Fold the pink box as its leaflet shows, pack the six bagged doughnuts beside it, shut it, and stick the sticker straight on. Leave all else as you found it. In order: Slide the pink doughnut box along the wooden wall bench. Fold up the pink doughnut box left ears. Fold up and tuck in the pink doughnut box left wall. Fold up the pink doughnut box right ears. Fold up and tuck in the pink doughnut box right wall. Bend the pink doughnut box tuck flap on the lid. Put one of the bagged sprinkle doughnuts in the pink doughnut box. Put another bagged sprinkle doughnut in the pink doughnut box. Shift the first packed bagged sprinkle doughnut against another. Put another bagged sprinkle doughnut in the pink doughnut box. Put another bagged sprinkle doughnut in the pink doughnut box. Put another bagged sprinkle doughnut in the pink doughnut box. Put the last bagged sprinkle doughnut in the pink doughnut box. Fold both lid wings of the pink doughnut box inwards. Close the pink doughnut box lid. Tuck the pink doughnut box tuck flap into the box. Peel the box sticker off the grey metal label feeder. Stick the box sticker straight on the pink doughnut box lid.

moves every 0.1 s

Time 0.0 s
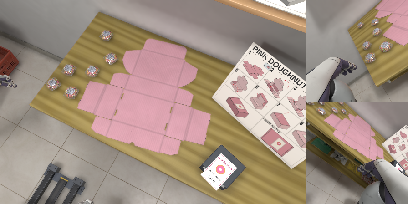C566 R442718250500600500545500589096t515488623i521606624m504606625r487607622l472604602e400616176 L361720356500600500455500411096t515512623i521394624m504394625r487393622l472396602e285721316

hold
B503500497
B512500489
B524500477
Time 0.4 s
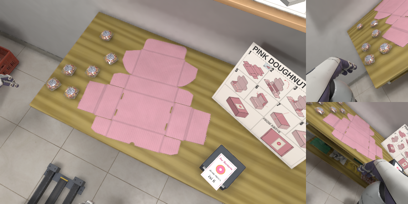C566 R444717249500600500546500589096t515488623i521606624m504606625r487607622l472604602e400616176 L364720356500600500454500411096t515512623i521394624m504394625r487393622l472396602e287721318

B537500465
B547502456
B556504448
B563505440
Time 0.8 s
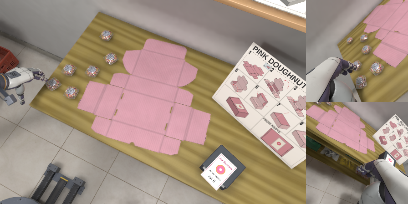C566 R457718247500600500558500582096t515488623i521606624m504606625r487607622l472604602e403616179 L392720364500600500442500418096t515512623i521394624m504394625r487393622l472396602e307721334

B565508437
B567512434
B564515435
B560516437
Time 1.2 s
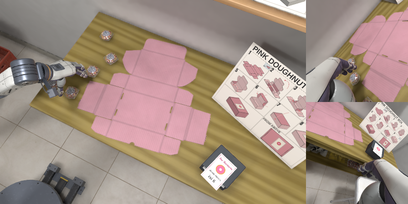C566 R470718243500600500572500570096t515488623i521606624m504606625r487607622l472604602e405616186 L428721370500600500428500430096t515512623i521394624m504394625r487393622l472396602e339721355

B554517442
B546517449
B537516458
B527513468
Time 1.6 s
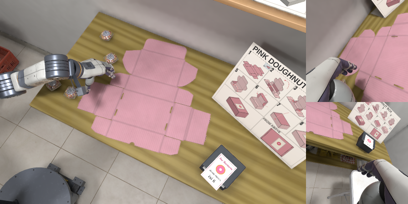C566 R476718239500600500581500559096t515488623i521606624m504606625r487607622l472604602e404616191 L451721370500600500419500441096t515512623i521394624m504394625r487393622l472396602e364721369

B517508480
B507503491
hold
hold
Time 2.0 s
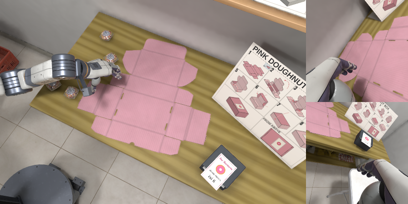C566 R476718237500600500582500557096t515488623i521606624m504606625r487607622l472604602e403616193 L455720369500600500418500443096t515512623i521394624m504394625r487393622l472396602e370721371

hold
hold
hold
hold
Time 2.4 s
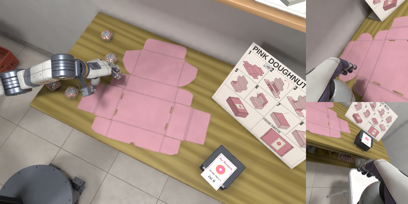C566 R476718238500600500582500557096t515488623i521606624m504606625r487607622l472604602e403616193 L455720370500600500418500443096t515512623i521394624m504394625r487393622l472396602e369721371

hold
hold
hold
R501500501
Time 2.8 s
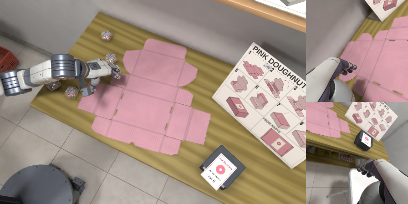C566 R476718238500600500582500557096t515488623i521606624m504606625r487607622l472604602e403616193 L455720370500600500418500443096t515512623i521394624m504394625r487393622l472396602e369721371

R503500503502499499500
R504500505503499498500
R506501506505498497500
R507501508506498497500
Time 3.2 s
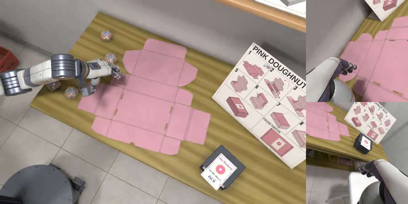C566 R478718240503600505581495558096t515488623i521606624m504606625r487607622l472604602e404618190 L455720370500600500418500443096t515512623i521394624m504394625r487393622l472396602e369721371

R510501510507497496500
R511500512508497494500
R513500514509497493500
R514499515510498493500
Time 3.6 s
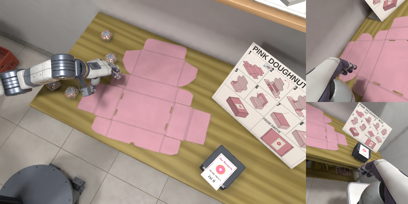C566 R482718245510598516578483560096t515488623i521606624m504606625r487607622l472604602e406626183 L455720370500600500418500443096t515512623i521394624m504394625r487393622l472396602e369721371

R517498516511498492500
R518498518511498491500
R519498519512498491500
R520498520512499490500
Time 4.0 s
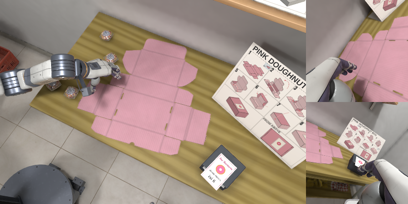C566 R490717252520593531574465558096t515488623i521606624m504606625r487607622l472604602e410638176 L455720370500600500418500443096t515512623i521394624m504394625r487393622l472396602e369721371

R521497521513500490500e514546483
R521497522513501490500e514550485
R522497523512502490500e515555488
R522498524512503490500
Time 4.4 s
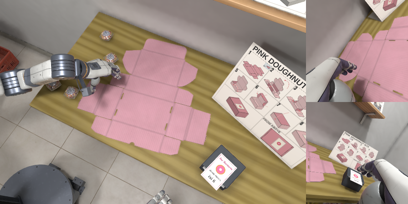C566 R499715262532583545568447550096t515488623i521606624m504606625r487607622l472604602e416657170 L455720369500600500418500443096t515512623i521394624m504394625r487393622l472396602e369721371

R523498525512504491500
R522499527512504492500
R521500529511505493500
R519501531510505494500e517565514
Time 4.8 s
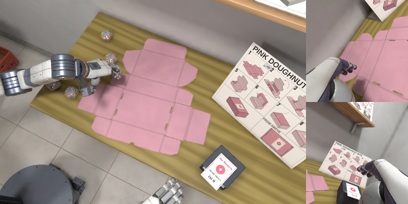C566 R507714273543572555565433536096t515488623i521606624m504606625r487607622l472604602e423679171 L455720370500600500418500443096t515512623i521394624m504394625r487393622l472396602e370721371

R517503534509506496500e518561521
R515502539508505497500e519558529
R512505542507504499500e517557533
R509504545506503501500e516555539
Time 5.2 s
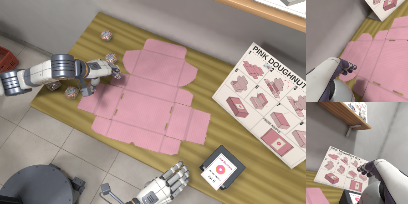C566 R513716288548565559565428525096t515488623i521606624m504606625r487607622l472604602e429702181 L455720370500600500418500443096t515512623i521394624m504394625r487393622l472396602e369721371

R505504549505502502500e515550545
R500504553504500503500e513547550
R496503556502499504500e511542554
R495499558501498506500e511536559
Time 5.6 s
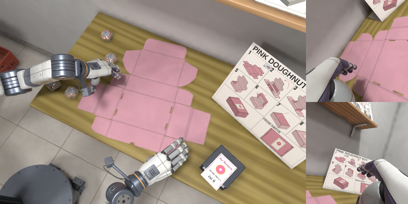C566 R513717308545564562569431522096t515488623i521606624m504606625r487607622l472604602e435720199 L455720369500600500418500443096t515512623i521394624m504394625r487393622l472396602e369721371

R499493556499496509500e514525562
R501489552496494511500e516512561
R500491547491490511500e516501556
R495500540486488509500e514495549
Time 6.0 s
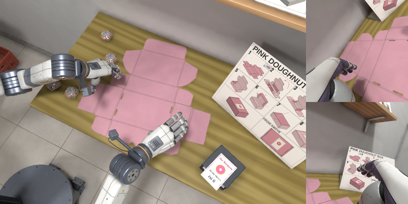C566 R512714328529574561575443534096t515488623i521606624m504606625r487607622l472604602e440726222 L455720370500600500418500443096t515512623i521394624m504394625r487393622l472396602e369721371

R493511533481486506500e511492541
R490518526478484503500e509491535
R488519523478482501500e508490532
R485517521479481500500e507489529
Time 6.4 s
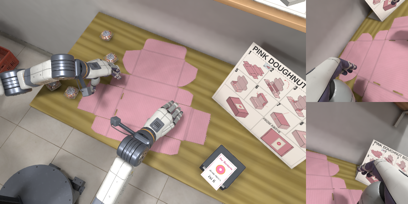C566 R507721338514590542566460563096t515488623i521606624m504606625r487607622l472604602e444723237 L455720369500600500418500443096t515512623i521394624m504394625r487393622l472396602e369721371

R483513520482480500500e506489528
R482509517484479499500e505488525
R481507516486479499500e504489524
R481504514488480499500e503488522
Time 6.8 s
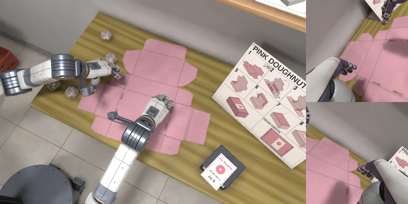C566 R499725344506597525545475586096t515488623i521606624m504606625r487607622l472604602e446719247 L455720370500600500418500443096t515512623i521394624m504394625r487393622l472396602e369721371

R481502513490481499500e502490520
R483500511492482499500
R485500510494483499500
R487499508495486499500
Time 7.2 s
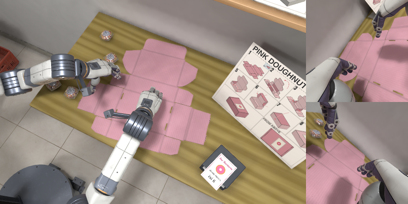C566 R493726348502599516523484596096t515488623i521606624m504606625r487607622l472604602e447715254 L455720370500600500418500443096t515512623i521394624m504394625r487393622l472396602e369721371

R489499506496488499500
R492499504497491500500
R494498503498494500500
R496499502499496500500
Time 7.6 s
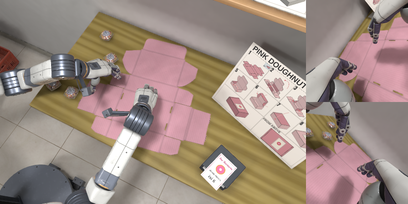C566 R490725349501599512512488599096t515488623i521606624m504606625r487607622l472604602e447712257 L455720370500600500418500443096t515512623i521394624m504394625r487393622l472396602e369721371

hold
hold
hold
Rt500499500i500502500
Rt500493497i500508496m500504498r500502499
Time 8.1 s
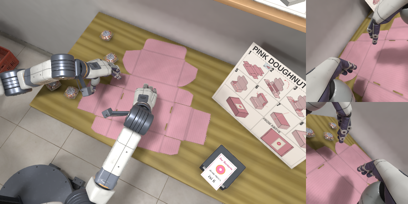C566 R489725349501599512511488599096t515488623i521606624m504606625r487607622l472604602e447712258 L455720370500600500418500443096t515512623i521394624m504394625r487393622l472396602e369721371

Rt500485492i500515492m500513493r500509495l500505497
Rt501480487i500520487m500516489r500517489l499509494
Rt500482486i500519485m500516488r500518487l498516486
Ri500512489m500511491r500512491l498516484
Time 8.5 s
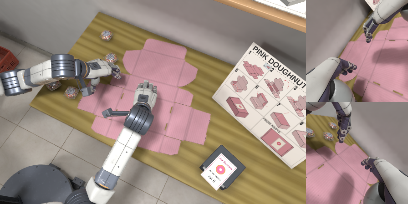C566 R489725349501599512511488599096t516467610i521626611m504624613r487624610l471615594e447712258 L455720370500600500418500443096t515512623i521394624m504394625r487393622l472396602e369721371

Ri500506493m500509493r500508493
Rm500505496r500505496
hold
Rl499503496 Lt500501500i500498500
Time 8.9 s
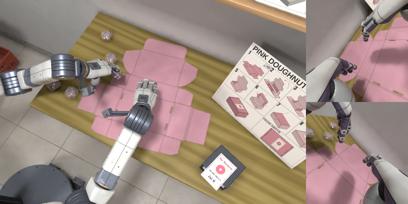C566 R489725349501599512511488599096t515464607i521630607m504630608r487630605l470622587e447712258 L455720370500600500418500443096t515512623i521394624m504394625r487393622l472396602e369721371

Rl499503496 Lt500507497i500492496m500495498r500498499
Lt498515492i500486492m500487492r500491495l500495497
Lt500520488i500480487m500484489r500488492l499491494
Lt501517487i500481485m500485488r500480486l498484486
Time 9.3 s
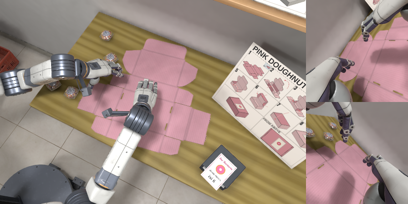C566 R489725349501599512511488599096t515464607i521630607m504631608r487631605l470623586e447712258 L455720370500600500418500443096t514529614i521379616m504380617r487383616l471390598e369721371

Lt501511490i500488490l498484484
Li500494493m500491493
Lr500496496
Ll499495495
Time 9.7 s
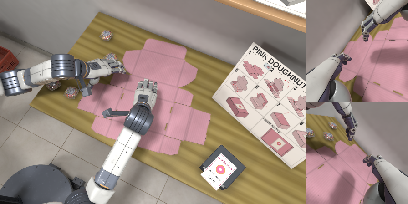C566 R489725349501599512511488599096t515464607i521630607m504631608r487631605l470623586e447712258 L455720370500600500418500443096t515536607i521371607m504370608r487370606l470378587e369721371

R501508506 L499509505501497499500l499497496e494502507
R503524516 L497526513502492498500e484505518
R504538526 L495542521503488497500l500499499e475506527
R504544531 L494550525503486497500e474509524
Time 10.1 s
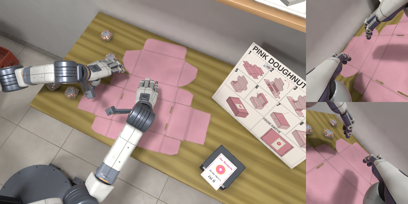C566 R490735356501599512511488599096t515464607i521630607m504631608r487631605l470623586e445713262 L454731375503600503425504435096t515536607i521370607m504369608r487369605l469375583e365722377

R504542531 L494550524503485496500e477515513
R504542529500501499500 L494549522503485496500
R505542528 L494547522504486496500
R505542529 L494547523504486496500
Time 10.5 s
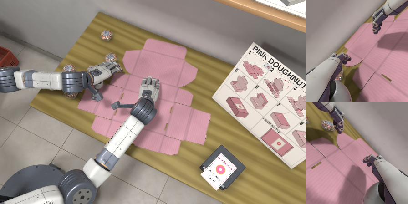C566 R492751367501599512512488599096t515464607i521630607m504631608r487631605l470623586e441713273 L452749384506599509439511422096t515536607i521370607m504369608r487369605l469375583e357729380

R503537524 L495542519503488497500
R501528514 L497531511
R501521504 L499521503
R501518499 L500517498501500500500
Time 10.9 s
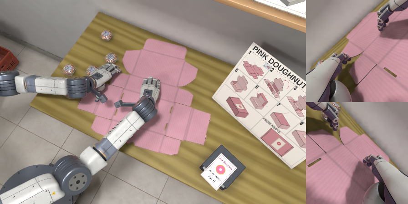C566 R493761372502599512512488599096t515463606i521630607m504631608r487631605l470623586e437710283 L451761388508599511446513417096t515537606i521370607m504369608r487369605l469375583e353734378

R499514493 L499513494
R495514484 L495512487
R492513474 L493511481t500499501e494508497
R490513467 L492510476
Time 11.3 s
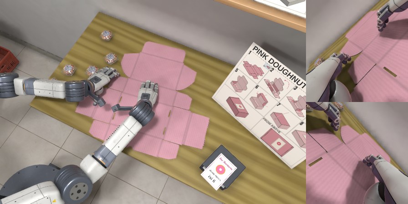C566 R490762366503599510512490599096t514463605i521630607m504631608r487631605l470623586e437716277 L449761383507599509446512417096t515537605i521370607m504369608r487369605l469375583e353735376

R488512465 L491509475
R487511466t501501502 L489509475t500498502
R486511467 L489509476
R486511467t502502502 L489509475
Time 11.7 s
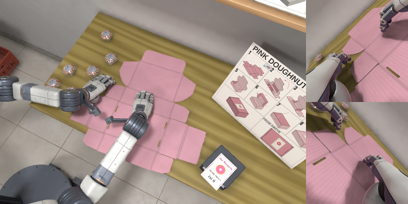C566 R485762355503600509512490599096t514463605i521630607m504631608r487631605l470623586e438726261 L445762373507599509446511417096t515537605i521370607m504369608r487369605l469375583e351738374

R486512466 L489509475t500498503
R486512466 L489509475
R485511467 L489509475t501497503
R484511467t502502503 L488509475t500497503e495508494
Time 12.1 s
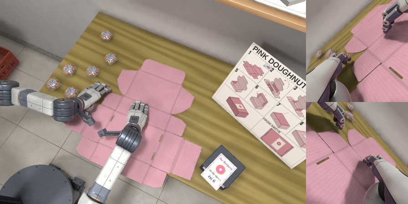C566 R479762342503600509512491599096t514463605i521630607m504631608r487631605l470623586e437732248 L440762364507599509446511417096t515537605i521370607m504369608r487369605l469375583e350741371

R486511472 L490509479
R492511483t502503503 L494508487t501497504
R497511493t502503503
Rt502503504 Lt501496504
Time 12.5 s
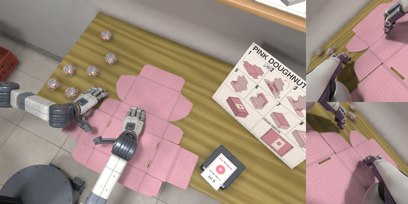C566 R477762337502600509512491599096t515463605i521630607m504631608r487631605l470623586e436734240 L438761359507599509446511417096t515537605i521370607m504369608r487369605l469375583e350742370

hold
R500511498504500501500
R500507498e495502492 L501505500e496499500
R500500498t503504504e495495492 L501498500e496492500
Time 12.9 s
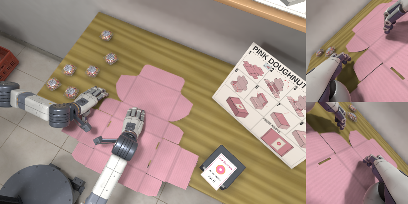C566 R477762337502600509512491599096t515463606i521630607m504631608r487631605l470623586e436734240 L438761359507599509446511417096t515537606i521370607m504369608r487369605l469375583e350742369

R500492499e495488493 L501490500e496485500
R499488499e495486495 L500485501e497482500
R498488500e496489496 L499487501t501499501e498486500
Rt499498498 L499494500t500502498
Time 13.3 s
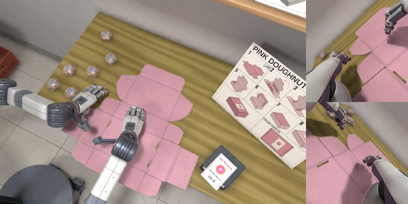C566 R476758337501599512512488599096t517467609i521630607m504631608r487631605l470623586e435729238 L438757359507599511446514417096t516534609i521370607m504369608r487369605l469375583e349736369

R500499500t498497497
Lt499502498
hold
L500499500
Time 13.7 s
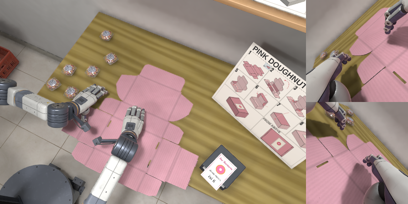C566 R477758337501599512512488599096t515464606i521630607m504631608r487631605l470623586e435729238 L438757359508599512446514417096t515536607i521370607m504369608r487369605l469375583e349736369

R499499499t500504504i500494505m500494505r500493505l502494507 L499497500499499500500t500497504i500506506m500506506r500506505l502505506
R497499494499499500500t500512510i500488510m500488510r500487510l502488511 L500487501494496498500t500489509i500512510m500512510r500512510l502510511
R496499489498497500500m500488510r500488510l501488511 L500477503489492497500t500489509i500512510m500513510r500512510l502511511
R494499485497496500500t500510507i500488509m500487509r500489508l500488509 L500473506485489496500t500490507i500513509m500513509r500512509l501511510
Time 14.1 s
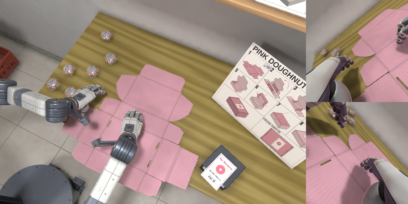C566 R476757335501599511510489599096t515473614i521620615m504621617r487620613l472611598e435729236 L438753360509599505450509414096t515528614i521380616m504379617r487379613l471384593e350735369

R493498485497496500500t500506504i500488508m500487508r500488508 L499476508485489496500t500494504i500513508m500513508r500513508l501511509
R493498485497497500500t500504502i500488507m500489506r500492505 L498482511485489496500t500496502m500511506r500508505l500506505
R493498485497497500500t500504502i500493504m500495503r500495503 L498486513485489496500t500496502m500506503r500506503l500505504e500496507
R494498485497496501500t500505502i500496502m500497501r500496501 L498487514485488496500t500495503i500503502m500503502r500503501e499493513
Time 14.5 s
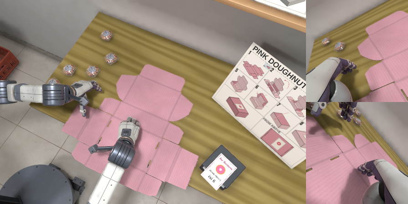C566 R473756328501600507505493600096t515481619i521607623m504608625r487609621l473602604e435728232 L438744363516597485466491407096t515520619i521393623m504393625r487391621l472394601e351735368

R494498484497496501500t500507504m500499500r500497501 L499487515485488495500t500492505m500501501e498491517
R493498485498496501500t500506501i500493502m500495501 L499487515485489495500t500499500i500503501m500502500e497492515
R493499485498497500500t500500501i500499500m500499500 L498488515485489496500t500484503i500510503m500506500e496492515
R496503491498498500500t500505502i500498501 L498487514485489496500t500496502i500498500m500500499e496491515
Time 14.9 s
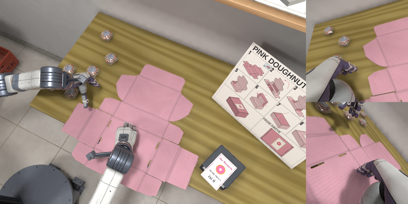C566 R470756322500600504500496600096t515485622i521603625m504605625r487607621l473602604e435727227 L438739368526592469479474406096t515511622i521402626m504397625r487393621l472395602e350732375

R498508496t500502501i500503499 L498488514485489496500m500498500e495492515
R500512500t500503501m500501500 L499488515485489496500t500504500e495493514
R500511500 L499489514485489496500e496496509
R500507500i500501500 L498489514485488496500
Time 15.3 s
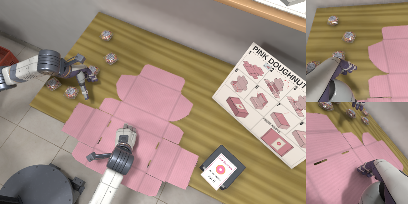C566 R470759322500600503500497600096t515487623i521605624m504606625r487607621l472602604e435728226 L437734373536582456491456411096t515512623i521396625m504394625r487393621l472395602e348729380

R500505499 L498489513484488496500
L500491514484488496500e495499505
L502492514483488495500e494498508
Rm500500501 L502494515484488495500
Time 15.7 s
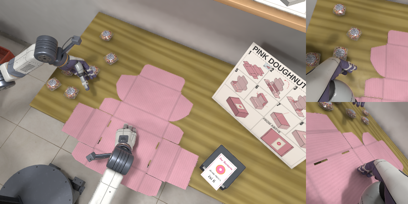C566 R470759322501600503500497600096t515487623i521606624m504606625r487607621l472602603e435728226 L438729378549568446501438422096t515512623i521396625m504394625r487393621l472395602e347729381

L502495513484489496500
L503497511485489496500
L504498510486489496500
L504500510487490496500
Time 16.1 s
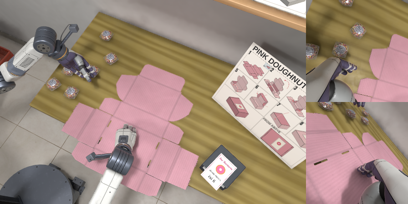C566 R470759322501600504500496600096t515488623i521606624m504606625r487607621l472602603e435728226 L439728382560556442507425435096t515512623i521396625m504394625r487393621l472395602e346731380

L504499510486490496500e496502500
Rt500501500 L505500510485489496500e493500504
L505500511485489496500e494501503
L505501511485489496500
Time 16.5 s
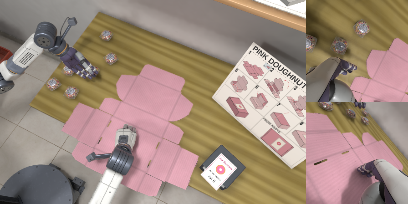C566 R470759322501600504500496600096t515487623i521606624m504606626r487607621l472603603e435728226 L441727386572539442511412454096t515512623i521396625m504394625r487393621l472395602e344732380

Rt500502500 L506501510485489496500
L506502510485489496500e496505497
Rt500503500 L506501510485489496500e493503502
Rt500504501 L505501511485488496500e493504501
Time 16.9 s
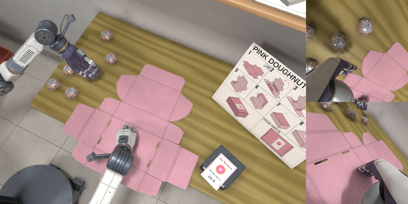C566 R470759322501600503500497600096t515488622i521606624m504607625r487607621l472603603e435728226 L443726390582524447511404474096t515512623i521396625m504394625r487393621l472395602e343733379

Rt500504502i500497501m500498500 L505501510485488496500
Rt500510503i500493502m500495500 L506501509485489496500
Rt500518504i500490503m500493501 L506500508486490496500e498505495
Rt500516504i500494502m500494501 L504501506491493497500e497502499
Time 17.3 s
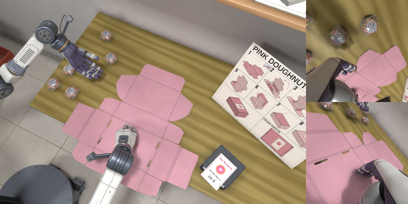C566 R470758321501600503500497600096t515491624i521598626m504604625r487607621l472603603e435728226 L445726394590509457508400495096t515512623i521396625m504394625r487393621l472395602e342736377

Rt500512503i500499500m500497501 L502501504
Rt500506501i500503499m501500500
Rt500502501i500505499m500501500
Rt501500500i500506498
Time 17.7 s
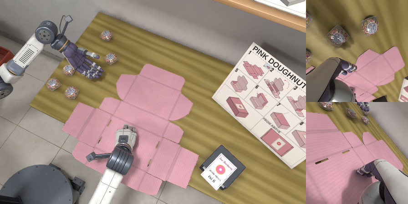C566 R470758322501600503500497600094t515492624i521599626m504603626r487607621l472603603e435728226 L445726394590508458507400496096t515512623i521396625m504394625r487393621l472395602e341736377

Ri500506498m500502500
Rt500499500
Rt500499500 L502501500
Rt500499500i500501500
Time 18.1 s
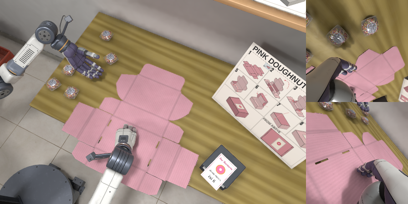C566 R470758322501600503500497600096t515491624i521604625m504603626r487607621l472603603e435728226 L445726394590508458507400496096t515512623i521396625m504394625r487393621l472395602e341736377

Rt500499500i500501500
Rm500502500
Rt501499500
Rt501499500
R500505499503500499500 L503503500
R499504498507500497500t500498500 L505508499499500499500
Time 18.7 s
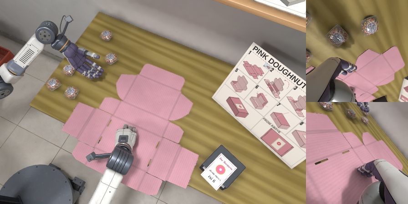C566 R470758322501600504500496600096t515490624i521605625m504605626r487607621l472603603e434728226 L446726394590508458507400496096t515512623i521396625m504394625r487393621l472395602e342736376

R499503496510500496500i500501500 L508512499
R499503495511499495500 L508514499499500499500e498502499
R499503496512500494500t501500500 L508513499499500499500e496501503
R499503496513500494500 L507514499499500498500e493501504
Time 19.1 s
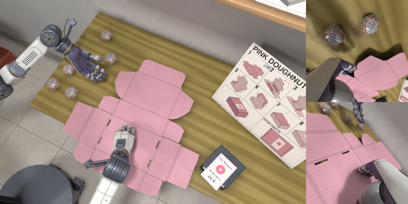C566 R470758321507599515499485599096t514489623i521604625m504605626r487607621l472603603e431731220 L448730394590506458506400497096t515512623i521396625m504394625r487393621l472395602e341736376

R500503497511500496500 L506514499e495502501
R500504498506500498500 L505515499e496503498
L504516499500500499500
L504516499
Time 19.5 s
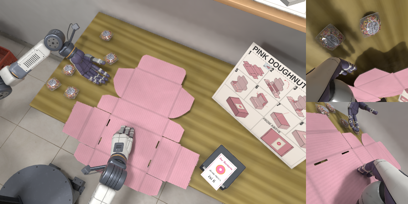C566 R470757321512596526498474597096t514488623i521604625m504605626r487607621l472603603e428732216 L450736393590504458504400498096t515512623i521396625m504394625r487393621l472395602e340737376

L511513495499500498500e501501497
L525509489498500496500e507495502
L537505483497500495500e513489505
L541505482497500494500e517486505
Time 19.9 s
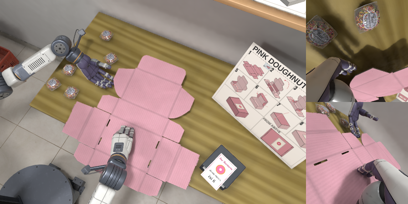C566 R470757321512596526499474597096t514488623i521604625m504605626r487607621l472603603e428732216 L458739390590499457499400500096t515512623i521396625m504394625r487393621l472395602e342736376

L541504481497500494500e519485504
L540505482497499494500e522485500
R501506501499499501500 L531502484501500493500e517491497
R501508502496499503500 L516498486508501492500
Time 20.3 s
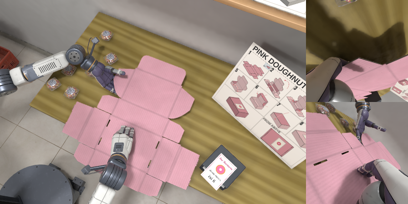C566 R470757321512596525498475597096t515487623i521604625m504605625r487607621l472603603e428732216 L473740383590490458490401503096t515512623i521396625m504394625r487393621l472395602e349731376

R501509502494500504500 L501495489515503491500
R501510503492500505500 L495493488518503490500e485508504
R501511503492500505500 L494490487519503490500i500498499
R501512503491499505500 L494488485519502490500
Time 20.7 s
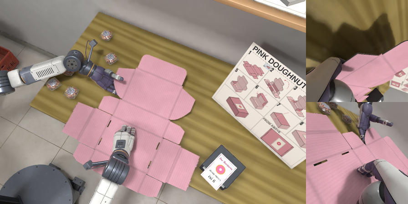C566 R470758321507599516500484599096t514486622i521604625m504605625r487607621l472603603e431730220 L472737378587488452477404482096t515512623i521396625m504394625r487393621l472395602e345733377

R501513502491500505500 L494485483519502491500
R501514502491500506500 L493483481519502492500i500497499
R501514501492500505500 L492482480519503493500l500501501
L492482478519503493500i500497499
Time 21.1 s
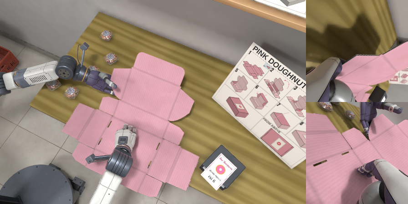C566 R470759322502600506500494600096t514485622i521604625m504605625r487607621l472603603e434728225 L468731371584492447466415459096t515512623i521394624m504394625r487393621l471394601e340736377

L492483478519502493500l501502501
L491484476519502493500
L490487475520502493500i500501500l502502501
L490490475520502493500
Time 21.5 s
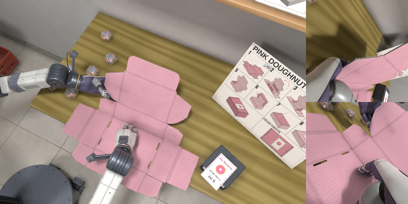C566 R470759322501600505500495600096t515485622i521604625m504605625r487607621l472603603e434728226 L464726362582497443458430443096t515512623i521393624m504394625r487393621l471396602e336739376

L490493474519501493500e492508494
L490495473519501494500l502500500
L489498472520501494500
L489501471520501494500l502500500
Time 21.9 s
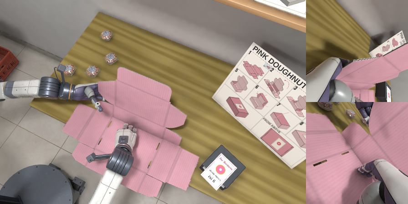C566 R470759322501600505500495600096t515485622i521604625m504605625r487607621l472603603e434728226 L459723351581506442451454426096t515512623i521394624m504394625r487393621l471396602e333742373

L489505471520501494500
L489506471520501494500
L489506471520501494500
L489506470520501495500e490511484
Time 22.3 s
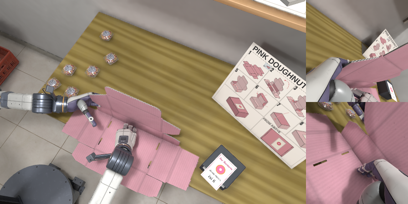C566 R470759322501600504500496600096t515485622i521604625m504604625r487607621l472603603e434728226 L454725340582514444447480418096t515512623i521394624m504394625r487393621l472395602e329747366

L491505475516500496500e492508487
hold
L503501501498500501500
L510499515489500504500
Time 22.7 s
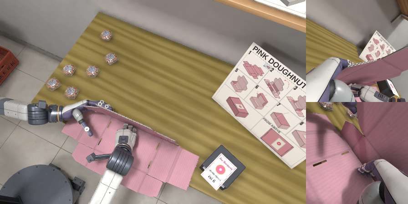C566 R470759322501600504500496600096t514485622i521604625m505604625r487607621l472603603e434728226 L451726334582518446446493416096t515512623i521394624m504394625r487393621l472395602e327749363

L514497525483500506500
L516497530480499507500
R500512500 L517499530479499508500
L517500530479499508500l500501501
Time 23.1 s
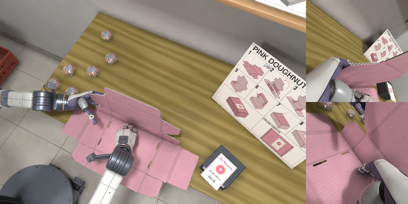C566 R470759322501600504500496600096t514485622i521604625m504604625r487607621l472603603e434728226 L456724344581511443448469420096t515512623i521394624m504394625r487393621l473396602e331746368

L516500530479499507500e510486518
L515502529479499507500
L515505529480499507500l499499500
L515508528480499507500
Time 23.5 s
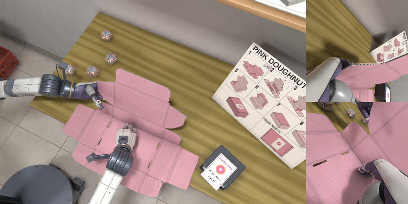C566 R470759322501600505500495600096t514485622i521604625m504604625r487607621l472603603e434728226 L461723355581503442453444432096t515512623i521394624m504394625r487393621l473396603e335740375

L514510528481498507500
L513511526481498507500
L512514527481498507500l499498499
L511516527480498508500
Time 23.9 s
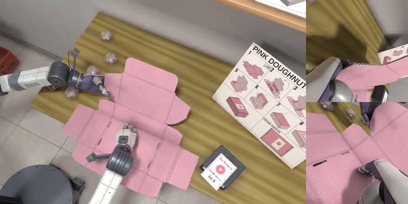C566 R470759322501600505500495600096t514485622i521604625m504604625r487607621l472603603e434728226 L465727365583495444460425448096t515512623i521394624m504394625r487393621l473397603e338737377

L506518527481498508500
L501518525483498508500
L492517522489497508500
L482514517495498509500
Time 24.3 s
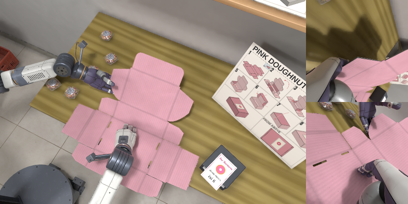C566 R470759322501600505500495600096t514485622i521604625m504604625r487607621l472603603e434728226 L465733375585492448470411465096t515512623i521394624m504394625r487393621l472395602e338736379

L472511512502498509500e476500514
L465509510506499509500
L462508508509499509500
L461507507509499509500
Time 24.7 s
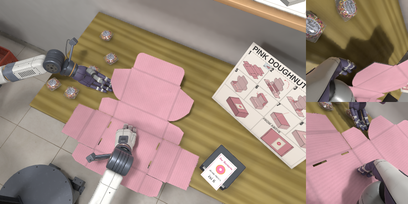C566 R470759322501600505500495600096t514485622i521604625m504604625r487607621l472603603e434728226 L452737379586505450481411460096t515512623i521394624m504394625r487393621l472395602e328736384

L470506505508499507500
L484504503504500504500
hold
hold
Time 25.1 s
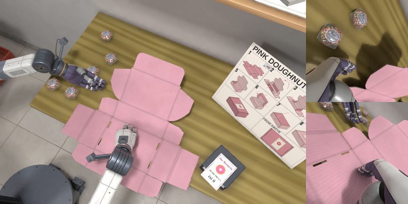C566 R470759322501600505500495600096t514485622i521604625m504604625r487607621l472603603e434728226 L444738380586513451487413453096t515512623i521394624m504394625r487393621l472395602e321736387

hold
hold
hold
L503502502
hold
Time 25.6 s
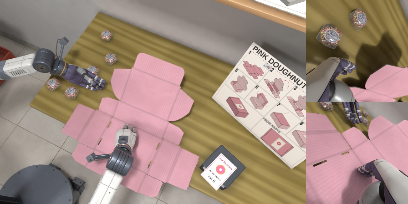C566 R470759322501600505500495600096t514485622i521604625m504604625r487607621l472603603e434728226 L444738380586513451487413453096t515512623i521394624m504394625r487393621l472395602e321735387

hold
L502502501
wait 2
L499508489502502501500
L497514477503504501500
L498517469503504501500
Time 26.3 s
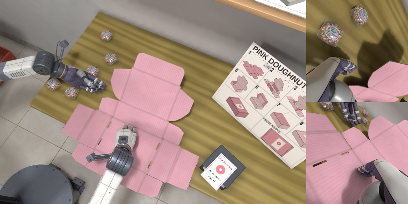C566 R470759322501600505500495600096t514485622i521604625m504604625r487607621l472603603e434728226 L443741376585515449486413452096t515512623i521394624m504394625r487393621l472395602e321737386

L503513471502503500500
L510506475502502497500
L514499479501502495500e508505491
L508491478503501492500e502506491
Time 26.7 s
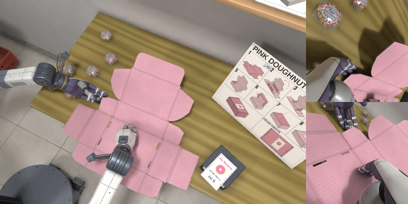C566 R470759322501600505500495600096t514485622i521604625m504604625r487607621l472603603e434728226 L445743366583513447482415450096t515512623i521394624m504394625r487393621l472395602e322740381

L498485475505500491500
L494481472506498492500
L498479472506497494500i500501501
L508481472504495496500
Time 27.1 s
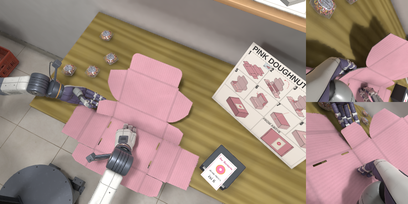C566 R470759322501600505500495600096t514485622i521604625m504604625r487607621l472603603e434728226 L444736356585509449474422444096t515512623i521393624m504392625r487393621l472395602e322743376

L516484473503494498500m500502501
L523486474501493499500i500502501m500503501e532505475
L526489477501493500500e533502477
L519494486m500503500
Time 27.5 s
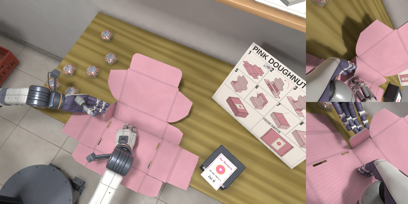C566 R470759322501600505500495600096t514485622i521604625m504604625r487607621l472603603e434728226 L451730346590508457478424439096t515512623i521394624m504393625r487393621l472395602e332746367

L507498493499498501500m500503500
L484498495495501503500
L464495491491503506500
L451492488489503509500m501501500e476505507
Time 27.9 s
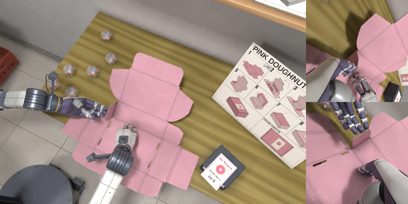C566 R470759322501600505500495600096t514485622i521604625m504604625r487607621l472603603e434728226 L447728342590509457481420443096t515512623i521395624m504395625r487393621l472395602e332747365

L450492487488503510500m501500500e478507498
L454497484487503510500m500499500e479512484
L458504481485502509500e478515478
L466514476484501509500
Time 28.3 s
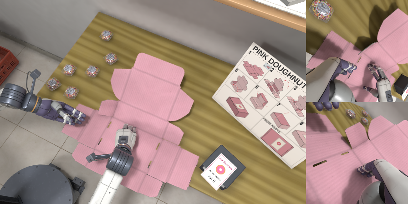C566 R470759322501600505500495600096t514485622i521604625m504604625r487607621l472603603e434728226 L428726336587512452490410458096t515512623i521395624m504395625r487393621l472395602e323751361

L473523473482500509500m500499500
L478529471481499509500
L481531472481498508500
L484535476482498505500
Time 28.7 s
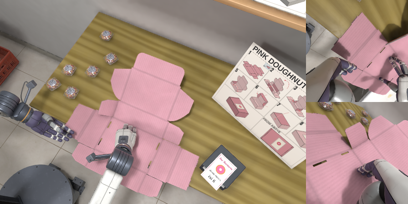C566 R470759322501600505500495600096t514485622i521604625m504604625r487607621l472603603e434728226 L418735325586510450501402481096t515512623i521395624m504394625r487393621l472395602e313756351

L489541482484499502500e459505479
L499544490487500498500e462501486
L509541494490500495500e473499492
L520521493492499492500e492499497
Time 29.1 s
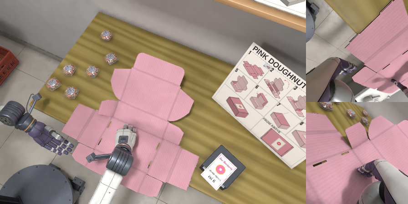C566 R470759322501600505500495600096t514485622i521604625m504604625r487607621l472603603e434728226 L416750319587499450499400500096t515512623i521395624m504394625r487393621l472395602e299757344

L526498490494498490500e509502496
L526472491495498492500
L523460492497498495500
L528461491498498496500
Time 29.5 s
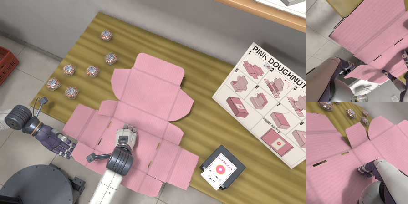C566 R470759322501600505500495600096t514485622i521604625m504604625r487607621l472603603e434728226 L424743316587487453489401506096t515512623i521394624m504393625r487393621l472395602e305758341

L536472486498499496500
L541491483496500492500i500501500
L539504484494500489500m500502500e518498489
L526510490495499491500e506499494
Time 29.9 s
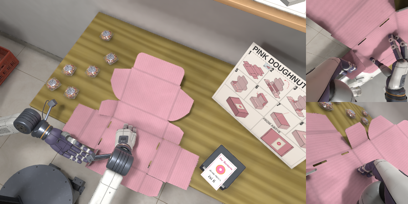C566 R470759322501600505500495600096t514485622i521604625m504604625r487607621l472603603e434728226 L438736310586476454479403511096t515512623i521397625m504394625r487393621l472395602e318758336

L510503497498500497500m500501500e503499499
L493488504502501505500e505499504
L481474509506503511500
L473472513508503513500m500499500
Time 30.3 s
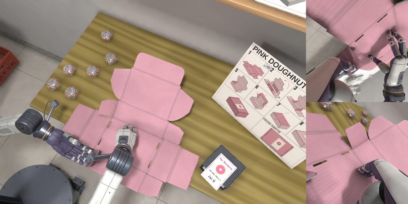C566 R470759322501600505500495600096t514485622i521604625m504604625r487607621l472603603e434728226 L437732310586479453482402510096t515512623i521399626m504395625r487393621l472395602e320757337

L469479515508503513500
L467494516507502511500
L465507517507502510500
L464517518507502509500e473500521
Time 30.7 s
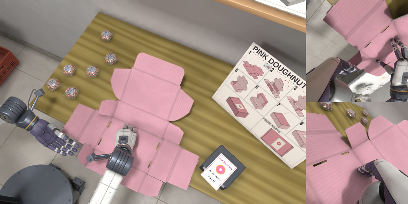C566 R470759322501600505500495600096t514485622i521604625m504604625r487607621l472603603e434728226 L424729315586497449497400500096t515512623i521399626m504394625r487393621l472395602e319756344

L463520518507503509500e469499522
L466522517506503508500e469499515
L469524516506503508500e469500508
L476531514506504508500e472500501
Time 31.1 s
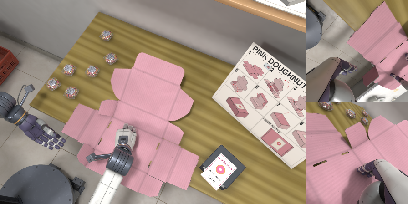C566 R470759322501600505500495600096t514485622i521604625m504604625r487607621l472603603e434728226 L410737321584511446507401492096t515512623i521399626m504394625r487393621l472395602e307756350

L484535512506504508500e478501492
L492527507504503506500e487502490
L498513503
hold
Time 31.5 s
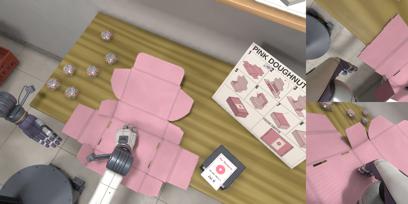C566 R470759322501600505500495600096t514485622i521604625m504605625r487607621l472603603e434728226 L405747324580520444514402486096t515512623i521399626m504394625r487393621l472395602e301757348

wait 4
L502500500
hold
hold
hold
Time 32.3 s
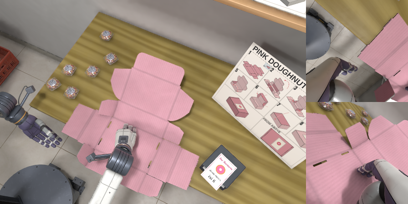C566 R470759322501600505500495600096t514485622i521604625m504604625r487607621l472603603e434728226 L405747324581520444514402486096t515512623i521399626m504394625r487393621l472395602e301757347

L502510502
L504518505
L512517520
L520505534
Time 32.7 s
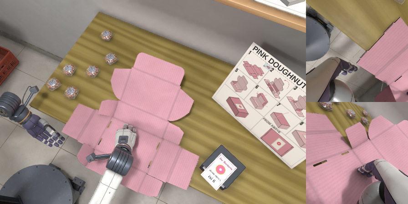C566 R470759322501600504500496600096t514485622i521604625m504605625r487607621l472603603e434728226 L407752328581520444514402486096t515512623i521399626m504394625r487393621l472395602e300756348

L520483531500498500500
L515465515501497499500i501495498
L516454502503498496500i502494498
L521455499505499493500i502494498e536495510
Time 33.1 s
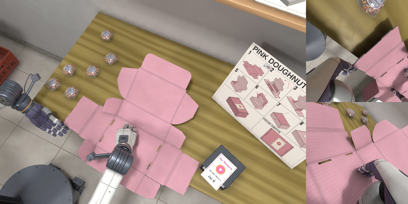C566 R470759322501600504501496600096t515486622i521604625m502607625r487607621l472603603e435728226 L413739334582519447512402484096t515512623i520396625m504394625r487393621l472395602e311755353

L527464499507501489500i502494498
L530472500510502486500
L530482500511503485500i503498499
L527489499512502485500i501501500
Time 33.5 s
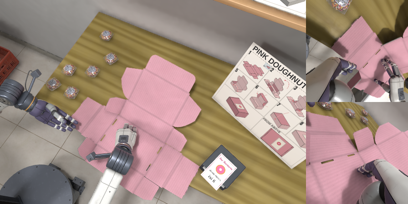C566 R471759322501600504501496600096t515486622i521604625m502607625r487607621l472603603e434728226 L424729334584511446495404472096t515512623i522393624m504394625r487393621l472395602e321753356

L525496499511502486500i499502501
L526499498512501488500
L534500497513501488500
L541501494514501489500
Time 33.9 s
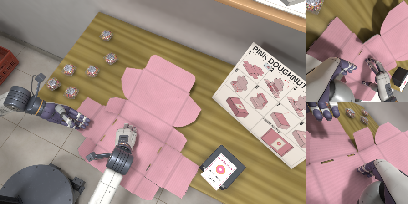C566 R470759322501600504501496600096t515486622i521604625m502607625r487607621l472603603e435728226 L435727333584506446478413456096t515512623i521395624m504394625r487393621l472395602e323753355

L546504490514501492500
L546506487513501495500e532493495
L532505490508501498500
L512503497504500499500
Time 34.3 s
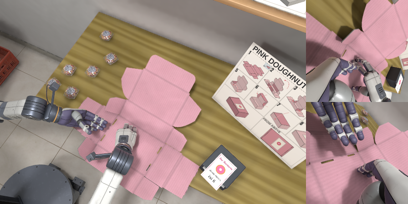C566 R471759322501600504501496600096t515486622i521604625m503607625r487607621l472603603e435728226 L449729329584508446472422445096t515512623i521394624m504394625r487393621l472395602e334751354

L488503507505500497500
L474505513509500495500e468504515
L470508521512500496500e462500527
L476509526511500497500e467496529
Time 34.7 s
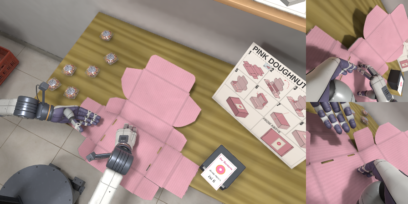C566 R470759322501600504501496600096t515486622i521604625m502607625r487607621l472603603e435728226 L440731334584510447468430436096t515512623i521394624m504394625r487393621l472395602e325751359

L482511532510500499500e471495527
L485512535509499501500e474494524
L486507537509498502500e478491524
L487502537508498502500e482489524
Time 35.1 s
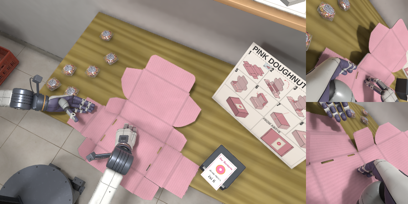C566 R470759322501600504501496600096t515486622i521604625m502607625r487607621l472603603e435728226 L433734348585517450470439427096t515512623i521394624m504394625r487393621l472395602e314749369

L488495538507498503500e486488525
L489491538506498504500e489486525
L489489538505498504500e491484525
L490490535505498504500e490485523
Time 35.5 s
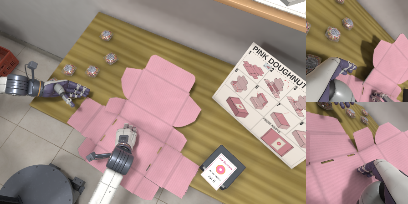C566 R470759322501600504501496600096t515486622i521604625m502607625r487607621l472603603e434728226 L428731362585525454474443422096t515512623i521394624m504394625r487393621l472395602e309744378

L493493523e494490515
L498497510e498496506
Le500500501
hold
hold
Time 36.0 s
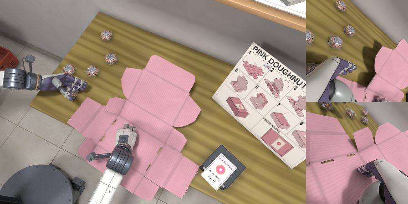C566 R470759322501600504501496600096t515486622i521604625m502607625r487607621l472603603e435728226 L426729366585527455476445420096t515512623i521394624m504394625r487393621l472395602e308741382

L502501500
L504502500501500501500
L512508498504502506500
R499511498 L521515496507504512500
L527519494510505516500
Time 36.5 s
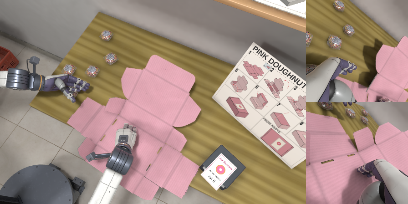C566 R470759322501600504501496600096t514486622i521604625m502607625r487607621l472603603e435728226 L429732366582535455477447418096t515512623i521394624m504394625r487393621l472395602e313740383

R499510498 L528521494511505518500
L528520494511505518500
L527520494510505517500
R499509498 L525520494509505515500
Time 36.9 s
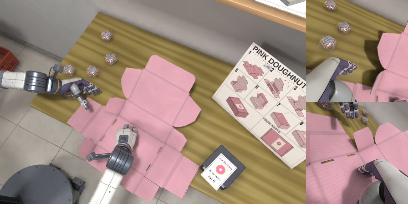C566 R470759322501600504501496600096t515486622i521604625m502608625r487607621l472603603e435728226 L439741363568559456483454413096t515512623i521394624m504394625r487393621l472395602e330736383

L522521494508505514500e532487497
L514520495506503509500
R499508499 L505518496
L497513495501500501500
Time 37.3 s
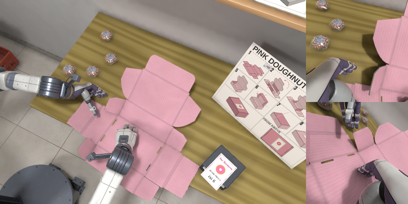C566 R470759322501600504501496600096t515487622i521604625m503608625r487607621l472603603e435728226 L445748362558570458485459410096t515512623i521394624m504394625r487393621l472395602e338733382

R499507499 L494506493
L492501492
L492500491r500501501
R499507499500498501500 L491500491
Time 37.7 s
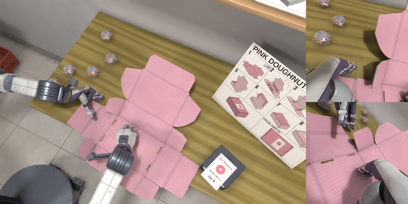C566 R470759322501600504500496600096t515487622i521604625m503608625r487607621l472603603e435728226 L441750358558571459485460410096t515512623i521394624m504394625r488393621l472395602e336735381

R499507499500496501500 L492501491
R500507499500495501500 L492501492
R500507499500495500500 L492501491
R500507499499495500500 L492501491
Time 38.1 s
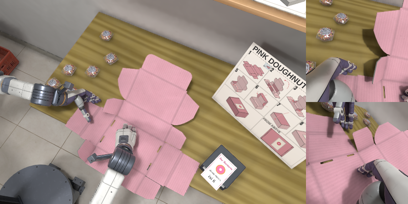C566 R470759322501600504496496600096t515486622i521604625m504607625r487607621l472603603e435728227 L438750355558571459485460410096t515512623i521394624m504394625r488392622l472395602e335737380

R500507499499495501500 L493501491r499501500
L496501494r499502500
hold
hold
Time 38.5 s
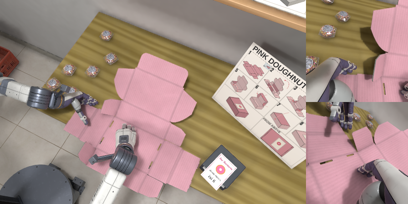C566 R470759322500600504491496600096t515486622i521604625m504607625r487607621l472603603e435727227 L436750353558571459485460410096t515512623i521394624m504394625r488392621l472395602e333738379

Lr499503501
hold
L500493500499499500500e502496504
R500508499 L499479500497498500500
R500510499 L494472497494495499500
R500511499 L487478489490492499500r501499500
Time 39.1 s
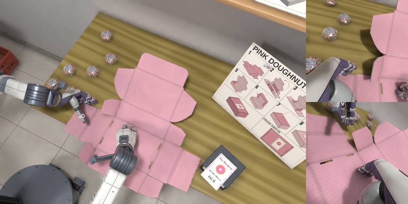C566 R470759322500600504491496600096t515486622i521604625m504607625r487607621l472603603e435727227 L435743352559569458487457411096t515512623i521394624m504394625r487395622l472395602e335736380

R500512499 L481488483487489499500
R500513499 L479494480485488498500
L479494479485488498500e490516483
L479494479484487498500e490516482
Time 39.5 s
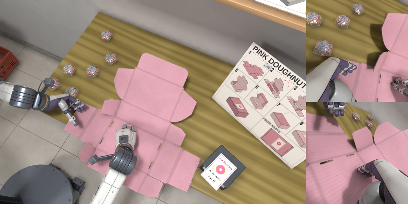C566 R470759322501600504491496600096t514485622i521604625m504607625r487607621l472603603e435727227 L427739345568559456499441419096t515512623i521394624m504394625r488393622l472395602e332742374

L479493479484487498500
R501513499 L480495479484488498500
L480497479484488498500
L481501480484489498500
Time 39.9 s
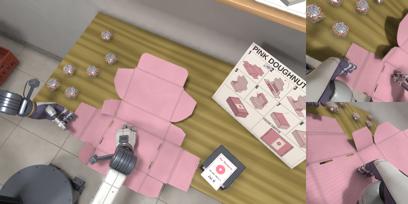C566 R470759322501600504491496600096t515485622i521604625m504606625r487607621l472603603e435727227 L418736336577547457509425434096t515512623i521394624m504394625r488393622l472395602e328748365

L482505482484489498500e478515476
L484509483484490498500e473514478
L486513485483491497500
L487516486483492497500
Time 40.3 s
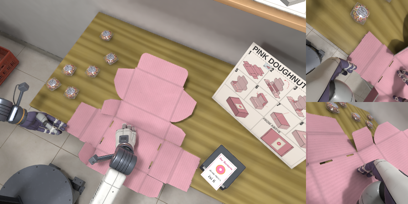C566 R470759322501600504491496600096t515485622i521604625m504606625r487607621l472603603e435727227 L411738329584535459514412454096t515512623i521394624m504394625r488393622l472395602e318753356

L488519488483492497500
L491522490485493497500
L494527495487495497500e459506471
L498532500491497497500e462503475
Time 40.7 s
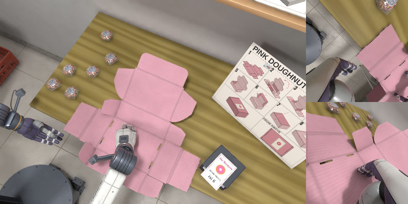C566 R470759322501600504491496600096t515485622i521604625m504606625r487607621l472603603e435727227 L407745325589523461513404474096t515512623i521394624m504394625r488393622l472395602e302757347

L503529507494499498500e474500487
L509519516497499499500e491498504
L514508523
L517502526e513499510
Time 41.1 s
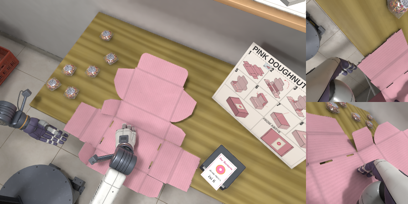C566 R470759322501600504491496600096t515485622i521604625m504606625r487607621l472603603e435727227 L409753330590518461511403480096t515512623i521394624m504394625r488393622l472395602e297757345

R500513499499500501500 L515501520e513500504
L509501511e508501499
Le503501498
L502501501
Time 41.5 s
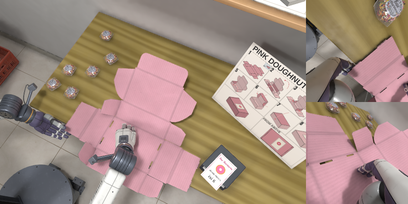C566 R470759322501600504491496600096t514485622i521604625m504606625r487607621l472603603e435727227 L412753335590519461511403480096t515512623i521394624m504394625r488393622l472395602e300757346

hold
L502501501
hold
L502493500499501500500
L503481500
L507469499500502498500
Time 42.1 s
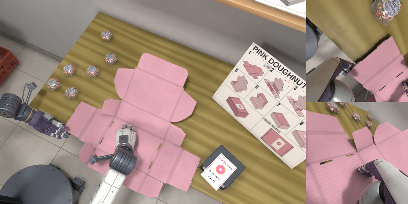C566 R470759322501600504491496600096t514485622i521604625m504606625r487607621l472603603e435727227 L413750335590518460511403480096t515512623i521394624m504394625r488393622l472395602e302757346

L510464498501503497500
L516463498503505495500
L524463498505508493500e536494516
L530469499508510490500e533492518
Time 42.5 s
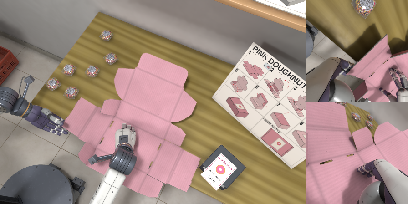C566 R470759322501600504491496600096t514485622i521604625m504606625r487607621l472603603e435727227 L417735334588514456504403476096t515512623i520393624m504394625r488393622l472395602e313756350

L533478500510510488500e525492517
L533487500511509487500i501502501
L534493501512507487500i502502501
L537497501512506488500
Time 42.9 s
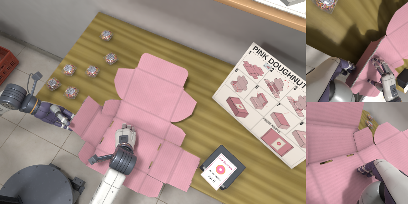C566 R470759322501600504491496600096t514485622i521604625m504606625r487607621l472603603e435727227 L429728333584507447485408463096t515512623i520394624m504394625r488393622l472395602e322753355

L544500498513505489500e520491514
L549503494513503490500e527487516
R501513499 L550507490513501494500e532488508
L540507490510501497500
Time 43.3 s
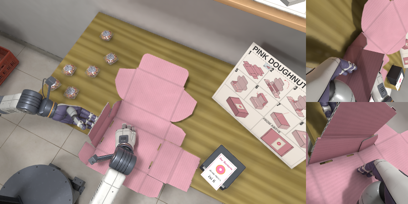C566 R470759322501600504491496600096t514485622i521604625m504606625r487607621l472603603e435727227 L446728331582506444472419449096t515512623i522396625m504394625r488393622l472395602e331749360

L524504493i500499500
L501503502504500498500
L481504510507500496500
L471507519510500495500i499499499
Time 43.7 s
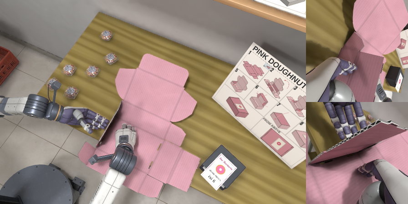C566 R470759322501600504491496600096t515485622i521604625m504606625r487607621l472603603e435727227 L448729331582509444469424442096t515512623i522396625m504395625r488393622l472395602e332749360

L473509525511500495500m500498500
L479511531510500497500
L485511534510500499500i500495498
L487510537509499501500t501498501i500495499
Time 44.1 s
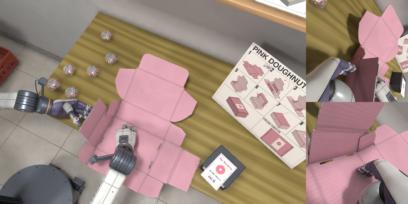C566 R470759322501600504491496600096t514485622i521604625m504606625r487607621l472603603e435727227 L438733341583513445466435432096t514514622i521399626m504393625r488393622l472395602e319749367

L489506538508498502500
L489500538507498503500
L490494538506498503500m500501500
L490490539506498504500
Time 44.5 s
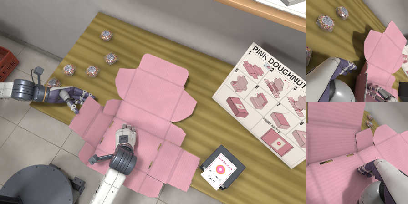C566 R470759322501600504491496600096t515485622i521604625m504606625r487607621l472603603e435727227 L433733356583521449469441425096t515512623i521394624m504393625r488393622l472395602e312746375

L490488539506497504500
L492491531505498503500e493486521
L497495517
L501500506
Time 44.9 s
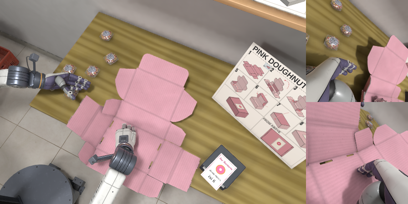C566 R470759322501600504491496600096t515485622i521604625m504606625r487607621l472603603e435727227 L429729368584527453473445421096t515512623i521394624m504394625r488393622l472395602e310741383

hold
hold
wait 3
L502503501
hold
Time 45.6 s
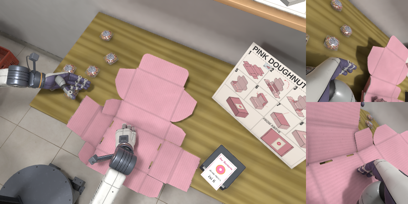C566 R470759322501600504491496600096t515485622i521604625m504606625r487607621l472603603e435727227 L429729368584527453473445421096t515512623i521394624m504394625r488393622l472395602e310741382

L502502501
hold
hold
R499495495499501501500 L511503511504505499500
R499480489500503501500 L520506521509510498500
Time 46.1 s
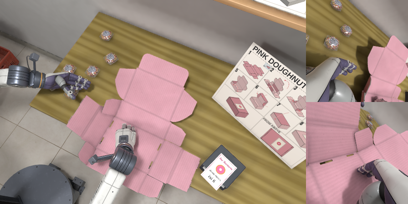C566 R470759321500600504492496600096t514486622i521604625m504607625r487607621l472603603e435727227 L430730368583527452471446421096t515512623i521394624m504394625r488393622l472395602e310740383

R500476482503508501500 L525507528512513497500
R499482475505513500500t501500500 L523505527512513496500
R498492470505516500500t500499500m500501500 L521504525512513495500
R499496478504511500500 L514503517508508497500
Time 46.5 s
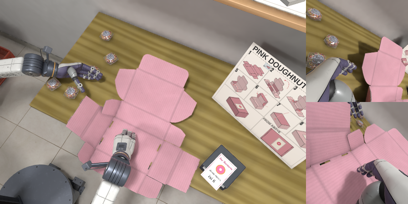C566 R470751313501600508506491599096t515488623i521604625m504606626r487607621l472603603e433726215 L439732379575532442455461420096t515512623i521394624m504394625r488393622l472395602e312734391

R500500490 L507502508504504499500
hold
L500501501
hold
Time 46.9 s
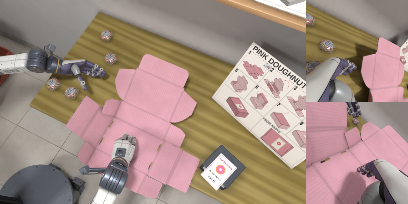C566 R470751310501599510511490599096t515488623i521604625m504606626r487607621l472603603e432726212 L441733381573533441452464420096t515512623i521394624m504394625r488393622l472395602e313732392

L500500500
R500500495501502500500 L503500502502501500500
R501500490502506500500 L506501507504503499500
R501499481503511500500 L511502513506507498500
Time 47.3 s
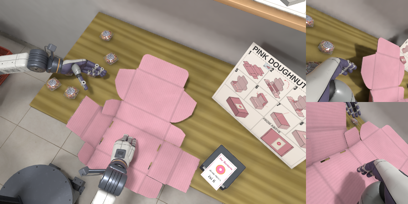C566 R470751309502599511514489598096t515488623i521604625m504606626r487607621l472603603e431727210 L442733382573534440450466420096t515512623i521394624m504394625r488393622l472395602e314731393

R500499473505515501500 L515504520508510497500
R499498467506517500500 L518511524509510497500
R499499466506518500500 L519520525508508497500
R499505473505515500500 L513519517505505498500
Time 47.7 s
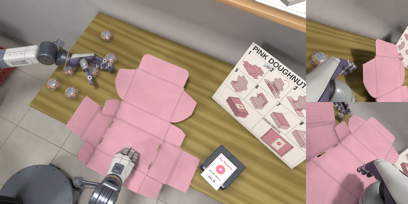C566 R470750298505598518534482592096t515488623i521604625m504606626r487607621l472603603e423725196 L448737390566538435439476424096t515512623i521394624m504394625r488393622l472395602e319726397

R500515482503511500500 L506510509
R501522492502506500500
R503522502
R506517510
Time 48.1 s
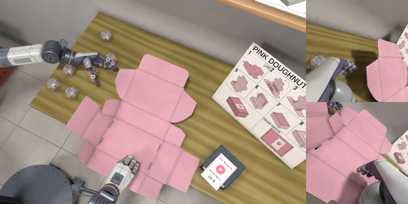C566 R470757293506598521544479587096t515487623i521604625m504606626r487607621l472603603e417727192 L449739392565539435438479425096t515512623i521394624m504394625r488393622l472395602e320725397

R508508516
R509502520
R510500520t500501500
R510500520
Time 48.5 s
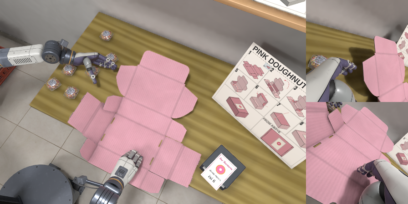C566 R473759300506598520543479588096t515487623i521604625m504606626r487607621l472603603e420730199 L449740392565539435438479425096t515512623i521394624m504394625r488393622l472395602e320725397

R510500520
R507500515
hold
hold
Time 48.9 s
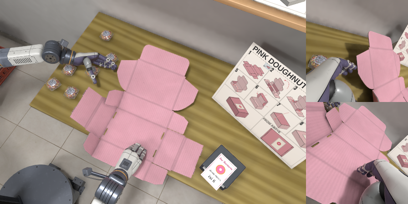C566 R476759306506598520543479588096t515488623i521604625m504606626r487607621l472603603e423732205 L449740392565539435438478425096t515512623i521394624m504394625r488393622l472395602e320725397

hold
hold
hold
L499500500
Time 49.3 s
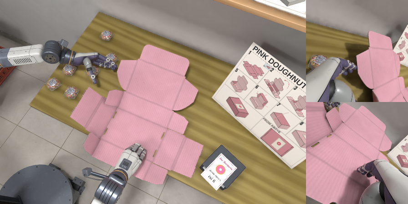C566 R476759306506598521543479588096t515488623i521604625m504606626r487607621l472603603e423732205 L449740392565539435438478425096t515512623i521394624m504394625r488393622l472395602e320725397

L498499500
hold
hold
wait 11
R497503500505499498500t500516502i500490501m500489500r500489500l500491504
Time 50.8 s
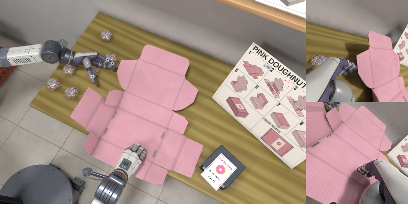C566 R476759306506598521543479588096t515488623i521604625m504606626r487607621l472603603e423732205 L449739392565539435438478425096t515512623i521394624m504394625r488393622l472395602e320725397

R495507500510498495500t500517502i500488501m500488500r500488500l500490505
R493509499513498494500t500505501i500488500m500489500r500488500l500490505
R494508499514499493500t500499500i500499500m500500499r500495500l500499500
R494508499512499494500t500511500i500498500m500498500r500496500l500499500
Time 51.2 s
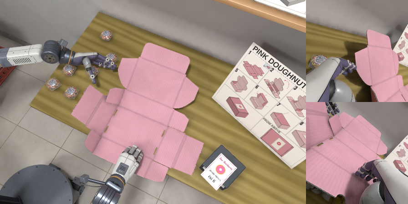C566 R474761306512593535540463584080t515499625i521591626m504595625r488593622l472591608e416734200 L449739392565539435438478425096t515512623i521394624m504394625r488393622l472395602e320725397

R495509501511499495500t500503500i500497500m500495500r500496500l500499500
R497508503509499496500t500503499i500498499m500495500
R499509504508499496500t500499499i500498499m500495500
R501509505506500497500t501507500i500498500m500499500r500499500
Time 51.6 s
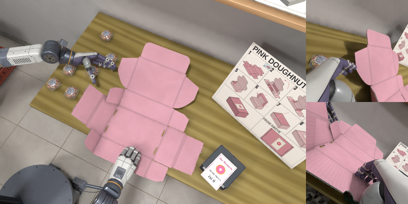C566 R473764307518586547536450579071t515504624i521589625m504591625r488590622l472591608e412735197 L449739392565539435438478425096t515512623i521394624m504394625r488393622l472395602e320725397

R502510506t500510500i500496500m500497500r500496500l500499501
R502509505501500500500t500499500i500499500r500499500l501498501
Rt500496500m500495500l500499501
Rm500495501l500501500
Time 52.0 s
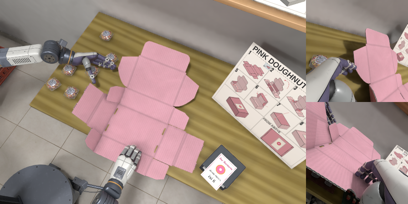C566 R474765309520583551534445576068t515508624i521589625m504592625r488588622l473589609e412736198 L448739392565539435438479425096t515512623i521394624m504394625r488393622l472395602e320725397

Rm500494501r500501500
Rt500499500i500498501
R500504501494499504500t500512500m500499501r500488500l500489500
R500501503487499507500i500499500m500499500l500487501
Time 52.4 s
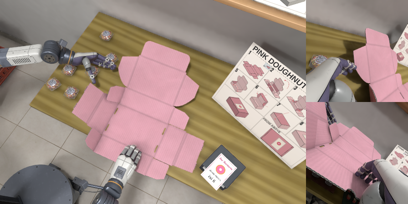C566 R474764309519585549535447578065t515511625i521589626m504592625r487585622l473584610e412736198 L448739392565539435438479425096t515512623i521394624m504394625r488393622l472395602e320725397

R501498504482499509500i500501500m500499500r500493500l500490500
R502497505479500510500t500501500i500497500m500498500r500501500l500507500
R503497504478501511500t500500499m500497500
R503497504478501511500t500505499i500492500m500493500r500499500l500505499
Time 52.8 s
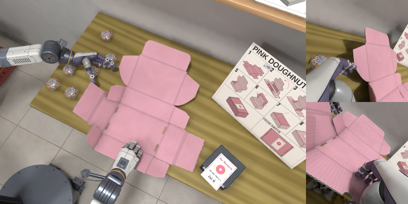C566 R474762310509596527539472588062t515514624i521589625m504593624r487585622l472587610e419735205 L448739392565539435438479425096t515512623i521394624m504394625r488393622l472395602e320725397

R503498504478500511500t500507499l500498499
R503498505478500510500t500509500i500491500m500492501
R503499505477500511500t500510499i500491500m500492501r500498500l500498500
R503501505477501511500t501511499i500491500m500492501
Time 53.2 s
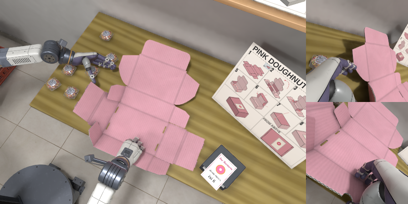C566 R475758311498600503541498591057t515516624i521584625m504592624r487583622l472584609e430730216 L448739392565539435438479425096t515512623i521394624m504394625r488393622l472395602e320725397

R503502505477501511500t501512499i500492500r500498499
R503504505477501511500t501513499i500494500m500491501r500498499
R503505505477500511500
R502507505477500511500t501515498i500495500r500498500
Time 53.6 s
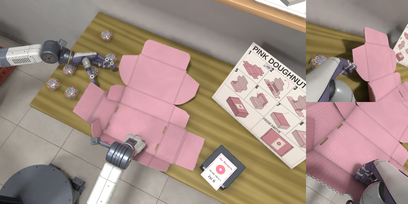C566 R476756313487597478539525588052t515517624i521580625m504586624r487580621l472583609e438725230 L448739392565539435438479425096t515511623i521394624m504394625r488393622l472395602e320725397

R502508505476501511500 Lt499502499
R502509504476501511500t501517497i500493499m500497500r500499500
R502510504476501511500t502517497r500501500
R502511503476500511500
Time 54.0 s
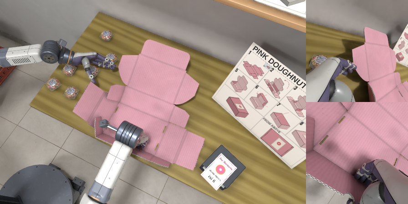C566 R476754315476586455536551578048t515519623i521580625m504583623r487580621l472583609e443718245 L448739392565539435438479425096t515512623i521394624m504394625r488393622l472395602e320725397

R501511501480500510500t502518497i500492500
hold
Rt502519497i500491500m500498502r500499500
Rt502520496i500491499m500498501 Lt501500500
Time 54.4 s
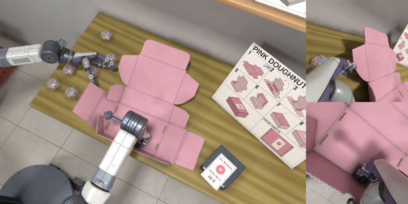C566 R477754316473580446533560573045t515521623i520580625m504582624r487580621l472583609e444713254 L448739392565539435438479425096t514512623i521394624m504394625r488393622l472395602e320725397

hold
Rt502521496i500490499m500497501r500501500
hold
Rt502524494i500483497m500491500r500496500l500494500
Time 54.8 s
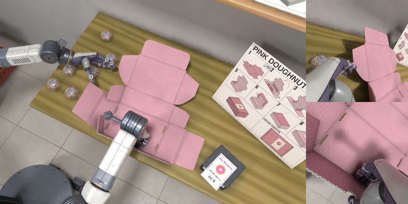C566 R477754316473580446533560573039t515526622i520579625m504581624r487580621l472583609e444713254 L448739392565539435438479425096t515512623i521394624m504394625r488393622l472395602e320725397

Rt502524494r500496500
Rt502523493i500482496m500490499r500496500l500493500
Rt501511498i500486498m500494500r500497500l500493500 L502501500
Rt499498503i500492499m500498501l500493500
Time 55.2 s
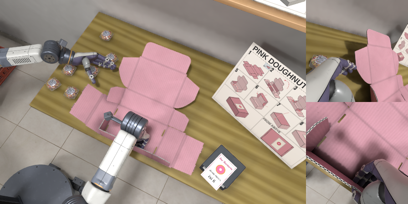C566 R477755315472579446532561573009t517544618i521568624m504569623r487575621l472574609e444714254 L448739392565539435438479425096t515512623i521394624m504394625r488393622l472395602e320725397

Rt499491504i500497500m500502501
R499508495t499490504i500499500m500503501l500498500 L501502500501500501500
R497507491t499492503i500502501m500506502 L500505499502500501500
R495506487t500494502 L498508498502500502500
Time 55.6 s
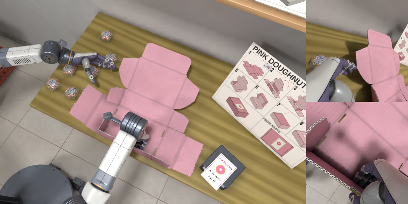C566 R476755314472579445532561572023t515531623i521569625m504568623r487574621l472570609e444714254 L448740392565540436438479424096t515512623i521394624m504394625r488393622l472395602e320725397

R494505484t500496501i500502500m500507502 L497510497502500502500
R494505484i500502500 L497510497502500502500
R494505484t500498500 L498510497503500502500
R494505485 L498509498503500502500
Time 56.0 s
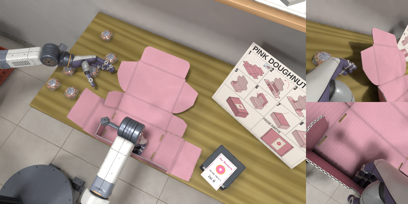C566 R474755310472579445532562572029t516527624i521571625m504570624r487574621l472570609e443716249 L447744391564544437439480424096t515512623i521394624m504394625r488393622l472395602e318726396

Rt500499500i500501500 L499506499
R498505494t500499500
hold
Rr500501500
hold
Rt499500500
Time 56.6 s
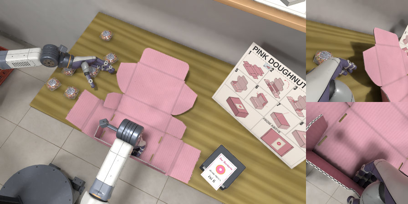C566 R473755308472579445532562572031t516525624i521572625m504570624r487575621l472570609e443717247 L446745390564545437439481424096t515512623i521394624m504394625r488393622l472395602e318727396

hold
L502501500
hold
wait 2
R500506497 L506505497503506497500
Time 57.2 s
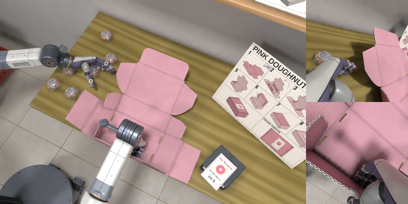C566 R473755308472578445532562572032t515524624i521572625m504570624r487575621l472570609e443717247 L446745390564545437439481424096t515512623i521394624m504394625r488393622l472395602e318727396

R500507497i500501500 L512509494506512494500
R501509497 L518512492508516491500
L520511490507516490500
R500509497 L519511485507514490500
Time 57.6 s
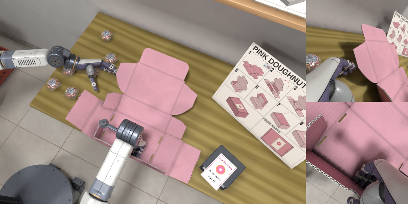C566 R473755308472579445532562572032t515523624i521571625m504569623r487575621l472570609e443717247 L451748387556545430424494435096t515512623i521394624m504394625r488393622l472395602e324725396

L515510479507512491500e516509487
L507507475506507493500
L500504474502502496500
L499500474495498499500
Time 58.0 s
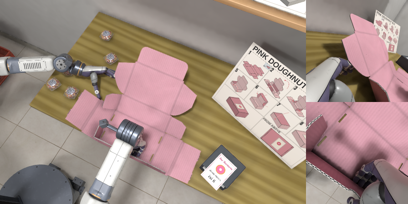C566 R473755309472579445532561572032t515523624i521571625m504569623r487575621l472570609e443717246 L454751378553544428418506443096t515512623i521394624m504394625r488393622l472395602e327729392

L504496477489496501500
L509495478484495503500i501501500
L511495478481495504500
L510494480480495504500
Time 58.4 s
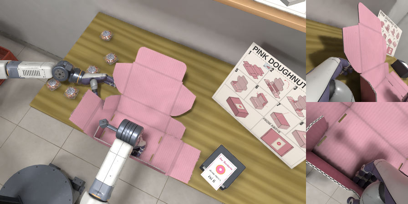C566 R473755309472579445532561572032t515523624i521571625m504568623r487575621l472570609e443717246 L456748369557532424422492438096t515512623i521395624m504394625r488393622l472395602e327730391

L509493481480494505500
L507493483481493505500t501500500
L506493482482492506500i500502500
L504494483485490507500t501500500i500503501
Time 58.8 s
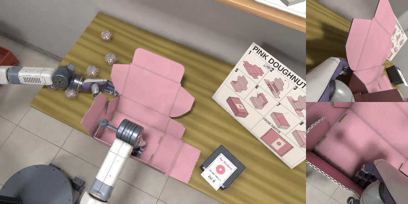C566 R473755309472579445532561572031t515523624i521571625m504568623r487575621l472570609e443717246 L458745363562516423428472436096t514512623i521395624m504394625r488393622l472395602e329734386

L503493483486487508500i500506502
L503493484487485508500i500508503
L503493485488485508500t502500500i499508503
L503496491493490506500t502499500i499507502
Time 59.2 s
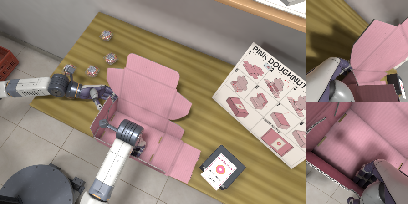C566 R473755309472579445532561572031t515523624i521571625m504568623r487575621l472570609e443717247 L459741357574510433444454431096t514512623i522399626m504394625r488393622l472395602e329744372

L502499496497495503500
Lt503498500
Lt503497501i499502500
Li499501500
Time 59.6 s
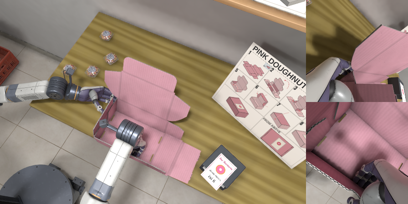C566 R473755308472579445532561572031t515523624i521571625m504568623r487575621l472570609e443717246 L459740356576509436448451430096t514511622i521402626m504394625r488393622l472395602e330746369

L503502496501498501500t503496501
L503503490504494501500t504497501e501508484
L503505485506491500500e501510479
L503507482509491500500e501510477
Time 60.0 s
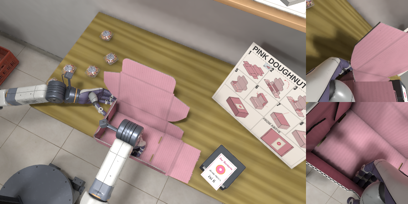C566 R473755308472579445532562572032t515523624i521571625m504568623r487575621l472570609e443717246 L459741354580512441452454425095t518508623i521401626m504394625r488393622l472395602e330748365

L503508483510492500500e502509477
L504508484512493501500t498501500e503507482
L504510487513494501500t495501500i499503501e503505484
L505511488514494501500t493501499e503506481
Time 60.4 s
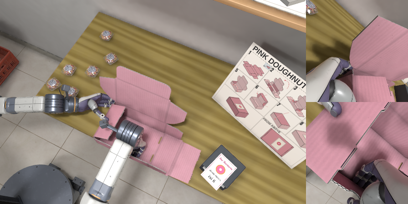C566 R473755308472579445533562572032t514523624i521571625m504568623r487575621l472570609e443717246 L460743350585520452460466415094t522507624i521400626m504394625r488393622l472395602e331750359

L504510489511495501500t492501499i499504501
Lt491502499
Lt490503499
hold
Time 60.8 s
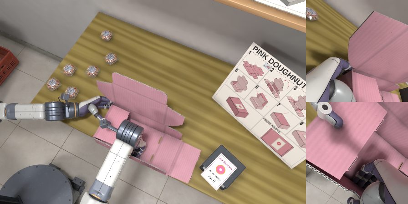C566 R473755308472579445532562572031t514523624i521570625m504567623r487574621l472570609e443717246 L460744348587524458464474410091t519504624i520402626m504394625r488393622l472395602e331751354

Lt491503499i500502500
Lt491503499i500501500
hold
L502505497i500501500
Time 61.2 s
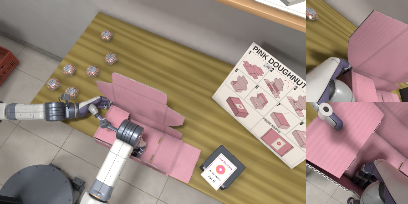C566 R473755308472579445532562572031t514523624i521570625m504567623r487574621l472570609e443717246 L461744348587524458464474410090t516504624i521402626m504394625r488393622l472395602e331751354

hold
hold
hold
Li500502501
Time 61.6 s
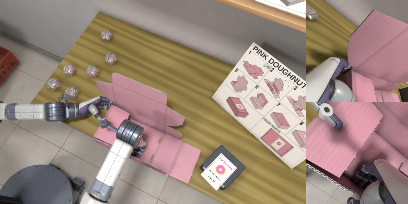C566 R473755308472579445532562572031t514523624i521570625m504567623r487574621l472570609e443717246 L461744348587524458464474410090t515503624i521403626m504394625r488393622l472395602e331751354

hold
Li500503501
hold
Lt495503498
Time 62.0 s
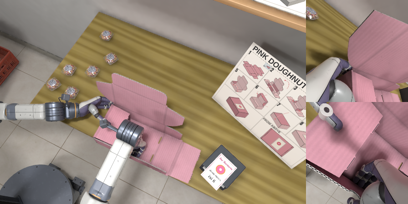C566 R473755308472579445532562572031t514523624i521570625m504567623r487574621l472570609e443717246 L461744348587524458464474410090t515504624i521403626m504394625r488393622l472395602e331751354

hold
Lt495503499i499502500
Lt493503499
hold
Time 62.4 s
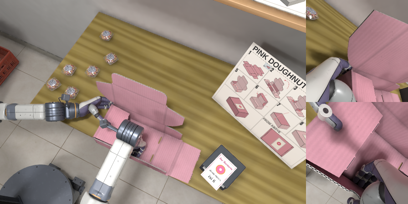C566 R473755308472579445532562572031t514523624i521570625m504567623r487574621l472570609e443717246 L461744348587524458464474410090t515504624i520403626m504394625r488393622l472395602e331751354

Lt495503499
hold
Lt497503499
Li500502501
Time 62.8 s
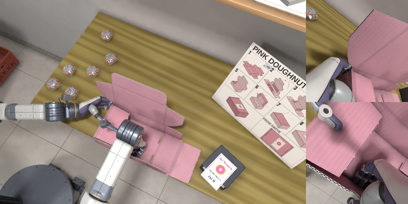C566 R473755308472579445532562572031t514523624i521570625m504567623r487574621l472570609e443717246 L461744348587524458464474410090t515504624i520403626m504394625r488393622l472395602e331751354

Lt497504499
Lt497503499i500504501
Li500504500
Li500503500
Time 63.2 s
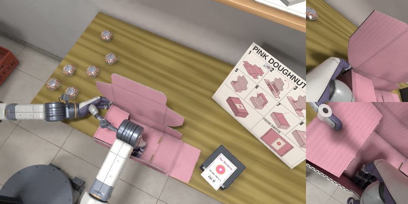C566 R473755308472579445532562572031t514523624i521570625m504567623r487574621l472570609e443717246 L461744348587524458464474410089t516504624i521405626m504394625r488393622l472395602e331751354

Lt497502500
Li500503501
hold
Lt496503499
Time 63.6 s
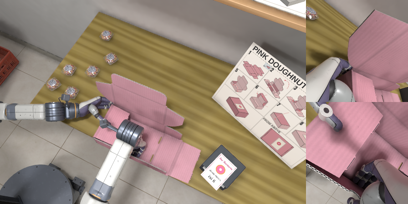C566 R473755308472579445532562572031t514523624i521570625m504567623r487574621l472570609e443717246 L461744348587524458464474410090t516504624i521405627m504394625r488393622l472395602e331751354

Li499503501
Li499502501
Li499501500
Li500501500
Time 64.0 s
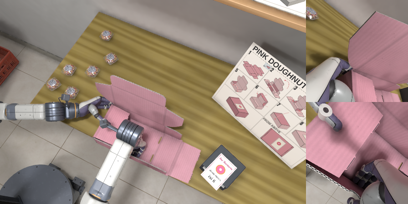C566 R473755308472579445532562572031t514523624i521570625m504567623r487574621l472570609e443717246 L460744348587524458464474410090t516505624i520405627m504394625r488393622l472395602e331751354

Ri500502501m500507502 Li500500499
R500505500502500500500t500501500i500501500m500503501 Li500499500
R501501501509499497500t500499500m500501500
R501497502515499494500t500497500i500503500m500504500r500503500l500503500
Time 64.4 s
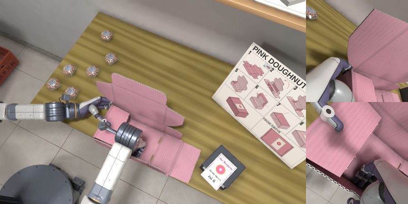C566 R473755309475584451533555577033t514521624i521571625m504568623r487575621l472570609e443718244 L461745348587524458464474411092t516505624i521402626m504394625r488393622l472395602e331752354

R502492503517499493500t500495500i500506500m500505500r500505500l500505500
R501489503518499492500t501492500i500508500m500509501r500506500l500512500 Li500501500
R501488503518499492500t501492500m500509501r500504500
R501489502518500492500t501495500i500504501m500507502 L500503500501500500500i500494498
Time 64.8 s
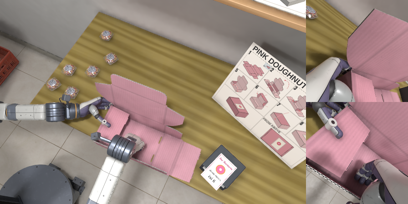C566 R474752311485595473537531588050t515513624i521578625m504577624r487580621l472582609e440722233 L461745348587524457464474411093t516507624i521403626m504394625r488393622l472395602e331752354

R501490501519500493500t500499500 Li500492498
R500490501519500493500 Li500492498
R499490500519500492500m500501500r500500501
R499490500519500492500
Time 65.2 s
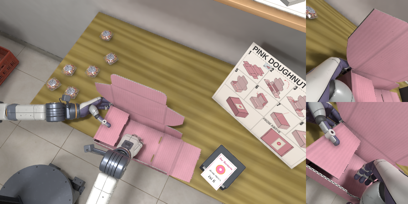C566 R474748312495600498539504592052t515513624i521580626m504580625r487581622l472583609e436726223 L461745348587524457464474411096t516507623i521394624m504394625r488393622l472395602e331752354

R499490498519500493500i500501500
R498490498519500494500
R498490498519501494500
R497491498518501494500
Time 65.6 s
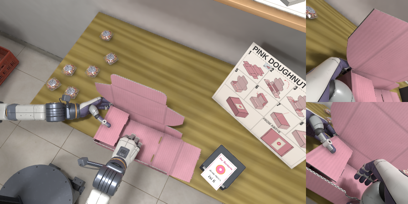C566 R474744312504597523538477590052t515513624i521580626m504580625r487581622l472583609e429730213 L461745348587524457464474411096t516507623i521394624m504394625r488393622l472395602e331752354

R497491498518501494500
R496492498516501495500
R495493499515501495500
R491494501514500497500
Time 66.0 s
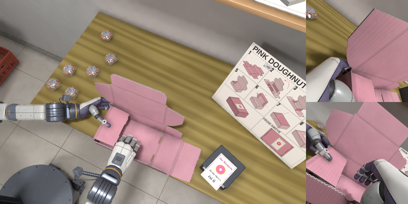C566 R473740313511590543537456582052t515513624i521580626m504580625r487581622l472583609e421734206 L461745348587524457464474411096t516507623i521394624m504394625r488393622l472395602e331752354

R486494504514499497500
R480496508511499500500
R475498512506498503500
R477502514499498507500t501501500
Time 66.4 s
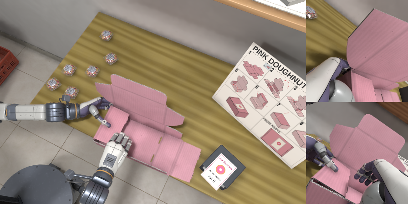C566 R464738316509584554536447577054t514512624i521580626m504580625r487581622l472583609e415738204 L461745347587524457464474411096t516507624i521394624m504394625r488393622l472395602e331752354

R484505513494498510500
R492508511490498512500t502502500
R497509509488499513500t502503501
R499511508486499514500t503504501
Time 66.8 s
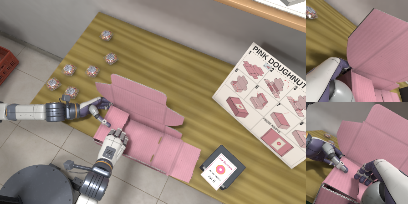C566 R461741319494591542542464584054t514511624i521580626m504580625r487581622l472583609e419737210 L461745348587524458464474411096t516507624i521394624m504394625r488393622l472395602e331752354

R500512508486499515500
R499514509487499516500 Lt496501499
R498516508489498516500t502504500
R497513506492498513500 Lt498501499
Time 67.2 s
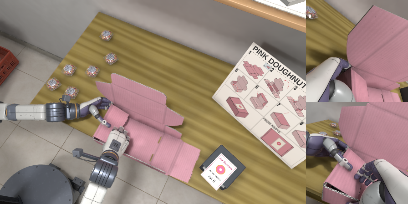C566 R459746322474593527545487589052t516513625i521580626m504580625r487581622l472583609e426735218 L461745348587525458464474410096t513507623i521394624m504394625r488393622l472395602e331752354

R498508503 Lt498500500i500501500
Rt500503499 Lt499500500
Lt501503500r500501500l500501501
Lt502498501i500504501m500503500r500506500l500504503
Ri501499500 L500500501499502500500t501488503i500509503m500506501
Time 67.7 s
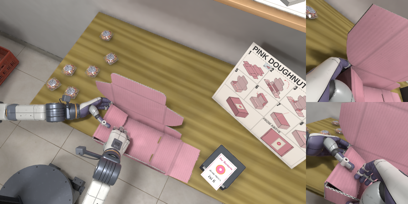C566 R459747322471592525544490589052t516514624i521581626m504580625r487581622l472583609e427734220 L461745347587525458464474410096t514508623i521395624m504394625r488394622l472396602e331752354

L498497505494506499500t501480503i500512504m500507501l500501501
Rt500502500 L496494508490511498500t500487502i500507502m500504501l500502501
L494493510489515498500t499491502i500510501m500508500r500508500
Rt499503500 L494494510491517497500t499501501i500505500m500506499r500509500l500498499
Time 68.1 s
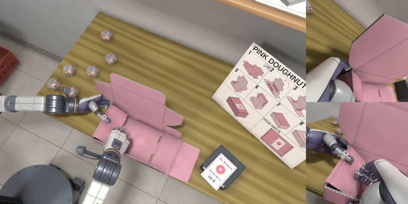C566 R459747322471592525544490589052t516513624i522580625m504580625r487581622l472583609e427734220 L459744349581519445453466419073t515492626i521406627m504402626r487400622l472398604e329748365

L495496509494518497500t500520497i500488497m500492499r500493500
Ri499500500 L496499507497518497500t500520496i500486497m500487499r500490500
L497500506500513498500r500489500
Rt499502500 Lm500497499r500497500
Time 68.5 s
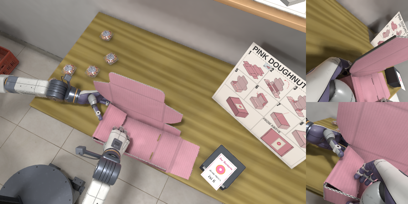C566 R459747322471592525544490589051t516514624i521581626m504580625r487581622l472583609e427734220 L457743352568513428435465433096t515510624i521395624m504393625r487392622l472396602e327737383

Lm500501500r500501500
hold
R500500500 L500500500
Rt499501500i500498499 L499500501501504499500
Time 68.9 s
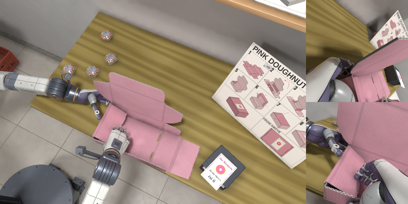C566 R459747322471592525544490589051t515515624i521581625m504580625r487581622l472583609e427734220 L457743352567513427434465433096t515512623i521395624m504394625r487393622l472396602e327736384

R501501500 L498500502502508498500
Rt499500500 L498501504506510498500
R501501500 L498502503509510498500
L498503500513508499500
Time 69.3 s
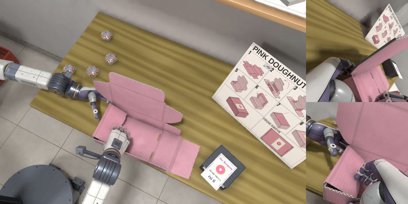C566 R459747322471592525544490589051t515514624i521580625m504580625r487581622l472583609e427734220 L456743352558518420425473440096t515512623i521395624m504394625r487393622l472396602e329727393

Ri500499501 L498504498516506499500
Rt499500500 L498504496517503499500
L499503495516502498500
L500504492515497498500
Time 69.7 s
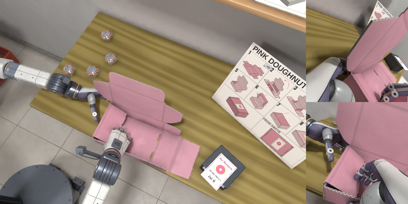C566 R459747322471592525544490589051t514514624i521580625m504580625r487581622l472583609e427734220 L455745351555534424422487439096t515512623i521395624m504394625r487393622l472396602e329725394

Rt500499500 L501505491514493497500
Ri499500500 L501504494510493498500
Rt501500500
L500500500501499500500
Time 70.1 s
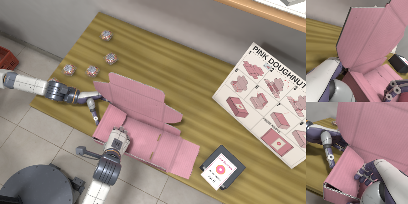C566 R459747322471592525544490589052t515513624i521579625m504580625r487581622l472583609e427734220 L455747349561541432426496432096t515512623i521394624m504394625r487393622l472396602e328734387

hold
L500500500
Ri500501500
hold
L500500500
Ri501501500
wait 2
R495505503497499504500 L499500499500498500500
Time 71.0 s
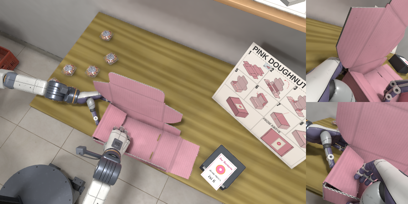C566 R459747322471592524544490589052t515513624i521580625m504580625r487581622l472583609e427734220 L455747350561541432427496432096t515512623i521394624m504394625r487393622l472396602e328734386

R491510507494498507500 L497500499500496500500
R488513509491497509500i500501500 L497500499500495500500
R487512510490497508500 L497500499500495500500
R486509509489498507500 L498500497500496500500
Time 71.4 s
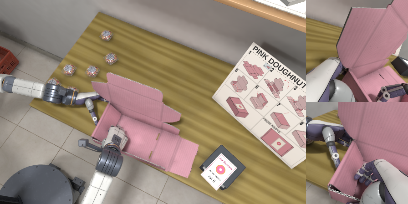C566 R454751325460591513542506591052t515513624i521579625m504580625r487581622l472583609e429734226 L454747350565541436431496428096t514513623i521394624m504394625r487393622l472396602e326738383

R485506509490499505500 L498500496
R486502508492500503500 L501500495
R487500507495500502500 L503500496t502499500
R487499507i501503501 L505500495
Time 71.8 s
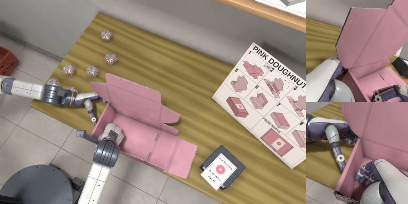C566 R450752326457590504542516589053t514512624i519579625m504580625r487581622l472583609e431733231 L454746349565541436432496427096t512516621i521394624m504394625r487393622l472396602e326739382

R487499507t501502500 L506500495
Ri502504501 L507500493t505494502
R491500505t502503500i504505501 L508501493t506493503
Ri505505500 Lt507493503
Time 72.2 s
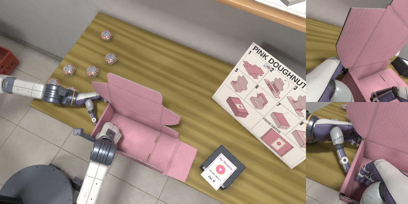C566 R448751327457590504542516589053t514512624i518579625m504580625r487581622l472583609e431733231 L455746349565541435431496428096t511516621i521394624m504394625r487393622l472396602e327738382

Rt502503500 Lt508492503
Rt502503500 L504501494t509491503
Ri505505501 Lt509490503
Rt502503500 Lt509490503
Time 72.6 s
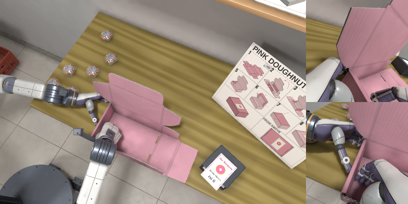C566 R448752327457590504542516589052t514513624i520580625m504580625r487581622l472583609e431733231 L455747349564541435431496428096t513515622i521394624m504394625r487393622l472396602e327738382

Ri505505501 L504500494500498499500t509489503
Rt502503500i505504500 Lt509490503
R496502503 L504501495t509489503
R495506503 L504502495t509490503
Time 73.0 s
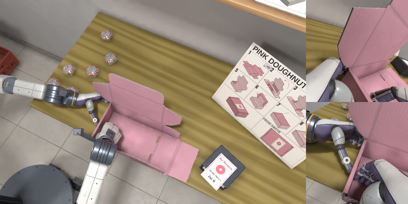C566 R448752327457590504542516589052t515513624i521580625m504580625r487581622l472583609e431733231 L455747349564541435430496428096t514514622i521394624m504394625r487393622l472396602e327738382

R494509504 L505503495t509491502
R493511504 L506504494t509492502i500502500
R493510504 Lt509493502i500503501
Rt500503501i505503501 Lt509495501i500504501
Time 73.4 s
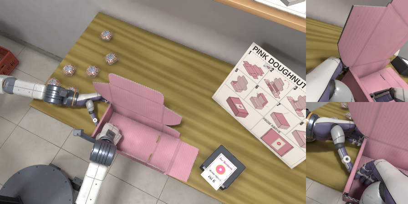C566 R448754327458590505543515589053t516513624i521582625m504580625r487581622l472583609e430734231 L455747349564541435430496429096t516514622i521395624m504394625r487393622l472396602e327738382

Ri505502501 Lt508495501i500505501
Lt507495501i500505501
R493506504i505501501 Li500506502
Rt499504500 Lt507495501i500509503
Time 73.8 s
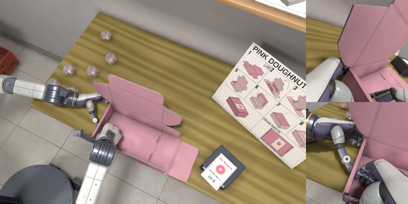C566 R448754327458591505544515589053t516513625i521581626m504580625r487581622l472583609e430734231 L455747349564541435430496429096t516514622i521397625m504394625r487393622l472396602e327738382

hold
Li499508502
Rt499504499 Li499507501
Ri506501500
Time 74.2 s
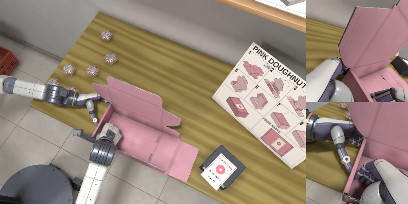C566 R448754327458591506544515589053t516513625i521581626m504580625r487581622l472583609e430734231 L455747349564541435430496428096t516514622i521400626m504394625r487393622l472396602e327738382

hold
Ri506500500 Li499507501
Rt499504500 Lt506494501i499508502
Li499509502
R493505503 Lt505494501
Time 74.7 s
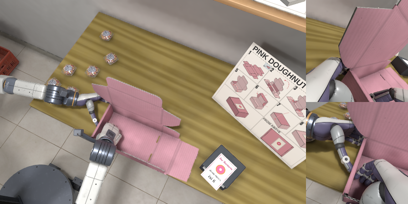C566 R448754327458591505544515589053t516513624i521581625m504580625r487581622l472583609e430734231 L455747349564541435430496428096t516514622i521401626m504394625r487393622l472396602e327738382

R494504502t498504500 L504502495
R496502501 L503502496t504494501
R498502507500500502500t498504500i505499501 L507502501500502500500
R500502515500505502500 L513502507500506500500t503494501
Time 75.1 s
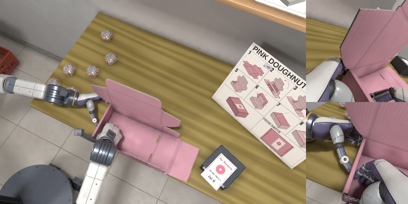C566 R448754327458590505544516588053t516513624i522582625m504580625r487581622l472583609e430734231 L455747349564540435430496429096t516514622i521401626m504394625r487393622l472396602e328738382

R501502522500509502500i504498501 L518501513500510500500
R501502525500509501500 L519502514500511501500e525454533
R500502522501508501500 L517502512500510501500e526451529
R499502519501506501500 L514501508500508500500e526452523
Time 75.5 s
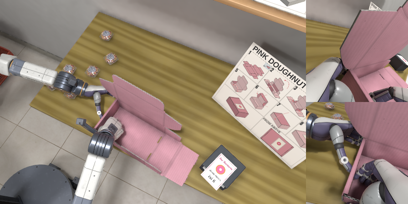C566 R451754336459590512558516580052t515513625i522581626m504580625r487581622l472583609e430735237 L461747355552541425419496441096t516513621i521402626m504394625r487393622l472396602e335720396

R498502516501505502500i504499500 L513502503499507500500e529447517
R498502514501504501500 L511501506500505500500e528450512
R497502511 L509501505
Ri503499499
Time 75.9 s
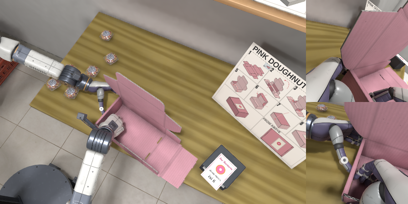C566 R451754339460590515563516576052t515513625i522580626m504580625r487581622l472583609e429735240 L463747358548540422416496446096t515513621i521402626m504394625r487393622l472396602e345700402

hold
hold
R502500495 L501501504
R509497487 L496500510
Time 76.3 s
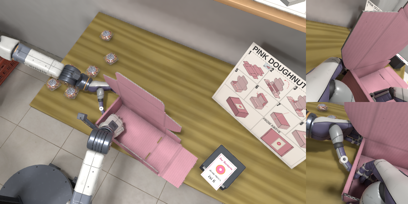C566 R451754338459590514562516576051t515514625i523581625m504580625r487581622l472583609e429735240 L462747359548541422416497447096t517512622i521404626m504394625r487393622l472396602e345699402

R515487482 L488498517502499501500
R517475482t499503499i499499500 L478497520504499501500t500499501i500503501
R515462485t500502499i497501500 L470495522507500502500t497503501
R515458486t501498500 L467493518508500502500i501490498
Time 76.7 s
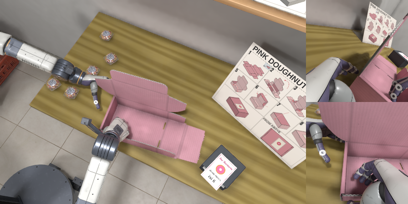C566 R457744332459590515562516577048t514517624i522580625m504580625r487581622l472583609e433732236 L454746366547546425416498446095t517511623i520408628m504394625r487393622l472396602e337697407

R521462485501500498500t501496500 L469490506509501504500i501487497
R528471482502500496500 L471491491510501505500
R535484480504501493500t501498500 L475487477512500506500i500494498
R542492477505501491500 L477487470513500507500
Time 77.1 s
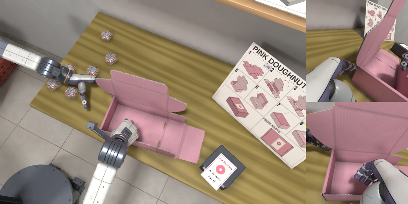C566 R469734325465592518563509577052t515514624i521580625m504580625r487581622l472583609e437726233 L443742362543560433416500446096t515512623i521396625m504394625r487393622l472396602e324703408

R544498476506501489500 L480485467513501507500
R545498477507501489500 L484486470514503506500
R544499477507501489500 L492488476514505504500e513487502
R545499476506501489500 L499490484514507503500e517483502
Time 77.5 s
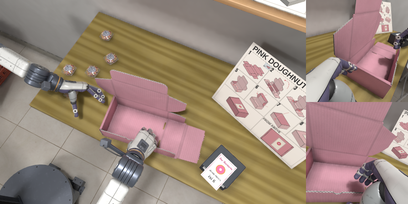C566 R487733316478594527564493577052t515513624i521580625m504580625r487581622l472583609e438724226 L437738352537574443414504450096t515512623i521397625m504394625r487393622l472396602e325703408

R545499476506501488500 L504494490512508502500
R545499477506501488500 L506495494510509501500
R545500477506501489500 L508496496509509500500
R542499478506502490500 L509495497509509499500
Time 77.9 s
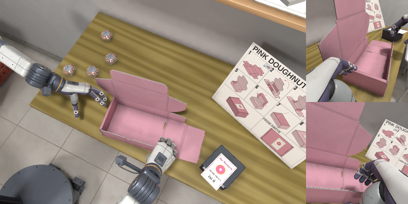C566 R505733308492594534562478575052t515513624i521580625m504580625r487581622l472583609e438723221 L440736350530582450408509461096t515512623i521397625m504394625r487393622l472396602e331698409

R528499485504501493500 L510495497510509499500
R512500493502501496500 L511494498511510499500
L511495498511510499500
L511495499511510499500
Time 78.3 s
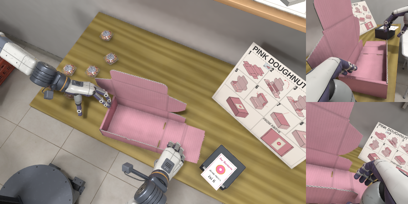C566 R510732305498593537562472573052t515513624i521580625m504580625r487581622l472583609e438723220 L444734350525588459404515475096t515512623i521397625m504394625r487393622l472396602e337693408

L512495498511510499500
L512495497511510499500
L512496497510509499500
L511497497509509500500
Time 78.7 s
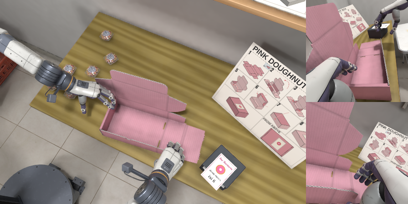C566 R510733305498593537562472573052t515513624i521580625m504580625r487581622l472583609e438723220 L448733349521593469402519490096t515512623i521397625m504394625r487393622l472396602e343688406

L512497496509509500500
L514498495509509501500
L522500489510511502500e529483485
L530503484511513505500
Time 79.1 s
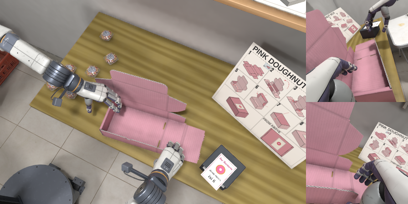C566 R510732305498593537562472573052t515513624i521580625m504580625r487581622l472583609e438723220 L454732347515596478402517506096t515512623i521397625m504394625r487393622l472396602e351682403

R501500500 L536505479511513507500
L537508478509512509500
L536509477508510509500
L533508479507509508500
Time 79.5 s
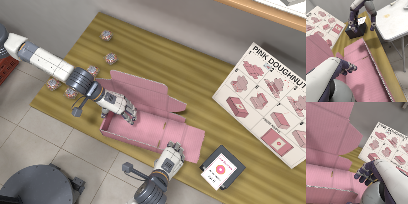C566 R510732305498593537562472573052t515513624i521580625m504580625r487581622l472583609e438723220 L468735339501599489403503522096t515512623i521397625m504394625r487393622l472396602e368679389

L521505485505506505500
L509502494
hold
L499500502500500499500
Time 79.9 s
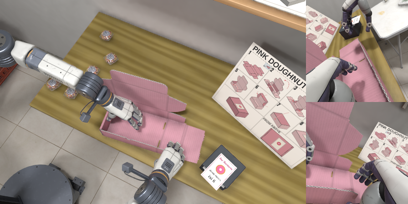C566 R510732305498593537562472573052t515513624i521580625m504580625r487581622l472583609e438723220 L472736336497600492403500526096t515512623i521397625m504394625r487393622l472396602e375680381

L500500501
hold
hold
hold
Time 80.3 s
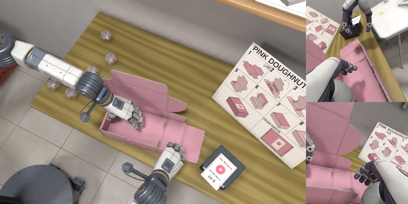C566 R510732305498593537562472573052t515513624i521580625m504580625r487581622l472583609e438723220 L472736336498600492404500526096t515512623i521397625m504394625r487393622l472396602e375680381

Rt500494500i500506500m500506500r500506500l500506500
Rt500482500i500518500m500518500r500518500l500513497
Rt500474498i500528497m500529498r500524499l500521492
Rt500470493i499531491m500532492r500533490l499528483
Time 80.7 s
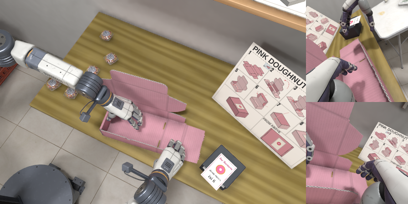C566 R510732305498593537562472573095t515493624i522603624m504603625r487601622l472600604e438723220 L472736336498600492404500526096t515512623i521397625m504394625r487393622l472396602e375680381

Rt501470488i499529485m500530485r500534482l498526481
Rt499476485l498518485
Rt498486489i500513490m500512491l499509491
Rt499494493m500506496l499505494
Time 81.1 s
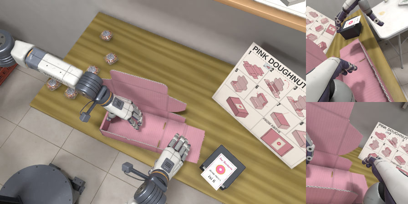C566 R510732305498593537562472573096t514465608i521628609m504628610r487630605l470623586e438723220 L472736336498600492404500526096t515512623i521397625m504394625r487393622l472396602e375680381

Rt501498497
R501500502t501499498m500502499
R509500515500500499500
R518499530500500498500
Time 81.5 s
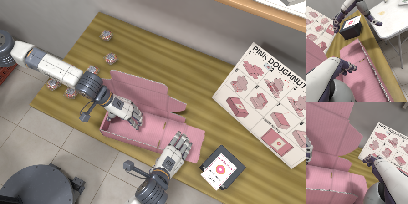C566 R512732308498593537562472573096t515464606i521629607m503631609r487631604l469625584e438722222 L472736336498600492404500526096t515512623i521397625m504394625r487393622l472396602e375680381

R525498540
R526499542500501497500
R525499541499501497500
R524500538499501497500
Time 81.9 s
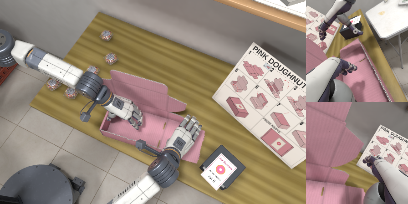C566 R522732324501593537562471573096t515464606i521629607m503631609r487631604l469625584e444717239 L472737336498600492404500526096t515512623i521397625m504394625r487393622l472396602e375680381

R520507532500501497500
R515518525
R509532514
R504538504500501499500
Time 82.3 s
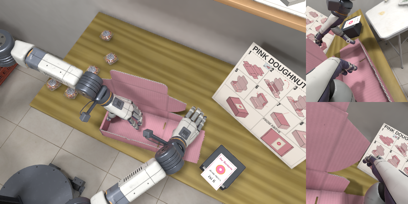C566 R527740333503593537561469573096t515464606i521629607m503631609r487631604l469625584e445712252 L472736336498600492404500526096t515512623i521397625m504394625r487393622l472396602e375680381

R498530490500502499500
R494514480500504499500
R491502473500508500500
R488500473500511500500
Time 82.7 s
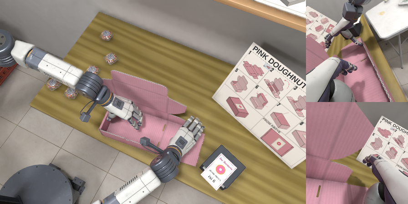C566 R525746325506593536566469568096t515464606i521629607m503631609r487631604l469625584e442719245 L472736336498600492404500526096t515512623i521397625m504394625r487393622l472396602e375680381

R487500473500512500500
R486500474500512500500
R486499475500512501500
R486500476500512501500
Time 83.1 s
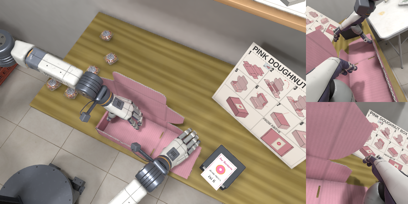C566 R520745315512593535577469556096t515464606i521629607m503631609r487631604l469625584e437727233 L472736336498600492404500526096t515512623i521397625m504394625r487393622l472396602e375680381

R488500480500510500500
R491500484500508500500
R495500491
R498501496
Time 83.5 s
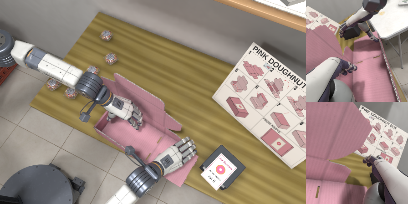C566 R517745310515593534582469549096t515464606i521629607m503631609r487631604l469625584e432731227 L472736336498600492404500526096t515512623i521397625m504394625r487393622l472396602e375680381

hold
hold
hold
R503488504500493500500 L498518497500498500500t500490501i500504500m500511500r500511500l500507504
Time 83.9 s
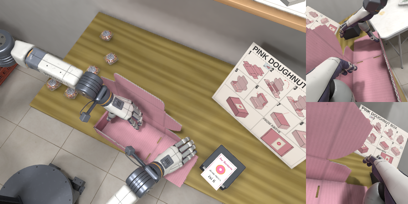C566 R517746310515593534581469549096t515464606i521629607m503631609r487631604l469625584e432731226 L472737336498600492403500526096t515512623i521397625m504394625r487394622l472396602e375680381

R505477507500487501500 L496535495500495500500i500504500e500512498
R505469505501482502500 L493545497i500502500m500505500r500504500l500504502e497516500
R499474498501482504500 L492537502500497500500m500502500r500502500l500502501
R489482488501482504500 L491530505
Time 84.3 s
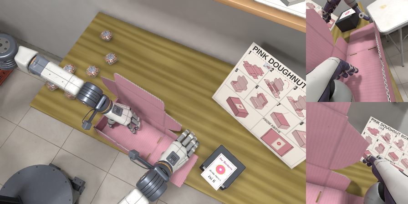C566 R517735311504593536569471566096t515464606i521629607m503631609r487631604l469625584e439723227 L469752336498600492402500521083t515502624i521405627m504403625r487402622l472403606e374685381

R481491480501483503500 L491526505t500499500i500493498m500501500
R484499484501489502500 L493521504t500493501i500495499m500502500
R493500492501495501500 L494518503t499500500m500501500
R499501499500499501500 L497511503t500502500i501499499
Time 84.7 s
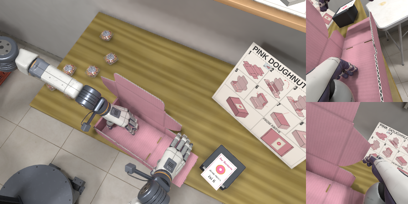C566 R512734306497593538560472575096t515464606i521629607m503631609r487631604l469625584e439722222 L467758337499600492402501521081t515499625i521400626m504404624r487404622l472403606e372690382

hold
R501501501 Lt500503500i500502499
Li500503500
Li500503500
Lt499503499m499500501
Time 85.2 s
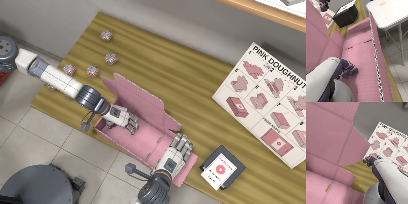C566 R512734305497593537560472575096t515464606i521629607m503631609r487631604l469625584e439722222 L467758337499600492402501521080t515499625i521404626m505405624r487404622l472403606e372690382

R501501501 Lt499504499
R502502502
Lt500503500m499500502
hold
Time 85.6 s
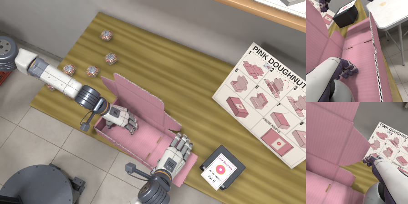C566 R512734306497593537560472575096t515464606i521629607m503631609r487631604l469625584e439722222 L467758337500600492402502521082t515502624i521405626m504404624r487404622l472403606e372690383

hold
Lt500499500
hold
R500509501500499500500 Lt500498500
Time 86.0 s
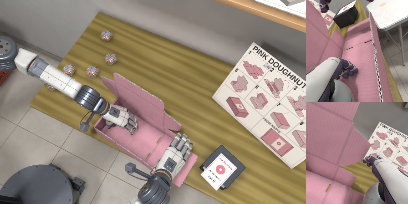C566 R512734306497593537560472575096t515464606i521629607m503631609r487631604l469625584e439722222 L467758337500600492402502521083t515503624i521405626m504404625r487404622l472403606e372690383

R497521502500497500500
R497532504
R500533506500498501500
R506527512499499501500 Lt500498501
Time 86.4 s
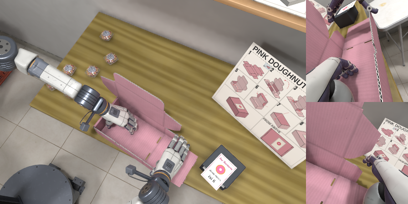C566 R511745307495593537558472576096t515463606i521629607m503631609r487631604l469625584e437725223 L467758337501600492402502521083t515503624i521405626m504404625r487404622l472403606e372690383

R512517520498499501500 Lm498500502
R512514524495499503500
R508512520491498507500 Lm499500501
R501514513487497510500 Lt500493501i500503501m501502500
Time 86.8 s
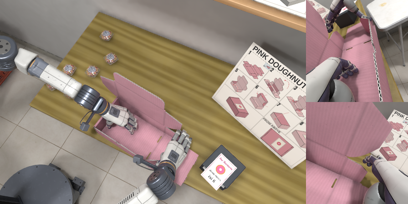C566 R514749314489595529558483580096t515463606i521629607m503631609r487631604l469625584e440722233 L467758337501600492402502521082t515502625i521405626m503404626r487404622l472403606e372690383

R498516508485497511500t500501501 Lt501484501i500507501m501505500
R498514506487497509500 Lt501476500i499511501m501507500
Lt501476500i499510500m500508500
Lt501481500i500505500
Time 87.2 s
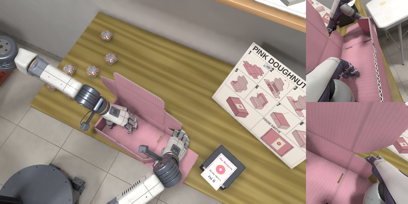C566 R512753315478597515556500583096t515464606i521630607m503631609r487631604l469625584e444716242 L466758337499600492402500521063t515490626i520416627m504407625r487404622l472403606e372690383

Lt500491500i500499500m500503501
Rt501500501 Lt500501500i500495500m500500501
R501502501 Lt500505500i500493500m500498501
Rt501500500m501493505r500494505l502495506 Lt500508499i500494499m500497500
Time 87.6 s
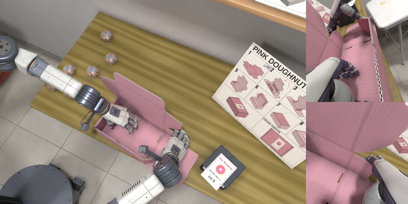C566 R512753315479597515556500583096t514464607i521630607m504631609r487631604l469625584e444716242 L467758337499600492402500521063t515488626i521411627m504410625r487404622l472403606e372690382

R499501499m501487510r500488510l502489511 Lt500509499i500495499m500496500
R498499498m500487510r500488510l502489511 Lt500509499
R497498497m500488509r500488509l501489509 Lt500509500i500497500m500495501
R497497497m500488508r500488508l500490508 Lt500507500
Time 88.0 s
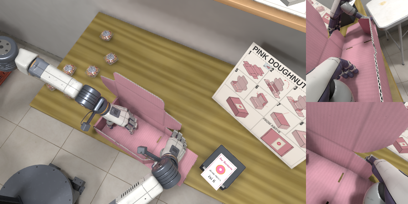C566 R511752314479597515556500583096t515464606i521630607m504616621r487616616l472611597e444717240 L467758337499600492402501521071t515495625i521406626m504410624r487404622l472403606e372690382

R497497497m500487506r500496502l500489508 Lt500506500
R497497497t500506504i500497502m500499499r500502498l500504497
R498498498t501518512i500490506m500499498
R498498499t501531516i500484508m500496498
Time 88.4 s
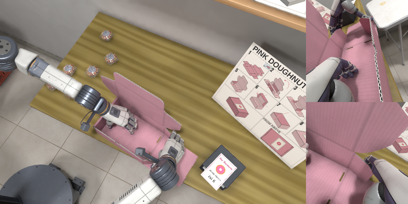C566 R510751313479597515556500583096t514474615i521623611m504612622r487616616l472611598e443717238 L467758337499600492402501521074t514497625i521406626m504411625r487404622l472403606e372690383

R498498500t502530513i500484508m501490501r500497501
R498498501t502523507i500483507m501482503r501495502l500501500 Lt501503500m500494501
R498499501t501522504i500485507m501482504l500496503
R498499501t500522502i500483507m500482503r500497501l500492506
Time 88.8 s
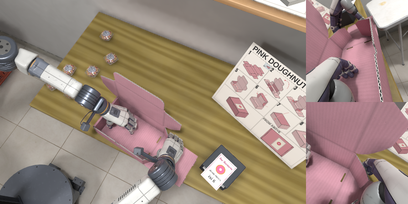C566 R508750313479597515556499583082t515503625i521606620m504594625r488612618l472610599e443718237 L467758337499600492402501521074t515497625i521406626m504410625r487404622l472403606e372690382

R498500500t500522500i500484506r500498501l500491506
R496500501t500522498i500481505m500493499l500492505
R490501505500500499500t502529499i500478506m500489497l500488506
R483501511500500498500t502523495i500476501m500482497l500479506
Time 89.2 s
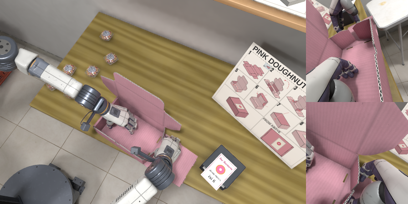C566 R506750314480597515556499583038t515530625i520586627m504580624r488610618l472597606e442719235 L467758337499600492402501521074t515497625i521406626m504410625r487404622l472403606e372690382

R477501515500500498500t502507498i500486500m500501500r500501500l500495503
R476500517500500498500t501489500i501498498m500510501r500502500
R476499517501500498500t500478503i501509500m500515502r500502500
R477500516501500498500t500478503i501510500m500509501
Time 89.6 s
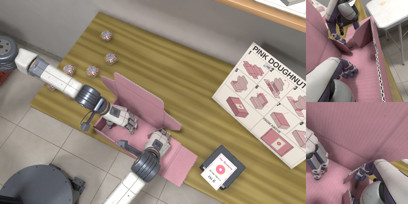C566 R497749320483597516556496583046t515523624i520582626m504587625r488612618l472593608e440723233 L467758337499600492402501521074t515497625i521406626m504410625r487404622l472403606e372690383

R477501515501500498500t500483501i501509500
R478501514500500498500t501488500m500503500
R486501510500500498500t501492500i500504500
R494501506t501494500i500503500m500502500
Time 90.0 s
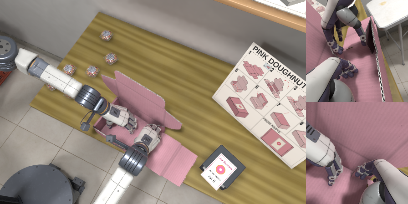C566 R489749324486598516557495582065t515509625i521588626m504590625r487611619l472593608e437726233 L467758337499600492402501521075t515498625i521406626m504410625r487404622l472403606e372690383

Rt500495500
hold
hold
Rt500497500i500501500
R507500497500499501500m500501500r501500500
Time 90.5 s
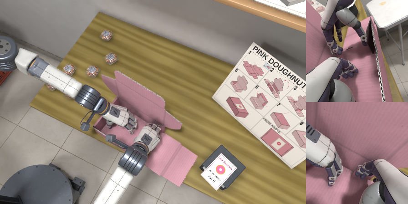C566 R489749324486598516557494582071t515505625i521590626m504591625r487611619l472593608e437726233 L467758337499600492402501521075t515498625i521406626m504410625r487404622l472403606e372690383

R518500491500499502500t500496500i500503500m500502500r501494502l500502499
R529500485499500503500t500495499i500504499m500503500r500490503l500503499
R533501482499500504500m500503500r500487502l500504498
R531500482499501504500t501496499i500503499
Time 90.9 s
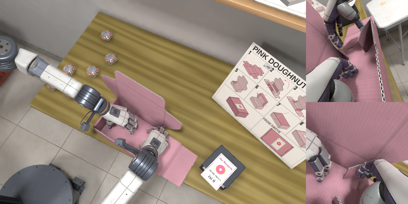C566 R498749320483597516556497583078t514501625i521593625m504594625r488601622l472594607e440723234 L467758337499600492402501521075t515498625i521406626m504410625r487404622l472403606e372690383

R529500482500503504500t501496500i500503500
R527499483501507504500t501498500i500501500
R525498483502511504500
R523497483503514504500t500501500
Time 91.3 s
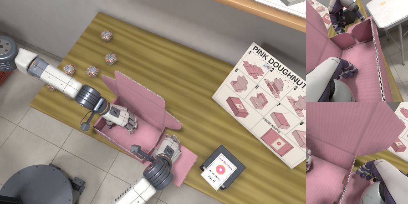C566 R508748313478596518563499578083t515498624i521595625m504595625r488596622l473593608e442719234 L467758337499600492402501521075t515498625i521406626m504410625r487404622l472403606e372690383

R521496483504517505500
R516497482505518505500
R509500479505519504500e493507477
R503503478506519503500e488511471
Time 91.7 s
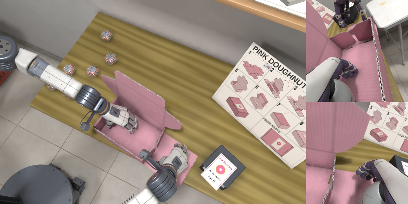C566 R514746306478593529579499561082t515498624i521595625m504595625r488596622l473593608e441720229 L467758337499600492402501521075t515498625i521406626m504410625r487404622l472403606e372690383

R500504477507519503500
R500504478507519504500
R500504478507519504500
R502504479507519503500
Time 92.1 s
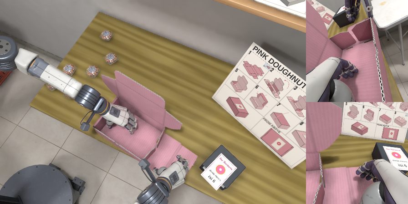C566 R514747298483589543592498539082t515498624i521595625m504595625r488596622l473593608e436725219 L467758337499600492402501521075t515498625i521406626m504409625r487404622l472403606e372690383

R503504479507518503500
R506503479507518502500
R508503478507519502500
R511503478507520501500
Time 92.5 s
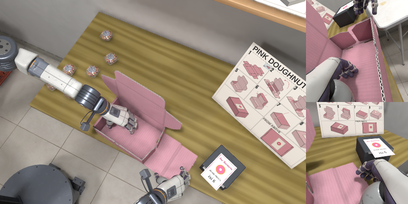C566 R515748290493584554599499515082t515498624i521595625m504595625r488596622l473593608e430729212 L467758337499600492402501521075t515498625i521406626m504409625r487404622l472403606e372690383

R514503478507520501500
R516503479506520500500
R516503480506520500500
R516503480506520499500
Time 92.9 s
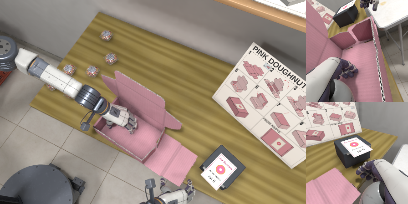C566 R521748281509579561599499487082t515498624i521595625m504595625r488596622l473593608e426732211 L467758337499600492402501521075t515498625i521406626m504409625r487404622l472403606e372690383

R516502480507520499500
R513502484505515500500
R508502492503508500500
R504502498
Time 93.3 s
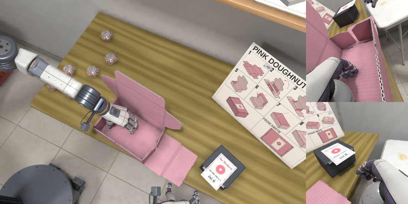C566 R526748275522574564595500468082t515498624i521595625m504595625r488596622l473593608e423736213 L467758337499600492402501521075t515498625i521406626m504410625r487404622l472403606e372690383

hold
hold
R499512496502506499500t500505500i500494500m500495500r500494500l499495502 L499509500
R496522490505512498500r500490500 L499511500
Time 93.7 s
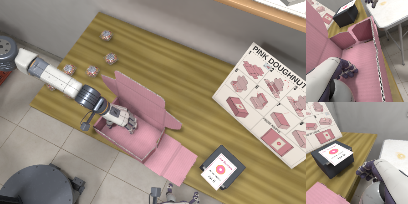C566 R526750274526573564593500463077t515501624i521592625m504592625r488593622l473590609e422736213 L467758337499600492402501521075t515498625i521406626m504410625r487404622l472403606e372690383

R494530487508516497500t500505500i500494500m500495500r500495500 L499512500
R495529487508516496500t500504500i500495500m500495500r500495500l500499500 L499513501
R498531492507513496500t500505500
R502530499505509497500i500497500m500499500e483514515
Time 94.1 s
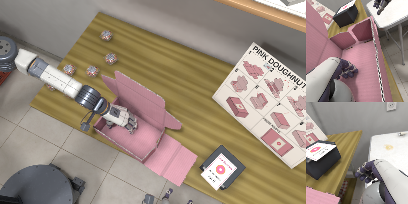C566 R525761270541564565584500446065t515506624i521586625m504587625r488587622l473585610e411746218 L467758337499600492402501521076t515499625i521406626m504410625r487404622l472403606e372690382

R507525507504505498500t500516499i500491500m500496499
R511519514t500505500i500497500m500498500
R514511519501500499500t500498500i500502500m500499500l499505499
R515505520
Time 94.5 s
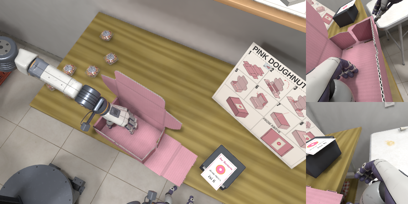C566 R528766275544561565583500444058t515511624i521584625m504585625r488586622l473586610e410747224 L467758337499600492402501521076t515499625i521406626m504410624r487404622l472403606e372690382

R511495515l500503499
R506488508l499503499
R502477503501500502500
R500469503502500504500
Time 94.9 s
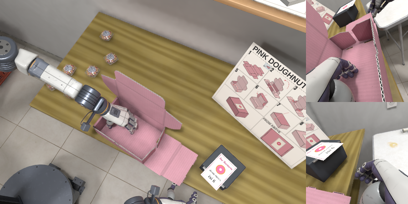C566 R530760278543561566583501444063t515508624i521586625m504585625r488586622l472588610e413746227 L467758337499600492402501521076t515499625i521406626m504410624r487404622l472403606e372690382

R497465505502500505500
R494466507501500505500
R492467509499500505500e511493500
R490468511498500505500
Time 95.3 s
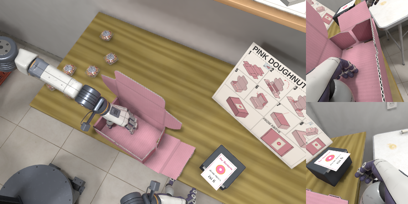C566 R527747280540564566583507444063t514508624i521586625m504585625r488586622l472588610e417744227 L467758337499600492402501521076t515499625i521406626m504410624r487404622l472403606e372690382

R487470514496499506500
R485471516495499506500t502500500
R482475518494499505500t503500500
R480478521494499505500
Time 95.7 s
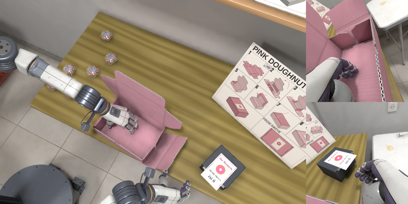C566 R520736285535570562583508444062t514508624i521586625m504585625r488586622l472588610e421742230 L467758337499600492402501521076t515499625i521406626m504410624r487404622l472403606e372690382

R478481522494499506500
R478482524494499507500
R478485525494499508500
R477488527495499509500t503499500e512491521 L498513500
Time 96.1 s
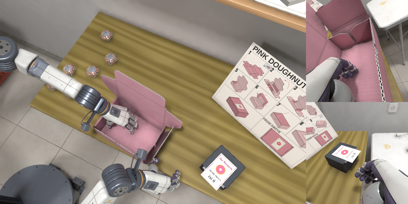C566 R510729294528578557583511445062t516508624i521586625m504585625r488586622l472588610e424739236 L467758337499600492402501521075t515499625i521406626m504410624r487404622l472403606e372690382

R477492528496499509500e510492521
R479494527497499509500l500502499
R487497518
Rt500499500
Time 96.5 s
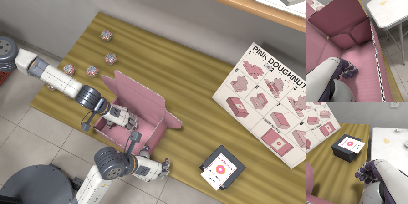C566 R502726302520581554582517445062t517508624i521586625m504585625r488586622l473587610e427737244 L467758337499600492402501521075t515498625i521406626m504410624r487404622l472403606e372690382

R501502501500500501500
Rt499499500
R502502501l499503499
Rt498499500
hold
R503503501t498499500
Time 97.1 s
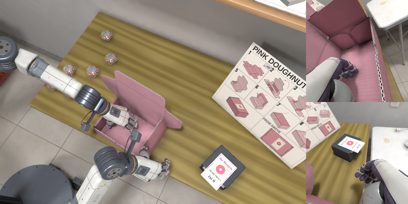C566 R502726302520581555582517445062t516508624i521586625m504585625r488586622l473586610e427737244 L467758337499600492402501521075t515499625i521406626m504410624r487404622l472403606e372690382

hold
Rt498499500
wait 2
R497506511498499505500t499499500
R493511521497497509500
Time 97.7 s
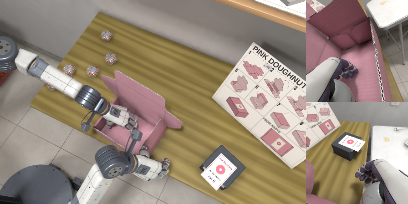C566 R501728304516583554581520445062t514508624i521586625m504585625r488586622l473586610e427737245 L467758337499600492402501521076t515499625i521406626m503410624r487404622l472403606e372690382

R491514529497496512500
R492517528497497511500
R494519527497498510500t501497500
R496523525496498508500t501496500
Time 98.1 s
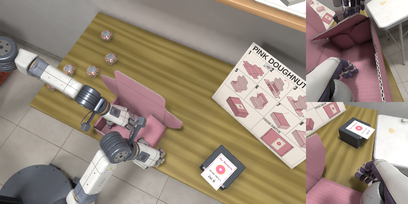C566 R497733314502586551580529448061t514509624i521586625m504585625r488586622l473586610e428734254 L467758337499600492402501521075t515498625i521406626m503410624r487404622l472403606e372690382

R499525522495498505500
R500527519493498502500t501496500
R501524515491499496500t501498500
R502521511489499491500
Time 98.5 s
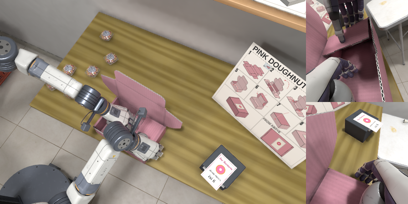C566 R497742320501591542581523447065t515505624i521586625m504585625r488586622l473587610e428733258 L467758337499600492402501521075t515498625i521406626m503410624r487404622l472403606e372690382

R502513506491499492500
Rt501501500
R502503501499500499500t501502500
hold
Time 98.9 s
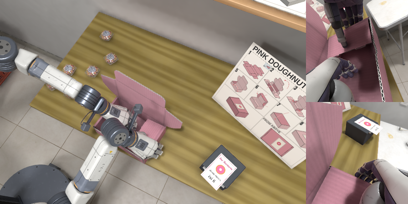C566 R497745321506593537583516446065t515506624i521586625m504585625r488586622l473587610e427734258 L467758337499600492402501521075t515498625i521406626m503410624r487404622l472403606e372690382

Rt501503500
hold
R504506500498500497500t500513500i500487500m500488500r500488500l500492499
R506513500495501493500t500513500
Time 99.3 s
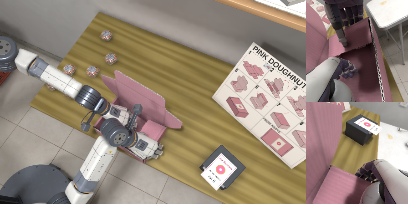C566 R497745321509593536583513446054t515510624i521580625m504580625r488580622l473582610e427734258 L467758337499600492402501521075t515498625i521406626m503410624r487404622l472403606e372690382

R507519500493501490500t500512500m500490500r500490500l500493499e497504492
R507523500494500491500t500508500i500500499m500502500r500499500
R506522500496500494500t501504500i500503500
R505519500498500497500t501507499i500498500m500499499r500496500l500494500
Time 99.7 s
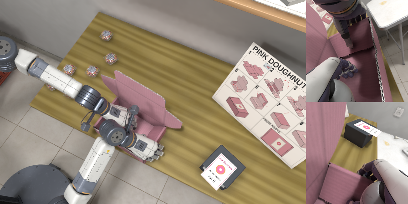C566 R499752320519594529584501445045t515518624i521576625m504578625r488576622l472578609e425736255 L467758337499600492402501521075t515498625i521406626m503409624r487404622l472403606e372690382

R503514500
hold
R502505500t499504500i500497500m500497500r500496500l500497500
Rt499504500i500497500m500497500l500497500
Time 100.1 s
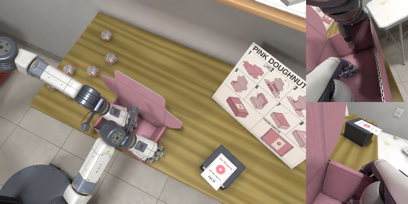C566 R499754320519594529584500445034t516523624i521571625m504573625r488570622l472572609e425737255 L467758337499600492402501521075t515498625i521406626m503409624r487404622l472403606e372690382

R502502501r500497500 L502502501500500500500
Rt499504499i500497499m500497500r500497500l500497500
R502501501t499505499i500497499m500497500l500497500
Rt499505499l500499500 Lt500501499
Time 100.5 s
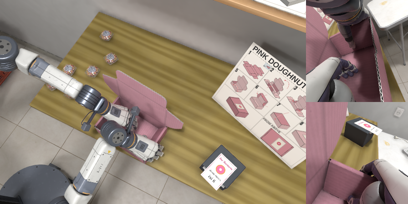C566 R500754320519594529584500445028t516526623i521569624m504569624r488568622l472568609e425737255 L467758338500600492402501521078t515500625i521406626m504407625r487404622l472403606e372690382

Rt500506499i500496500m500498500r500498499l500499500
Rt500507499m500498500 L499504500t500498500i500501500m500499500
R499502500t500507499i500495500m500497500 L498508500499500502500t500502500i500499499m500498500
Rt499504500r500499500 L496512499499501503500
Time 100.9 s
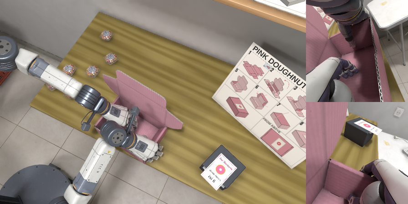C566 R500754320519594529584500445024t516529623i521568625m504568625r488567621l472568609e425737255 L467758338500600492402501521078t515500625i521406626m504406625r487404622l472403606e372690383

R499502500t499502500i500497500 L496512500m500497501
Rt499500500 L497512500t500503500
Rm500499500
Rt499499500i500498499 Lm501497501
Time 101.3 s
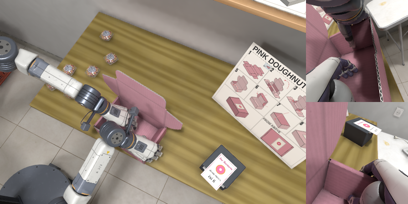C566 R499754319519594529584500445026t516527624i521568626m504568625r488568622l472568609e424737254 L467758337499600492402501521079t515500625i521405625m503406624r487404622l472403606e372690382

Lt501504499m501496501
Rt499499500i500499500m500499500 Lm501495502
Rt500504499i500496499 Lt501505499m502495502
R503502500t501518495i499489497m500495498r500497499l500499500
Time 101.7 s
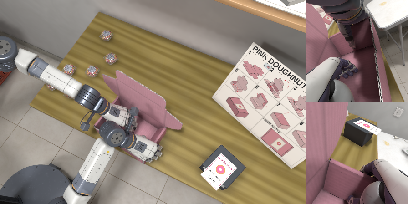C566 R499754320519594529584500445027t516527624i521568625m504568625r488568622l472568609e424737254 L467758338500600492402502521082t515502624i521405625m504406625r487404622l472403606e372690383

R504502499t501522493i499487496m500493497r500496499 L498512500499500503500m501495502
R505502499t501521493i499486496m500492497r500496499l500498500
R505501498i500486496m500493498r500496499 Lm501494502
R506501497t502521493l500498500
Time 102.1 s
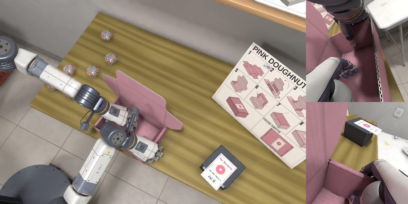C566 R500754319519594529584500445020t516530623i521565625m504565624r487565621l472566609e425737254 L466758338501600491402502521084t515503624i521405625m505404625r487404622l472403606e372690383

R507501497t502523492i500486496m500493498 Lt500501500
R507500497t502524491i499485496m500493498l501498500 Lm500496502
R506500498t502525491i499485496m500492498r501497499l501498500
R504500499t502523491i499485495m500492498r500497499 Lt500499500
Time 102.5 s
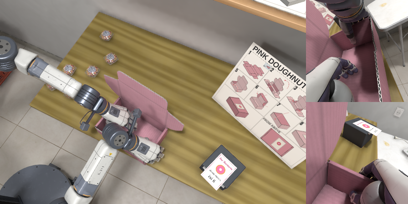C566 R502755318519594529584500445008t516538622i520561624m504561624r488562620l473564609e425737254 L467758337501600491402503521085t515504624i521405625m505402625r487404622l472403606e371690383

Rt502521492i500485495m500492498r500499500l500498500 Lm499499501
Ri500484494m501492497r500499500 Lt499498500
Rm501492497 Lm499500501
Rt502518492i499484494m501491497l500498500 Lt499497501m499501502
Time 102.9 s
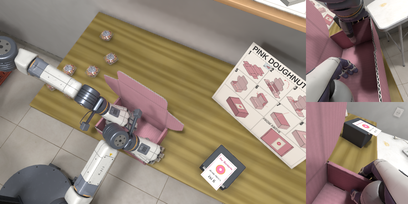C566 R502754317519594529584500445004t516540622i521559624m504559624r488561620l473562609e425737253 L467758337501600491402503521086t515504624i521405625m505402625r487404622l472403606e371690383

Rt503520491i499483494r500499500 Lm499501502
R501502501499500498500t503524488i499481492m500490496 Lm498502502
R500505502497500496500t504526486i499480491r500498500l500498499 Lt500496501
R500507502496500495500t504528486i498479491m500488495
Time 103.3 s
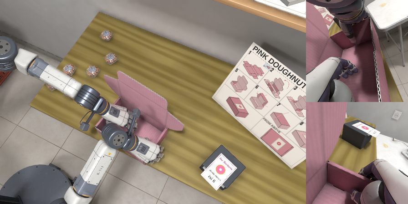C566 R502755318523594527583495445003t516540622i521559625m504559624r488560620l473560609e425737253 L467758337501600491402503521085t514503625i521405625m504402625r487404622l472403606e371690383

R501508502496500495500t503525488i498480492m500489496 Lt500496500m499503501
R501510501496500496500t504529485i500478490m501488494r500498500 Lt500496500m499504501
R500513500496500496500t505530483i503477489m501488494r500497499 Lm499505501
R501515500496500496500 Lt501495500
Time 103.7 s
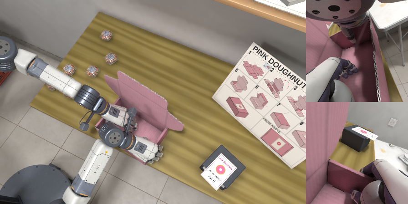C566 R502755317530593523583486446003t517540622i522558625m504558624r488558620l473559608e424738253 L466758337500600491402502521085t514503624i521405625m503400625r487404622l472403606e372691383

R502515501496500496500i497477489 Lm500507502
R502515501 Lm500508502
Lt501496501m500509502
Lt501497501m500510501
Lm500511501
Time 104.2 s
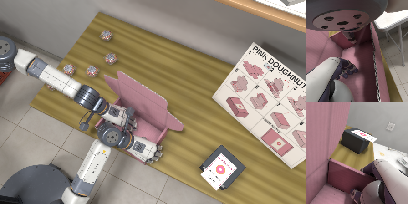C566 R502755317534592521582482446002t517541621i522558625m503558624r488558620l473559608e424738252 L466758337500600491402502521083t515501624i521405625m504401625r487404622l472403606e372691383

Lm500511501
R503517501t503527486i498482492m501492496r500499500 Lm500512501
R503520501t502523489i498484493m501493497 Lt501497501
R502521501t501520491i498486495m501494498r500500501 Lm500513501
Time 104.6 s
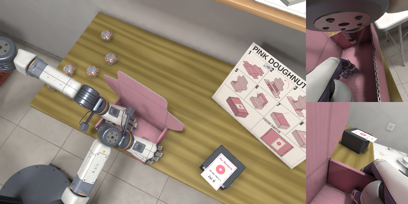C566 R502755318534592521582482446003t517541621i521559625m504558624r488558620l473559608e424738252 L466758337500600491402502521082t515501625i521405625m504402625r487404622l472403606e372691383

Rt501518492i498486495 Lm500513500
R503521500t501517493i499487495m500494498l500501501 Lt502499500
Rt501515494r500499500 Lm500512500
Ri500488495m500495498
Rt500514494i499488496l500499500 Lt502500500m500509501
Rt500514495r500499500
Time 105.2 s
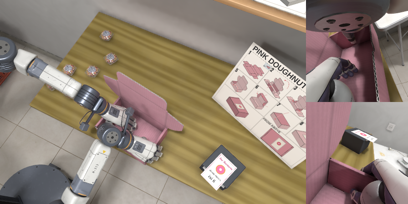C566 R502755318534592521583482447003t517540621i521559625m504558624r488558621l472560609e424738252 L466758337500600491402502521079t515501625i521405625m504408625r487404622l472403606e372691382

R503519501t501519492i499486495m500494498r500498499l500498500 Lm500506501
R503512500t503530484i499479491m501490496r500496499l501498499 L500511502t502500500
R502507502t503531483i499478491l501498499 L500509504500500503500m500505501
R498506508499503502500 L497509512500502503500t502501500m500504502
R493506515499505501500t504532482r501496498 L493509520500503503500
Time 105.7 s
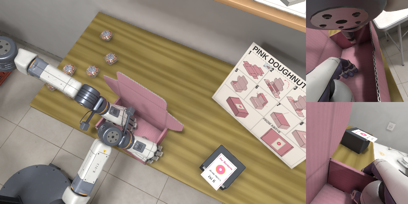C566 R502755318533592520582483446003t517541622i520559625m505558624r487558621l472558609e424738253 L466758338500600491403502523079t516501624i521405625m505408625r487404622l472403606e371691383

R489506520499506501500i500478490m500489495r501495498 L490509527500504503500m500503502
R487506522499506501500 L489509528500504503500t499500500m500502502
R488506521500505501500e496496520 L490509527500505503500m500502501
R490506519500505501500e497495518 L491509524500504503500m499501501
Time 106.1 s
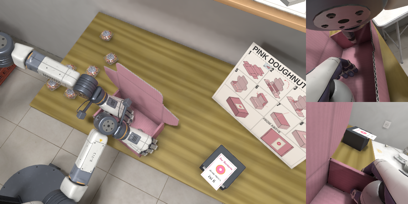C566 R497755325534592518579483441003t517541622i520559625m505558625r488558621l472558609e422737261 L463758348500600491404502528080t516502624i521405625m505408626r487404622l472403606e366692389

R494506513 L494509516t499500500
Rl500499500 L496509508500501504500m499500501
R500506502499501501500 Lm499500501
Lm499500501
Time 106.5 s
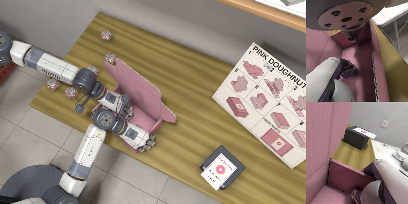C566 R495755328535592518577483439003t517541622i520559625m505558625r488558621l472558609e421736264 L461758351499600491405502530081t515501624i521405625m504406625r487404622l472403606e364692390

R502502501500500500500 Lm499499501
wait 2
Lm499498501
hold
Rt502519491i500487495m500494497r500498499 Lm499498502
Rt500502500i500499500m500499500r500499500
Rt500498500i500502500m500502500r500502500l500502500 Lm499497502
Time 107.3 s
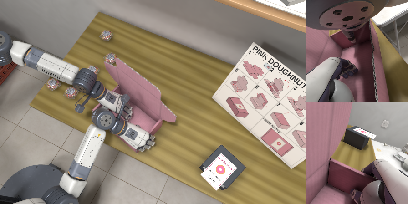C566 R495755328535592518577482439004t516540622i520560625m504559625r487558621l472558609e421736264 L461758351499600491405502530081t515501624i521405625m504406625r487404622l472403606e364692391

Rt500496500i500504500m500504500r500504500l500503500
Rt500490501i500509500m500509500r500509500l500512500
Rt499473501i500522499m500517500r500521500l501520501 Lm500496501
Rt499463502i501530500m500528501r500528501l501538496
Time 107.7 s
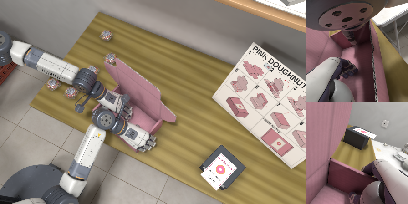C566 R495755328535592518577483439025t516529623i520570626m504568625r487568622l472570609e421736264 L461758351499600491405502530081t515501624i521405625m504406626r487404622l472403606e364692391

Ri501524500r500523501l501530495
Rm500517500r500517500l501514497 Lm499496501
Rr500508499 Lm499495501
Rl500498501
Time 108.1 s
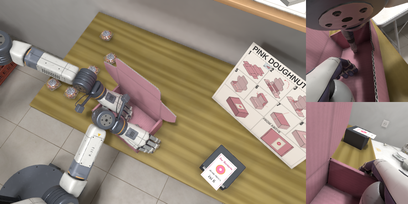C566 R495755328535592518577483439079t515499624i521594626m504593626r487594622l473597606e421736264 L461758351499600491405502530081t515501624i521405625m504406625r487404622l472403606e364692391

hold
Rl499500500 Lm499495501
hold
R501497500499501501500
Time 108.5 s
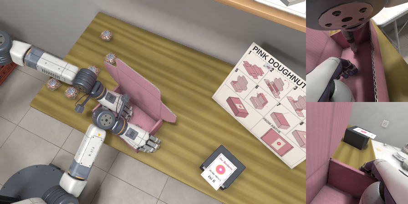C566 R495755328535592518577483439080t515499624i521594626m504594625r487595622l473594607e421736264 L461758352499600491405502530081t515501624i521405625m504405625r487404622l472403606e364692391

R501488500 Lm499495501
R502478500
R502472500
R503470499
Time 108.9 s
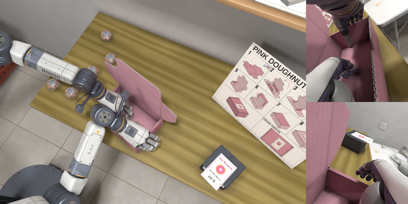C566 R495746328534592517577483438080t515499624i521594626m504594625r487595622l473594607e423734265 L461758352499600491405502530082t515501624i521405625m504404625r487404622l472403606e364692391

R504469499500499500500
R506472499501497501500 Lt500501500m499496501
R508477499503494501500
R510484498505492500500
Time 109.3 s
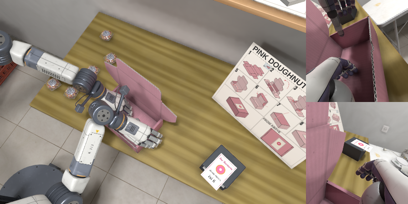C566 R497735328533592521580485442080t515499624i521594626m504594625r487595622l473594607e426731266 L461758352499600491405502530082t515502624i521405625m504404625r487404622l472403606e364692391

R511490497506490500500e507501483
R512493496507489500500
R513494497507488501500
R514495497507487501500
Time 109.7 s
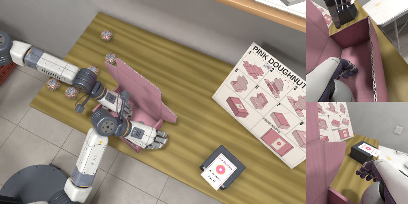C566 R501732327528590534588490453080t515499624i521594626m504594625r487595622l473594607e429732260 L461758352499600491405502530082t515502624i521405625m504404625r487404622l472403606e364692391

R515494497508486500500 Lm499497501
R514495497508486500500
R514495497508487500500
R513495498507488500500
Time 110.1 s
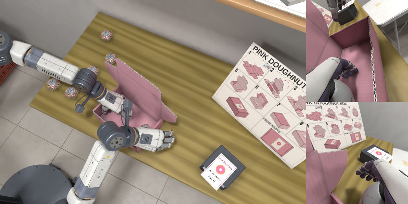C566 R505729326521586547595494469080t515499624i521594626m504594625r487595622l473594607e430732253 L461758351499600491405502530082t515502624i521405625m504404625r487404622l472403606e364692391

R513495499507488500500
R512496500506488501500
R511497501506489501500
R510497505506488501500
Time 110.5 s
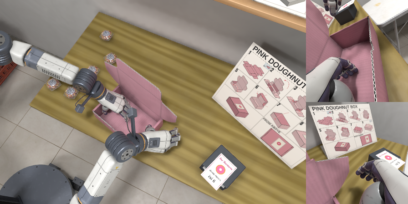C566 R509726326512581557599496484080t515499624i521594626m504594625r487595622l473594607e432732248 L461758351499600491405502530082t515502624i521405625m504404625r487404622l472403606e364692391

R511497512507485501500
R510497519507483502500 Lm499498502
R507498525506484503500 Lt500499500
R499500521504486502500 Lm500498502
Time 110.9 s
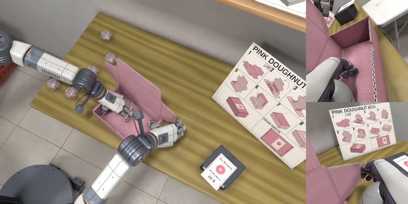C566 R511725334497576565600500505080t515499624i521594626m504594625r487595622l473594607e435728249 L461758351499600491405502530082t515502624i521405625m504404625r487404622l472403606e364692391

R489502505502490501500e501500491
R480503488500492500500e496508477 Lt500501500
R474504480499492499500i501498500e492512472 Lt500501500
R470504480499489497500i501497500 Lm500496501
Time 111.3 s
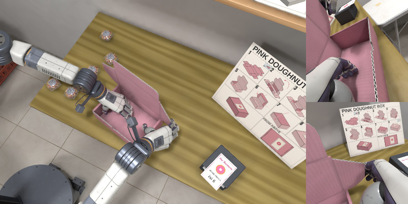C566 R503725329490576564599499517082t515499624i520596625m505595625r487595622l473594607e434730243 L462758352500600491405502530082t515502624i521405625m503406626r487404622l472403606e364692391

R468506482500487495500i502496501
R476506482500486493500m499499500
R498506480498487492500
R518504477496489491500i501495501 Lm500496501
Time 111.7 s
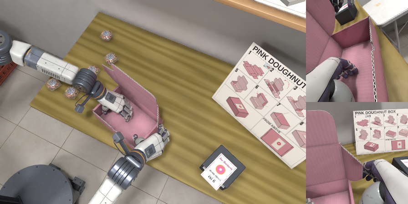C566 R497727322487578561594490534082t515499624i522596625m504594625r487595622l473594607e430733232 L461758351500600491405502530082t515502624i521405625m505404625r487404622l472403606e364692391

R528503476495490490500i500495501
R524503480496492492500
R515502489498496495500i499497500
R506502496i499500500 Lm499498501
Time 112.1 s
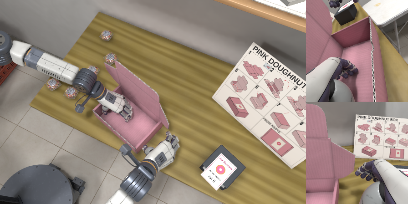C566 R504727315489582557589483542079t515499624i522592626m504594625r487595622l473594607e434729227 L461758351499600491405502530083t515502625i521405625m505404625r487404622l472403606e364692391

Ri499502499
hold
R502500501500500500500t500496500i500506500m500505500r500505500l500505498
R503482503498497494500t500486498i500516497m500517498r500517498l500511494
R505460505497495486500t500478493i500527488m500523492r500523492l499522485 Lm498499501
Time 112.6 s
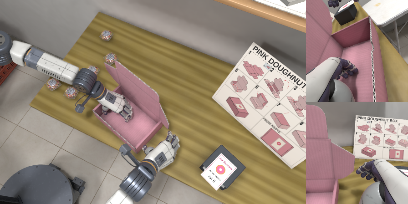C566 R504726315490582556588481543092t515494624i521600625m504600625r487601622l473598606e434729227 L461758351499600491405502530083t515502625i521405625m505404625r487404622l472403606e364692391

R506444506496494480500t501473486i500530482m501527485r500527485l497527478
R505444506495494480500t501478485i500521485
R502449510495494480500t498487488m500512491
R499454517496494480500m500506495r500506495
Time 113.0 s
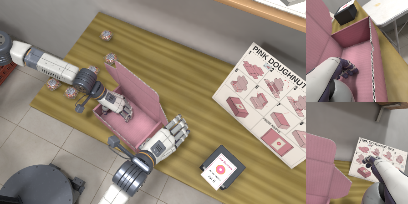C566 R506704317509585551577461551096t516465609i521629608m504627611r487627607l470624585e441720228 L461758351499600491405502530083t515502624i521405625m504404625r487404622l472403606e364692390

R492469531498496479500t499498497
R486482543500497479500 Lm499500501
R480494551500497480500
R478498553501498482500
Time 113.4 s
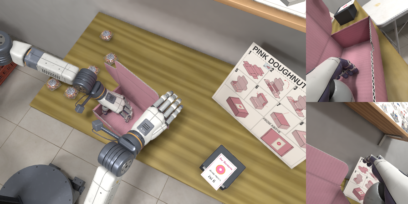C566 R502694331530581551560443556096t515464606i521630607m504630608r487631604l469625584e441720236 L461758351499600491405502531083t515502624i521405625m504404625r487404622l472403606e364692390

R474503553501499486500
R470507553501500489500
R467510553501500491500 Lt500499500
R468510549502500493500 Lm499500501
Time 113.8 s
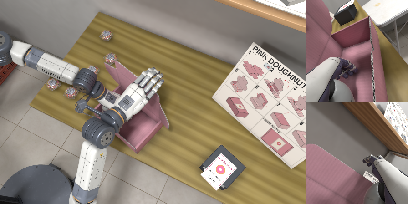C566 R490695351542574552550433555096t515464606i521630607m504630608r487631604l469625584e436726250 L461758351499600491405502531083t515502624i521405625m504404625r487404622l472403606e364692390

R479507534501500496500
R491504516
Lm499501502
R503502499500500500500
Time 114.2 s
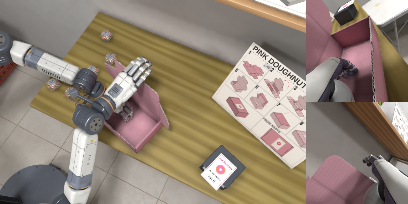C566 R484697360545572553547431555096t515464606i521630607m504630608r487631604l469625584e433728257 L461758351499600491405502531082t515502624i521405625m504404625r487404622l472403606e364692390

hold
R503507500 Lm499501501
R503519497500502500500 Lm499501501
R503527494500503500500
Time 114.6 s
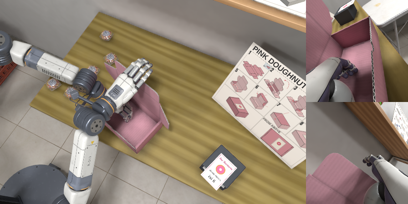C566 R485699359546572552547430554096t515464606i521630607m504630608r487631604l469625584e432729256 L461758351499600491405502531082t515502624i521405625m504404625r487404622l472403606e364692390

R501527495
R497520495
R492516491
R490517489
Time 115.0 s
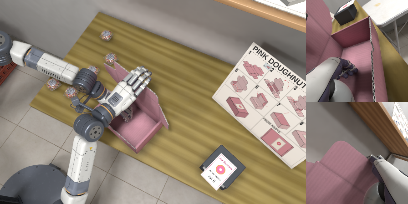C566 R484705357548571552547429553096t515464606i521630607m504630608r487631604l469626582e428734252 L461758351499600491405502530082t515501624i521405625m504404625r487404622l472403606e364692390

R494519492 Lt500501500
R498521497l501498503 Lm499503501
R500523499i501497502l501497504 Lm500503501
R501524500i501495503l501496505
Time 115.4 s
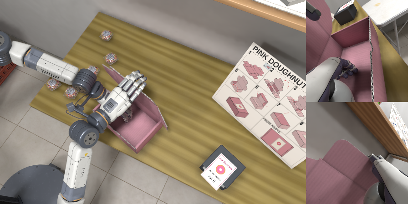C566 R480707353549569553546428552096t515464606i521634603m504630608r487631604l468628579e425737249 L461758351499600491405502530083t515502624i521405625m503403625r487404622l472403606e364692390

R503523502i501494505 L501509502m500504501
Ri501493506l501496505 Lm501504501
Ri501493506 Lm501505501
Ri501494505l500498504 Lt500499500
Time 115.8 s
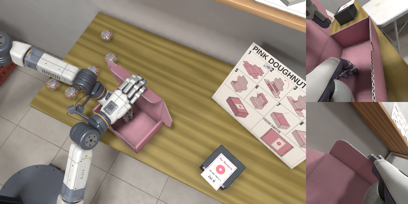C566 R480711352548571552547429553096t515464606i521630606m504630608r487631604l469625583e424739248 L462758351499600491405502530083t515503624i521405625m504404625r487404622l472403606e364692390

Rl501497504
hold
Ri500498502
Lt500499500
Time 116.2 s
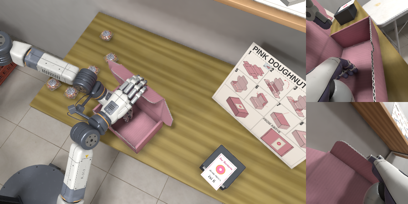C566 R480712352548571552547429553096t515464606i522627609m504630608r487631604l470623585e424739248 L462758351499600491405502530082t515502624i521405625m504404625r487404622l472403606e364692390

Ri500499501l500499502 Lm499504502
R502505502i500500501
R496508495500500501500i499500500l500499501
R486513485501500500500i499500500
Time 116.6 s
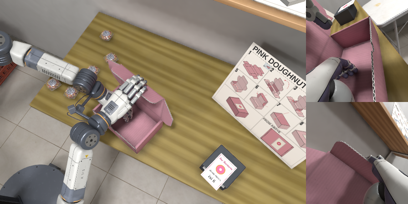C566 R480712352548571552547429553096t515464606i521628609m504630608r487631604l470624585e424739247 L462758351499600491405502530081t515501624i521405625m504405625r487404622l472403606e364692390

R482521480503500498500i500500499l500499501
R484528482504500497500
R492537490506500496500l499500500
R498543497507500495500i500501500
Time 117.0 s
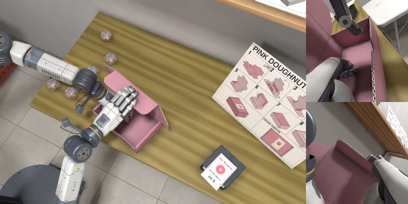C566 R473720345551565556544424548096t515464606i521629607m504630608r487631604l470624584e413747238 L462758351500600491405502530081t515501624i521405625m504405626r487404622l472403606e364692390

R502527502 Lm500503501
R505497504498500501500m500497502
R507469506494500505500i500495503m500495503l500501499e535481508
R506457506493500507500i500495503m500495503e544474512
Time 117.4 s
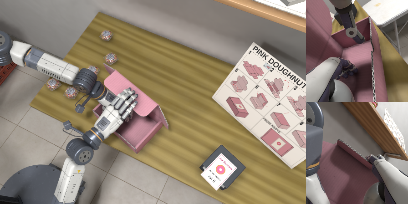C566 R474720346552563557542422547096t515464606i521631607m504631607r487631604l469624585e413747238 L462758351499600491405502530081t515501624i521405625m504405625r487404622l472403606e364692390

R504455501493500507500i500498501l501501499
R502456494493499506500i500501500m500500501
R501464483493498506500m500501499 Lt500501500
R500474472493497506500i500501499m500501499
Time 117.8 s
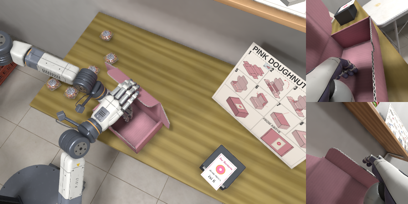C566 R474704343546572552548431554096t515464606i521630607m504630609r487631604l469625584e427737241 L462758351499600491405502530081t515502624i521405625m504405625r487404622l472403606e364692390

R500484463493497506500
R500487458494497506500
R500489456494497506500 L499497501m499502501
R501489456493496506500 L500479500
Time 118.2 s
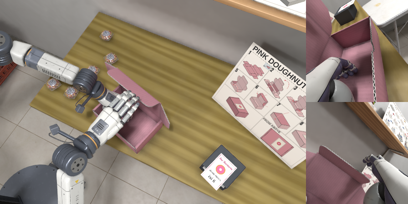C566 R473698327538580547551439561096t515464606i521630607m504630608r487631604l469625584e433730229 L461758351499600491405501530082t515502624i521405625m504405626r487404622l472403606e364692391

R502494458492495506500 L502460499t500499500
R504500458492495506500 L503448497m500499499e503470504
R506511460491494506500 L501449498m500498499
R510520463490494507500 L499453500
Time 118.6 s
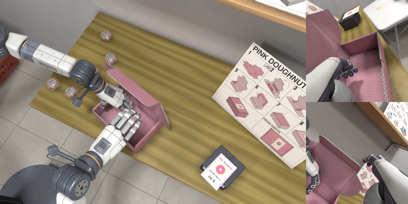C566 R474697313530586541551449569096t515464606i521630607m504630608r487631604l469625584e435723214 L462744351497600491405499530081t515502624i521405625m504406626r487404622l472403606e365682392

R513527465490493507500 L488465509502498499500
R514529466490493507500 L473480519504495497500
R513529466489493507500 L459492528505493496500
R512528467489493507500 L453497531505492496500e455486532
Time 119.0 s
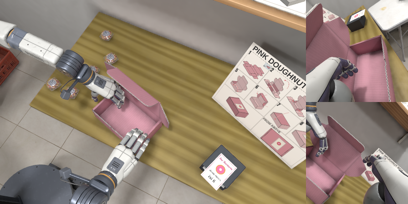C566 R479709297518594530547465581096t515464606i521630607m504630608r487631604l469625584e432718201 L454731357500600496403501525081t515501624i521405625m504405625r487404622l472403606e356676400

R510522474492494505500 L453499532505492496500
R506512486 L454499531505493496500
R502504496498499501500 L454501530505493498500
L452503529504493499500
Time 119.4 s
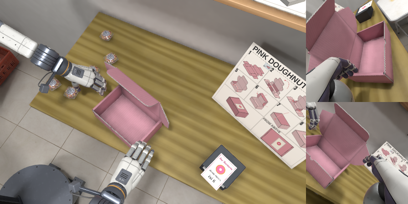C566 R482715290512596524544473586096t515464606i521630607m504630608r487631604l469625584e431716196 L436731369506600503401505515081t515501624i521405625m504405625r487404622l472403606e336673410

L451507526502493500500
L451511523499494501500e451501512
L451513521498494503500e452502508
L451513520498494503500e449502506
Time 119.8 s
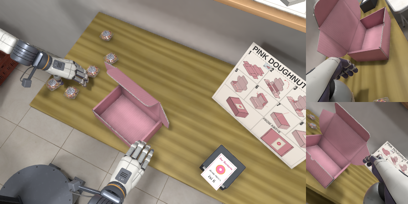C566 R481715290512597523544474586096t515464606i521630607m504630608r487631604l469625584e431716197 L417734378505600504400505507081t515501624i521405625m504405625r487404622l472403606e317674415

L450514520498494503500
L450514520498494503500
L450514521498494503500
L451513520498494503500
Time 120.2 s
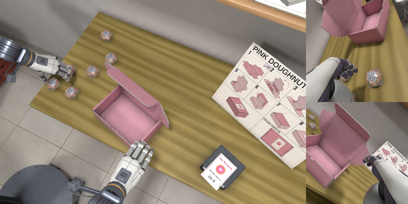C566 R481715290512597523544474586096t515464606i521630607m504630608r487631604l469625584e431716197 L400739385502600502400502499081t515501624i521405625m504405625r487404622l472403606e297675415

L462510516498495502500
L480505508
L495502502
hold
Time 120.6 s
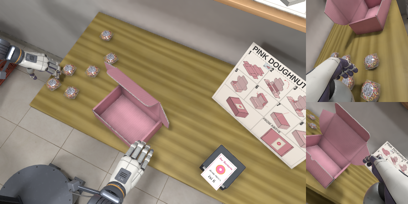C566 R481714290512597523544474586096t515464606i521630607m504630608r487631604l469625584e431716197 L387742390500600500400500494081t515501624i521405625m504405625r487404622l472403606e286676413

hold
hold
hold
R499499500
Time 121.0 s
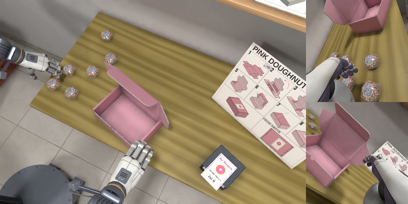C566 R481715290512597523544474586096t515464606i521630607m504630608r487631604l469625584e431716197 L387742390500600500400500494081t515501624i521405625m504405625r487404622l472403606e286676413

R499498499 L500500500
hold
R499499499
hold
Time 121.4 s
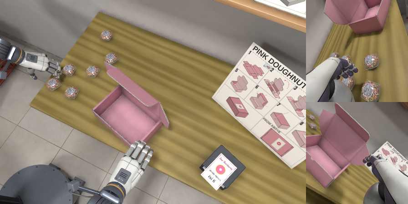C566 R481714290512597523544474586096t515464606i521630607m504630608r487631604l469625584e431716196 L387742390499600500400499494081t515501624i521405625m504405625r487404622l472403606e286676413

hold
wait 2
Lt500502500i501497500m501498500r500505500l500501500
Lt500506500i502494500m501495500r500525495l502515504
Lt500509499i503491499m502492500r501548475l505543497
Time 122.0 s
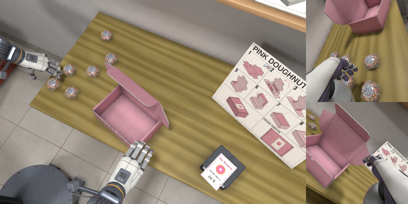C566 R481714290512597523544474586096t515464606i521630607m504630608r487631604l469625584e431716196 L387742390499600500400499494089t515506624i522400625m504402625r487420620l473412609e286676413

Lt500508499i502495500m502491500r502549452l507556473
Lt500505499i501496500r503528454l504540454
Li500498500r502509473l502515460
Ll500500478
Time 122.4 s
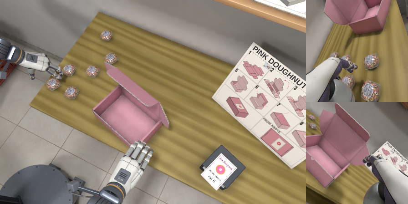C566 R481714290512597523544474586096t515464606i521630607m504630608r487631604l469625584e431716196 L387742390499600500400499494096t515512623i523395624m506394625r490460571l478462565e286676413

Lr500500498l501500495
L499505500t500491501i500510501m500509500r500500496l501499496
L496517501t500492502i500506502m500504501l500500498
L493527501t500497501i500503501m500502500r500500497l500499498
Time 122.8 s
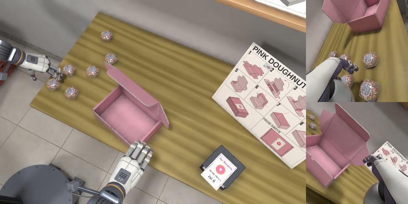C566 R481714290512597523544474586096t515464606i521630607m504630608r487631604l469625584e431716196 L387746390499600500400499494090t515505625i523400626m506399626r490460567l479461560e286677413

L494528501t500496500i500503500m500504500
L497524500i500502499m500503499
L500521500t500497500i500499499m500504500
L500518500t500499500i501495498m500503500e506503501
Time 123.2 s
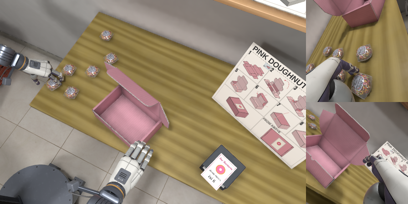C566 R481714290512597523544474586096t515464606i521630607m504630608r487631604l469625584e431716196 L385755390499600500400499494083t515502625i523406628m506403625r490460566l479461560e286680413

L500510500i501495498
L500504500i501495498
Lt500489501i500497499m500505500r500500499l500500499
Lt500500499i500493498m501500500l500501500
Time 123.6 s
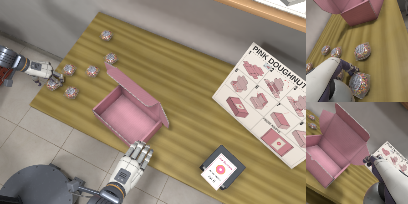C566 R481714290512597523544474586096t515464606i521630607m504630608r487631604l469625584e431716196 L385757390500600500400500494076t515497625i523406628m506407625r490460566l479461559e287680413

Lt500502499i500495498m500499500
Lm500498500l500500501
hold
Lt501494500i498492498m498506500
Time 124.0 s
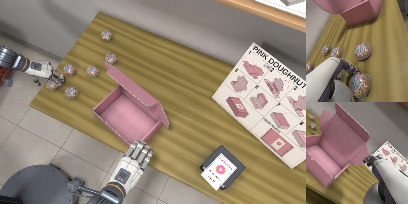C566 R481714290512597523544474586096t515464606i521630607m504630608r487631604l469625584e431716196 L385757390499600500400499494081t515501624i523404627m506405625r490460566l479461560e287680413

Lt503478501m498509500
Lt504469501
Lt503475500i500497499
hold
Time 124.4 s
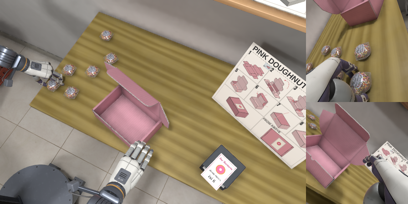C566 R481714290512597523544474586096t515464606i521630607m504630608r487631604l469625584e431716196 L385757390499600500400499494053t519473625i521398625m504413625r490460566l479461560e287680413

hold
Lm500502500
hold
hold
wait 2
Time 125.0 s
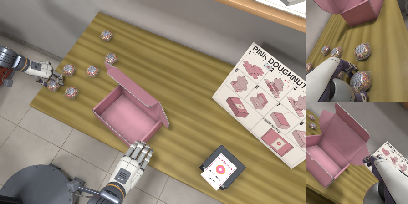C566 R481714290512597523544474586096t515464606i521630607m504630608r487631604l469625584e431716196 L385757390499600500400499494050t519471625i522398626m504413626r490460566l479461560e287680413

L500483500
L501467499
L508459495501501499500
L517466490
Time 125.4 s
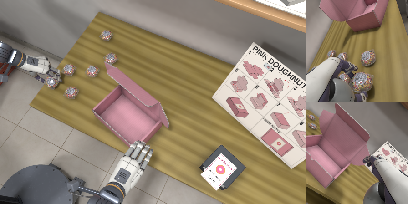C566 R481714290512597523544474586096t515464606i521630607m504630608r487631604l469625584e431716196 L387746389500600500400500494050t519471625i522398626m504413626r490460566l479461560e286677413

L530475482503502499500
L541483477503502499500e549497507
L547488473504503498500e556496506
L549489472504503498500
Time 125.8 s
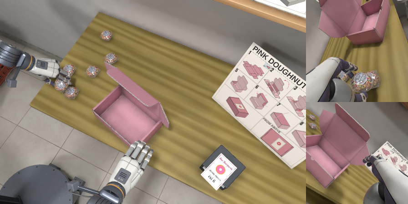C566 R481714290512597523544474586096t515464606i521630607m504630608r487631604l469625584e431715196 L403739381502600505400502498050t519471625i522398626m504413626r490460566l479461560e302676416

L548489472504502498500
L547489472504502498500
L548489472504502498500
L548490472504503498500e555497487
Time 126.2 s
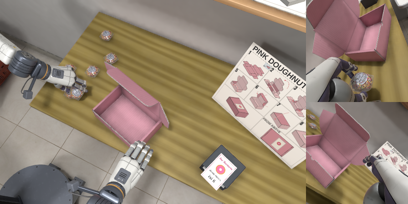C566 R481714290512597523544474586096t515464606i521630607m504630608r487631604l469625584e431715196 L421735370504599510400504501050t519471625i522398626m504413626r490460566l479461560e324676414

L548490472504503497500e553495484
L548491472504502497500e552497480
L548495473504501497500e550500477
L549497474504500497500e550499473
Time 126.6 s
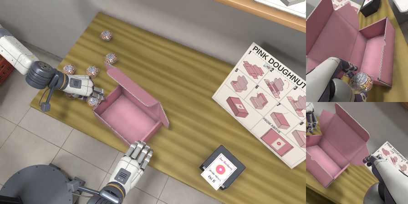C566 R481714290512597523544474586096t515464606i521630607m504630608r487631604l469625584e431715196 L440732360508599515400507503050t519471625i522398626m504413626r490460566l479461560e345674407

L549500474504500497500
L550500473504500497500
L550500473503500497500
L549501473503500498500
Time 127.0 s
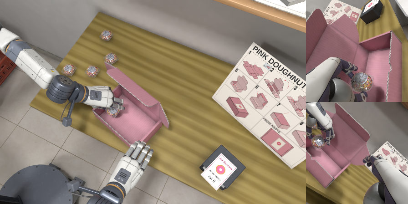C566 R481714290512597523544474586096t515464606i521630607m504630608r487631604l469625584e431716196 L460732350511598519401510504050t519471625i522398626m504413626r490460566l479461560e363675394

L549501474504499497500e538502459
L549502474504499497500
L546506478504500497500
L540514484503500498500e523519461
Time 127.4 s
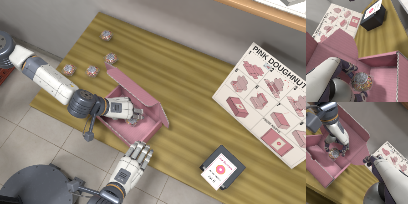C566 R481714290512597523544474586096t515464606i521630607m504630608r487631604l469625584e431715196 L478733340513596524401512504050t519471625i522398626m504413626r490460566l479461560e377677378

L532526494e515531468
L523537503e507540476
L515542509
L510540509
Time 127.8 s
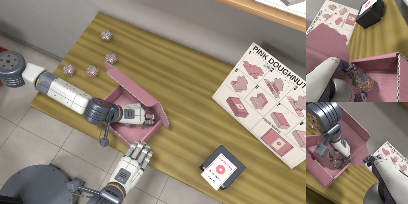C566 R481714290512597523544474586096t515464606i521630607m504630608r487631604l469625584e431716196 L487746341513596525401513503049t519471625i522398626m504413626r490460566l479461560e382689367

L506534506
L503528504
L501517502
hold
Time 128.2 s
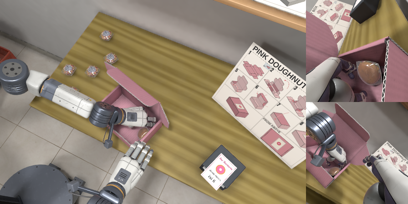C566 R481714290512597523544474586096t515464606i521630607m504630608r487631604l469625584e431716196 L488756342514596525401513504048t519470625i522398626m504414625r490460566l479461560e382695363

hold
hold
L500500500
hold
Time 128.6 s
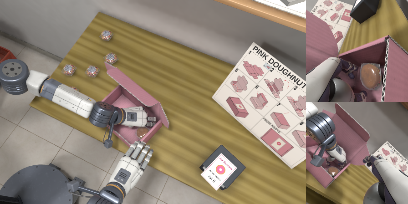C566 R481714290512597523544474586096t515464606i521630607m504630608r487631604l469625584e431716196 L488756342514596525401513504048t519470625i522398626m504414625r490460566l479461560e382696363

hold
hold
hold
Lt499507500i500495498m500492500
hold
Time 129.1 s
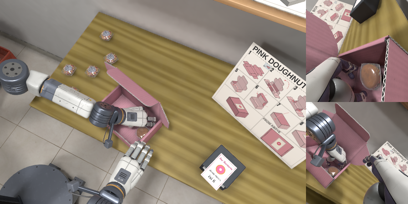C566 R481714290512597523544474586096t515464606i521630607m504630608r487631604l469625584e431716196 L488756342514596525401513504050t519471625i522398626m504413626r490460566l479461560e382696363

Li500495498
Li500495498
hold
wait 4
L499485499t497525500i503505500m502498500
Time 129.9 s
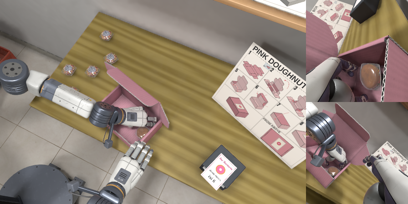C566 R481714290512597523544474586096t515464606i521630607m504630608r487631604l469625584e431716196 L488756342514596525401513504059t518476625i521397625m504407626r490460566l479461560e382696363

L497470497
L492456494
L486454491i500504500e496475519
L480457495e492475524
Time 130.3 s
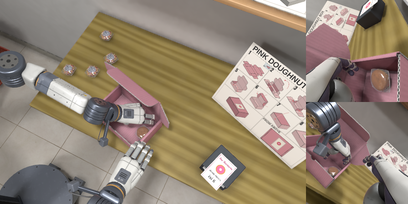C566 R481714290512597523544474586096t515464606i521630607m504630608r487631604l469625584e431716196 L485742340514596525401514504082t515501625i524402625m506405626r490460566l479461560e381689368

L474465501499500501500
L466479512498500502500
L460491521497500502500
L455498528496501503500
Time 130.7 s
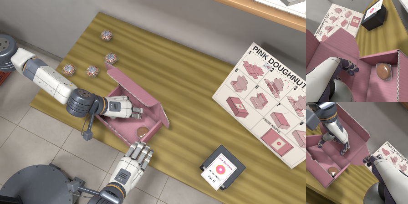C566 R481714290511597523544474586096t515464606i521630607m504630608r487631604l469625584e431716196 L473732343513596524401513503081t515501625i524405625m506405626r490460566l479461560e374684381

L454500529496501503500e464497542
L454500529496500503500
L453500528496500503500
R500500500 L453501528496500503500
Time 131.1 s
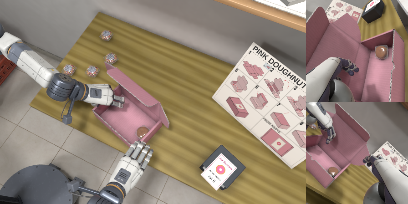C566 R481714290512597523544474586096t515464606i521630607m504630608r487631604l469625584e431716196 L455732354510598519401510503081t515501625i524405625m506405626r490460566l479461560e359683397

L454501529496500503500
L455503529496500503500e455498527
L455505527496499503500e454499524
L455510526495498503500e452501521
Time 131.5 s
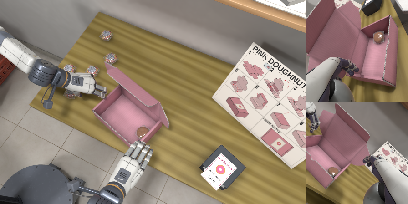C566 R481714290512597523544474586096t515464606i521630607m504630608r487631604l469625584e431716196 L437733365507599514400507503081t515501625i524405625m506405626r490460566l479461560e341683408

L455514525494497503500e451502518
L455517525493496504500e450504515
L455517525493496504500e449504512
L456517525494496504500e450502509
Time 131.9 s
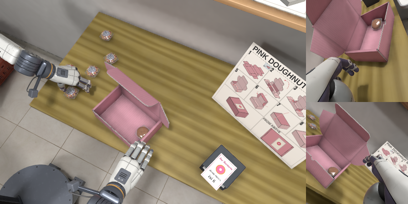C566 R481714290512597523544474586096t515464606i521630607m504630608r487631604l469625584e431716196 L420738374503600505400503498081t515501625i524405625m506405626r490460566l479461560e322685414

L458516523494496503500
L471511515
L487505507498499501500
hold
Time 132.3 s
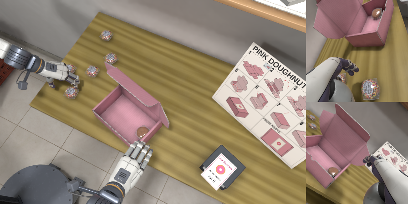C566 R481714290512597523544474586096t515464606i521630607m504630608r487631604l469625584e431716196 L407743380500600500400500494081t515501625i524405626m506405626r490460566l479461560e309685415

L502500500
hold
hold
L498512500
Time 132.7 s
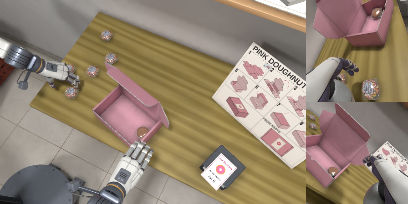C566 R481714290512597523544474586096t515464606i521630607m504630608r487631604l469625584e431716196 L408743380500600500400500494081t515501625i524405626m506405626r490460566l479461560e309685415

L497525499
L497530499
L498525499
L499520500
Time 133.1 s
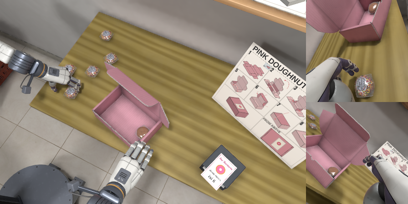C566 R481714290512597523544474586096t515464606i521630607m504630608r487631604l469625584e431716196 L407752380500600500400500494081t515501625i524405626m506405626r490460566l479461560e309689414

L499518500
L500512500
L500506500
hold
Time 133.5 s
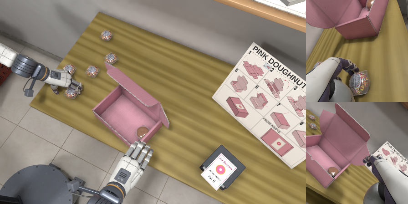C566 R481714290512597523544474586096t515464606i521630607m504630608r487631604l469625584e431716196 L407757380500600500400500494081t515501625i524405626m506405625r490460566l479461560e309692414

hold
hold
Lt502486500i497509500m498510500
Lt504471500
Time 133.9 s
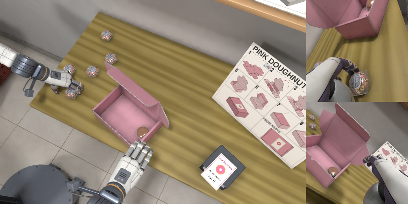C566 R481714290512597523544474586096t515464606i521630607m504630608r487631604l469625584e431716196 L407757380500600500400500494077t515499625i523407626m506407626r490460566l479461560e309692414

Lt504470500i498508500
hold
hold
hold
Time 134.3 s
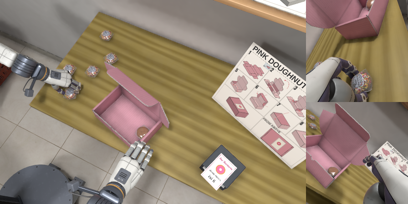C566 R481714290512597523544474586096t515464606i521630607m504630608r487631604l469625584e431716196 L407757380500600500400500494042t519471625i521414626m504414626r490460566l479461560e309692414

hold
hold
hold
hold
L500483500
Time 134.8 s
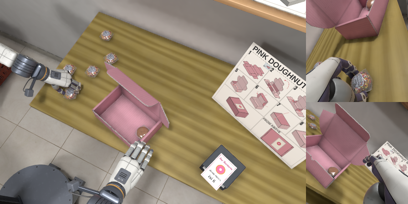C566 R481714290512597523544474586096t515464606i521630607m504630608r487631604l469625584e431716196 L407757380500600500400500494042t519471625i521414626m504414626r490460566l479461560e309692414

L502467499e501483503
L508458496501501500500
L516463491502503499500
L528472485504505498500
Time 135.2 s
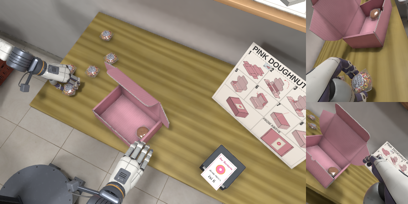C566 R481714290512597523544474586096t515464606i521630607m504630608r487631604l469625584e431715196 L411742378501600502400501496042t519471625i521414626m504414626r490460566l479461560e311686415

L539478481505507497500
L545482477506508497500
L548482475506508497500e551495489
L547484474506507497500e551493486
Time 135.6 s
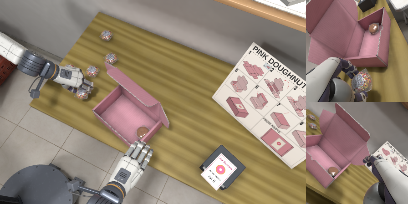C566 R481714290512597523544474586096t515464606i521630607m504630608r487631604l469625584e431715196 L428735370505599509400505507042t519471625i521414626m504414626r490460566l479461560e329685412

L546486474504506497500e549493483
L544491472501504498500
L544495469499503499500
L543498467497501500500
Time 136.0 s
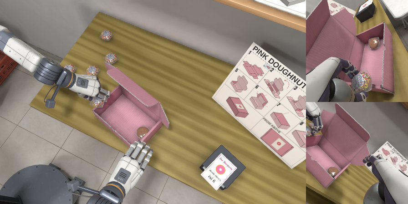C566 R481714290512597523544474586096t515464606i521630607m504630608r487631604l469625584e431715196 L446732358507599510401506512042t519471625i521414626m504414626r490460566l479461560e347683405

L543500465496500500500
L543500465495500500500e541502469
L543500465496500500500e539499467
L543499466496500499500
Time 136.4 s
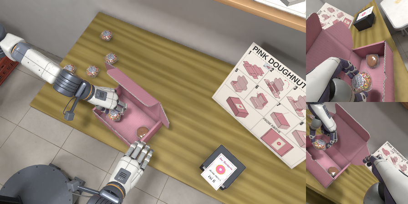C566 R481714290512597523544474586096t515464606i521630607m504630608r487631604l469625584e431715196 L462732345506600504401506512042t519471625i521414626m504414626r490460566l479461560e364684393

L541501466496500500500
L538507470494501500500
L531515476493501500500
L521529486491500500500
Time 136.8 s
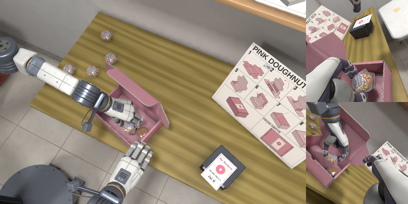C566 R481714290512597523544474586096t515464606i521630607m504630608r487631604l469625584e431716196 L476736333506600496401506512042t519471625i521414626m504414626r490460566l479461560e375687379

L512539493490500500500
L505543498491500501500e499525491
L501538499494501500500
L499531499497500500500
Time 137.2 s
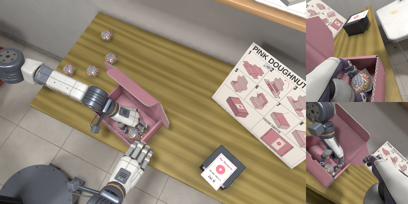C566 R481714290512597523544474586096t515464606i521630607m504630608r487631604l469625584e431716196 L478751332505599486401507512042t519471625i521414626m504414626r490460566l479461560e376696374

L498526498
L499516499
hold
hold
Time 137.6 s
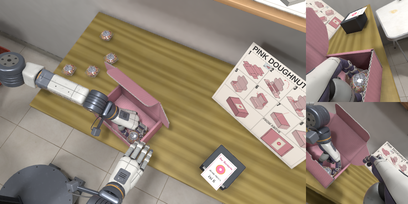C566 R481714290512597523544474586096t515464606i521630607m504630608r487631604l469625584e431716196 L478755331506599485401508512042t520471625i521414626m504414625r490460566l479461560e376700373

hold
hold
hold
hold
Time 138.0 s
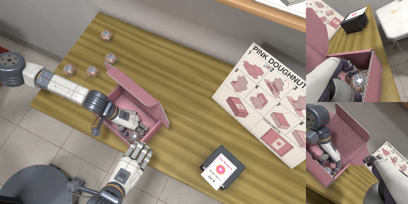C566 R481714290512597523544474586096t515464606i521630607m504630608r487631604l469625584e431716196 L478755331506599485401508512042t520471625i521414626m504414625r490460566l479461560e375700373

hold
hold
hold
hold
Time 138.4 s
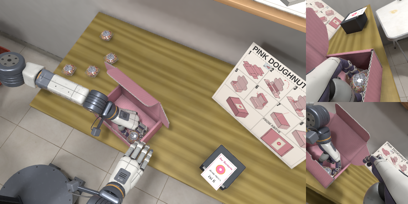C566 R481714290512597523544474586096t515464606i521630607m504630608r487631604l469625584e431716196 L478755331506599485401508512042t520471625i521414626m504414625r490460566l479461560e375700373

hold
hold
L500502503
L500501505
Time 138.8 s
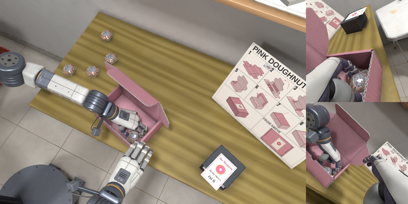C566 R481714290512597523544474586096t515464606i521630607m504630608r487631604l469625584e431716196 L478755331506599485401508512042t520471625i521414626m504414625r490460566l479461560e375700373

L502501511502500501500
L503502515503499501500
L504502518504499501500
L504502518505498501500
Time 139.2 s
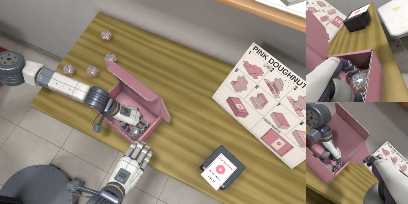C566 R481714290512597523544474586096t515464606i521630607m504630608r487631604l469625584e431716196 L479755336506599489401508512042t520471625i521414626m504414625r490460566l479461560e375699373

L505503518505498501500
L505501517505499501500
L503493510
L500485502
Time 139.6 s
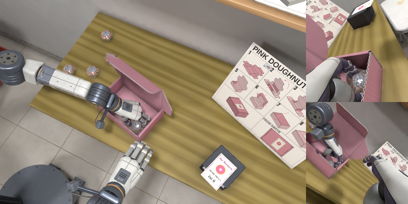C566 R481714290512597523544474586096t515464606i521630607m504630608r487631604l469625584e431716196 L481754342506600494401507511042t520471625i521414626m504414625r490460566l479461560e376697373

L496484491499500501500
L493488483498500501500e499493504
L491493477496501500500e500496503
L491495477496502500500
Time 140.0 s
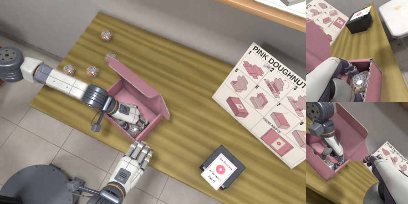C566 R481714290512597523544474586096t515464606i521630607m504630608r487631604l469625584e431715196 L478749335506599490401507511041t519471625i521414626m504414625r490460566l479461560e376695375

L494498484
hold
hold
L500500500
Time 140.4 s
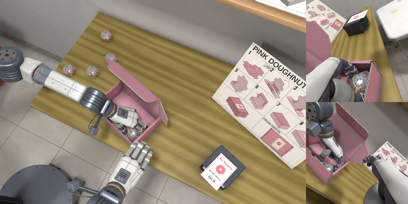C566 R481714290512597523544474586096t515464606i521630607m504630608r487631604l469625584e431715196 L477749332505599489401507512041t519471625i521414626m504414625r490460566l479461560e376695375

hold
hold
L495497513502499502500
L489495525504497504500
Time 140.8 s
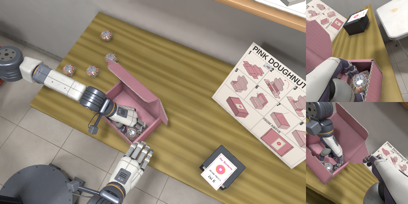C566 R481714290512597523544474586096t515464606i521630607m504630608r487631604l469625584e431715196 L477748333505599489401506512041t519471625i521414626m504414625r490460566l479461560e375695376

L483497531506495507500
L480502527507493509500
L481508520506492510500
L484513515505493508500
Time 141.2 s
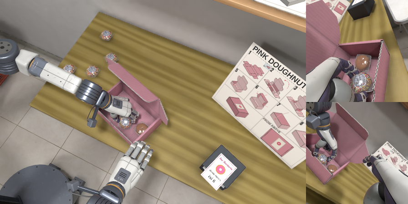C566 R481714290512597523544474586096t515464606i521630607m504630608r487631604l469625584e431715196 L469749344493600498400494502041t519471625i521414626m504414625r490460566l479461560e373692381

L489518508503495506500
L493521504
L497515501500499502500
hold
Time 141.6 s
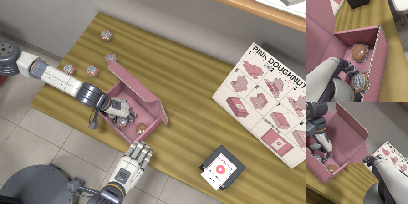C566 R481714290512597523544474586096t515464606i521630607m504630608r487631604l469625584e431715196 L466756346489599500401489499041t519471625i521414626m504414625r490460566l479461560e372694381

hold
L500500499
hold
hold
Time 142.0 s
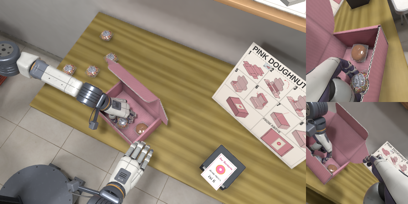C566 R481714290512597523544474586096t515464606i521630607m504630608r487631604l469625584e431715196 L466756346489599500401489499041t519471625i521414626m504414625r490460566l479461560e372694381

hold
hold
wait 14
Lt499502500i500496500m500496500
Lt498518499i500493500m500493500
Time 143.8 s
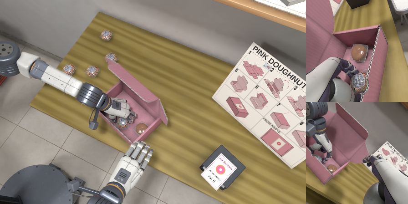C566 R481714290512597523544474586096t515464606i521630607m504630608r487631604l469625584e431715196 L466756346489599500401489499045t519472625i521411626m504412626r490460566l479461560e372694381

hold
Lm500496500
hold
hold
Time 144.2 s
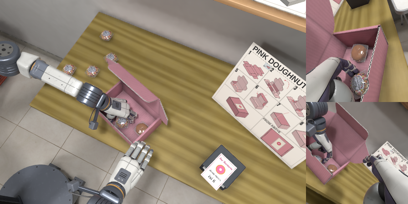C566 R481714290512597523544474586096t515464606i521630607m504630608r487631604l469625584e431715196 L466756346489599500401489499066t517488624i521407626m504407626r490460566l479461560e372694381

hold
hold
hold
R502500493 L501486501e501489503
R505500486 L503474501500499500500
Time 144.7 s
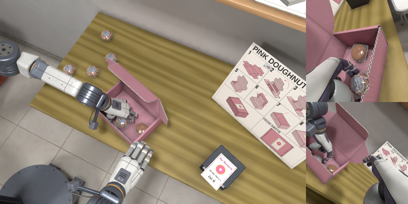C566 R481714289512597523544474586096t515464606i521630607m504630608r487631604l469625584e431715196 L466755346489599499401489499066t517488624i521407626m504407626r490460566l479461560e372694381

R506500481 L508471499499495499500
R506500481 L512482495497490498500
R506500482 L517492493496485497500
R507500483 L520498492495483497500
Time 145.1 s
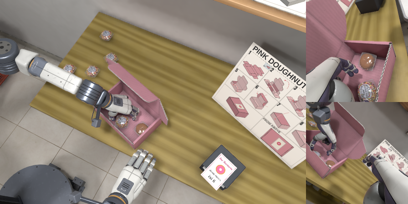C566 R484714282512597523544474586096t515464606i521630607m504630608r487631604l469625584e428714191 L470746345492600495401491488066t517488624i521407626m504407626r490460566l479461560e375690379

R504500489 L521501491495482497500
L521502490495481497500
R500500499 L521501489495481496500
L521502490495481496500
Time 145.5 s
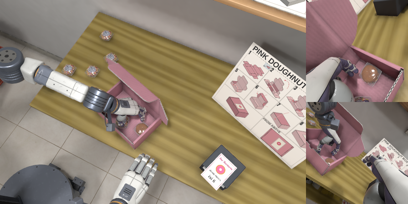C566 R485714279512597523544474586096t515464606i521630607m504630608r487631604l469625584e427713189 L479747341498599487407493464066t517488624i521407626m504407626r490460566l479461560e380691371

L520503491495482496500
L518506491496484497500
L513511493497489498500
L508516495498494499500
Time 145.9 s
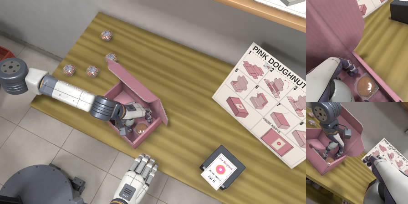C566 R485714279512597523544474586096t515464606i521630607m504630608r487631604l469625584e427713189 L486749337505598482416494446066t517488624i521407626m504407626r490460566l479461560e384692361

L504521497
L503521498e502506489
L501514499
hold
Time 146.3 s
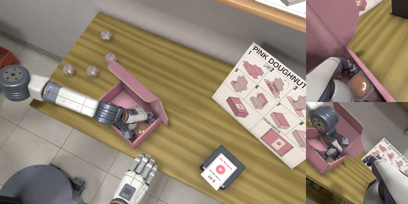C566 R485714279512597523544474586096t515464606i521630607m504630608r487631604l469625584e427713189 L487756336506598481417494445066t517488624i521407626m504407626r490460566l479461560e385695356

L500501499
hold
hold
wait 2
Lt501491501i500508500m500507500
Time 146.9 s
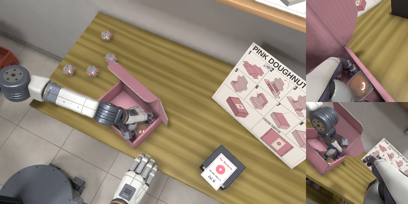C566 R485714279512597523544474586096t515464606i521630607m504630608r487631604l469625584e427713189 L487756336506598481417494445066t517488624i521407626m504407626r490460566l479461560e385695356

Lt501486500i500514500m500515499
Lt501487500i500514500m500514500
Lm500509500
hold
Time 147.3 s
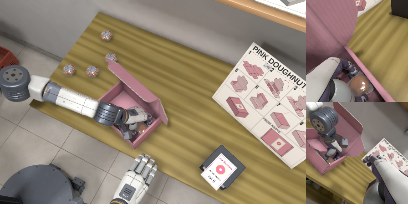C566 R485714279512597523544474586096t515464606i521630607m504630608r487631604l469625584e427713189 L487756336506598481417494445041t518476625i521420626m504421625r490460566l479461560e385695356

hold
hold
hold
hold
L498494500501503500500
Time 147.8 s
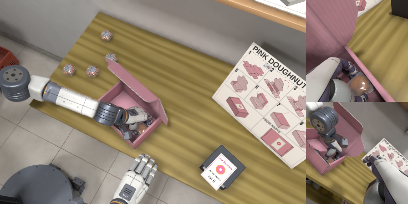C566 R485714279512597523544474586096t515464606i521630607m504630608r487631604l469625584e427713189 L487756336506598481417494445039t518476625i521421626m504422625r490460566l479461560e385695356

L495490500501506500500
L494490499501510500500
L493495499501513500500
L493498498501516500500
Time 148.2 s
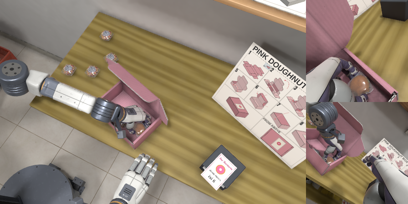C566 R485714279512597523544474586096t515464606i521630607m504630608r487631604l469625584e427713189 L485753336503598482410495457039t518476625i521421626m504422625r490460566l479461560e383694361

L492500499501518501500
L492500498501519501500
L493501498502518501500
L493501498502517500500
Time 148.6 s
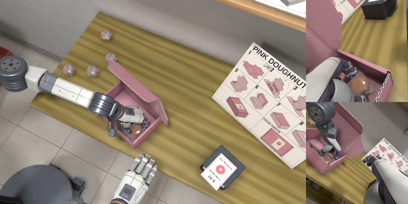C566 R485714279512597523544474586096t515464606i521630607m504630608r487631604l469625584e427713189 L482754335498599484402495480039t518476625i521421626m504422625r490460566l479461560e381695366

L493502498501516500500
L494506498500514500500
L495509499500512501500
L497508500
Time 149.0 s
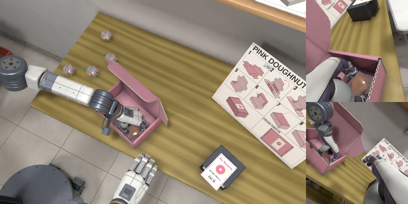C566 R485714279512597523544474586096t515464606i521630607m504630608r487631604l469625584e427713189 L479756335495599486400494498039t518476625i521421626m504422625r490460566l479461560e379697367

L499503500500503500500
hold
hold
hold
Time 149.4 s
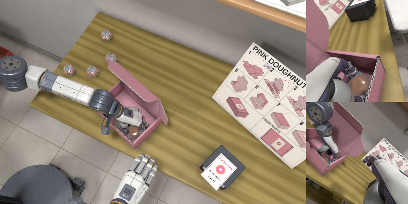C566 R485714279512597523544474586096t515464606i521630607m504630608r487631604l469625584e427713189 L479756335495599486400495499039t518476625i521421626m504422625r490460566l479461560e379698368

hold
hold
Lt499508500i500492500m500491500
hold
hold
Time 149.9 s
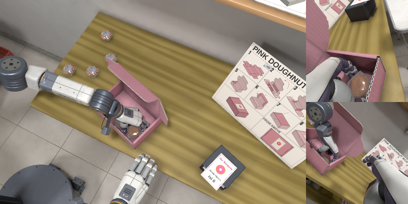C566 R485714279512597523544474586096t515464606i521630607m504630608r487631604l469625584e427713189 L479756335495599486400494499053t518482625i521414626m504414626r490460566l479461560e379698368

Lt500502500
hold
hold
hold
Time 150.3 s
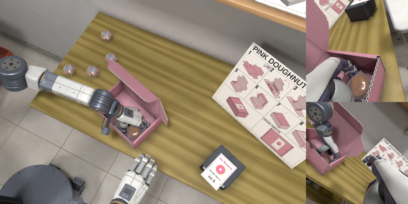C566 R485714279512597523544474586096t515464606i521630607m504630608r487631604l469625584e427713189 L479756335495599486400494499055t518483625i521413626m504413625r490460566l479461560e379698368

hold
hold
L500485500t497518500i503492500m502492500e501489505
L501470501501500500500
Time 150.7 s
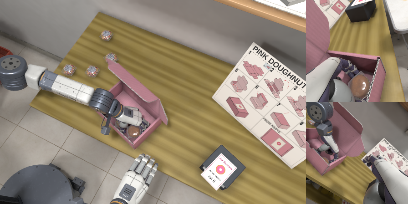C566 R485714279512597523544474586096t515464606i521630607m504630608r487631604l469625584e427713189 L479755334495599485400494499060t517486625i522411626m504411626r490460566l479461560e379697368

L500454502505500498500
L497452503509500497500
L491454507511500496500
L485464514510500497500
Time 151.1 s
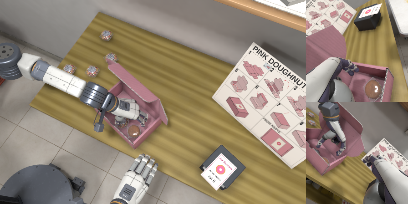C566 R485714279512597523544474586096t515464606i521630607m504630608r487631604l469625584e427713189 L477736337499600497400499498081t515501625i524405626m506405625r490460566l479461560e379687373

L476478524508501497500e481484533
L469489534506500498500e473491539
L465498540505500498500e466496542
L464500540504500498500e465497539
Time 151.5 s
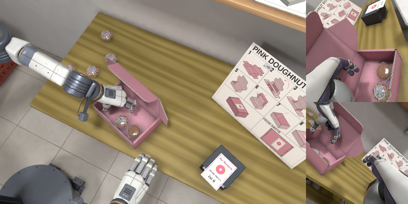C566 R485714279512597523544474586096t515464606i521630607m504630608r487631604l469625584e427713189 L466732350503600505400503499081t515501625i524405626m506405625r490460566l479461560e370683387

L463501540504500498500
L463500539504500499500
L463500540504500499500
L463500540504500499500
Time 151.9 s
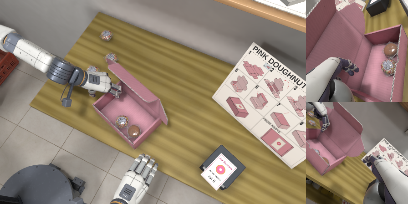C566 R485714279512597523544474586096t515464606i521630607m504630608r487631604l469625584e427713189 L452732365505599511400505499081t515501625i524405626m506405625r490460566l479461560e355682400

L463501540503500499500e457496526
L463502539502500499500
L462502539
L462502538
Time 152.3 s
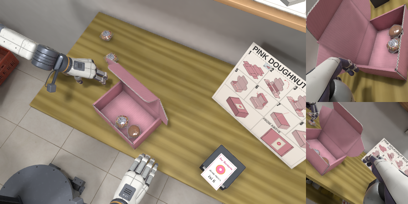C566 R485714279512597523544474586096t515464606i521630607m504630608r487631604l469625584e427713189 L437732381507599513400507499081t515501625i524405626m506405625r490460566l479461560e337682410

L461502539499500500500
L462502538
L461503539e453495509
L462503538499500501500e455494506
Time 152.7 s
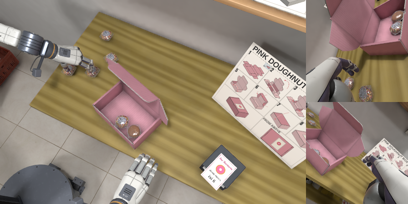C566 R485714279512597523544474586096t515464606i521630607m504630608r487631604l469625584e427713189 L424733394507599512400507499081t515501625i524405626m506405625r490460566l479461560e318681415

Re500502502 L463503538e455494504
L466503538498499500500e457495502
L478504539498497500500e473499500
L493504541498493500500e488499500
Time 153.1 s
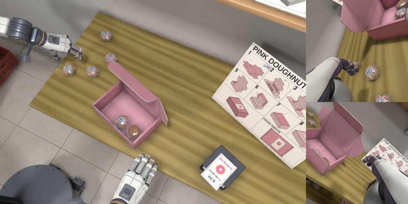C566 R484714279512597523544474586096t515464606i521630607m504630608r487631604l469625584e428714190 L411734410507599510400507496081t515501625i524405626m506405625r490460566l479461560e302680416

L512507542498490500500
L525509543498487500500
L534508543497485499500
L534508542497485499500
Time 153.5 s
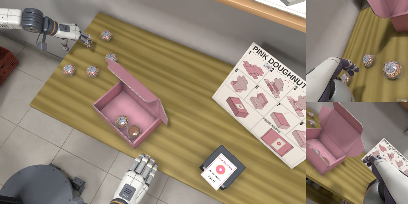C566 R485714279512597523544474586096t515464606i521630607m504630608r487631604l469625584e428714190 L420737427505600507403507479081t515501625i524405626m506405625r490460566l479461560e310681416

L534508542498485499500
L533508543498485499500
L534509543498484499500
L534509543498484499500e548505486
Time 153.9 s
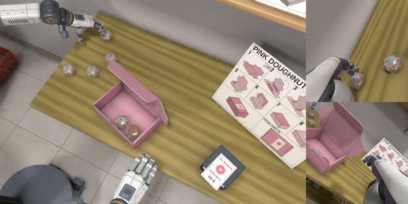C566 R485714279512597523544474586096t515464606i521630607m504630608r487631604l469625584e428714190 L432741443505600505409507459081t515501625i524405626m506405625r490460566l479461560e325684413

L534508541498485499500e554502482
L531507539499486499500e556504477
L522505527500490499500
L511503512
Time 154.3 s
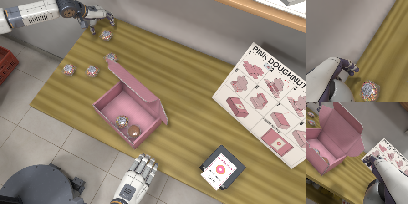C566 R485714279512597523544474586096t515464606i521630607m504630608r487631604l469625584e427714189 L442743456505600503416506446081t515501625i524405626m506405625r490460566l479461560e345686406

hold
hold
L499500500500499500500
hold
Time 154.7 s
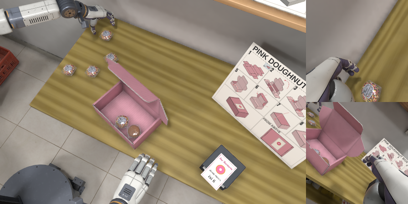C566 R485714279512597523544474586096t515464606i521630607m504630608r487631604l469625584e427714189 L442743456505600504417507445081t515501625i524405626m506405625r490460566l479461560e346686405

hold
hold
L498512499
L496524498
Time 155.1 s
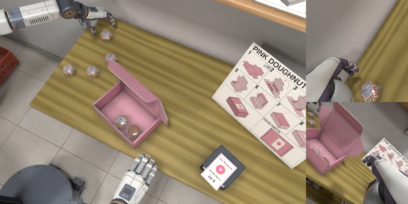C566 R485714279512597523544474586096t515464606i521630607m504630608r487631604l469625584e427714189 L442745456505600504417507445081t515501625i524405626m506405625r490460566l479461560e346686405

L496530498
L498524500
L499521500
L500519500
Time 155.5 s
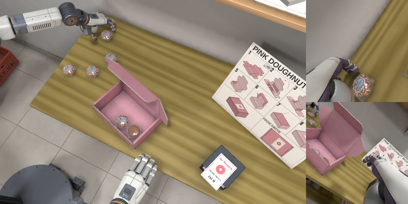C566 R485714279512597523544474586096t515464606i521630607m504630608r487631604l469625584e427714190 L441755456505600504417507445081t515501625i524405626m506405625r490460566l479461560e346692404

L500513499
hold
hold
hold
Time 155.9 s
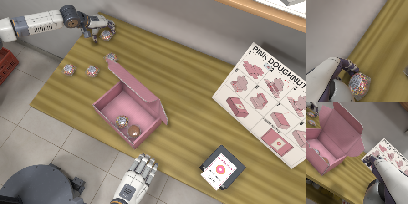C566 R485714279512597523544474586096t515464606i521630607m504630608r487631604l469625584e427714190 L441757456505600504417507445081t515501625i524405626m506405625r490460566l479461560e347693403

L500500500
Lt503486500i497509500m498511500
Lt504470500
Lt504469500i498508500
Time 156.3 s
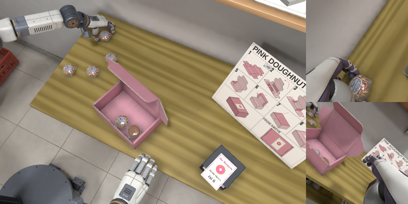C566 R485714279512597523544474586096t515464606i521630607m504630608r487631604l469625584e427714189 L441757456505600504417507445054t517483625i521413626m504415626r490460566l479461560e347693403

Li499504500
hold
hold
hold
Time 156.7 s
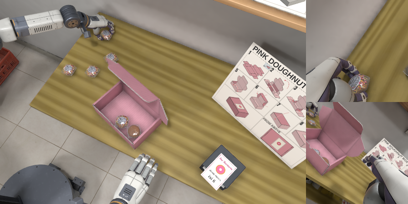C566 R485714279512597523544474586096t515464606i521630607m504630608r487631604l469625584e427714189 L441757456505600504417507445041t519471626i521414626m504415626r490460566l479461560e347693403

hold
hold
hold
L500483500
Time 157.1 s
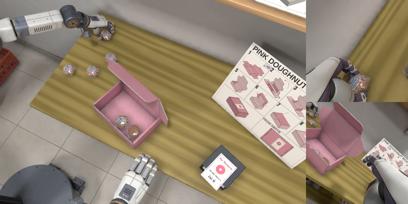C566 R485714279512597523544474586096t515464606i521630607m504630608r487631604l469625584e427714189 L441757455505600504417506445041t519471626i521414626m504415626r490460566l479461560e347693403

L499467499500501500500
L495459494501503500500e481476516
L488467486501505500500
L479477474501509501500
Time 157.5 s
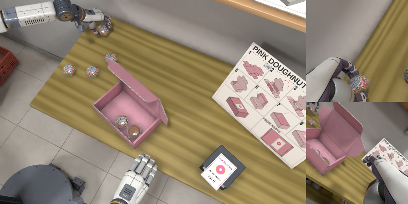C566 R485714279512597523544474586096t515464606i521630607m504630608r487631604l469625584e427714190 L439744452506600505415507449041t519471626i521414626m504415626r490460566l479461560e340686408

L472485465502513501500
L467489459502515501500
L466491457502515501500
L465491456502516501500
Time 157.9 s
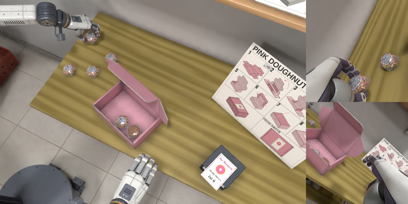C566 R485714279512597523544474586096t515464606i521630607m504630608r487631604l469625584e427714190 L426739437505600507406508466041t519471626i521414626m504415626r490460566l479461560e322683414

L466492456502516501500e458492506
L466492457502516501500
L467492457502516501500
L471492457502515501500
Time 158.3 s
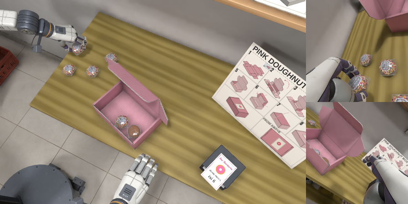C566 R485714279512597523544474586096t515464606i521630607m504630608r487631604l469625584e427714190 L413736420506599510401508486041t519471626i521414626m504415626r490460566l479461560e306681416

L479493458502514501500
L494494458501511501500
L510496459501508501500
L526497460501505501500e531498501
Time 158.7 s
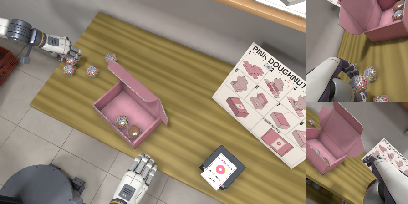C566 R484714279512597523544474586096t515464606i521630607m504630608r487631604l469625584e427714190 L412734404507599511400507500041t519471626i521414626m504415626r490460566l479461560e303680416

L536498460501504500500
L540497462501503500500
L540497461501503500500
L539497461501503500500
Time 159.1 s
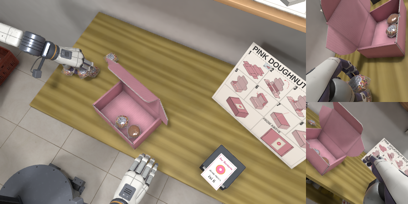C566 R485714279512597523544474586096t515464606i521630607m504630608r487631604l469625584e428714190 L427733389507599512400507504041t519471626i521414626m504415626r490460566l479461560e320681415

L539498461501503500500
L540498461e549500485
L540498461501502499500
L541498462503501498500
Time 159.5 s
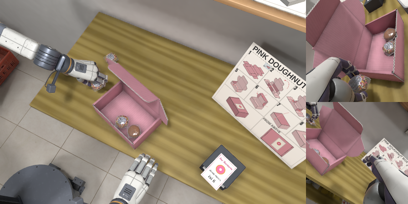C566 R485714279512597523544474586096t515464606i521630607m504630608r487631604l469625584e427714190 L443732375508599513401507508041t519471626i521414626m504415626r490460566l479461560e339681409

L541500463503501498500
L542500464504500497500
L542500465503500497500e543500471
L542500464504499497500
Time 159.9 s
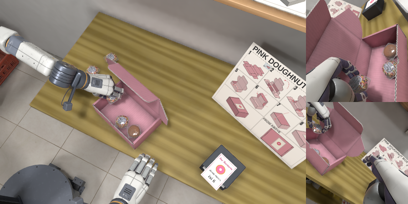C566 R485714279512597523544474586096t515464606i521630607m504630608r487631604l469625584e427714190 L459732361511598518401509508041t519471626i521414626m504415626r490460566l479461560e357682399

L542500464504499497500
L542500463504500497500
L542502465503500497500
L538507471503500497500e531504460
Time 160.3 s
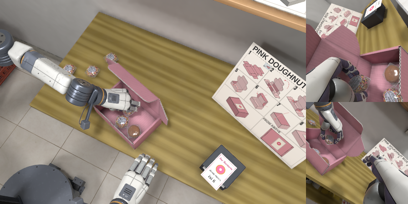C566 R485714279512597523544474586096t515464606i521630607m504630608r487631604l469625584e427714190 L475732347513597522401512508041t519471626i521414626m504415626r490460566l479461560e372683384

L533516479e526505463
L526528491502500498500
L520537501
L514541507
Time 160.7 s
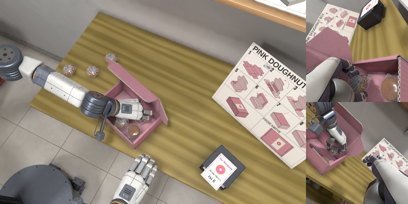C566 R485714279512597523544474586096t515464606i521630607m504630608r487631604l469625584e427714190 L484741344515596525401513508041t519471626i521414626m504415626r490460566l479461560e380687372

L510538508
L506532505
L503526503
L501516501
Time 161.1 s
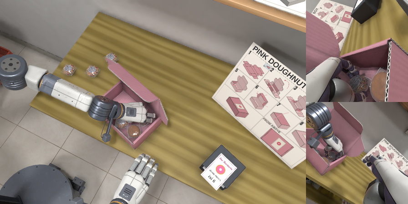C566 R485714279512597523544474586096t515464606i521630607m504630608r487631604l469625584e427714190 L487755346515596524401514508041t519471626i521414626m504415626r490460566l479461560e381695367

hold
hold
L500500500
hold
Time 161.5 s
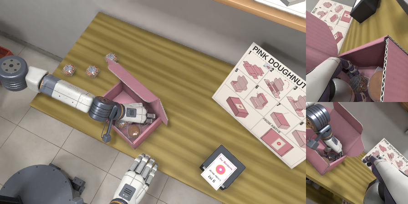C566 R485714279512597523544474586096t515464606i521630607m504630608r487631604l469625584e427714190 L488756346515596525401514508041t519471626i521414626m504415626r490460566l479461560e380696366

Lt499506499i500493500m500492500
hold
hold
hold
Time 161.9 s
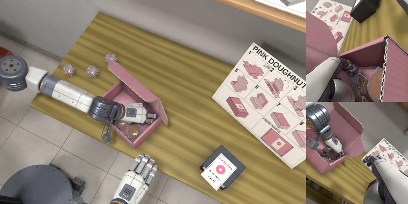C566 R485714279512597523544474586096t515464606i521630607m504630608r487631604l469625584e427714190 L488756346515596525401514508054t518477625i521407626m504407626r490460566l479461560e381696366

hold
hold
hold
hold
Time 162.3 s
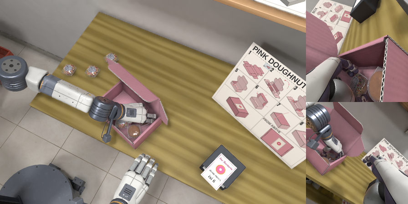C566 R485714279512597523544474586096t515464606i521630607m504630608r487631604l469625584e427714190 L488756346515596525401514508054t518477625i521407626m504407626r490460566l479461560e381696366

hold
hold
hold
L499486499t497525500i503498500m502498500
L497471497e500482510
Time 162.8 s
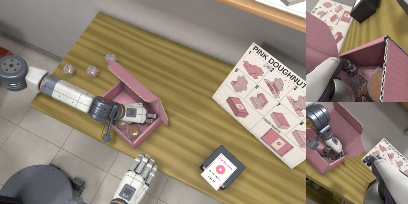C566 R485714279512597523544474586096t515464606i521630607m504630608r487631604l469625584e427714190 L488756346515596525401514508055t518477625i521407626m504407626r490460566l479461560e380695367

L492457495
L486455493
L481457496
L477464502499500501500
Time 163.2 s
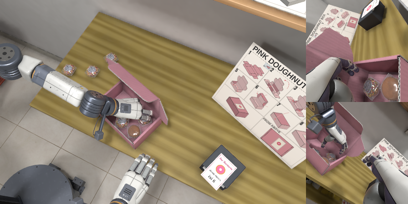C566 R485714279512597523544474586096t515464606i521630607m504630608r487631604l469625584e427714189 L483738344516596525401514508081t515501625i524406626m506405626r490460566l479461560e379686374

L470477514498500502500e481487532
L465488524497500503500e473490538
L461497532496500503500e468495540
L459500534496500503500e463498540
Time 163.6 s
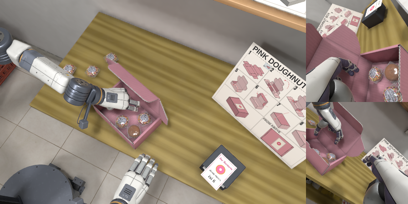C566 R485714279512597523544474586096t515464606i521630607m504630608r487631604l469625584e427714190 L470732351513597522401512508081t515502625i524406626m506405626r490460566l479461560e369682387

L459500534496500503500
R500500500 L459500534497501503500
L460500534497501503500
L460500534497500503500
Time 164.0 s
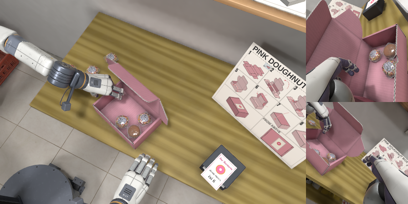C566 R485714279511597523544474586096t515464606i521630607m504630608r487631604l469625584e427714190 L454732364511598517401509508081t515502625i524406626m506405626r490460566l479461560e354682401

L460501534496500503500e457497525
L460503534496499503500e455496523
L461505534496498503500e457497519
L461508534496497503500e457499516
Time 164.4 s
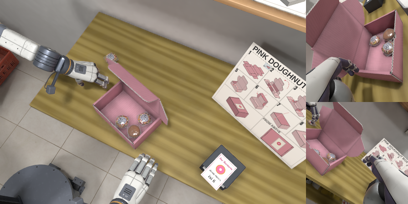C566 R485714279512597523544474586096t515464606i521630607m504630608r487631604l469625584e427714190 L439733377507599512400506506081t515502625i524406626m506405626r490460566l479461560e337682410

L462510534496497502500
L462511534496496502500
L462511534496496502500
L462511535496496503500
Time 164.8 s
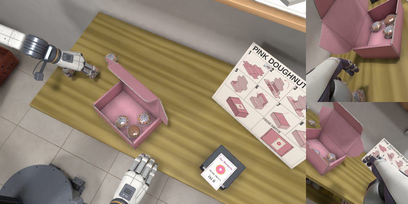C566 R485714279512597523544474586096t515464606i521630607m504630608r487631604l469625584e427714190 L424737390504600507400504501081t515502625i524406626m506405626r490460566l479461560e319682414

L462511535496497503500
L462510535496496502500
L462511535496496502500e460494501
L464511532496496502500e464495499
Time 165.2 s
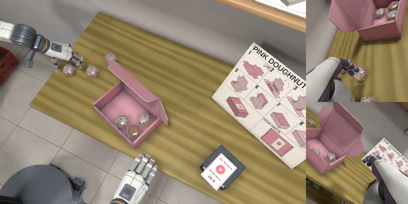C566 R485714279512597523544474586096t515464606i521630607m504630608r487631604l469625584e427714190 L408741403501600502400501496081t515502625i524406626m506405626r490460566l479461560e303682415

L476506522
L490502509
hold
hold
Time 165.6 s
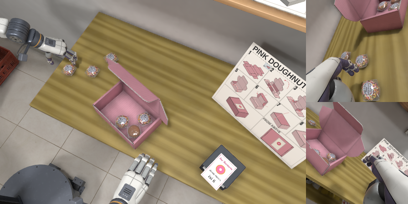C566 R485714279512597523544474586096t515464606i521630607m504630608r487631604l469625584e427714190 L402743409500600500400500494081t515502625i524406626m506405626r490460566l479461560e297681415

hold
hold
L497513500
L495525501
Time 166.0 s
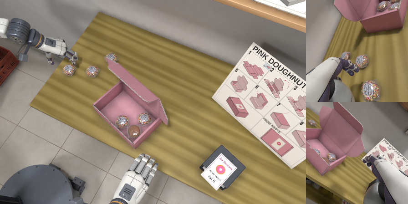C566 R485714279512597523544474586096t515464606i521630607m504630608r487631604l469625584e427714190 L402744409500600500400500494081t515502625i524406626m506405626r490460566l479461560e297681415

L494530501
L497524501
L499521500
L500518500
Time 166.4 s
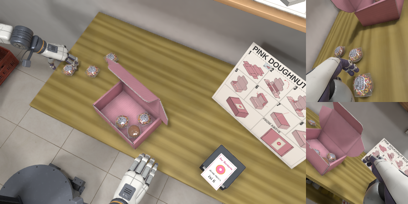C566 R485714279512597523544474586096t515464606i521630607m504630608r487631604l469625584e427714190 L401754409500600500400500494081t515502625i524406626m506405626r490460566l479461560e297685415

L500512500
L500505500
hold
hold
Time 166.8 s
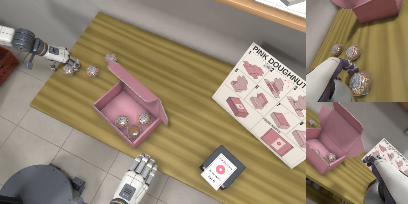C566 R485714279512597523544474586096t515464606i521630607m504630608r487631604l469625584e427714190 L401757409500600500400500494081t515502625i524406626m506405626r490460566l479461560e298686414

hold
hold
hold
Lt502489500i497508500m498510500
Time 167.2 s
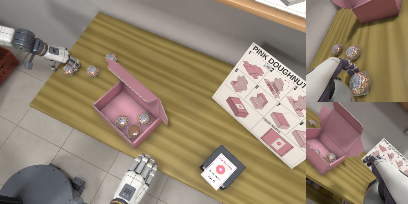C566 R485714279512597523544474586096t515464606i521630607m504630608r487631604l469625584e427714190 L401757409500600500400500494081t515501625i524406626m506405626r490460566l479461560e297686414

Lt503474500
Lt504468500i498508500
Li500504500
hold
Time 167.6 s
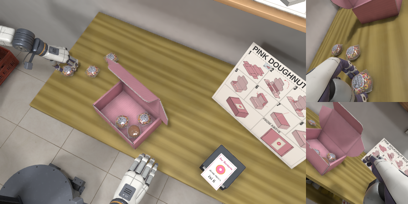C566 R485714279512597523544474586096t515464606i521630607m504630608r487631604l469625584e427714190 L401757409500600500400500494042t519471625i521414626m504415626r490460566l479461560e297686414

Lm500501500
hold
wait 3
L500484500
L501469499
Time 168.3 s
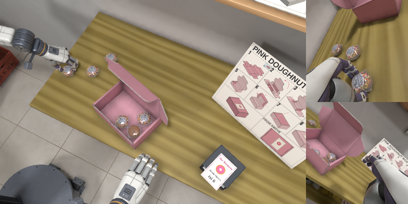C566 R485714279512597523544474586096t515464606i521630607m504630608r487631604l469625584e427714190 L401756409500600500400500494040t519470625i521414626m504415626r490460566l479461560e297686414

L506460495
L512466489501501500500e510489502
L523474480502502499500e520491503
L532482473503503498500
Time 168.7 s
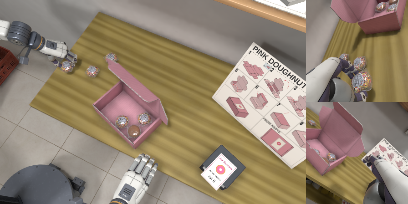C566 R485714279512597523544474586096t515464606i521630607m504630608r487631604l469625584e427713190 L405742405501600501400501495040t519470625i521414626m504415626r490460566l479461560e300681415

L538488467504504498500
L541488465504504498500
L540489466504504498500
L540489466504504498500
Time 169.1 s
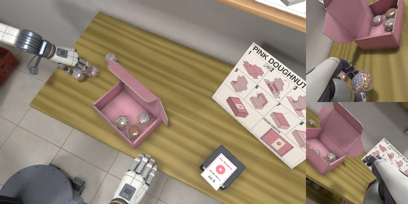C566 R485714279512597523544474586096t515464606i521630607m504630608r487631604l469625584e428714190 L420737393503600506400503500040t519470625i521414626m504415626r490460566l479461560e316682415

L539490466504503498500
L539490466504503498500e546497489
L540490466504503497500e545495487
L540491466505503497500
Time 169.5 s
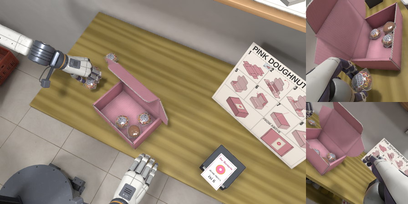C566 R485714279512597523544474586096t515464606i521630607m504630608r487631604l469625584e428714190 L436733380506599511400505505040t519470625i521414626m504415626r490460566l479461560e333681411

L541494466505502497500
L541498466506501497500
L541500467506500497500
L542501466507499496500
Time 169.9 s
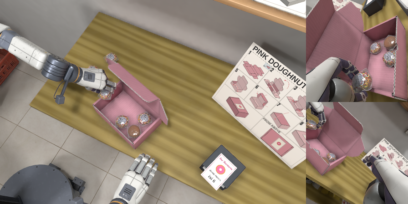C566 R485714279512597523544474586096t515464606i521630607m504630608r487631604l469625584e427714190 L452732367510598519401508508040t519470625i521414626m504415626r490460566l479461560e351682403

L542500467507499496500e544500467
L541502467507500496500e540499466
L537508474506500497500
L532516483505499497500
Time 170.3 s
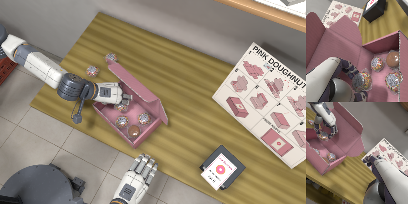C566 R485714279512597523544474586096t515464606i521630607m504630608r487631604l469625584e427714190 L468733355514595527401512508040t519470625i521414626m504415626r490460566l479461560e367683390

L524528496
L517536504501500499500
L511539509
L508536508
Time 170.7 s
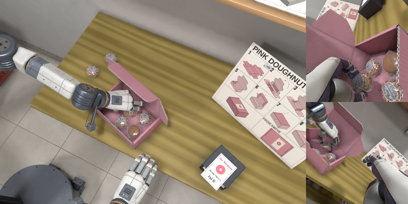C566 R485714279512597523544474586096t515464606i521630607m504630608r487631604l469625584e427714190 L475745355515594530401513507040t519470625i521414626m504415626r490460566l479461560e372690382

L505532506e501514493
L503525503
L501515501
hold
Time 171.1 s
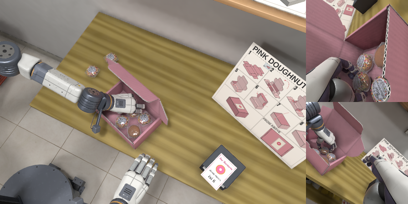C566 R485714279512597523544474586096t515464606i521630607m504630608r487631604l469625584e427714190 L477755357515594530401513508040t519470625i521414626m504415626r490460566l479461560e373694380

hold
hold
hold
hold
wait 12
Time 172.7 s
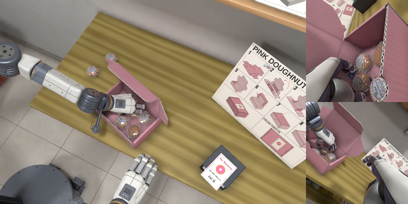C566 R485714279512597523544474586096t515464606i521630607m504630608r487631604l469625584e427714190 L477756357515594530401513508040t519470625i521414626m504415626r490460566l479461560e372695380

Lt499507500i500493500m500492500
hold
hold
hold
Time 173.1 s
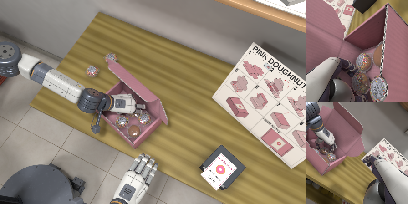C566 R485714279512597523544474586096t515464606i521630607m504630608r487631604l469625584e427714190 L477756357515594530401513508053t518476625i521408626m504408626r490460566l479461560e372695380

hold
hold
hold
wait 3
L499486499t497514500i502506500m502506500
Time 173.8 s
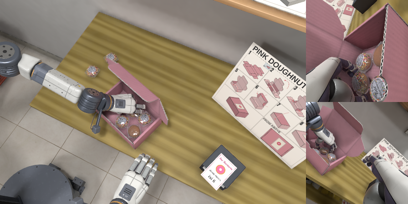C566 R485714279512597523544474586096t515464606i521630607m504630608r487631604l469625584e427714190 L477756357515594530401513508054t518477625i521408626m504408626r490460566l479461560e372695380

L497471497t497525499i502497499m502497499
L493457493
L488454490i501495500m501495500e497475512
L483458494499500501500e493477515
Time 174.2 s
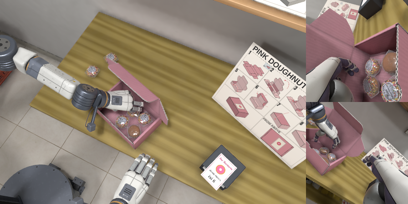C566 R485714279512597523544474586096t515464606i521630607m504630608r487631604l469625584e427714190 L474742355515594530401514508080t515500624i523405625m506405625r490460566l479461560e371688384

L479465500498500501500e488478519
L471479513496500502500
L465489524495501503500
L460497531494501504500
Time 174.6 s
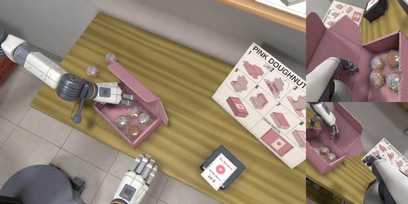C566 R485714279511597523544474586096t515464606i521630607m504630608r487631604l469625584e427714190 L464732358513596526401512507081t515501624i524405626m506405625r490460566l479461560e364682393

L459499533493501504500
L459500533493500503500e456497531
L460500533493500503500
L460501533494500503500
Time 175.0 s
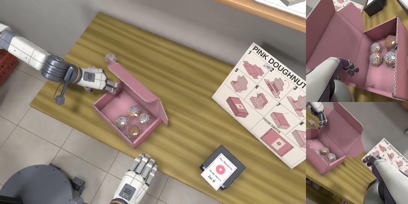C566 R485714279512597523544474586096t515464606i521630607m504630608r487631604l469625584e427714190 L448732370510598517401509507081t515501624i524405626m506405625r490460566l479461560e347682405

L460502535495499503500
L461503535497497502500
L463504537497496501500
L465505536498496500500e456497512
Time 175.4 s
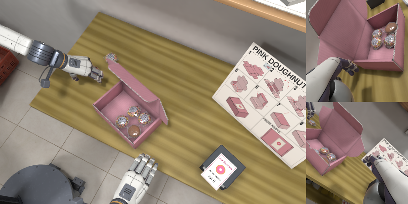C566 R485714279512597523544474586096t515464606i521630607m504630608r487631604l469625584e427714190 L433733383507599512400507504081t515501624i524405626m506405625r490460566l479461560e329682412

L469506537497496501500
L481510537496496502500
L496516537494495504500
L513521537493495505500
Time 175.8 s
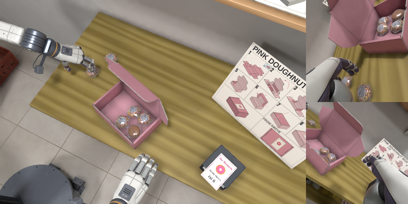C566 R484714279512597523544474586096t515464606i521630607m504630608r487631604l469625584e427714190 L424737398505600507400505498081t515501624i524405626m506405625r490460566l479461560e318682415

L523523535492496505500
L519516523
L508507510498499501500
L500500501
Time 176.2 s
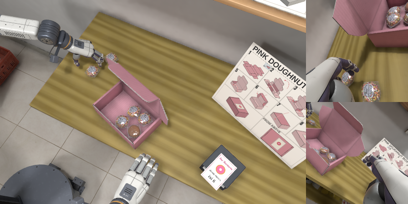C566 R485714280511597523544474586096t515464606i521630607m504630608r487631604l469625584e427714190 L431743407500600500400500494081t515501624i524405626m506405625r490460566l479461560e325685413

hold
hold
L500505500500506500500
L499508499500513500500
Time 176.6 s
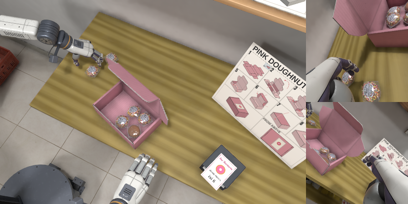C566 R485714279512597523544474586096t515464606i521630607m504630608r487631604l469625584e427714190 L430743407500600500400500496081t515501624i524405626m506405625r490460566l479461560e324685413

L498511499500517500500
L498510499500517500500
L498511499500515500500
L499511498500513500500
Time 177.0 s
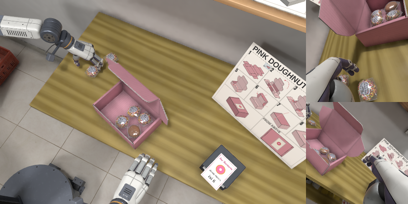C566 R485714279512597523544474586096t515464606i521630607m504630608r487631604l469625584e427714190 L429747406500600500402500518081t515501624i524405626m506405625r490460566l479461560e325688413

L499515499500510500500
L499518500500507500500e504506498
L499520500500504500500
L500520500
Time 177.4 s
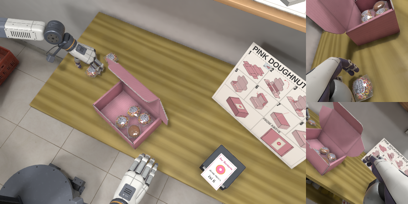C566 R485714279512597523544474586096t515464606i521630607m504630608r487631604l469625584e427714190 L429753406500600500404500528081t515501624i524405626m506405625r490460566l479461560e326690412

L500514499
hold
hold
hold
Lt502483501i497512501m498515500
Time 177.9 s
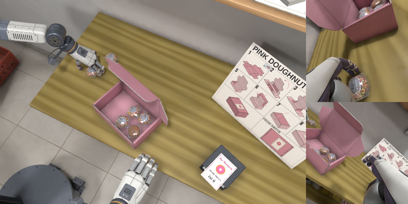C566 R485714279512597523544474586096t515464606i521630607m504630608r487631604l469625584e427714190 L429757406500600500404500528081t515501624i524405626m506405625r490460566l479461560e327692411

Lt503473501i497514501m498516500
Li498512500m498514500
Li499507499
Li500504499
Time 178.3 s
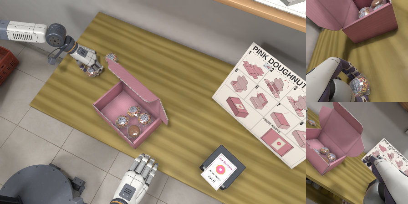C566 R485714279512597523544474586096t515464606i521630607m504630608r487631604l469625584e427714190 L429757406500600500404500528042t518477625i521419626m504420626r490460566l478461560e327692411

Lt500497499
hold
hold
hold
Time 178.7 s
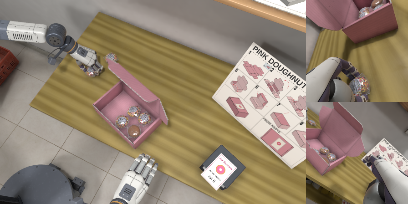C566 R485714279512597523544474586096t515464606i521630607m504630608r487631604l469625584e427714190 L429757406500600500404500528040t519476625i521421626m504421626r490460566l479461560e327692411

hold
L500483500
L499466499500499500500
L498457495501496499500
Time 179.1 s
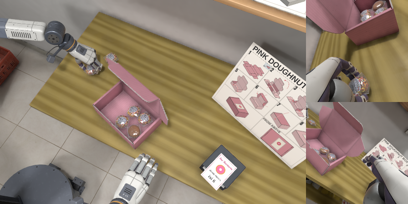C566 R485714279512597523544474586096t515464606i521630607m504630608r487631604l469625584e427714190 L429751406500600500404500528040t519476625i521421626m504421626r490460566l479461560e326690412

L493464489502492498500
L490471484504488497500
L489476480505485496500e481481506
L492481476505486496500
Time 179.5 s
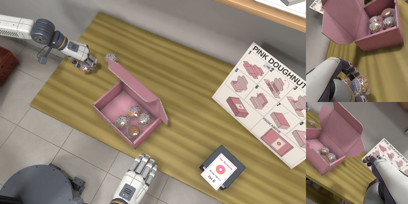C566 R485714279512597523544474586096t515464606i521630607m504630608r487631604l469625584e427714190 L426739401503600505401502514040t519476625i521421626m504421626r490460566l478461560e320683414

L498484473504488496500
L510488468503491497500
L522490463503495498500
L533493461503500499500
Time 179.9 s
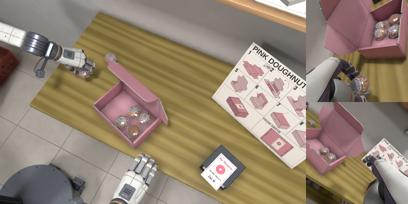C566 R484714279512597523544474586096t515464606i521630607m504630608r487631604l469625584e428714190 L429734389507599511400507502040t519476625i521421626m504421626r490460566l479461560e324681414

L538495460503503500500e548498486
L542496461503504499500e549497483
L543497462505503498500
L544499464508501496500
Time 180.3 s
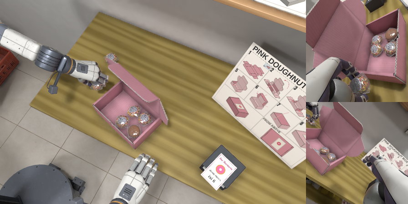C566 R485714279512597523544474586096t515464606i521630607m504630608r487631604l469625584e428714190 L442732376508599514400507506040t519476625i521421626m504421626r490460566l478461560e343681407

L544501466510500495500
L542506471510499495500
L538512479508499496500
L528524492505500497500e524511479
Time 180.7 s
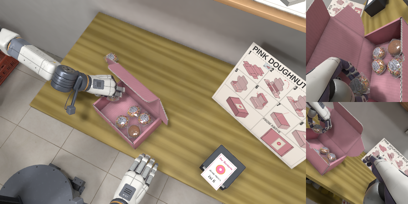C566 R485714279512597523544474586096t515464606i521630607m504630608r487631604l469625584e428714190 L461734364513595527401512507040t519476625i521421626m504421626r490460566l479461560e360683396

L518535504503500498500
L510541511
L507540511
L505534508
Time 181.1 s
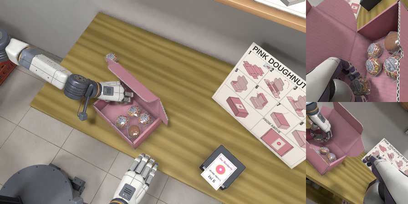C566 R485714279512597523544474586096t515464606i521630607m504630608r487631604l469625584e427714190 L467748366515594530401513507040t519476625i521421626m504421626r490460566l479461560e363690392

L503528505
L501516502
L500507500
hold
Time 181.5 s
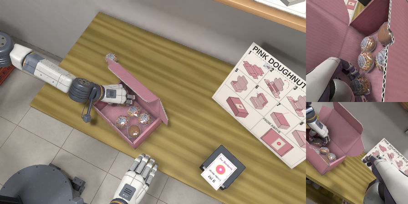C566 R485714279512597523544474586096t515464606i521630607m504630608r487631604l469625584e427714190 L467755367515594530401513507040t519476625i521421626m504421626r490460566l479461560e363695391

hold
hold
hold
hold
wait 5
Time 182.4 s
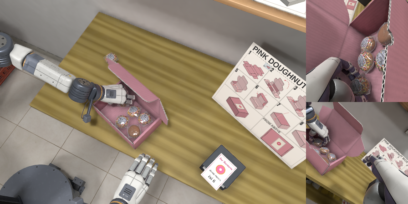C566 R485714279512597523544474586096t515464606i521630607m504630608r487631604l469625584e427714190 L467755367515594530401513507040t519476625i521421626m504421626r490460566l479461560e363695391

hold
hold
hold
hold
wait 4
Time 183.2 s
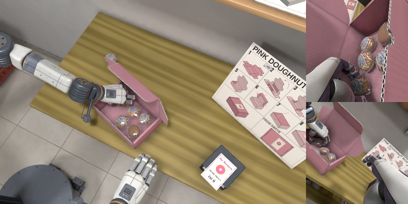C566 R485714279512597523544474586096t515464606i521630607m504630608r487631604l469625584e427714190 L467755367515594530401513507040t519476625i521421626m504421626r490460566l478461560e363695391

hold
hold
Lt499507500i500493500m500492500
Li500492500
hold
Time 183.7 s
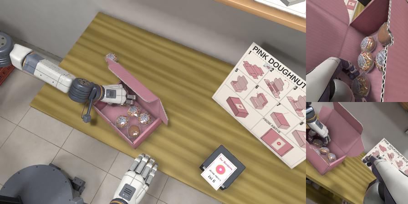C566 R485714279512597523544474586096t515464606i521630607m504630608r487631604l469625584e427714190 L467755367515594530401513507052t518482625i521415626m504414626r490460566l479461560e363695391

hold
hold
hold
hold
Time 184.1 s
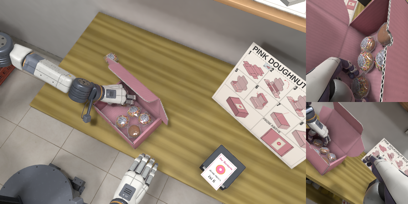C566 R485714279512597523544474586096t515464606i521630607m504630608r487631604l469625584e427714190 L467755367515594530401513507054t518483625i521413626m504413626r490460566l479461560e363695391

hold
hold
L499485499t497517500i503493500m502493500e501489503
L497470496t497518500i503492500m502491500e500481506
L495456491e499475508
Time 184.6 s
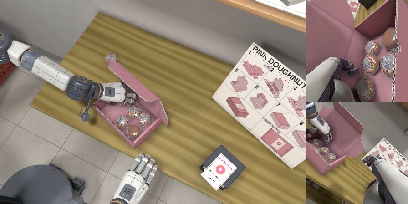C566 R485714279512597523544474586096t515464606i521630607m504630608r487631604l469625584e427713190 L467748366515594530401514507076t515498625i524407626m506406626r490460566l479461560e363691392

L490456488m501497499e496477509
L485458491499500501500e493478511
L479466498497500502500e486482515
L471479512494501503500r500500501e475487522
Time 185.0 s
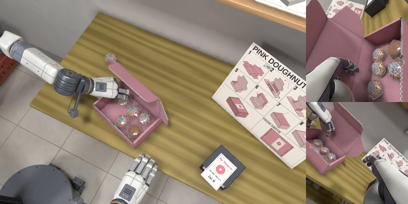C566 R485714279511597523544474586096t515464606i521630607m504630608r487631604l469625584e427714190 L461733364514595528401513507081t515501625i524406626m506405625r490460566l479461560e360683396

L464489522491501504500
L459497530490501505500
L458499532491500505500
L459502533493499504500
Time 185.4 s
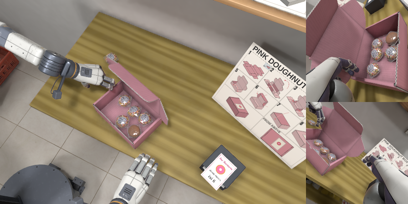C566 R485714279512597523544474586096t515464606i521630607m504630608r487631604l469625584e427714190 L445732374509598516401508506081t515501625i524406626m506405625r490460566l478461560e345681406

L461503534495498502500e456498519
L461504536496497501500e454496517
L463504537497496501500
L469506537498496501500
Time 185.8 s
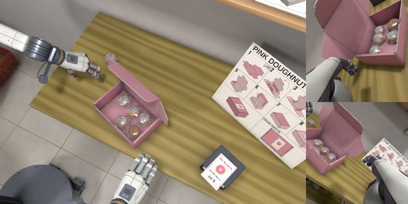C566 R485714279512597523544474586096t515464606i521630607m504630608r487631604l469625584e427714190 L430733388507599511400507502081t515501625i524406626m506405625r490460566l478461560e327680413

L479506537498496501500
L497508537497497502500
L516509536497497502500
L530511536496498502500
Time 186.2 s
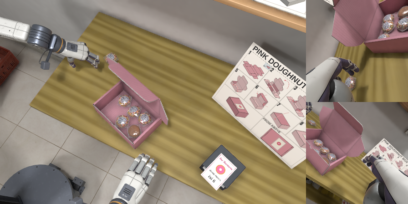C566 R484714279512597523544474586096t515464606i521630607m504630608r487631604l469625584e427714190 L430736402505600508400505497081t515501625i524406626m506405625r490460566l478461560e322681414

L537511535496498502500
L538511537496498502500e539503489
L538511536497498502500e543505485
L538511537497499502500
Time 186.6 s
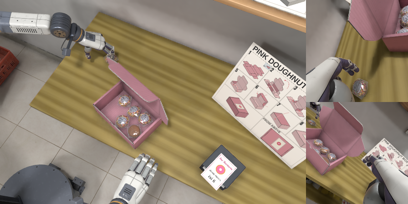C566 R485714279512597523544474586096t515464606i521630607m504630608r487631604l469625584e428714190 L444740416501600502400501495081t515501625i524406626m506405625r490460566l478461560e336683410

L536510534497499502500
L524508522
L511503510
hold
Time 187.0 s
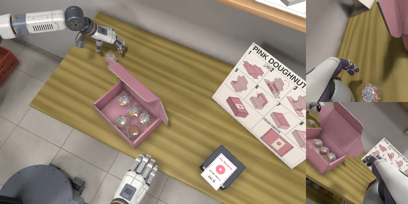C566 R485714279511597523544474586096t515464606i521630607m504630608r487631604l469625584e427714190 L452743423500600500400500494081t515501625i524406626m506405625r490460566l478461560e349686403

hold
hold
L501504500500493500500
L501508500500486500500
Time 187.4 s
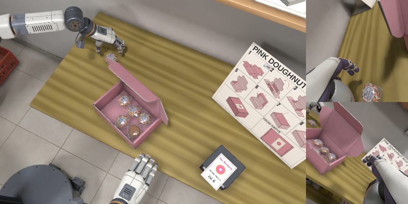C566 R485714279512597523544474586096t515464606i521630607m504630608r487631604l469625584e427714190 L452744423500600500401500489081t515501625i524406626m506405625r490460566l478461560e349686403

L501511500500482500500
L501510500500482500500
L501510500500483500500
L501511501500485500500
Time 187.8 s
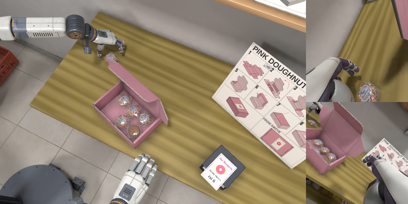C566 R485714279512597523544474586096t515464606i521630607m504630608r487631604l469625584e427714190 L453748423500600500406500466081t515501625i524406626m506405625r490460566l478461560e349686403

L501514500500489500500e504499498
L500518500500492500500e505504497
L500520500500495500500e505507496
L500521500
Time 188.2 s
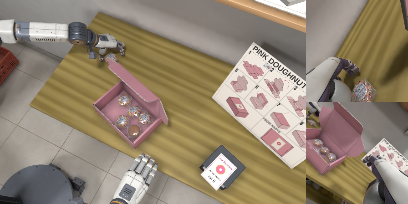C566 R485714279512597523544474586096t515464606i521630607m504630608r487631604l469625584e427714190 L453753423500600500410500457081t515501625i524406626m506405625r490460566l478461560e350688402

L500515500
hold
hold
hold
Lt503486500i497512500m498515500
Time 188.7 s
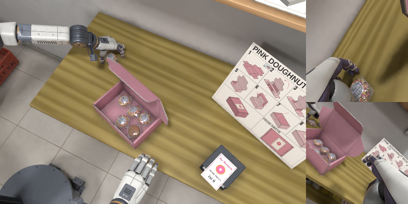C566 R485714279512597523544474586096t515464606i521630607m504630608r487631604l469625584e427713189 L453757423500600500410500457080t515501625i524406626m506405625r490460566l478461560e351689401

Lt503485500i497518501m497513502
Li498517500m498512501
Li499515500m499512501
Li500513499m500513499
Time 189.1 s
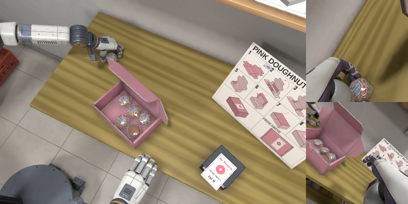C566 R485714279512597523544474586096t515464606i521630607m504630608r487631604l469625584e427713190 L453757423500600500410500457048t517488625i521426626m504423627r490460566l478461560e351689401

Lm500513499
hold
hold
hold
hold
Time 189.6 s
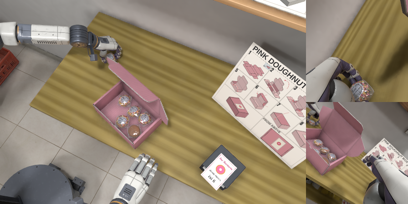C566 R485714279512597523544474586096t515464606i521630607m504630608r487631604l469625584e427713190 L453757423500600500410500457042t517489625i521432626m504432626r490460566l478461560e351689401

L500484500
L499468499
L495459495501502500500
L489465488502505500500
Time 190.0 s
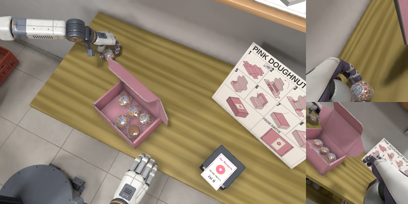C566 R485714279512597523544474586096t515464606i521630607m504630608r487631604l469625584e427713190 L452746422500600500409500458042t517489625i521432626m504432626r490460566l478461560e349685404

L479473478503510499500e473484517
L471481470503514499500e463484519
L465486464504516499500
L463488462504517499500
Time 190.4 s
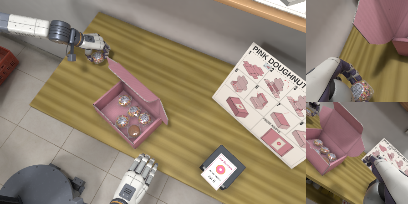C566 R485714279511597523544474586096t515464606i521630607m504630608r487631604l469625584e427714190 L441739411502600506403504475042t517489625i521432626m504432626r490460566l478461560e336679410

L465488460504517498500
L468489461504516498500
L480490461503514499500
L494491462503511500500
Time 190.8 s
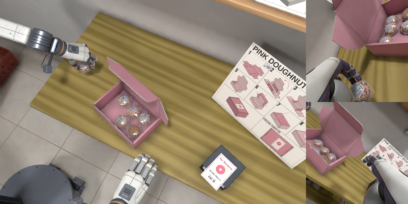C566 R484714279512597523544474586096t515464606i521630607m504630608r487631604l469625584e428714190 L430734396506599510400507495042t517489625i521432626m504432626r490460566l478461560e324678414

L513493462502506500500e520496495
L527495461502503500500e536494490
L536496460
L538497461501500501500
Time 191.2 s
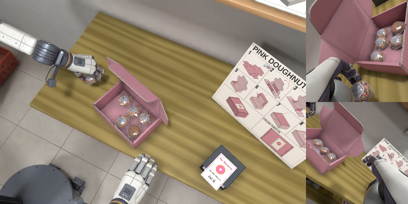C566 R485714279512597523544474586096t515464606i521630607m504630608r487631604l469625584e428714190 L440732381506599512400507500042t517489625i521432626m504432626r490460566l478461560e336676411

L537496461498500502500
L535498460496500502500
L533499460494500503500
L531502461492500504500e537502475
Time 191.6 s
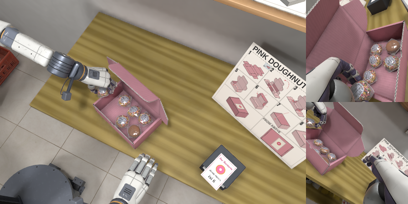C566 R485714279512597523544474586096t515464606i521630607m504630608r487631604l469625584e428714190 L454732366503600507400503499042t517489625i521432626m504432626r490460566l478461560e353677402

L526509467493500505500e532503476
L519519476494500506500
L510532488497500507500
L503541497498500508500
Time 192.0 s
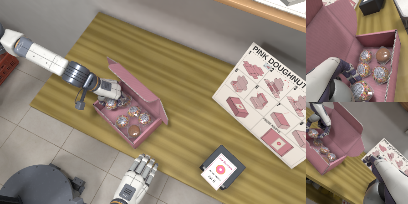C566 R485714279512597523544474586096t515464606i521630607m504630608r487631604l469625584e428714190 L460740357494600500400494499042t517489625i521432626m504432626r490460566l478461560e363680394

L499541501500500506500
L498536501500500504500
L498529500
L498524499e500509497
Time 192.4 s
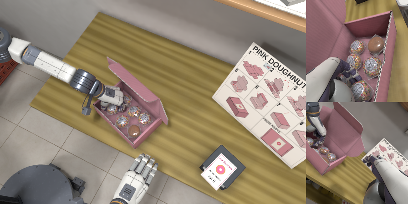C566 R485714279512597523544474586096t515464606i521630607m504630608r487631604l469625584e428714190 L459754358489599500401489500042t517489625i521432626m504432626r490460566l478461560e365688391

L499515499
hold
L500501500
hold
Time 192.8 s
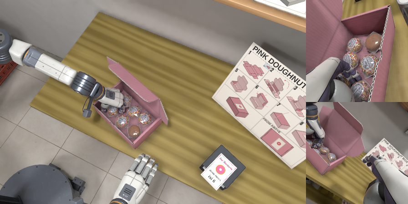C566 R485714279512597523544474586096t515464606i521630607m504630608r487631604l469625584e427714190 L459756357489599500401489500041t517489625i521432626m504432626r490460566l478461560e366689390

hold
hold
hold
hold
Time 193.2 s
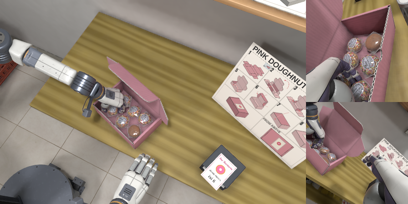C566 R485714279512597523544474586096t515464606i521630607m504630608r487631604l469625584e427714190 L459756357489599500401489500041t517489625i521432626m504432626r490460566l478461560e366689390

hold
hold
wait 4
Lt499506500i500494500m500494500
hold
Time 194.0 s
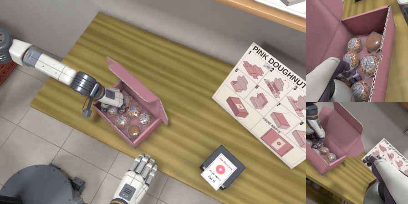C566 R485714279512597523544474586096t515464606i521630607m504630608r487631604l469625584e427714190 L459756357489599500401489500042t517489625i521432626m504432626r490460566l478461560e366689390

hold
hold
hold
hold
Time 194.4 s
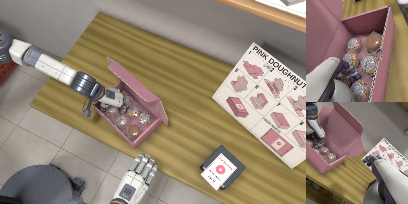C566 R485714279512597523544474586096t515464606i521630607m504630608r487631604l469625584e427714190 L459756357489599500401489500054t516495625i521426626m504427626r490460566l478461560e366689390

hold
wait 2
R510509510503503498500 L501486501
R519519521506506496500 L502470501500500499500
R525526528507508495500 L503455501500500496500
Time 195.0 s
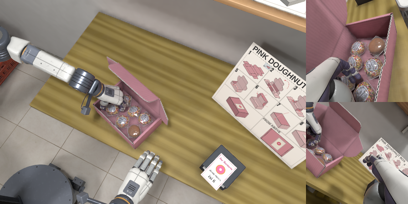C566 R489719284516595527547469582096t515464606i521630607m504630608r487631604l469625584e427717192 L460749358490600500400490500054t516495625i521426626m504427626r490460566l478461560e365686391

R526525529507508495500 L501452500500499494500
R525524528507508495500 L494454501500498491500e486478516
R525525528507508495500 L485461504500495491500
R525525528507509495500 L472474512499491490500
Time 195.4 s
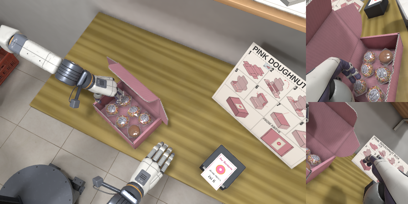C566 R500728295524591533553459574096t515464606i521630607m504630608r487631604l469625584e427726203 L457732358501600500400501495054t516495625i521426626m504426626r490460566l478461560e360678397

R523524527507508495500 L461484518499487490500
R515516519 L453492523498485490500
R506507509502502498500 L451494523499484491500
L455499522500484491500e457507519
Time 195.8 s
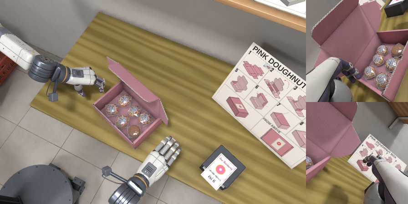C566 R505733302530588537556453568096t515464606i521630607m504630608r487631604l469625584e426732211 L440729367515599500404515475054t516495625i521426626m504426626r490460566l478461560e342679408

L462504520503484492500e464509514
L469511519505484492500e474512508
L473514520506484493500e479515505
R501500500 L476516520506484493500e483516503
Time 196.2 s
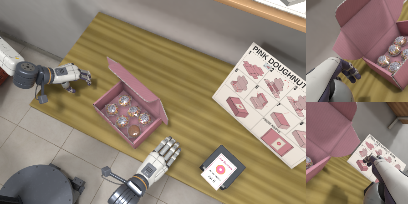C566 R505733302530588537556453568096t515464606i521630607m504630608r487631604l469625584e426732211 L428732375525596511414527457054t516495625i521426626m504426626r490460566l478461560e331684412

L477515519506484493500e487516501
L485511512504489495500
hold
hold
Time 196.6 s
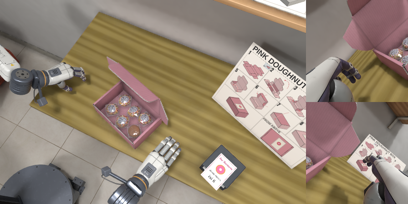C566 R505733302530588537556453568096t515464606i521630607m504630608r487631604l469625584e426732211 L423736379529594518422534448054t516495625i521426626m504426626r490460566l478461560e327688412

hold
L500500500
hold
Lt501492500i500491500m500492500r500504503l502502503
Lt502477500i499482500m500485501r499499508l501499507
Lt502471500i500482500m501482502r499498510l499498508
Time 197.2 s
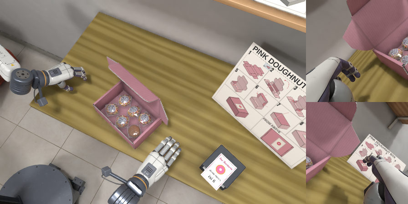C566 R505733302530588537556453568096t515464606i521630607m504630608r487631604l469625584e426732211 L423736379528594518421534448053t517487625i521417626m504419626r490462570l480462563e327688412

Lt504463492i501482498m501482501r499497510l498498508
Lt505464488i502482496m501481499r499496510l498497508
Lt505468486i502482495m500481497r499495510l499496508
Li502483494m500481496r499494510l499495508
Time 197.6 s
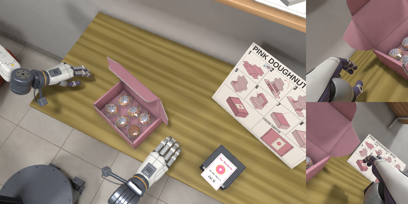C566 R505733302530588537556453568096t515464606i521630607m504630608r487631604l469625584e426732211 L423736379528594518421534448034t523444615i523394623m505395626r489457583l477458574e327688412

Li502483492m500482494r500493509l499494508
Li502484491m500482493r500492509l499494508
Li501486491m500482492r500491509l500493507
Li501487490m500484491r500490508l500492507
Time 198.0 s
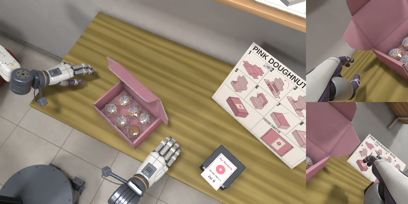C566 R505733302530588537556453568096t515464606i521630607m504630608r487631604l469625584e426732211 L423736379528594518421534448046t524434610i525374613m505372618r488448595l476451584e327688412

Li501488490m500488493r500489508l500491506
Li501489489m500491494r500489507l499491506
Li501493493m500494497r499488506l498490505
Rt487509508i505505498m500495507r497499504l493498502 Lm500495498r499487505l498489504
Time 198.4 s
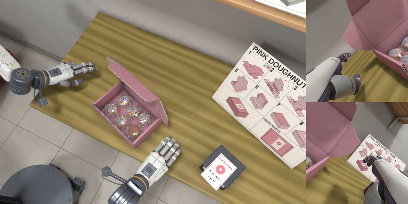C566 R505733302530588537556453568096t515464606i521630607m504630608r487631604l469625584e426732211 L423736379528594518421534448060t524434610i526360600m504358610r488434605l476439592e327688412

Rt488518513 Lt498500500m500496498r499486504l498489504
Rt488524513i504505497m500496506r497500502l494498502 Lt497501501m500495497r499486503l498488503
Rt494525509i501505496m500502502r499504499 Lt496501501m500495496r499485502l498488502
Rt500535508i500505496m500504500r499505498 Lt497501501m500495496r499485501l498488501
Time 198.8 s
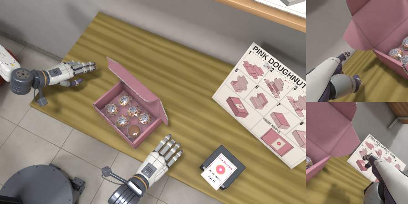C566 R505733302530588537556453568096t501487620i526636603m504627615r484632607l462623586e426732211 L423736379528594518421534448065t521435611i526359599m504352607r487416610l473424596e327688412

Rt504545505i500504497m500505499r499505498 Lt498502502r499485500l497487500
Rt508546502i500503498m500505499r499505496 Lt498502502r499485499l497487499
Rt508537498m500505499r500506496 Lt499503503r499488499l497489499
Rt505520498m500505499r500505496 Lt499503503r499491500l498491499
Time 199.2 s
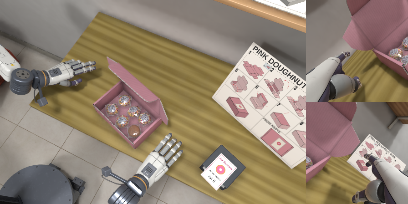C566 R505733302530588537556453568085t507537625i526642599m504634614r483640602l462622586e426732211 L423736379528594518421534448068t519438613i526359599m504349604r486397609l470408596e327688412

Rt502509498m500505499r500503497 Lt499503503r500494501l499494500
Rm500505498 Lt499503502r500495501l499495500
Rm500505498 Lr500495501l499495500
Rt499498500m500506497 Lt501501500r500494500l499495500
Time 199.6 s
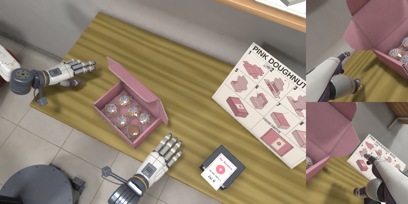C566 R505733302530588537556453568079t509547623i526642600m504640612r483642600l462623586e426732211 L423736379528594518421534448072t518441616i526359599m504349604r485390610l468401596e327688412

Rt500499500m500505497 Lt502499499r500494500l499495500
Rt502505498m500505497 Lr500494500l499495500
Rt503510495m500505497 Lt501498499r499495500l499495499
R501500499t503511494m500505497 Lt501498499r499495500l498495499
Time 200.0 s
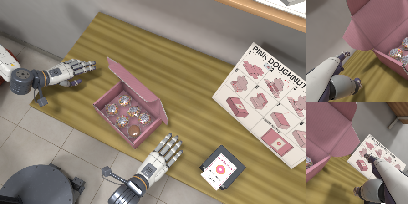C566 R505733302530588537556453568079t510551621i526642600m504647608r483642600l462622586e426732211 L423736379528594518421534448071t520440615i526359599m504349604r485382610l467394595e327688412

Rt502508495m500504497 Lr499495499l498495498
Rt500507495 Lr500494499l498495498
Rt500506495 Lr500494499l499495498
Rt500505496 Lt500501500r500495499l499495498
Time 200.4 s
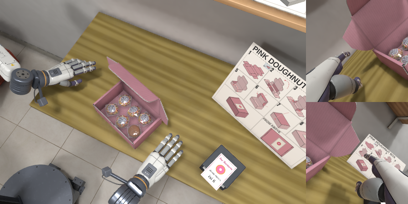C566 R505733301530588537556453568070t511561615i526642600m504651605r483642600l462622586e426732211 L423736379528594518421534448070t520439615i526359599m504349604r484374609l465387593e327688412

R502500502t501505496 L502499502501499499500r499494498l499496497
R513500513500501500500t501504497 L511497512503495496500r499494497l498495497
R525500526 L521495523506491493500t499500500r499494497l498495497
R532500536500501500500 L529495531506490493500r500494497l499496497e517503494
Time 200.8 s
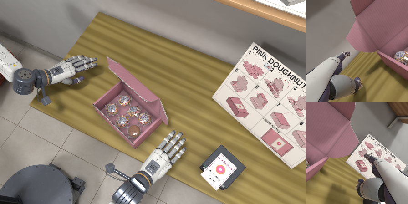C566 R509733306530588537557453567065t513566610i526642600m504651605r483642600l462622586e429731216 L427734383531592523426539445070t520439615i526359599m504349604r483367606l463380589e329689411

R532500539 L533496533505491494500r500495497l499498497e518501494
R529498539t500499501 L535497531503494496500t500500501r500495497l499498497e519497494
R527497540t499498502 L536496530502497497500t501501501r500495496l499496495
R526496541t499497502 L537497530r500495496
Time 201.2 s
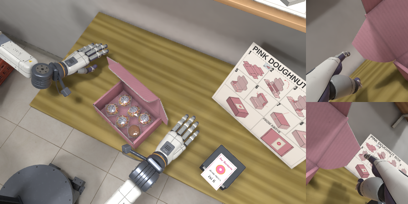C566 R521732321530588536557453567066t512566611i526642600m504651605r483642600l462622586e437726234 L440733396534589531434546441071t520440616i526359599m504349604r483360602l463379588e336689409

R524498539t497496503 L538498530t500501501
R516498527 L539498531e520496492
R507500512t498497502 L537498529t499500500e521495491
Rt499498502 L524498518
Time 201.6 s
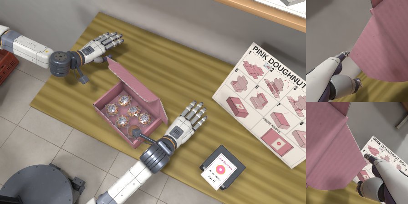C566 R528732332530588536557453568069t510562614i526642600m504651605r483642600l462622586e440721245 L455732408534589531434546441072t520441616i526359599m504349604r483357599l462378586e344688406

Rt500499501 L510498506
Lt500499499
Rt501500500 Lt501499499
Rt501501500
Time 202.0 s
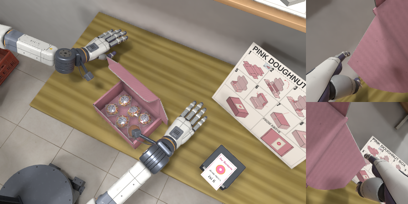C566 R528732332530588536557453567070t510561615i526642600m504651605r483642600l462622586e440721245 L457732410535589531434547441071t519440615i526359599m504349604r483357599l462377586e345687405

Rt500501499 Lt500499499
hold
L500501499
Rt501502498 L500501499
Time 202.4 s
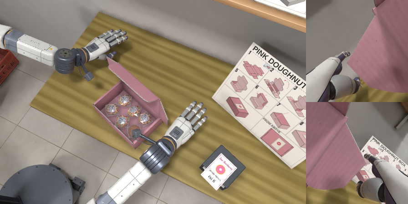C566 R528732331530588536557453567069t510562614i526642600m504651605r483642600l462622586e440721245 L457732410535588531434547441070t519439614i526359599m504349604r483357599l462377586e345688405

hold
hold
R495501506500501500500t501501499 L507501494t501501501
R488502511 L512502490
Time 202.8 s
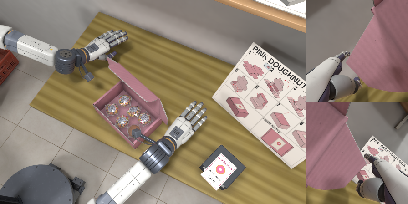C566 R527732332531588536557453567067t511564612i526642600m504651605r483642600l462622586e440722245 L458732409535588531434547441070t520439615i526359599m504349604r483357599l462377586e346688405

R477505510 L512504488t500501501
R470507503t499499501 L506505492t499501501
R464506501t498492504 L502504494t498513505
R463504504t497487506 Lt498513505
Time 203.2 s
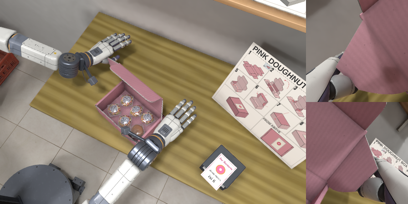C566 R517733334531588536557452567069t510563613i526642600m504651605r483642600l462622586e436728243 L461733406535588531434547441073t519442616i527359599m504349604r483357599l462377586e349689403

R465502511t497487506 Lt498514505
R468501517t496487505 L500503498t498514504
R478501515t496487504 L499504494t497514504
R488501509t496489503i501500500 L498504489t497512503
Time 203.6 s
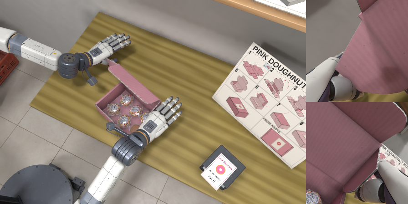C566 R506733338531588537558452566085t506546620i522642599m504651605r483642600l462622586e431733243 L461733406535588531434547441090t515459622i527359599m504349604r483357599l462377585e349689403

Rt501506499i507501498 L495504479t500505502
R496503506t504515496i513502496 L493504472501500501500t501500501e505501497
Rt504517495i514503495 L493503468
R501500501t504513494i512501497 L494501469t501500500
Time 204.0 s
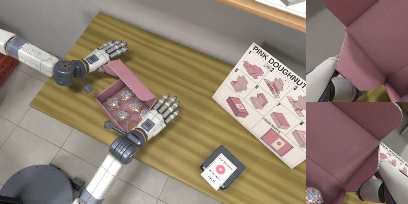C566 R504734339530588537558453566077t508555618i532643596m504651605r483642600l462622586e430734244 L458734397536588530433547442093t514462624i527359599m504349604r483357599l462377586e349690403

Rt506508495i504499501 L499500468t501502500
Rt510506494i494496505 L505499467t502503500
R500499501499498499500t509505494i486494508 L513499469501501501500t502502500e520500486
R500499502499496500500t505503495i487497505 L517499474501503500500e520498486
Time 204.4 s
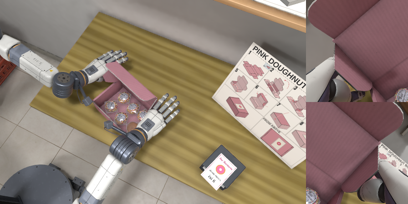C566 R504734339530588536557453567066t517565611i529640600m504651605r483642600l462622586e431733244 L459734385535589530433546442096t516465624i526359599m504349604r483357599l463377586e354692399

Rt501502495i488499502 L514499483
Rt498502498i497501499 Li504500499
R495502504t495502500i508502498 Li509499499
Rt495501502i514505495 L503499495502502502500i513499498
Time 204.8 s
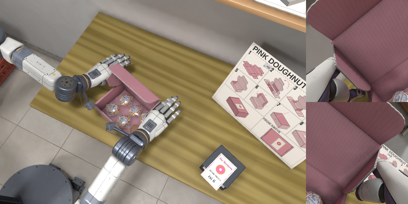C566 R505733339528588538557453567063t516568607i515640600m503651604r483642600l462622586e432732243 L462734382537588529434547442096t517465624i522359600m504349604r483357599l463377586e357692397

L503499495i513498498
R495502505498498498500i514505494 Li513499497
Ri514504494 Li512500498
Ri514504494 Li510503502
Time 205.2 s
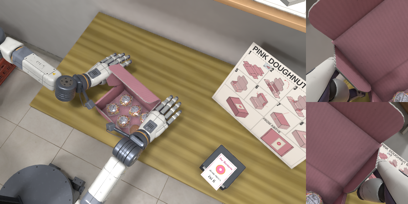C566 R505733338528588539558453567065t513568609i522645595m504651604r483642600l462622586e431732243 L462734382538588529434547441096t517465624i529357598m504349604r483357599l463377586e356692397

Ri514504494 Li508498496
Ri514503494 Li504495493
Ri514502495 Li501495493
R494500506i514501497 Li499495493
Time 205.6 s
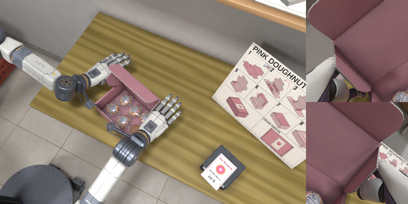C566 R505734338527588539558453567067t513568609i527648592m504651604r483642600l462622586e431732243 L462734382538588529434547441096t517465624i527355595m504349604r483357599l463377586e356692397

Rt500498499i512500498 Li500495493
Rt499497498i509497502 Li504496493
Rt499495497i505494507 Li509497494
Rt499495498i501490512 Li514500498
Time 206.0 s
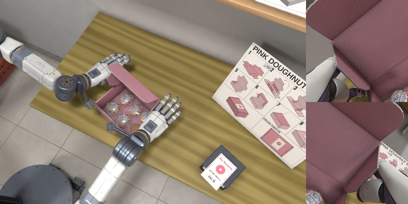C566 R505734338527588539558453567068t512565607i530646594m504651604r483642600l462622586e431732243 L462734382538588528434547441096t517465624i522352591m504349604r483357599l462377586e356692397

Rt500499501i498487513 Li513500499
Rt500503502i497486512 Li513500499
R492502503496497497500t500504502i501491507 L501501490502503504500i513500498
R489506499494497499500t501504501i506502499 L498504485501503505500
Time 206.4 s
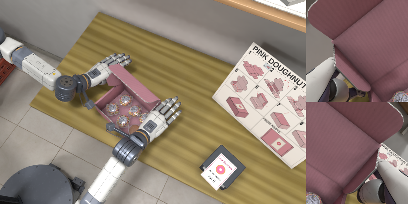C566 R505733338528588539557452567061t512566608i520631608m504651604r483642600l462622586e431732243 L462734382537588528434546441096t517465624i528353592m504349604r483357599l462377585e356692397

R483509492492496499500t500502501i513509493 L491506478501503508500i510501500
R478512484489497498500i514512488 L484508472502504511500i507501500
R473516477485497497500t501500500i514510486 L477513468504504515500i505502502e507496496
R469521472482497497500i514504493 L472518465504504518500i502504505e509497494
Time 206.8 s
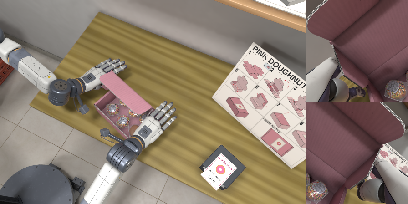C566 R499735331527591532557458571066t512567609i524646594m504651604r483642600l462622586e430734236 L455736375531591526431541441096t517465624i528352591m504349604r483357599l462377585e356692398

R469527471482497497500i514503494 L469524465504503519500i502505507e511499492
R471531473483498497500i514502495 L470529468504503518500i503506507
R482522480486499498500t499500500i514501497 L476521481504502515500i507504504
R496503488490500498500i512498502 L485503496503500511500i510504504
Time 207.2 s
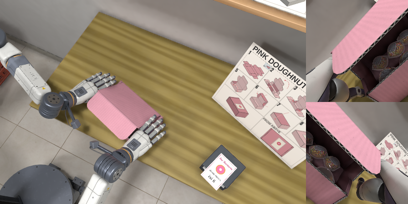C566 R491744318528595517557470576068t513567608i530650588m504651605r483642600l462622586e426737225 L442745366516595528425530441096t517465624i524357597m504349604r483357599l462377585e357694396

R503493496i508494507 L494492504i512507506
Rt499501500i498491512 Li510508506
Ri487492511 Li502506505
Ri486496505 Li494500501
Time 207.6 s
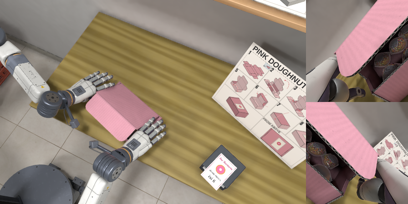C566 R492742317529595513557472578063t512568609i531640601m504651605r483642600l462622586e428735225 L440742367511595529424527441093t517465624i534363603m504349604r483357599l462377585e357692397

R501501500i487503496 L500500500501500501500i487497498
R501500500i495505493 Li487496497
Ri503505494 L500500501i491495494
Ri509505494 Li501497497
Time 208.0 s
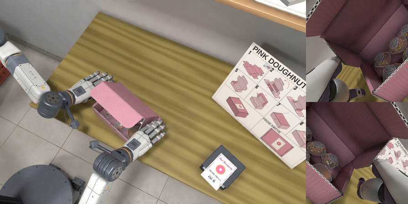C566 R492742317530595512556473578063t512568609i521641601m504651605r483642600l462622586e428735225 L440743367510595530424526441096t517465624i520359600m504349604r483357599l462377585e357692396

Ri513504494 L500500500i505499499
Ri513504494 Li506501501
R501499500i510504494 L499498501i505501501
R501497500499501500500i504505493 L498496503i505502501
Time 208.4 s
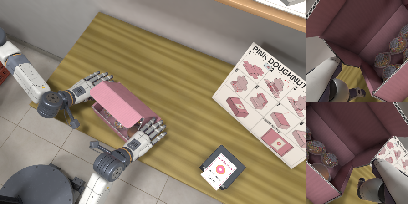C566 R492743317529595512557473578064t512568608i533643597m504651605r483642600l462622586e428735225 L440742367510595530424527441096t517465624i525359599m504349604r483357599l462377585e357692397

R506492499501501501500i497505493 L497492509498499498500i506501501
R515487498504502504500i489505493 L496489517496498496500i506501501
R513479488504500506500i487502497 L497490522492501496500i501499500
R499469478503497506500i495499501 L502494522488506499500i497499499
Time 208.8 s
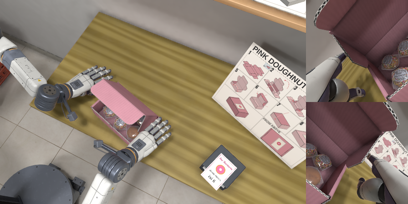C566 R496738315525596514559473576066t512568609i524647593m504651605r483642600l462622586e431732226 L439739372513596525425526439096t517465624i531359600m504349604r483357599l462377585e352691401

R486461469501495506500i502498503 L505498519484510501500i495499499
R481458466501494506500 L507498518483511502500
R480458468500494506500i502500500 L506499518484511502500
R480459471500494506500i501499501 L507499519484511502500e482493510
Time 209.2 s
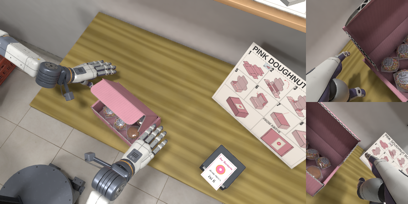C566 R490723303517597517556476580065t512568609i526644596m504651605r483642600l462622586e433726216 L441738379513599503417512446096t517465624i526358599m504349604r483357599l462377585e342690406

R477461482499495505500i500498502 L507500519484511502500
R472463497498496505500i500498502 L508500519483511502500
R467467514 L508500518483511502500
R464473525498499503500i500499501 L508501519483511501500
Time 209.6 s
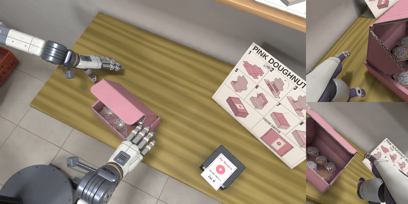C566 R479708300511598516552481583063t512568608i526642599m504651605r483642600l462622586e438720216 L444738385508597479409499458096t517465624i526358599m504349604r483357599l462377585e338688409

R462484532 L506501514488508501500
R461492536499500501500 L503500508493504500500
R460500538
R459502538
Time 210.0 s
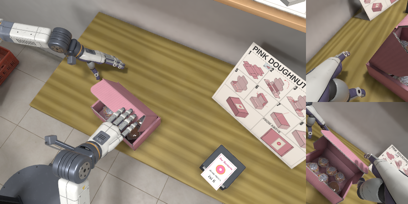C566 R464704314509598515553483583063t512568608i526641599m504651605r483643600l462622586e442719228 L446738388506594467407494465096t517465624i526358599m504349604r483357599l462377585e337689408

R468502530
R483501516
hold
R501500499
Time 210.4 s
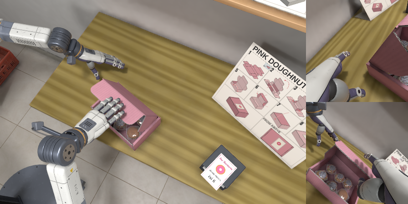C566 R456705321509598514553483583063t512568608i526641599m504651605r483643600l462622586e442720236 L445738388506594467407494465096t517465624i526358599m504349604r483357599l462377585e337689408

hold
Lt500499500
Lt513497500
Lt536483492i500499499m500499499l499500499
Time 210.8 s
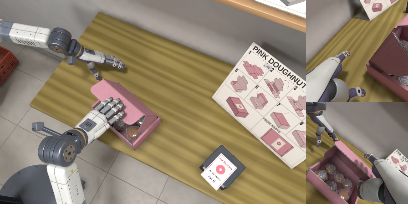C566 R456705321509598515553483583063t512568608i526641599m504651605r483643600l462622586e442720236 L445738388506594467407494465095t519464625i526358599m504349604r483357599l462377585e337689408

Lt547465478i500498498m500498498r499499499
L500500499t537450462m500498498r499499498l498500499
Lt507447457r499499498
Lt492464470l498498497
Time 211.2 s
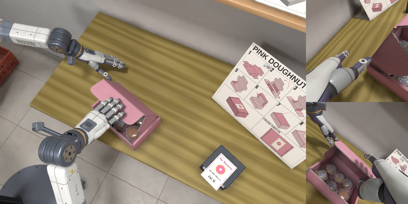C566 R456705321509598515553483583063t512568608i526641599m504651605r483643600l462622586e442720236 L445738388506594467407494465048t571415588i526356597m504347602r482356598l461379588e337689408

Lt490484487
Lt491494498
R498503501 L501500498t494497499
R491513505500499500500 L504500490500499500500
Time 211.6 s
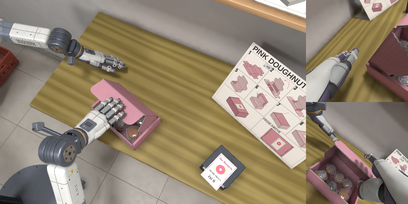C566 R456705321509598515553483583063t512568608i526641599m504651605r483643600l462622586e442720236 L446738388506594467407494465030t557397575i526356597m504347602r482355597l461378587e337689408

R484524506500498500500 L507500481
R480529499500498500500 L509500475501498500500
R481528488 L512500473e516498493
R482528481 L523500467500499500500e529498486
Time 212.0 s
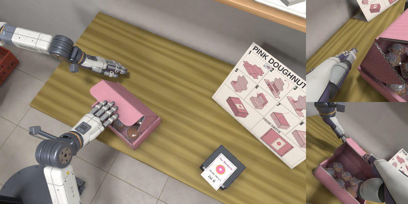C566 R449714321509598515551482584063t512568608i526642599m504652604r483643600l462622586e437726231 L449738380507595468407494463029t555396574i526356597m504347602r482355597l461378587e342690406

R482529480m501499501e479518471 L534502462e538500479
R483534481m501499500 L540505458e542502473
R485537483m502500499 L540508456
R490528489m501499500 L538509455
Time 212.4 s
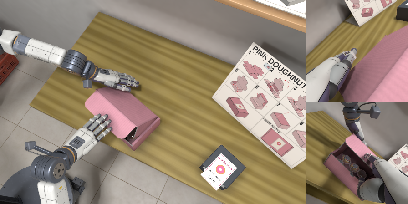C566 R443727314509598515551482584064t512568608i526641599m505653602r483643600l462622586e428733219 L463740364507594468407494463029t555396574i526356597m504347602r482355597l461378587e357690397

R495514495m501496504 L533510459
R499506499m500493508 L519513469500500500500
R501506501m499490510 L506514482499500501500
R504509505m498491509 L498510492
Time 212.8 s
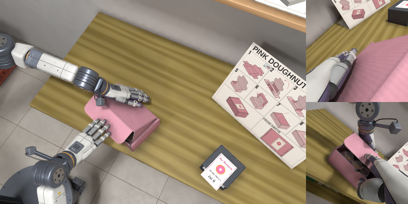C566 R442731312509598516551482584062t512568609i526641599m506649606r483643600l462622586e425734215 L471744351506594467407493463029t555396574i526356597m504347602r482355597l461378587e367693387

R507512509m496493508
R509515510m495497504
R511516510m497503498
R510514510m499508492 L500501500l500499498
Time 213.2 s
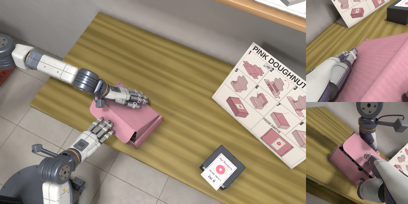C566 R444736316509598515551482584060t512568609i526641599m501646610r483643600l462622586e424735217 L471745351506594467407493463029t555396574i526356597m504347602r482355597l460378586e367693387

R510512510m503506493 Li501499499
R509510510m506506493 Li501499499
R509510510m509506493 Ll500499498
R506507507m510506493 Ll500499498
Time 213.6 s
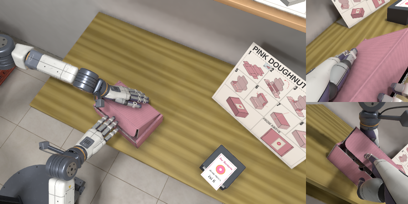C566 R447739319510598516551481584063t512568608i526641599m503652604r483643600l462622586e424737218 L471745351506594467407493463030t555396574i527355595m504347602r482355597l460377586e367693387

Rm509505493 Ll501500498
Rm504505493 Ll501500498
R500500502m498505493 Ll501500498
Rm491505493 Ll501500497
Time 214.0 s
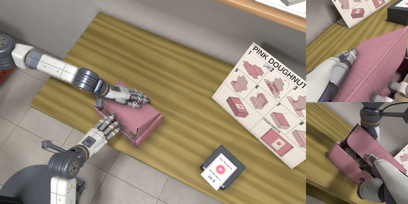C566 R448741320509598515551482584066t512568609i526641599m510657598r483643600l462622586e424737219 L471745351506594467407493463030t555396574i527355595m504347602r482355597l460377586e367693387

Rm486504492 Ll501499496
Rm485503494 L500502498500500500500t501501501l500499496
Rm485502494 Ll500500501
Rm490503493 Ll500501503
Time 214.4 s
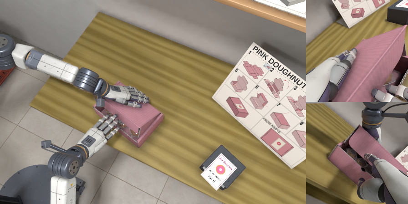C566 R448741320509598515550482585066t512568609i526641599m498658596r483643600l462622586e424737219 L471745351506594466408492463030t555396574i527355595m504347602r482355597l460376582e367693387

Rm498504492 Ll500502504
Rm508505493 Ll500500501
Rm515505492
Rm515505493
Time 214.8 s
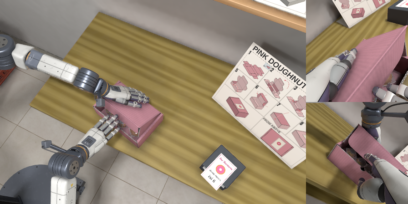C566 R448741320509598515551482584067t512568609i526641599m501659595r483642600l462622586e424737219 L471745351506594466408492462030t555396574i527355595m504347602r482355597l460377585e367693387

Rm515503494
Rm511501497 Lt502501500
Rm504496505
Rm493491512
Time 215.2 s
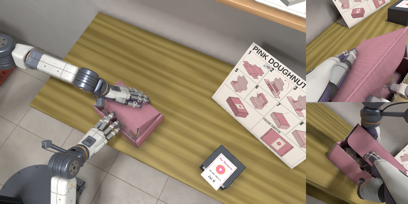C566 R448741320509598515551482584067t512568609i526641599m515659593r483642600l462622586e424737219 L471745351506594466408492462030t555396574i527355595m504347602r482355597l460377585e367693387

Rm486488515 L499502498t501500500
R501501500m486486515 L499503499502500499500l500501501
R501505498499498501500m486485513 L500507500507500495500t501500500
R500510496499497501500m488489508 L500513501512500491500l500501500e496504503
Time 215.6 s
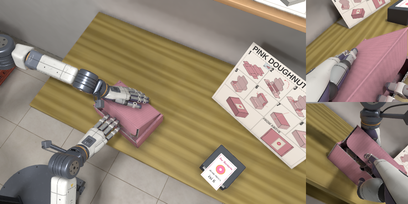C566 R448741320509598516550482585059t512568609i526641599m501643612r483642600l462622586e424737219 L471746351508595469408496462030t556396574i527355595m504347602r482355597l460377585e367694387

R500513495499497500500m492500499 L501517501515500488500t501501500l500500499e494507503
R499513493500497500500m501513488 L501517501515500487500t502501500e494510502
R494508486m512516487 L501515501512500489500t500501500
R490502475m514515486r500501500 L501511500510501492500
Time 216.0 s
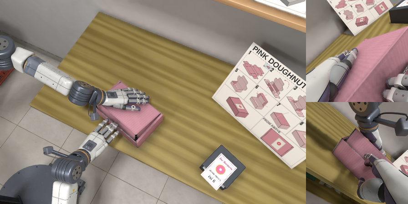C566 R447746317508598515547482587061t512568608i526641599m498647608r483642600l462622586e422737213 L472751352523596486409517463030t557397574i527355595m504347602r482355597l460377585e365697388

R501495463m514512485r500501500 L501511501510501492500t500500501l500500501
R516491454m505503495 L502512503512500491500t498499501i500501501
R527489450m498502497 L503515504513499489500i500500499
R529489450m494501500r500499500 L505514505514500489500t499500500i500501501
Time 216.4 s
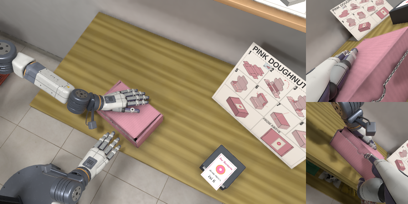C566 R451743300509598516547482587065t512568609i526641599m509654601r483643600l462622586e420728195 L473754354534594500411533467030t556396575i527355595m504347602r482355597l460377585e364702387

R529489451 L504515505514500489500t501501500i500501501
R527489454m497500500e492460459 L504514505513500489500t501501500i500502502e498516492
R518493469m499496504 L502511503509500493500e499511494
Lt502501500i499502502
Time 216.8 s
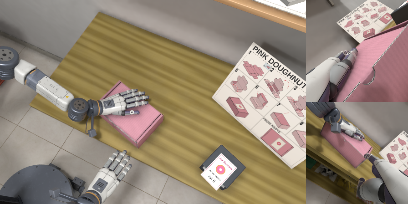C566 R461739283508598516547482587065t512568609i526641599m504654602r483642600l462622586e417713180 L475757356546587514417548474030t556396574i527356596m504347602r482355597l460377585e363707385

R502501499
Lt503501500
hold
Li500501502
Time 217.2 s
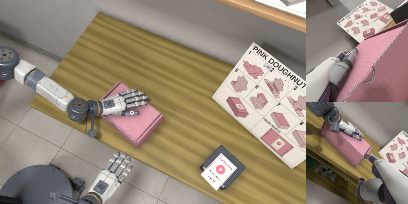C566 R461739283508598516547482587063t512568609i526641599m504651604r483642600l462622586e417713179 L475757356546588514416548474030t557397574i527356596m504347602r482355597l460377585e363707384

hold
R502501501 Lt499500501
Li500501501
Lt498500501i499500500
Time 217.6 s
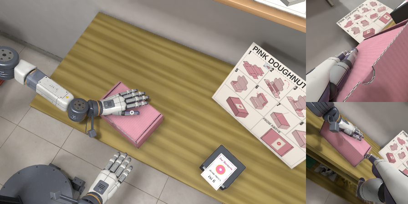C566 R461739283508598516547482587063t512568608i526641599m504651604r483642600l462622586e417713179 L475757355546588514416548474030t556397574i527356597m504347602r482355597l460377585e363707384

R501501500 Lt497499500
Lt497499500i500501501
L501507502501499498500t496499500i500501501
Rt502498502i500499502m500499501 Lt496499500
Rt498487508i499491509m501494506r500491508l500498502 Lt495499501i501501501
Rt498460517i499483515m501480514r502451521l503482513
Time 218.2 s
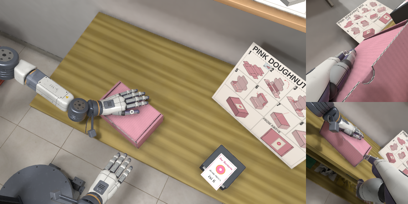C566 R461739283508598516547482587066t512561613i526637605m505647608r483637604l462621588e417713179 L475757355546588514416548474028t551395574i527356596m504347602r482355597l460377585e363707384

Rt501439516i498474519m502469518r506410501l512441514
Rt503436507i499475516m501463514r507411462l516422485 Lt498499500
Rt502454498i499481510r504447451l510440462 Li500502502
Rt502476495l509475460
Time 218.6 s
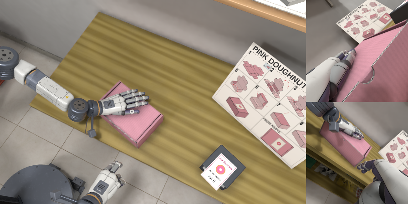C566 R461739283508598516547482587096t514493625i524608623m506608625r490540575l477540571e417713179 L475757355546588514416548474028t551395574i526356597m504347602r482355597l460377585e363707384

Rl504497480 Lt499500500
Rr501500494
Rl501500498 Li501501502
Rr500501496 Lt499500500
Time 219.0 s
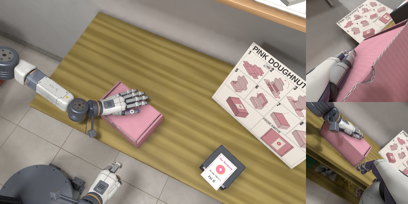C566 R461739283508598516547482587096t515488623i524606624m506607625r490540567l479539560e417713179 L475757356546588514416548474028t550395574i527356597m504347602r482355597l460377585e363707384

hold
Lt499499500i500503502
Li500504503
Li500502502
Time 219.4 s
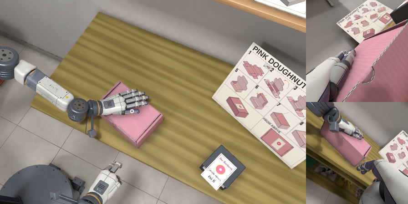C566 R461739283508598516547482587096t515488623i524606624m506607625r490540566l479539560e417713179 L475757356546587514416548474027t550394574i527357597m504347602r482355597l460377585e363707384

Lt501501500i500501501
Lt500501500i500502502
Lt502501500i500501501
Lt504502500i500502502
Lt503501500
hold
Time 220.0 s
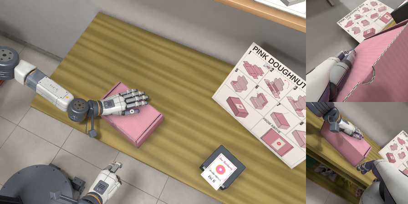C566 R461739283508598516547482587096t515488623i524606624m506607625r490540566l479539560e417713179 L475757356546588515417548473028t550395574i528357597m504347602r482355597l460377585e363707384

Li499502503
Lt500500501
hold
Li498502502
L500507501
Lt499500500
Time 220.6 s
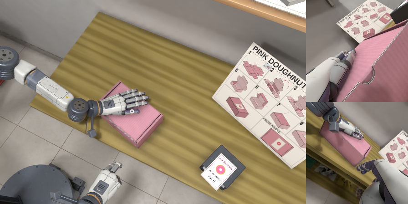C566 R461739283508598516547482587096t515488623i524606624m506607625r490540566l479539560e417713179 L475757355546588514416548474028t550395575i526357597m504347602r482355597l460377585e363707384

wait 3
Lt500500499
Li500501502
Lt500499499
hold
hold
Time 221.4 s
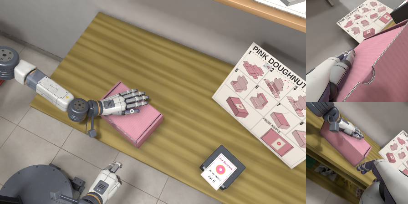C566 R461739283508598516547482587096t515488623i524606624m506607625r490540566l479539560e417713179 L475757355546588514416548474027t549394574i527356597m504347602r482355597l460377585e363707384

Lt500500501i500501501
Lt501501501
Lt502502501
Lt500501500i500501500
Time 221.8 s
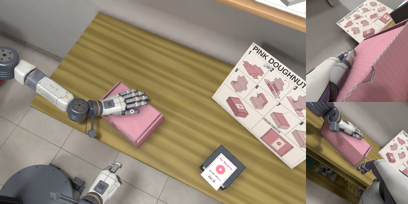C566 R461739283508598516547482587096t515488623i524606624m506607625r490540566l479539560e417713179 L475757355546588515416548474028t550394574i526356597m504347602r482355597l460377585e363707384

Lt502501500
Lt501500500i500502501
Li500502502
Re503492497 Lt500500501i500503503
Re508478493
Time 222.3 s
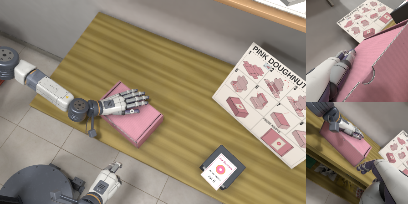C566 R461739283508598516547482587096t515488623i524606624m506607625r490540566l479539560e418712179 L475757356546588514416548474028t551395574i527357596m504347602r482355597l460377585e363707384

Re512465490
Re513462491 Lt501501500
Re512463493 Lt502501500
Re511466496 Li500502503
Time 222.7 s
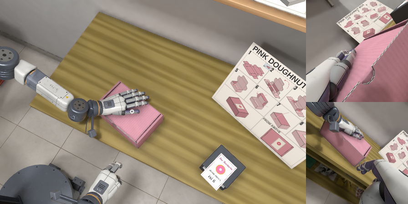C566 R461739283508598515547482587096t515488623i524606624m506607625r490540566l479539560e422699176 L475757356546588515416548474028t551395575i527357597m504347602r482355597l460377585e363708384

Re508471496 Lt501500500
Re507476499
Re506480500 Li499501502
Re505483500 Lt501501500
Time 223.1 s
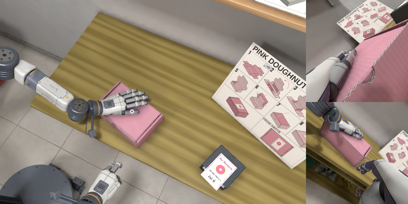C566 R461739283509598515547482587096t515488623i524606624m506607625r490540566l479539560e425689175 L475757356546588515416548474028t552395575i527357597m504347602r482355597l460377585e363707384

Re504487501 Lt502501500
Rt500506501i500495501m500496500e503488500 L500506502i500502502
R508500499503504497500t500518501i500483501m500488500 L497496506498501500500t501500500i500503503
R517498497506509493500t500517501i500484501m500488500 L492484512495503502500t500500499i500502502
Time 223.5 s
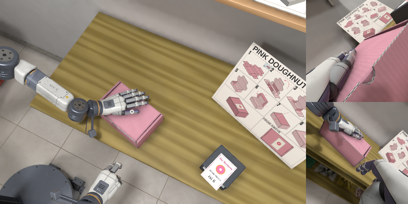C566 R462739283510598516548481586091t515495624i524599625m506602625r490540566l479539560e426684175 L475757356545588514416547474028t553395575i527357597m504347602r482355597l460377585e363707385

R521496495509512490500t500514500i500487500m500488500 L485481518496507502500t501500500i499501501
R521494495510513489500t500515500i500487500m500488500 L479486516498512502500t503501500i500499499e477479530
R521494495510513488500t500516500i500487500m500488500 L473494516500516502500i500498498
R522495496510513489500t500515500i500488500m501488500 L472497516501518503500
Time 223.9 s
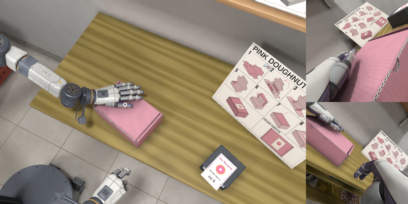C566 R471737281526593525557464574053t515515624i524581625m506586625r490540566l479539560e424682173 L467752362544590505412544484029t555396574i527357598m504347602r482355597l460377585e354700396

R523496496511513489500t500511500i500488500m501488500 L471499516501518503500
R523496497511514489500i500493500m500488500 L471499516501519503500
R522496496511514488500t500501500i500495500m500489500 L470499516501519503500
R522495496510514488500t500501500i500497500m500495500 L471499516501519503500
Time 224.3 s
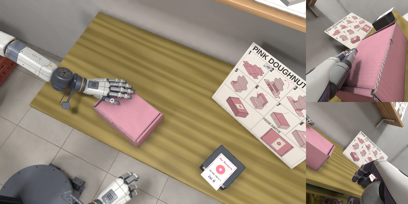C566 R480735280544584532562446557031t515525624i524570625m506571625r490540566l479539560e423687173 L456751367540591496409541507029t555396574i527356597m504347602r482355597l460377585e344690405

R523496496510513488500t500499500i500499500m500499500 L473500514501518503500
R523497497510513489500t501512497i499493498m500495498r500500498l500500498 L476501514501516503500
R523498497509513490500t500502500i500498500m500498500r500500499l501500500 L480504512501513503500
R523499498508513491500t501512497i499494499m500493498r500500498l500500498 L484508510501511502500
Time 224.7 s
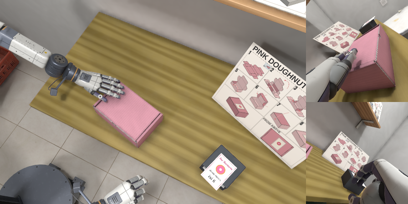C566 R490733279561572533562431538020t516531623i523565624m506567624r490540565l479539559e422699175 L446752372536593489411537527029t555396574i527356597m504347602r482355597l460377585e340677409

R529501501506515491500t499495502i500503501m500501501r500500501l500500501 L489513506500507502500
R536504504505517490500 L495516503
R541508507503519491500t499493502e504552541 L500513500
R543511508502520493500e507546548 Li500499499r500501501
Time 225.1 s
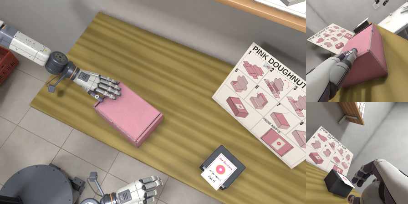C566 R503734279575562523559421519025t515527625i523567625m506567625r490540566l478539559e421717186 L443756374534593487413537533031t555396574i527355596m504345600r482354596l460377585e340677409

R544511509501520494500e510539552 L500506500i500499499m500502502r501501502
R545512510501519495500
R545512510500519495500 Li500501501m500503503
R545512510500519495500 Lm500504504r500503504l500501500
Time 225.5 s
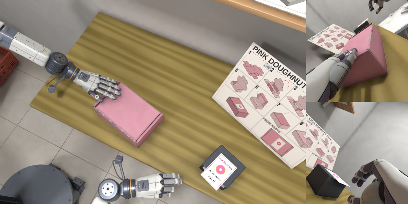C566 R520738282583556503556417503026t515526625i523567625m506567625r490540566l478539560e425731207 L443756374535593487413538533031t555396574i527355595m504344599r482353595l460376585e339678409

R545512510500520495500
R545512509500519495500 Li500501500m500503504
R532508507500514496500 Li500502501m500503504r500502503l500501501
R515504503 Li500503502
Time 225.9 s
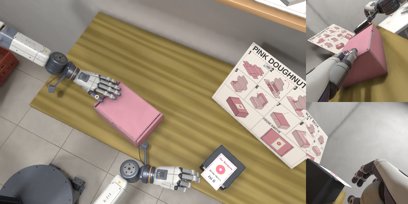C566 R536742285585551483550414491026t515526625i523567625m506567625r490540566l478539560e430734231 L443756374535593487413538533031t555396574i527355595m504345599r482353595l460377584e339679409

Lm500505506
R501500499 Li500500501r500504504
Lm500505507l500501501
Li500501501
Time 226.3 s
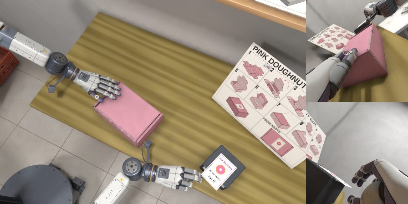C566 R537742285585550482549413490026t515526625i523567625m506567625r490540566l478539560e430734232 L443756374535593487413538533031t555396574i527356595m504345600r482354596l460378585e339679409

Li500503503r501504504l500501501
R501501500 Li500503503m500508508
R509502501 Li500503504m500509509r501504504
R520504503 Li500503504m500508508r501504504l500499500
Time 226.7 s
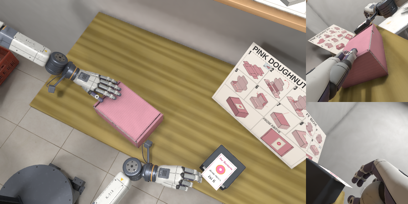C566 R538742285585550482549413490026t515526625i523567625m506567625r490540566l478539560e431733233 L444756374536592487414538533029t555396574i527357597m504346602r482355597l460378585e339679409

R524504505 Lm500505505r501504504l500499500
R521503504 Li501502502
R517501503 Li500501502
R515500502
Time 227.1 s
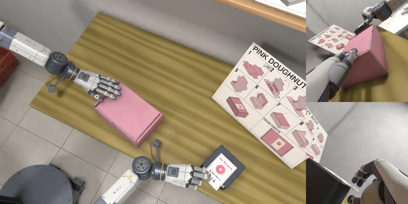C566 R546743286585550482549413490026t515526625i523567625m506567625r490540566l478539560e434730239 L444756374536592486414538533029t555396574i527357597m504346601r483355597l460377585e339679409

R511500501 Li500502502
Li500501501
Lm500506506
Li500501501r500504505
Li500501500
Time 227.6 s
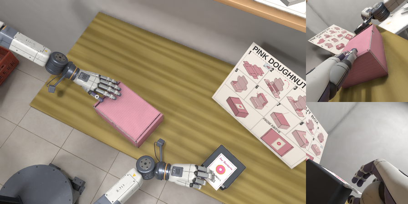C566 R549743287585550482549413490026t515526625i523567625m506567625r490540566l478539560e435729241 L444756374536592486414538533029t555396574i527357597m504346601r482355597l460377585e339679409

Rt500506500i500496500m500495500
Li500501501m500506507
Rt500506500i500495500m500495500 Li500502502
Rt500505500i500495500m500495500 Li500503503
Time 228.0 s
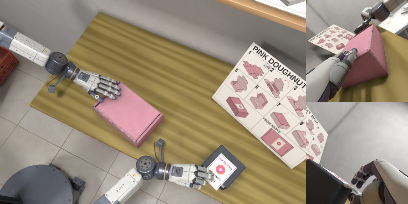C566 R548743286585550482549413490016t515532625i523564625m506563625r490540566l478539560e435729241 L444756374536592487414538533029t555396574i527357597m504346601r482355597l460377585e339679409

Rt500505500i500495500m500495500 Li500502502
Rt500505500i500495500m500495500 Lr501504505
Rt500505500i500495500m500495500
Rt500505500i500495500m500495500 Li500501502m500507507
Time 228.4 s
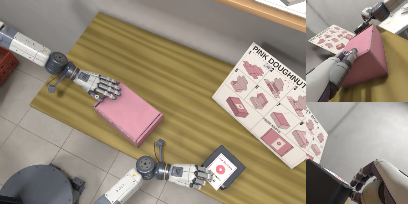C566 R548743286585550482549413490005t515538625i523558625m506557625r490540566l478539560e435729241 L444756374536592487414538533029t555396574i527357597m504346602r482355598l460377585e339679409

Rt500505500i500495500m500495500
Rt500504500i500495500m500495500 Li500502503r501505505
R501501501t500506498i500498499m500498499 Li500501502
Rt501511496i499496498m499496497r500500498l501500498 Li500501501
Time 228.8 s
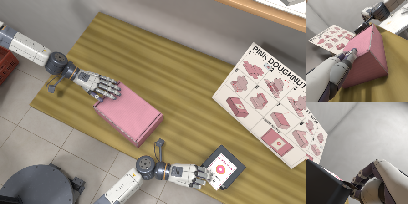C566 R548743286585550482549413490000t515539625i524555626m507554626r490540566l478539560e435729241 L444755374536592487414538533029t555396574i527357598m504347602r483355598l460377585e339679409

Rt502516493i498494496m499494495r500500497 Li500502502r500504504
Ri498493497m499493496l501501497 Li500501501
Rt501513495m499492496r500500497 Li500500499
Rr500500497l501500498 Li500500499r501503503
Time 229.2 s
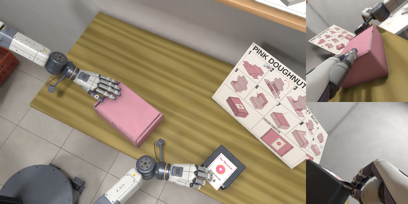C566 R549743287585550482549413490000t515542624i523555625m506555625r490540563l479540557e435729241 L444755374536592486414539533028t555396574i527358599m504347602r482356598l460377585e339679409

Rl500500498 Li500500499m501506506
Rr500500497l500500498 Li500500498
Li500500498
Rr500501497l500501498 Li500500498r500503503
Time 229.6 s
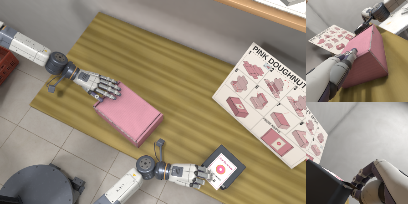C566 R549743287585550482549413490000t515542624i523555625m506555625r490540560l479540554e435729242 L444755374536592486414539533029t555396574i527358598m505347602r483356598l460377585e339679409

Li500500497m500506507
hold
Rr500501498l500501498 Li500502499m500506507
Li500500498
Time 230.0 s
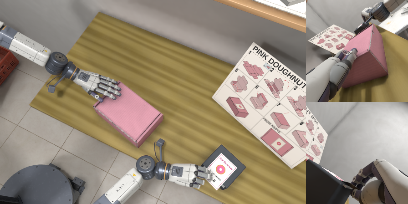C566 R549743287585550482549413490000t515542624i523555625m506555625r490541558l478541552e435729241 L444756374536592486414538533029t555396574i527358596m504346601r482355597l460377585e339679409

Li500501501
Rr499501499 Li500500502m500506507r501504505
R501493500
R501483500e504495493 Li500500501m500506506
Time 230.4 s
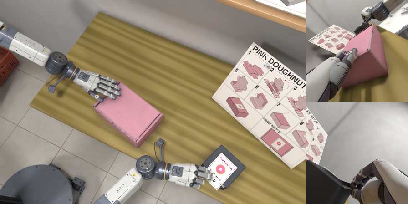C566 R549741287585550482549413490000t515542624i523554625m506554625r490542556l478542551e435729241 L443756374536592487414538533029t555396574i527357597m505346601r483355597l460377585e339679409

R500475501 Li500501502
R500473501 Lm500505506r500504504
R501473501 Lm500507507
R501471500 Li500499500m500507507
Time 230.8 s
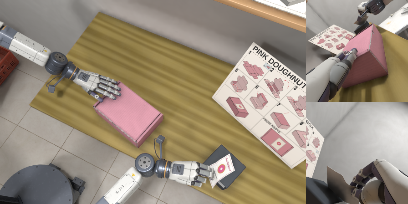C566 R548731287585550482549413490000t515544623i523554625m506553625r490542556l478542551e437727238 L443756374536592486414538533029t555396574i527357597m504346602r482355597l460377585e339679409

R501469500 Lm500506506
R501466501 Lm500507507
R501464501
R500464501
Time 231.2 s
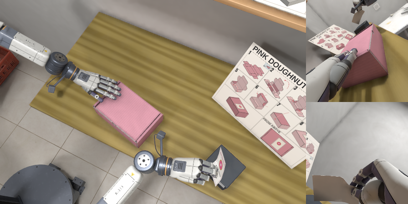C566 R548718287585550482549413490000t515544623i523554625m506553625r490542556l478542551e439724237 L444756374536592487414538533030t555396574i527356596m504346601r482355597l460377585e339679409

R497468502499499499500 Li500501500
R494473504497497497500
R485484508493494495500e500499483 Li500502501r500504505
R478494511490491493500 Li500500501
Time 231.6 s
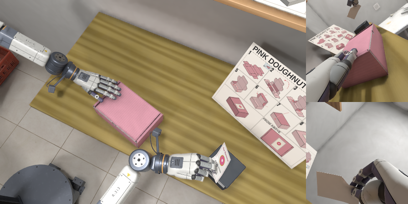C566 R545708289588545484546411497000t515544623i523554625m506553625r490542556l478542551e440723234 L444756374536592486414538533029t555396574i527357596m504346601r482355597l460377585e339679409

R472502514488489492500 Li500501501
R471504515487488491500 Li500500501r500503504
R470504515487487491500 Lm500507508
R470504514487488491500t502510496i499493497r500501500 Lr500502503
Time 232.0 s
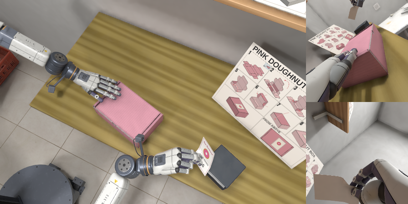C566 R533708294594532492533408519000t515544623i523554625m506553625r490542556l478542551e437725224 L443756374536592487414538533030t555396574i527356597m504346601r482355597l460377585e339679409

R470504515487488491500 Li499500500r500504504
R471503515487488491500 Li500500499r500503503
R472504515487488491500e497494477 Lm500507507r500504504
R472503514487487491500 Li500498498r500502502
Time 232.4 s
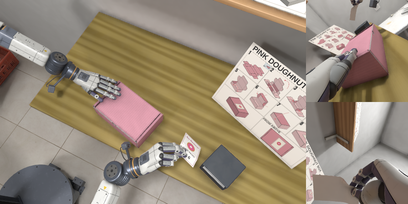C566 R522709300598520502517410539000t515543623i524554625m506553625r490543556l478542551e434724215 L444755374536592487414539533029t555396574i527357598m504347603r482356599l460377585e339679409

R471504514487487491500 Li500499498
R472503514488488491500
R471503515487488491500 Li501498497r500502501
R472503515487488491500 Li500499498r500501501
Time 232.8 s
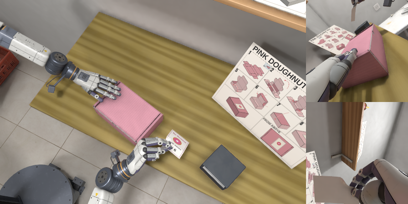C566 R510709306598509516499417555000t515543623i524553625m506553625r490543556l478542551e433722207 L444755374536592487414539533029t555396574i527357598m504347603r483356599l460377585e339679409

R473503515488489492500 Lm500506505r500501500
R474503516489490493500 Li500498498r500501500
R472503524491492496500e502496500 Lm500505505r500501499
R470502532492494498500 Li501498497m500507507r500500498
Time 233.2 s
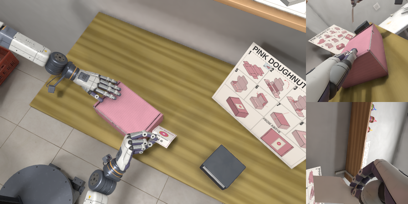C566 R499710313596504527485426565000t515543623i524553625m506553625r490543556l478542551e433719204 L443756374536592487414538533030t555396574i527356597m504347601r482355597l460377585e339679409

R468502539494496501500 Li501499497r500499497
R467503542495498502500 Li501499497m500507508r500501499
R467503544495500503500e503516534 Li501499497m500506507r500498496
R468503545496500504500e503514538 Li501498496m500507508r500502503l500499499
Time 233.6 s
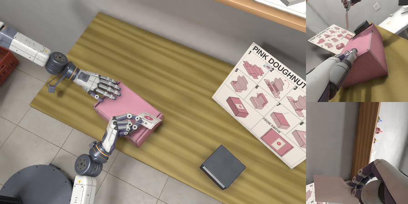C566 R486711329596509528486430570000t515543623i524553625m506553625r490543556l478542551e434724214 L443756374536592486414538533030t555396574i527356597m504346601r482354594l460377585e339679409

R469502544496500504500e502513539 Li501498495r500501503
R469503544496500504500e499513541 Li501497494r500503505l500501500
R468503544496500503500e498512543 Li501497494r500501502
R470503543496500503500e497509543 Li500496493m500508509
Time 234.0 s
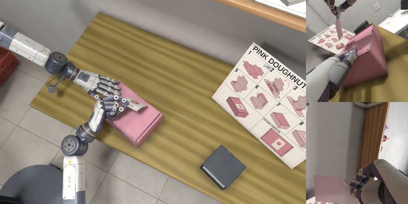C566 R474712346595514528489433574000t515543623i524553625m506553625r490543556l478542551e434729230 L443756374536592487414538533031t555396574i527355595m504346601r482354596l460377585e339679409

R478503531497499503500 Li500498498m500508509r500501502
R490501515 Li500500499m500509509
Li500500501m500508509
R502501499500500500500 Li500503503
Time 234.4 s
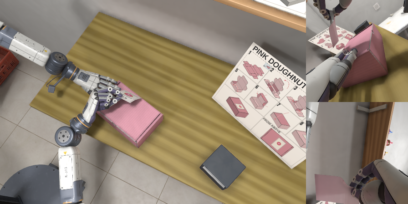C566 R469713352595517528490435575000t515543623i524553625m506553625r490543556l478542551e433731238 L443756374536592487414538533031t555396574i527354594m504346601r482354596l460378585e339679409

Lm500509509
R502503501500503500500 Lm500507507
R502507502500508501500 Lm500507507
R503512504499513502500t501509497i498493498 Lm500509509
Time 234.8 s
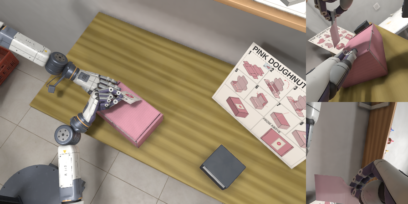C566 R470714352596518522495435575000t515543623i523553625m506553625r490543556l478542551e432732239 L443756374536592487414538533030t555396574i527356596m504346601r482354596l460378585e339679409

R503514505499516502500 Li499501501
R503512504499515501500 Li499501502r500502502
R502507502499509501500 Lm500509509
Lr500502502
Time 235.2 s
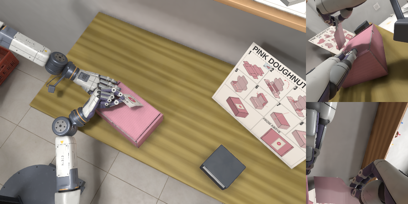C566 R471718352598519506508436576000t514543624i523553625m506553624r490543556l478542551e427736248 L443756374536592486414538533030t555396574i527356597m504346601r482355597l460378585e339679409

R501501500 Li500501501r500502503
Lm500509509
Lr500503503
Lm500509509r501504504
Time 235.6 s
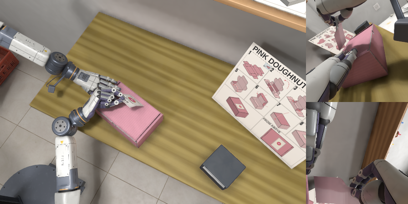C566 R471718352598519506508436576000t514543624i523553625m506553624r490543556l478542551e427736248 L443756374536592486414538533029t555396574i527357597m504347602r482355597l460378585e339679409

hold
R500501501 Lr500502502
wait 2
R501501501
hold
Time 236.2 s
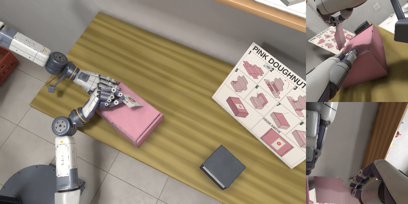C566 R470718352598520506508436576000t514543624i523553625m506553624r490543556l478542551e427736248 L444756374536592486414538533029t555396574i527357597m504347602r482355597l460378585e339679409

hold
R502504500501497503500
R503508500501494506500 Li499500500
R503511498497495509500 L499498501
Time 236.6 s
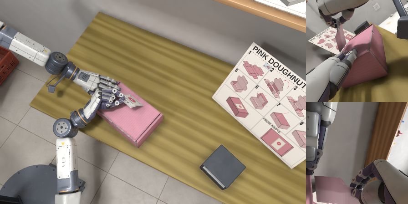C566 R471720353596524511508436576000t514543624i523553625m506553624r490543556l478542551e428736247 L443756374536592486414538533029t555396574i526357597m504347602r482355597l460378585e339679409

R500512498491497511500e507495495 L499488501r501502502
R498511497487499512500e508493499 L504485505501504503500i501500500
R496511496486500512500e508492501 L509488509501511503500i501500500m500505506r500499499
R496511495485500512500 L515492515502516503500m500500501
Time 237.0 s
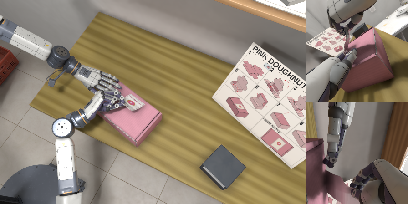C566 R470725351591540506516451586000t514543624i523553625m506553624r490543556l478542551e430734246 L445751376532593484416536541025t555396574i527357597m504355611r483356599l460378585e343670407

R497512495485500513500 L518494517502518503500m500493493e534482479
R497513496486500513500 L519496517502520503500m500495495r500499499e533499479
R497513497486500513500 L517498517501520503500m500495494e529512480
R496515497485500513500 L511499512501514502500m500497496e521513486
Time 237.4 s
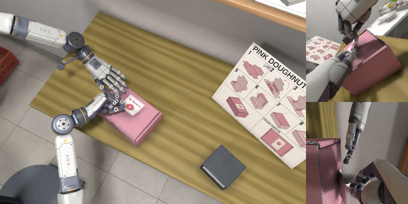C566 R468731349583555497522472593000t514543624i523553625m506553624r490543556l478542551e433731248 L452749383524595479428532562028t555396574i527357597m504349605r482355597l460378585e356667400

R497517497485500512500
R497513497490500509500 L501499500500501500500
L499500499
R499500499499500501500
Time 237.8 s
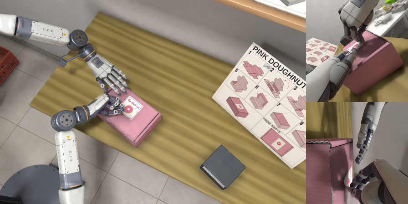C566 R467735348577563490524485596000t514543624i523553625m506553624r490543556l478542551e434729250 L452749383523595479430531564029t555396574i527357597m504347602r483355597l460378585e359669398

hold
hold
hold
hold
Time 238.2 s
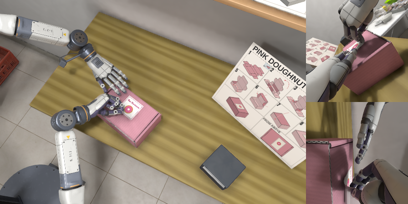C566 R467735348578562490524485596000t514543624i523553625m506553624r490543556l478542551e434729250 L452749383523595479429531564029t555396574i527357597m504347602r483355597l460378585e358669398

hold
R500499499 L500500501
hold
Ri499493496
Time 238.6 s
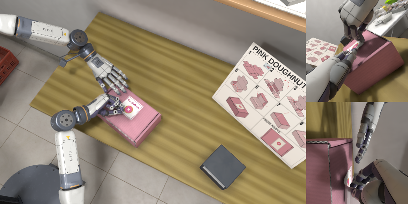C566 R467735348578562490524485596000t514543624i523553625m506553624r490543556l478542551e434729250 L452749383523595479429531564029t555396574i527357597m504347602r483355597l460378585e358669398

hold
hold
hold
hold
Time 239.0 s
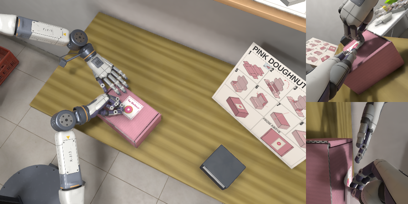C566 R467735348578562490524485596000t514543624i523552624m506553624r490543556l478542551e434729250 L452749383523595479429531564029t555396574i527357597m504347602r483355597l460378585e358669398

R498500501
R496500502
R495500503
R496500503
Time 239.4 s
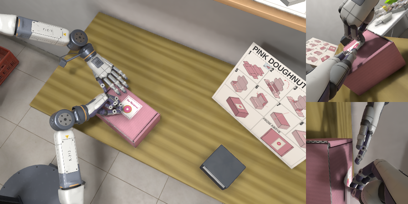C566 R466735348578562490524485596000t514543624i523552624m506553624r490543556l478542551e433729251 L452749383523595479429531564029t555396574i527357597m504347602r483355597l460378585e358669398

R497500502
hold
hold
hold
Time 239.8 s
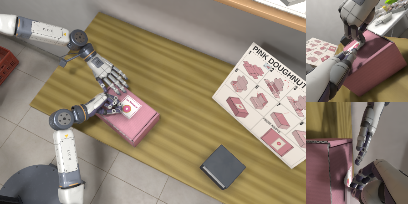C566 R465735349578562490524485596000t514543624i523552624m506553624r490543556l478542551e433729251 L452749383523595479429531564029t555396574i527357597m504347602r483355597l460378585e358669398

hold
L507500489e503504498
L514500479e508508495
L519503475e510514493
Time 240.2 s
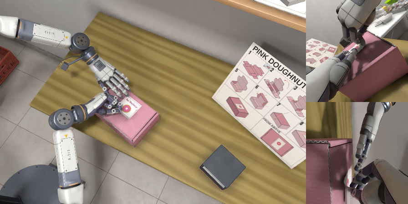C566 R465735349578562490524485596000t514543624i523552624m506553624r490543556l478542551e433729251 L455749378523595479430531564029t555396574i527357597m504347602r483355597l460378585e360670397

Re500500500 L517506482e510516492
L511511490e507517494
L505514496e503515496
L501516500
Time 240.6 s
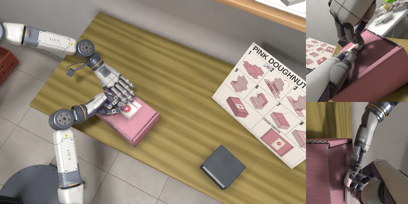C566 R465735349578562490524485596000t514543624i523552624m506553624r490543556l478542551e433729251 L459753375523595479429531564030t555396574i527357597m504346601r483355597l460378585e362676395

L500515500
hold
L499508500m500502503r500502502
R501501501 Lr500503504
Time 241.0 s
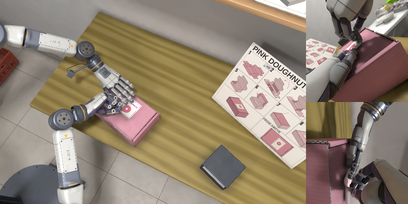C566 R465734349578562490524485596000t514543624i523552624m506553624r490543556l478542551e433729251 L459755375525594478430533563032t555396574i527354594m505343598r483353594l460378585e362680395

Li500503503r500504504
Li499503504m500505506r500504505
Rt501505498i499497499m500497499 L500506500i499504505r499505505
Rt500499500i500500501m500499500 Lm500506507
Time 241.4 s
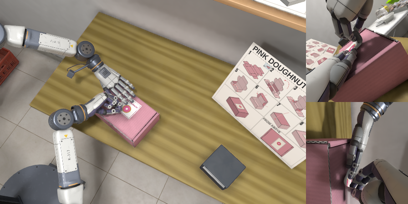C566 R465734349578562490524485596000t514542624i523553624m506553625r490543556l478542551e433729252 L460755375526594478430534563031t555396574i527355595m505344599r482354595l460378585e362680395

Rt500498500i500502500m500502500 Lm499506507r499505506
Rt500496500i500504500m500505500 Lm499507508
Rt500488500i501512500m500511500r500499502l500499501 Li500504504
Rt500486500i500511500r500500504l500500503 Lm500507508r500505506
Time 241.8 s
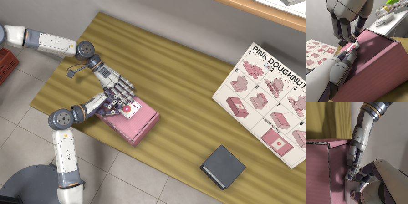C566 R465734349578562490524485596008t515537623i524560625m506560625r490542557l478541552e433729252 L460755375526594477431534563030t555396574i527356596m504345600r482354596l460378585e362680395

Rt500486501i500506501r500499504l500499503 Li500504504m500507508r500505506
Rt499488501i500502501r500497504l501498506 Lm500508508
Rt498491501m501501501r500498504 Lm500508509r500504505
Rt498492501r500498504l500500503 Li500504504r500504504
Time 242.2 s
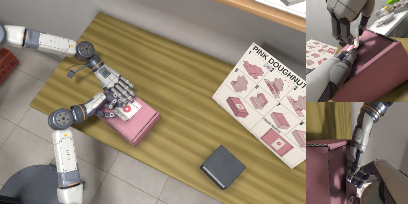C566 R465734349578562491524485596022t517527624i524565626m506564625r490540563l478539558e433729252 L460755374526594477430534563030t555396574i527356596m504345600r482354597l460378585e362680395

R501501497498502502500t497494501r500500502l500500502 Lm500508509
R498501492495504505500r500500502 Li500504505r500504505
R495500488493506508500t497497501 Li500504505r500505505
R493499487492507509500t498498500i500498499m500498499r500500502l501500501
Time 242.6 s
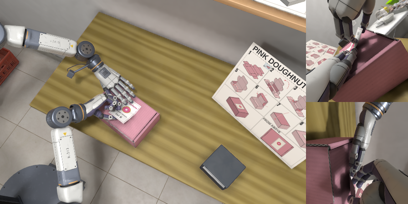C566 R463735346573567483530493595024t515526624i524565626m507564626r490540565l478539559e433729253 L460755374526594477431535563030t555396574i528357597m507346601r482355597l460378585e362680395

R492500488492507510500t499505499i499495499m500496499r500501500l501500500 Lr500504504
R495503491491506512500t501513497i499494498m499495498r500500497l501500497 Li498504504m497508508r500505505
R499507494491506514500t502515497i499495499m499495498l501500497 L497502499502497504500
R501509496491506515500t500499501i501504501m500504501r500500501l500500501 L492491494502491504500i498503503m497508508
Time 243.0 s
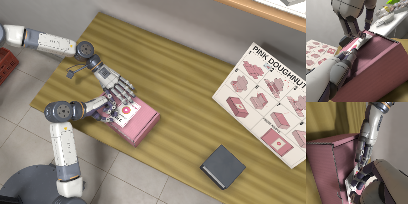C566 R461736341559574469537509592007t516537622i523559624m506559624r490540563l479539557e433728258 L459754374526594478429534562028t555396574i527358599m505347603r481357599l460378585e362679395

R500508497492505513500r500500502l500500502 L481486500502489504500m497508508r501504504
L468487516i499500500
R499501499r500500501l500500501 L462494528i501497497r500497497
Ri500502500 L465504530m501496496r500496496
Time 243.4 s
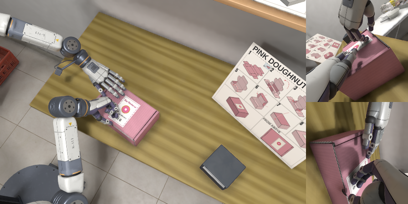C566 R460738340551577463539517590020t515529624i524563625m506565625r490540565l479539559e432727262 L448750380525595482423531556025t555396574i526358599m503354610r482358601l460378585e351670403

R505501504500501501500 L477515520m502493493r500496496
R512501510501502504500 L490525510m502493493
R519500516501503506500 L498525502
R522500519501504507500i500503501 L499518500
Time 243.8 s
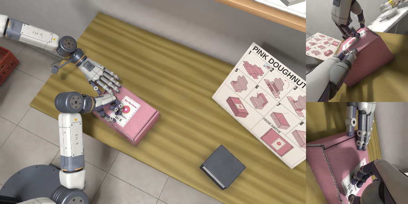C566 R464737344546580462541519589020t515529624i524563625m506565625r490540566l478539560e432725265 L444756384527594481424533556033t555396574i527354593m504342597r482352593l460378585e346675406

R523501520501504507500 L499513500m501503504
R523501520501504507500
R522501519501504507500
R522501519502504507500i501504501 Li500505506m501505507r500505506
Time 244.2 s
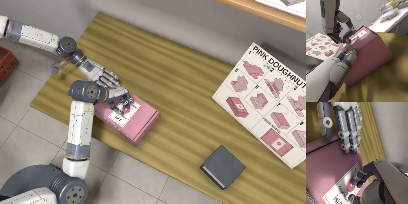C566 R472737352536585461544522587020t515529624i523563625m506565625r490540566l478539560e433720273 L444756384528594480424535556034t555396574i527353592m504341595r482351592l460378585e345677406

R523501519502504507500 Lm501506508r500506507
R523502519501504506500 Li501506507m501507508r500506508
R519502516501503505500i501505502 L500510500502500504500i501507508m502508509r500506508
Ri501506502 Lm502508510r500507509
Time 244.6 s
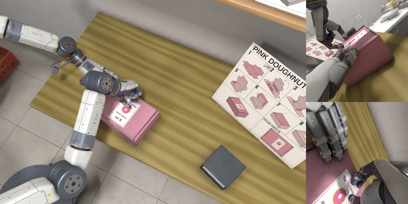C566 R479737358527588461546524585019t515529624i523562625m506565625r490540566l478539560e433712281 L444756383529594480424535555033t556396574i527354593m504343597r482351593l460378585e345677406

L499510500i500507508m501509510r500509511
Ri501507502 Li500507508m501510511r500510511
R502503501i502508502 Li500507508m501512512
R502501500t500495500i501514501m500505500 L499509501i500508509m502510511r500510510
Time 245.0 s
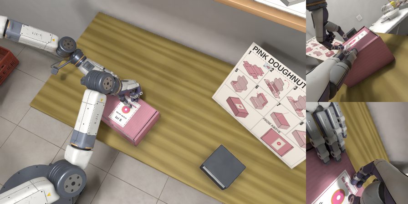C566 R479737358527588461546523586020t515529624i524563626m506565625r490540566l478539560e433712282 L444755383529594480424535555031t556396574i527356596m504345599r482354596l460378585e345677407

R502487494501501500500t500483500i502526500m500517500 L497496501
R502473485504502500500t500472500i501538498m500526500 L495481502m502510511
R502469470510503500500t500465499i499541494m500532500e518505465 L488472502m501509510
R500475456514504500500t500473498i499522497m500526499e520512448 L480469502i500499500r500502502
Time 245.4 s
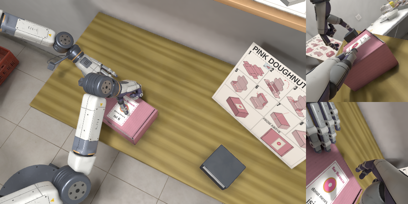C566 R480728351526591468548516586090t515497625i524608623m507596626r490540566l478539560e436712276 L441748385526595481423532556022t556396574i527362603m506355610r482362604l460378585e343670408

R499481446516505500500i499506499m500516499e515519439 L469471502i500495495m499495495r500495495
R498482445516506500500i500495502 L463475503i500495494r500493493
R499484445516506500500 L460479505i500496495m499494493e458481511
R499484446516506500500 L460481506i500497496m500496495e456488510
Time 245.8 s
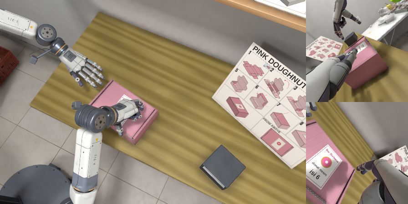C566 R479721331525596487555497584096t515488623i524606624m507606625r490540566l478539560e440720253 L427739386525595482423531556027t556396574i527358600m505349604r482356598l460378585e330660411

R500484445517506500500 L460480505e453493509
R499484448516506500500 L463480504e455496507
R500490464511504500500 L475486502e469498504
Le488499501
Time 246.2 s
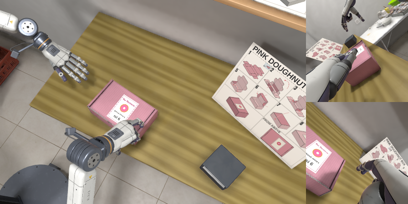C566 R479716314525597504560482578096t515488623i524606624m507606625r490540566l478539560e436727234 L414732386525595482423531556028t555396574i526359600m505347602r482355598l460378585e313658414

L499501501
hold
R500501501
hold
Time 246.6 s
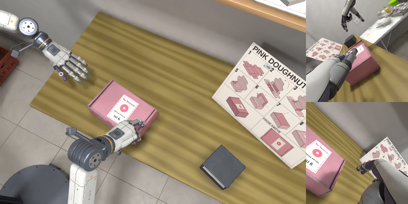C566 R479717315524597503560482578096t515488623i524606624m507606625r490540566l478539560e436727234 L414733387525595482423531556028t555396574i526359600m505347602r482355598l460378585e313658414

R499499499
L500499499
L500500500
hold
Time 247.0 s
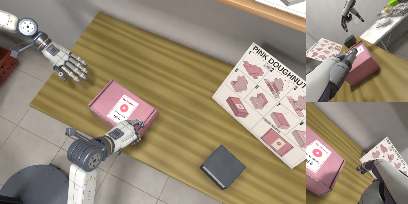C566 R479716315524597503560482578096t515488623i524606624m507606625r490540566l478539560e436727234 L414732387525595482423531556028t555396574i526359600m505347602r482355598l460378585e313658414

hold
hold
hold
hold
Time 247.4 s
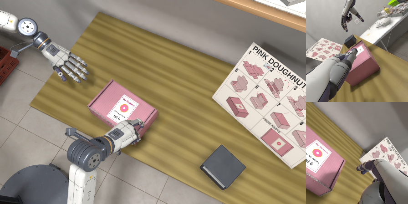C566 R479716315524597503560482578096t515488623i524606624m507606625r490540566l478539560e436727234 L414732387525595482423531556028t555396574i526359600m505347602r482355598l460378585e313658414

hold
hold
hold
hold
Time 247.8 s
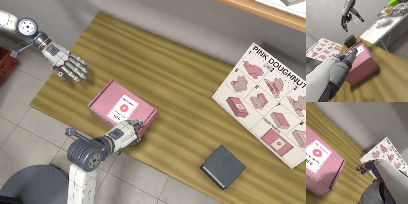C566 R479716315524597503560482578096t515488623i524606624m507606625r490540566l478539560e436727234 L414732387525595482423531556028t555396574i526359600m505347602r482355598l460378585e313658414

hold
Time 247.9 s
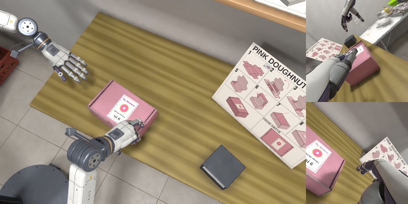C566 R479716315524597503560482578096t515488623i524606624m507606625r490540566l478539560e436727234 L414732387525595482423531556028t555396574i526359600m505347602r482355598l460378585e313658414

hold
hold
hold
hold
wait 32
done
